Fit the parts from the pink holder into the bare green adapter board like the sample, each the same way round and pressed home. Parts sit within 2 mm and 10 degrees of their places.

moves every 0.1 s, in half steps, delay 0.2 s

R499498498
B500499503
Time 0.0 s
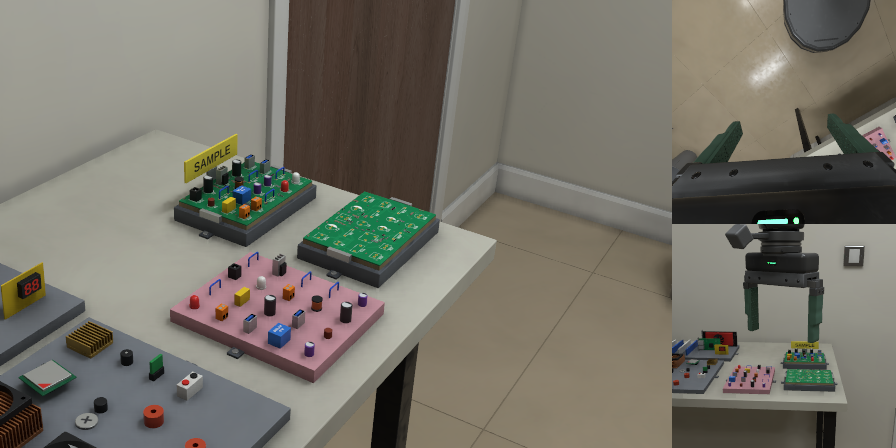C529 R609572432500600500412500452110e583477350

B501496509
B503492519
B504489529
B505485538
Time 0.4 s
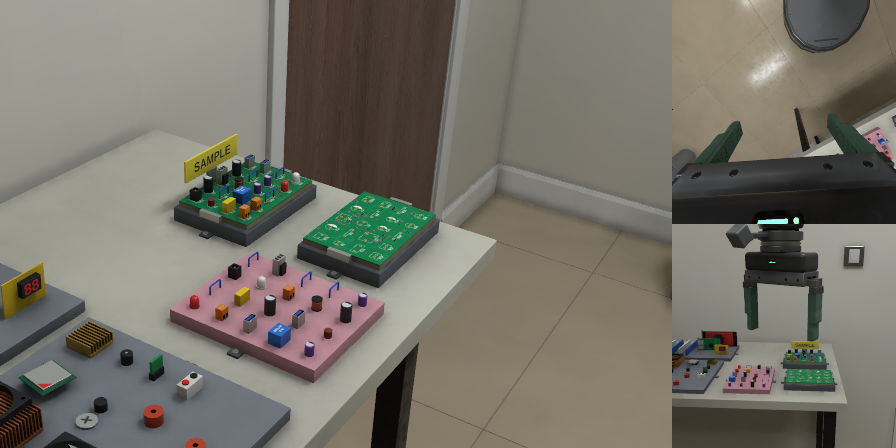C529 R607572432500600500413500450110e583477350

R500500500 B507482546
B508479554
B509476562
B510474568
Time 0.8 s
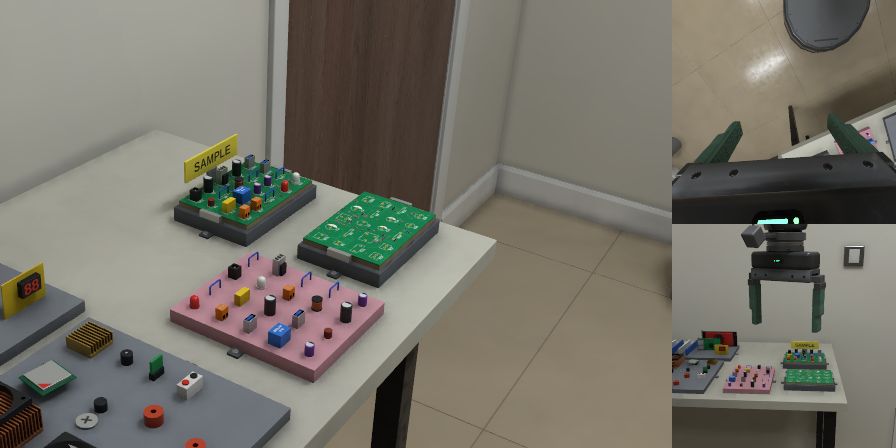C529 R599572438500600500419500442110e583477355

B511472572
B511471576
B512470579
B513469581
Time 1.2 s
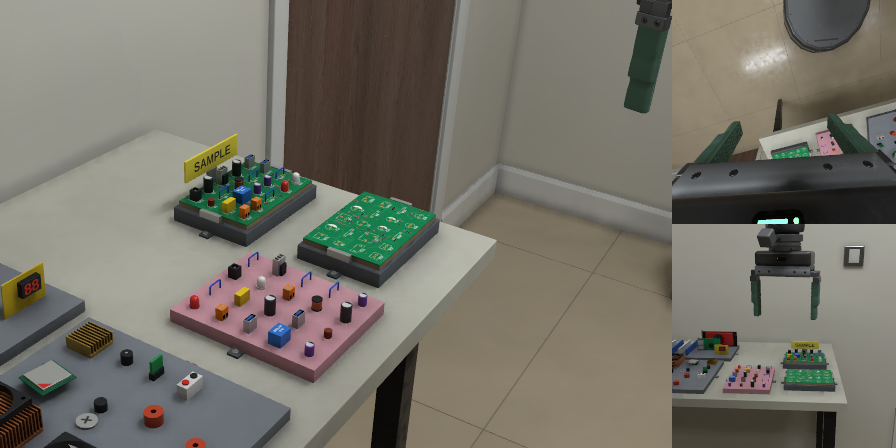C529 R577572449500600500434500425110e582477362

B513469582
B512469581
B512470579
B512471576
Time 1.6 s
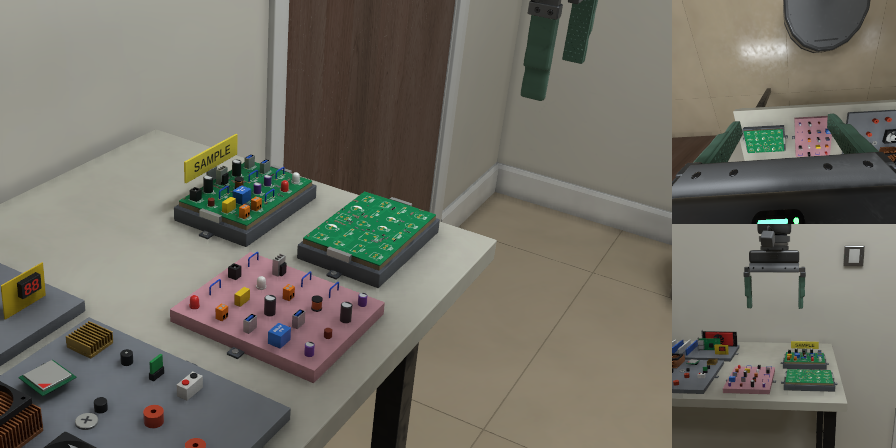C529 R552572454500600500455500411110e578477371

B511472572
B510474566
B509477560
B507480554
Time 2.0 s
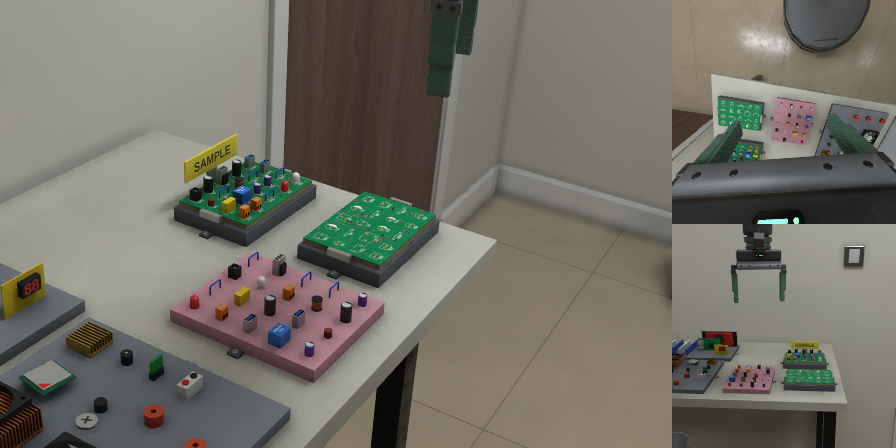C529 R529572453500600500476500403110e572477378

B506482546
B505485537
B504489528
B503493519
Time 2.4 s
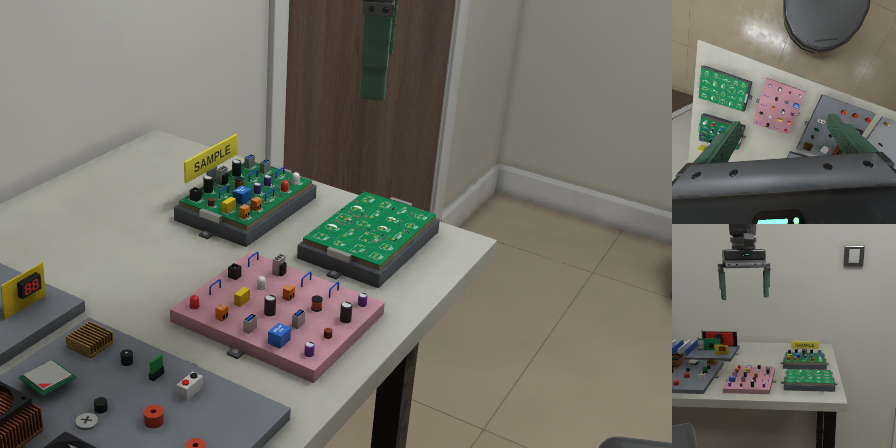C529 R515572449500600500489500401110e567477382

B501497509
hold
hold
hold
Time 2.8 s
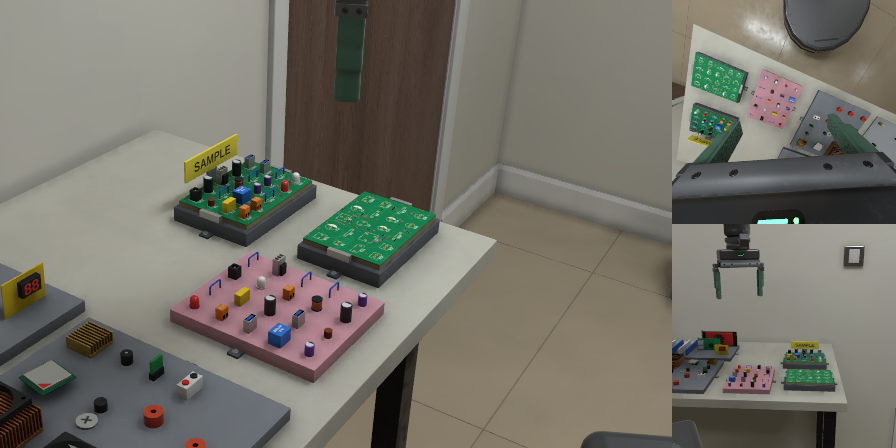C529 R509572448500600500496500400110e565477383

hold
R501508498500496500460
R501522498500490500460
R501544496500480500460
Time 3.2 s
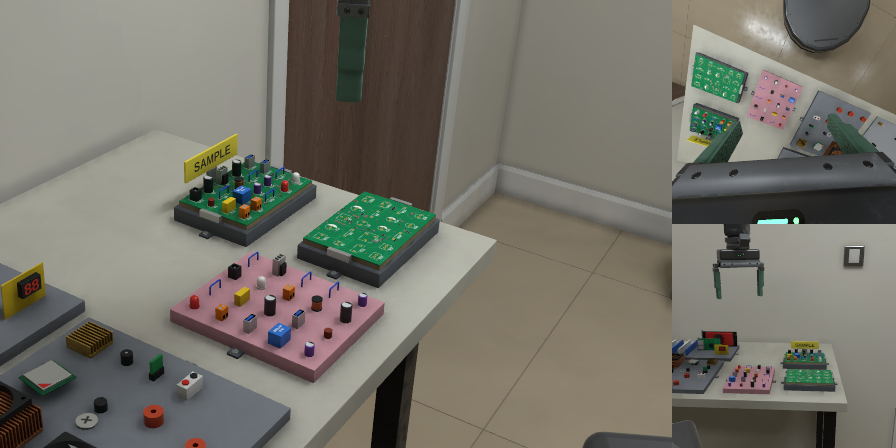C529 R509572448500600500496500400110e565477383

R499562496500472500500
R499574496500466500460
R499580496500462500460
R499584496502460501460
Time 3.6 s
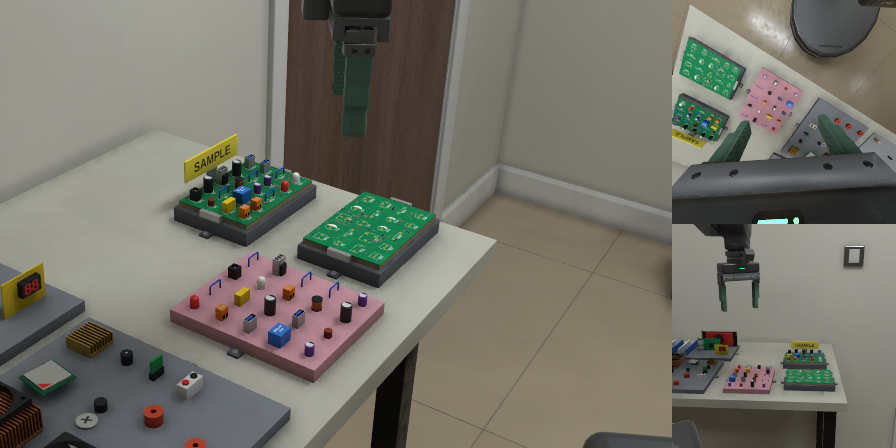C529 R509583447500600500513499401076e562478386

R499584496502462501470
R499582496500462500500
R499582496499462502500
R499584496499460502500
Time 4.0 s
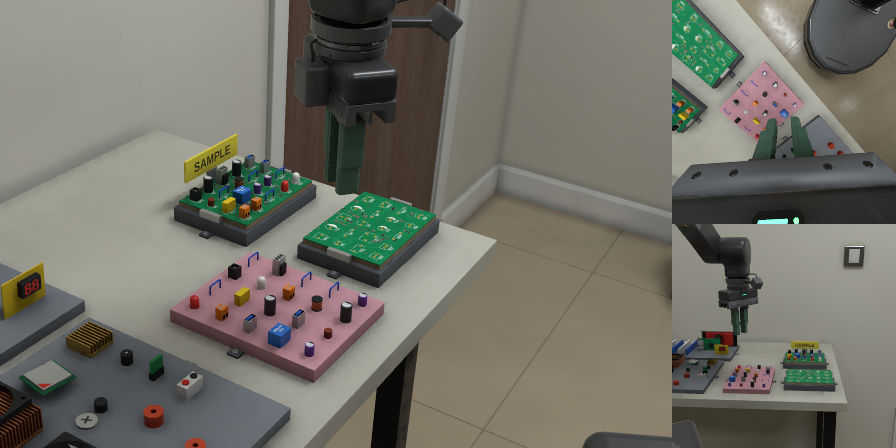C529 R509601447501600500541500409018e554482391

R499582496502460501500
R499582496502462501500
R499580496500462500500
R501576496500464500500
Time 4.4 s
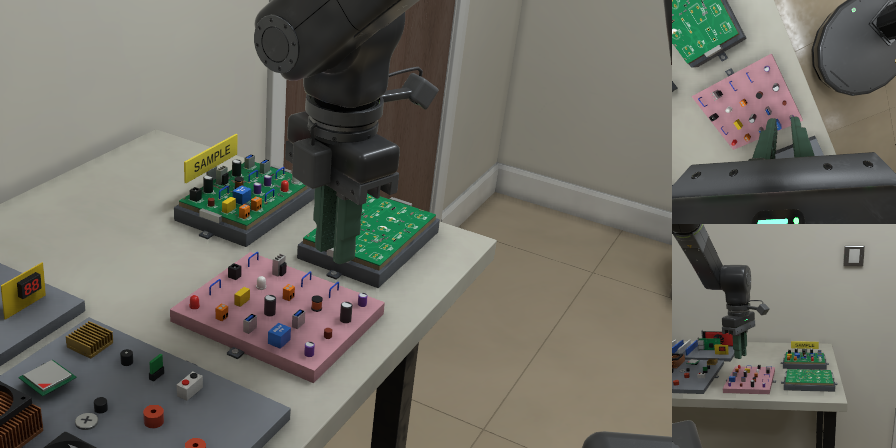C529 R508620446500600500566500425018e544488399

R499566496500466500500
R499552496502474501500
R501540498501482502500
R501526498
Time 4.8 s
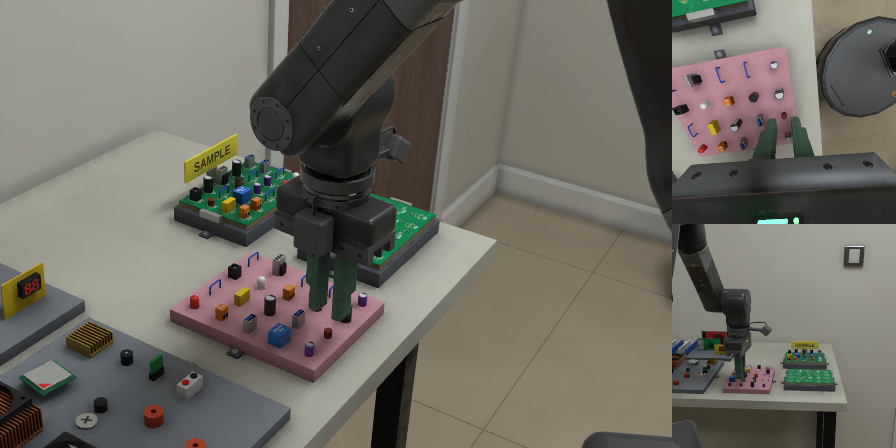C529 R508634446501600500582499442018e534496406

R502516499500498500500
hold
hold
R501498498
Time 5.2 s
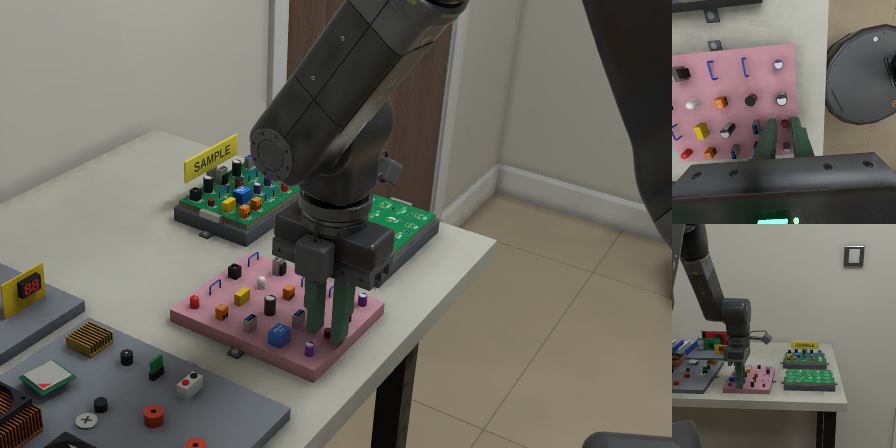C529 R508641445500600500586500449018e530500409

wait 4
R503498497
hold
hold
hold
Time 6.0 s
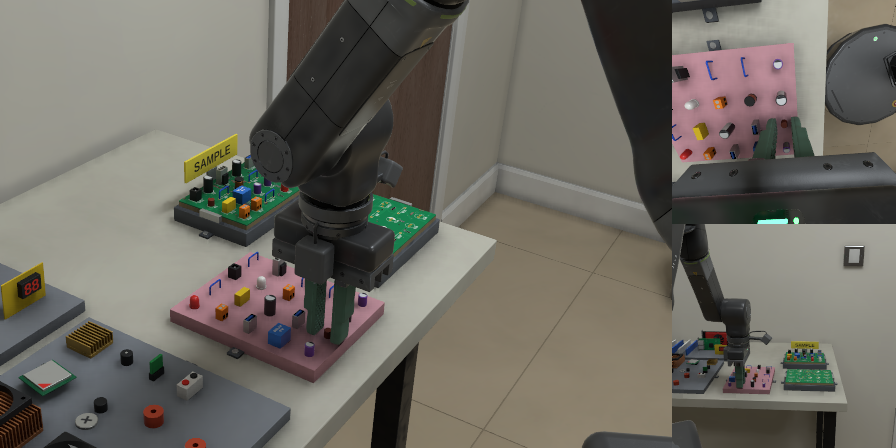C529 R508641445500600500586500449018e530500409

R502498499500500500482
hold
hold
hold
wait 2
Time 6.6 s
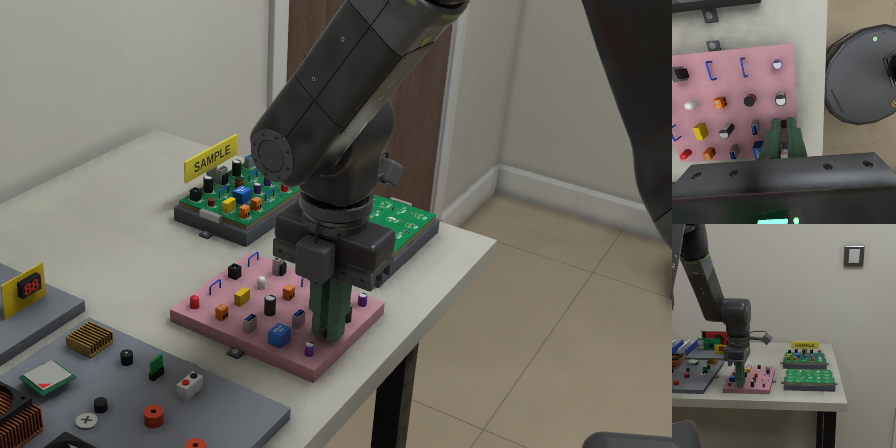C529 R508641445500600500586500449007e530500409

R501490498
R501478498
R501466502
R502458513
R503464532
R503478555
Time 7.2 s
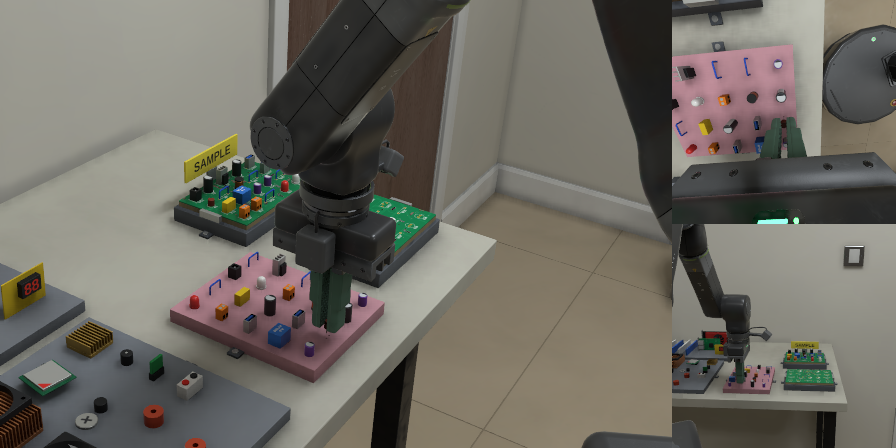C529 R508637446500600500586500449007e532498407

R506492573
R505498583
R504498587
R506498587
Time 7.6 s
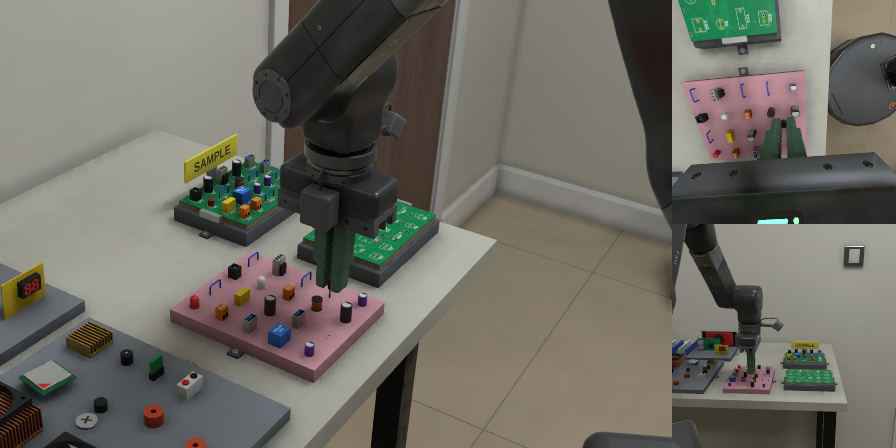C529 R508632454500600500586500449007e536498411

R507500585
R505504583
R505508570
R504510549
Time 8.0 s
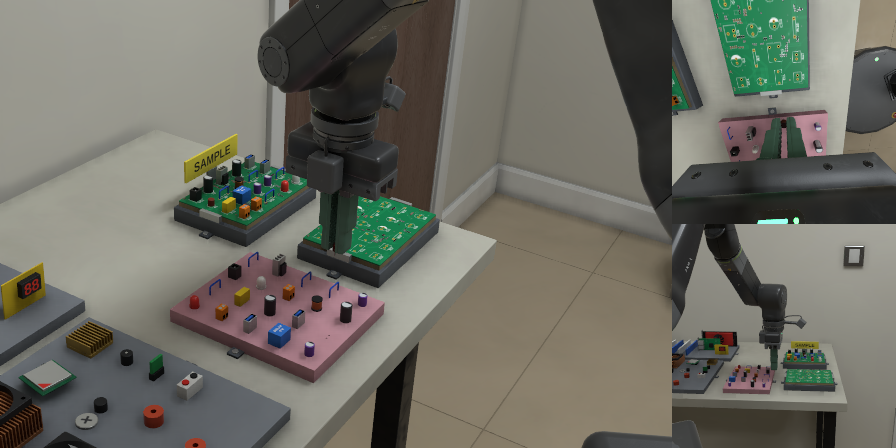C529 R509632476500600499586500449007e537504422

R502508528
R501506511
hold
hold
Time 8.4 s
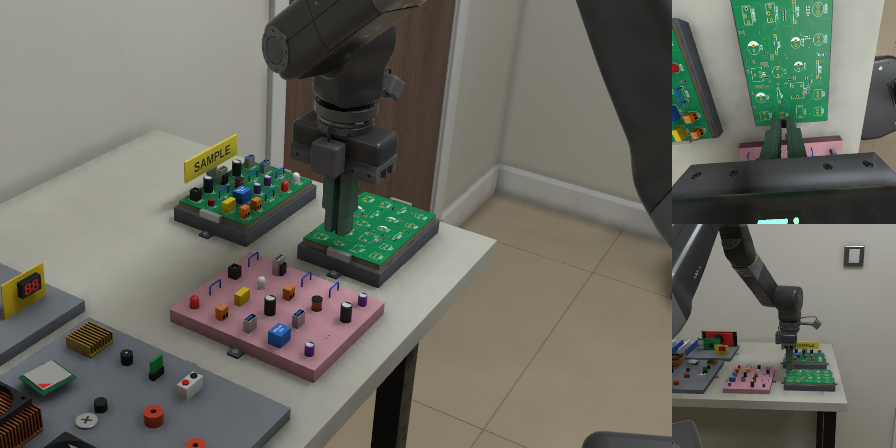C529 R510635488500600500586500449007e537509429

hold
R502506499
R502514499
R503518497
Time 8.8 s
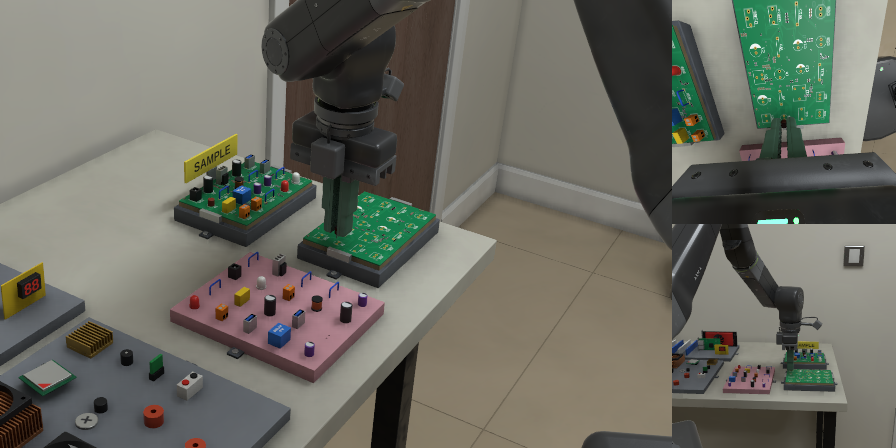C529 R510635488500600500586500449007e536510429

R501518496
R501520496
R501524496
hold
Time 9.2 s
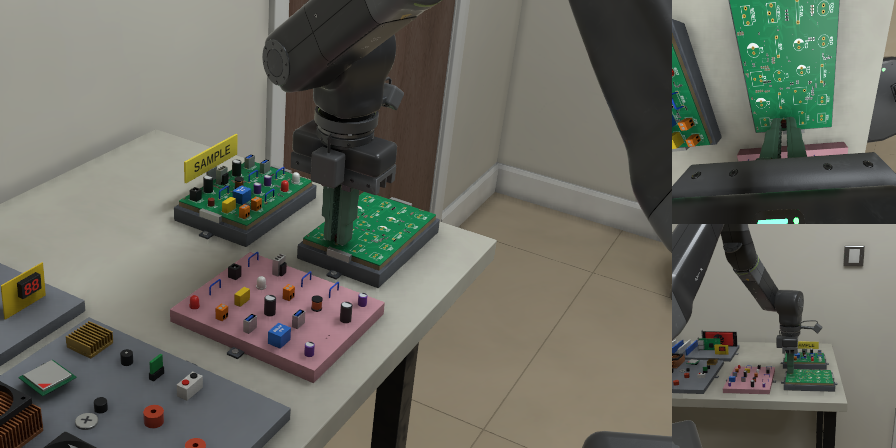C529 R510638488500600500586500449007e536511430

R503520497
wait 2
R502510499
R502502499
R502498499
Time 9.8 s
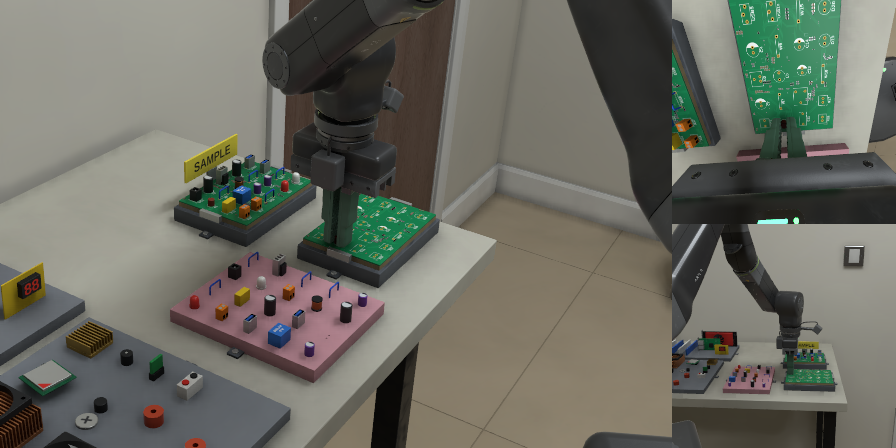C529 R510639488500600500586500449007e535512431

R502496499500500500510
R502496499500500500504
hold
hold
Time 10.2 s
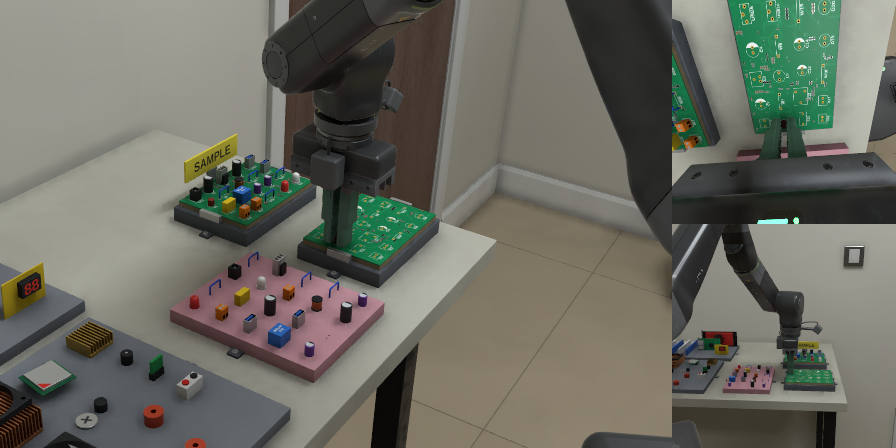C529 R510639488500600500586500449007e535512431

hold
hold
R501496498
R501488498
R501478498
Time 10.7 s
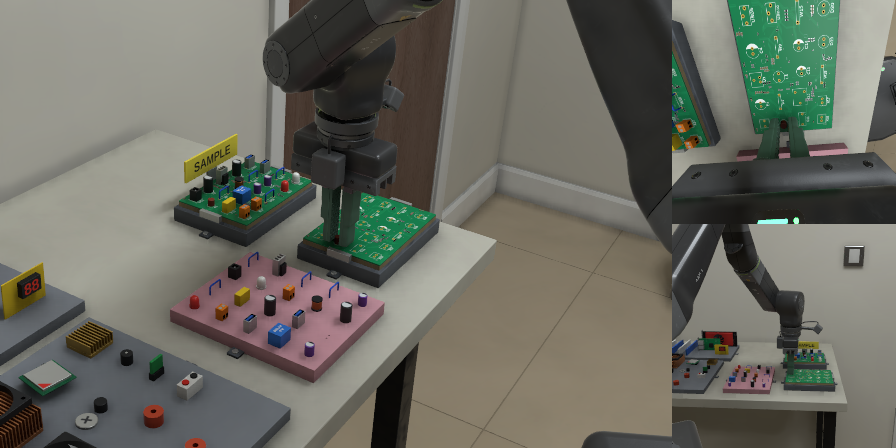C529 R510638488500600500586500449011e536512431

R500468494
R497466489
R489476472
R480488453
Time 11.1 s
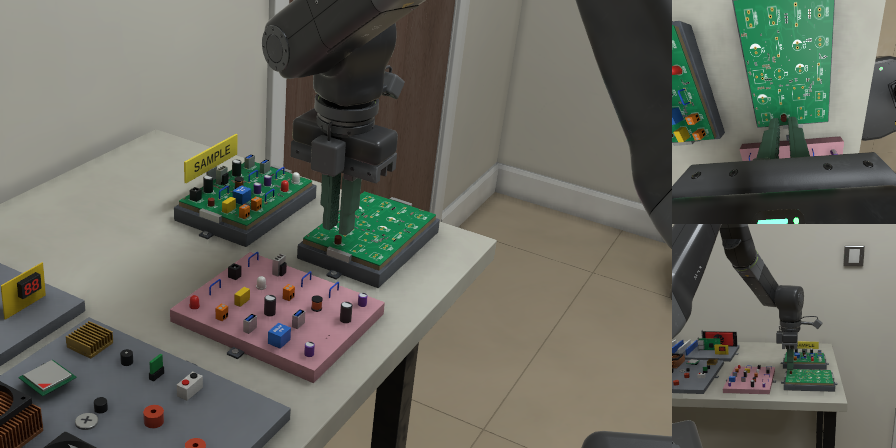C529 R510633488500600500586500449011e537509429

R471498435
R469502428
R475512441
R484522462
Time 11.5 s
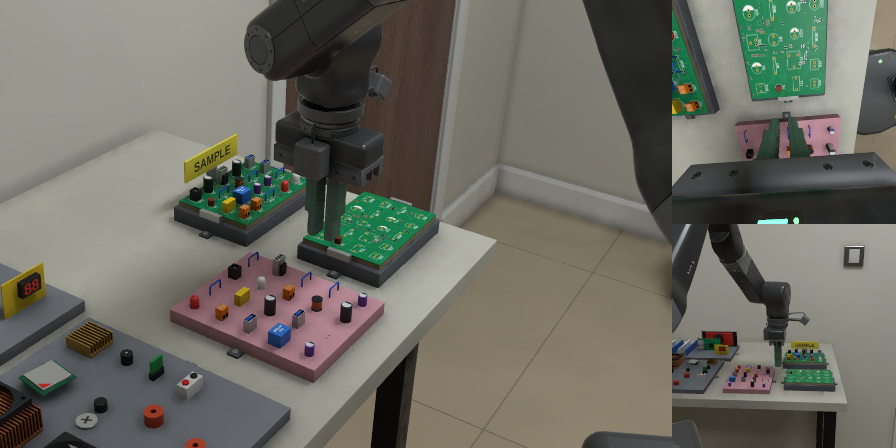C529 R505631477500600500586500449011e535505422

R494532484
R500534494
R502530499
R501520498
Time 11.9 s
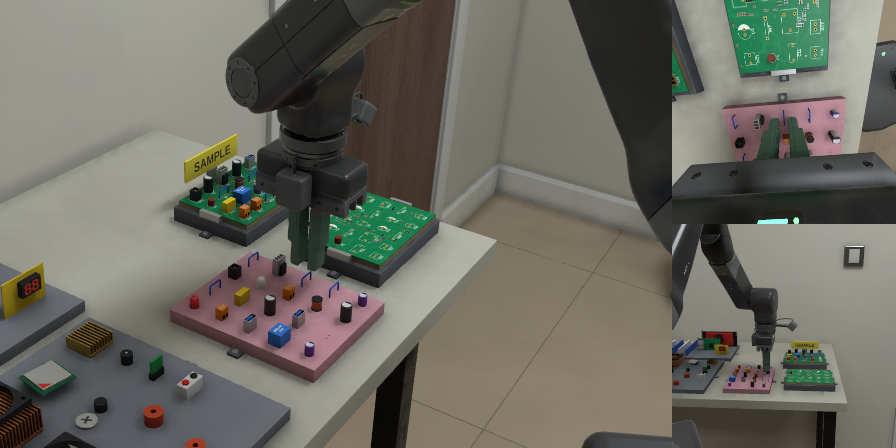C529 R502637470500600500586499449011e531506419

R501510498
hold
hold
R502498499502500501489
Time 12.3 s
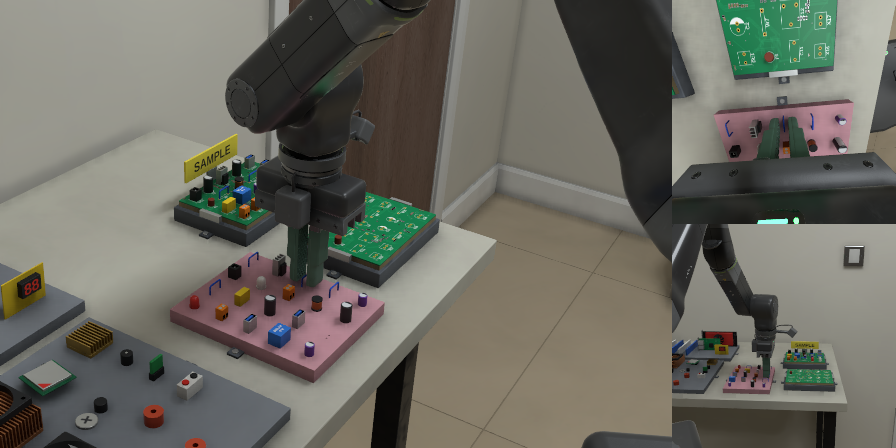C529 R501641470500600500586499449011e529509421

hold
hold
hold
R502496499
R502486499
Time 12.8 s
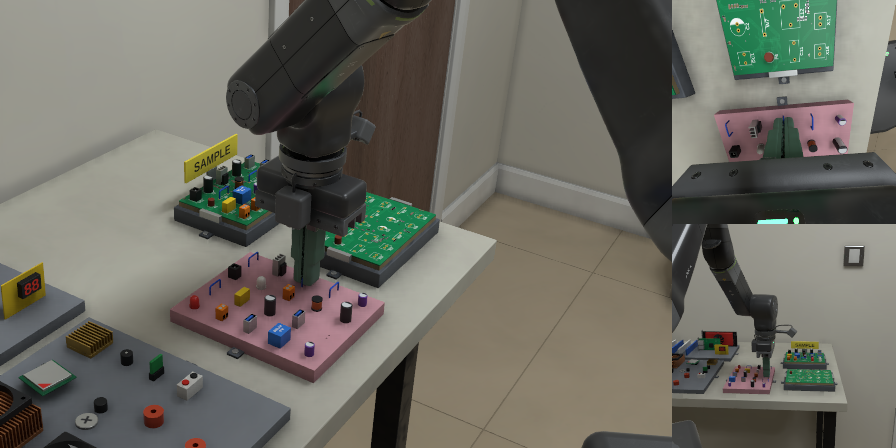C529 R501641470500600500586500449001e529508421

R502476501
R508466509
R517464520
R532474541
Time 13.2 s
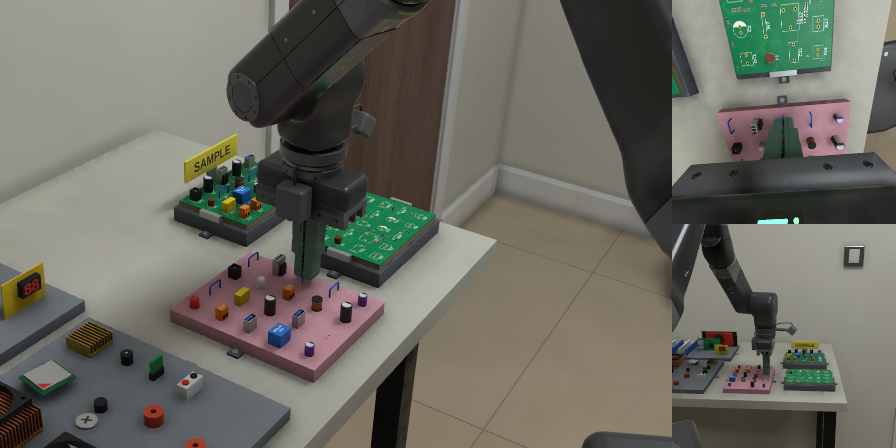C529 R502639470500600500586500449001e530507420

R545488559
R555496574
R560496580
R560498582
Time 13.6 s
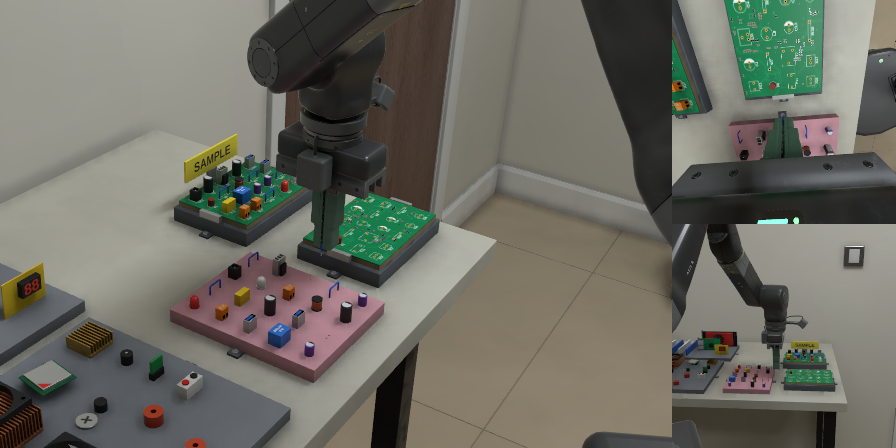C529 R508633479500600500586500449001e536506423

R560500582
R558502579
R554502574500500500500
R542504556
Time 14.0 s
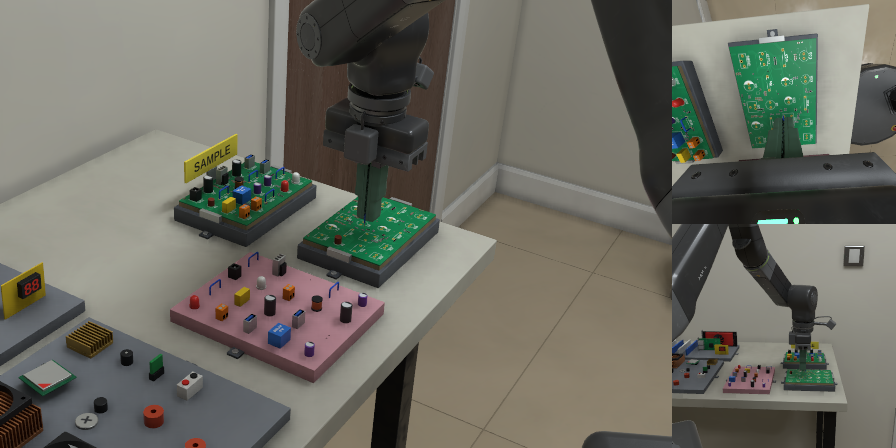C529 R520633497500600500586500449001e542510434

R529504537
R516502517
R505502504
R501502498
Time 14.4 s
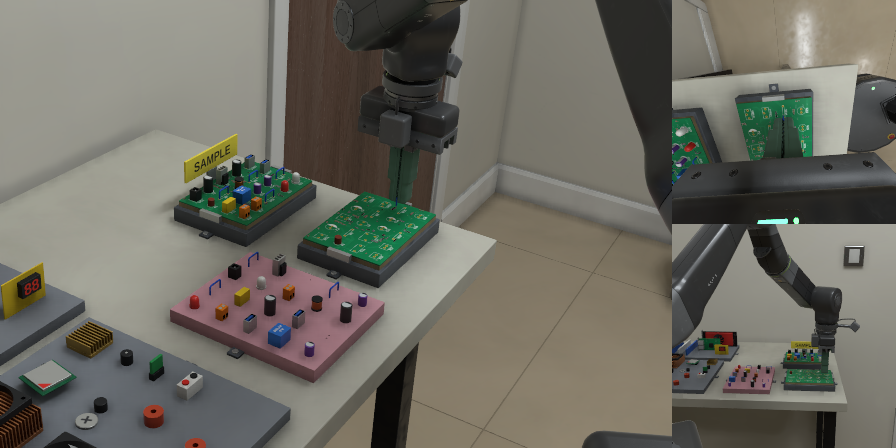C529 R530634510500600499586500449001e547515442

hold
hold
hold
R501506498
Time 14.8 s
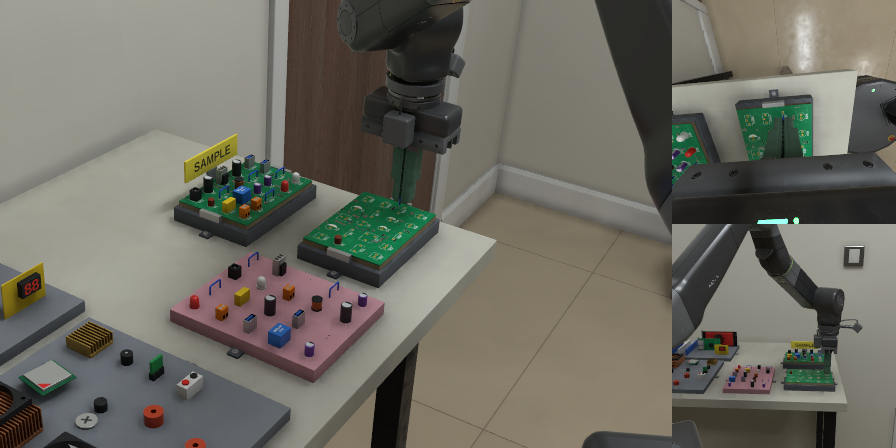C529 R530635511500600500586500449001e547516442

R501512498
R501516498
R501518498
R501522498
R501526498
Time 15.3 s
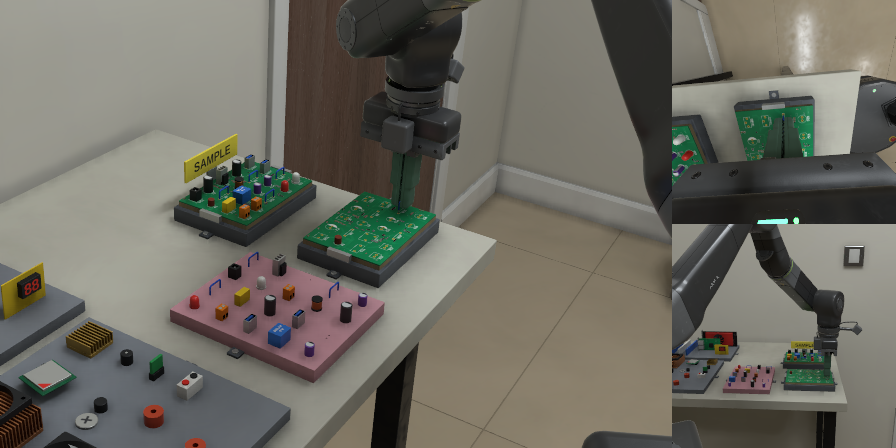C529 R530637511500600500586500449001e547517443

hold
hold
R501512498
R502502499
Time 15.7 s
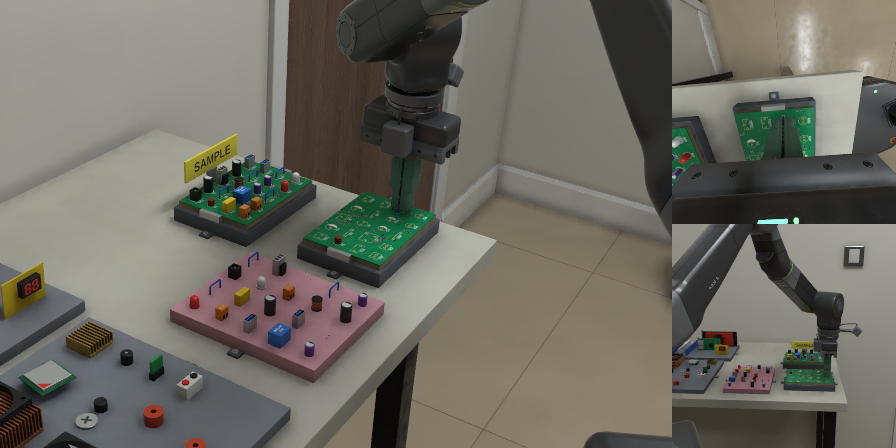C529 R530638511500600500586500449001e547518444

R502498499
R502496499500500500510
R501496498500500500506
R501494498
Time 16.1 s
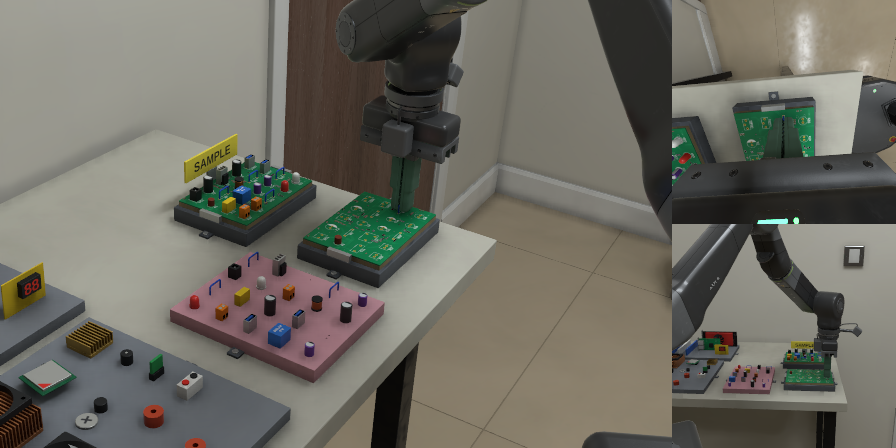C529 R530638511500600500586500449001e547518444

R502486499
R501476498
R499468496
R496466491502500501507
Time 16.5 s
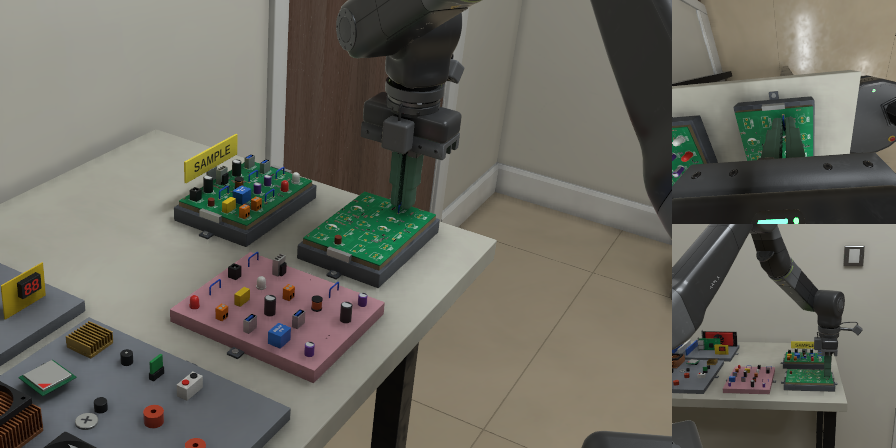C529 R530636511500600499586500449004e547517443

R491476472
R482486455
R471494435
R463498419
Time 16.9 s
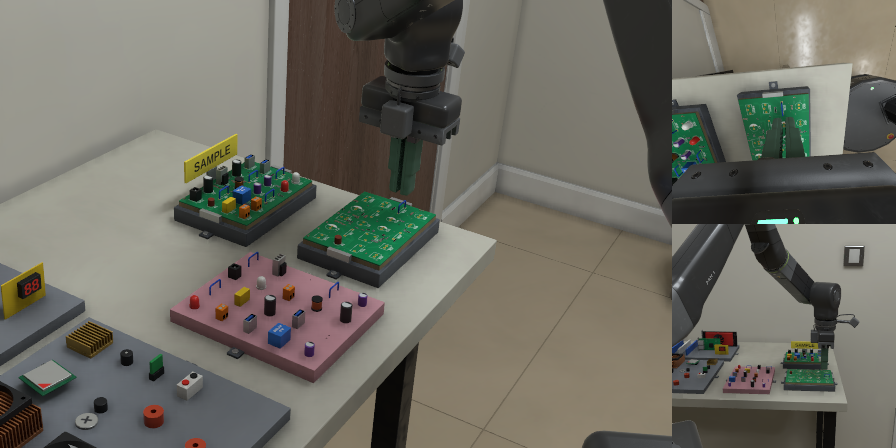C529 R529631507500600500586500449009e548512439

R461500412
R462498410
R462498410
R461500412
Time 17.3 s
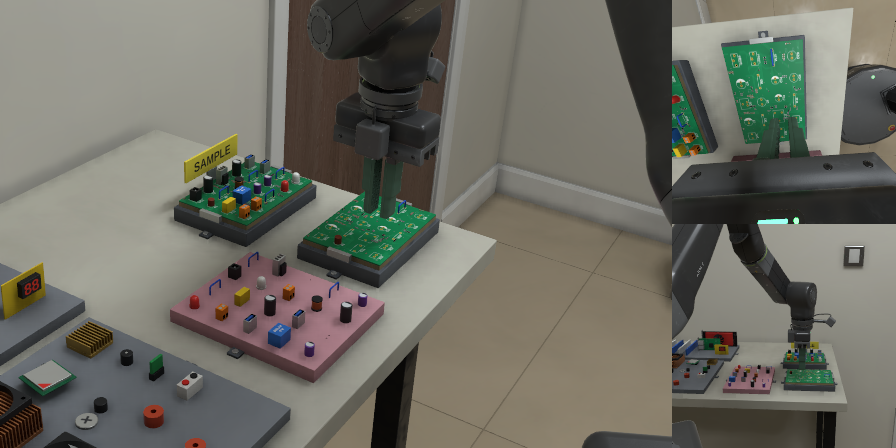C529 R521631490500600501586500449011e544506430

R463500419
R467502426
R478512446
R487524467
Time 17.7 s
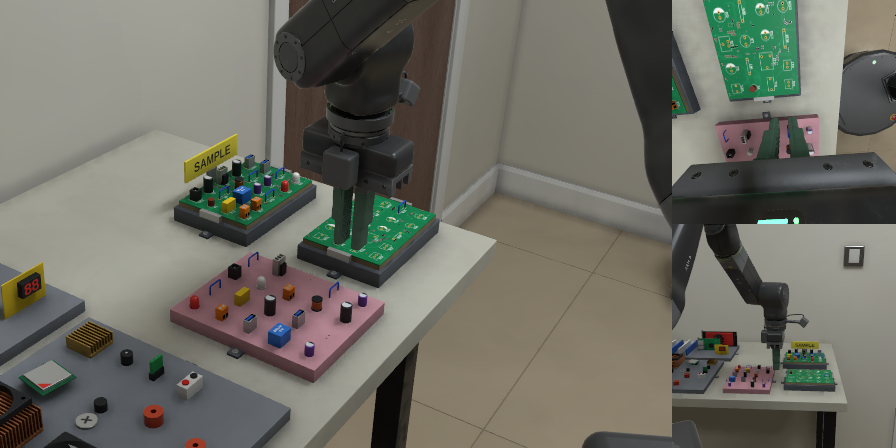C529 R512631472500600501586500449011e539501420

R494534484
R500538494
R501532496
R501522498
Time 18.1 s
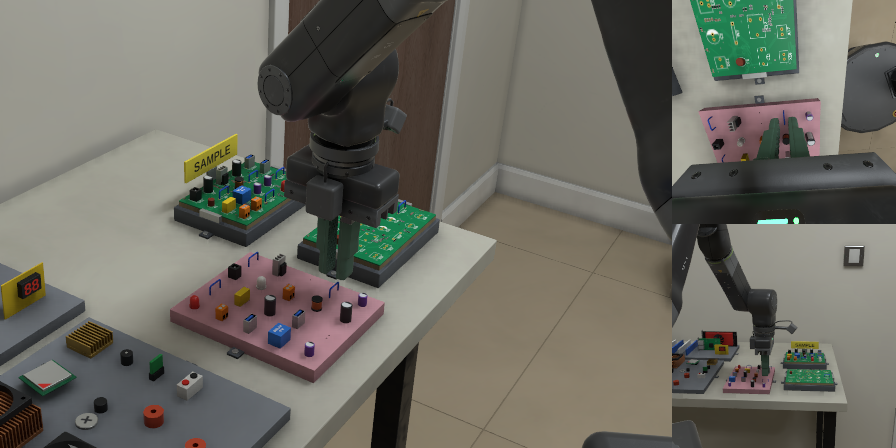C529 R509637466500600500586500449011e535502417

R502510499
R502502499
hold
hold
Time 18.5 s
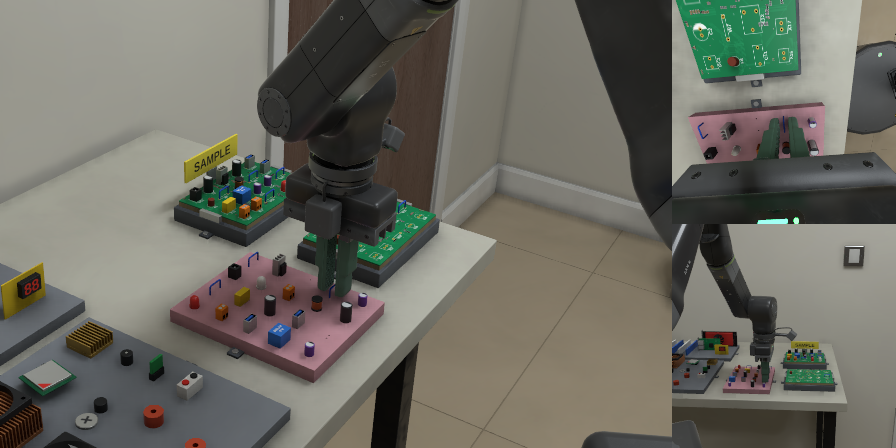C529 R509641466500600500586500449011e533505420

R501498498500500500489
hold
hold
hold
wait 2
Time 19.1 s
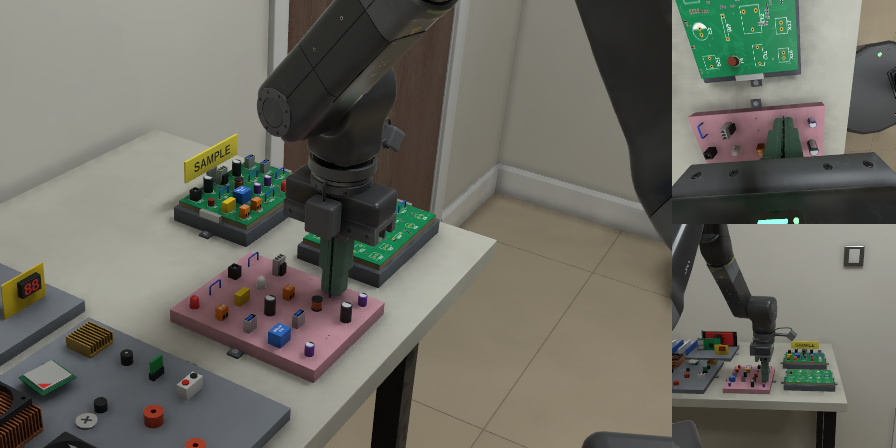C529 R509641466500600500586500449001e533505420

R502492499
R502480499
R503468503
R506460514
R511464532
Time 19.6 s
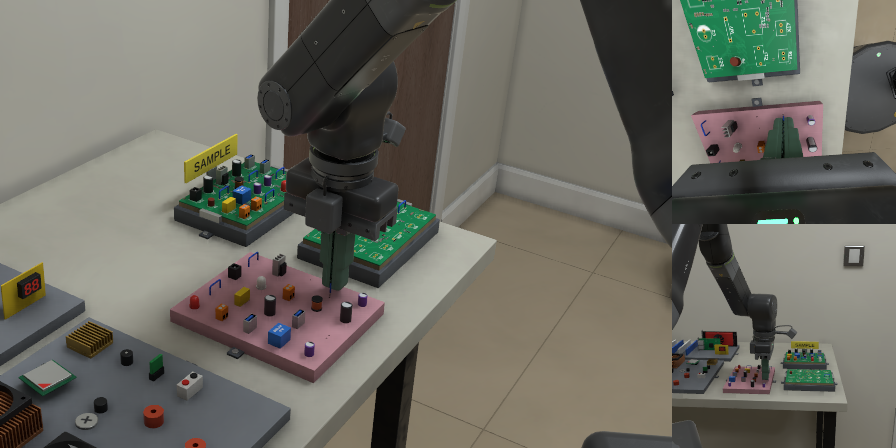C529 R509638466500600500586500449001e534504419

R518478553
R521492571
R525498580
R526498584
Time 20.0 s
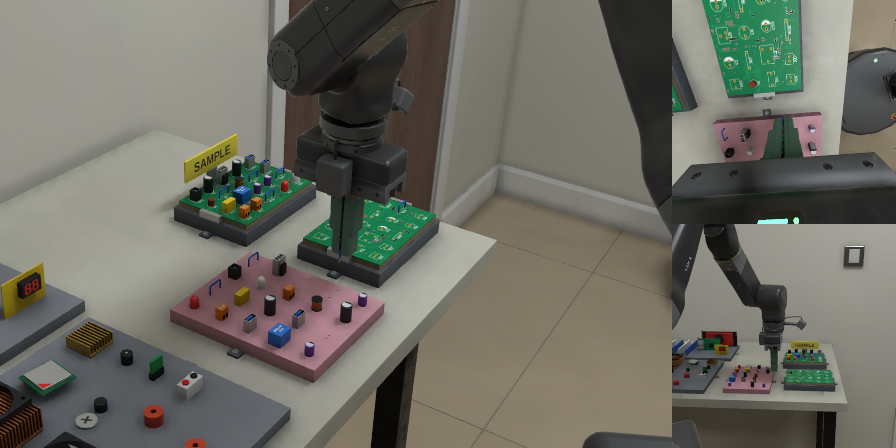C529 R512632475500600500586500449001e538502420

R527498585
R526500583
R525504580
R520506568
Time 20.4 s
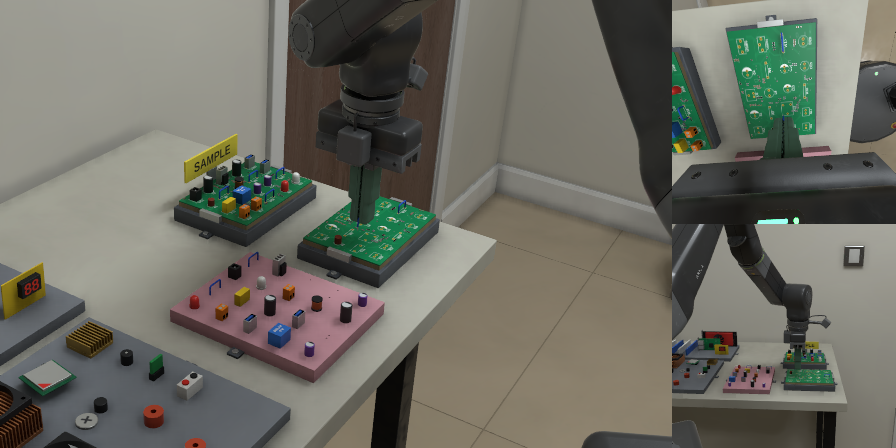C529 R517633493500600500586500449001e541508430

R517506549
R511506526
R504504509
R502502501
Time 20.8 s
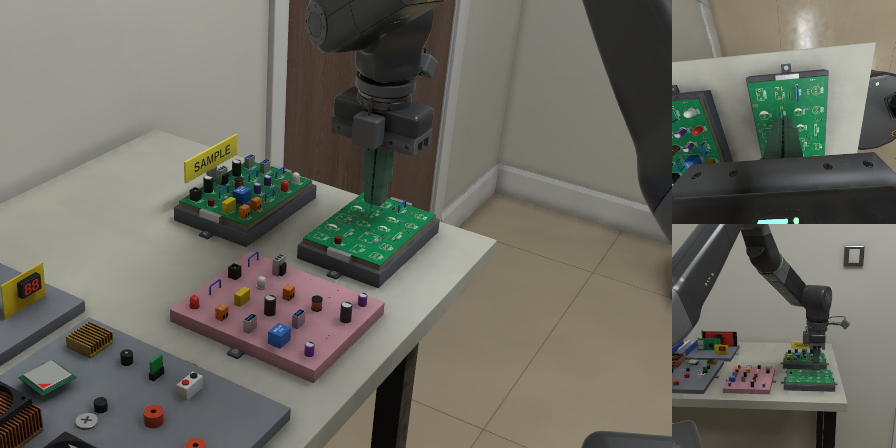C529 R521634506500600500586500449001e543515439

R500500500
hold
hold
hold
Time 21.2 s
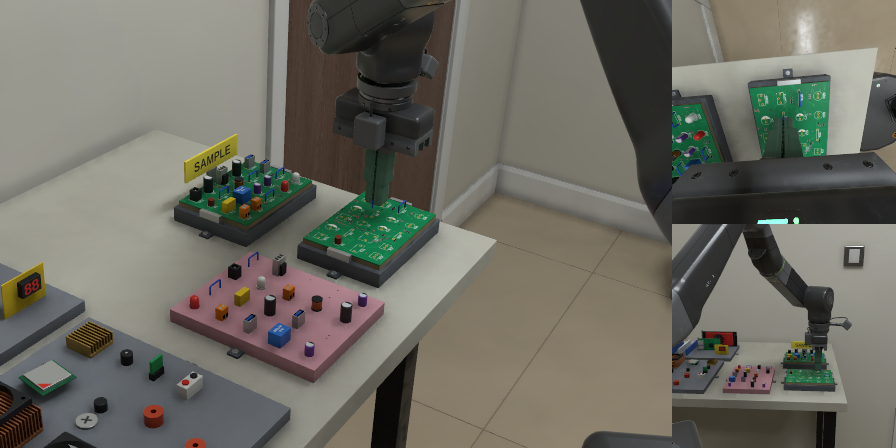C529 R522635507500600500586500449001e543516440

R501506496
R501512496
R501516498
R501518498
R501522498
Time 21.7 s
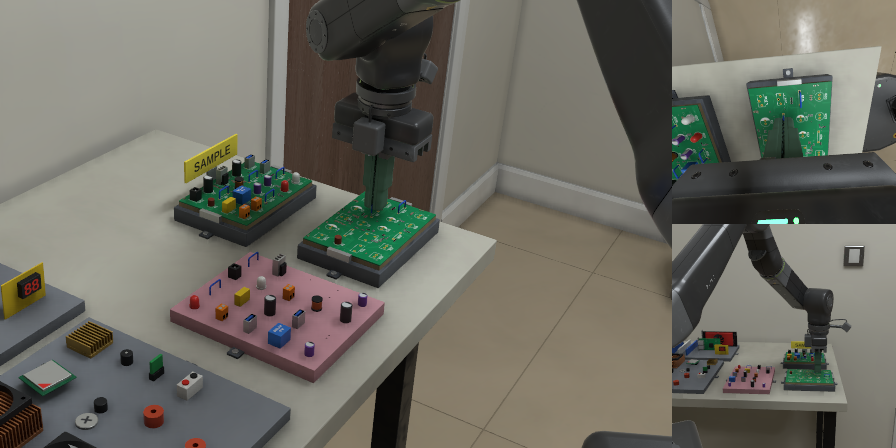C529 R521637507500600500586500449001e543517440

R501524498
R501522498
hold
hold
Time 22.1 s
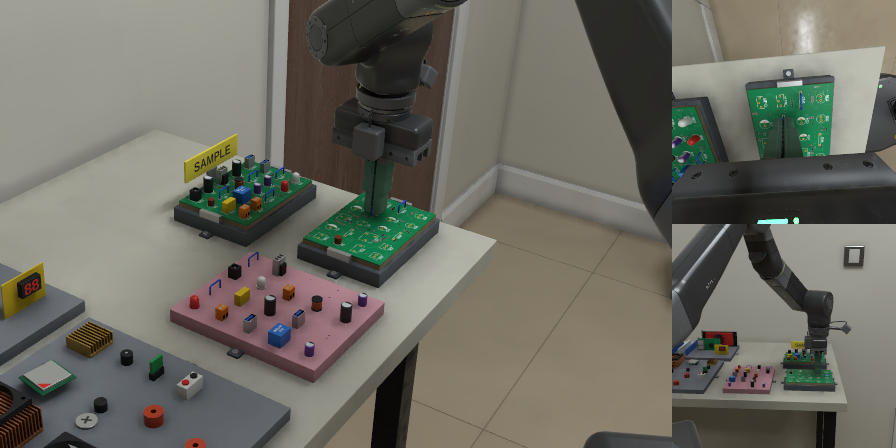C529 R522638507500600501586500449001e542518441

R501512498
R501504498
R502500499
R502496499500500500510
R501496498500500500506
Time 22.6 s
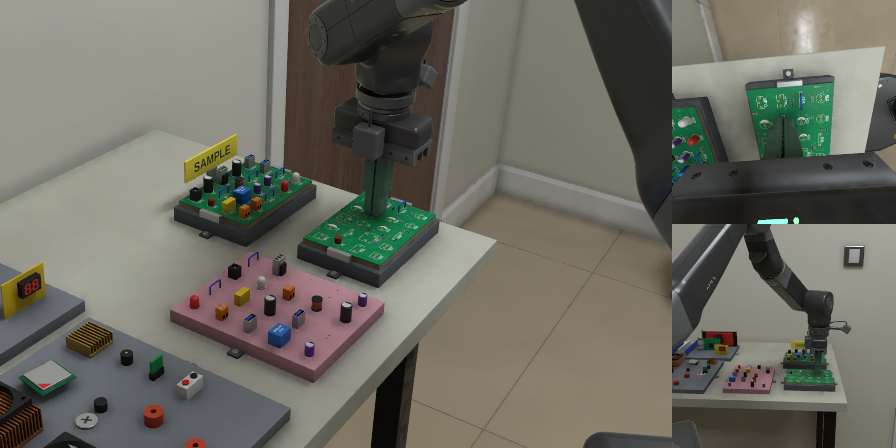C529 R521638507500600500586500449001e542518441

R501494498
R501486498
R501476498
R499468496
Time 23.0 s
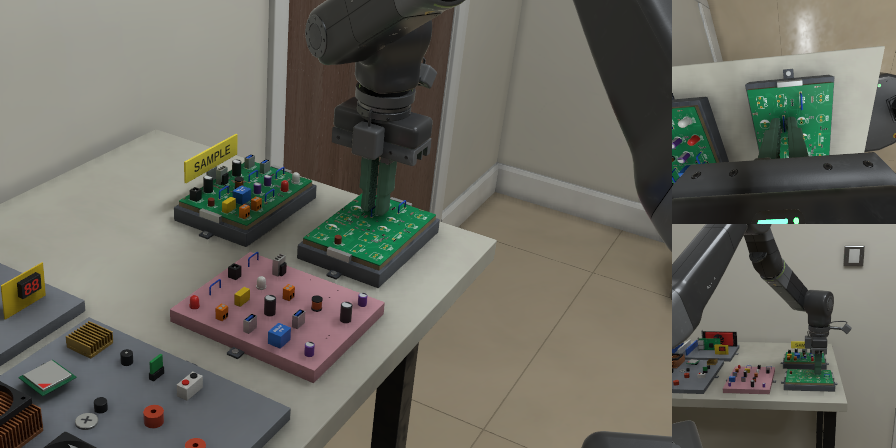C529 R521638508500600500586500449011e542517441

R494466492500500500507
R477476479
R458488465
R436496446
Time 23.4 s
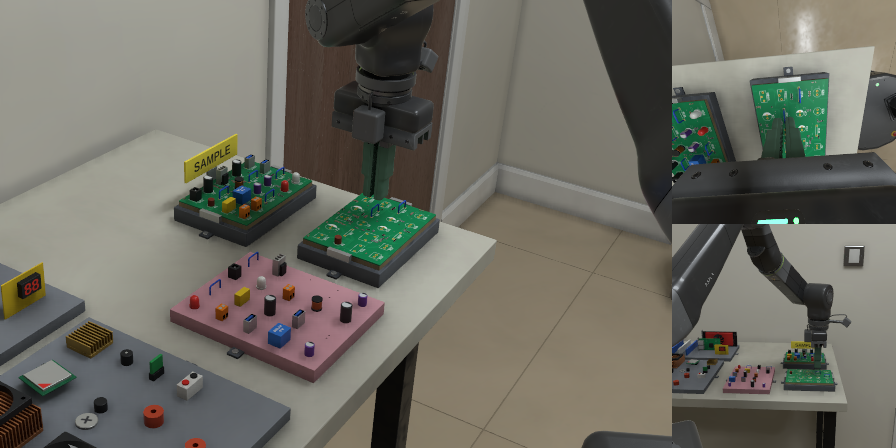C529 R521632507500600500586500449004e543514439

R421498434
R414498429
R414500429
R419500433
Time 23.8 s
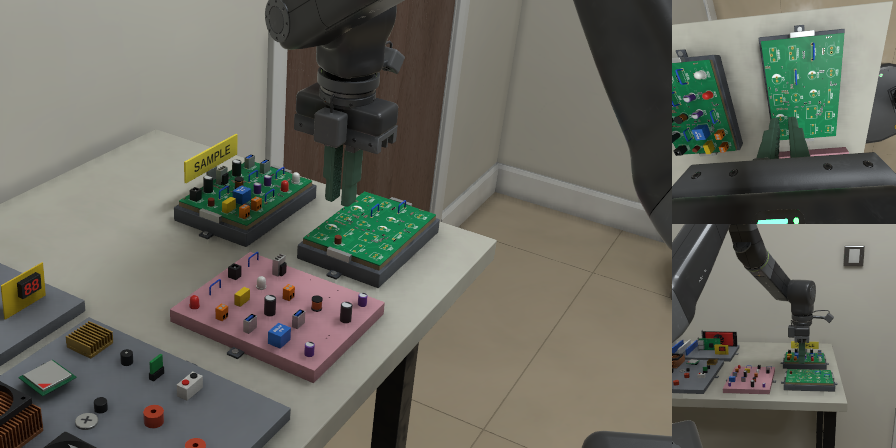C529 R510631498500600500586500449011e537512432

R429502442
R450512458
R470524473
R487534486
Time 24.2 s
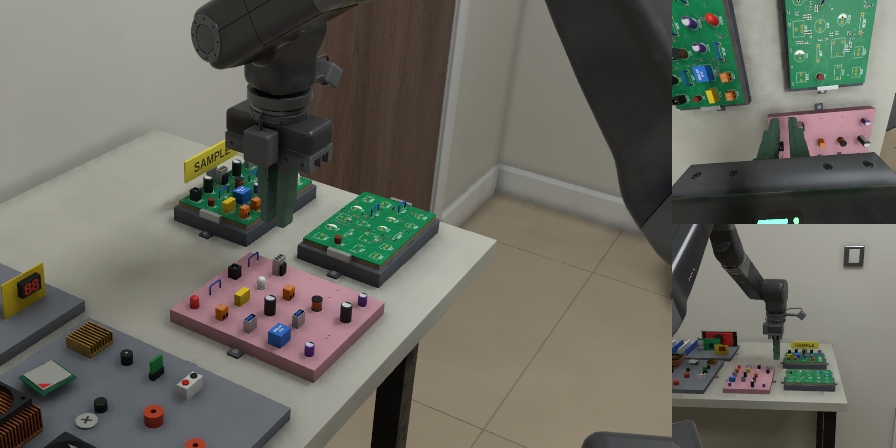C529 R492631484501600500586499449011e528511424

R497538495
R501530498
R502522499
R502510499
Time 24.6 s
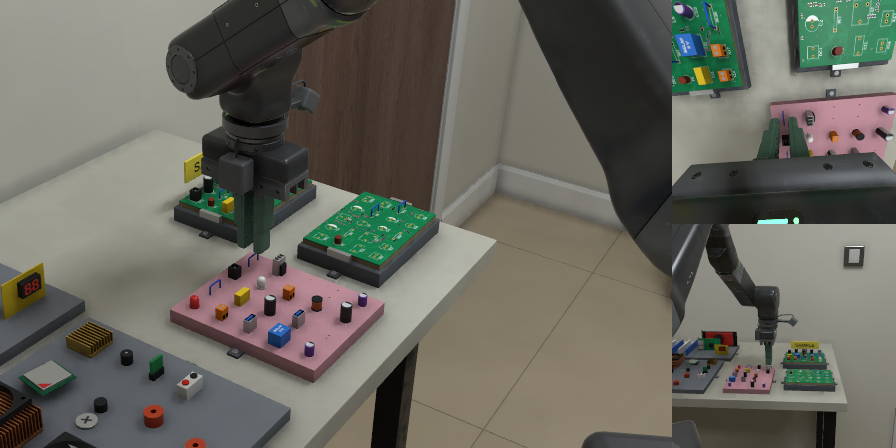C529 R486638479501600500586499449011e524515424

hold
hold
R501498498502500501489
hold
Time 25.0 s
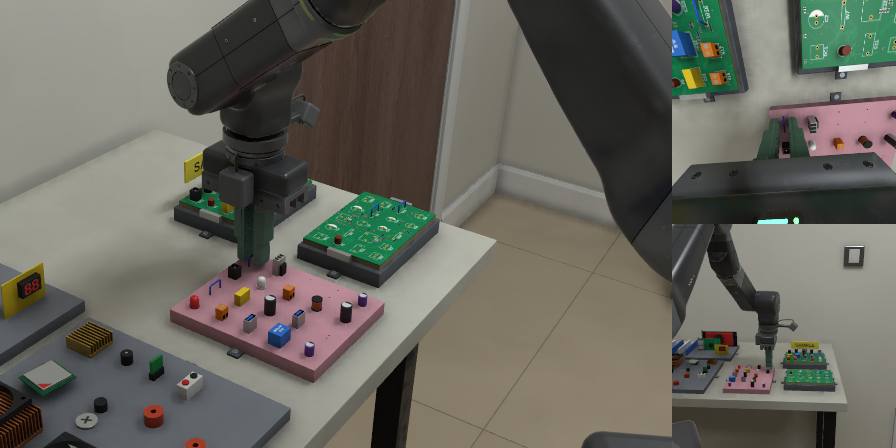C529 R486641479500600500586499449011e523517424

hold
hold
hold
R502498499
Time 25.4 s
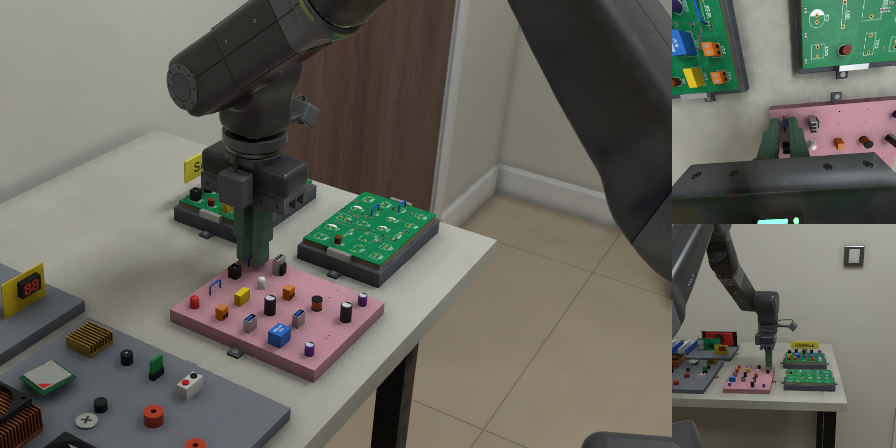C529 R486641479500600500586500449002e523517424

R502496499
R502486499
R502472499
R512462501
R525460507
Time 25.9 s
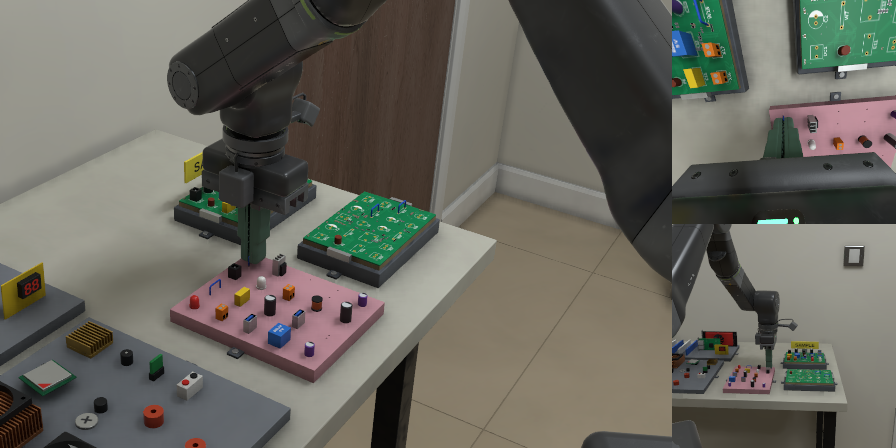C529 R486640479500600500586500449001e523516424

R546472513
R565486521
R580494527
R587498529
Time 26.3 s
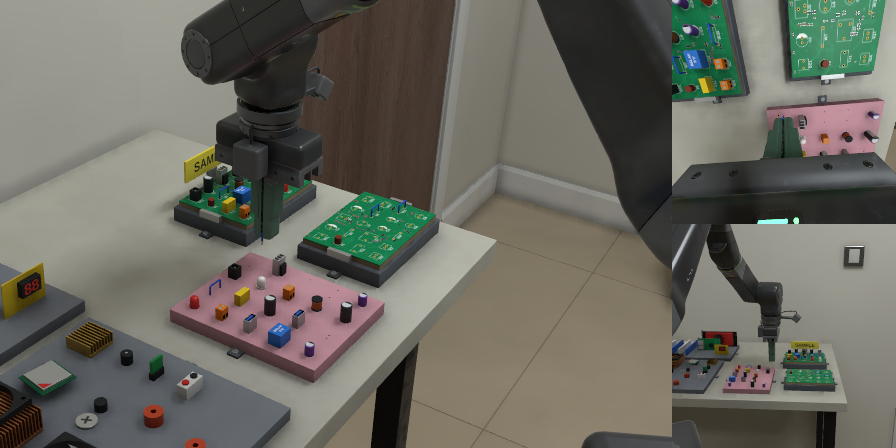C529 R491633481500600500586500449001e528511423

R589498530
R587498529
R586502527
R578506525
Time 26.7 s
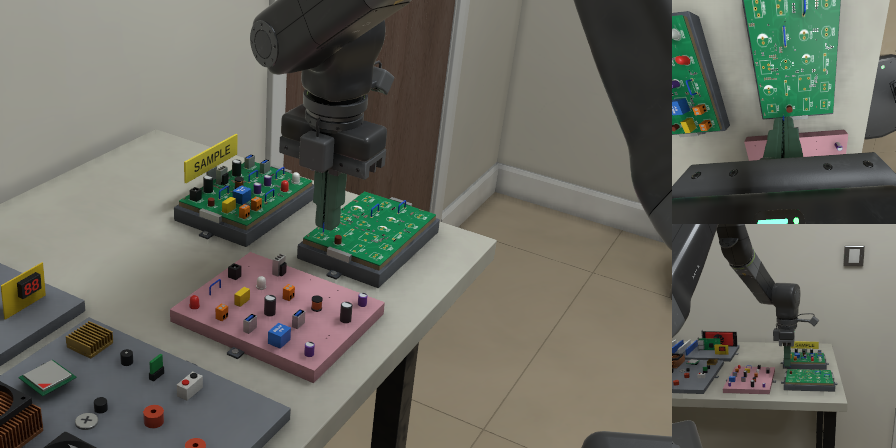C529 R509633488500600500586500449001e537508428

R561506520
R542506512
R521506506
R508504502
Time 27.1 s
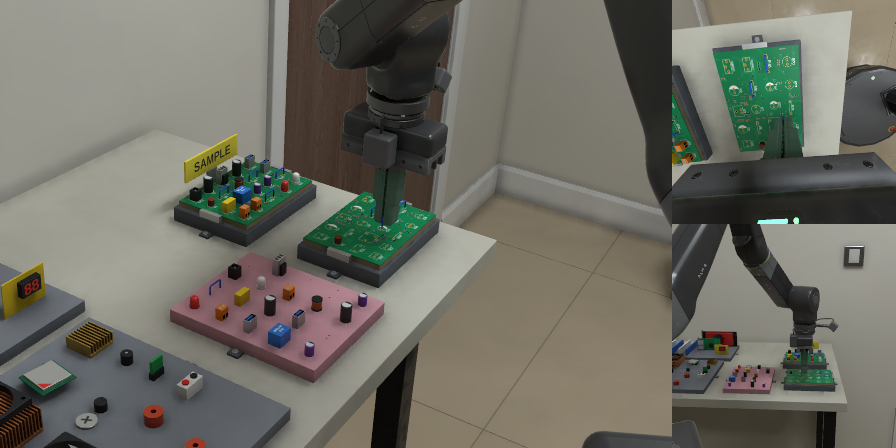C529 R524633493500600500586500449001e545507432

hold
hold
hold
R501506498
R499514498
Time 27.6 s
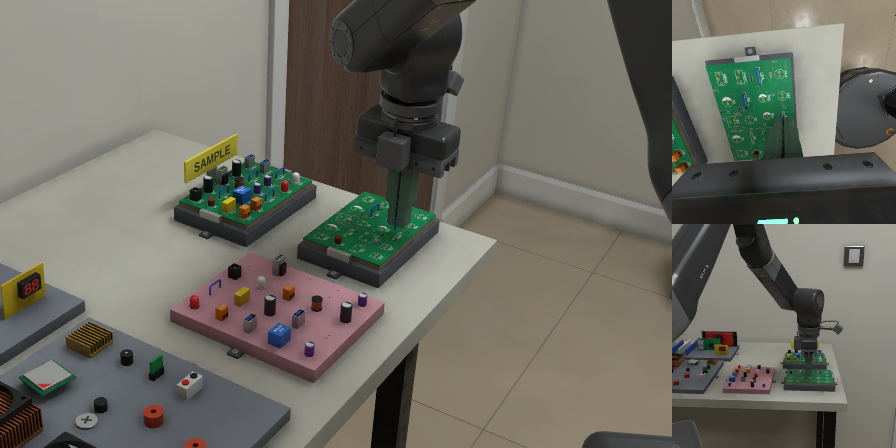C529 R528635494500600500586500449001e546508434

R499518498
R501518498
R501520498
R501522498
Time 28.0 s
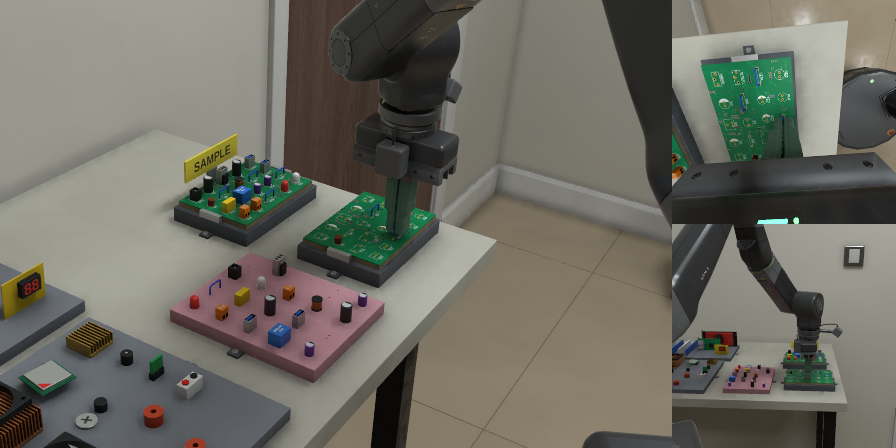C529 R528637494500600500586500449001e545509435

hold
R501520498
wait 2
R501512498
R501504498
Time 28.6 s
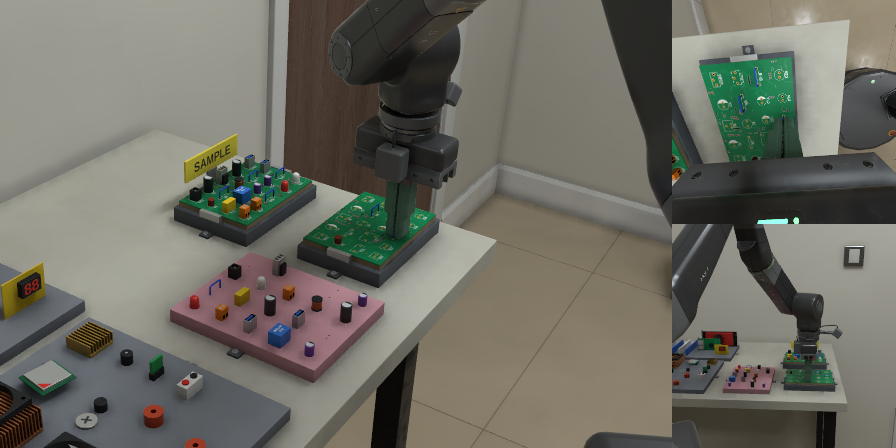C529 R528638494500600501586500449001e545510435

R501500498
R501496498500500500510
R502496499500500500506
R502494499
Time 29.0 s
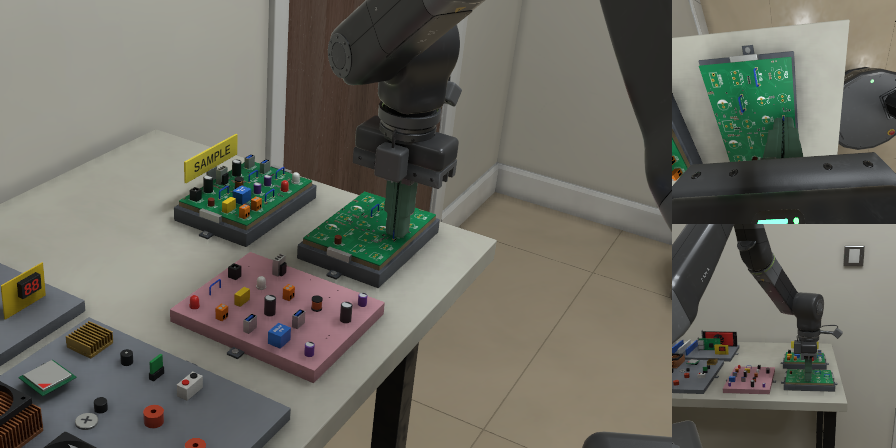C529 R528638494500600500586500449001e545510435

R501486498
R501478498
R499468498
R493464494500500500507
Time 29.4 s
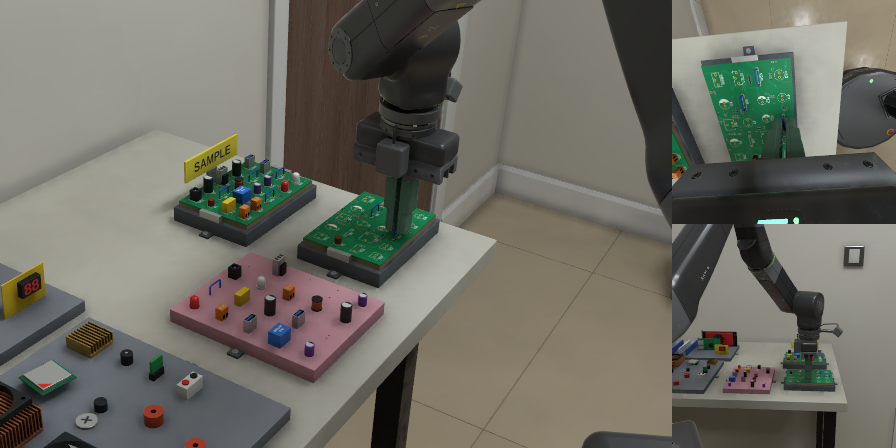C529 R528637494500600500586500449004e545509435

R478476483
R460488474
R442496462
R428498454
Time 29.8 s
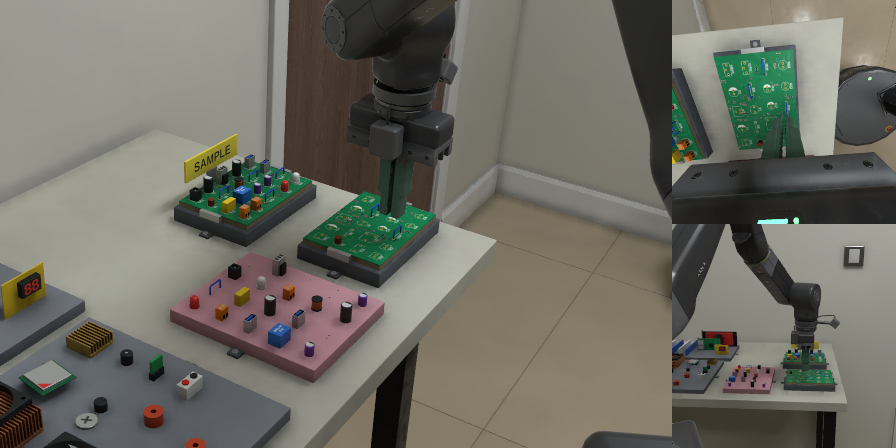C529 R524631492500600500586500449004e546506431

R419500449
R419498449
R419498448
R419498448
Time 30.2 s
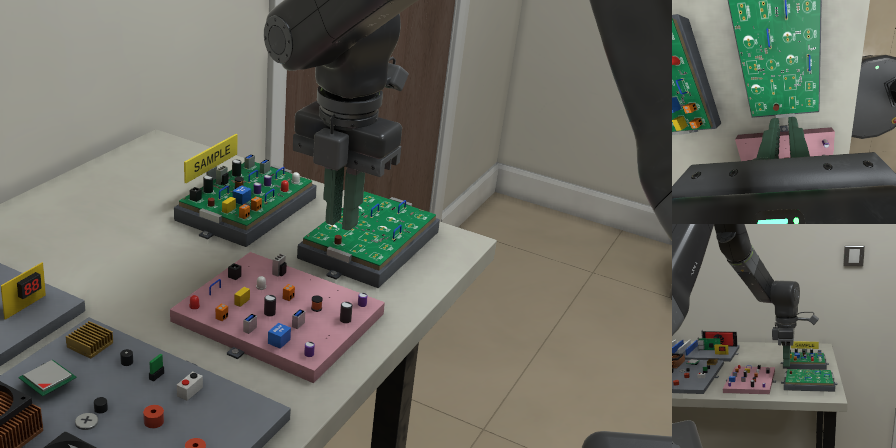C529 R508631483501600500586499449011e538505425

R419500449
R421500450
R427498452
R436502456
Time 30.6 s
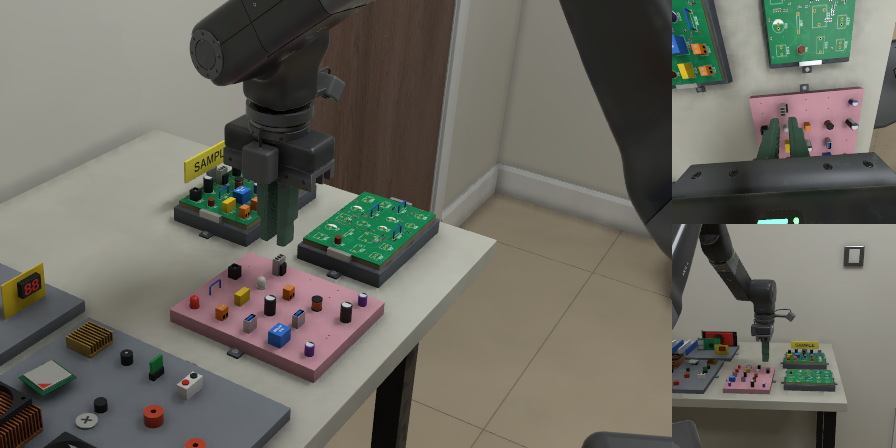C529 R491631472501600500586499449011e529507418

R453514470
R472524481
R488532490
R497536495
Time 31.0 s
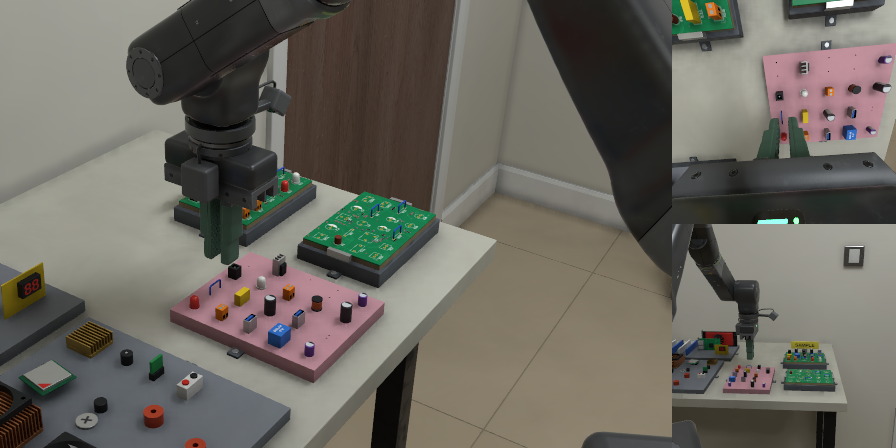C529 R478632465501600500586499449011e522509413

R501532498
R502522499
R502510499
hold
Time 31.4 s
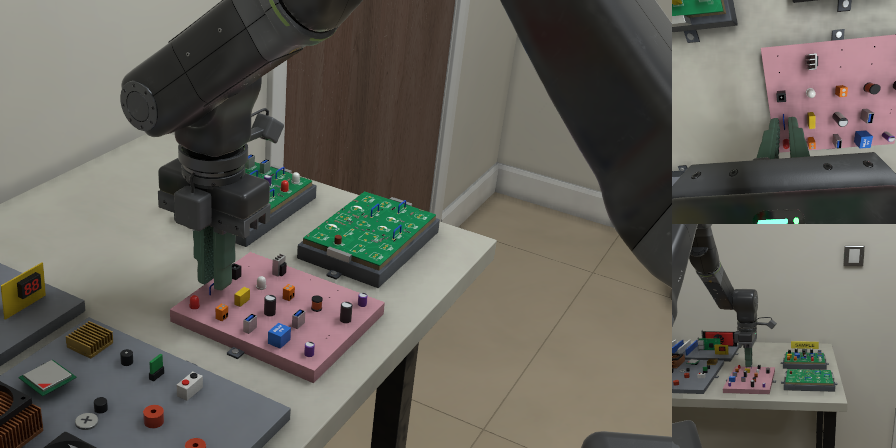C529 R477640464501600500586499449011e518514415

hold
hold
R501498498500500500489
hold
hold
R502498499
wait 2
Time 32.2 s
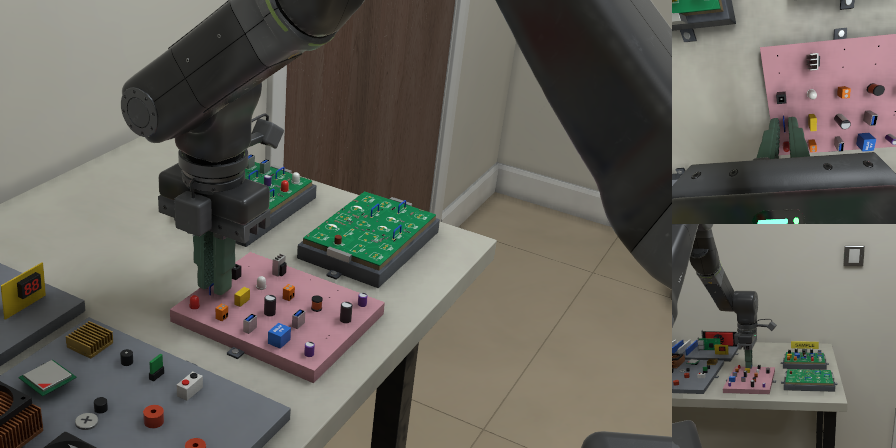C529 R477641464501600500586499449011e518515415

R502490499
R502476499
R507464504
R516454511
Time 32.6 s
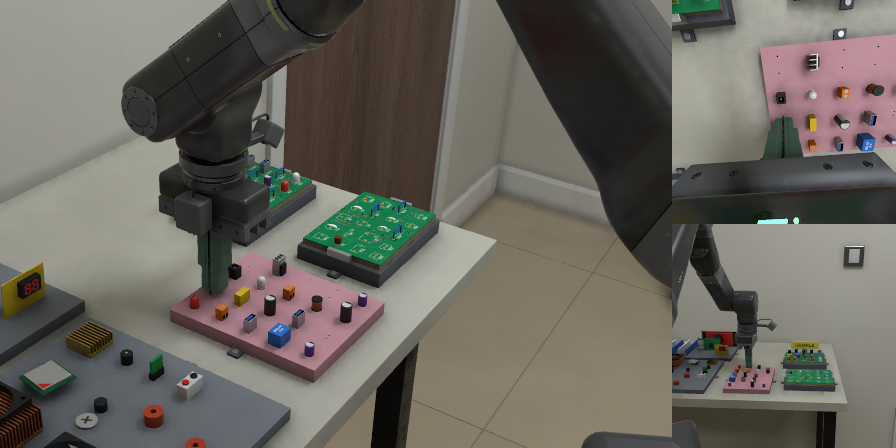C529 R477641464501600500586499449001e518514415

R533460524
R552474542
R571490558
R581496565
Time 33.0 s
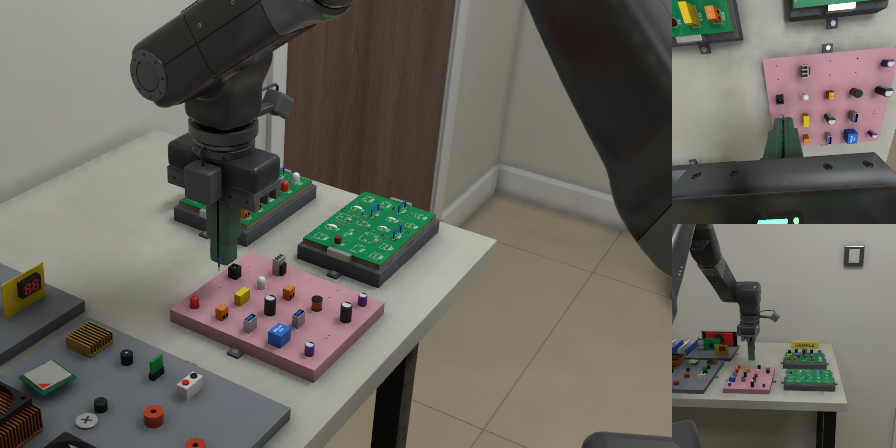C529 R480632467500600500586500450001e523510415

R584498568
R586498569
R581502565
R571506558
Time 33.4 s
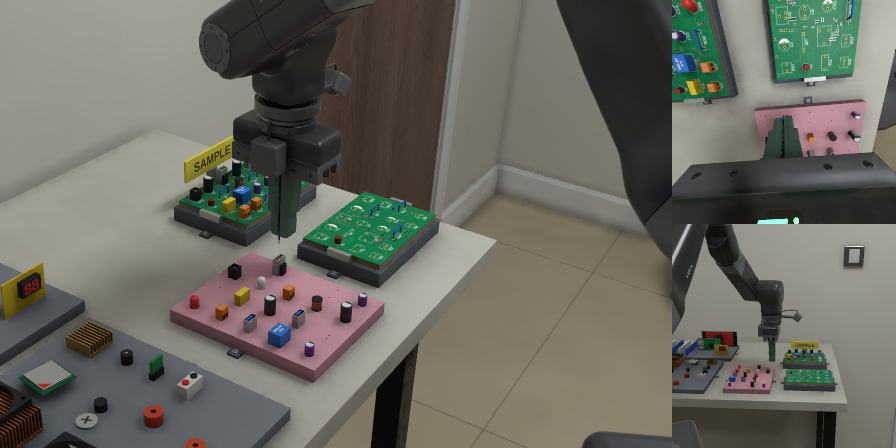C529 R497631481500600500586499449001e531509423

R552510542
R533512524502500501500
R516510511
R506508502
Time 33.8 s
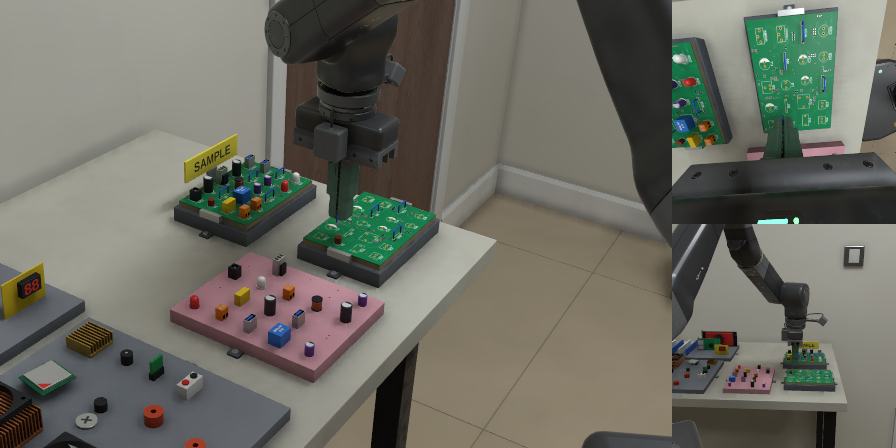C529 R511633493500600499586499449001e538510431

hold
R501500498
hold
hold
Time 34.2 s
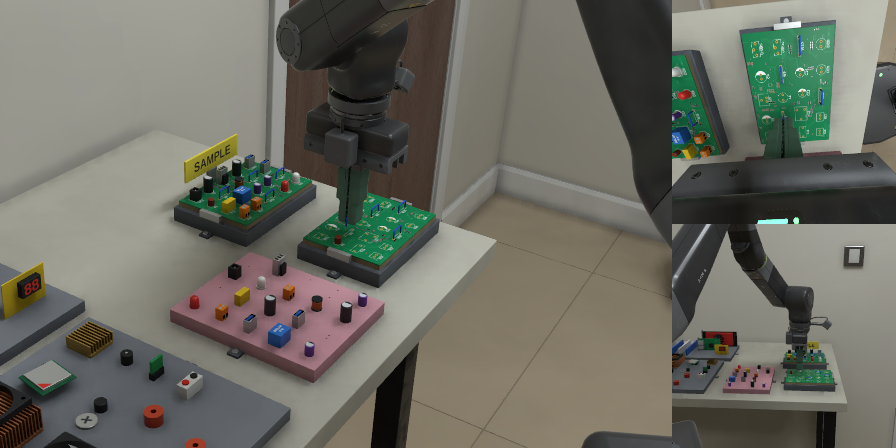C529 R513635495500600500586500449001e538511433

R501506498
R501514498
R501518498
R501518498
R501522498
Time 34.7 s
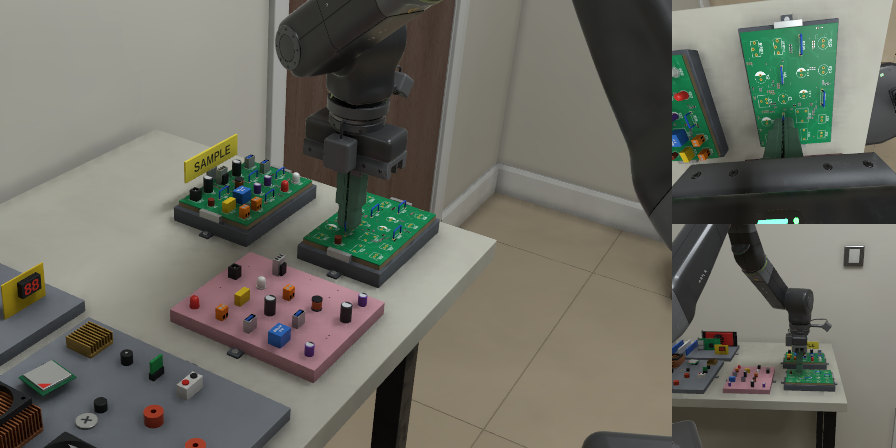C529 R513636495500600500586500449001e538512433

R501526498
hold
hold
R501512498
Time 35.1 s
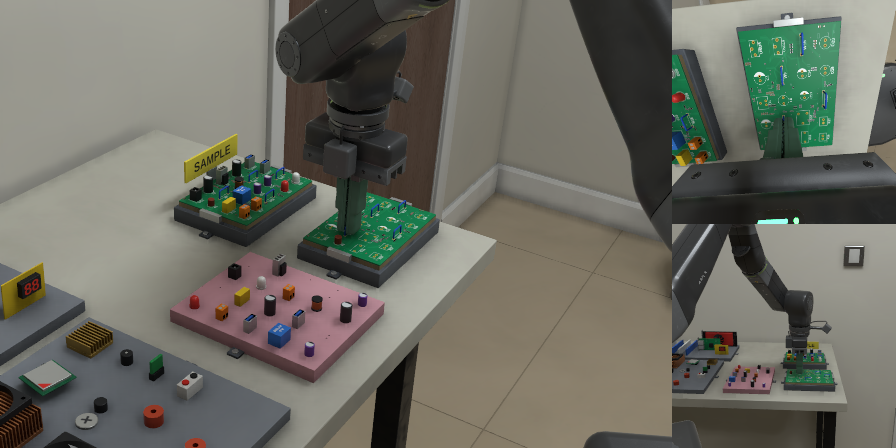C529 R513638495500600500586500450001e537514434

R501504498
R501500498
R501496498500500500510
R501496498500500500506
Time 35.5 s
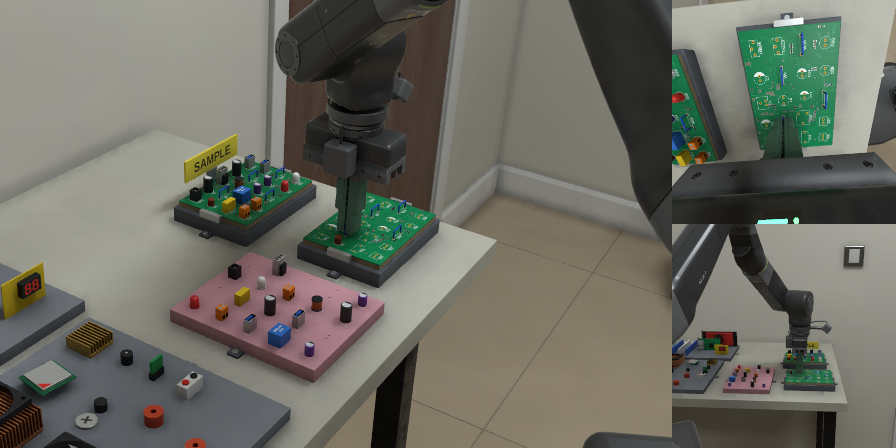C529 R513638495500600500586500449001e537514434

R501494498
R501486498
R502476499
R504468495
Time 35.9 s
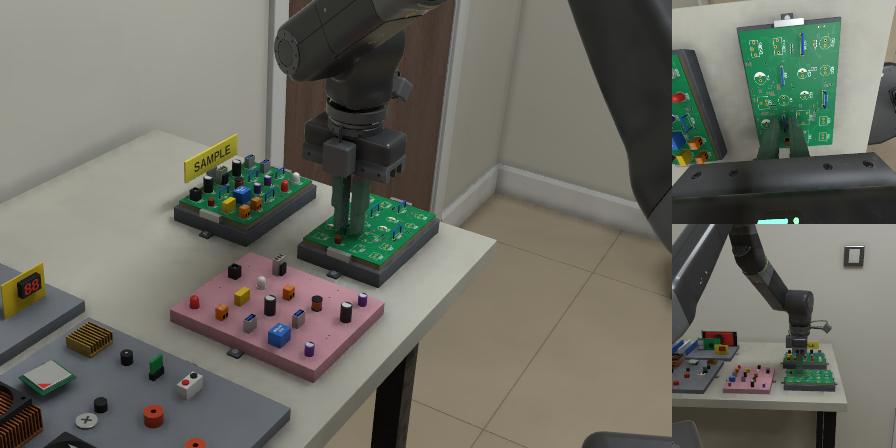C529 R513638495500600500586500449011e537513434

R503466488500500500515
R504474466
R507488442
R510494414
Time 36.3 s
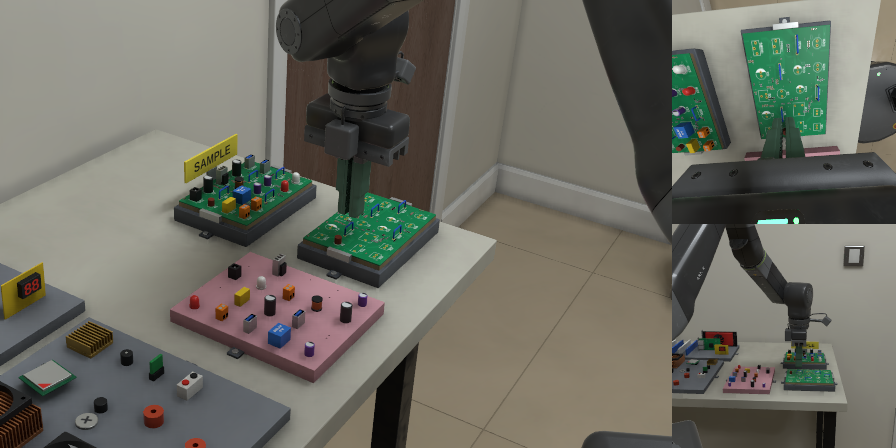C529 R513631493500600500586500449004e539510431

R513498398
R514500394
R513502404
R510512430
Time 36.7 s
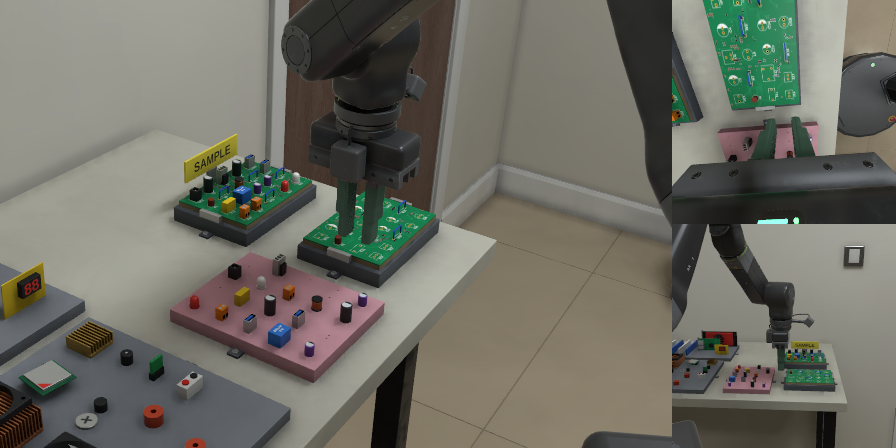C529 R515631474500600500586500449019e540502422

R506526458
R504536480
R502538492
R501532498
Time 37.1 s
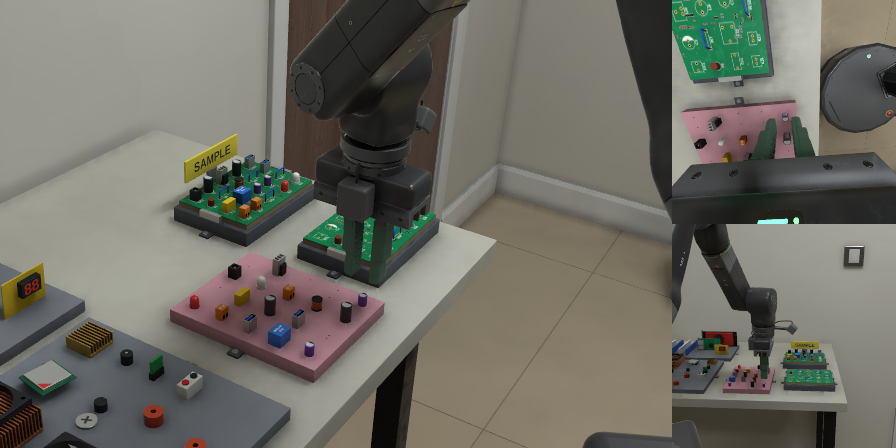C529 R517634461500600500586500449019e540498415

R501522498
R501510498
R501502498
hold
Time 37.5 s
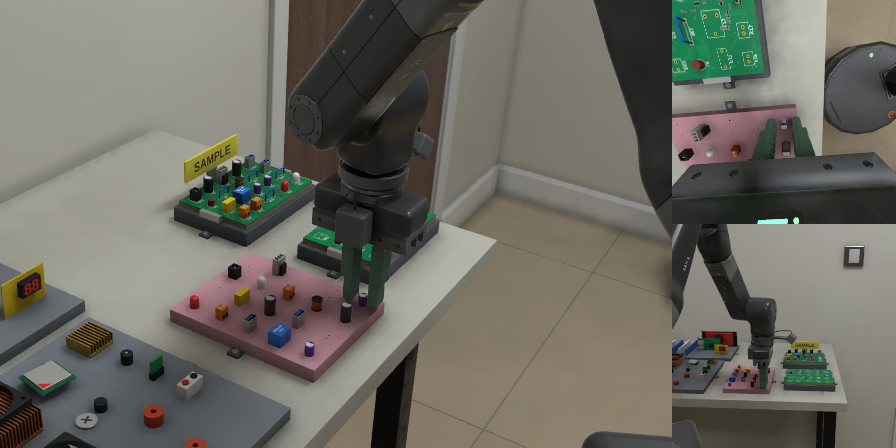C529 R517641461501600500586499449019e536502418

hold
R502498499500500500481
hold
hold
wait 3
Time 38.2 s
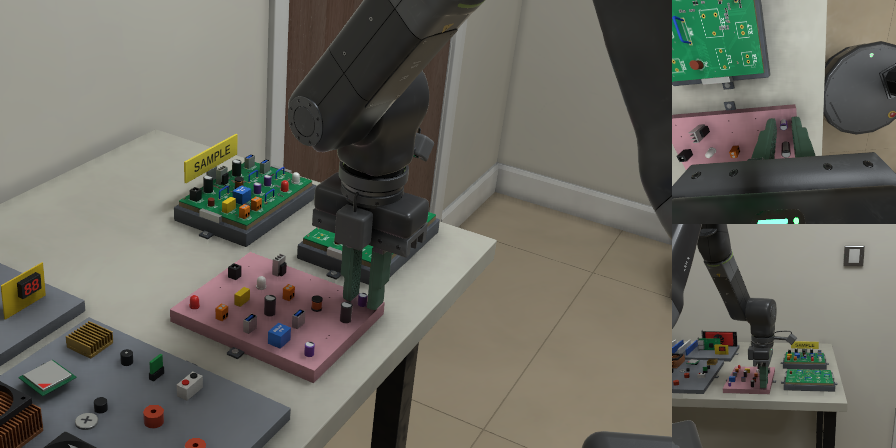C529 R517641461501600500586499449015e536502419

R501492498
R501478498
R503464505
R504454514
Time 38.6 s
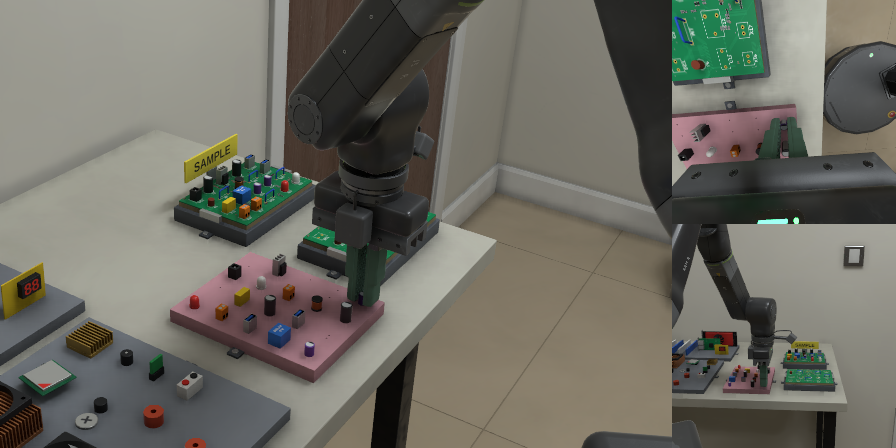C529 R517640461501600500586499449008e536502418

R509460534
R514476554
R518490574
R520496583
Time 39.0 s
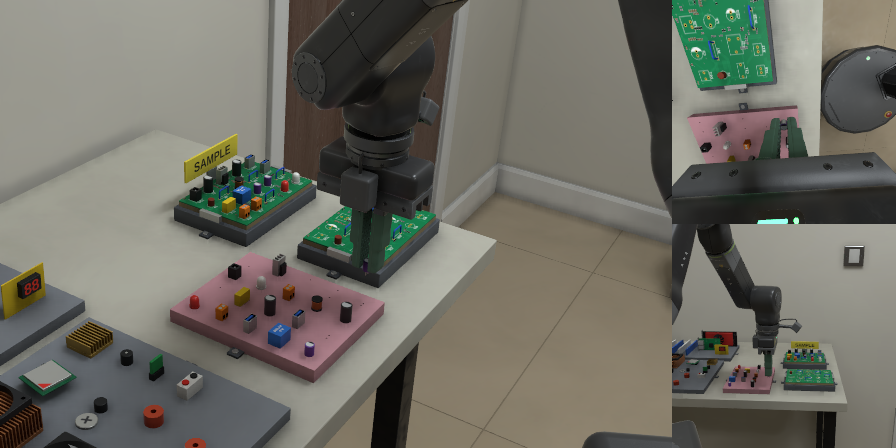C529 R518632467500600500586500450008e541498416

R521498587502500501500
R520500589
R521502587
R520506583
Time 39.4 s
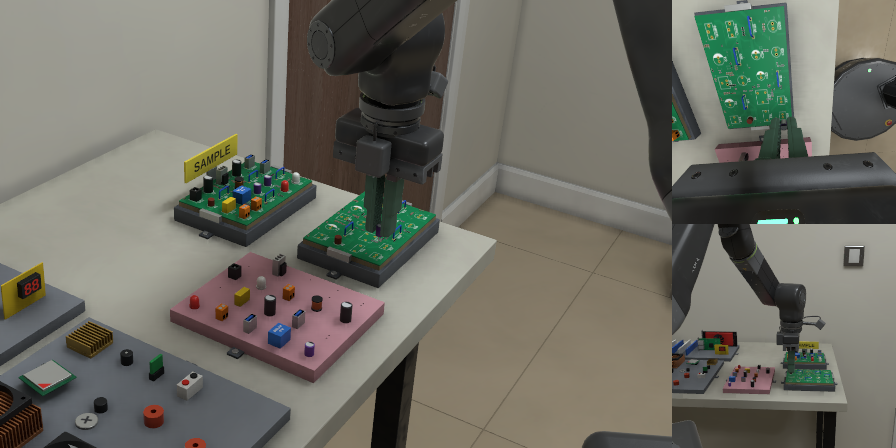C529 R522631483500600499586499449008e543503426

R517510570
R513512549
R506510529
R503508511
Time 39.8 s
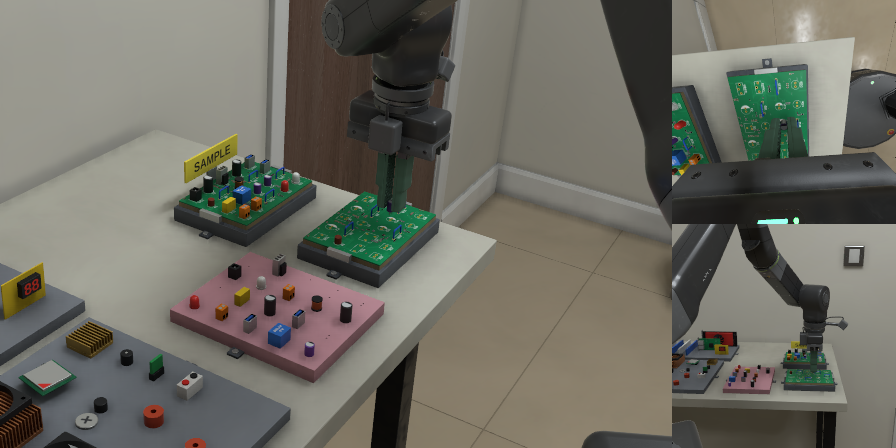C529 R526633502500600500586500449008e545510436

R502506501
hold
hold
R501498498
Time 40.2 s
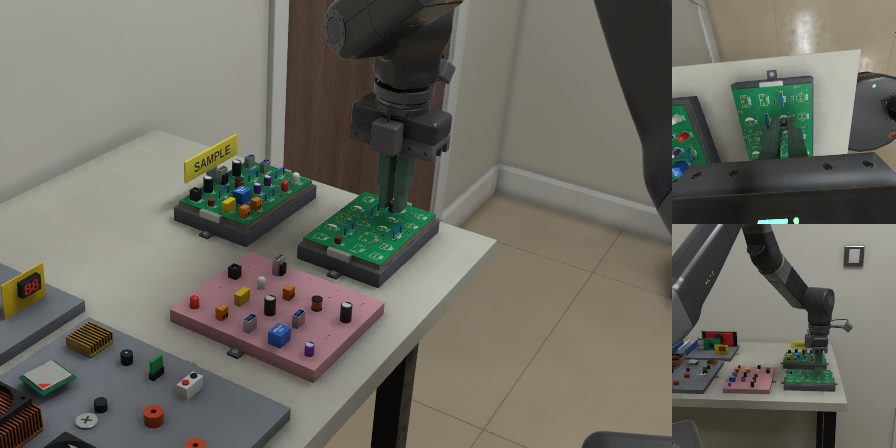C529 R527635505500600500586500449008e545513439

hold
R501502498
R501510498
R501514498
R501516498
R501518498
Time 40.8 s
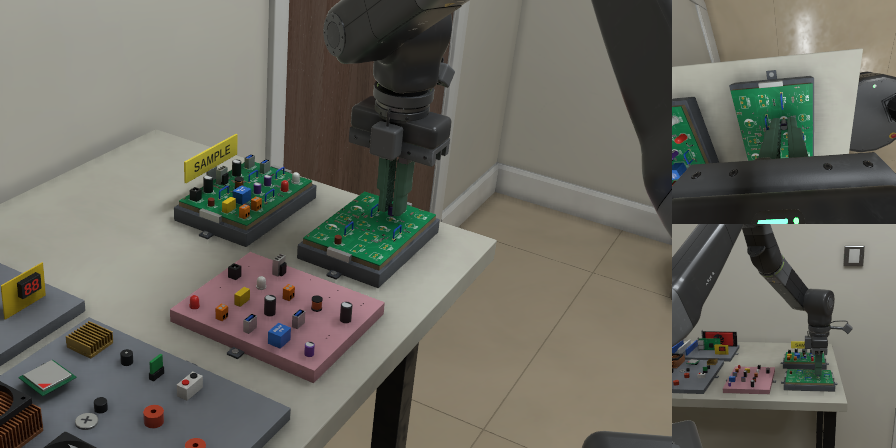C529 R527636505500600500586500449008e545514439

R501524498
R501522498
hold
hold
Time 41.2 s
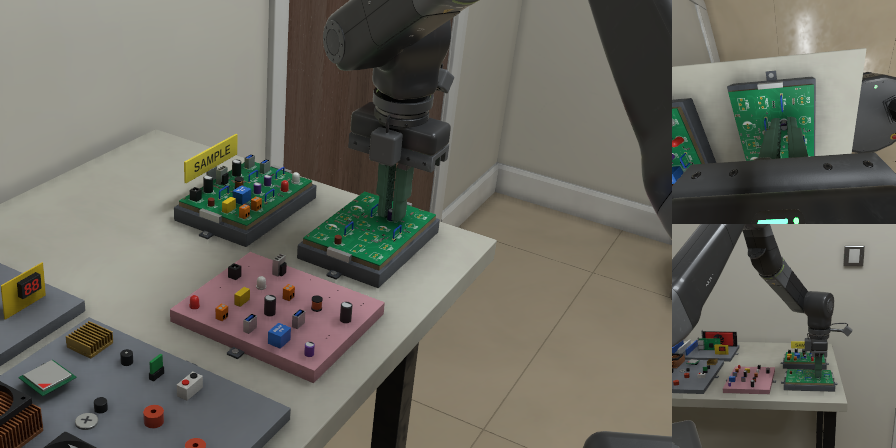C529 R527638505500600500586500450008e544515440

R501512498
R501504498
R501500498
R501496498500500500510
R501496498500500500504
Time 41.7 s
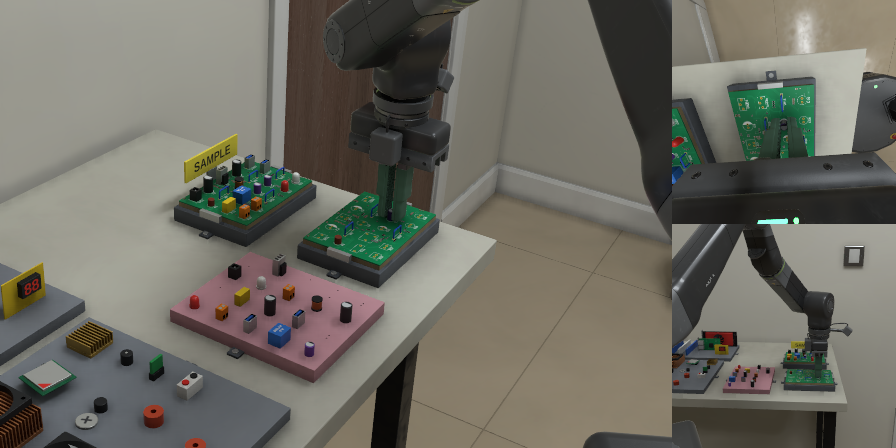C529 R527638505500600500586500449008e545515440

hold
hold
hold
R502498499
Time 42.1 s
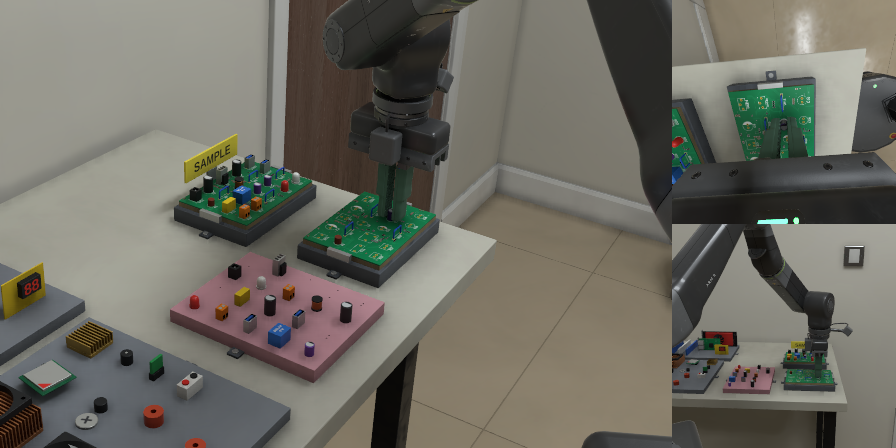C529 R527638505500600500586499449008e545515440

R502498499
R501488498
R501476498
R499468496
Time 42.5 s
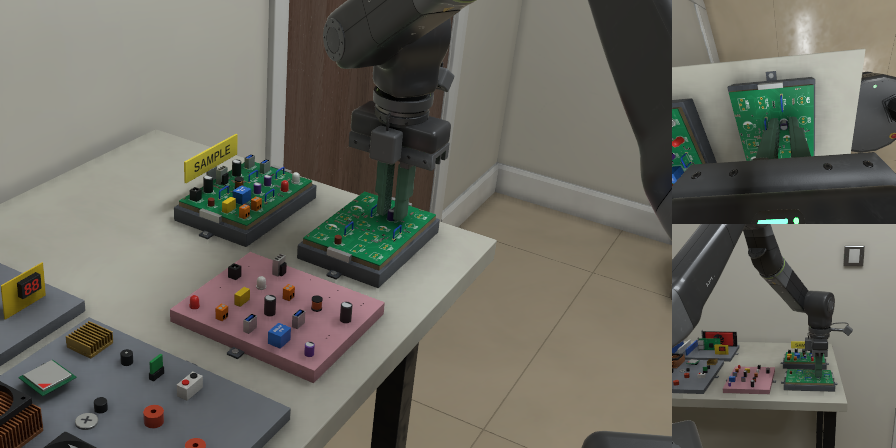C529 R527638505500600500586500449012e545515440

R499466489500500500507
R491476468
R483486445
R473494419
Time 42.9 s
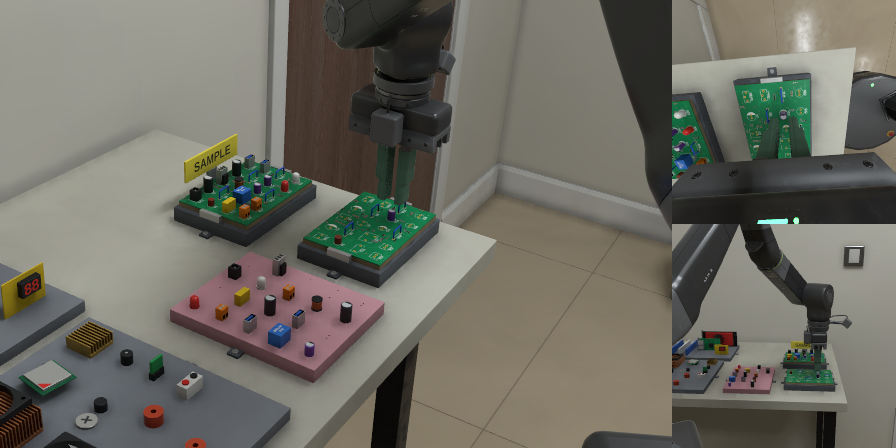C529 R526631503500600500586500449012e546511437

R468498401
R465500392
R463498391
R463498391
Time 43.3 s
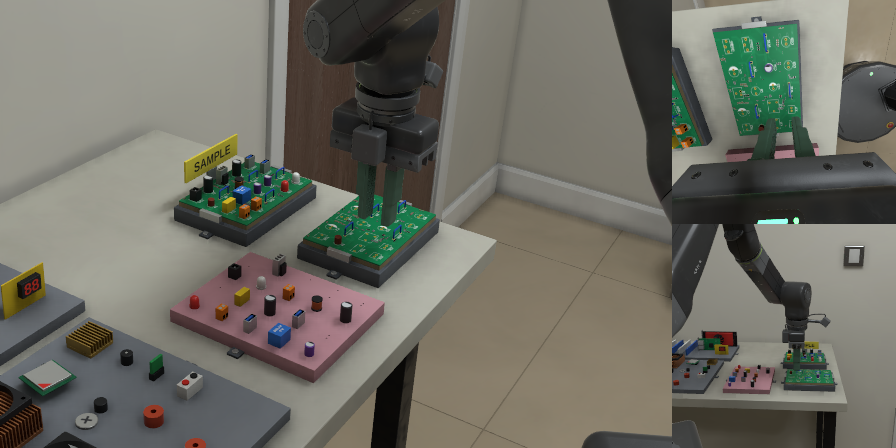C529 R520630485500600500586500449019e543504428

R465498392
R465500390
R465500392
R467500399
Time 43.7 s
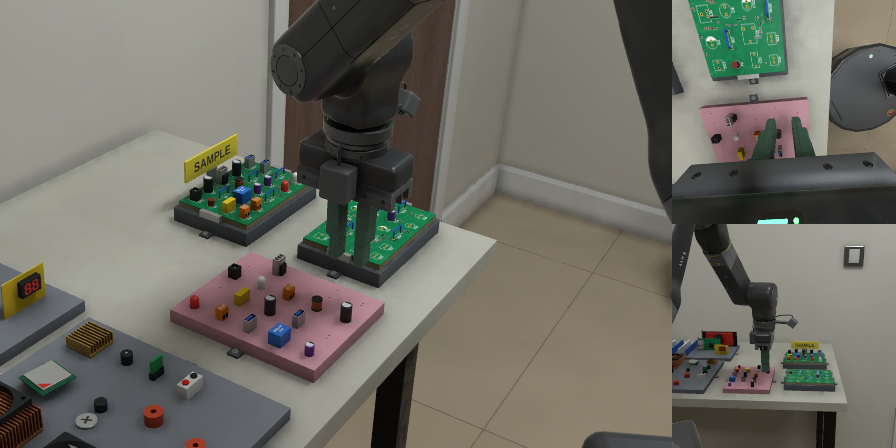C529 R512630462501600500586500449019e539498415

R472502411499500502500
R480512434
R489524459
R495536480
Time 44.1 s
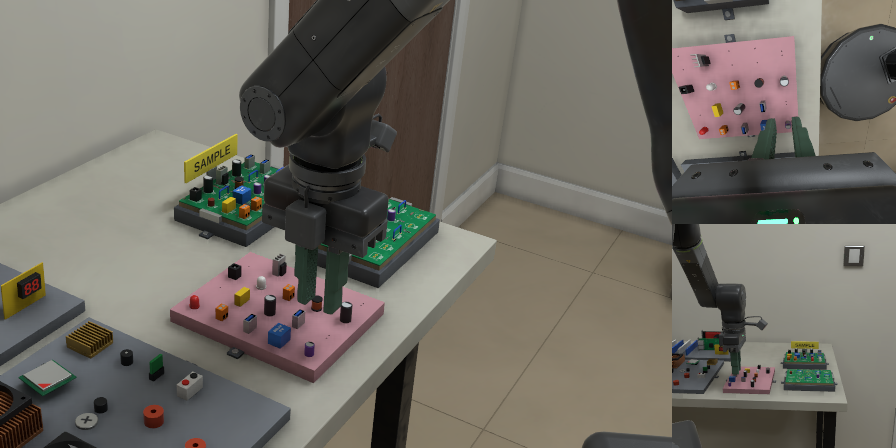C529 R505631441500600500586500449019e535494403

R500538494
R501532498
R500522500
R502512499
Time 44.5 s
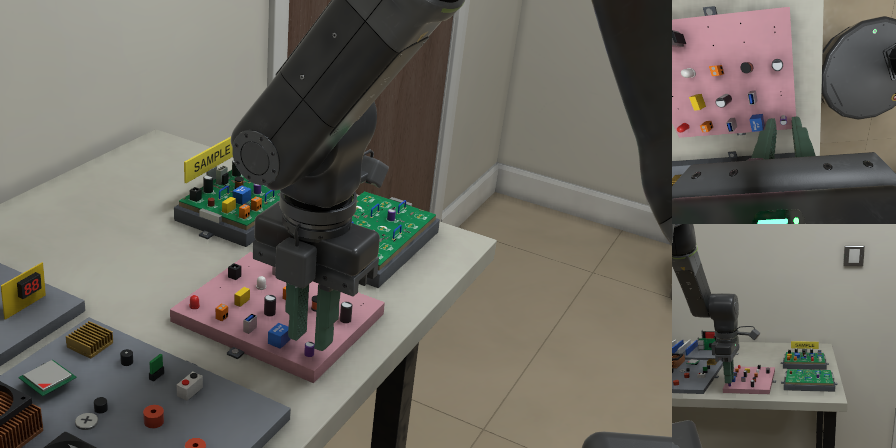C529 R503639438500600500586500449019e530497402

hold
hold
hold
R501498498500500500481
hold
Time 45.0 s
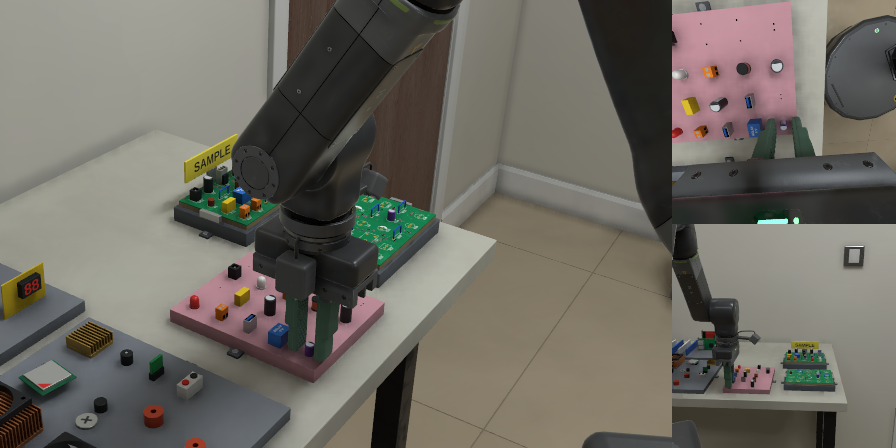C529 R504641438500600500586500449019e528500404

hold
hold
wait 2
R502492499
R502480499
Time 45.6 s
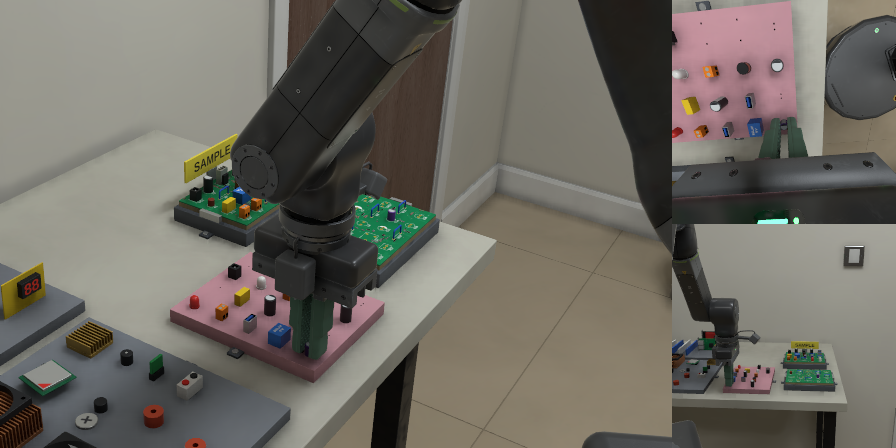C529 R503641438500600500586500449008e528500404

R503468505
R508460517
R514464539
R523478563
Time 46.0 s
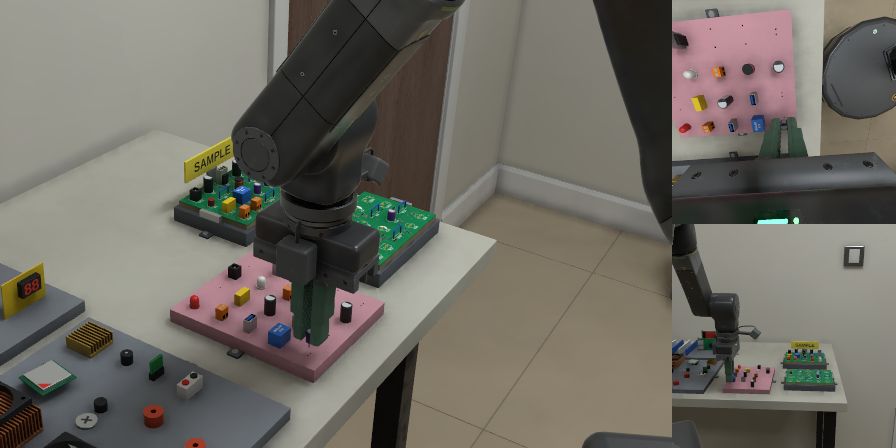C529 R504636439500600500586500450008e530497402

R530492584
R535498595
R535498602
R535498602
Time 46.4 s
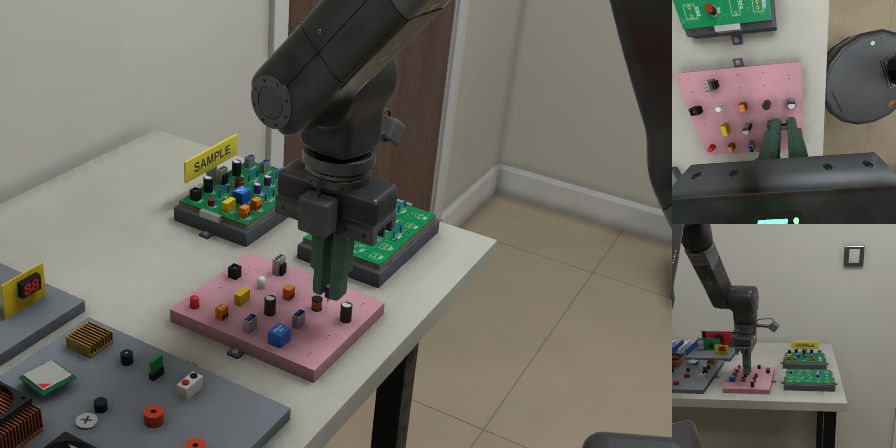C529 R509632454500600499586500449008e536496408

R537498602
R535498602
R534500599
R533504595
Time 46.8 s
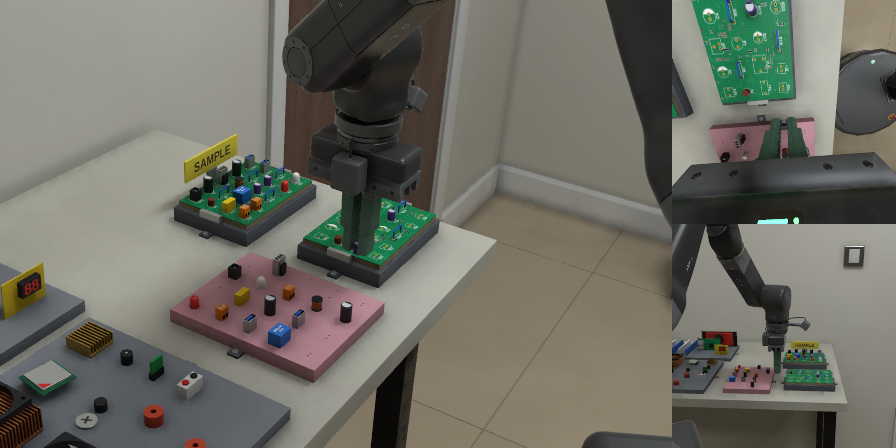C529 R516632476500600499586500449008e540501421

R529506579
R521508558
R513508533
R507506512
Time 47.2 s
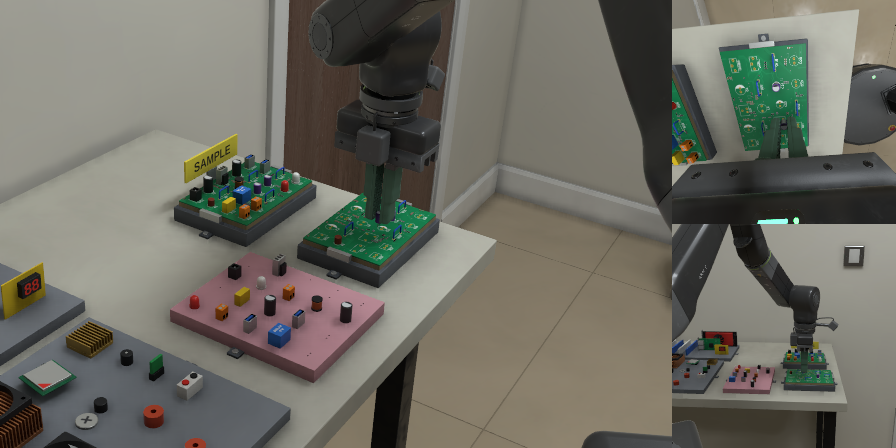C529 R523634496500600499586500449008e543508433

hold
hold
hold
R501506498
R501514498
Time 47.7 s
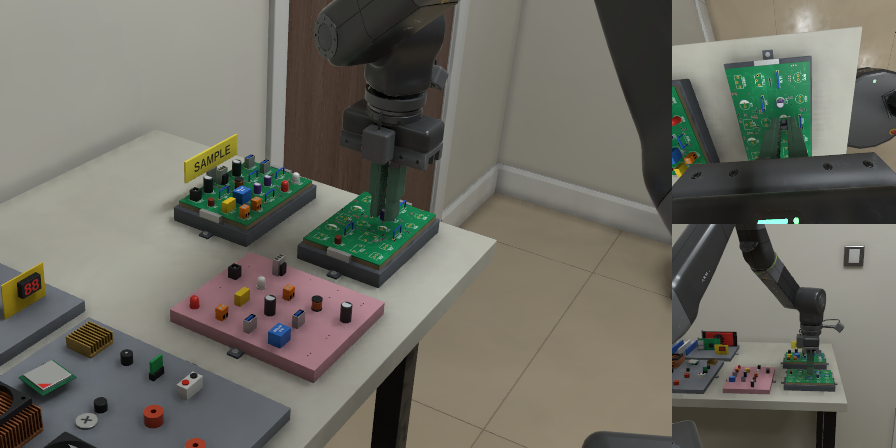C529 R524635499500600500586500449008e544511436

R501518498
R501518496
R501520496
R501520498
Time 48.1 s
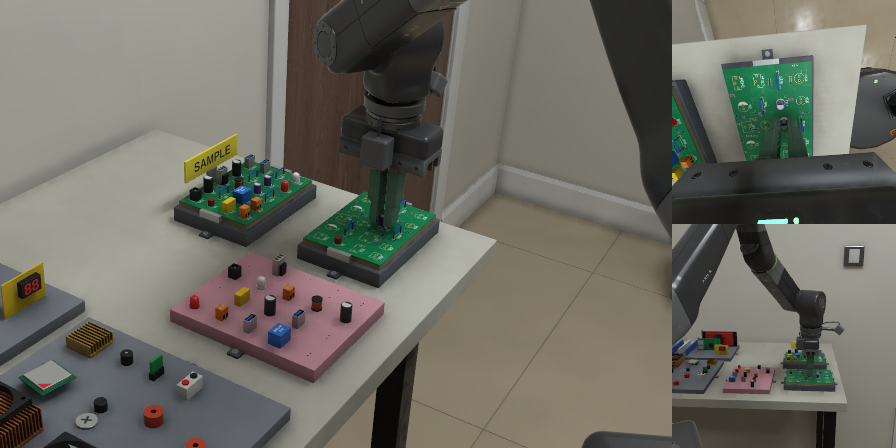C529 R524637499500600500586500449008e543512437

R501522498
hold
hold
R501512498
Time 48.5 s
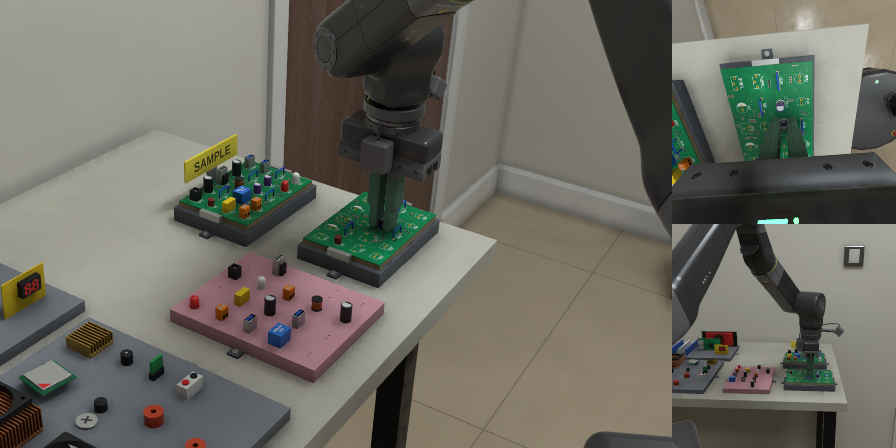C529 R524638499500600500586500450008e543513437

R501504498
R501500498
R501496498500500500510
R501496498500500500504
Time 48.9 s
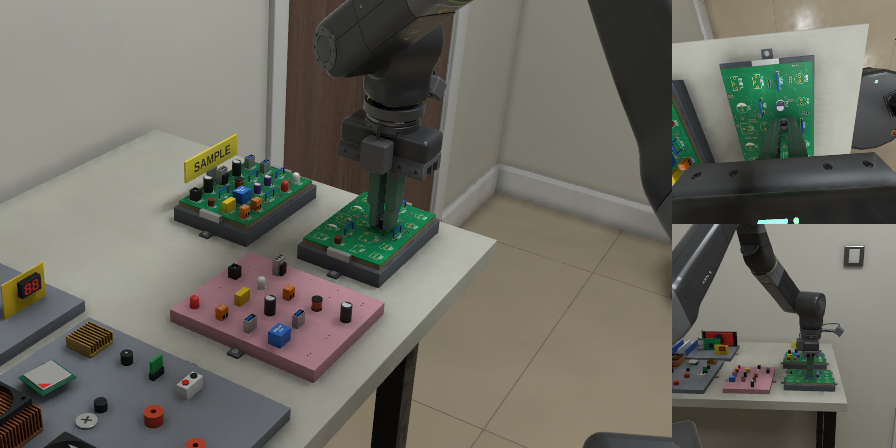C529 R524638499500600500586500450008e543513437

hold
hold
hold
hold
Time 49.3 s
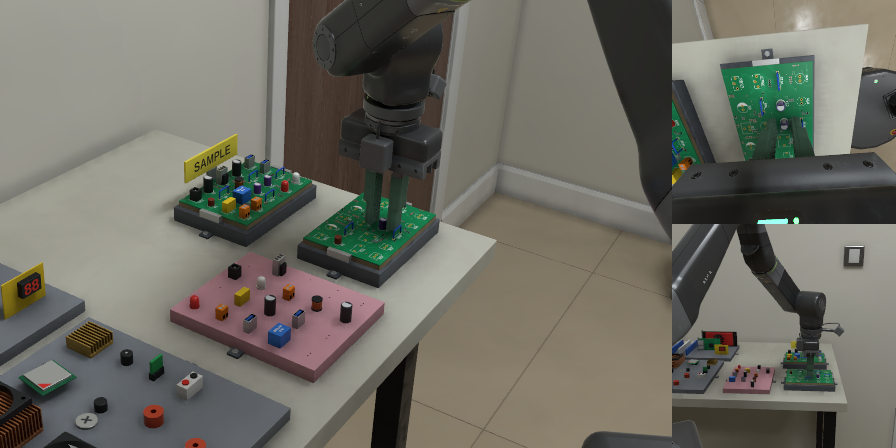C529 R524638499500600499586500450018e543513437

R502498499
R502492499
R501486498
R501482498
R499480498
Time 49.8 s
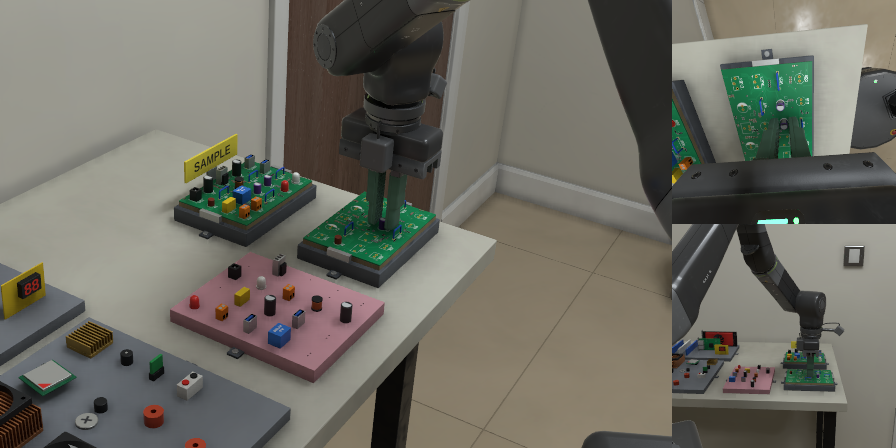C529 R524637499500600500586500449012e543512437

R492484491
R480492482502500501506
R459498463
R440498447
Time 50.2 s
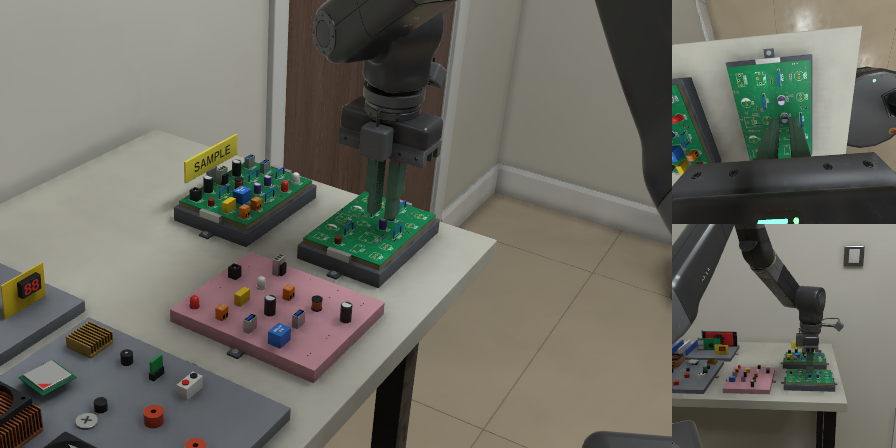C529 R523634498500600500586500449012e544510435

R427498435
R420498431
R418498430
R419498429
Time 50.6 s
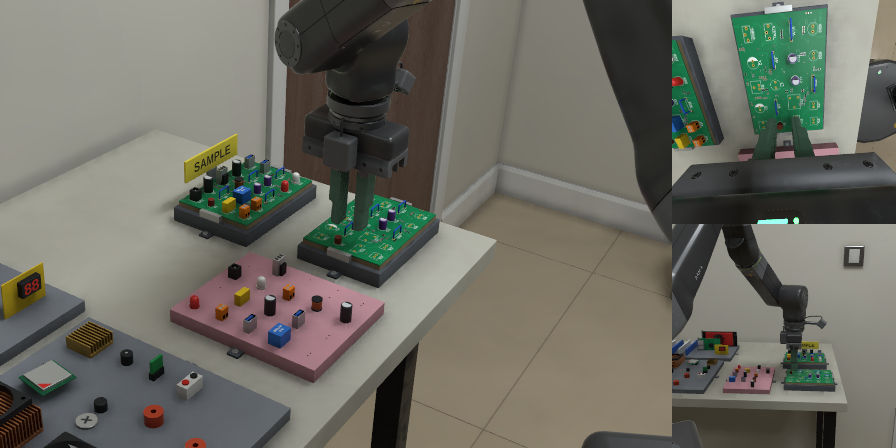C529 R511634488500600500586500449018e537508429

R419498429
R421498429
R420500431
R423500434
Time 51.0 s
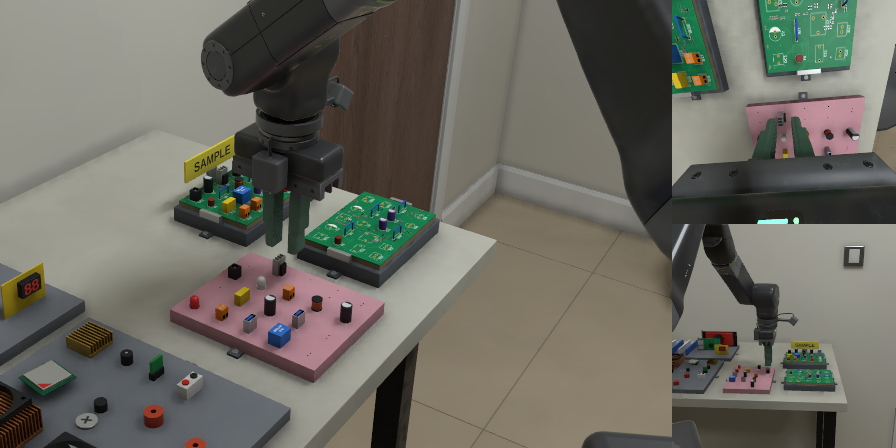C529 R493634473500600501586500449018e528508419

R435498444
R452500457
R474508474
R489518486
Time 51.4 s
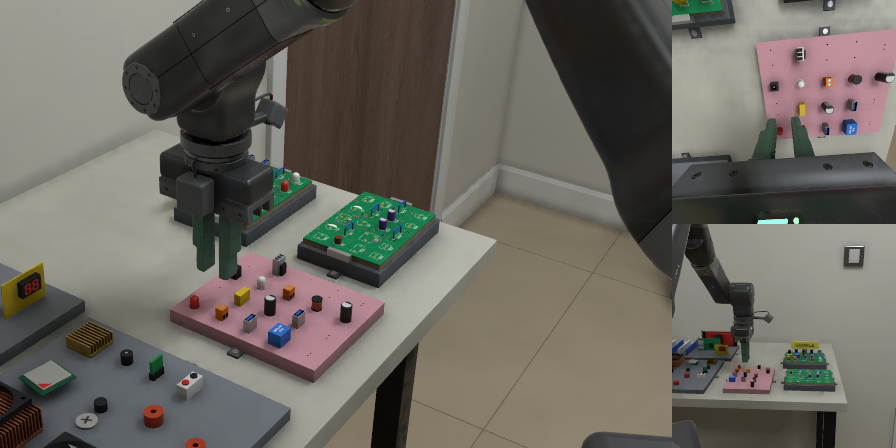C529 R478634461500600501586500450018e520509411

R497524495
R501526498
R502522499
R502516499
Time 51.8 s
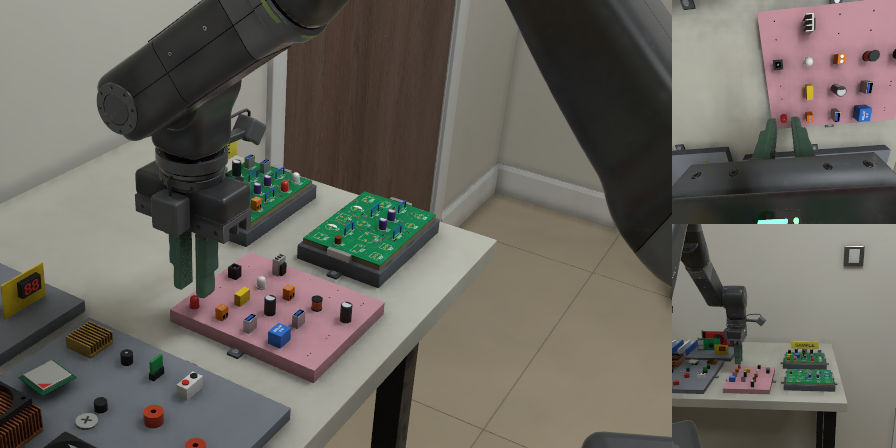C529 R472637456500600500586500449018e517512409

hold
hold
R501498498
hold
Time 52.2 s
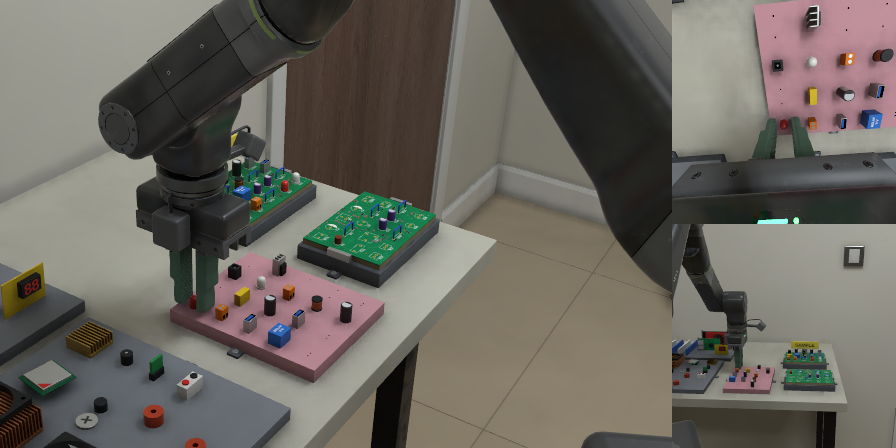C529 R472641456500600500586500449018e515514410

R501498498500500500482
hold
hold
R502498499
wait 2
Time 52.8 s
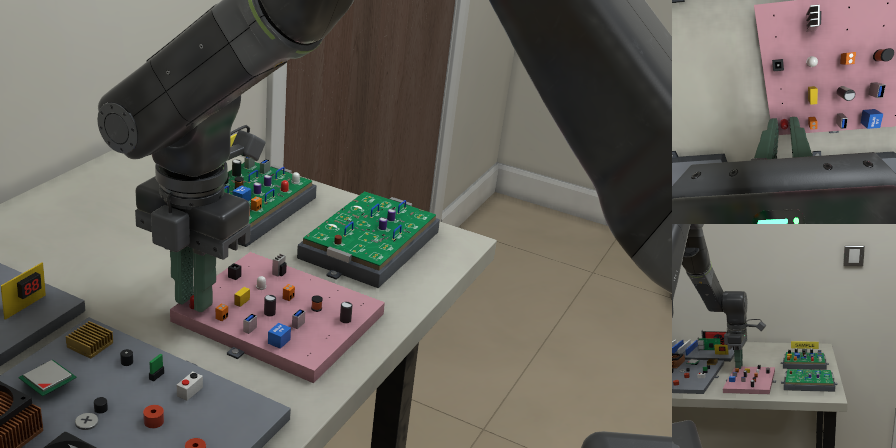C529 R472641456500600500586500449009e515514410

R501496498
R501484498
R504468499
R511456505
R525454515
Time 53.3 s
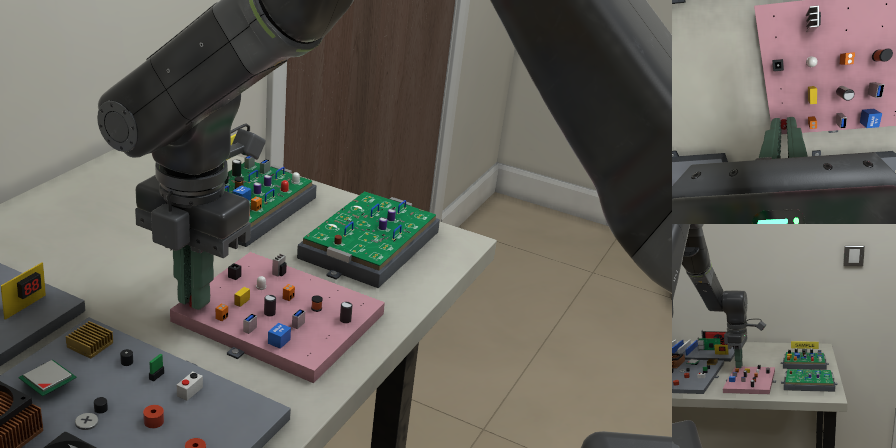C529 R472640456500600500586500449008e516513410

R543466531
R562484545
R576496553
R583498559
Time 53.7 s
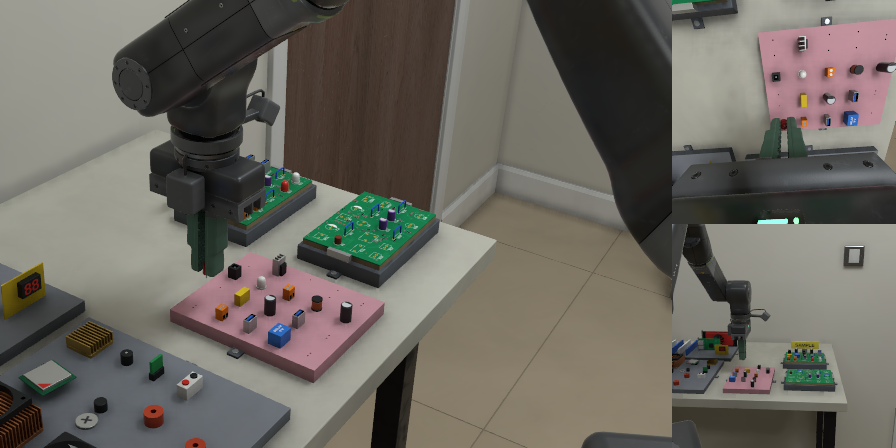C529 R476632459500600500586500450008e522508411

R586498562
R586498562
R584498562
R584498562
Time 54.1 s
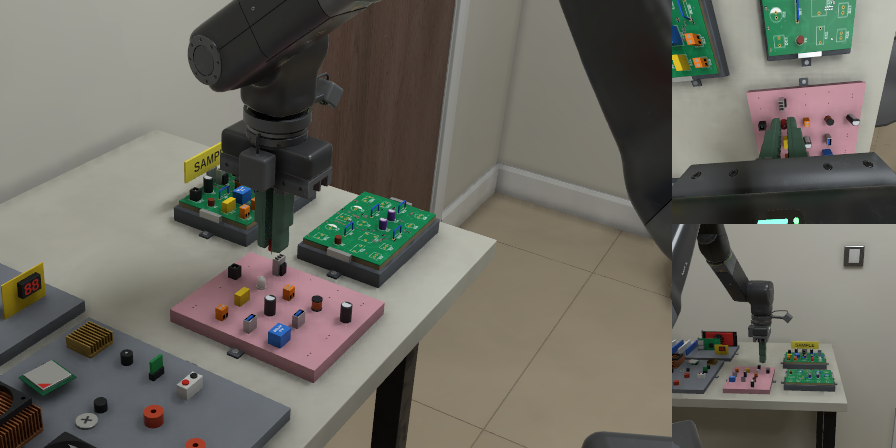C529 R494631473500600500586500450008e530506418

R584498562
R585498560
R583498559
R579500556
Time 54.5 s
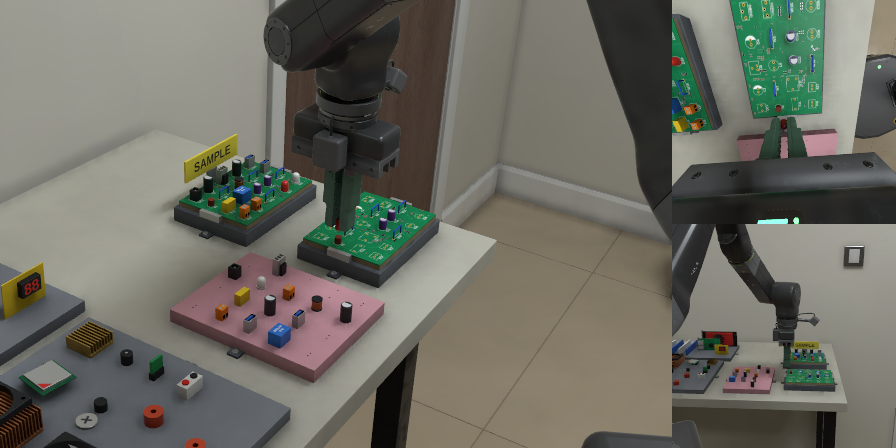C529 R510631485500600500586500449008e539506427

R566504546
R547508532
R526512518
R510512507
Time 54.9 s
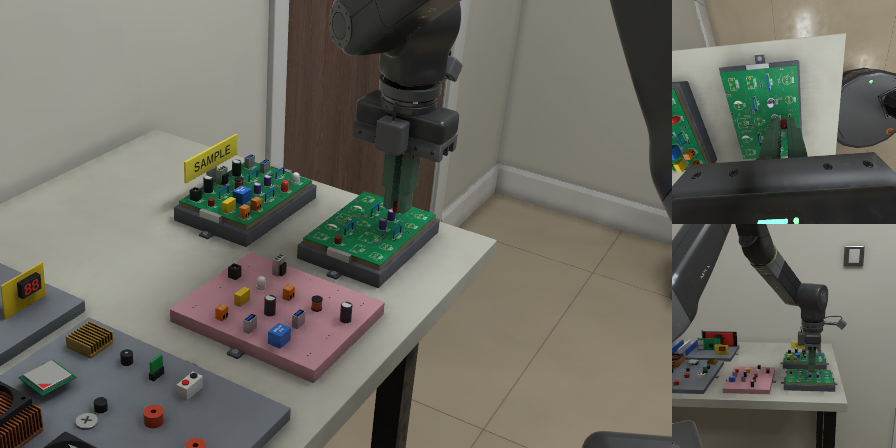C529 R529632499500600500586500450008e547508435

R502510501
R501508498
hold
hold
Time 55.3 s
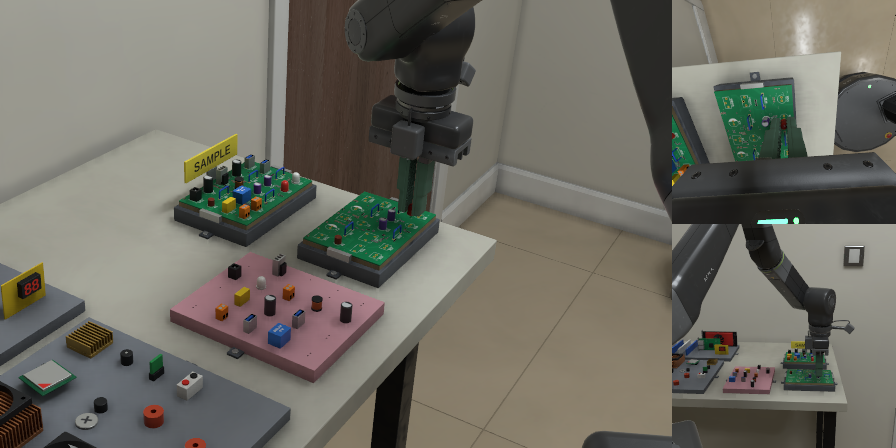C529 R532634501500600500586500450008e548510438

hold
R501506498
R501514498
R501516498
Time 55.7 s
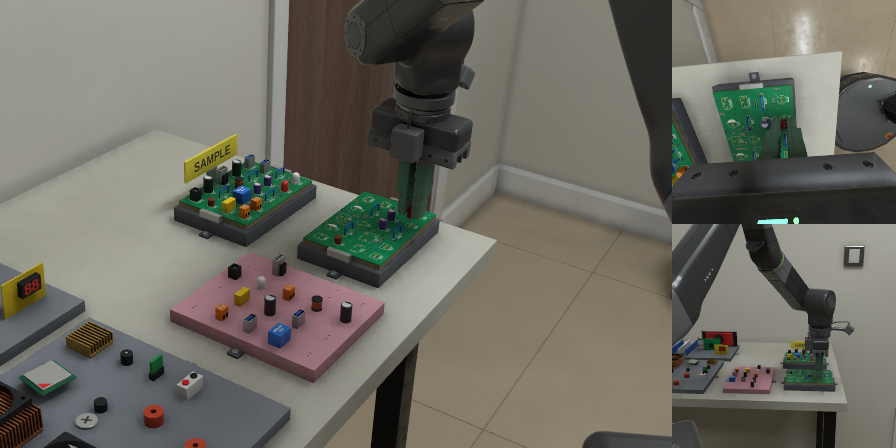C529 R532635501500600500586500449008e548510438

R501516498
R501520498
R501524498
hold
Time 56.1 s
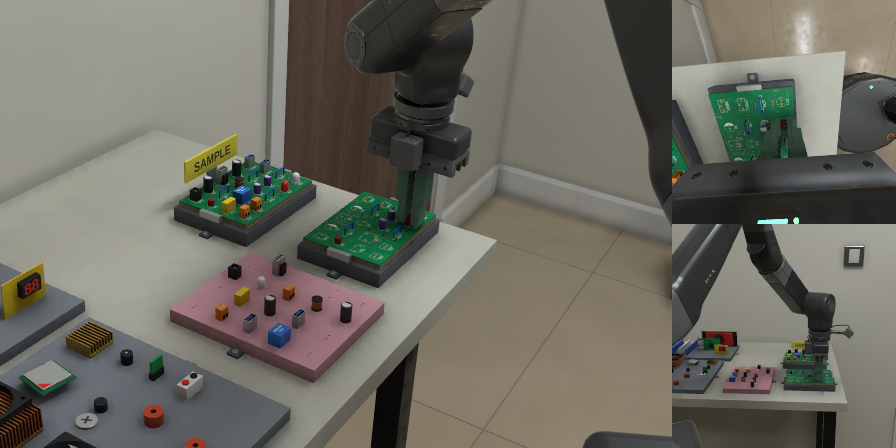C529 R532638501500600500586500450008e548512439

R501522498
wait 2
R501512498
R501504498
R501500498
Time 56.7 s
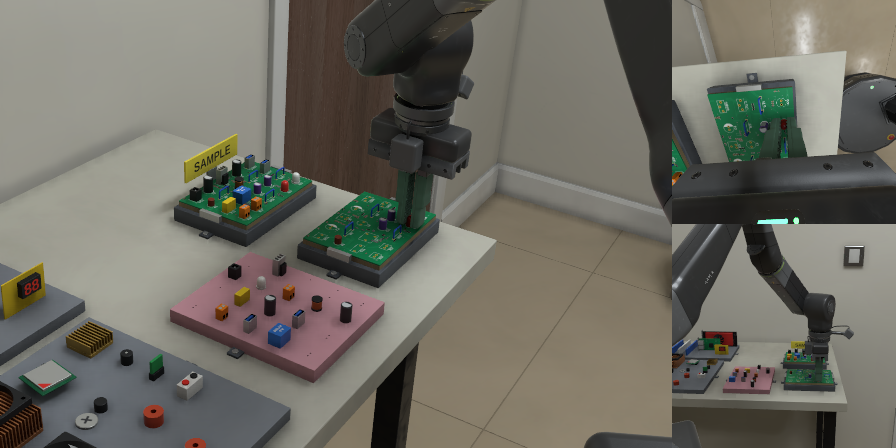C529 R532638501500600500586500450008e547513439

R501496498500500500510
R501496498500500500505
hold
hold
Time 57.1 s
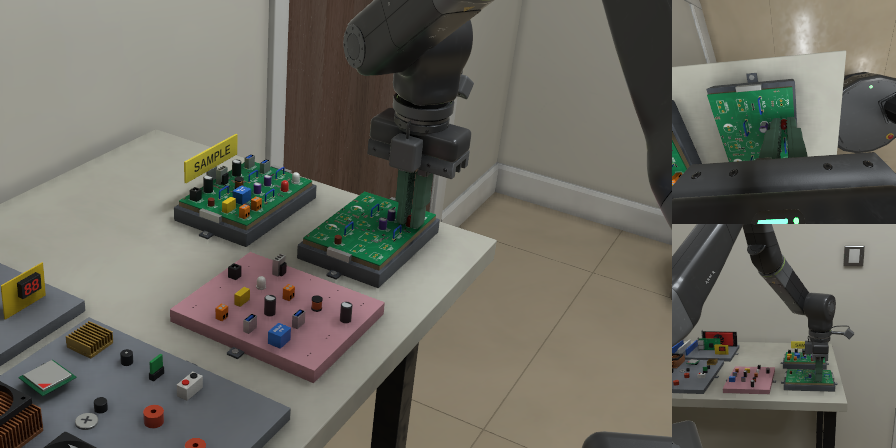C529 R532638501500600500586500450008e547512439

hold
R502492499
R502486499
R501480498
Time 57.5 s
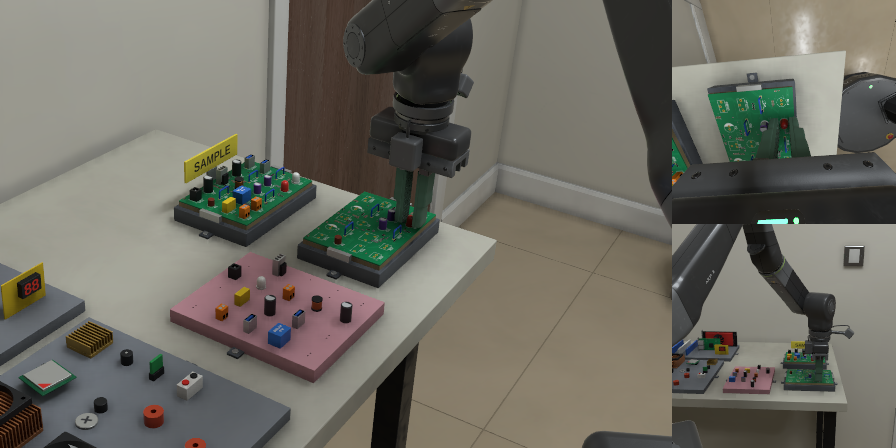C529 R532638501500600500586500450013e547512439

R499478498
R490482491
R478492481500500500506
R459498463
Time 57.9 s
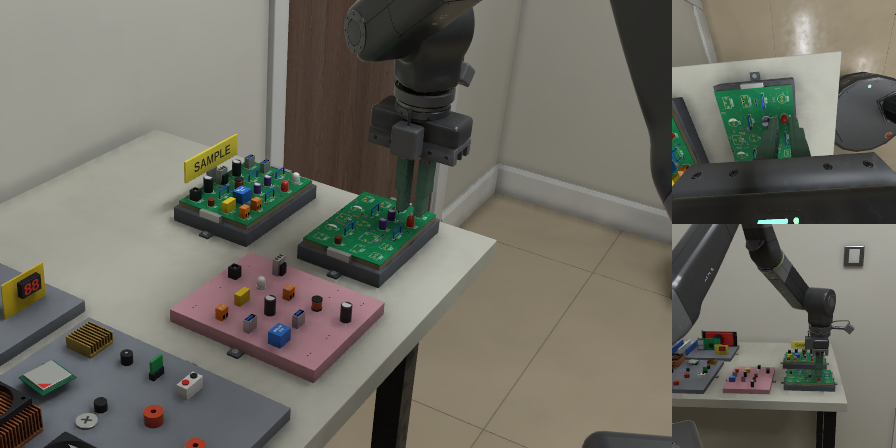C529 R532634501500600500586500449013e548510438

R440498449
R427498437
R419498433
R416500430
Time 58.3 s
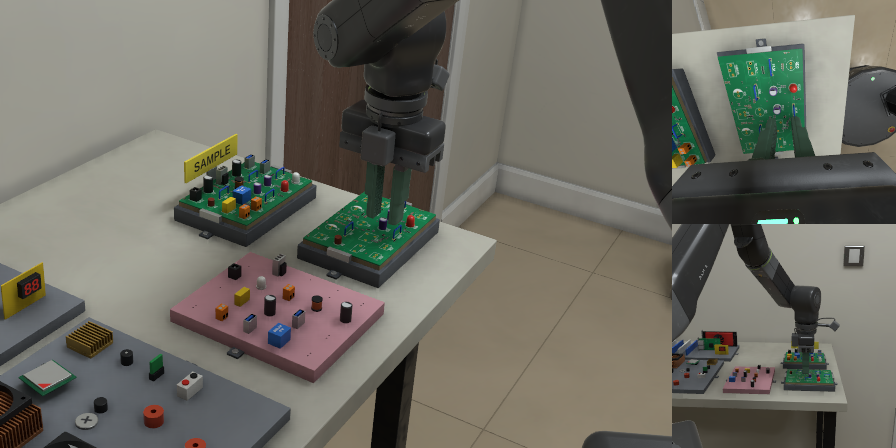C529 R522633493500600500586500449019e544508433

R416498430
R418498430
R421498434
R435500446
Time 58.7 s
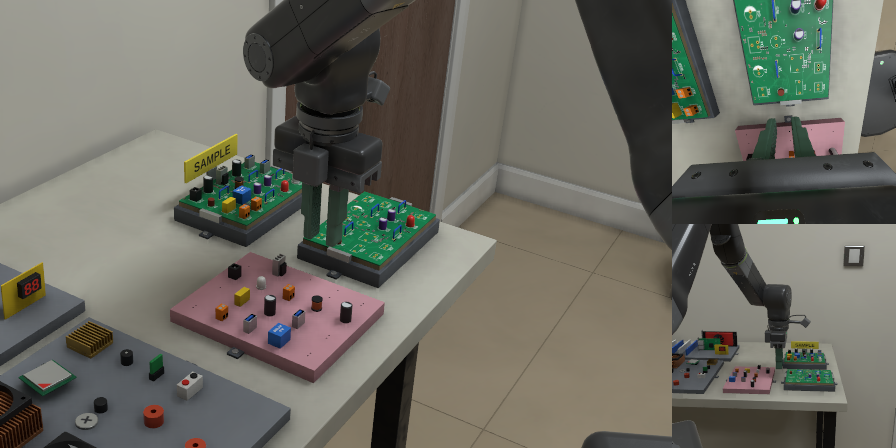C529 R503633478500600500586500449019e534507424

R452502459
R472510475
R489518486
R499524496
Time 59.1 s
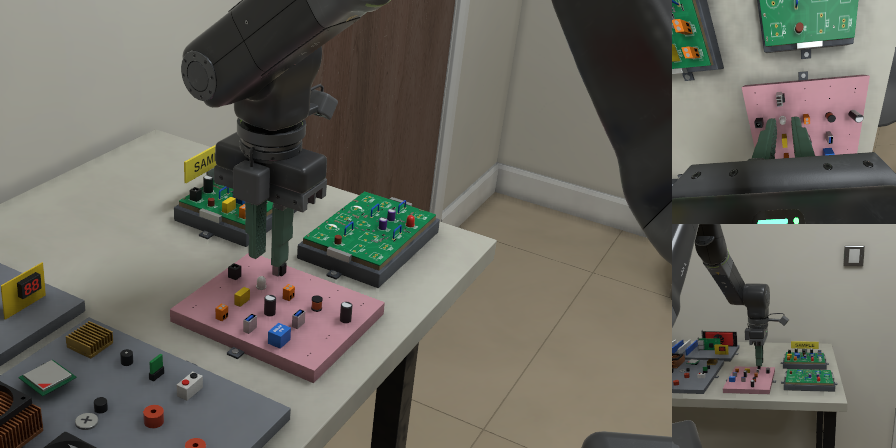C529 R490634468500600500586500450019e527507417

R501526498
R501522498
R501516498
R502508499
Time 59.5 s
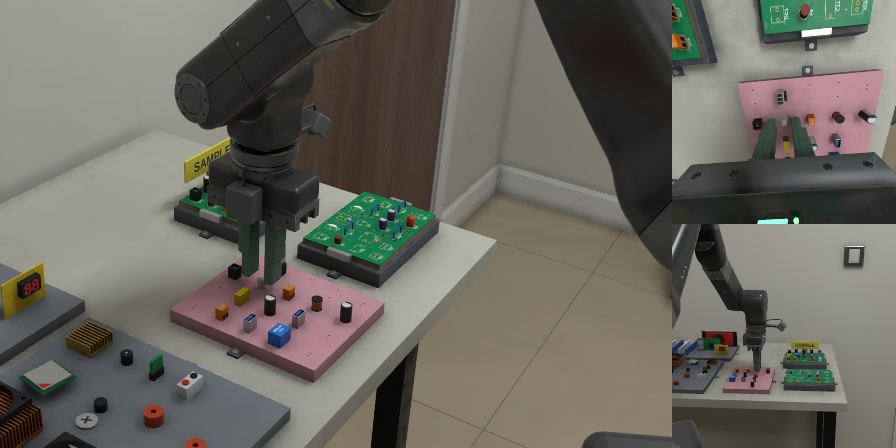C529 R489640467500600500586500449019e524510417

hold
hold
hold
R501498498500500500481
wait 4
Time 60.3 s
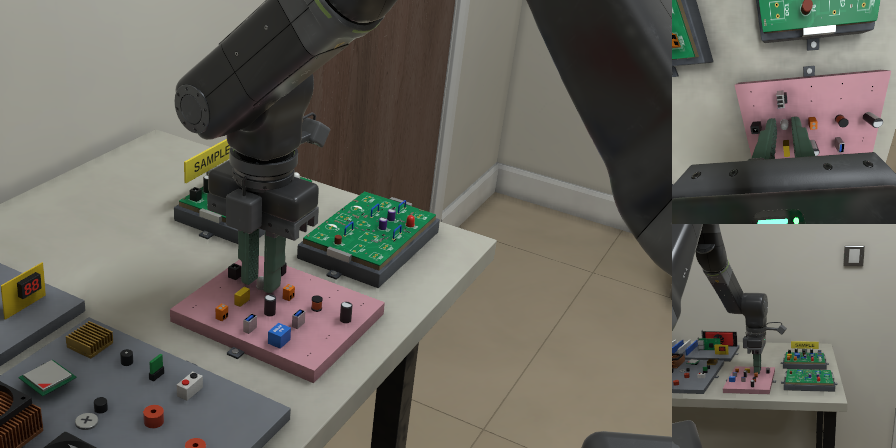C529 R489641467500600500586500449019e523511418

hold
R502490499
R502476499
R508458502
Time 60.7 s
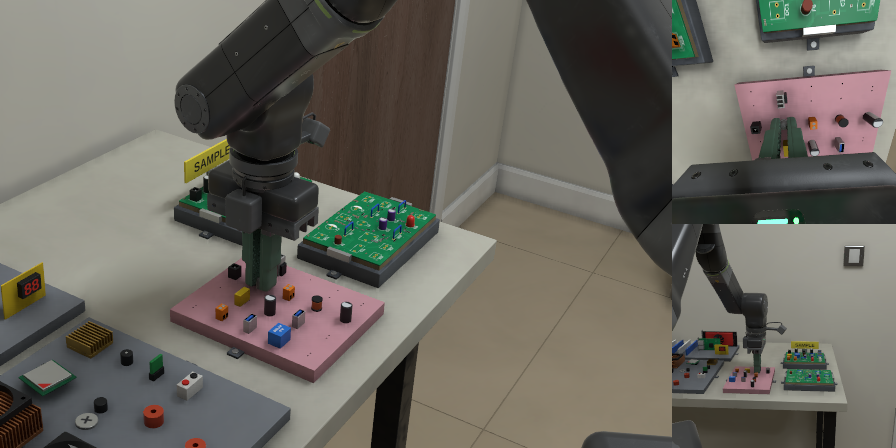C529 R489641467500600500586500449008e523511418

R516444511
R533446524
R550460542
R565476556
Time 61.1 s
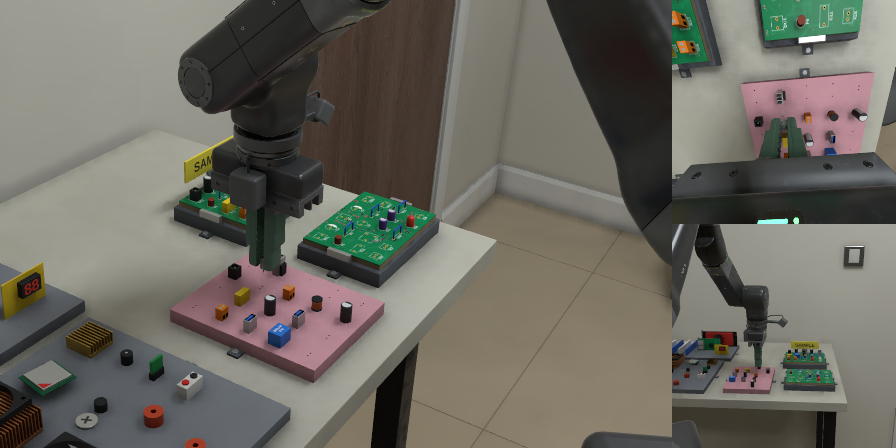C529 R490635468500600500586500450008e527507416

R575490563
R579496566
R581498567
R581500567
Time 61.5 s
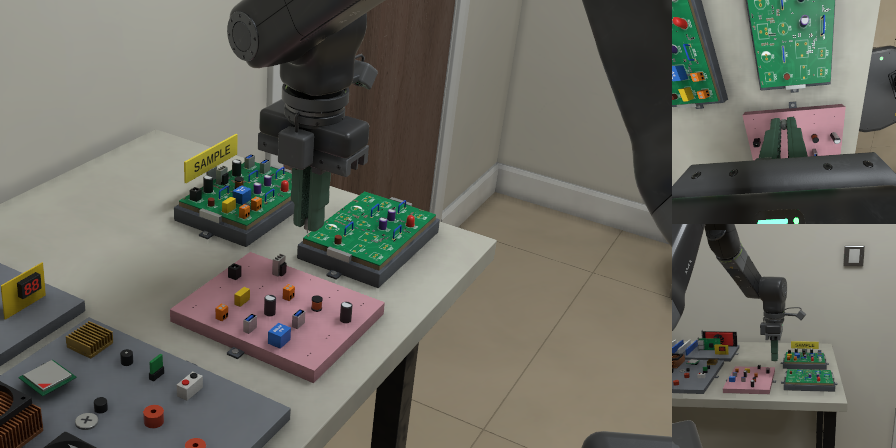C529 R501628478500600499586500450008e536504422

R581500567
R579504566
R575512563
R564520552
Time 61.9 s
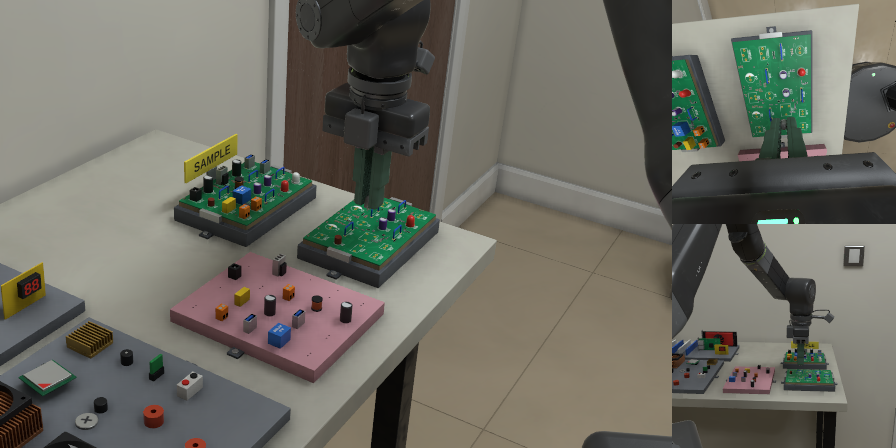C529 R518628493500600499586500450008e544506431

R545526538
R527524522
R512518508
R504510499
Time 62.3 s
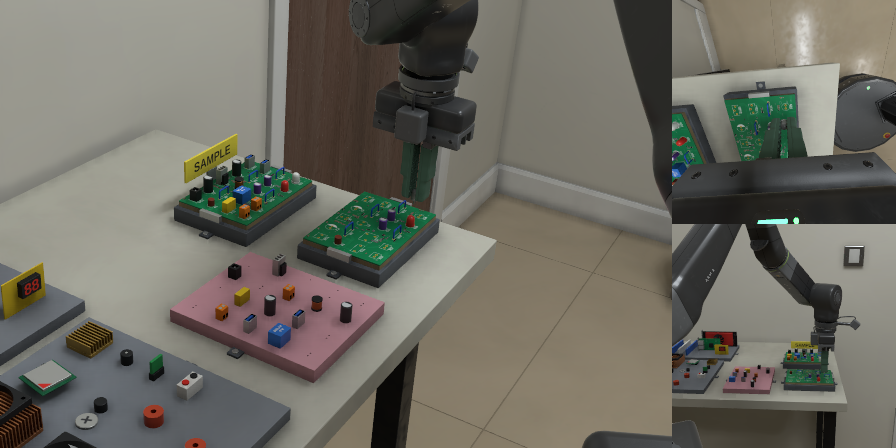C529 R534632506500600499586500450008e550511439

R501504498
hold
hold
hold
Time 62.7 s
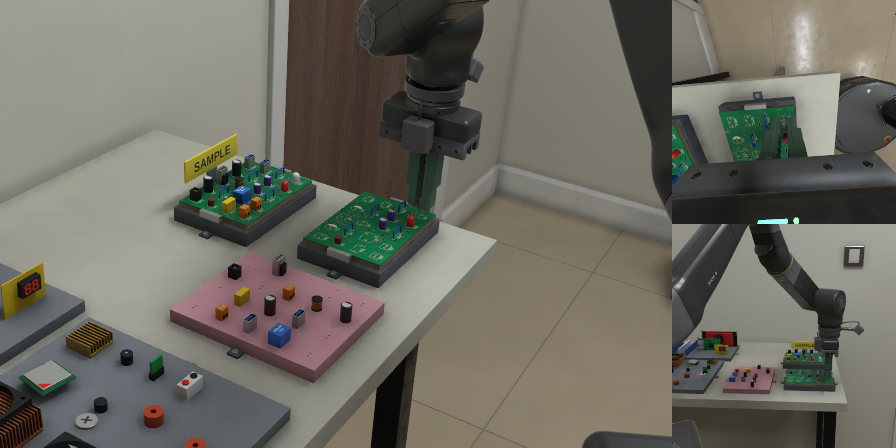C529 R536635508500600500586500450008e550513441

R499506498
R499514496
R501518496
R501516498
R501520498
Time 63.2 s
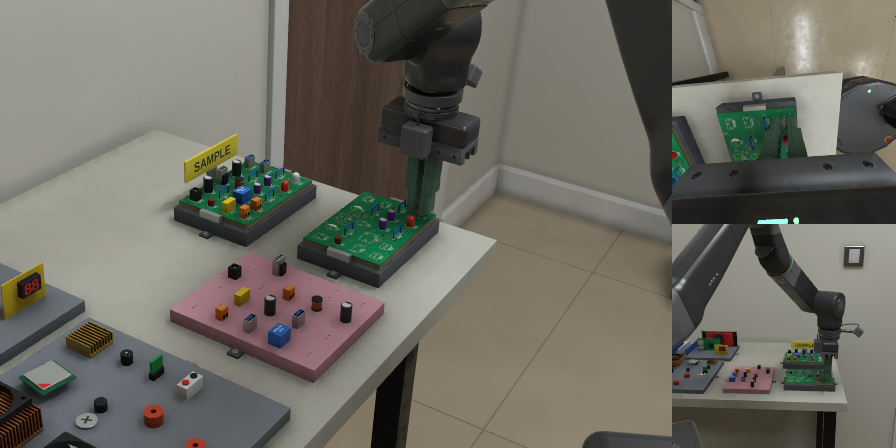C529 R535637507500600500586500450008e550514442

R501524498
R501520498
hold
hold
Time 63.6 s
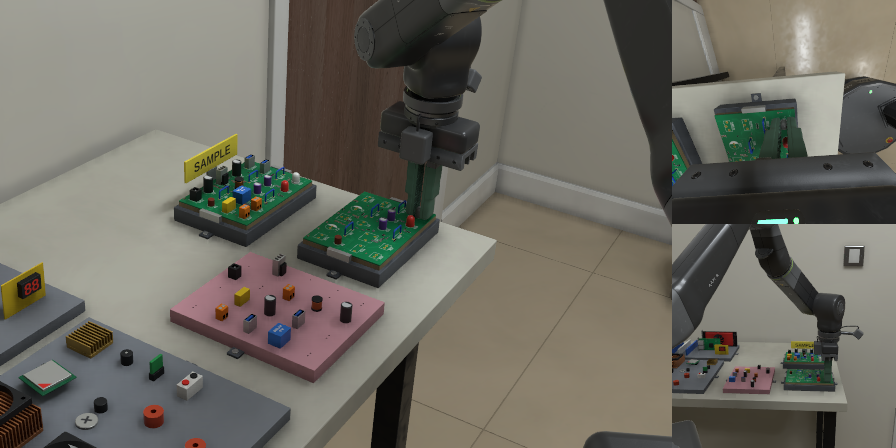C529 R535638508500600500586500450008e549515443

R501512498
R501504498
R501500498
R501496498500500500510
R501496498502500501505
hold
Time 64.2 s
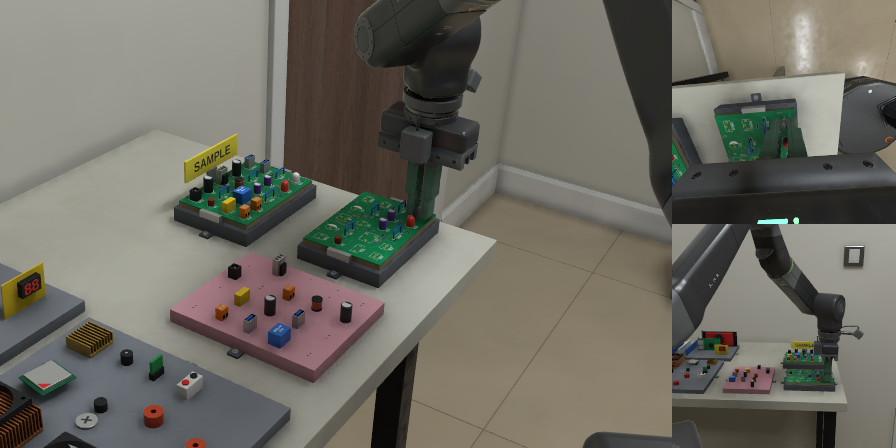C529 R535638508500600500586500450008e549515443

hold
hold
hold
hold
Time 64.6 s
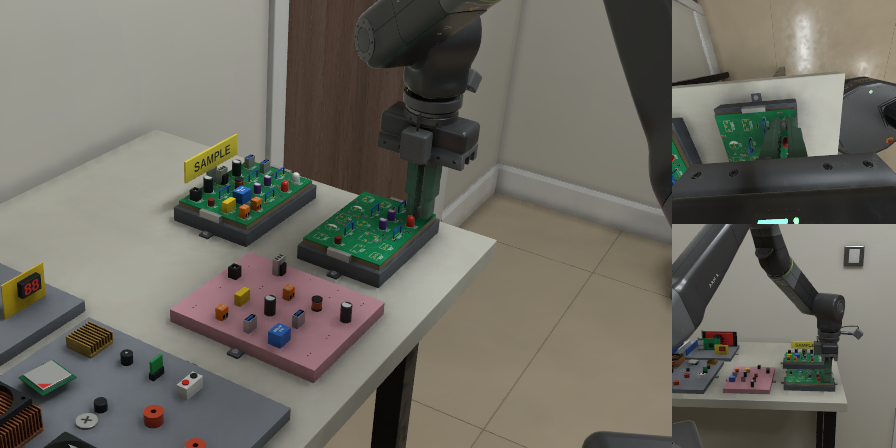C529 R535638508500600500586500450008e549515442

R500492500
R502484501
R502478499
R499478496
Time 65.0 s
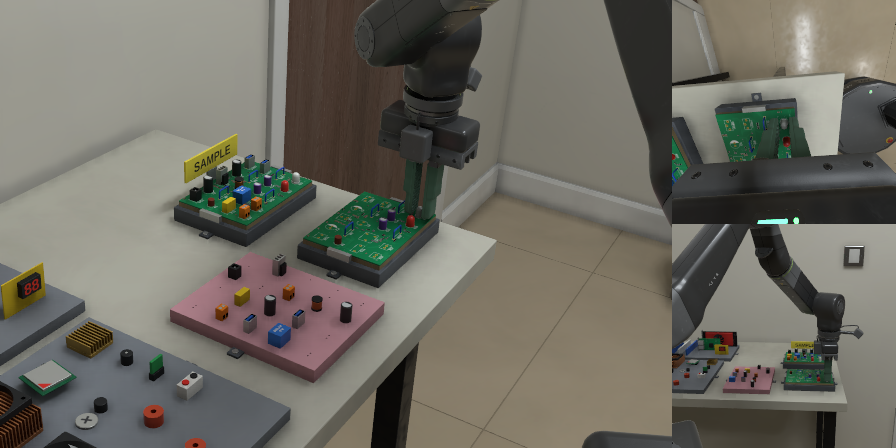C529 R535638508500600500586500450013e550514442

R490484491
R478492483498500499507
R457496469
R436498454
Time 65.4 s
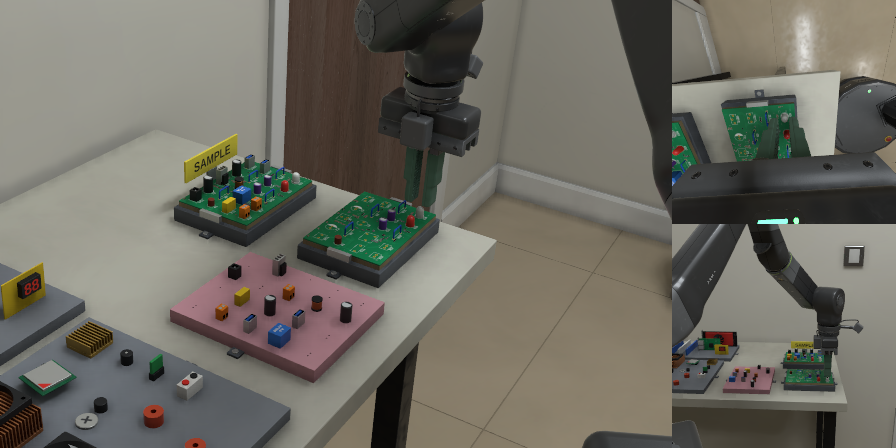C529 R535634507500600500586500450013e550512440

R422498446
R417498443
R415500440
R413500440
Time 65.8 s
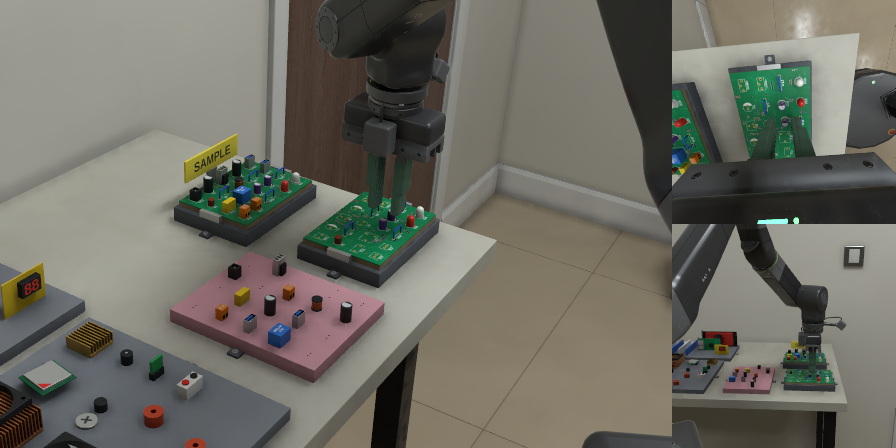C529 R522633499500600500586500450020e543510435

R413498440
R415498440
R415498440
R419500443
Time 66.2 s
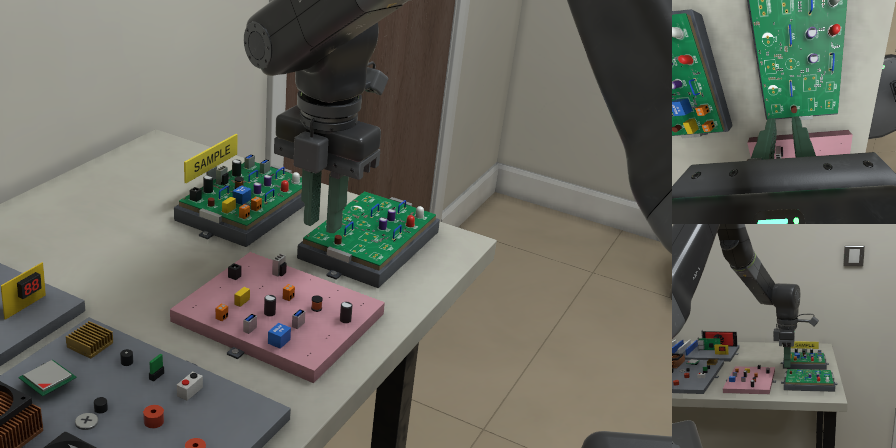C529 R505633488501600500586499449020e533510427

R433500451
R450500463
R471506477
R488516490
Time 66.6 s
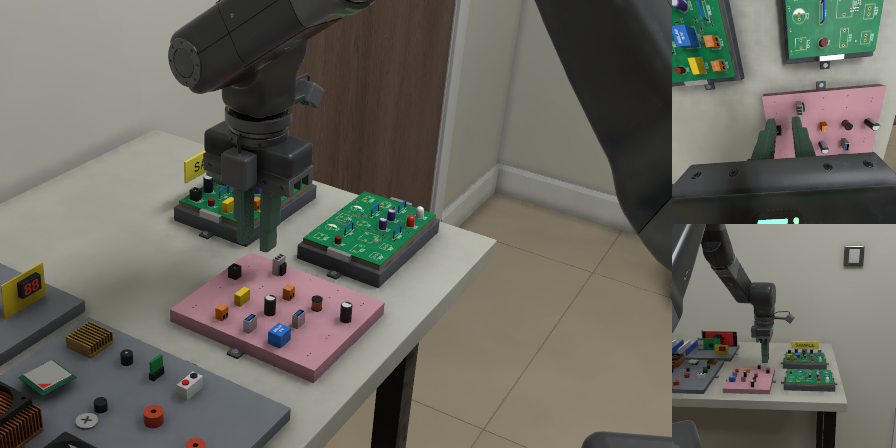C529 R486634474501600500586499449020e525511420

R497524497
R501526498
R501522498
R502514499
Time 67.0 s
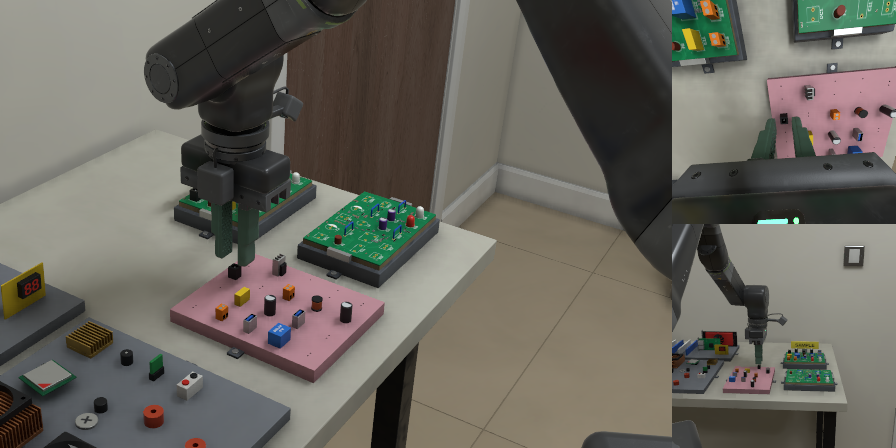C529 R481636472500600500586499449020e521514419

R502508499
hold
hold
hold
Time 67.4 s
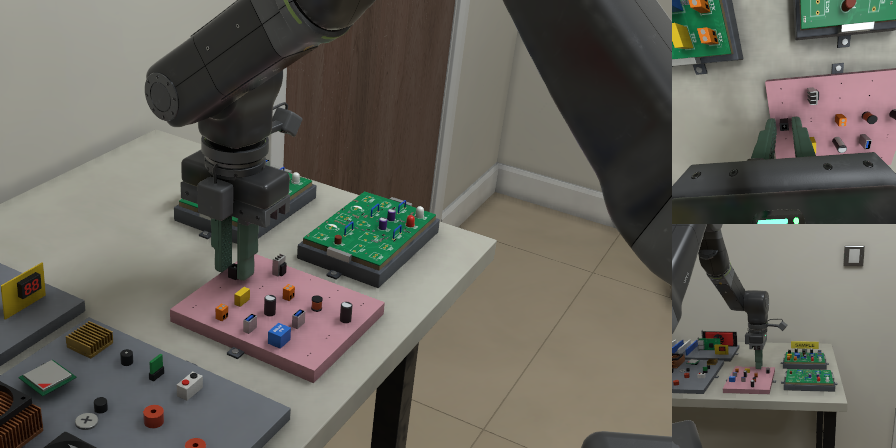C529 R481641472500600500586499450020e520516420

R502496499502500501480
hold
R501498498
hold
hold
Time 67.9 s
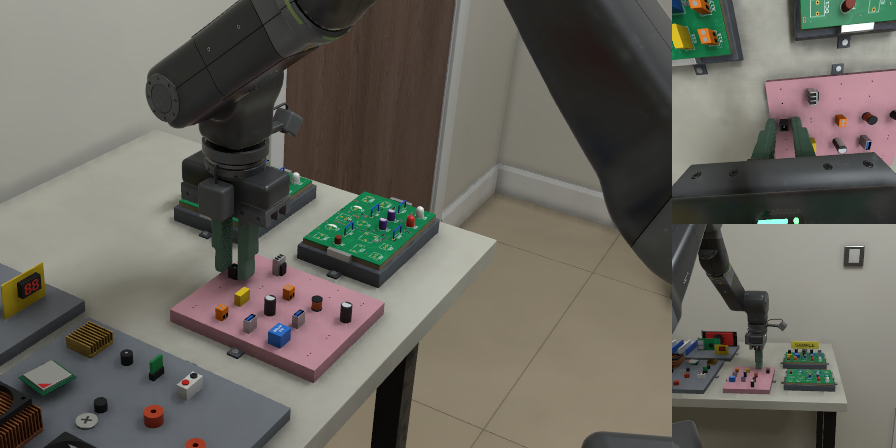C529 R481641472500600500586500450020e520515420

hold
R502492499
R502482499
R508472502
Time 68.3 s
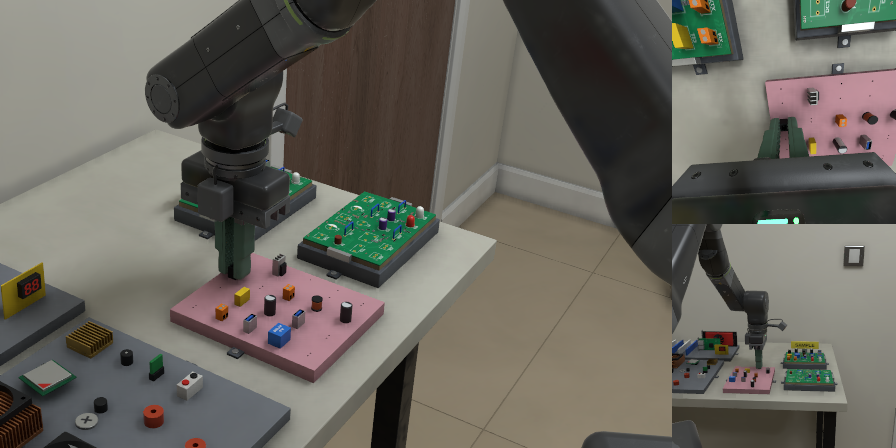C529 R481641472500600500586500450010e520516420

R518466511
R536468527
R558482546
R572494560
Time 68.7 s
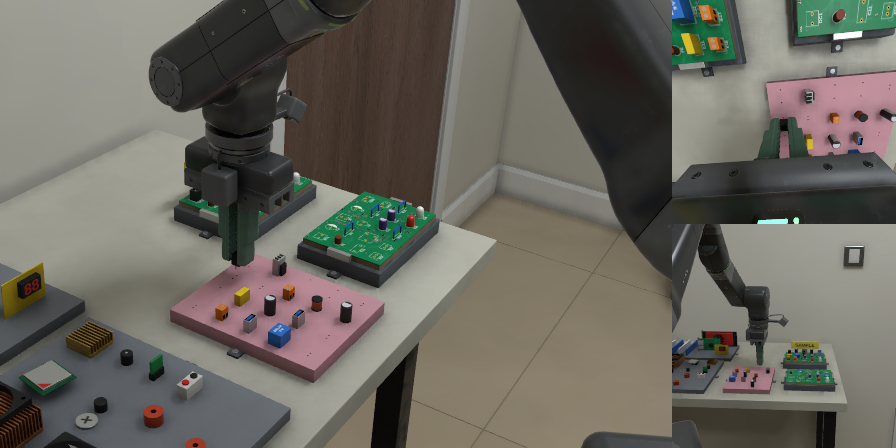C529 R483636473500600500586500449010e523513419

R579498566
R571500558
R554502543
R533504524
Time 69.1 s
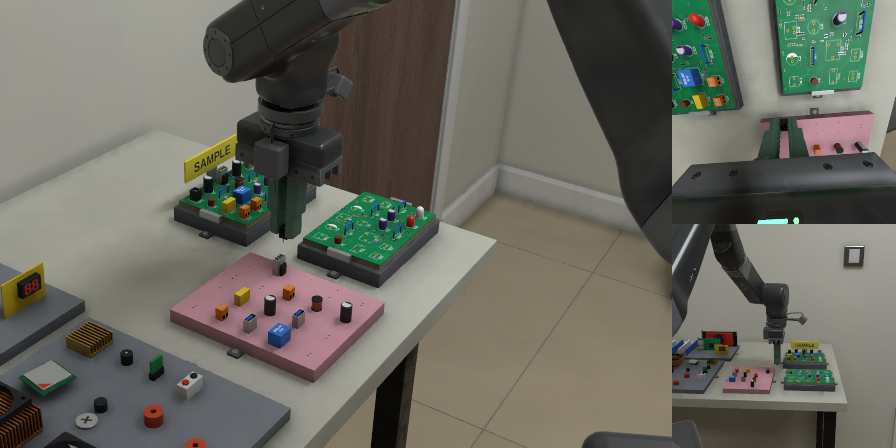C529 R497634485500600500586500449010e530512426

R514502510
R504500501
hold
hold
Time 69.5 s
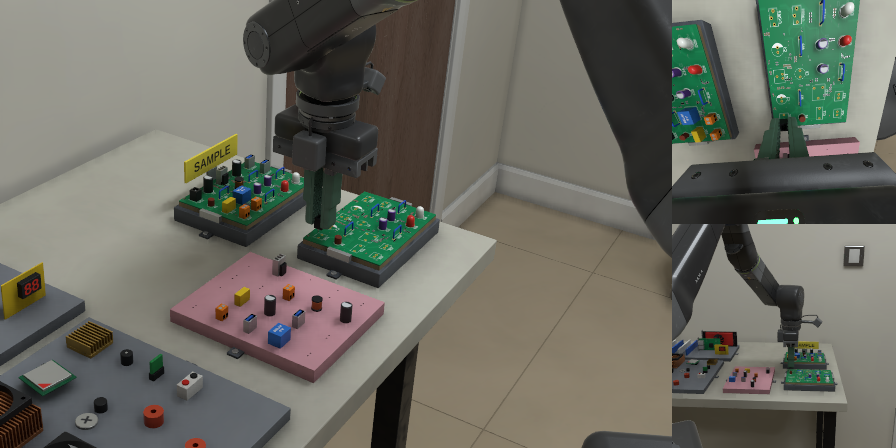C529 R505635492500600500586500450010e534512430

hold
R501506498
R502514499
R502518499
R501518498
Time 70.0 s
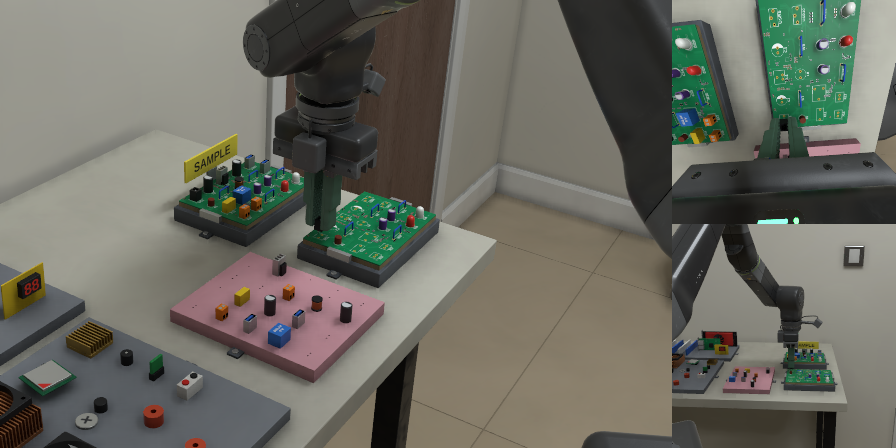C529 R505636492500600500586500450010e534513431

R501526498
R501530498
R501526498
hold
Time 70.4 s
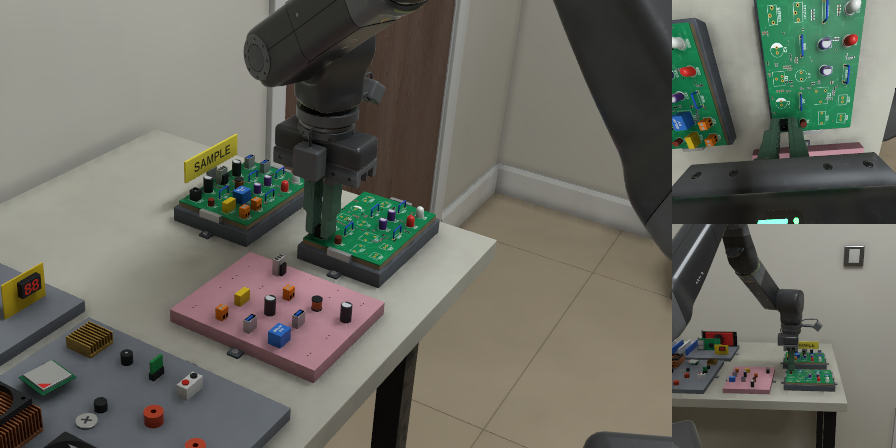C529 R505638492500600501586500450010e533514432

hold
R501514498
R501504498
R501500498
R501496498500500500510
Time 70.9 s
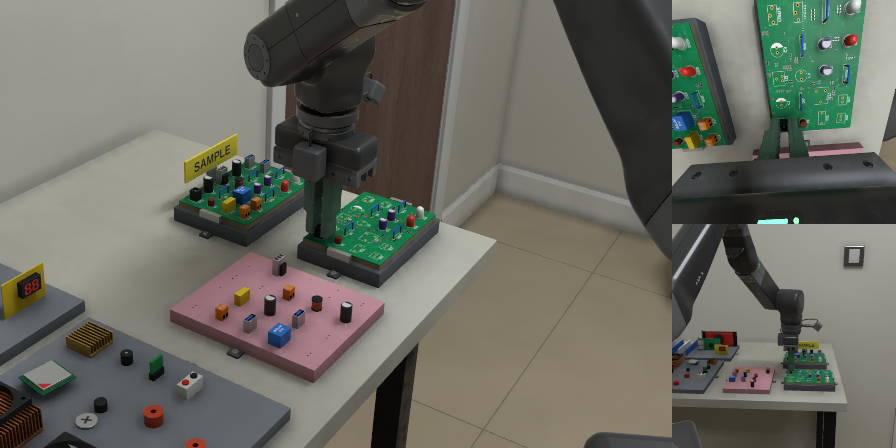C529 R505638492500600500586500450010e533515432

R501496498500500500504
hold
R501490498
R502484499
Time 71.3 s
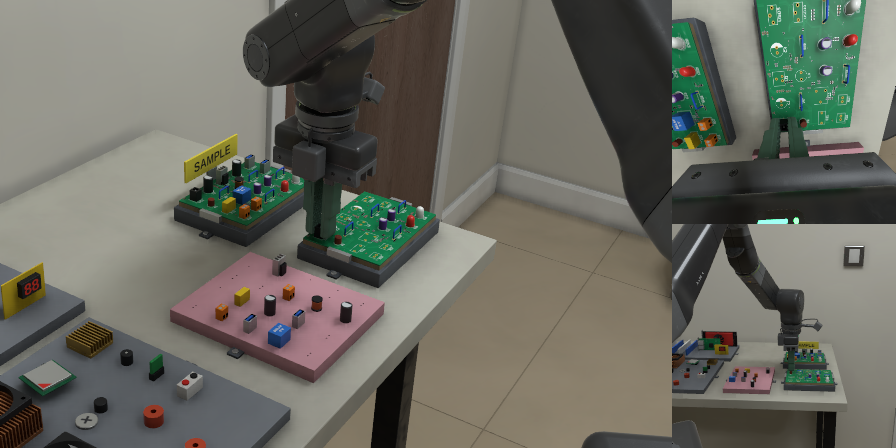C529 R505638492500600500586500450018e533514431

R502478499
R501478496
R498484487
R496492472500500500504
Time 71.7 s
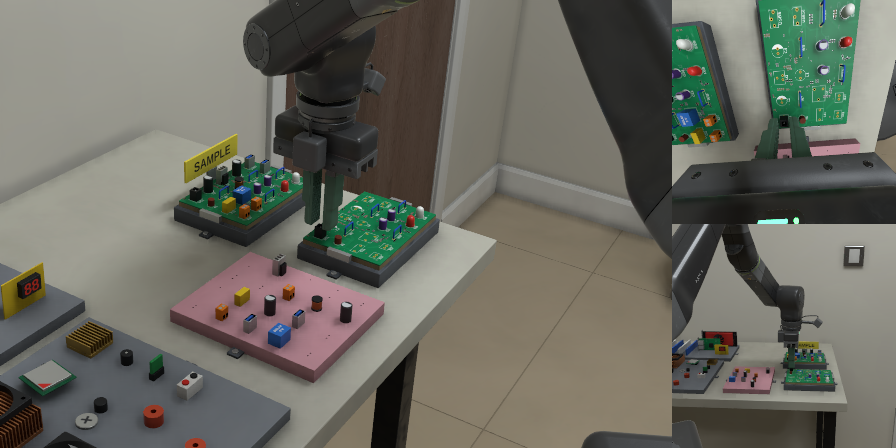C529 R505635492500600500586500450014e534513431

R488496449
R482498426
R478500410
R477498406
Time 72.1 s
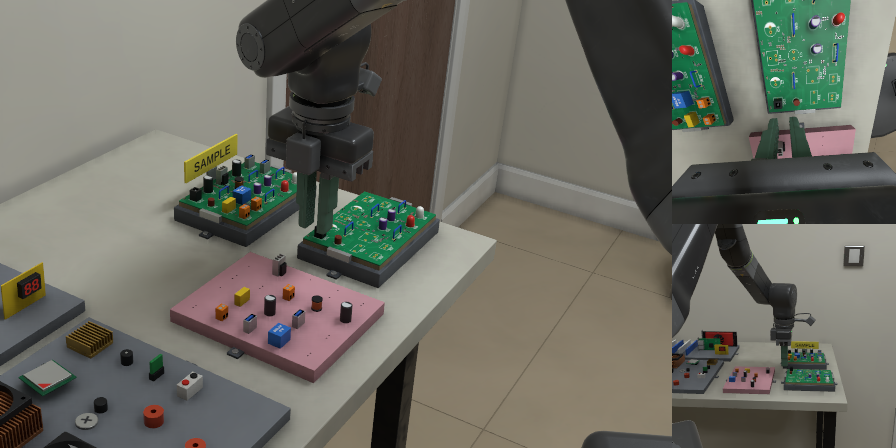C529 R503633484500600500586500450014e534510427

R480498417
R485502437
R492510462
R499518483
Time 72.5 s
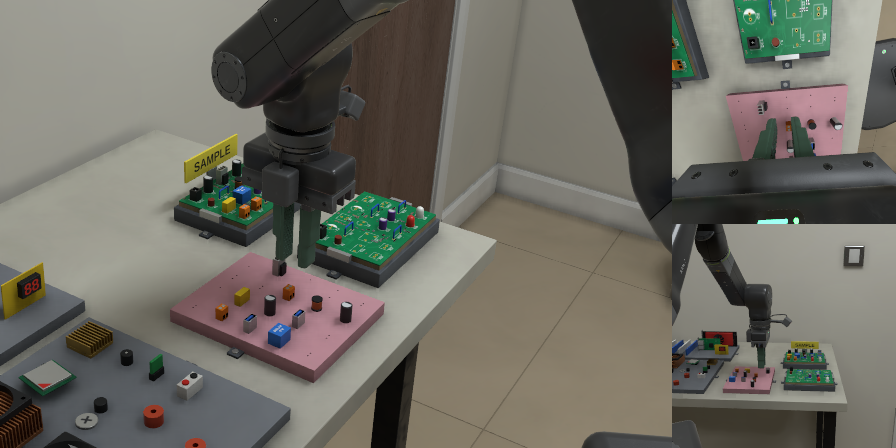C529 R498633466500600501586500450018e531504416

R502524494
R501526498
R501522498
R502516499
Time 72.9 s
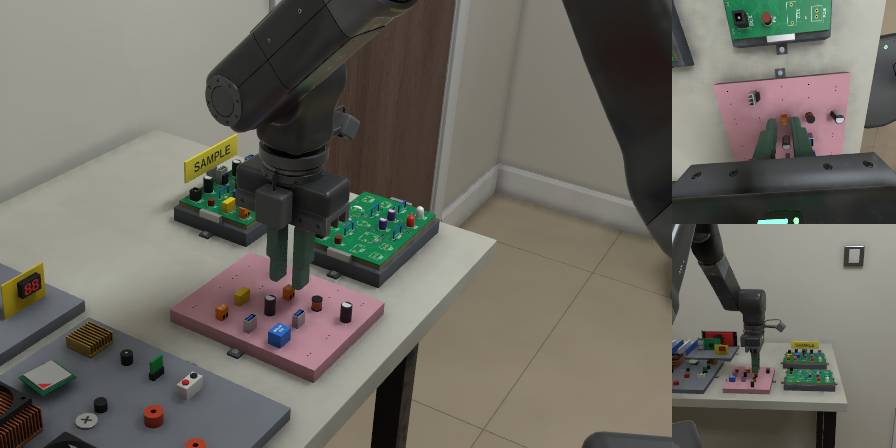C529 R497638463500600500586500449018e528505415

hold
R502502499
hold
hold
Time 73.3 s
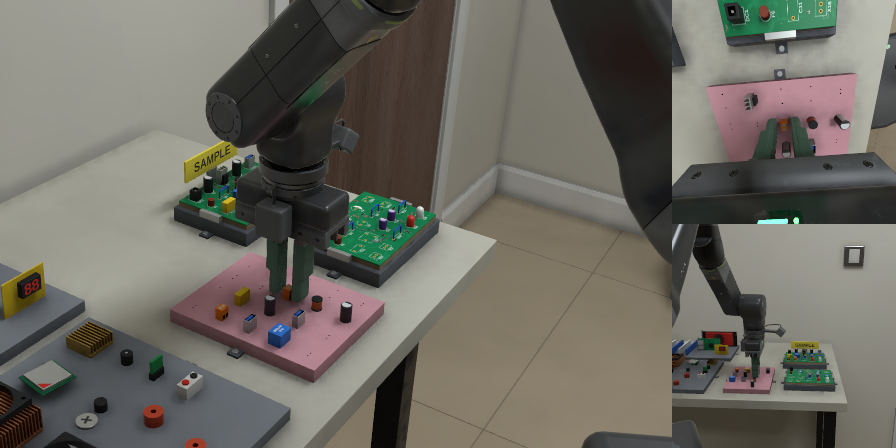C529 R497641463500600500586500450018e527507416

R501498498500500500482
hold
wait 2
R502496499
R502486499
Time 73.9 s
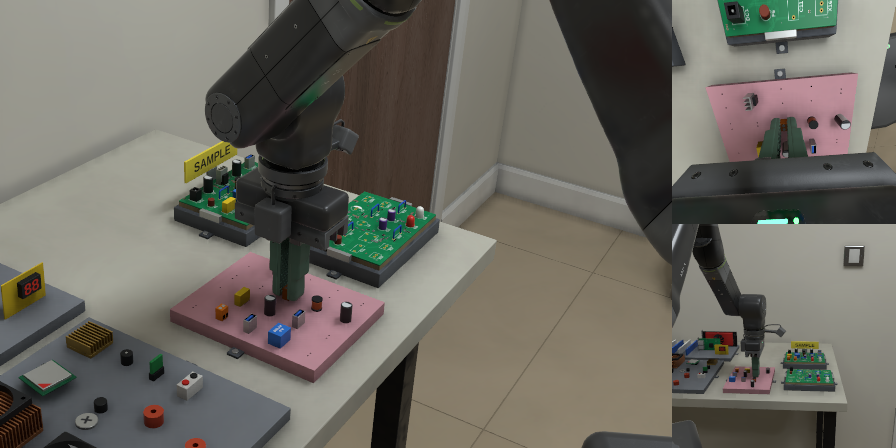C529 R497641463500600500586500450008e527507416

R504476499
R511468505
R520464516
R538474534
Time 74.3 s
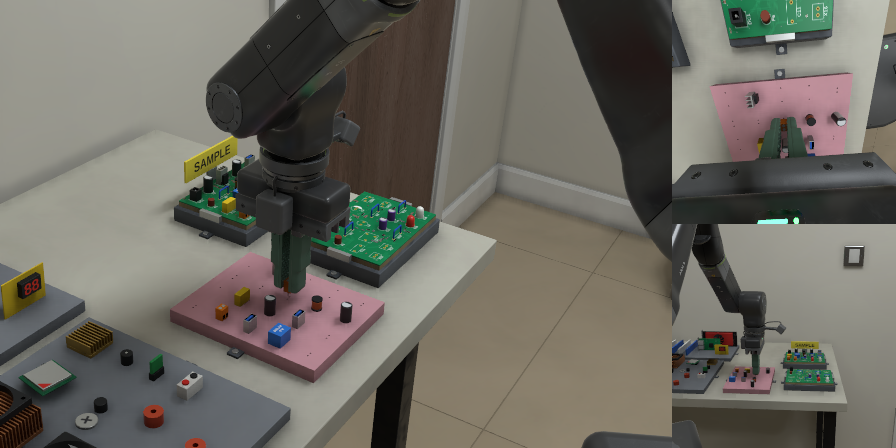C529 R497638463500600500586500450008e528506416

R553488549
R566496559
R573498563
R573500563
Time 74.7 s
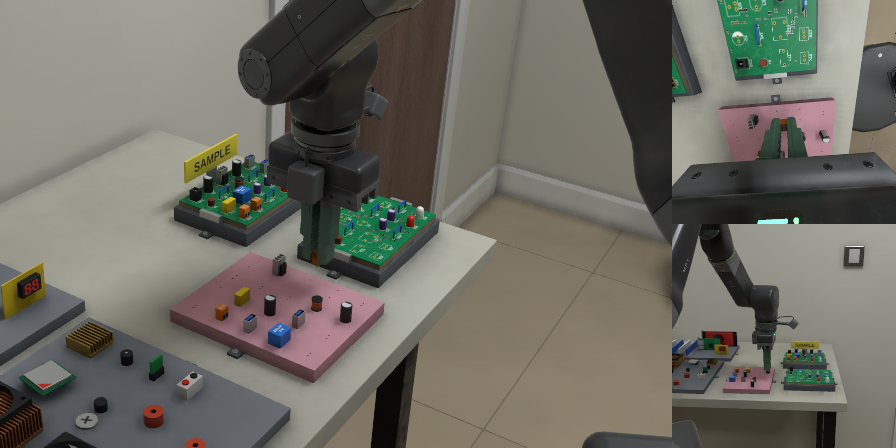C529 R506634471500600500586500450008e534503418

R566502559
R552502544
R535504529
R517504513
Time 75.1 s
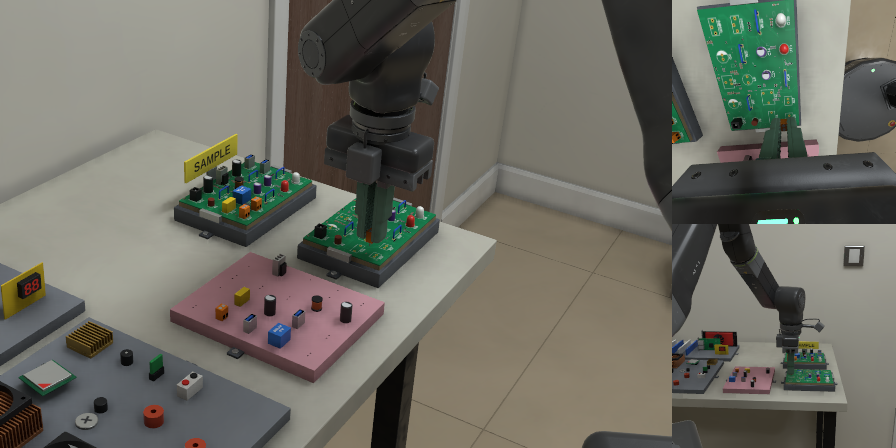C529 R521634485500600500586500449008e541505427

R505502504
hold
hold
R501506498
R502514499
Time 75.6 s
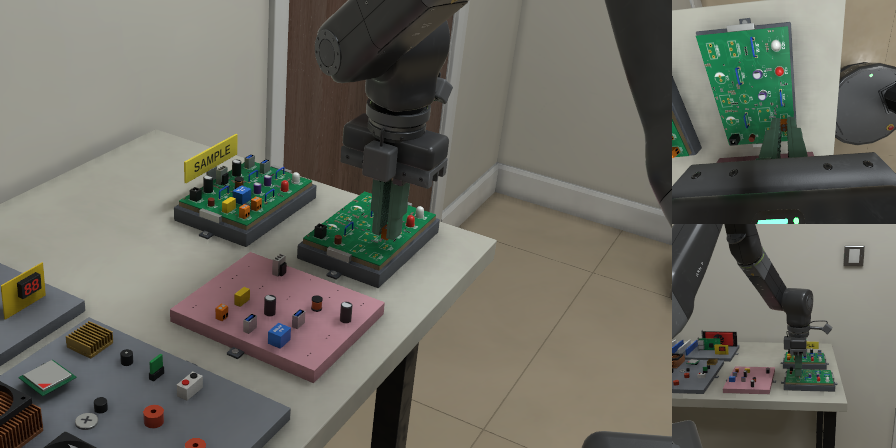C529 R524635488500600500586500450008e544506430

R502518499
R502518499
R501522496
R501526496
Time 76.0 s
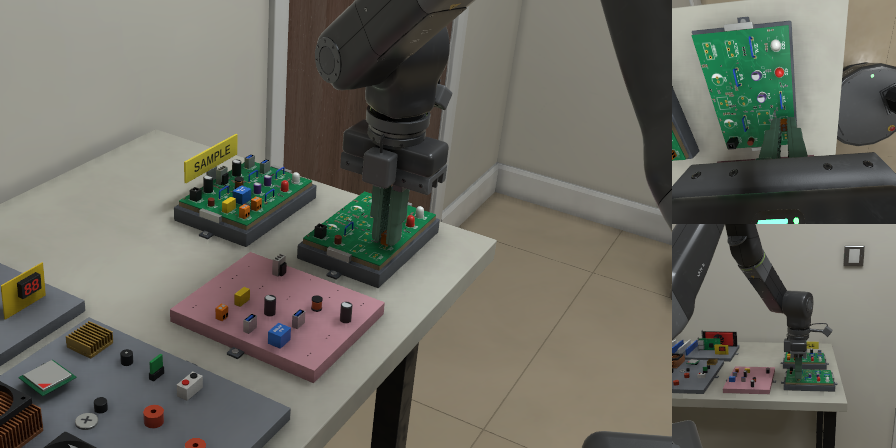C529 R524637488500600500586500450008e543507431

R501524496
hold
hold
R501512498
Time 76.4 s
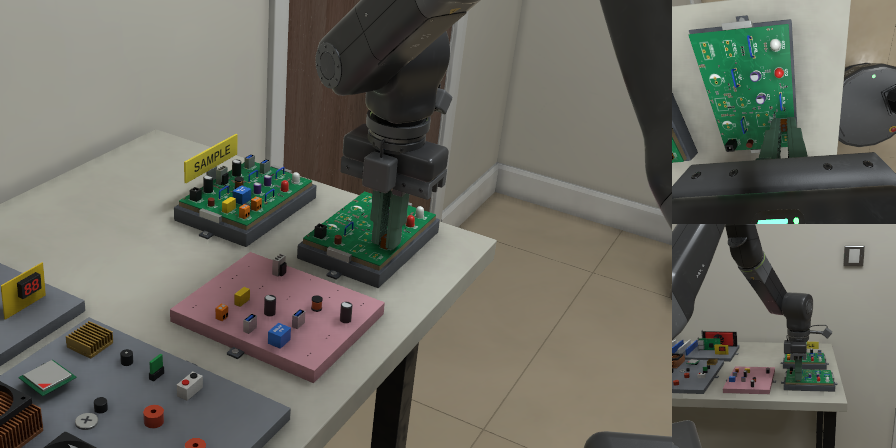C529 R524638488500600501586500450008e542508432

R502504499
R502500499
R502496499500500500510
R501496498500500500504
hold
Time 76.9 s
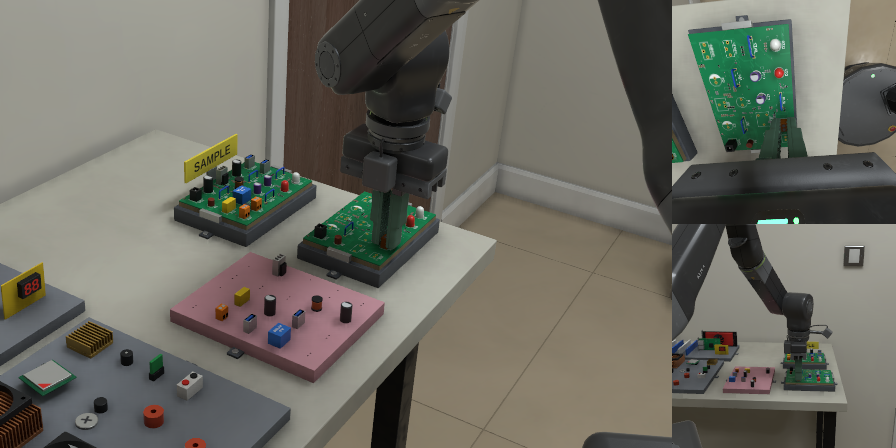C529 R524638488500600500586500450008e543508431

R501490498
R502482499
R502474499
R501472498
R490484491
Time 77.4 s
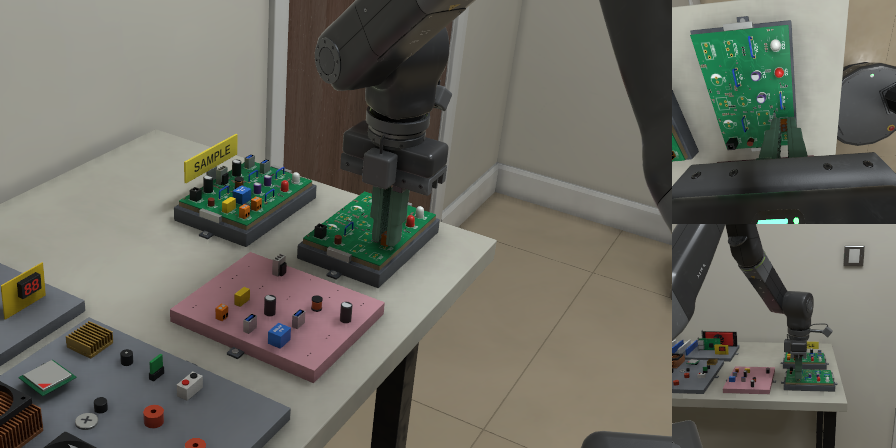C529 R524636488500600500586500450010e543507431

R477494479500500500506
R457498461
R438498447
R423498434
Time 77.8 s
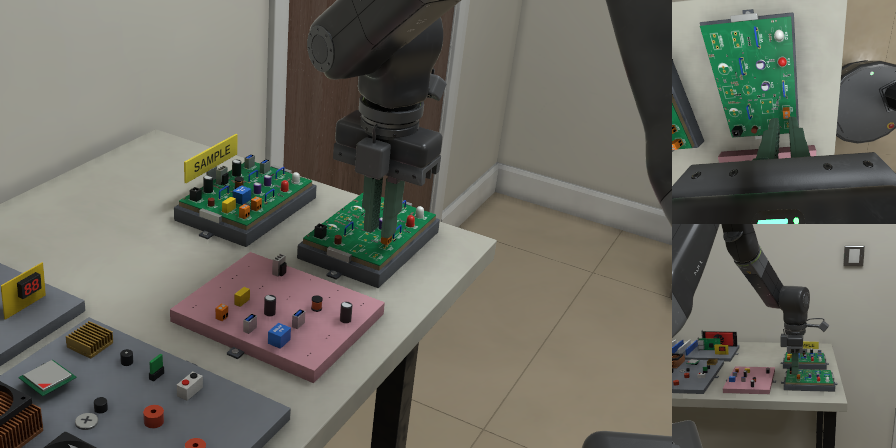C529 R522633486500600500586500450012e543505428

R417498428
R415498427
R415500427
R417500428
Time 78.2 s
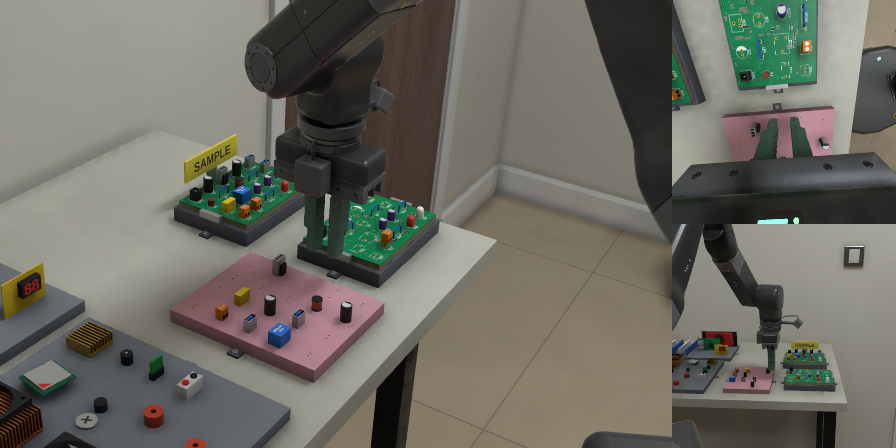C529 R504633471501600500586500450018e535504420

R420498431
R434498441
R451502454
R472510473
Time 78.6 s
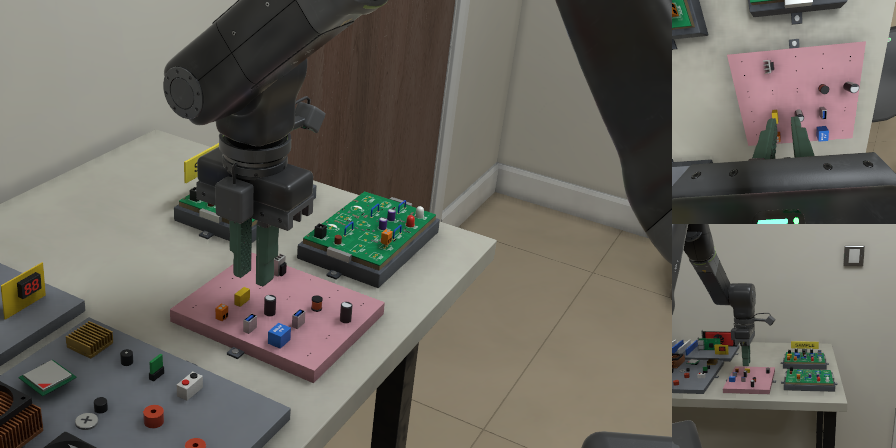C529 R486633456501600500586500450018e526504410

R489518488
R497524497
R499524498
R501522498
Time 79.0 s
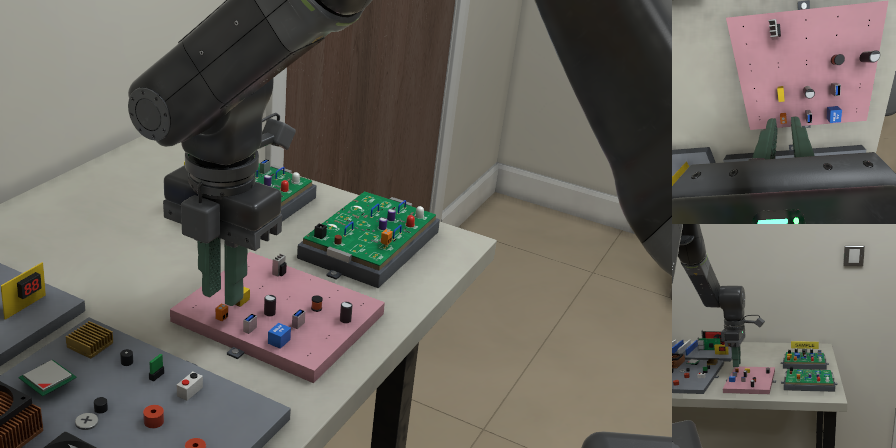C529 R480636451501600500586499450018e521506407

R502516499
R502508499
hold
hold
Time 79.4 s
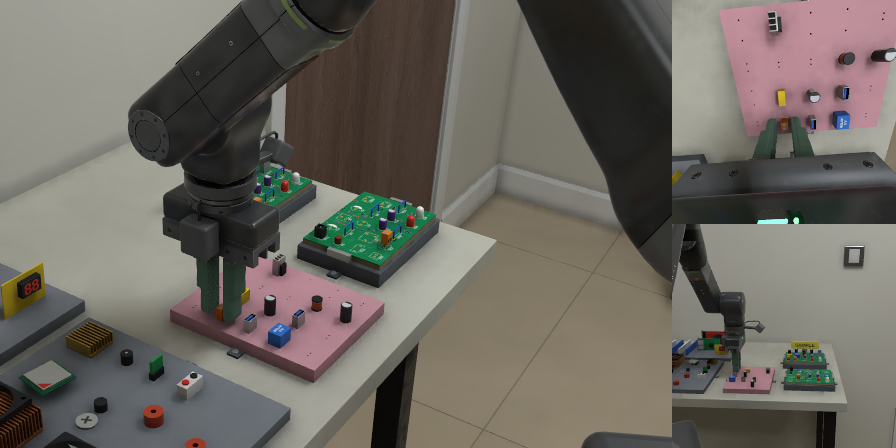C529 R480641452500600500586500450018e519509408

hold
R502498499500500500482
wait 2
R501498498
hold
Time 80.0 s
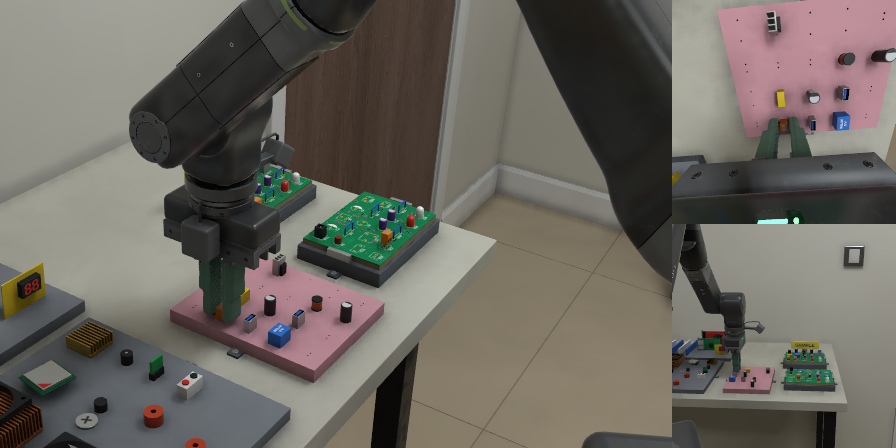C529 R480641451500600500586500450008e519509409

hold
R501492498
R502480499
R508468502
R516462509
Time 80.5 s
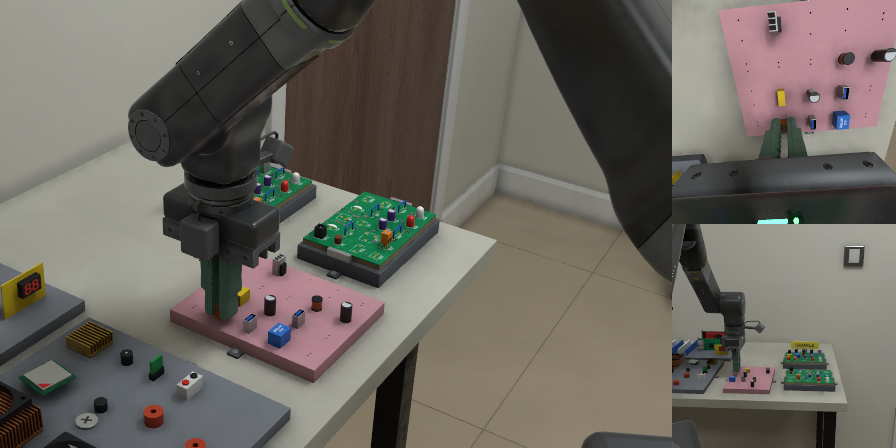C529 R480640451501600500586499450008e519509408

R533468522
R555480539
R572492552
R583496559
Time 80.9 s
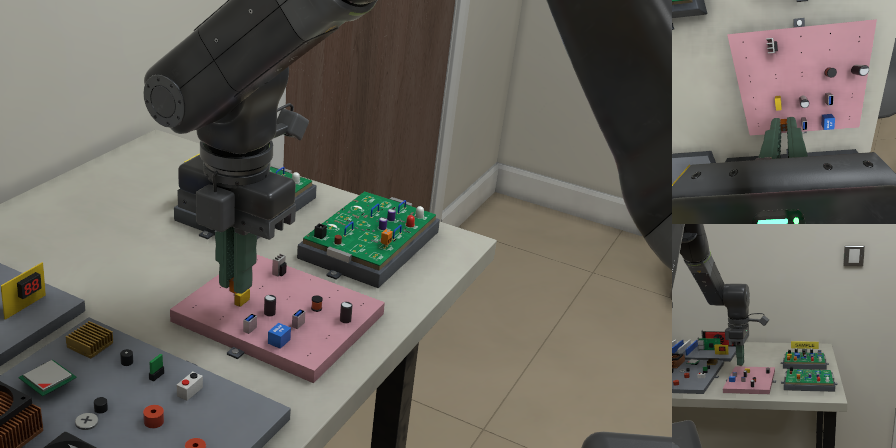C529 R483634454500600500586500450008e523505408

R586498562
R586498562
R585500560
R581502557
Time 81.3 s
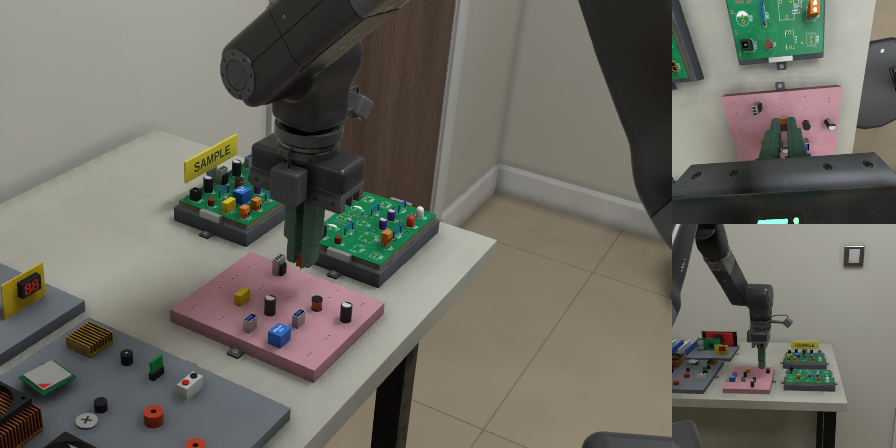C529 R502633468500600500586500450008e532503416

R569504549
R552506536
R532506520
R512504508
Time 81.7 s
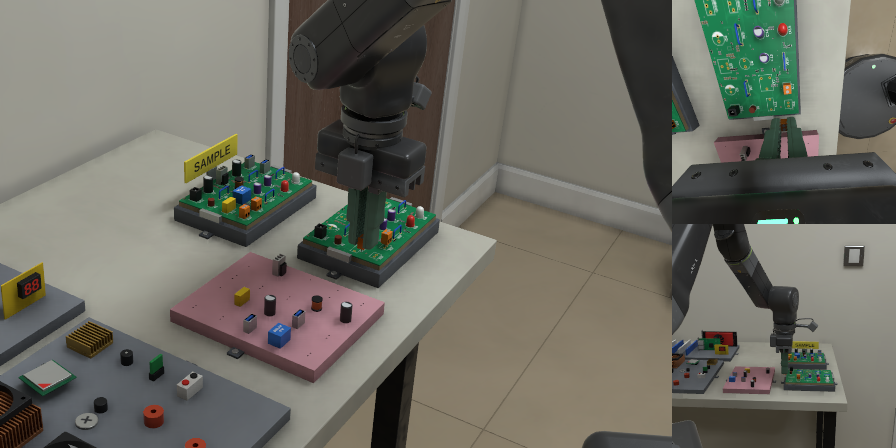C529 R518634480500600500586500450008e540504425

hold
hold
hold
R502506499
R502514499
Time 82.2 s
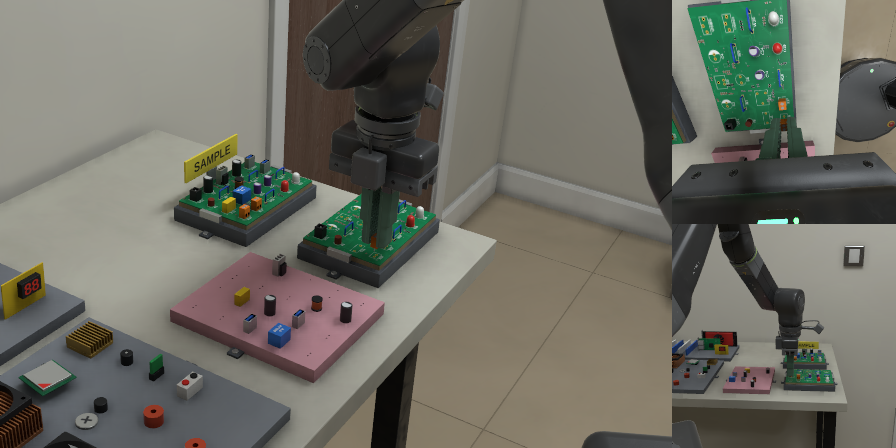C529 R521635482500600500586500450008e542504427

R502518499
R501518498
R501522498
R501528498
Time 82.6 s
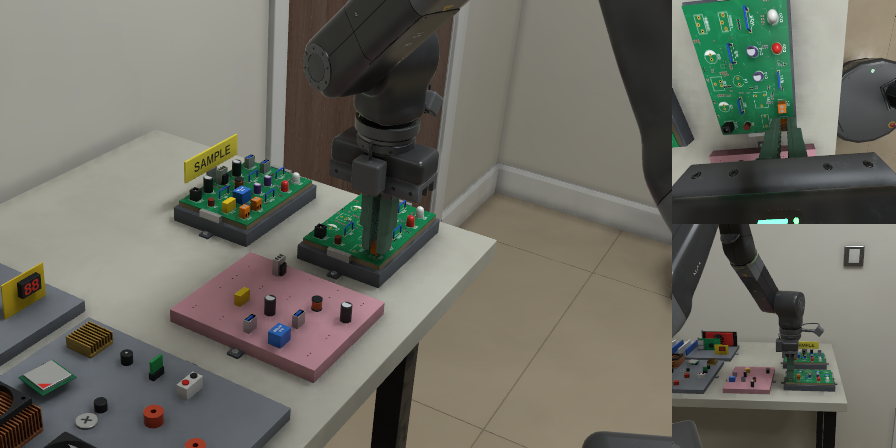C529 R521637482500600500586500450008e541506428

hold
hold
R501512498
R501504498
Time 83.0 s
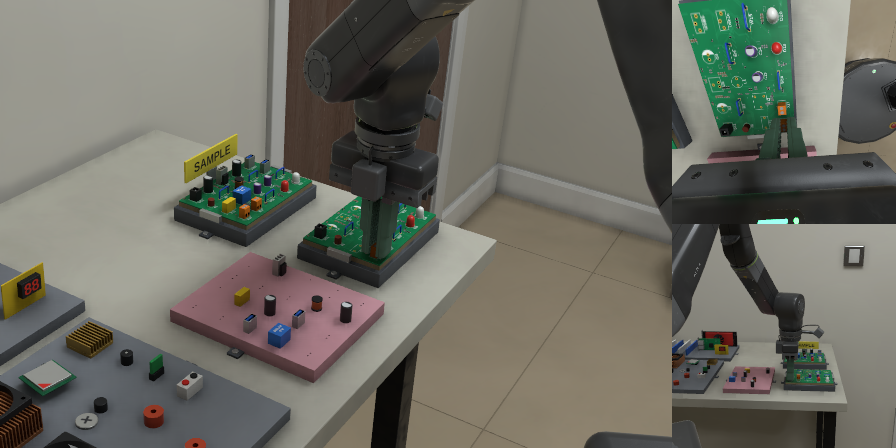C529 R521638482500600500586500450008e540507429

R502500499
R501498498500500500510
R501496498
hold
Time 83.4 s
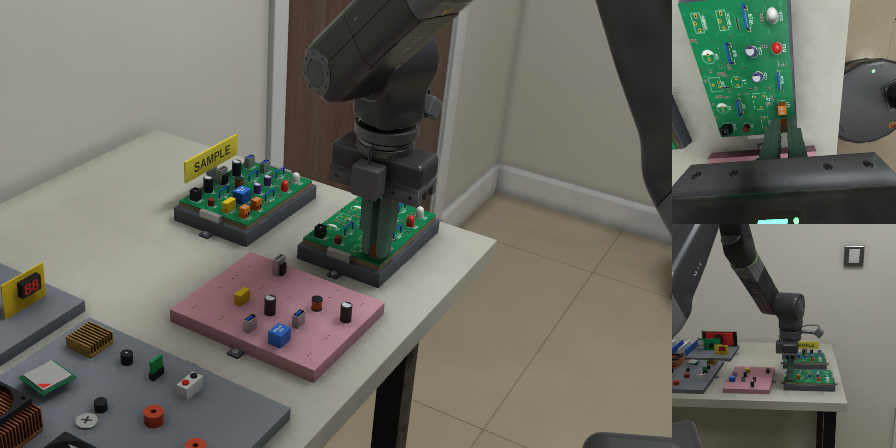C529 R521638482500600500586500450008e541506429

hold
hold
hold
R507496506
R511494514
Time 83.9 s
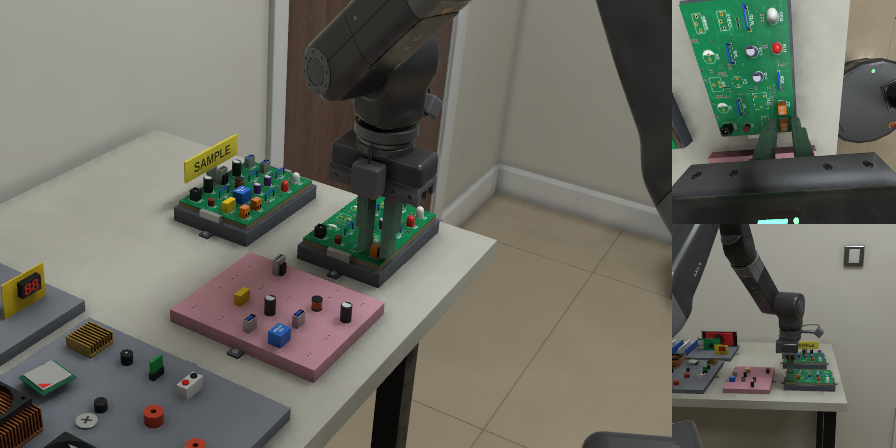C529 R521638482500600500586500450018e541506428

R513494520
R515492521
R512494516
R508496509
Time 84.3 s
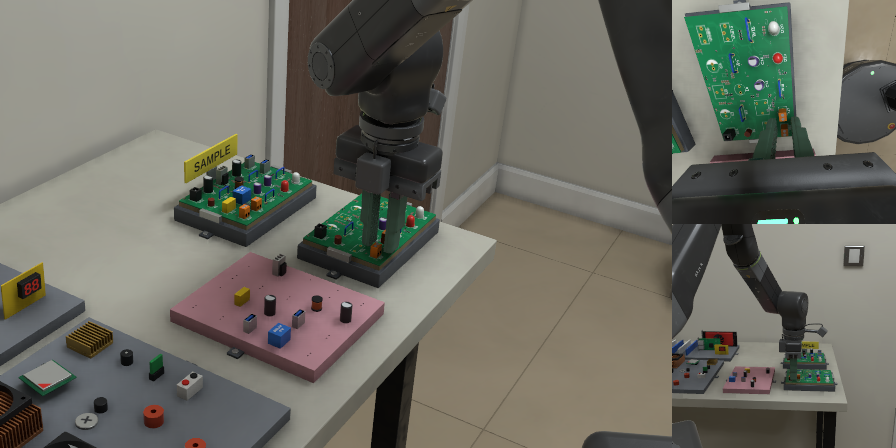C529 R523637485500600500586500450018e542506430

hold
hold
R501498498
hold
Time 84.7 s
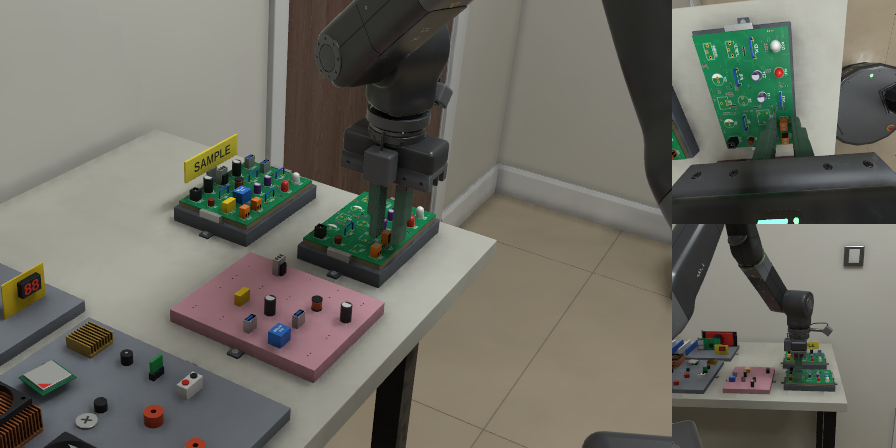C529 R524636488500600500586500450018e543507431

R501498498500500500482
hold
hold
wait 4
R501494498
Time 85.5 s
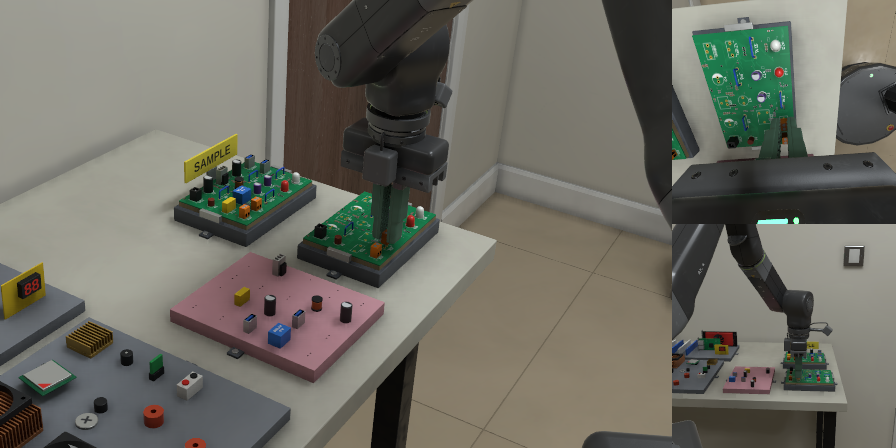C529 R524636488500600500586499450008e543507431

R501490498
R501490498
R501494498
R501496498
hold
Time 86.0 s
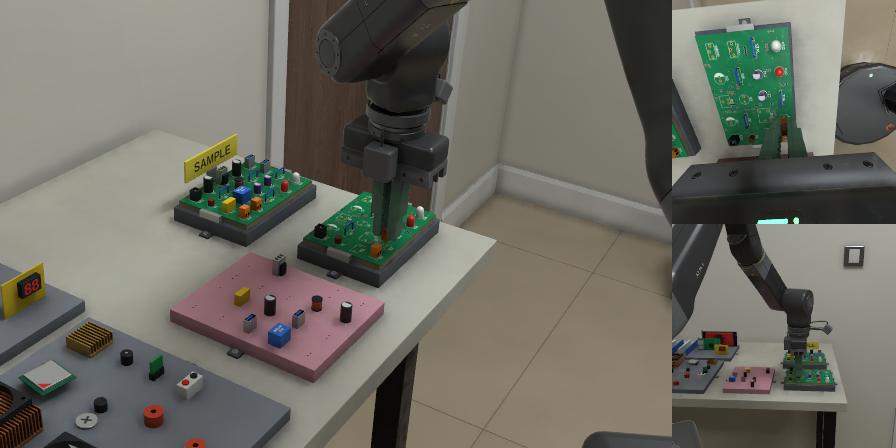C529 R524635488500600500586499450008e544506430

hold
hold
R502506499
R502514499
R501518498
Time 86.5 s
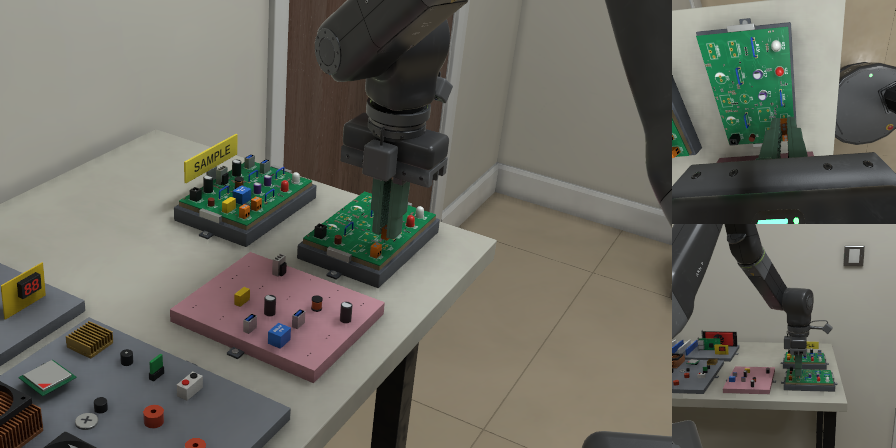C529 R524635488500600500586499450008e544506430

R501518498
R501522498
R501526498
hold
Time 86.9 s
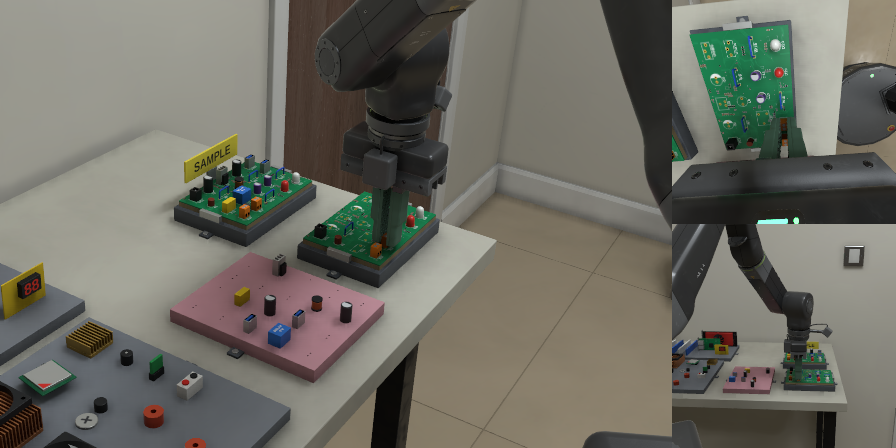C529 R524638488500600500586500450008e543507431

R501524498
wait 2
R501514498
R502504499
R502500499
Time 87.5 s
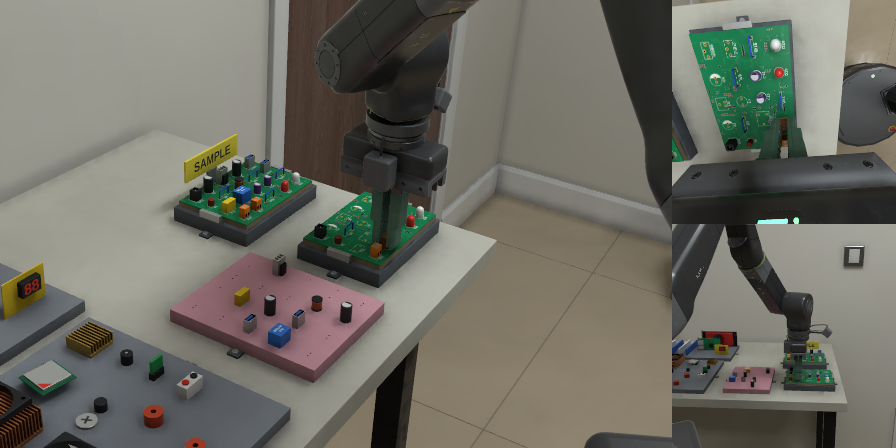C529 R524638488500600500586500450008e542508432

R502498499
R502496499
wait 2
R501498498
hold
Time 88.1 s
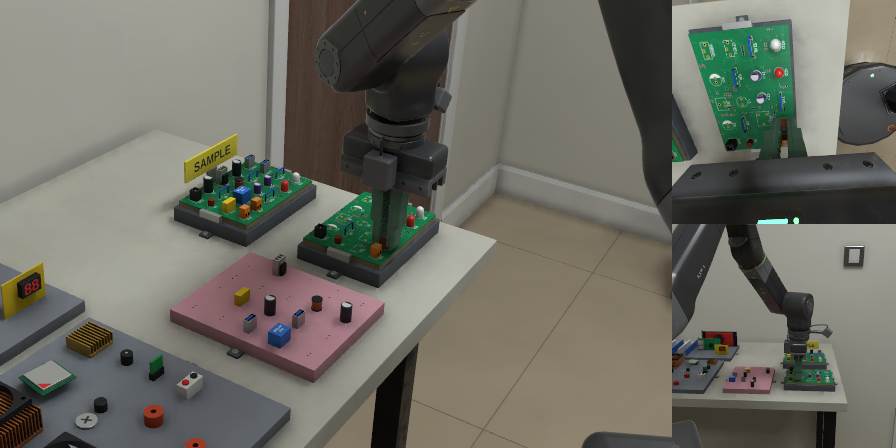C529 R524638488500600500586500450008e543508431

hold
hold
R502498499500500500510
R502498499500500500504
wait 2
R501498498
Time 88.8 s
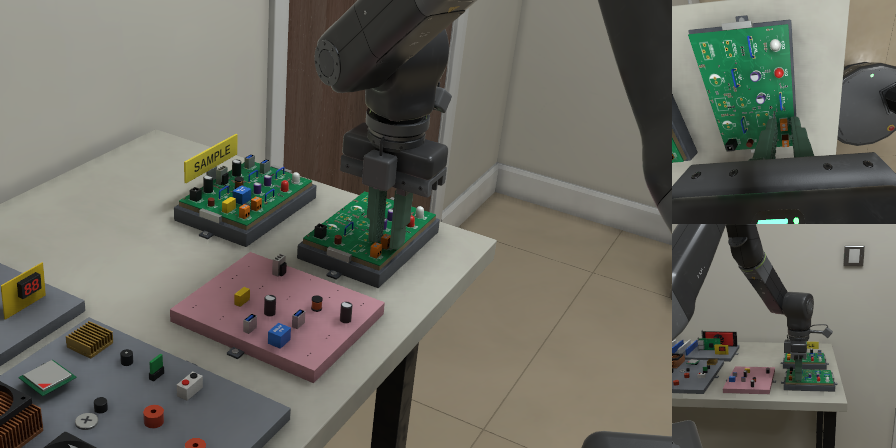C529 R524638488500600500586499450018e543508431

R501496498
R501492498
R501482498
R501474498
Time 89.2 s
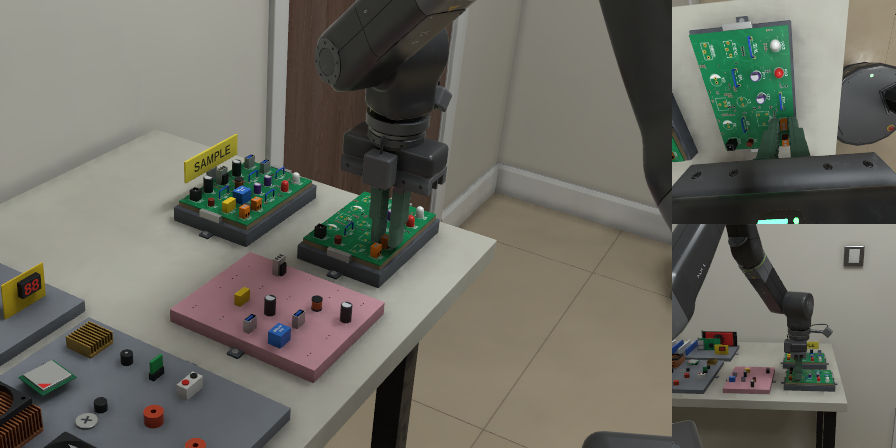C529 R524637488501600500586499450012e543507431

R499468498
R490468491502500501505
R475480478
R458490467
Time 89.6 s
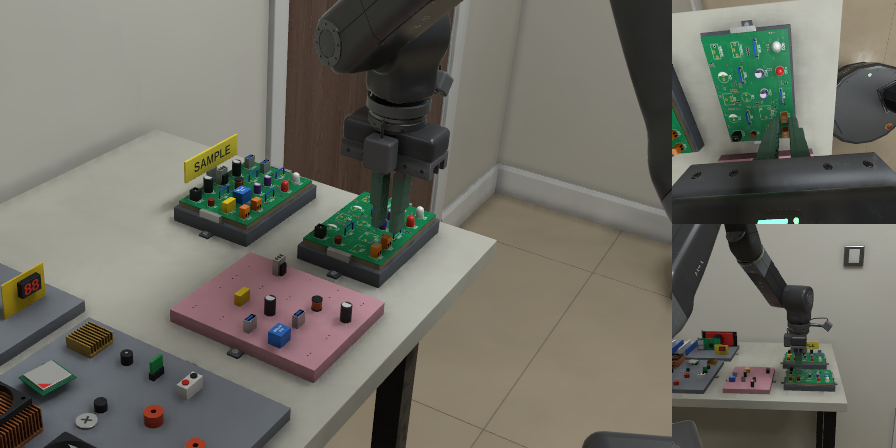C529 R524633488501600500586499450012e544505429

R440496456
R428498446
R424500440
R424500440
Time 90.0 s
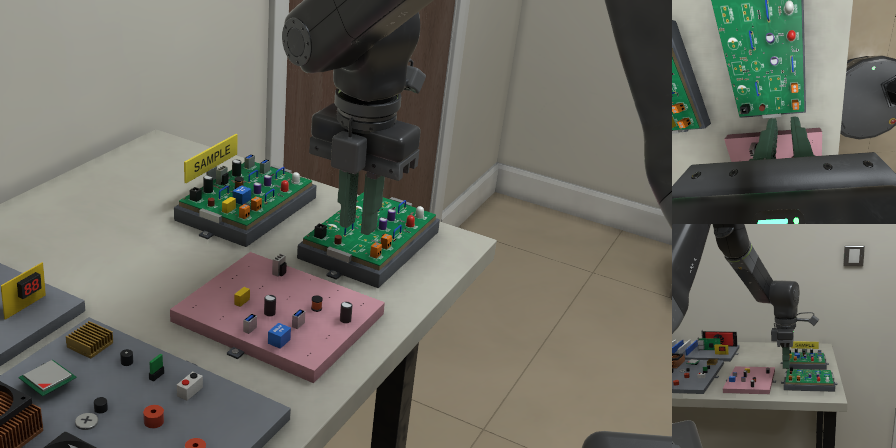C529 R513630480500600501586500450017e541503424

R425500443
R426498445
R432500449
R442506456
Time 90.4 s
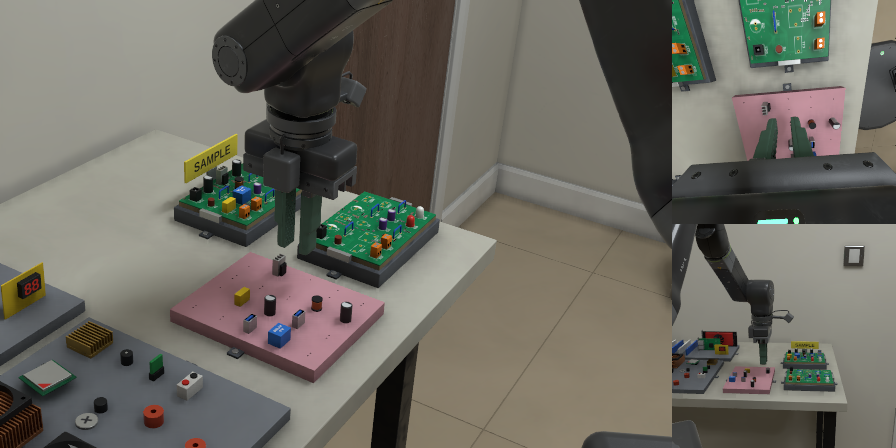C529 R496630468501600501586500450017e532503416

R461516468
R478528481
R494536492
R499536498499500502500
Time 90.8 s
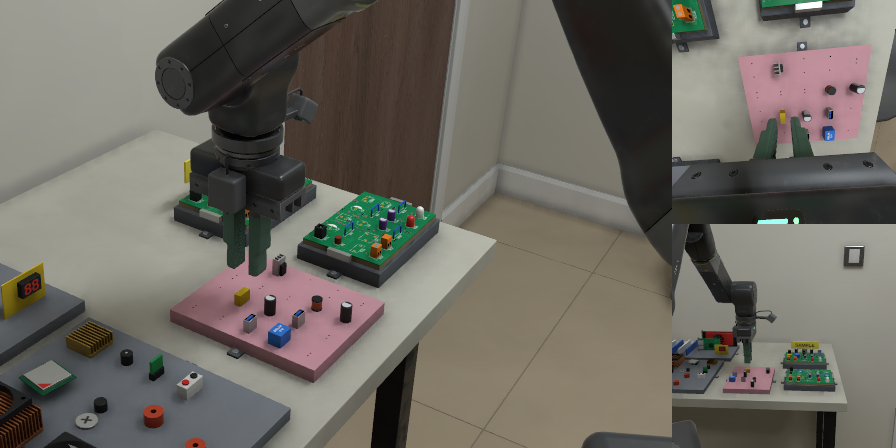C529 R485633460501600501586500450017e525505411

R502530499
R502520499
hold
hold
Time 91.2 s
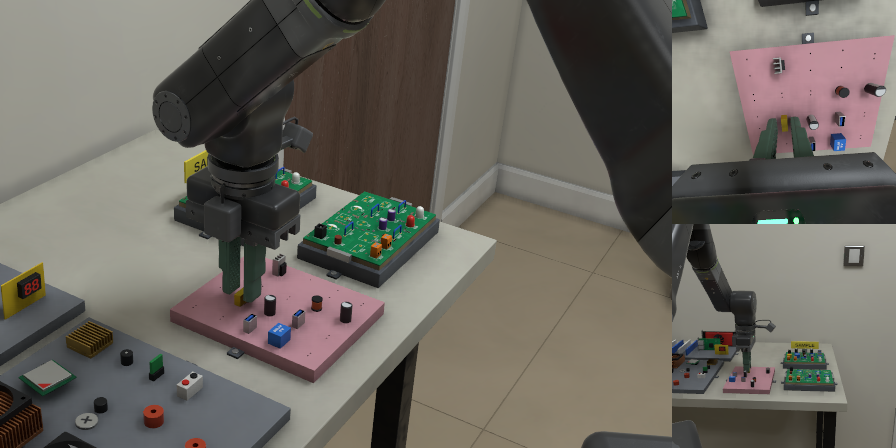C529 R485640459500600500586500450017e522509413

hold
R501498498500500500483
hold
hold
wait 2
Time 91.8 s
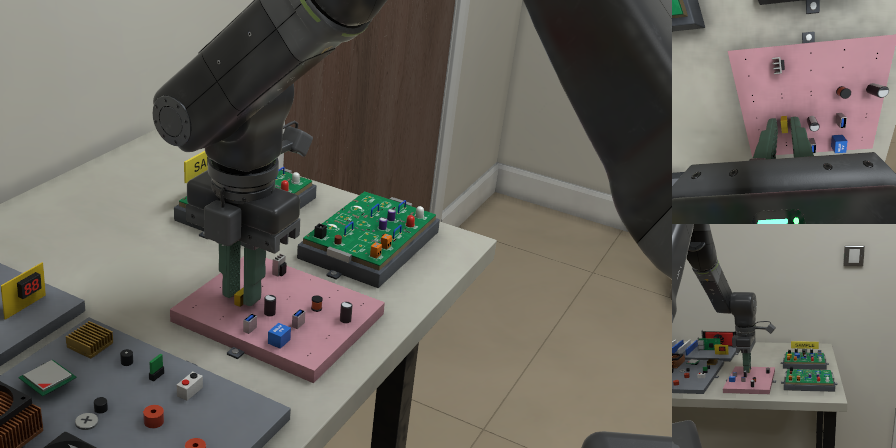C529 R485641459500600500586500450017e521510413

hold
R502494499
R502484499
R506474502
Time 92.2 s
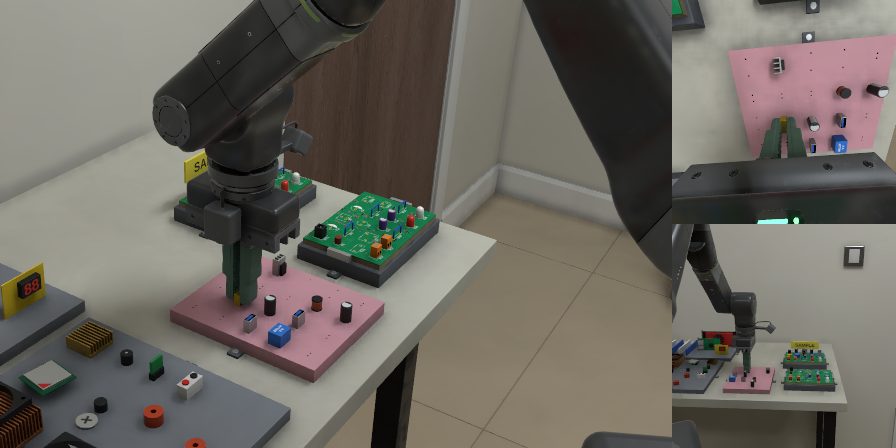C529 R485641459500600500586500450007e521510413

R514466508
R529466521
R551478540
R569490555
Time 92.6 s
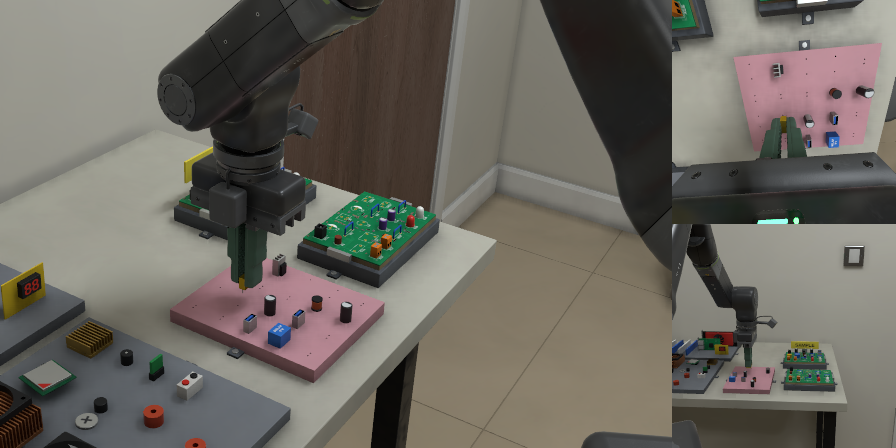C529 R486635461500600500586500450007e524507412

R579496565
R582498568
R581500567
R573502559
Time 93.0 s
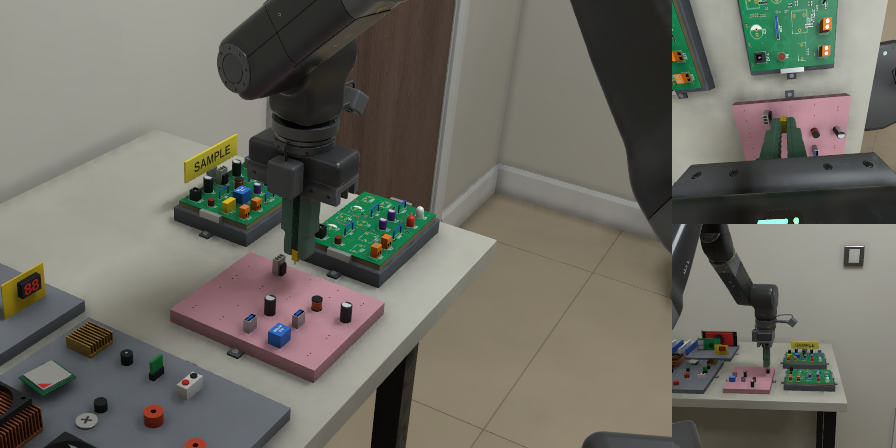C529 R501633473500600500586500450007e531505419

R554504543
R534504526
R516502511
R506500502
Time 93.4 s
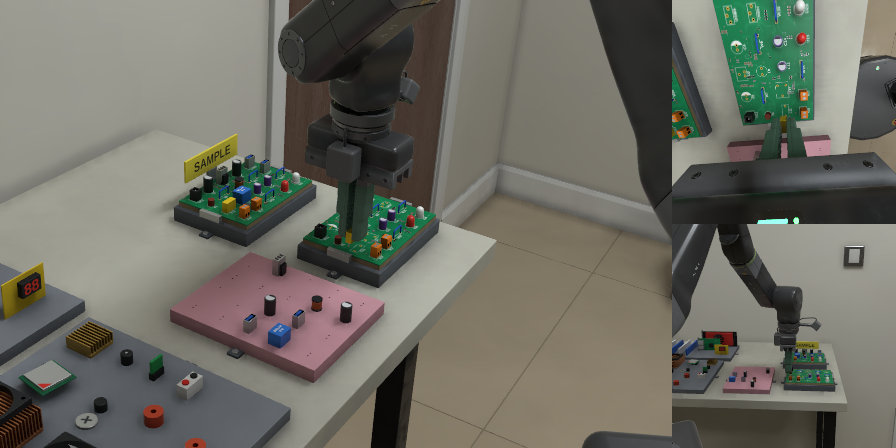C529 R515634485500600500586500449007e539506427

R502500499
hold
hold
R501506498
R499514498
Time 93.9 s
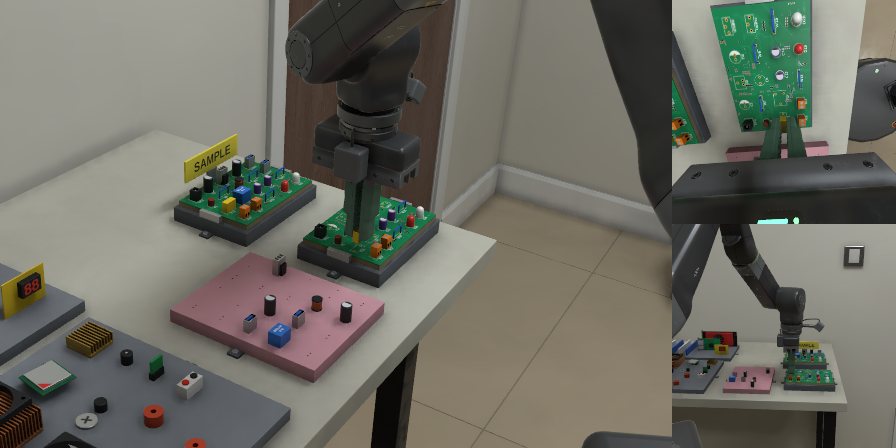C529 R516635486500600500586500450007e540507428

R501516498
R501518496
R501520496
R501522496
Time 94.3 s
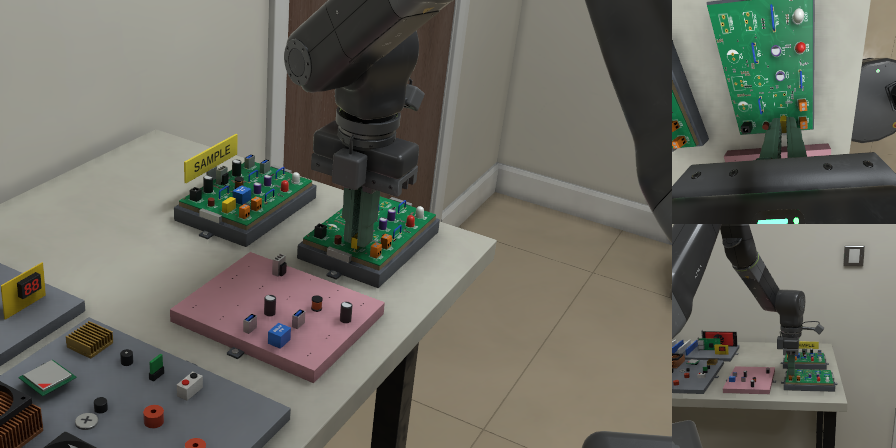C529 R516637486500600500586500450007e539508429

R502520499
hold
hold
R501512498
R502504499
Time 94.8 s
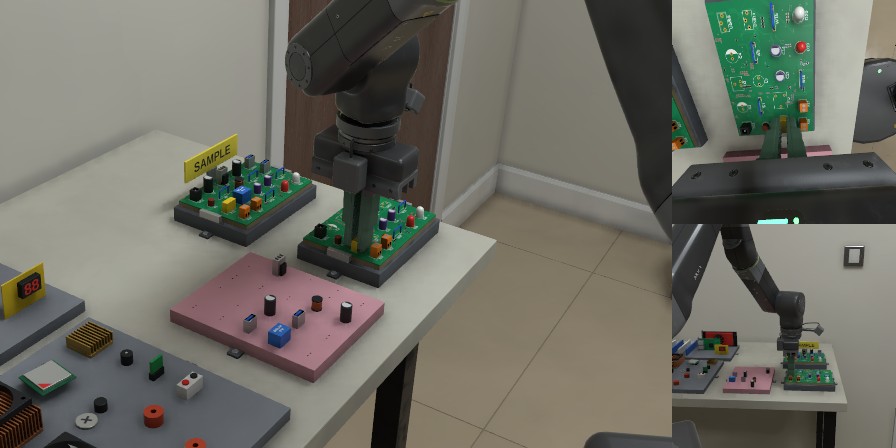C529 R516638486500600500586501450007e538509430

R502500499
R502498499500500500510
R502496499500500500504
hold
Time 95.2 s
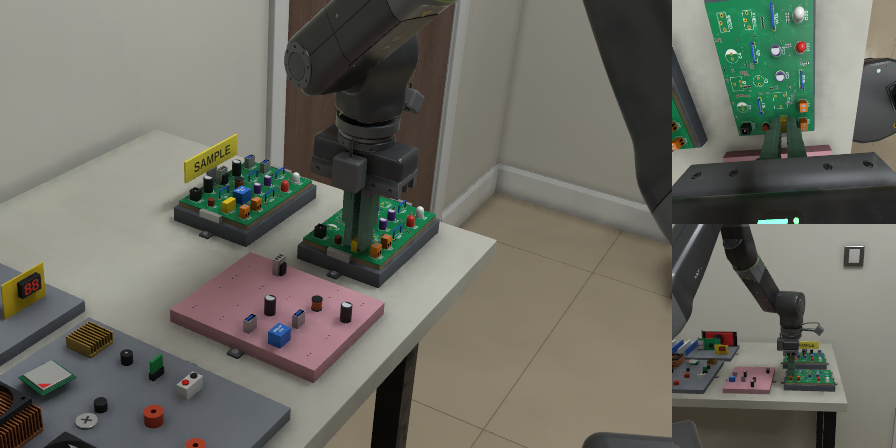C529 R516638486500600500586500450007e539509430

hold
hold
hold
R501494498
R501486498
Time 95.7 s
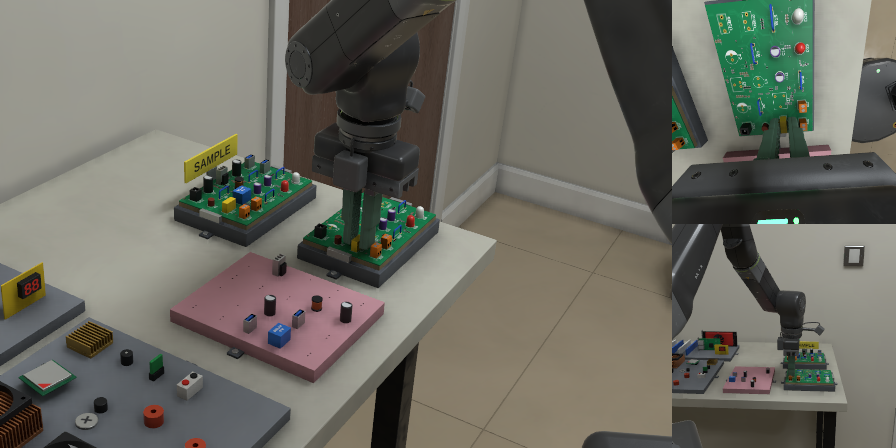C529 R516637486500600500586500450011e539508430

R501476498
R499468496
R497466489500500500510
R491476472
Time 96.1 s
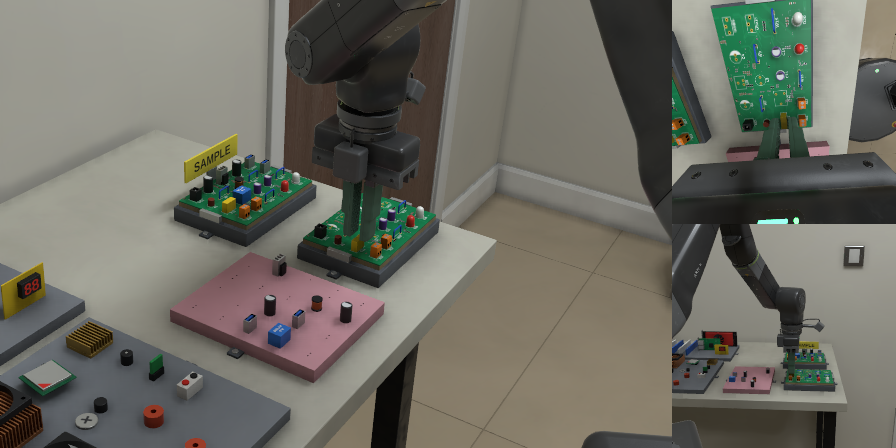C529 R516635486500600500586500450011e540507428

R483490451
R473496428
R467498413
R467500411
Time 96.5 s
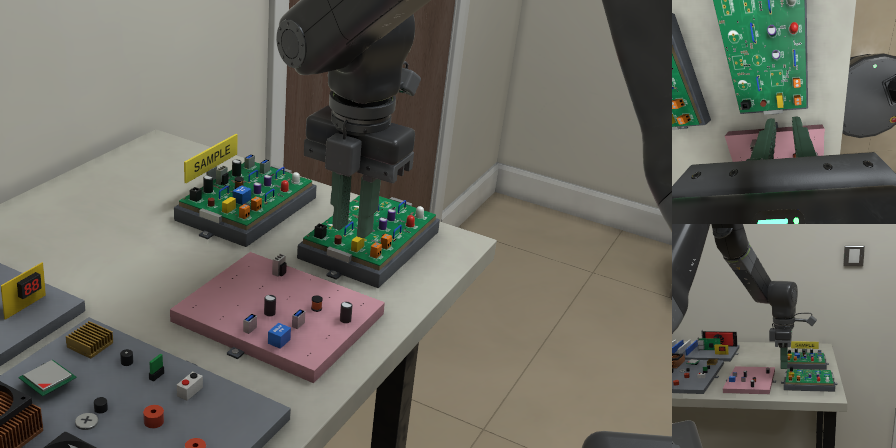C529 R513630479500600500586500449021e540503423

R471502421
R479512442
R488526463
R497536482
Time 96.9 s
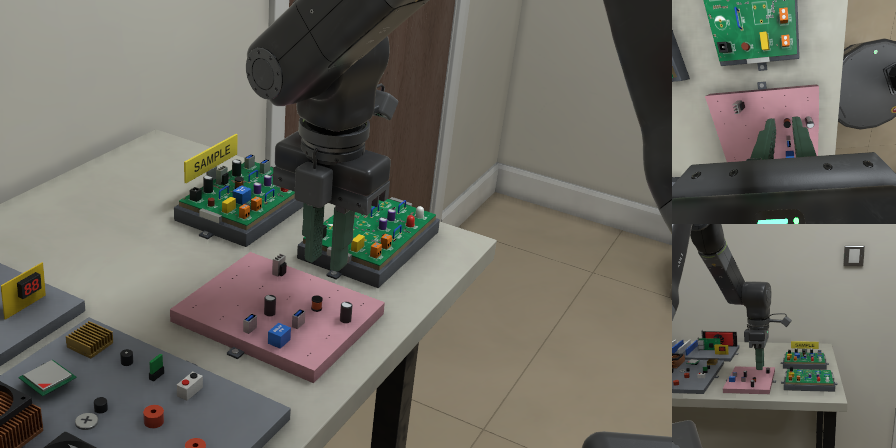C529 R506631461500600500586500450021e536499413

R500538494
R501532498
R501524498
R502512499
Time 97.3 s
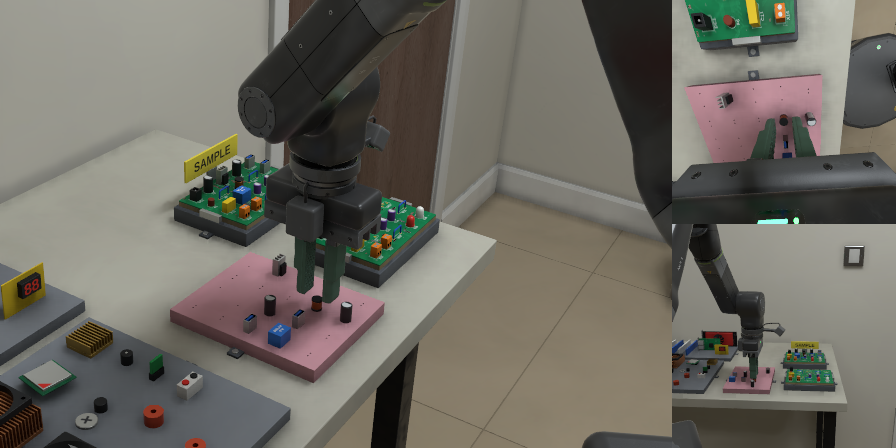C529 R505638458500600500586500450021e532502414

R502502499
hold
hold
R501498498500500500479
hold
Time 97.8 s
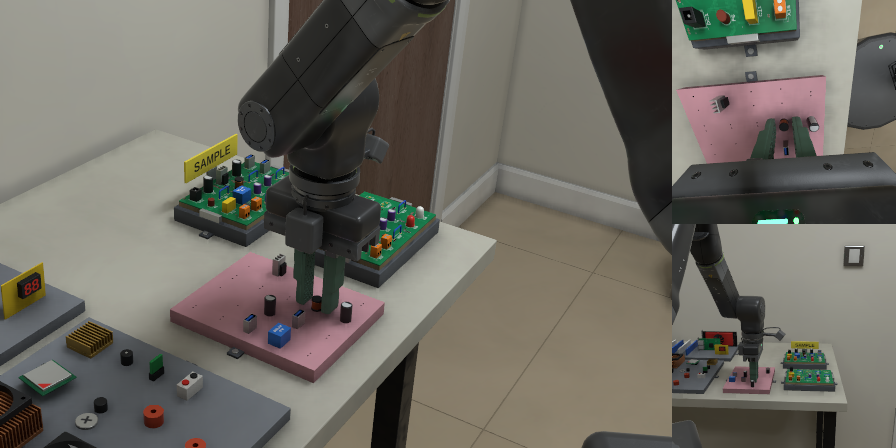C529 R505641458500600500586500450021e530504415

hold
hold
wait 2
R502496499
R502484499
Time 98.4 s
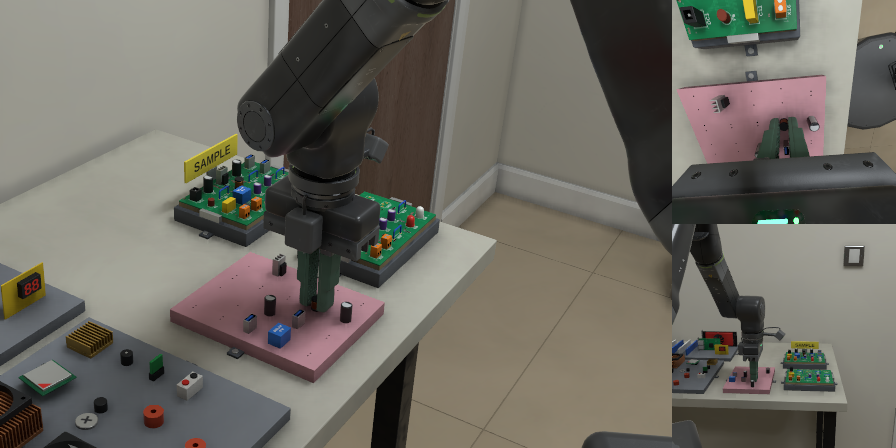C529 R505641458500600500586500450011e530504415

R502468501
R504452507
R508444521
R516450544
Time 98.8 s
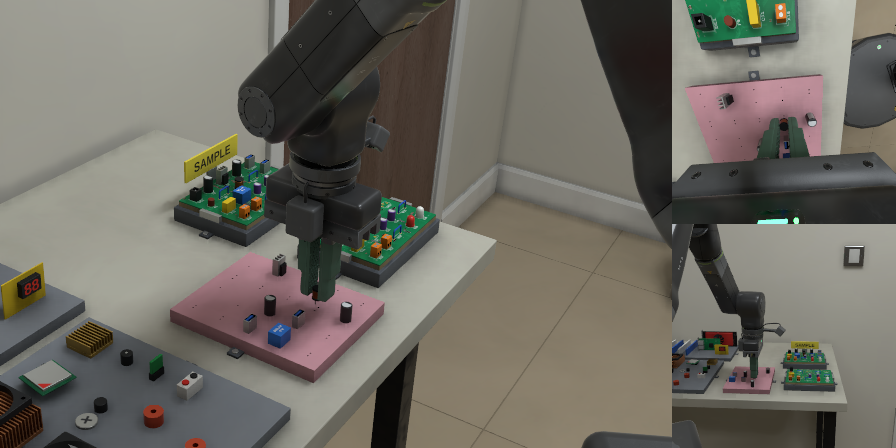C529 R505636458500600500586500450010e532502414

R521466564
R525484580
R527494587
R528500589
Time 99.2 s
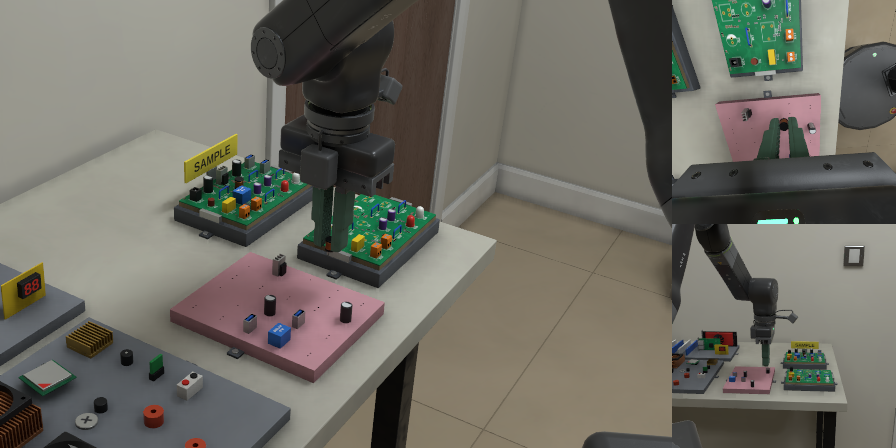C529 R508627469500600500586500450010e538499415

R529502587
R528508583
R525516578
R518524559
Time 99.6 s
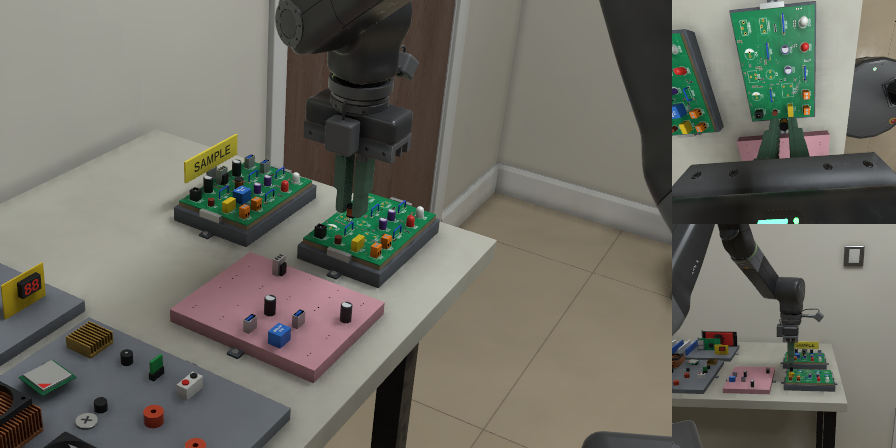C529 R514628489500600499586500450010e540504426

R514526539
R507522519
R503516505
R501508498
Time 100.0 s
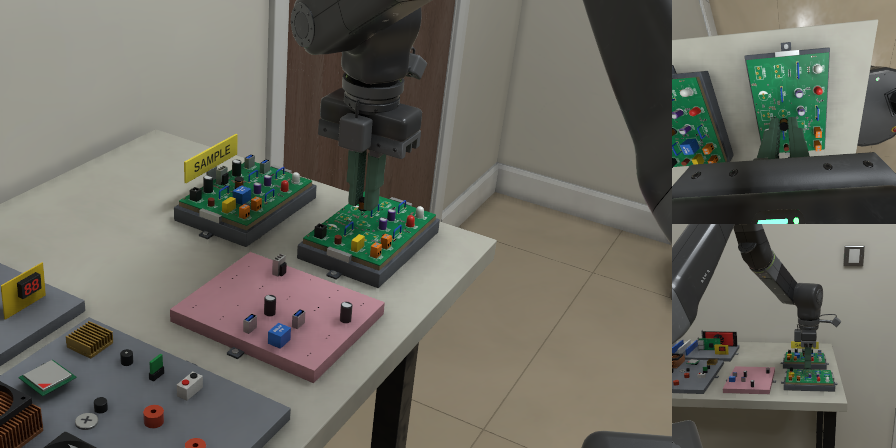C529 R518633501500600500586500450010e541512435

hold
hold
R501504498
R501512498
R501516498
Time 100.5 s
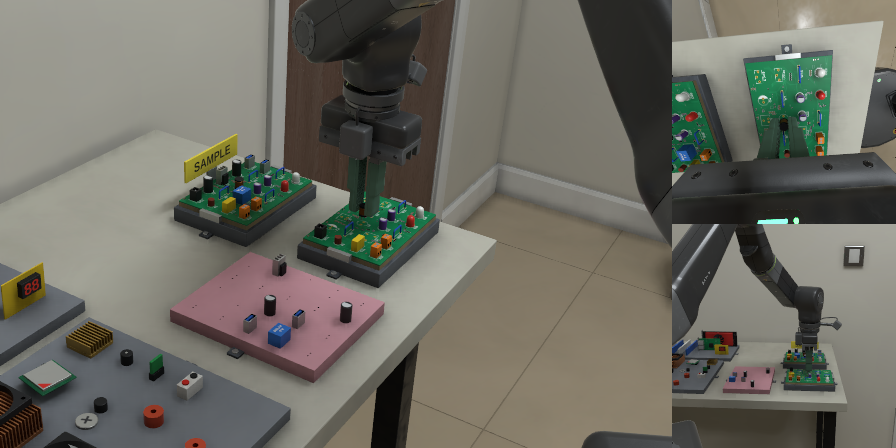C529 R518635501500600500586500450010e541514436

R501518498
R501522498
R501524498
hold
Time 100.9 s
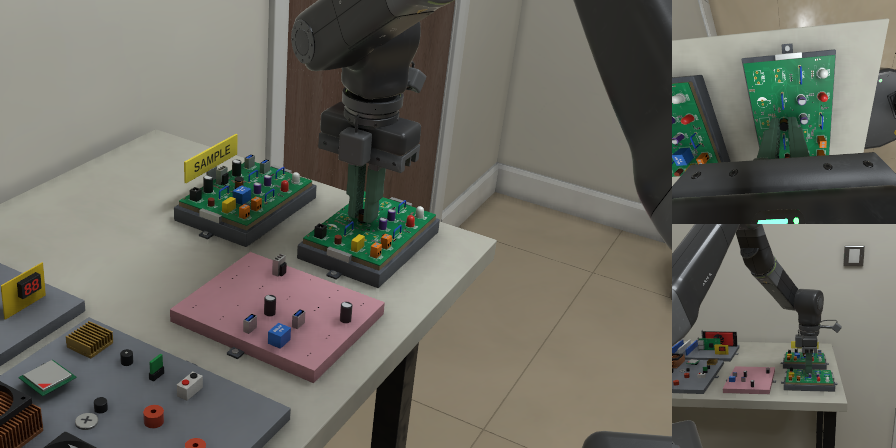C529 R518637501500600500586500450010e540515437

R501522496
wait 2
R502512499
R502504499
R502500499
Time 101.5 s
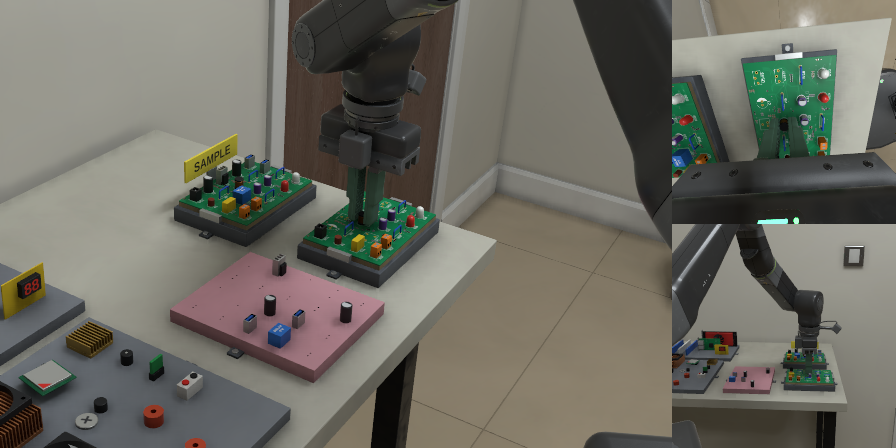C529 R518638501500600500586500450010e540515438

R502496499500500500510
R502496499500500500504
hold
hold
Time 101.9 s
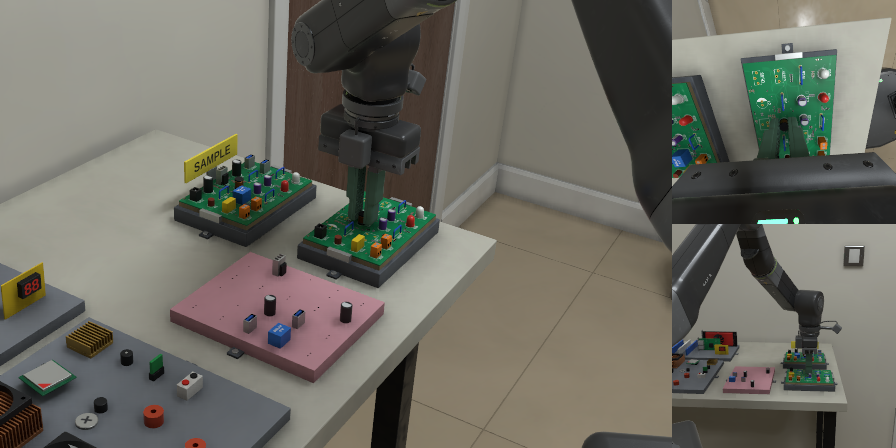C529 R518638501500600500586500450010e540515438

R501498498
hold
hold
hold
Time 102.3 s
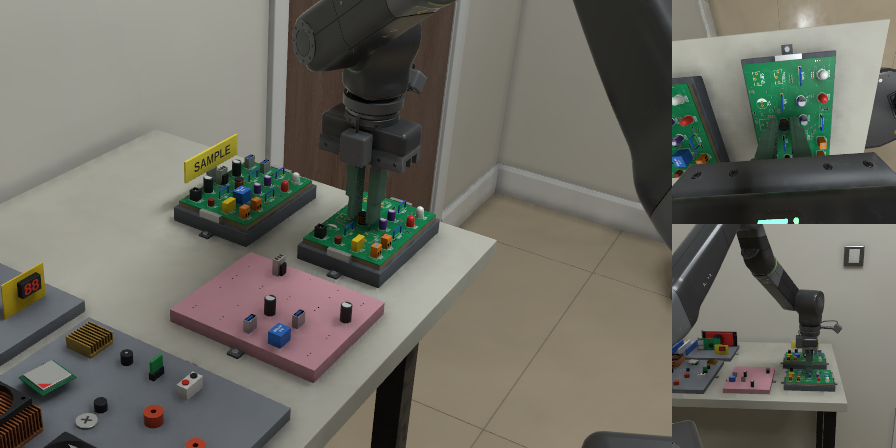C529 R518638501500600500586500450014e540515438

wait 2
R502494499
R502484499
R501476498
R499468496
R497466489
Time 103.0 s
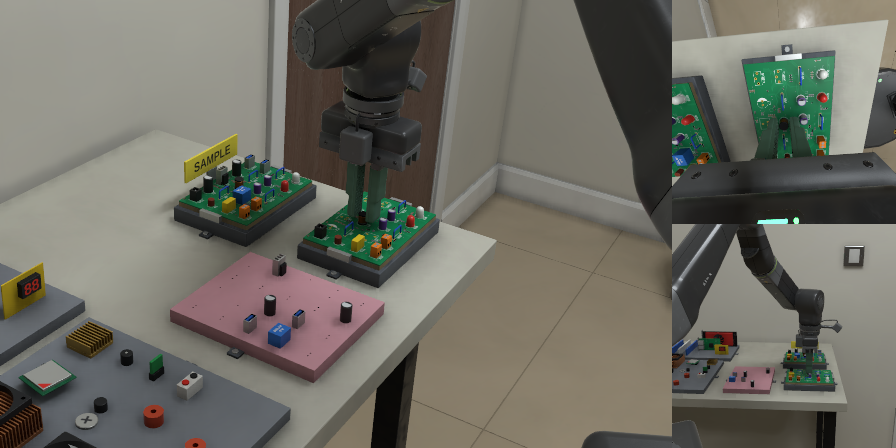C529 R518636501500600500586500450014e541514437

R492474471
R485488450
R478496425
R470498408
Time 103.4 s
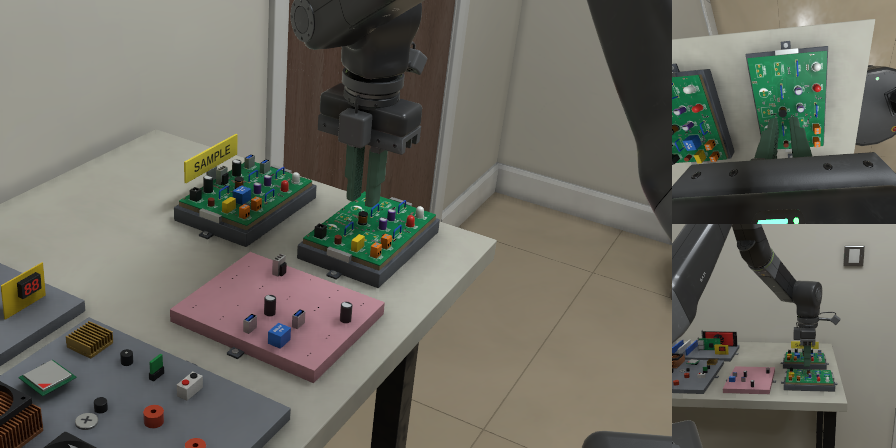C529 R517630499500600500586500450014e541510433

R467498399
R467498399
R467498399
R469498399
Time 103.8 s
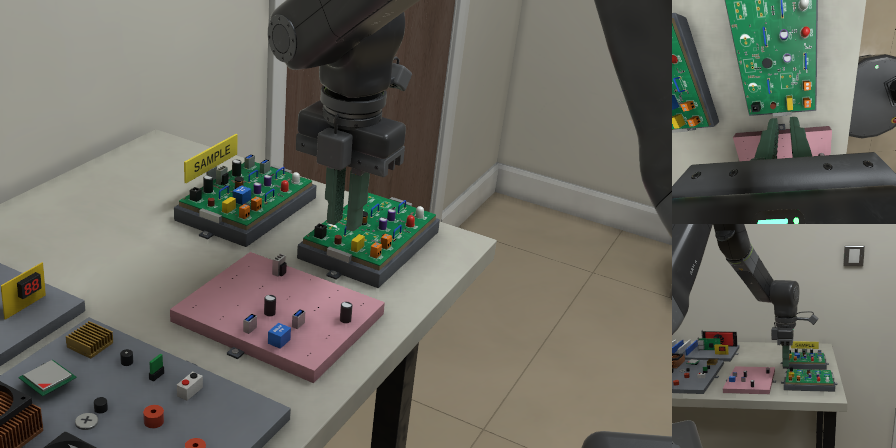C529 R510630480500600500586500450014e538504423

R471500406
R474502416
R480512438
R488526461
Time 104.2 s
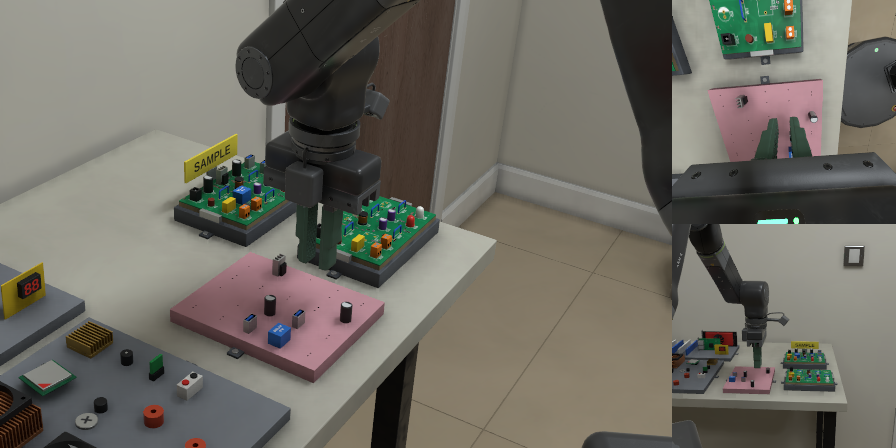C529 R503630459500600500586500450014e535498411

R497536482
R502538494
R502532499
R502522499
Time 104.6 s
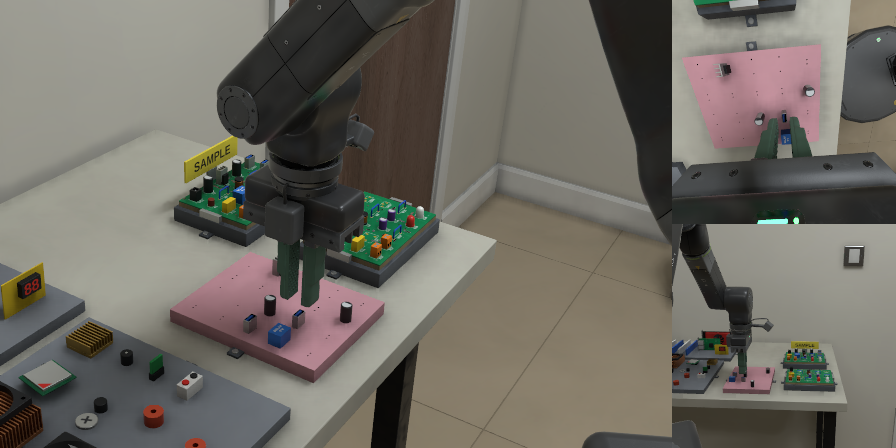C529 R500634450500600500586500450014e530500408

R501510498
hold
hold
R502498499
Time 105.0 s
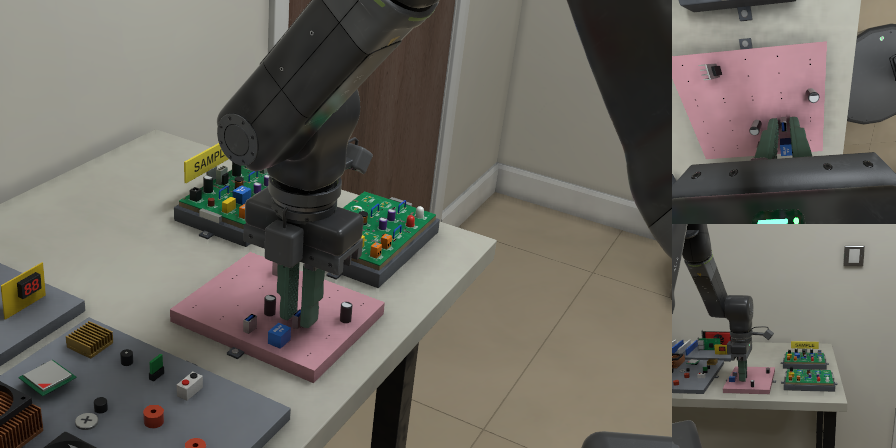C529 R500641450500600500586500450014e528503410

R502498499500500500486
hold
hold
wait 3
R501496498
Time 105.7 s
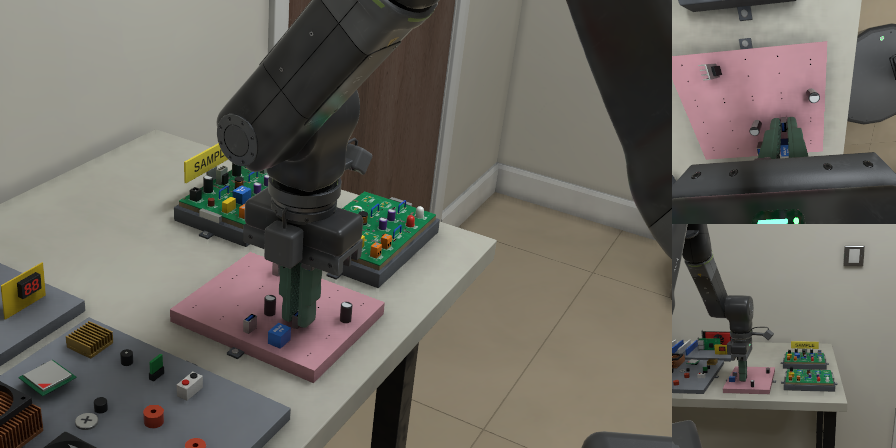C529 R500641450500600500586500450009e527503410

R501484498
R502468501
R505456510
R510452524
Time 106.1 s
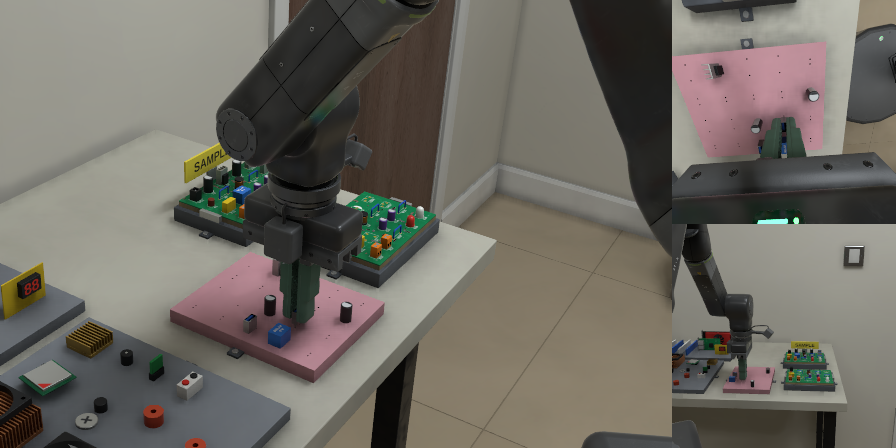C529 R500639450500600499586499450006e528502410

R516466546
R522482569
R526494584
R528498591
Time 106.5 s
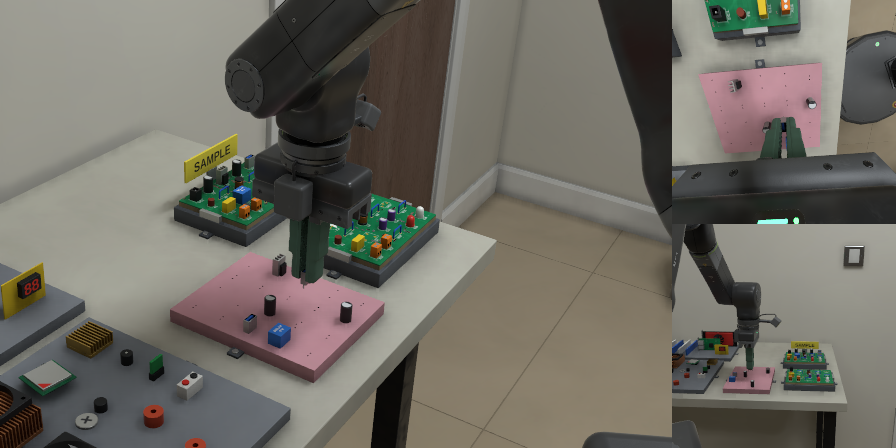C529 R502631456500600500586500450006e534498410

R529498594
R531498594
R529498594
R528498596
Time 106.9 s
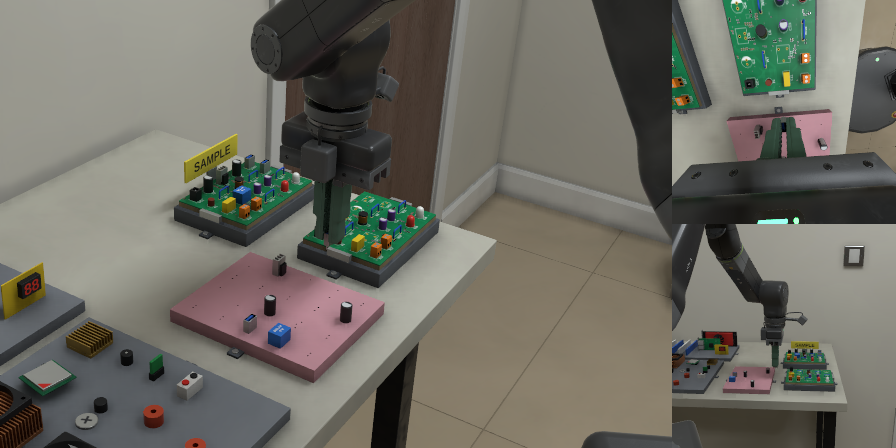C529 R508630478500600499586499450006e537503421

R528500596
R529500594502500501500
R528504589
R526508583
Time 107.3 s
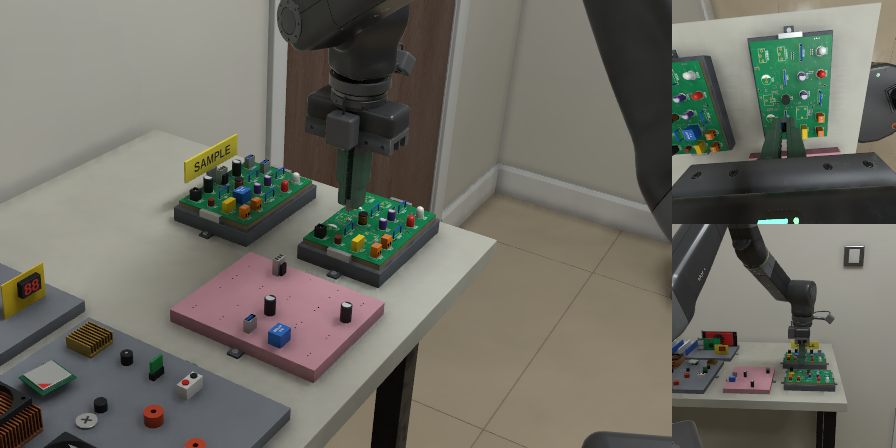C529 R514630499500600499586499450006e540510432

R519514564
R512514543
R507510521
R505508506
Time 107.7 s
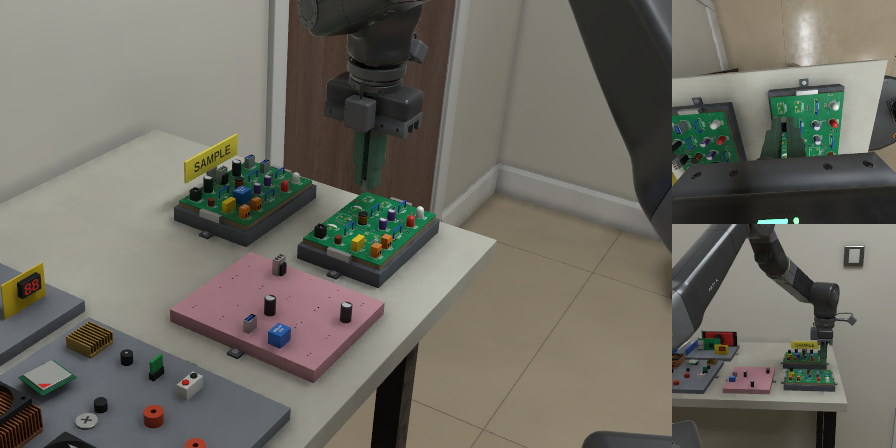C529 R519633515500600499586500450006e542519443

hold
hold
hold
hold
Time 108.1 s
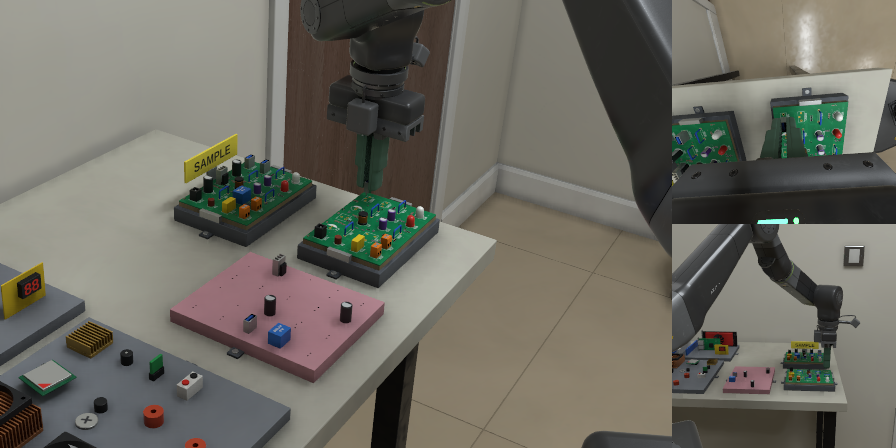C529 R520635517500600500586500450006e542522445

R501506498
R501514498
R501518498
R501520498
R501528498
R501534498
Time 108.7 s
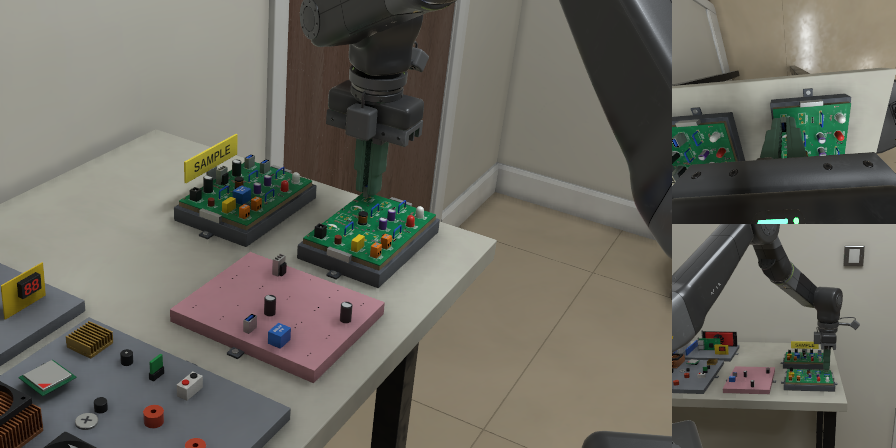C529 R519636517500600500586500450006e542523445

R501532498
R501532498
hold
hold
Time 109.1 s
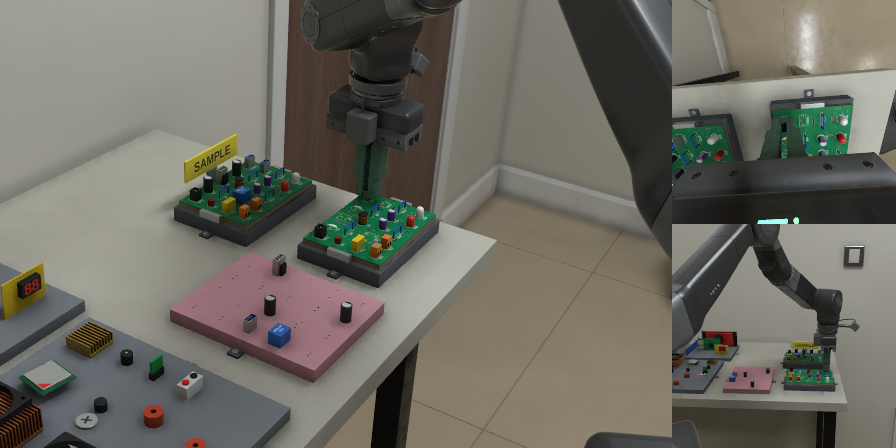C529 R519638517500600500586500450006e541524446

R501514498
R501504498
R502500499
R502496499500500500510
R502496499500500500504
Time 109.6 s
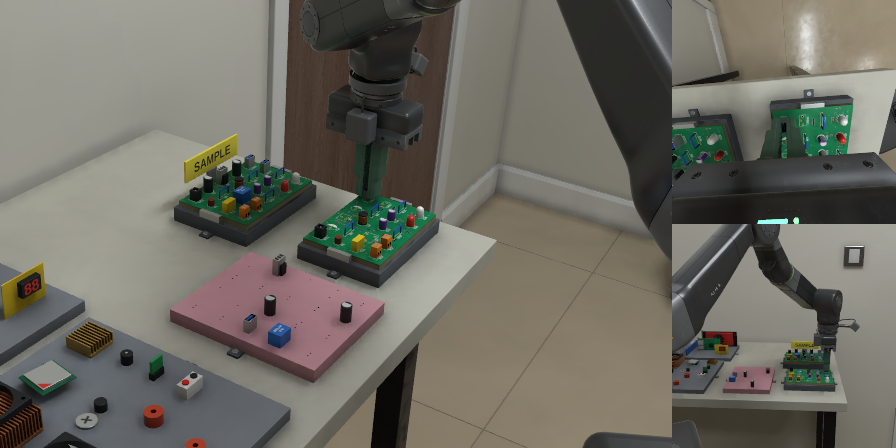C529 R519638517500600500586500450006e542524446

hold
hold
R501498498
R501498498
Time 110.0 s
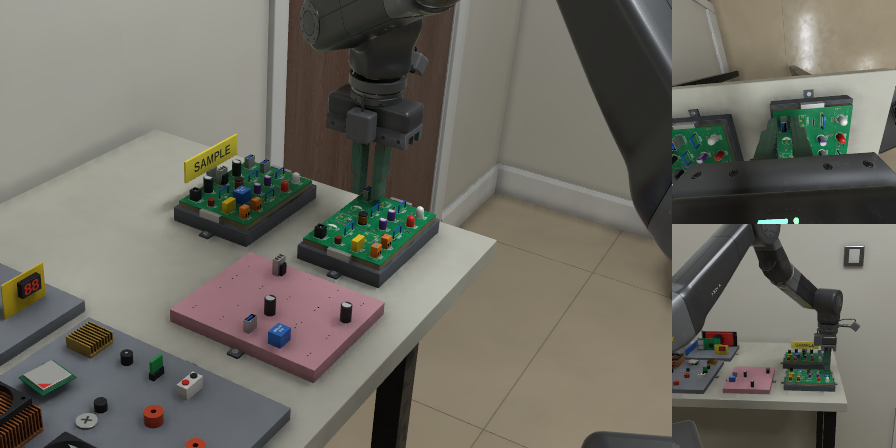C529 R520637518500600500586500450016e542524446

R501494498
R501484498
R501476498
R499468496
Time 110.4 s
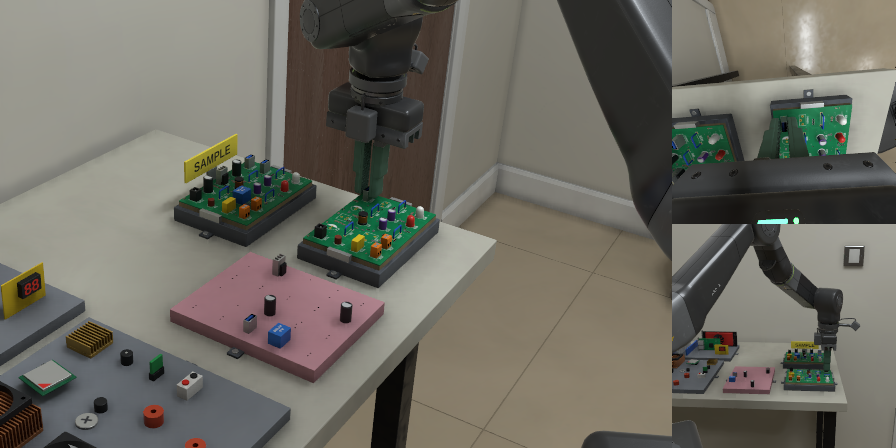C529 R520637518500600500586500450010e542524446

R497466489500500500506
R490474470
R481488451
R471494429
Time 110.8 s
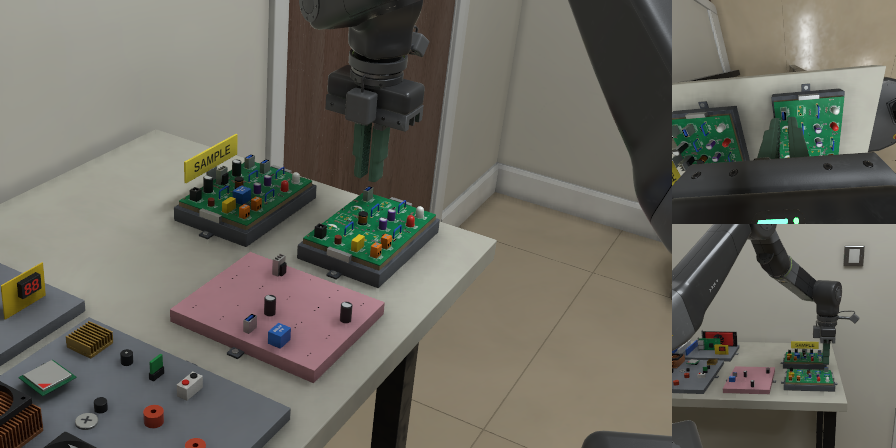C529 R519631517500600500586500450010e543520443

R463498412
R459498403
R458498400
R458498400
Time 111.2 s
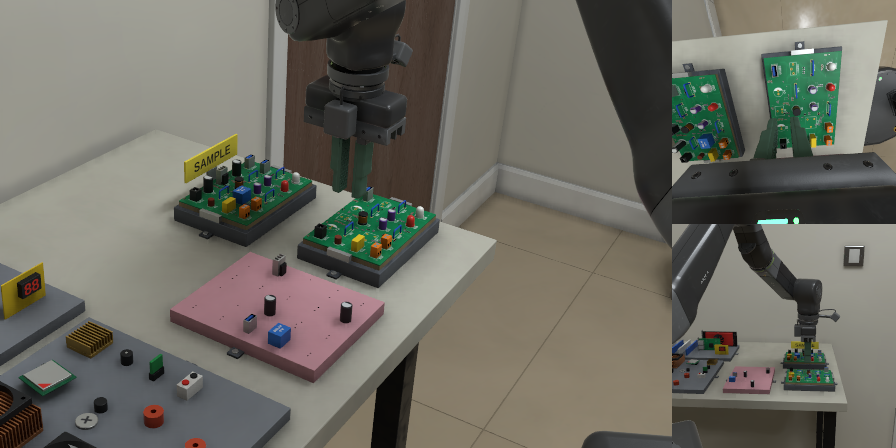C529 R512630500500600500586500450016e540513435

R458500400
R457500402
R457498402
R458498400
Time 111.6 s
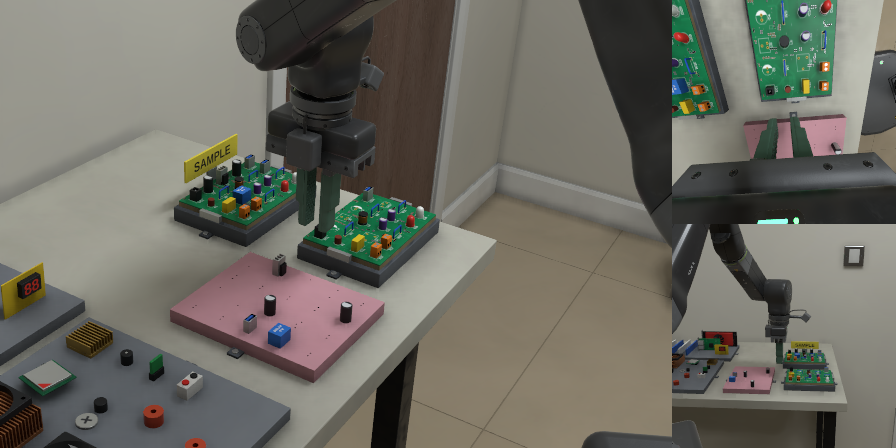C529 R502630479500600500586500450016e535506423

R459498403
R462500410
R467502420
R475514441
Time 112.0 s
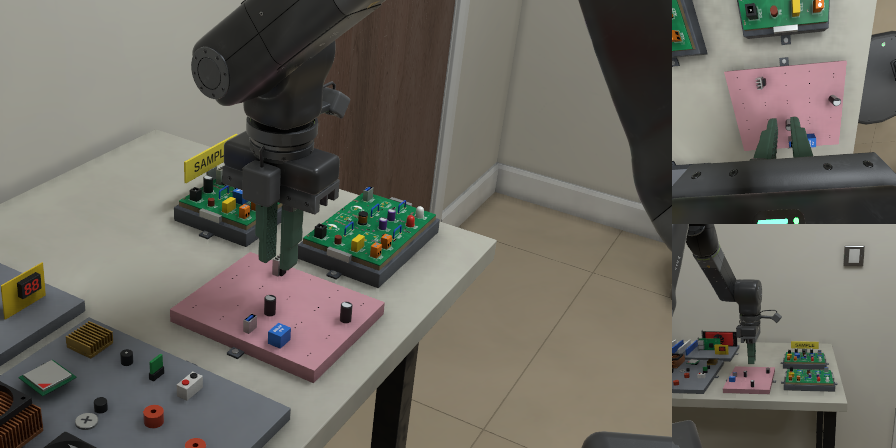C529 R493630458500600500586500450016e530501411

R486526463
R495536482
R500538494
R502532499
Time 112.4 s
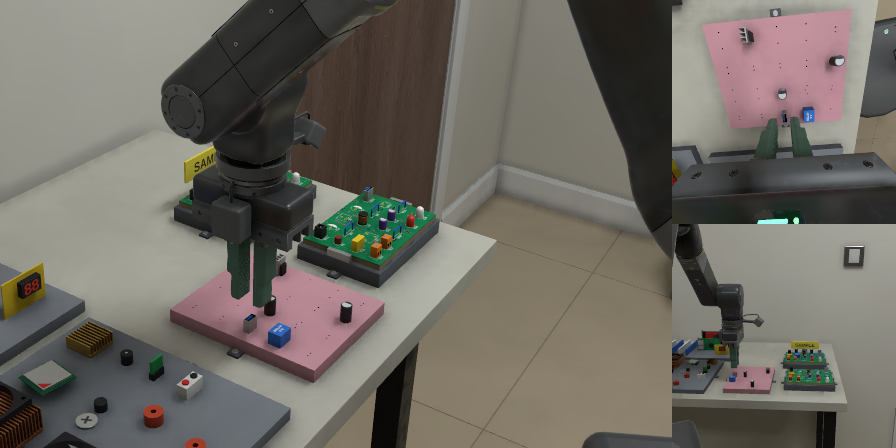C529 R488634447500600500586500450016e526501405

R502522499
R502510499
hold
hold
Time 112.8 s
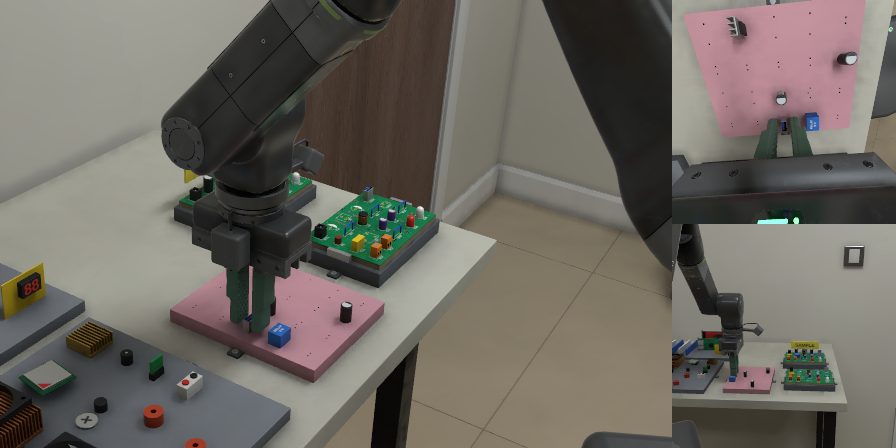C529 R488640447500600500586500450016e522505407

R502498499502500501484
hold
R501498498500500500500
hold
hold
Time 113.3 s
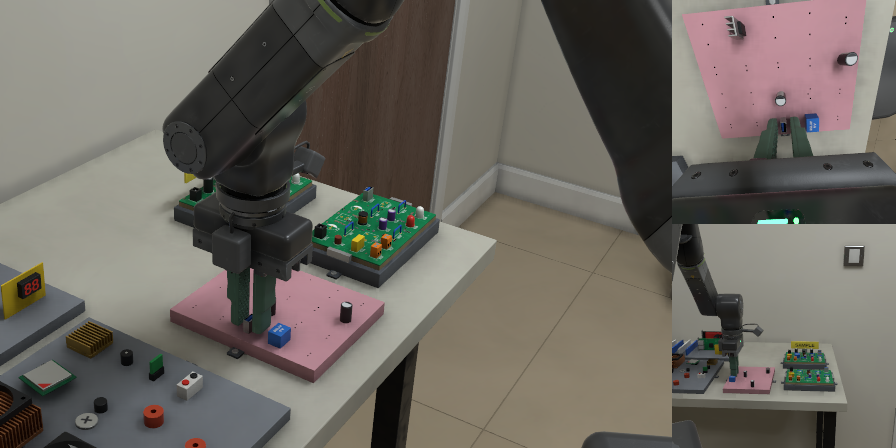C529 R488641447500600500586500450016e522505407

hold
R502496499
R502484499
R502468501
R508452509
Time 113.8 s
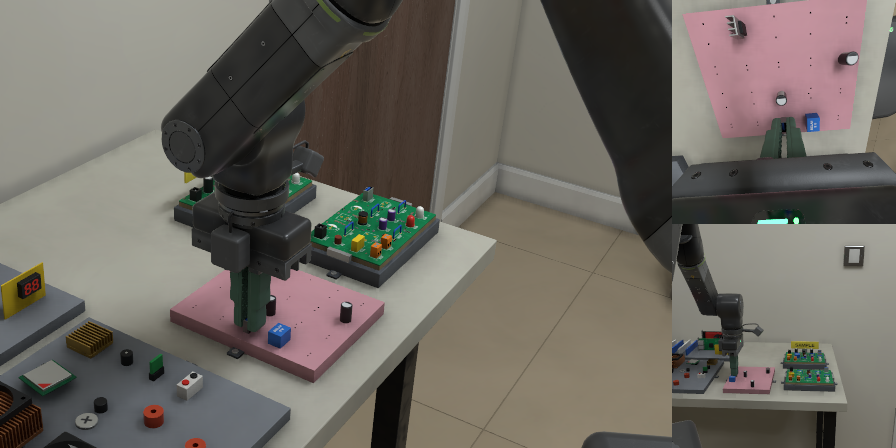C529 R488640447500600500586500450006e522505407

R516442523
R528450548
R540466570
R548482585
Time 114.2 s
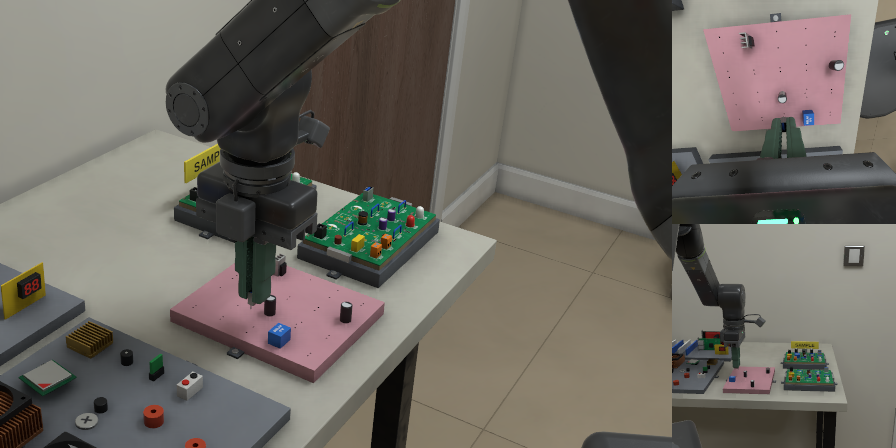C529 R489633449500600500586500450006e527500405

R554492593
R556498595
R556500595
R554498595
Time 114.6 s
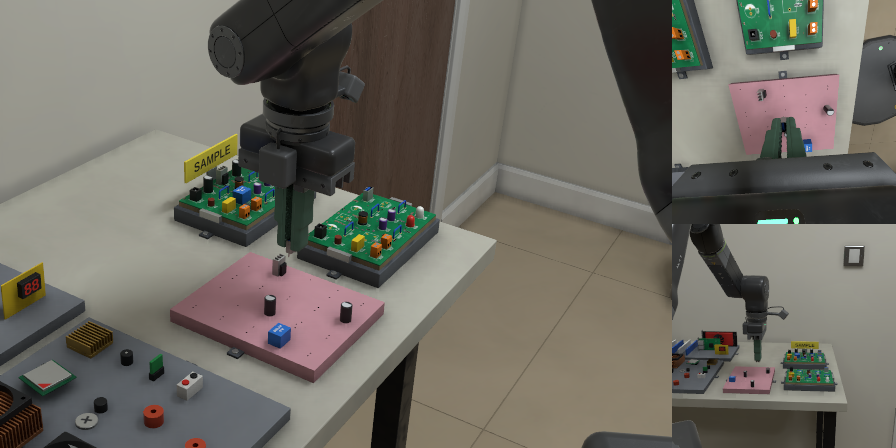C529 R499627467500600500586500450006e534501414

R554498595
R554500595
R554502593
R553508590
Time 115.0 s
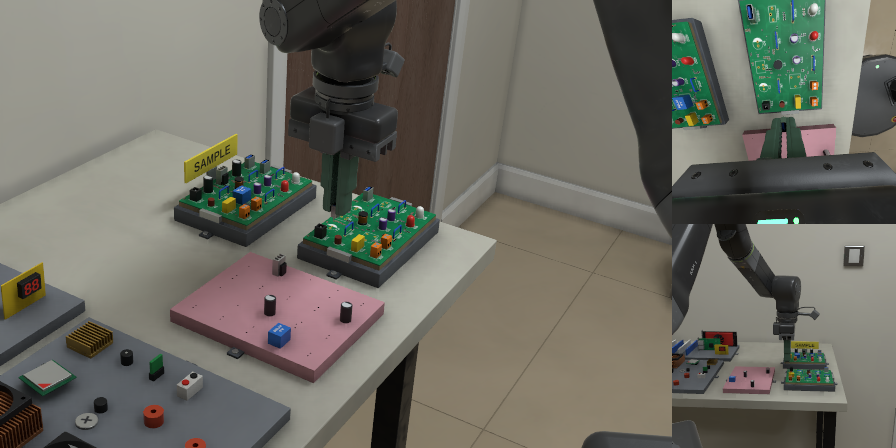C529 R510627488500600499586500450006e539505426

R549516583
R537524565
R525526543
R513522520
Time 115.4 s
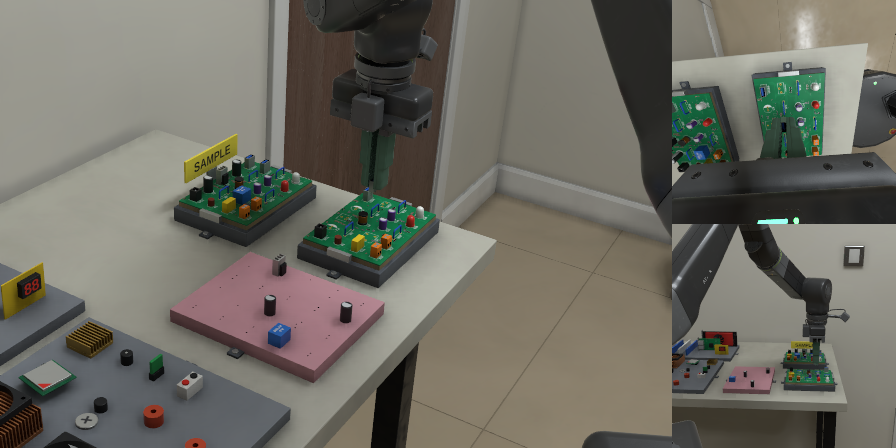C529 R520628506500600499586500450006e544513438

R505516506
R501508498
hold
hold
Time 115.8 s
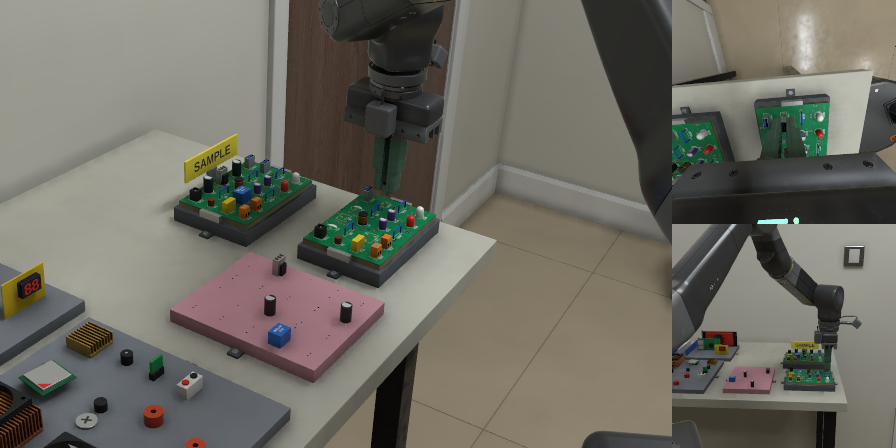C529 R525634514500600500586500450006e545518443

hold
R501506498
R501514498
R501518498
R501520498
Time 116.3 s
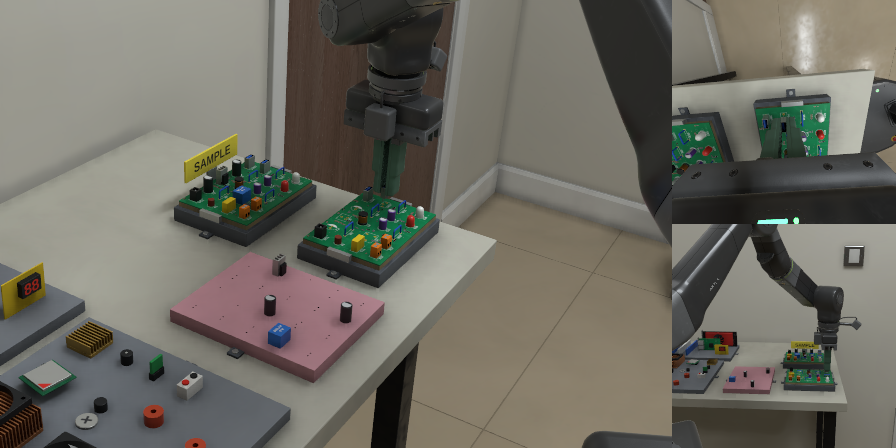C529 R525635514500600500586500450006e545519444

R501526498
R501530498
R501528498
hold
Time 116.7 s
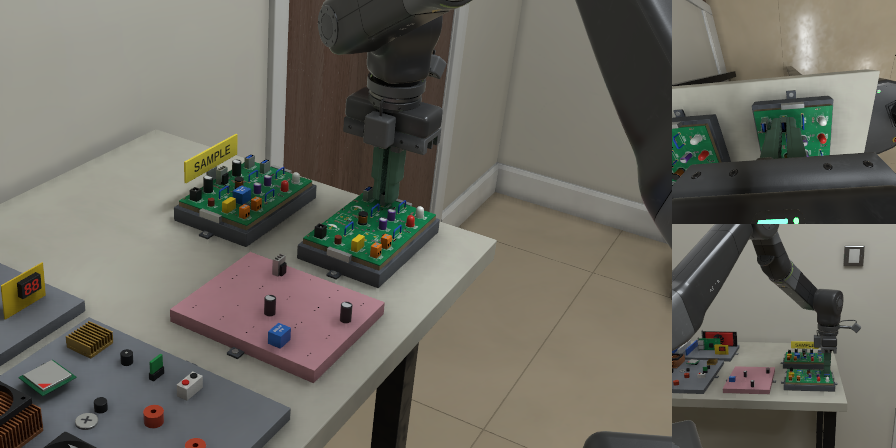C529 R525637514500600500586500450006e544520445

hold
R501514498
R501504498
R502500499
R502496499500500500510
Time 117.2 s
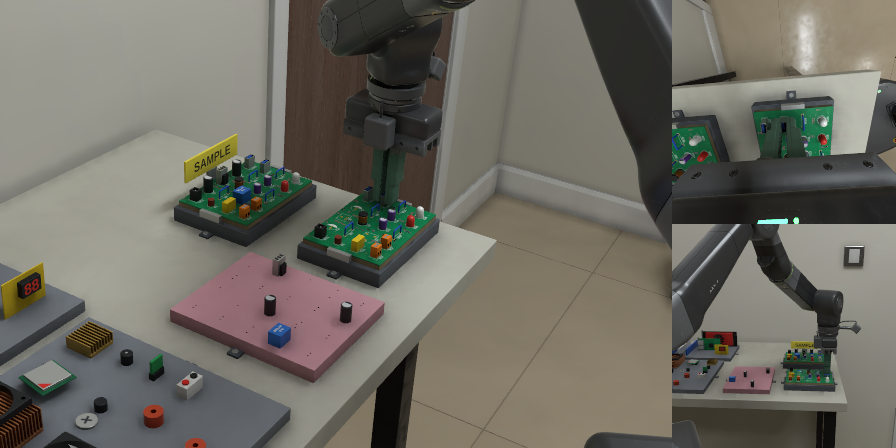C529 R525638514500600500586500450006e544521445

R502496499500500500504
hold
hold
hold
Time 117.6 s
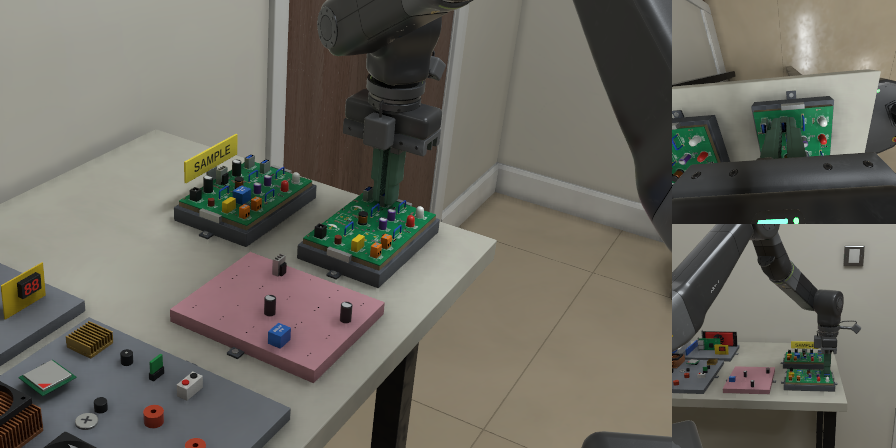C529 R525638514500600500586500450006e544520445

R501496498
R501494498
R501486498
R501478498
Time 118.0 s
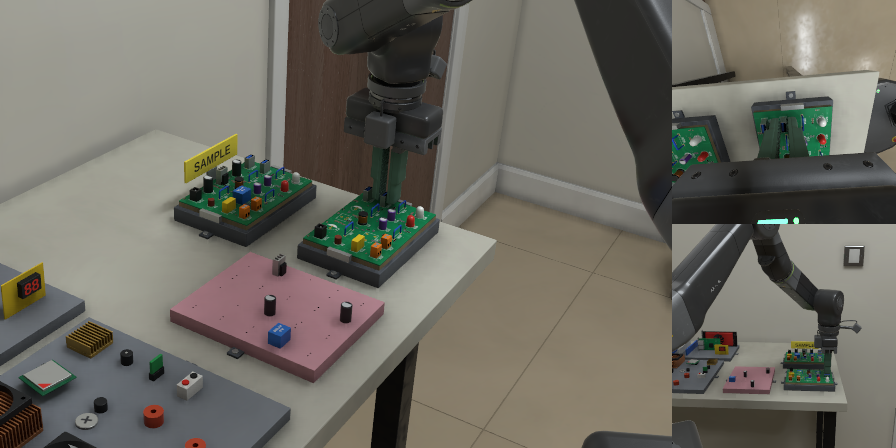C529 R525637514500600500586500450010e544520445

R499468496
R497466489500500500515
R490476470
R482488449
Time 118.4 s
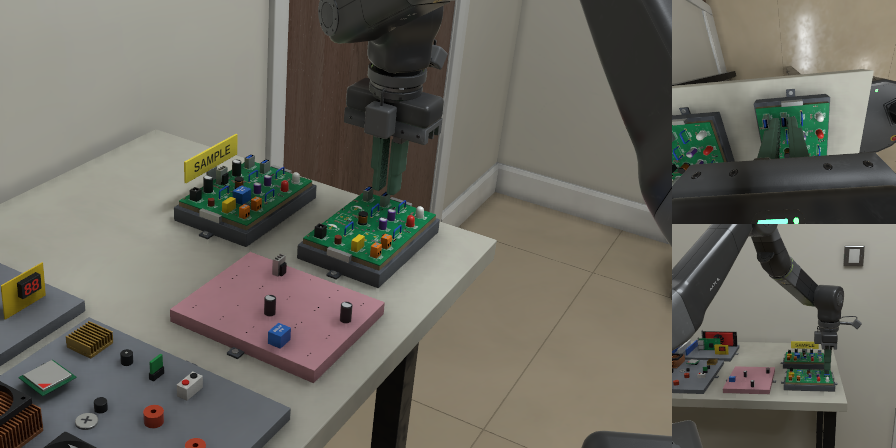C529 R525633514500600500586500450010e545518443

R471494427
R465496411
R462498402
R461500399
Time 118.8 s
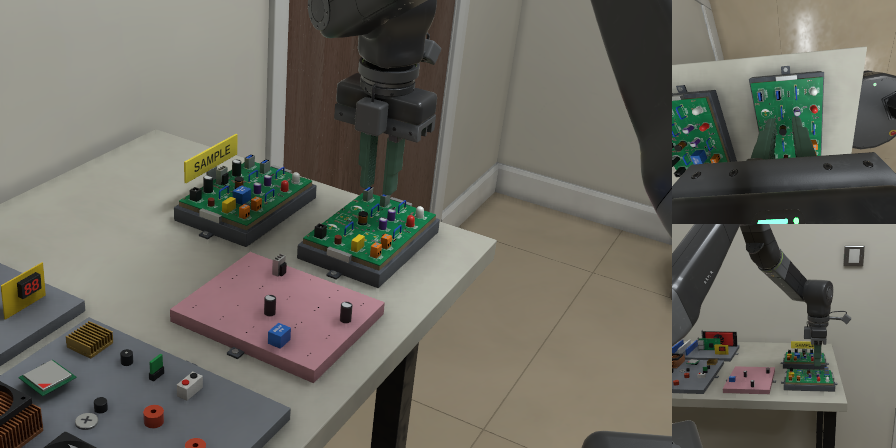C529 R521630504500600500586500450025e544512436

R461500399
R461498399
R462498400
R462498400
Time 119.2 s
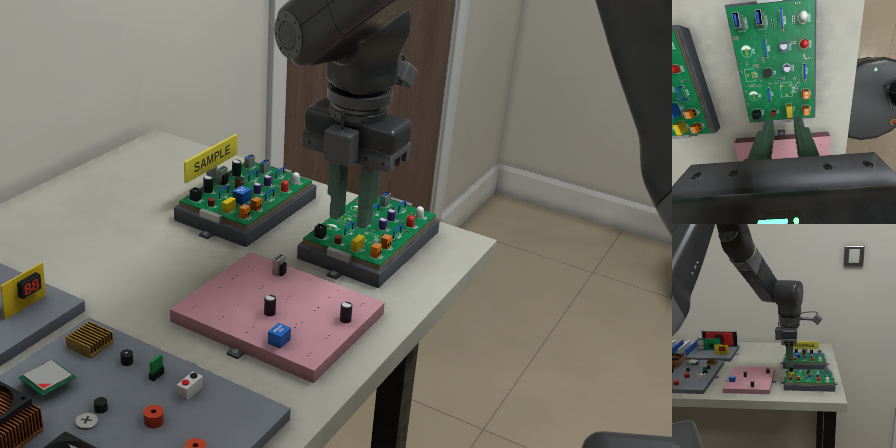C529 R512630483500600500586500450025e539504424

R461498399
R462498402
R464500408
R470504418
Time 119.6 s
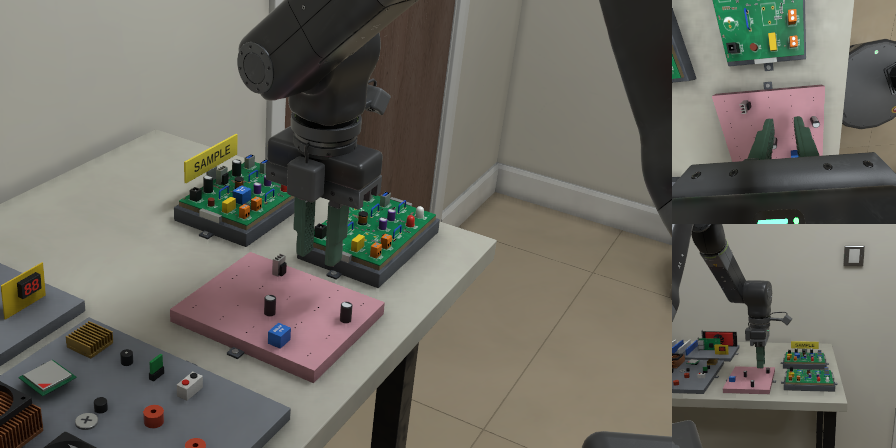C529 R505630464500600500586500450025e535499412

R478514439
R488524463
R495534482
R500538494
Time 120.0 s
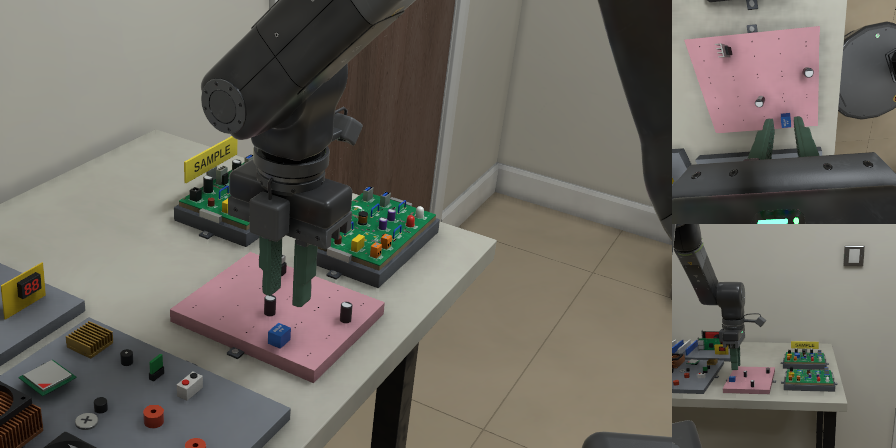C529 R497631444501600500586500450025e531497403

R501534498
R502522499
R502510499
R502502499
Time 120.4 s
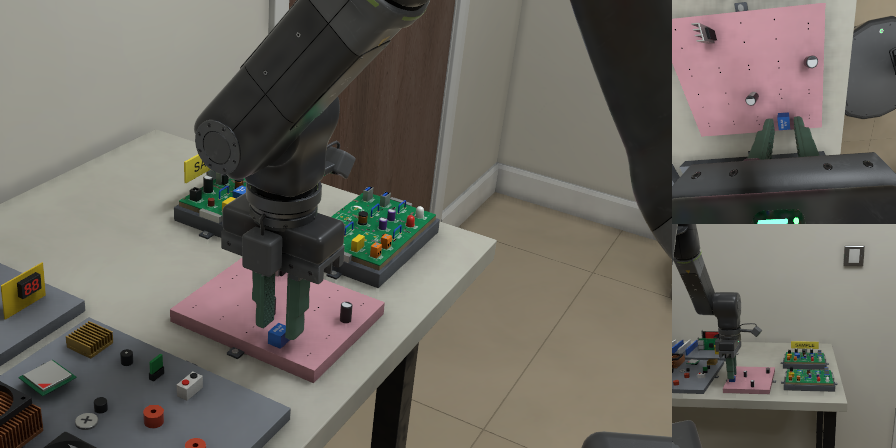C529 R496639442501600500586499450025e526501404

hold
hold
R501498498500500500475
hold
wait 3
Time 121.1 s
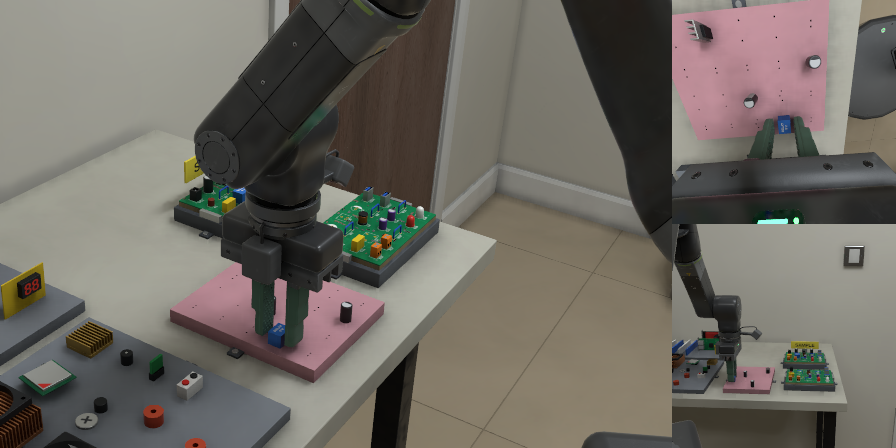C529 R495641442500600500586499450025e525502405

R502498499
R502490499
R502476499
R505460504
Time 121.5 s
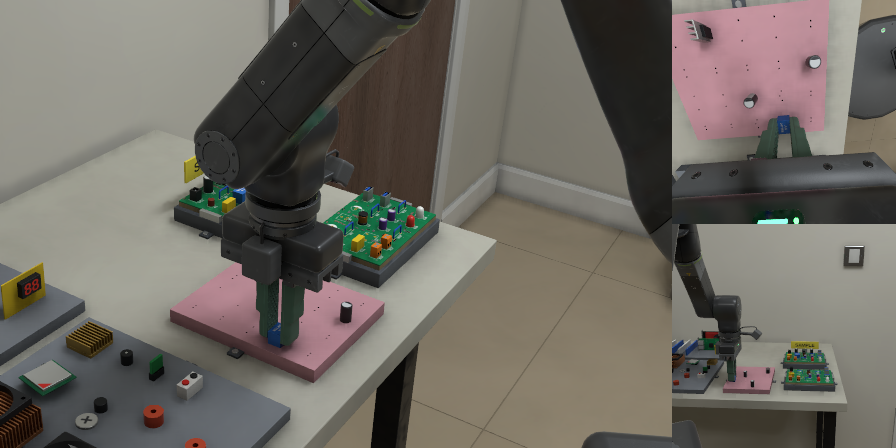C529 R496640442501600500586499450014e525502405

R508446515
R517446534
R529456556
R537472573
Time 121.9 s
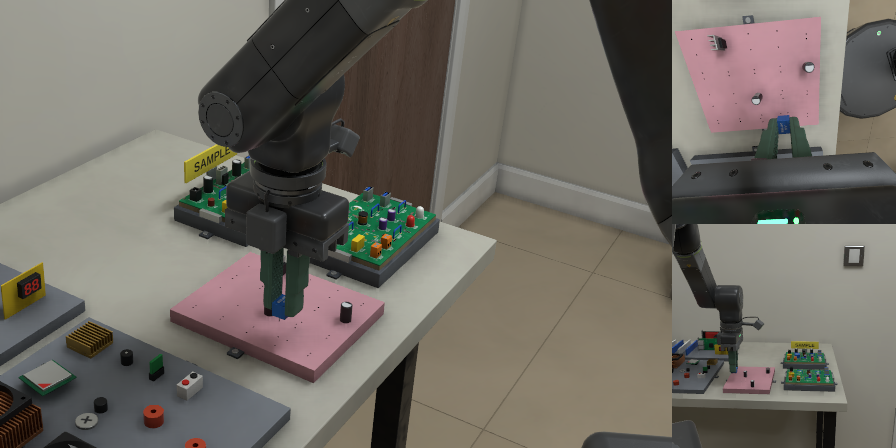C529 R497631445500600500586500450014e530498403

R542488585
R545498590502500501500
R546500592
R544498592
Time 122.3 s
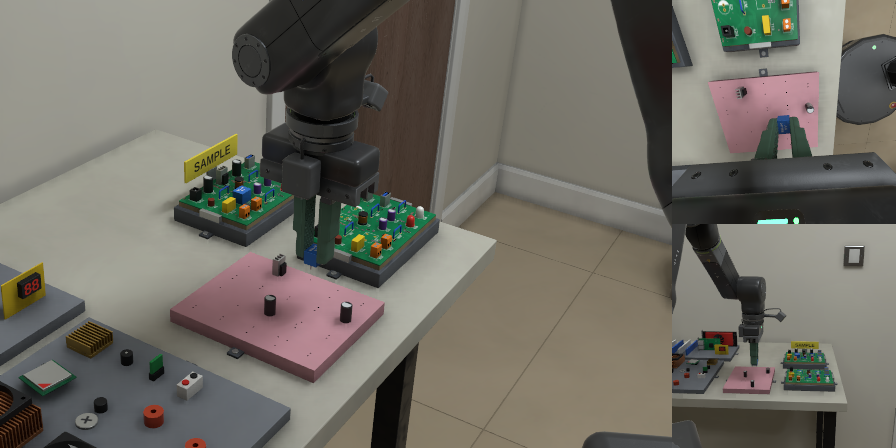C529 R505627462500600499586499450014e536497410

R545500590
R542504585
R537512573
R528520554
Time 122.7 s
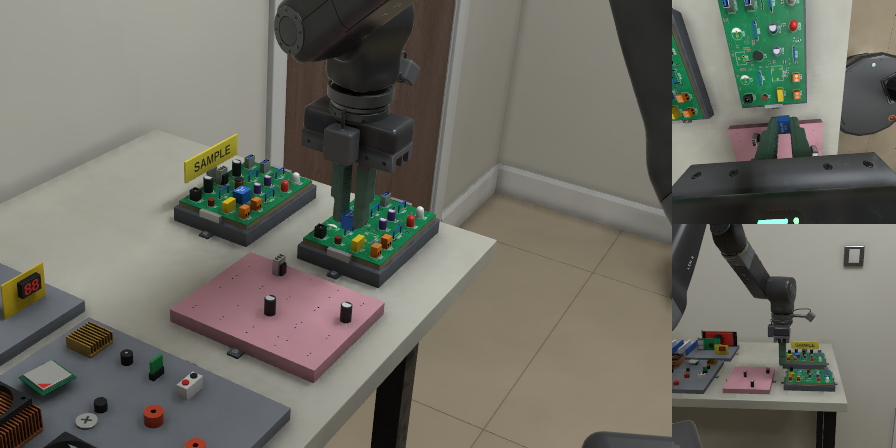C529 R514627482500600500586500450014e541501421

R518526532
R508526515
R503518505
R501510498
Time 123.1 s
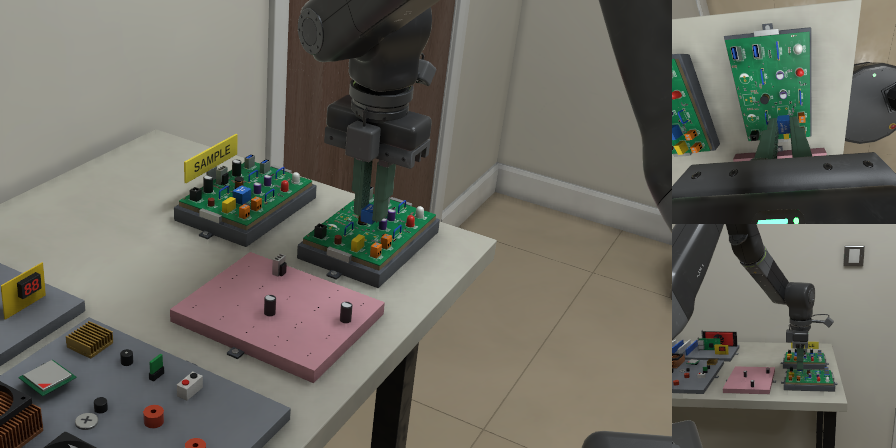C529 R519632492500600500586500450014e542507430

R501504498
hold
R501498498
hold
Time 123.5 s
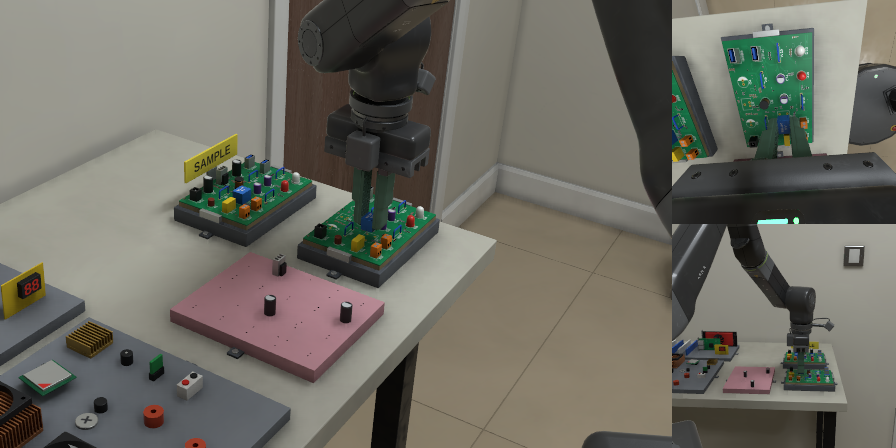C529 R519634493500600500586500450014e542509432

hold
R501506498
R501514498
R501520498
R501522496
R502526499
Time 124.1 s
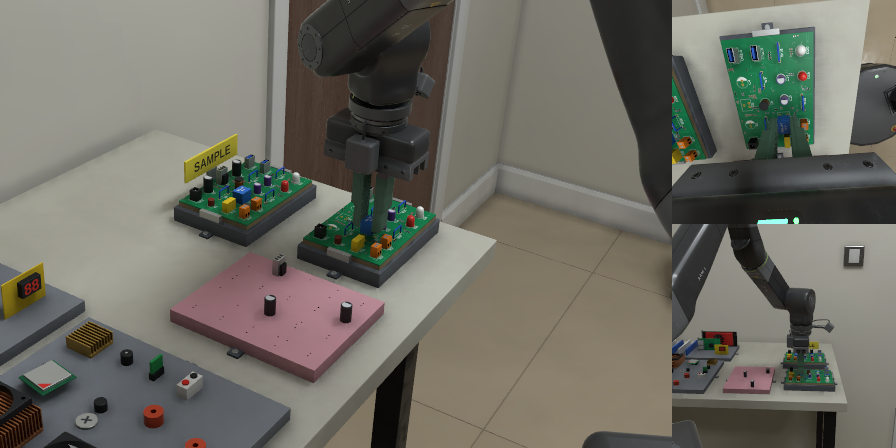C529 R519636493500600500586500450014e541510433

R502532499
R502532499
hold
hold
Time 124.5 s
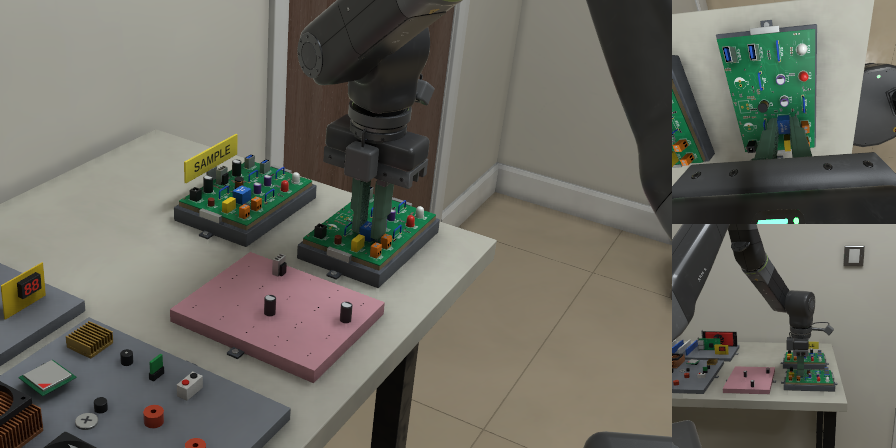C529 R519638493500600500586501450014e540511434

R501516498
R501504498
R502500499
R502496499501500498510
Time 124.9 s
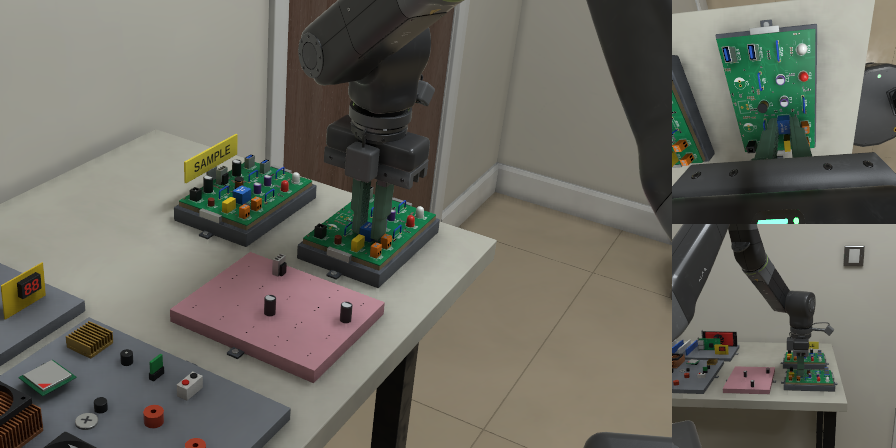C529 R519638493499600500586501450014e541511434

R502496499501500498504
hold
hold
R501498498
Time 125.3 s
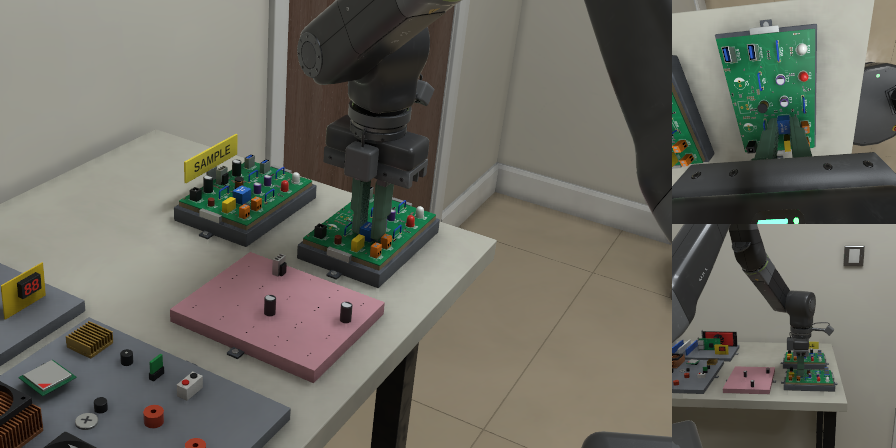C529 R519638493500600500586500449023e541511433

R501498498
R501494498
R501486498
R501476498
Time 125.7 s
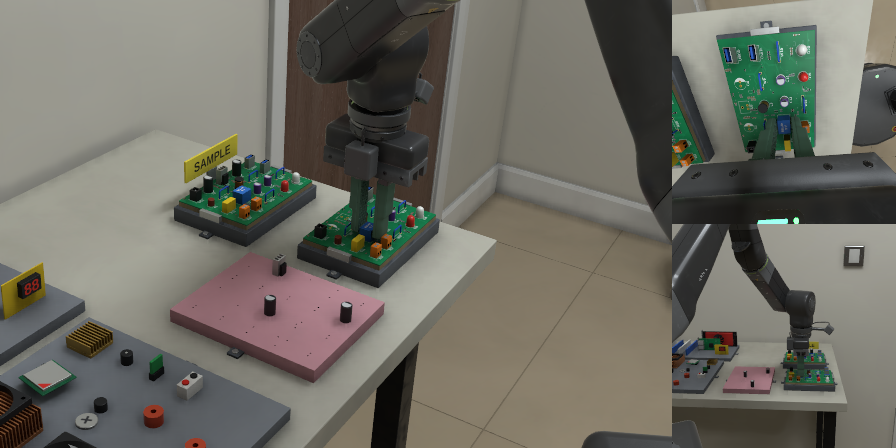C529 R519637493500600500586500450018e541510433

R502468494
R499466487500500500503
R497474468
R491488443
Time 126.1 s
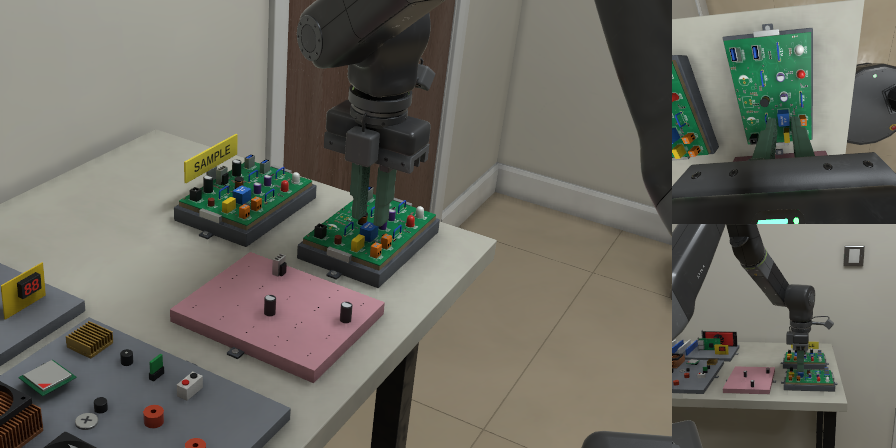C529 R519632492500600500586500450018e542508431

R487496417
R484498397
R484498389
R484498391
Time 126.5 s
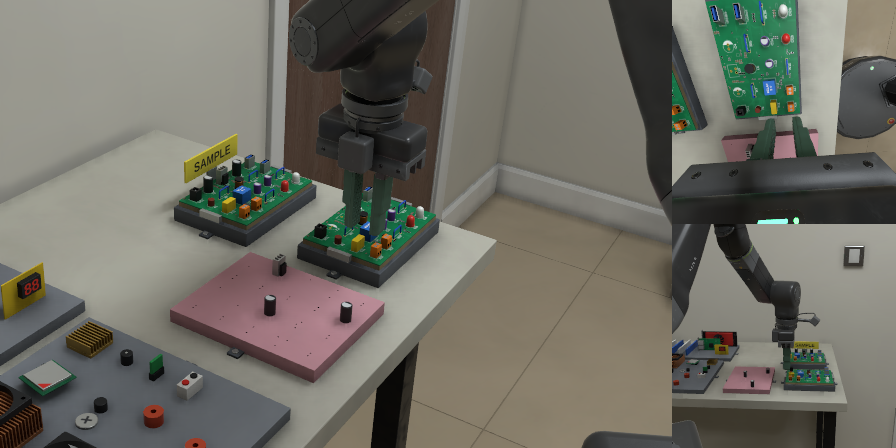C529 R517630481500600500586500450021e542502424

R485500408
R489502430
R495512459
R499524481
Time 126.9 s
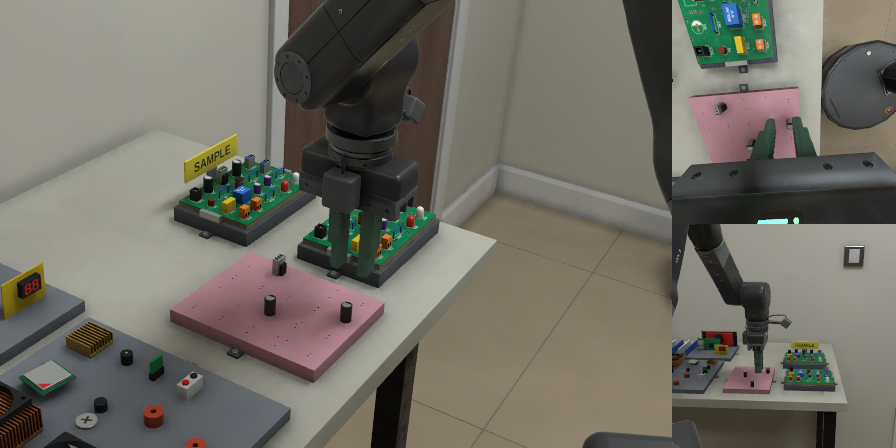C529 R513630457501600500586500450021e540496411

R502532494
R501534498
R501530498
R501522498
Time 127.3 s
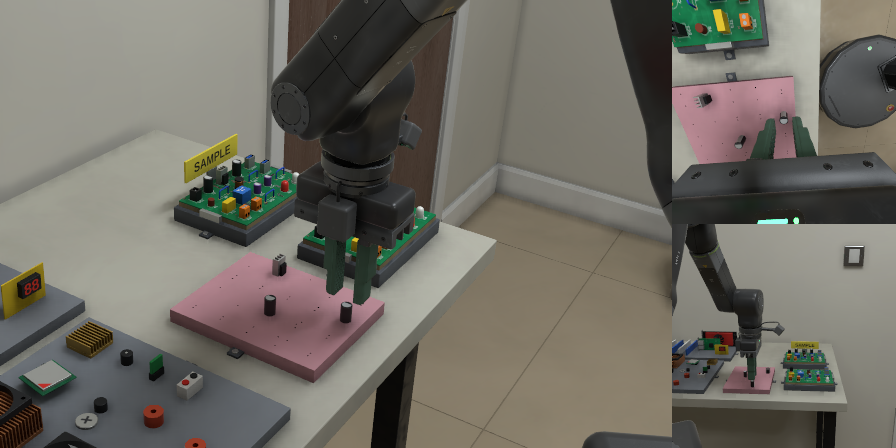C529 R513635453501600500586499450021e537497411

R501510498
hold
hold
R502498499500500500479
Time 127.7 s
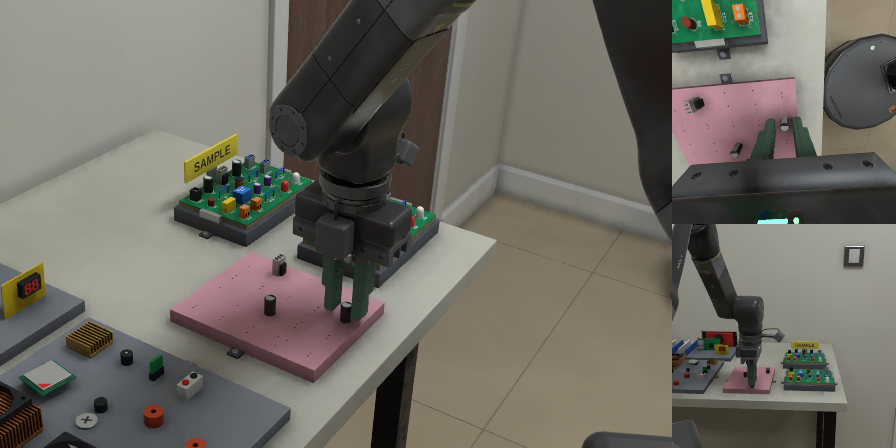C529 R512639453500600500586500450021e534500413

hold
hold
hold
R501496498
R501484498
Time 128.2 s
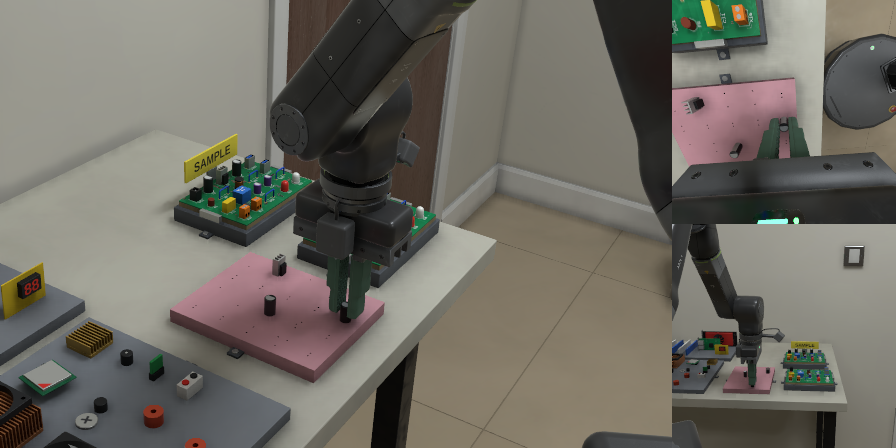C529 R513639454501600500586499450011e534500413

R502468501
R504454509
R503450524
R504464551
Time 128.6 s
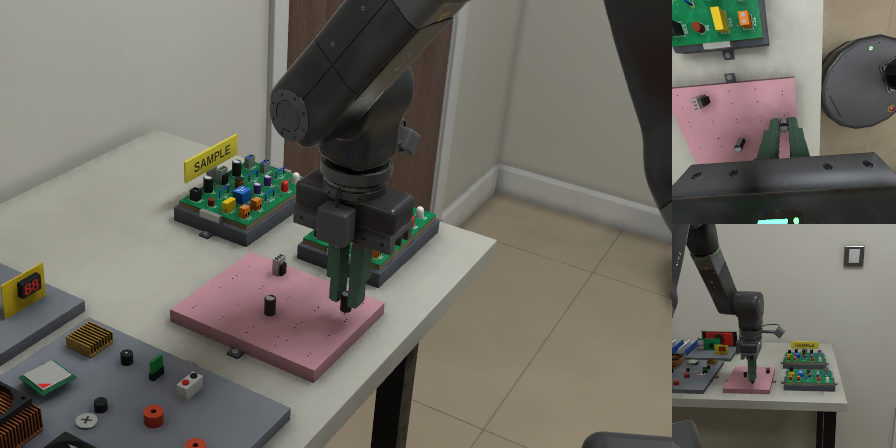C529 R512636454500600500586500450011e536498412

R505484574
R506496593
R506498602
R508498602
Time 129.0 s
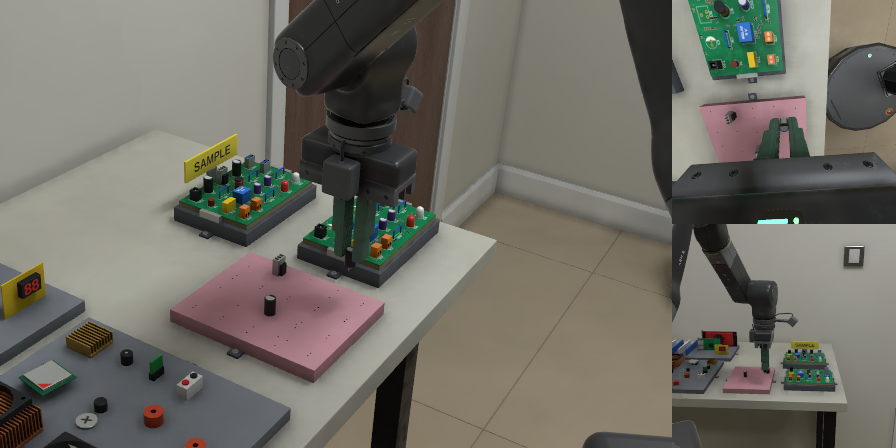C529 R513629467501600499586499450011e540497414

R508498602
R508498602
R506500602
R507504592
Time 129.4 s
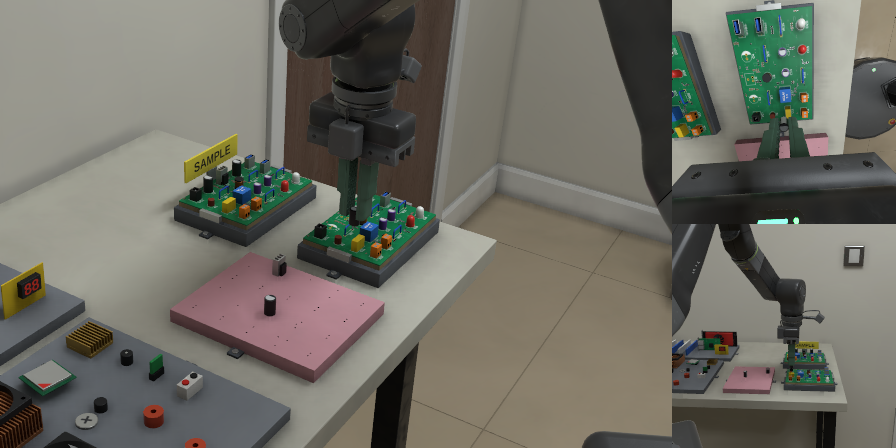C529 R515629490501600499586499450011e541505426

R505510574
R504514549
R503516526
R502512509
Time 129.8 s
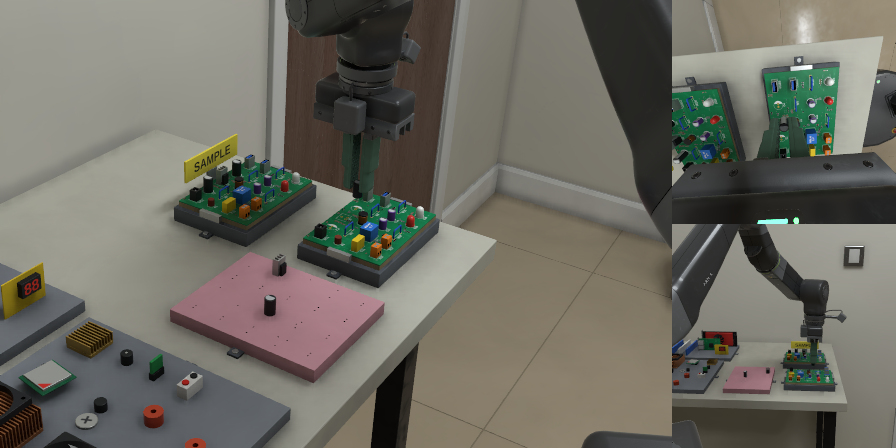C529 R516630508501600499586499450011e541515438

R501508502
R501504498
hold
hold
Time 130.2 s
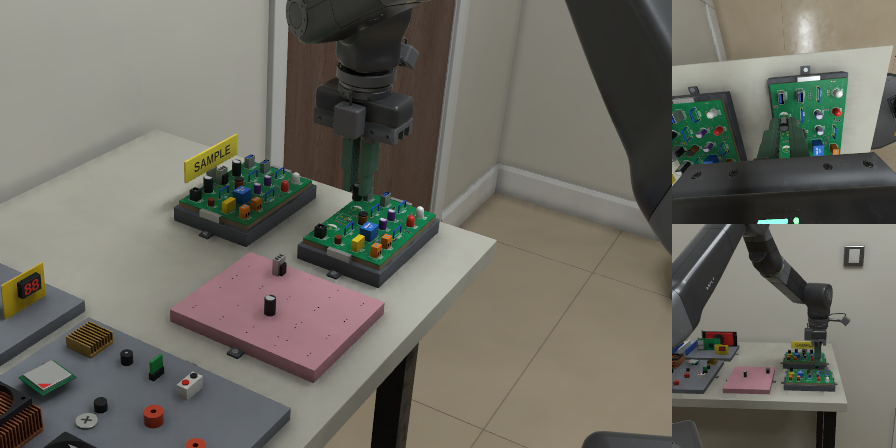C529 R516633511501600500586499450011e540518441

hold
R502506499
R502514499
R502518499
R502518499
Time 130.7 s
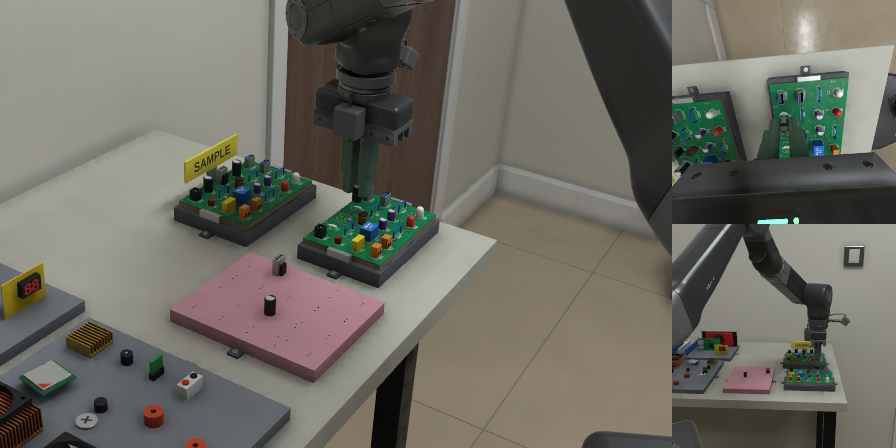C529 R516634510501600500586499450011e540519441

R501522498
R501524498
R501524498
hold
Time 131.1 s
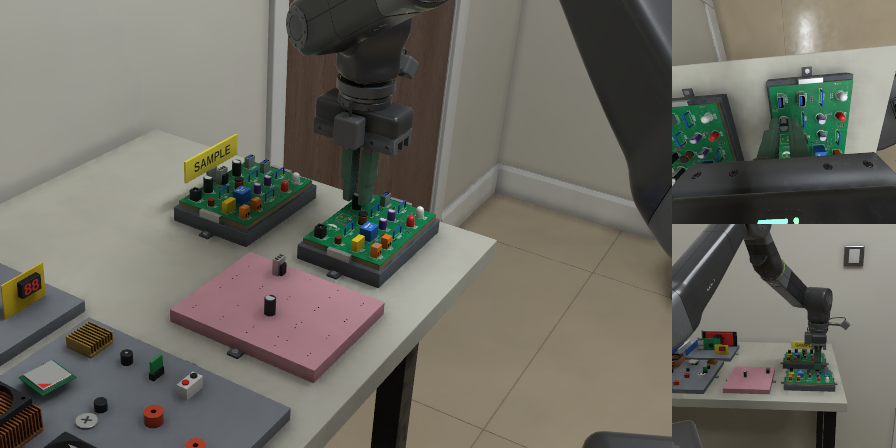C529 R516636511500600500586500450011e540520442

hold
R501512498
R501504498
R501498498
R501496498500500500510
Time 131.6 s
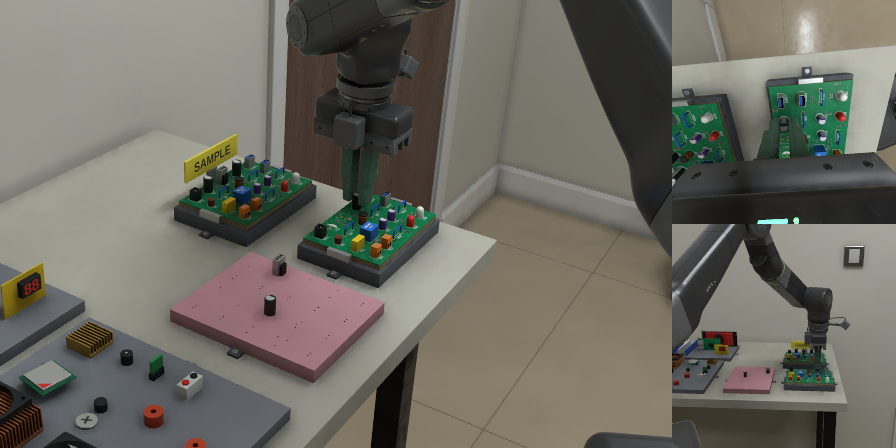C529 R516636511500600500586500450011e540521442

R502496499502500501504
hold
hold
hold
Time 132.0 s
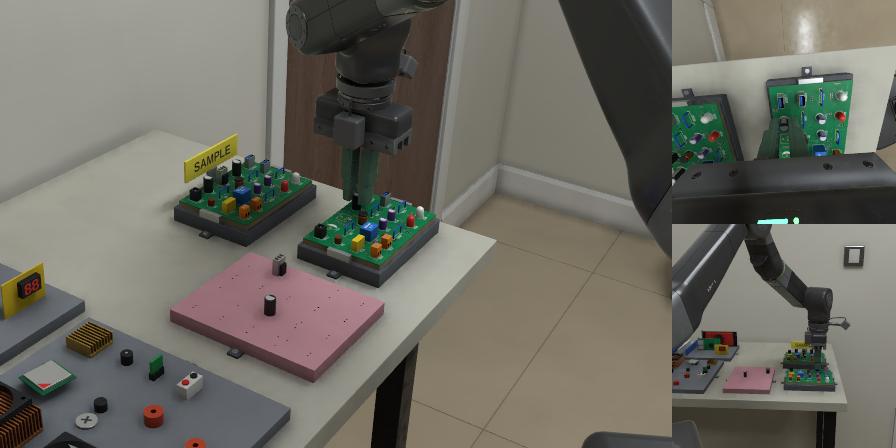C529 R516636511500600500586500450011e540520442

R501498498
hold
hold
hold
R501496498
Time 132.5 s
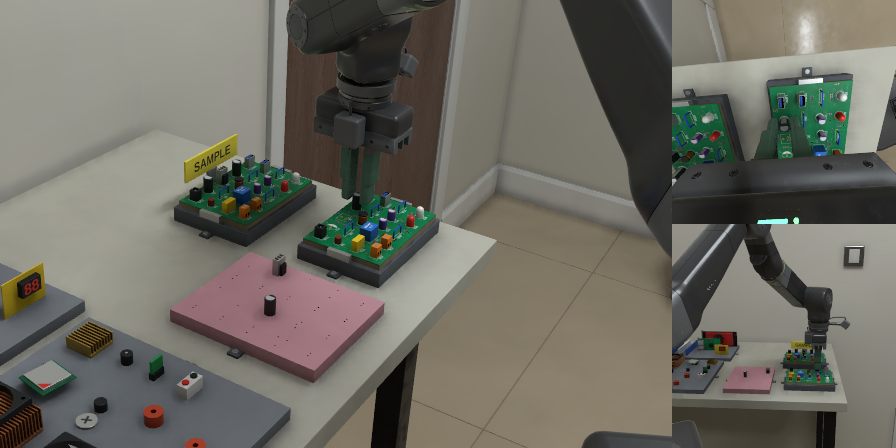C529 R516636511500600500586500450015e540520442

R501494498
R502486499
R502476499
R501468496
R497466489499500502507
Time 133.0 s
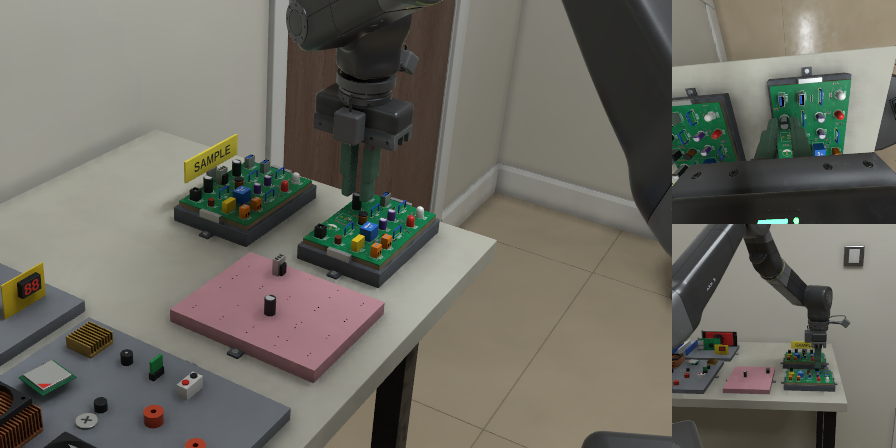C529 R516634511500600500586500450015e540519441

R491476472
R484486454500500500500
R474494432
R466498417
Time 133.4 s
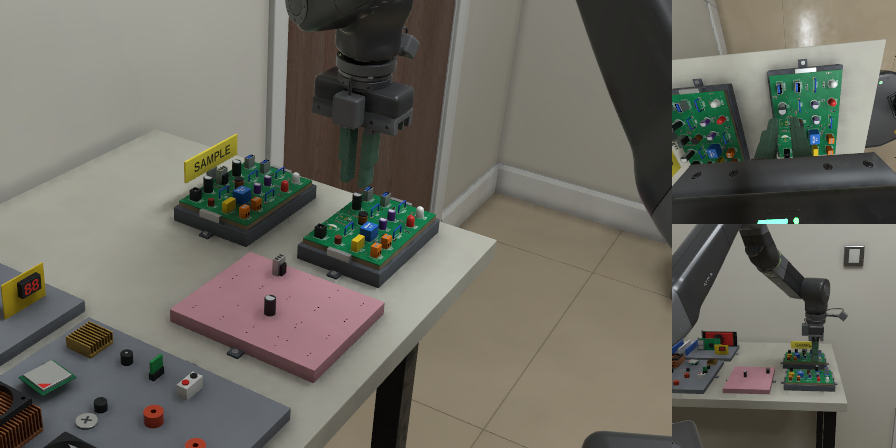C529 R515629507500600500586500449021e541515438

R464500410
R462498408
R462498408
R465498406
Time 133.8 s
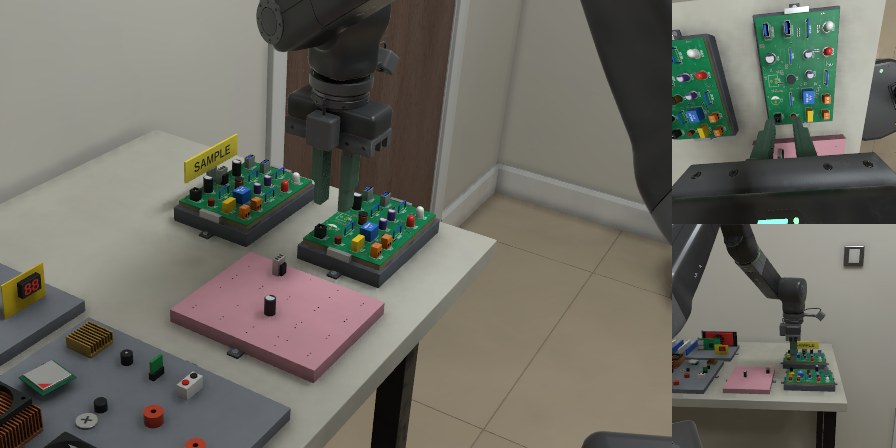C529 R507629490500600500586500450022e538508429

R464498408
R464498408
R466500415
R472502425
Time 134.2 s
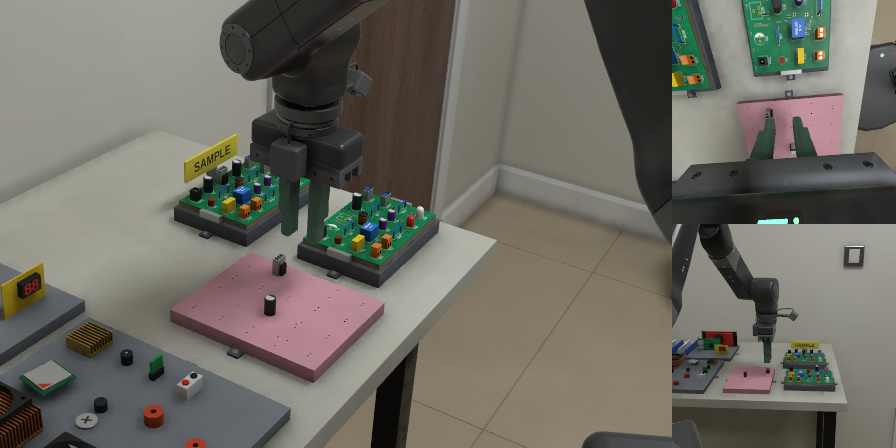C529 R499628470500600501586500450022e534503417

R481514444
R487526465
R494536484
R500538494
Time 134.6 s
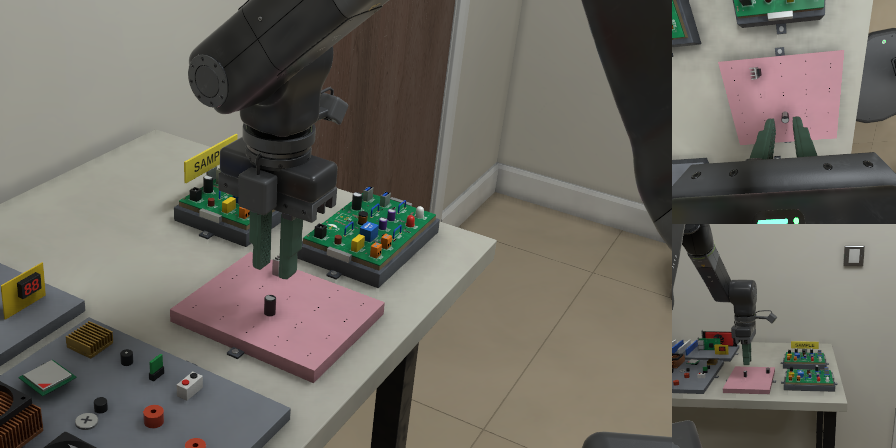C529 R493630457500600501586500450022e530500409

R502532499
R502522499
R502510499
hold
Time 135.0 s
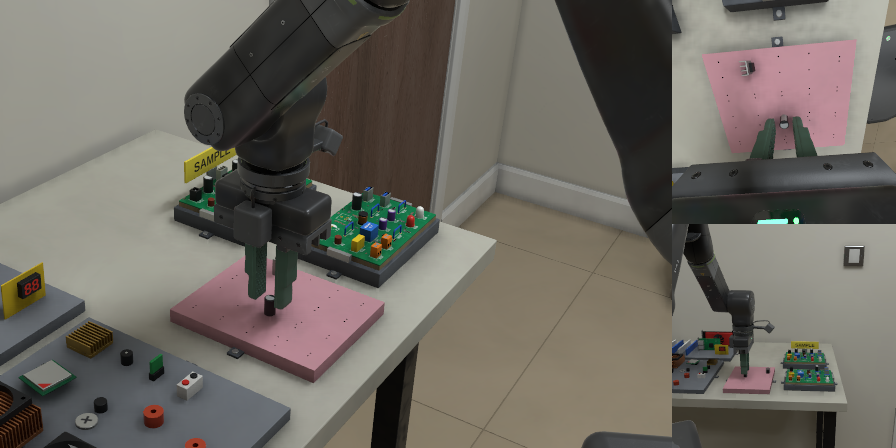C529 R492638455500600500586500450022e526505411

hold
hold
R501498498500500500478
hold
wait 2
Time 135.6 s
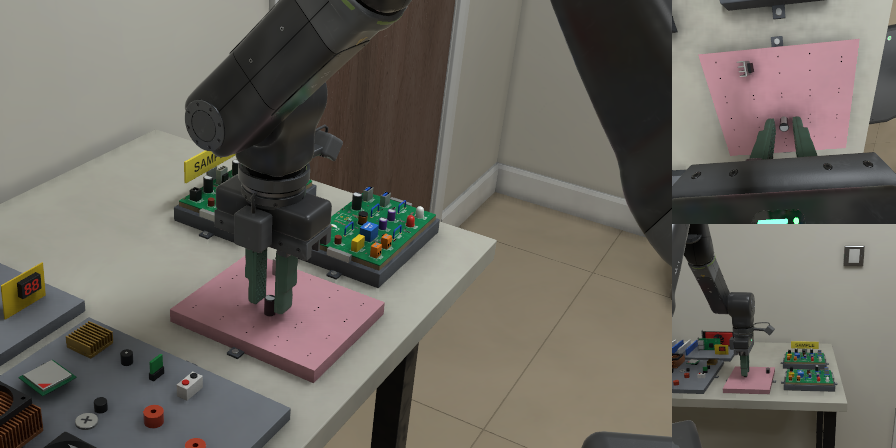C529 R492639455500600500586500450022e525505411

hold
hold
R502490499
R502476499
R505458504
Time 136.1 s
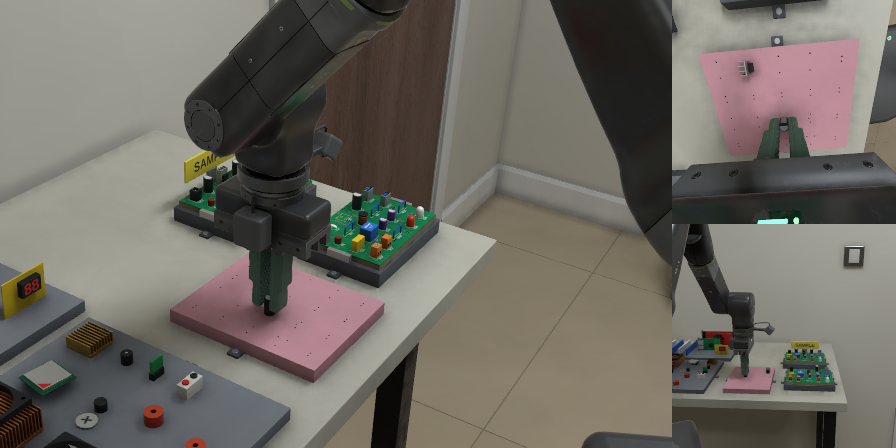C529 R492639455500600500586500450011e525505411

R509446513
R513448533
R519462556
R527478572
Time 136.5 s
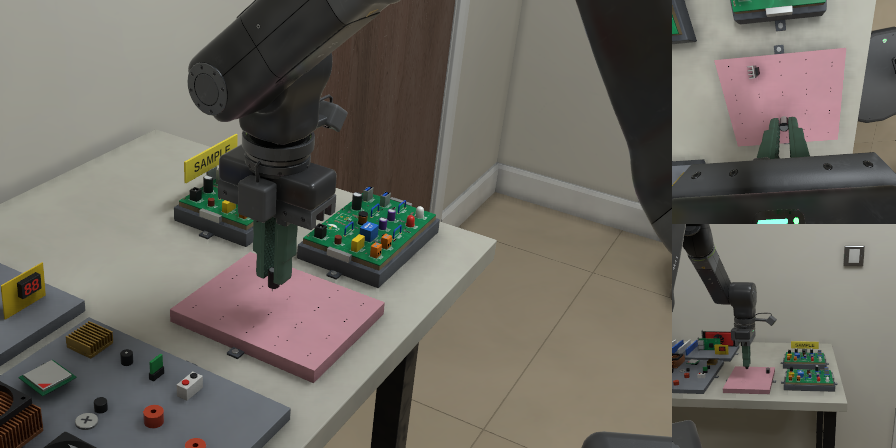C529 R493632456500600500586500450011e529501409

R532490582
R535498587
R535500587
R534504585
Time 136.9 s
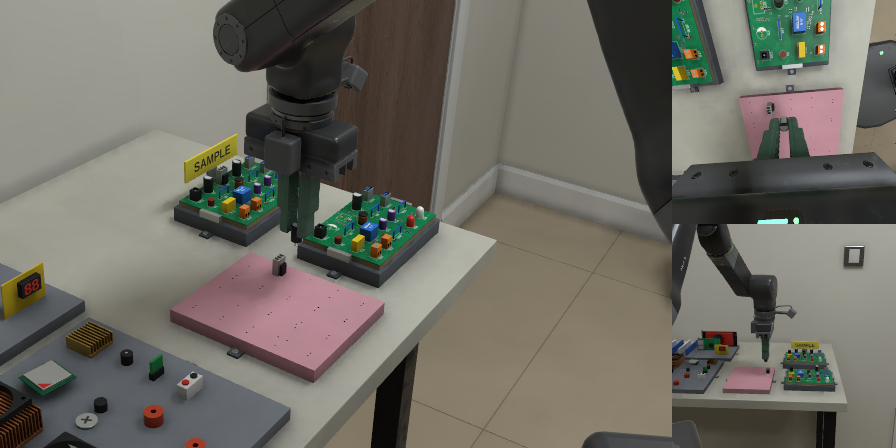C529 R499626473500600500586500450011e534502416

R530510582
R526518570
R521524550
R513522529
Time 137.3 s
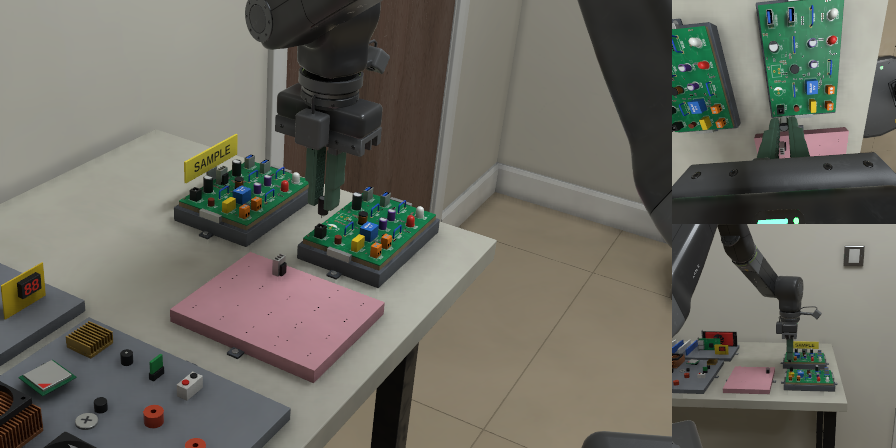C529 R506628492500600500586500450011e536508427

R505516510
R502510501
hold
hold
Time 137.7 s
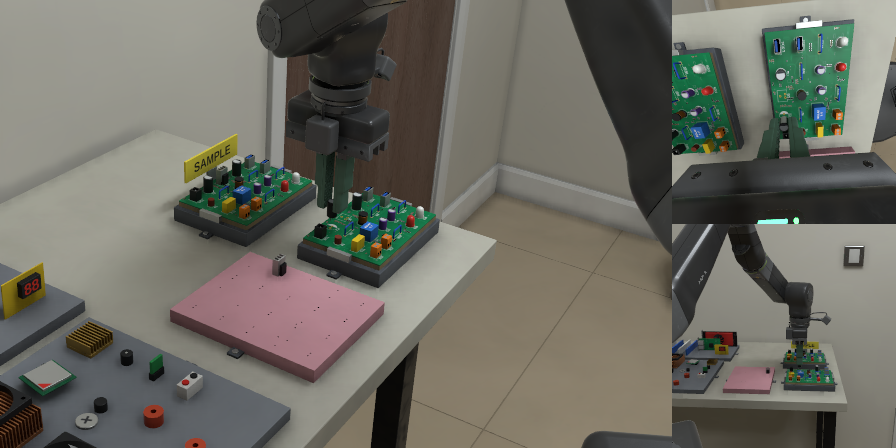C529 R508633498500600500586500450011e536513433

hold
R502506499
R502514499
R503518497
R501518496
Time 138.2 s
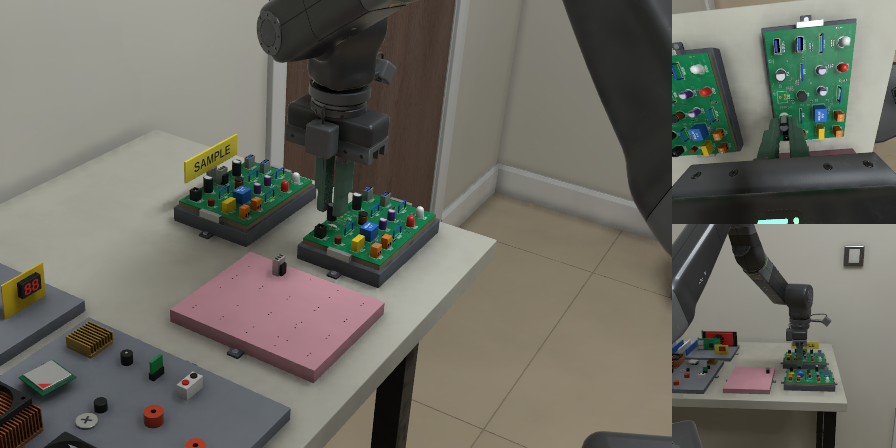C529 R508634498500600500586500450011e536514434

R501524496
R502526499
hold
R502522499
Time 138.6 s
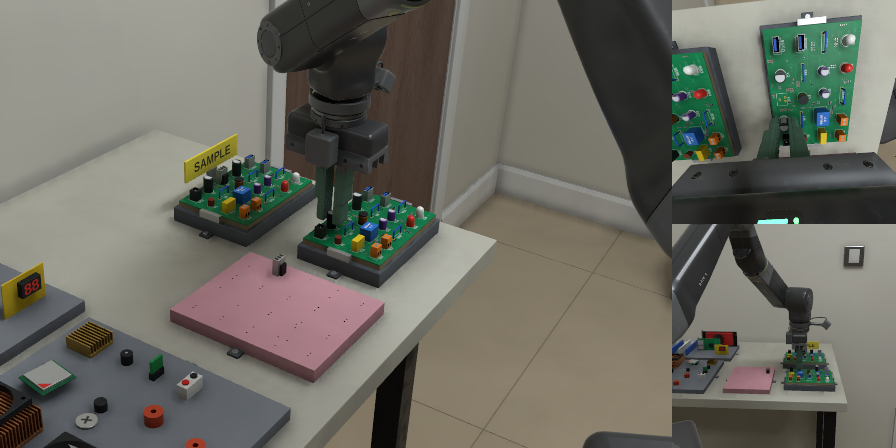C529 R508637498500600500586500450011e535515435

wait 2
R501512498
R501502498
R502498499
R502496499500500500510
R502496499500500500504
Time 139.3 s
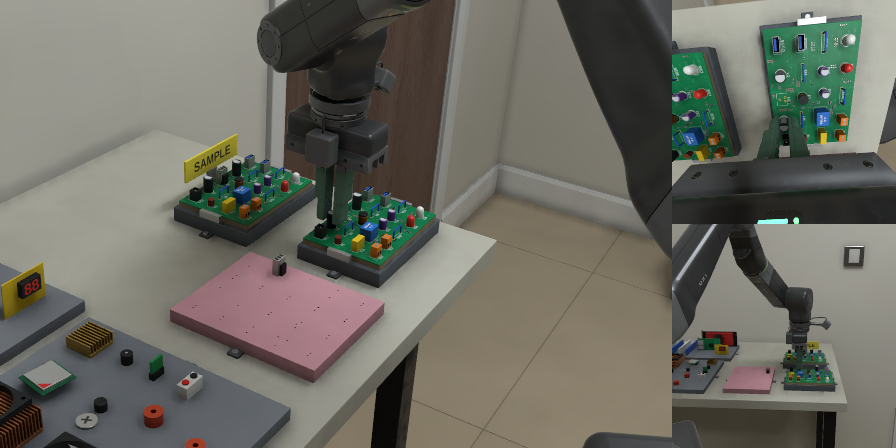C529 R508637498500600500586500450011e535516435

hold
hold
hold
R501498498
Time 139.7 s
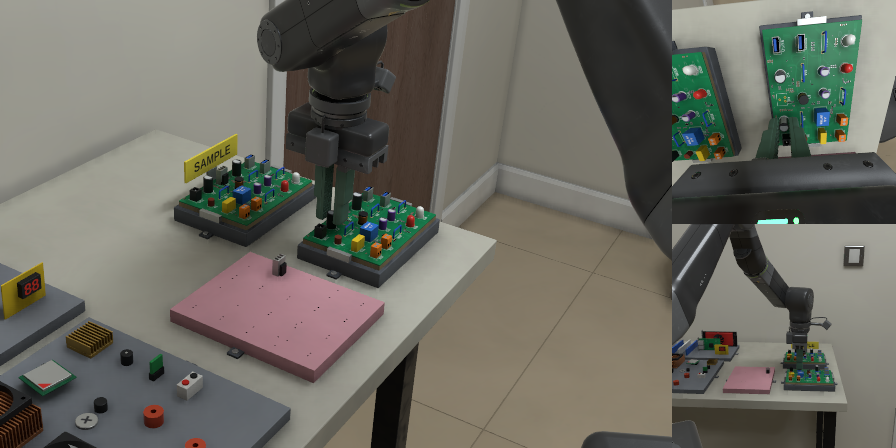C529 R508636498500600500586500450021e536515435

hold
hold
R501494498
R501486498
R501476498
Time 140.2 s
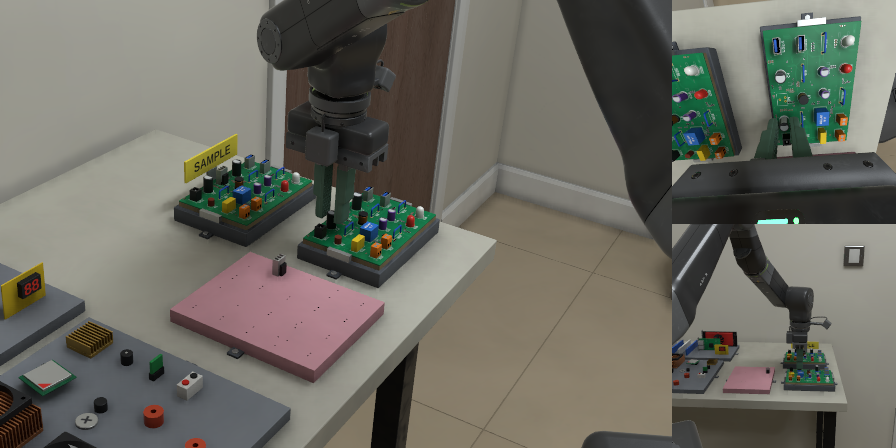C529 R508636498500600500586500450015e536515435

R501468496
R497464489502500501505
R486474471
R473488450500500500500
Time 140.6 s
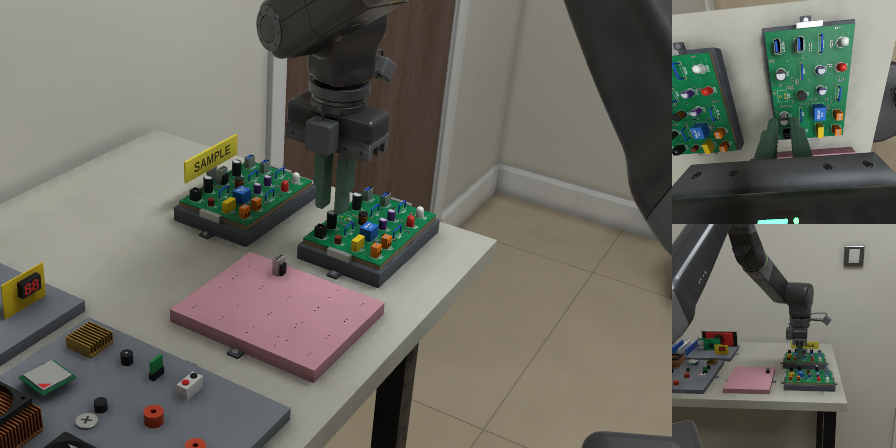C529 R508632498500600500586500450015e537513433

R460496430
R451498417
R454500422
R465506440
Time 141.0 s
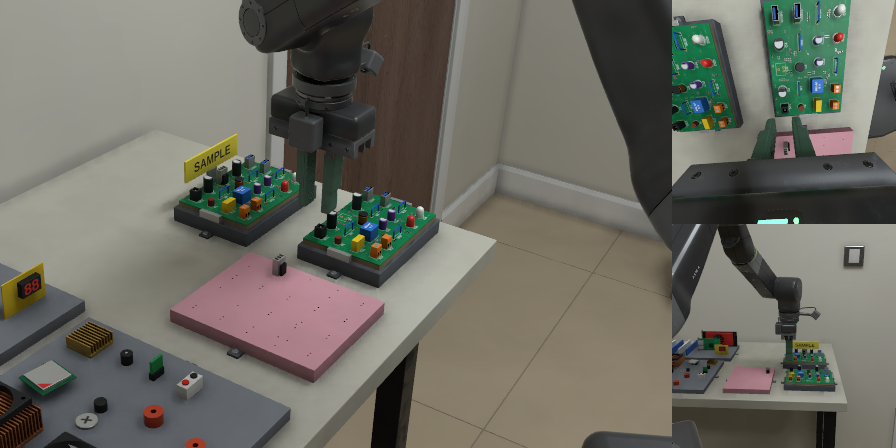C529 R503629490500600500586500450020e535508426

R481518465
R492530483
R500538494
R501540496
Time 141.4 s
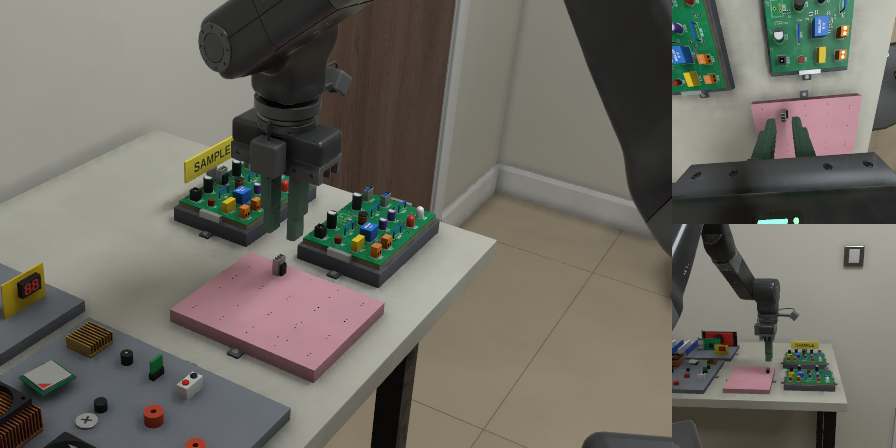C529 R494630475500600500586500450020e530507419

R502532499
R502522499
R502510499
hold
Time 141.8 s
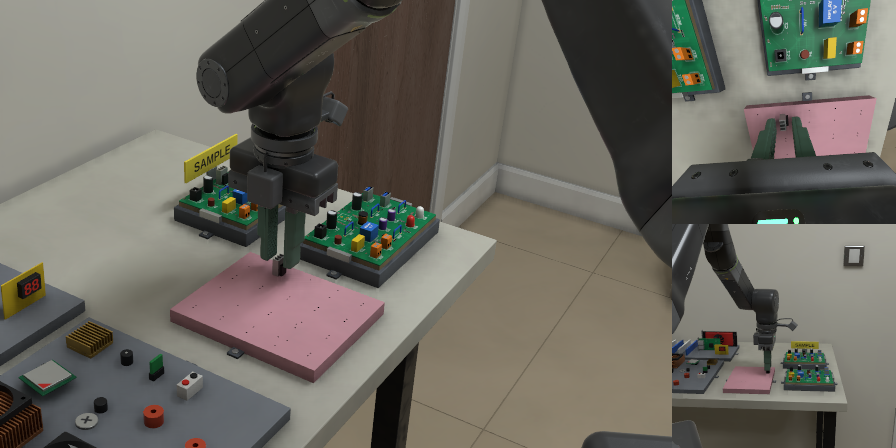C529 R494639475500600500586500450020e527511422

hold
R501498498500500500480
hold
hold
hold
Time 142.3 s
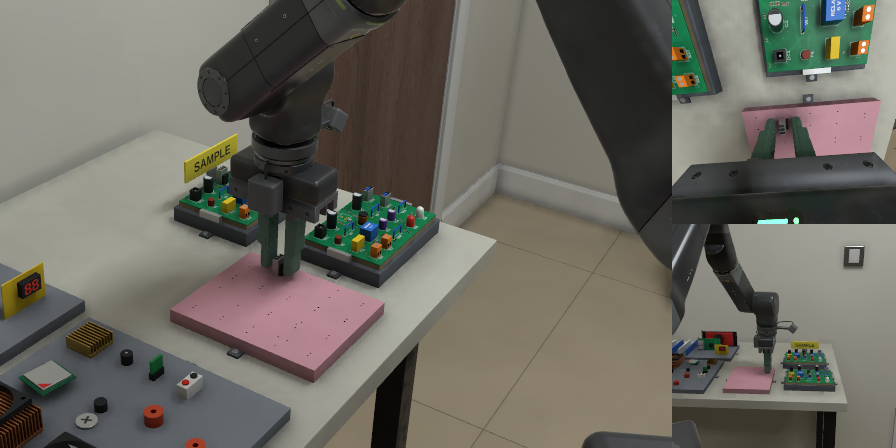C529 R494640475500600500586500450020e526512422

hold
R502486499
R502470501
R508450509
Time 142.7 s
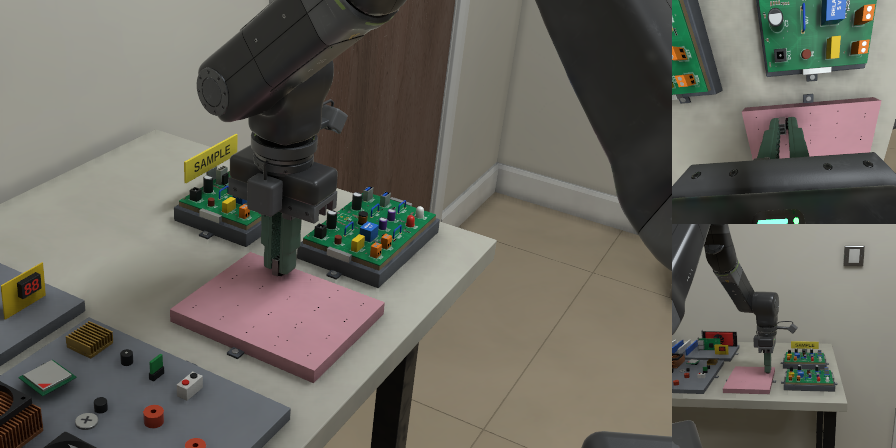C529 R494640475500600500586500450010e526512422

R513440518
R527444537
R538456557
R546476570
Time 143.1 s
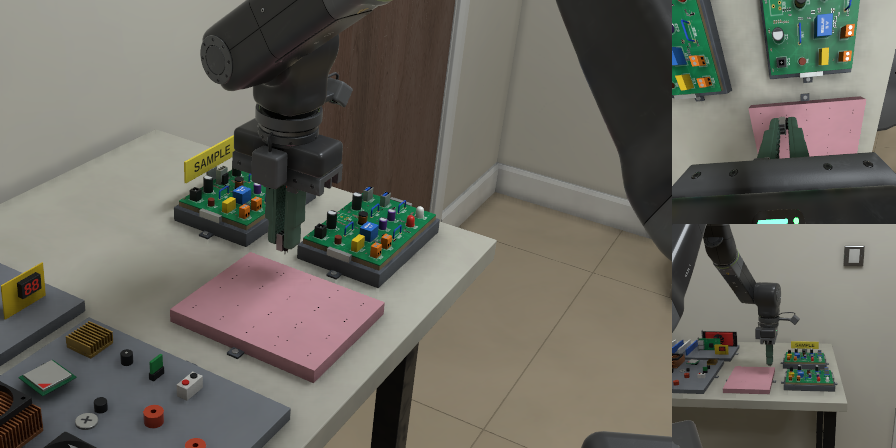C529 R495633476500600500586500450010e530507421

R549492575
R547510574
R545520569
R535528552
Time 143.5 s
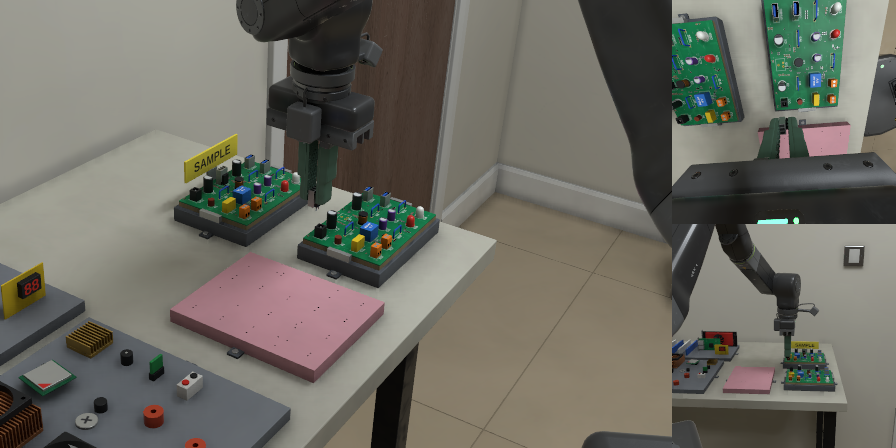C529 R504626491500600500586500450010e536508427

R524532534
R512528516
R505518506
R502508499
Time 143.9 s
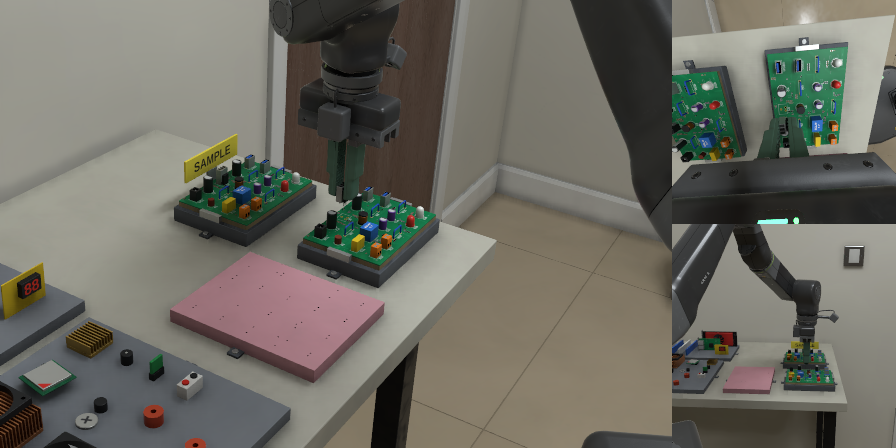C529 R511632503500600500586500450010e539515436

hold
hold
hold
R501506498
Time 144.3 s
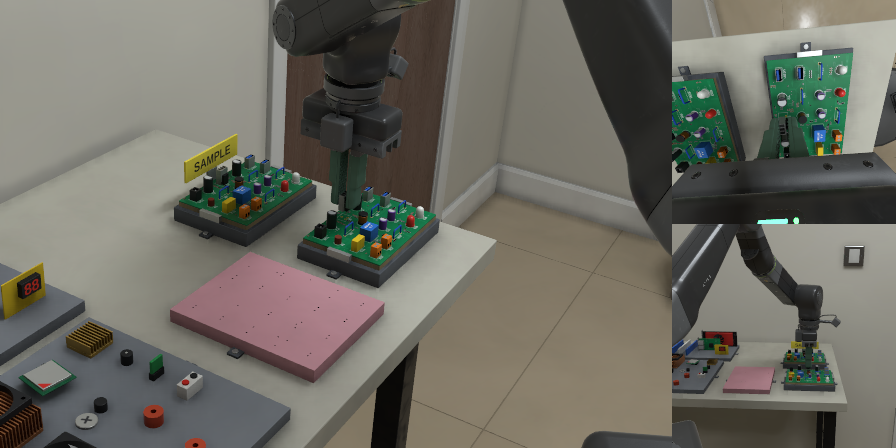C529 R512634504500600500586500450010e538516437

R501514498
R501518498
R501518498
R501520498
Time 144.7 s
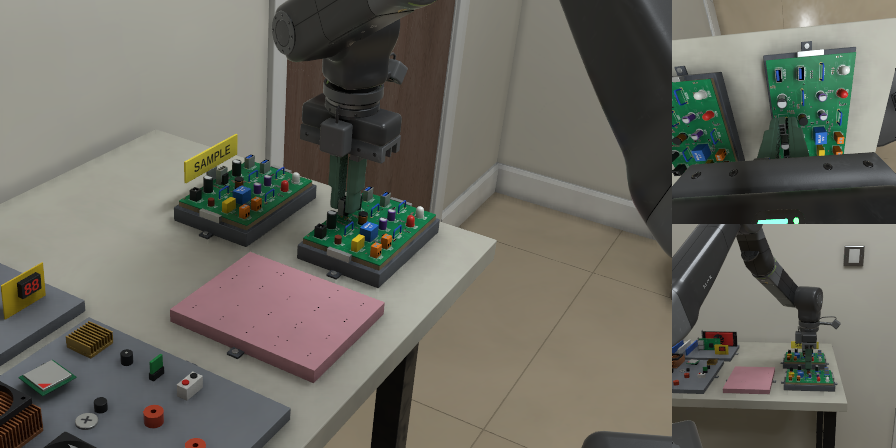C529 R512636504500600500586500450010e538517438

R501524498
hold
hold
R501512498
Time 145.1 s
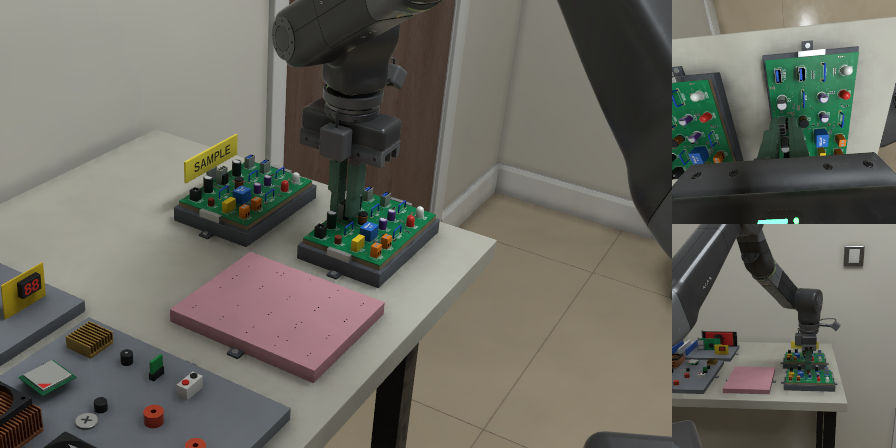C529 R512637504500600500586500450010e537518439

R502504499
R502498499
R502496499500500500510
R502496499500500500504
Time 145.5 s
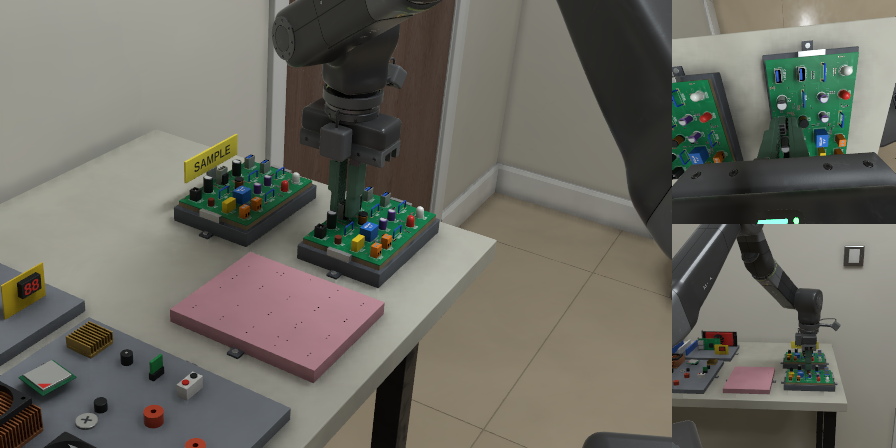C529 R512637504500600500586500450010e537518438

hold
hold
hold
R501496498
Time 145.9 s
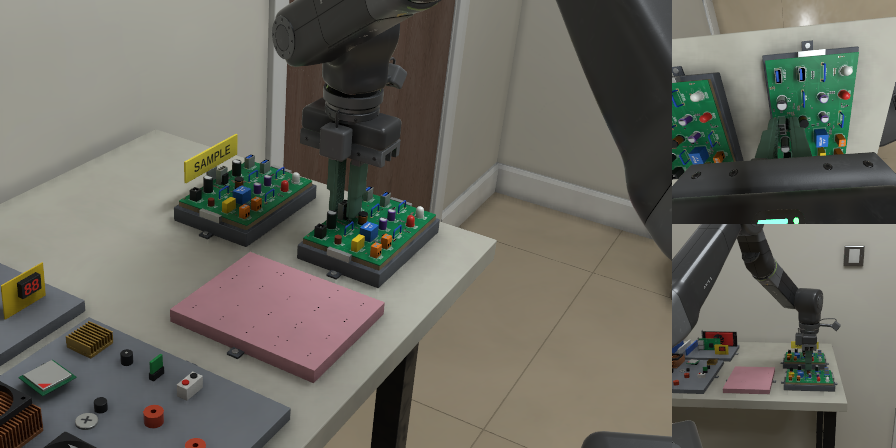C529 R512637504500600500586500450020e538518438

R501494498
R501488498
R502478499
R503462497
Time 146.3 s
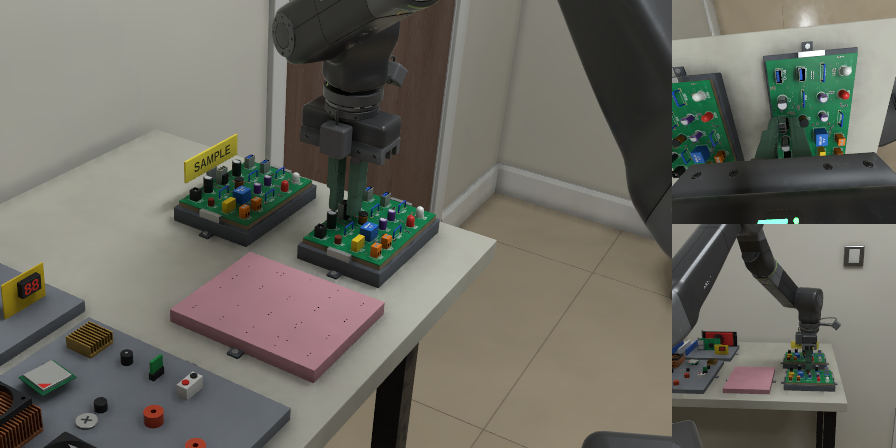C529 R512636504500600500586500450014e538518438

R509446492500500500540
R521434483500500500540
R539430474500500500540
R554428466500500500540
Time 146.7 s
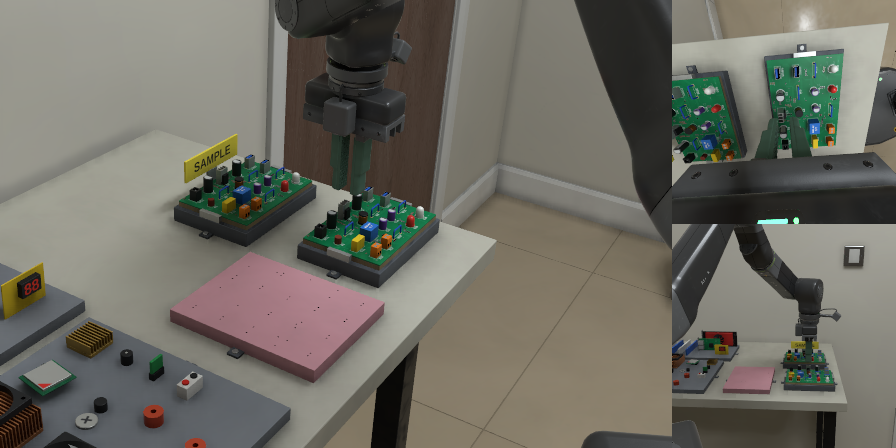C529 R513628503500600500586500450014e540513436

R562428458500500500540
R563432456500500500540
R557440460500500500540
R544456471500500500540
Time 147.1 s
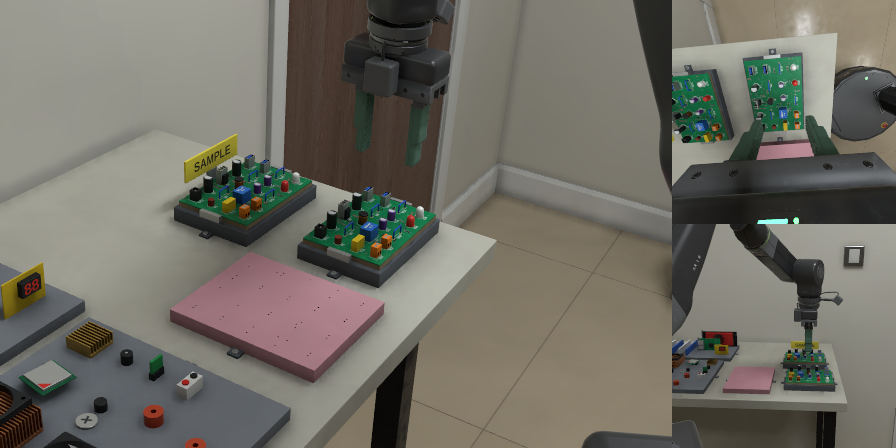C529 R525612496500600500586500450056e549500426

R526474481500500500522
R514488489
hold
hold
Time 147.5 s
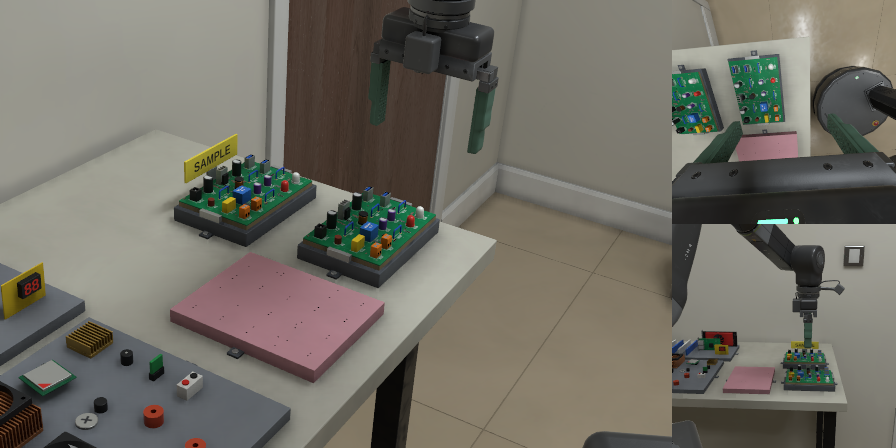C529 R533604490499600500586501450110e556492418

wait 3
R499500498
hold
hold
R501498498
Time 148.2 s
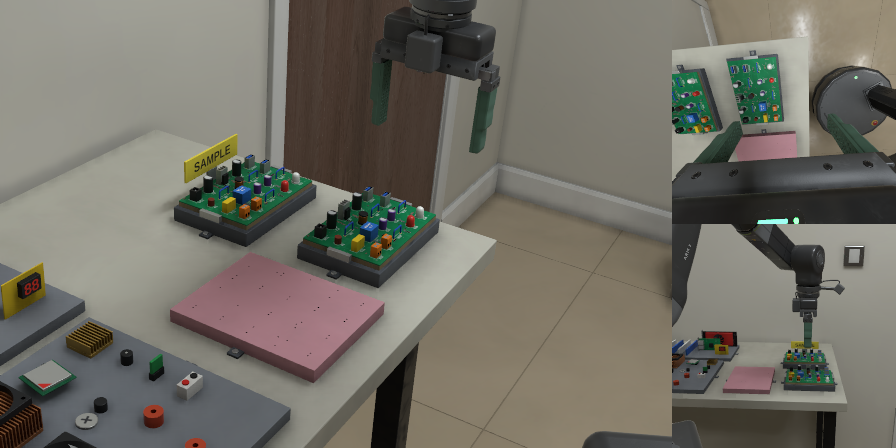C529 R533604490500600500586500450110e557492418

hold
hold
hold
hold
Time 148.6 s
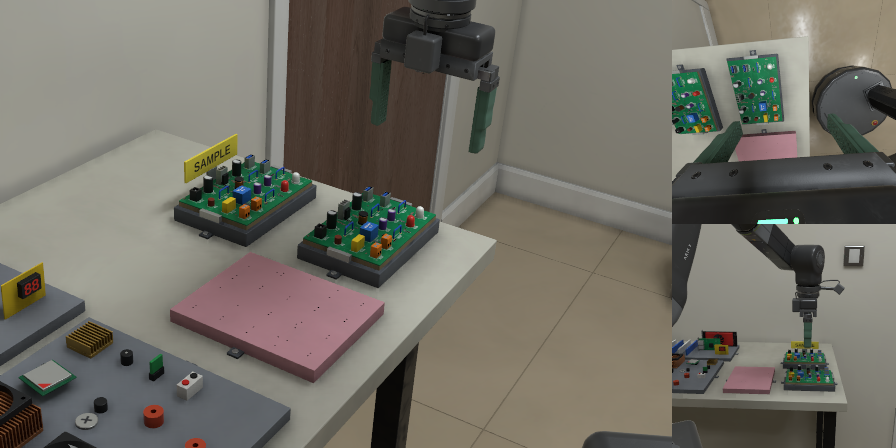C529 R533604490500600500586500450110e556492418

hold
hold
hold
hold
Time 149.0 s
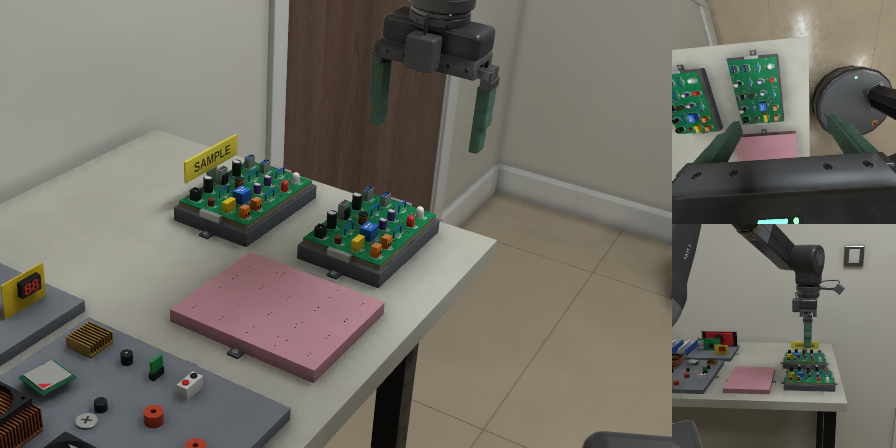C529 R533604490500600500586500450110e556492418

done
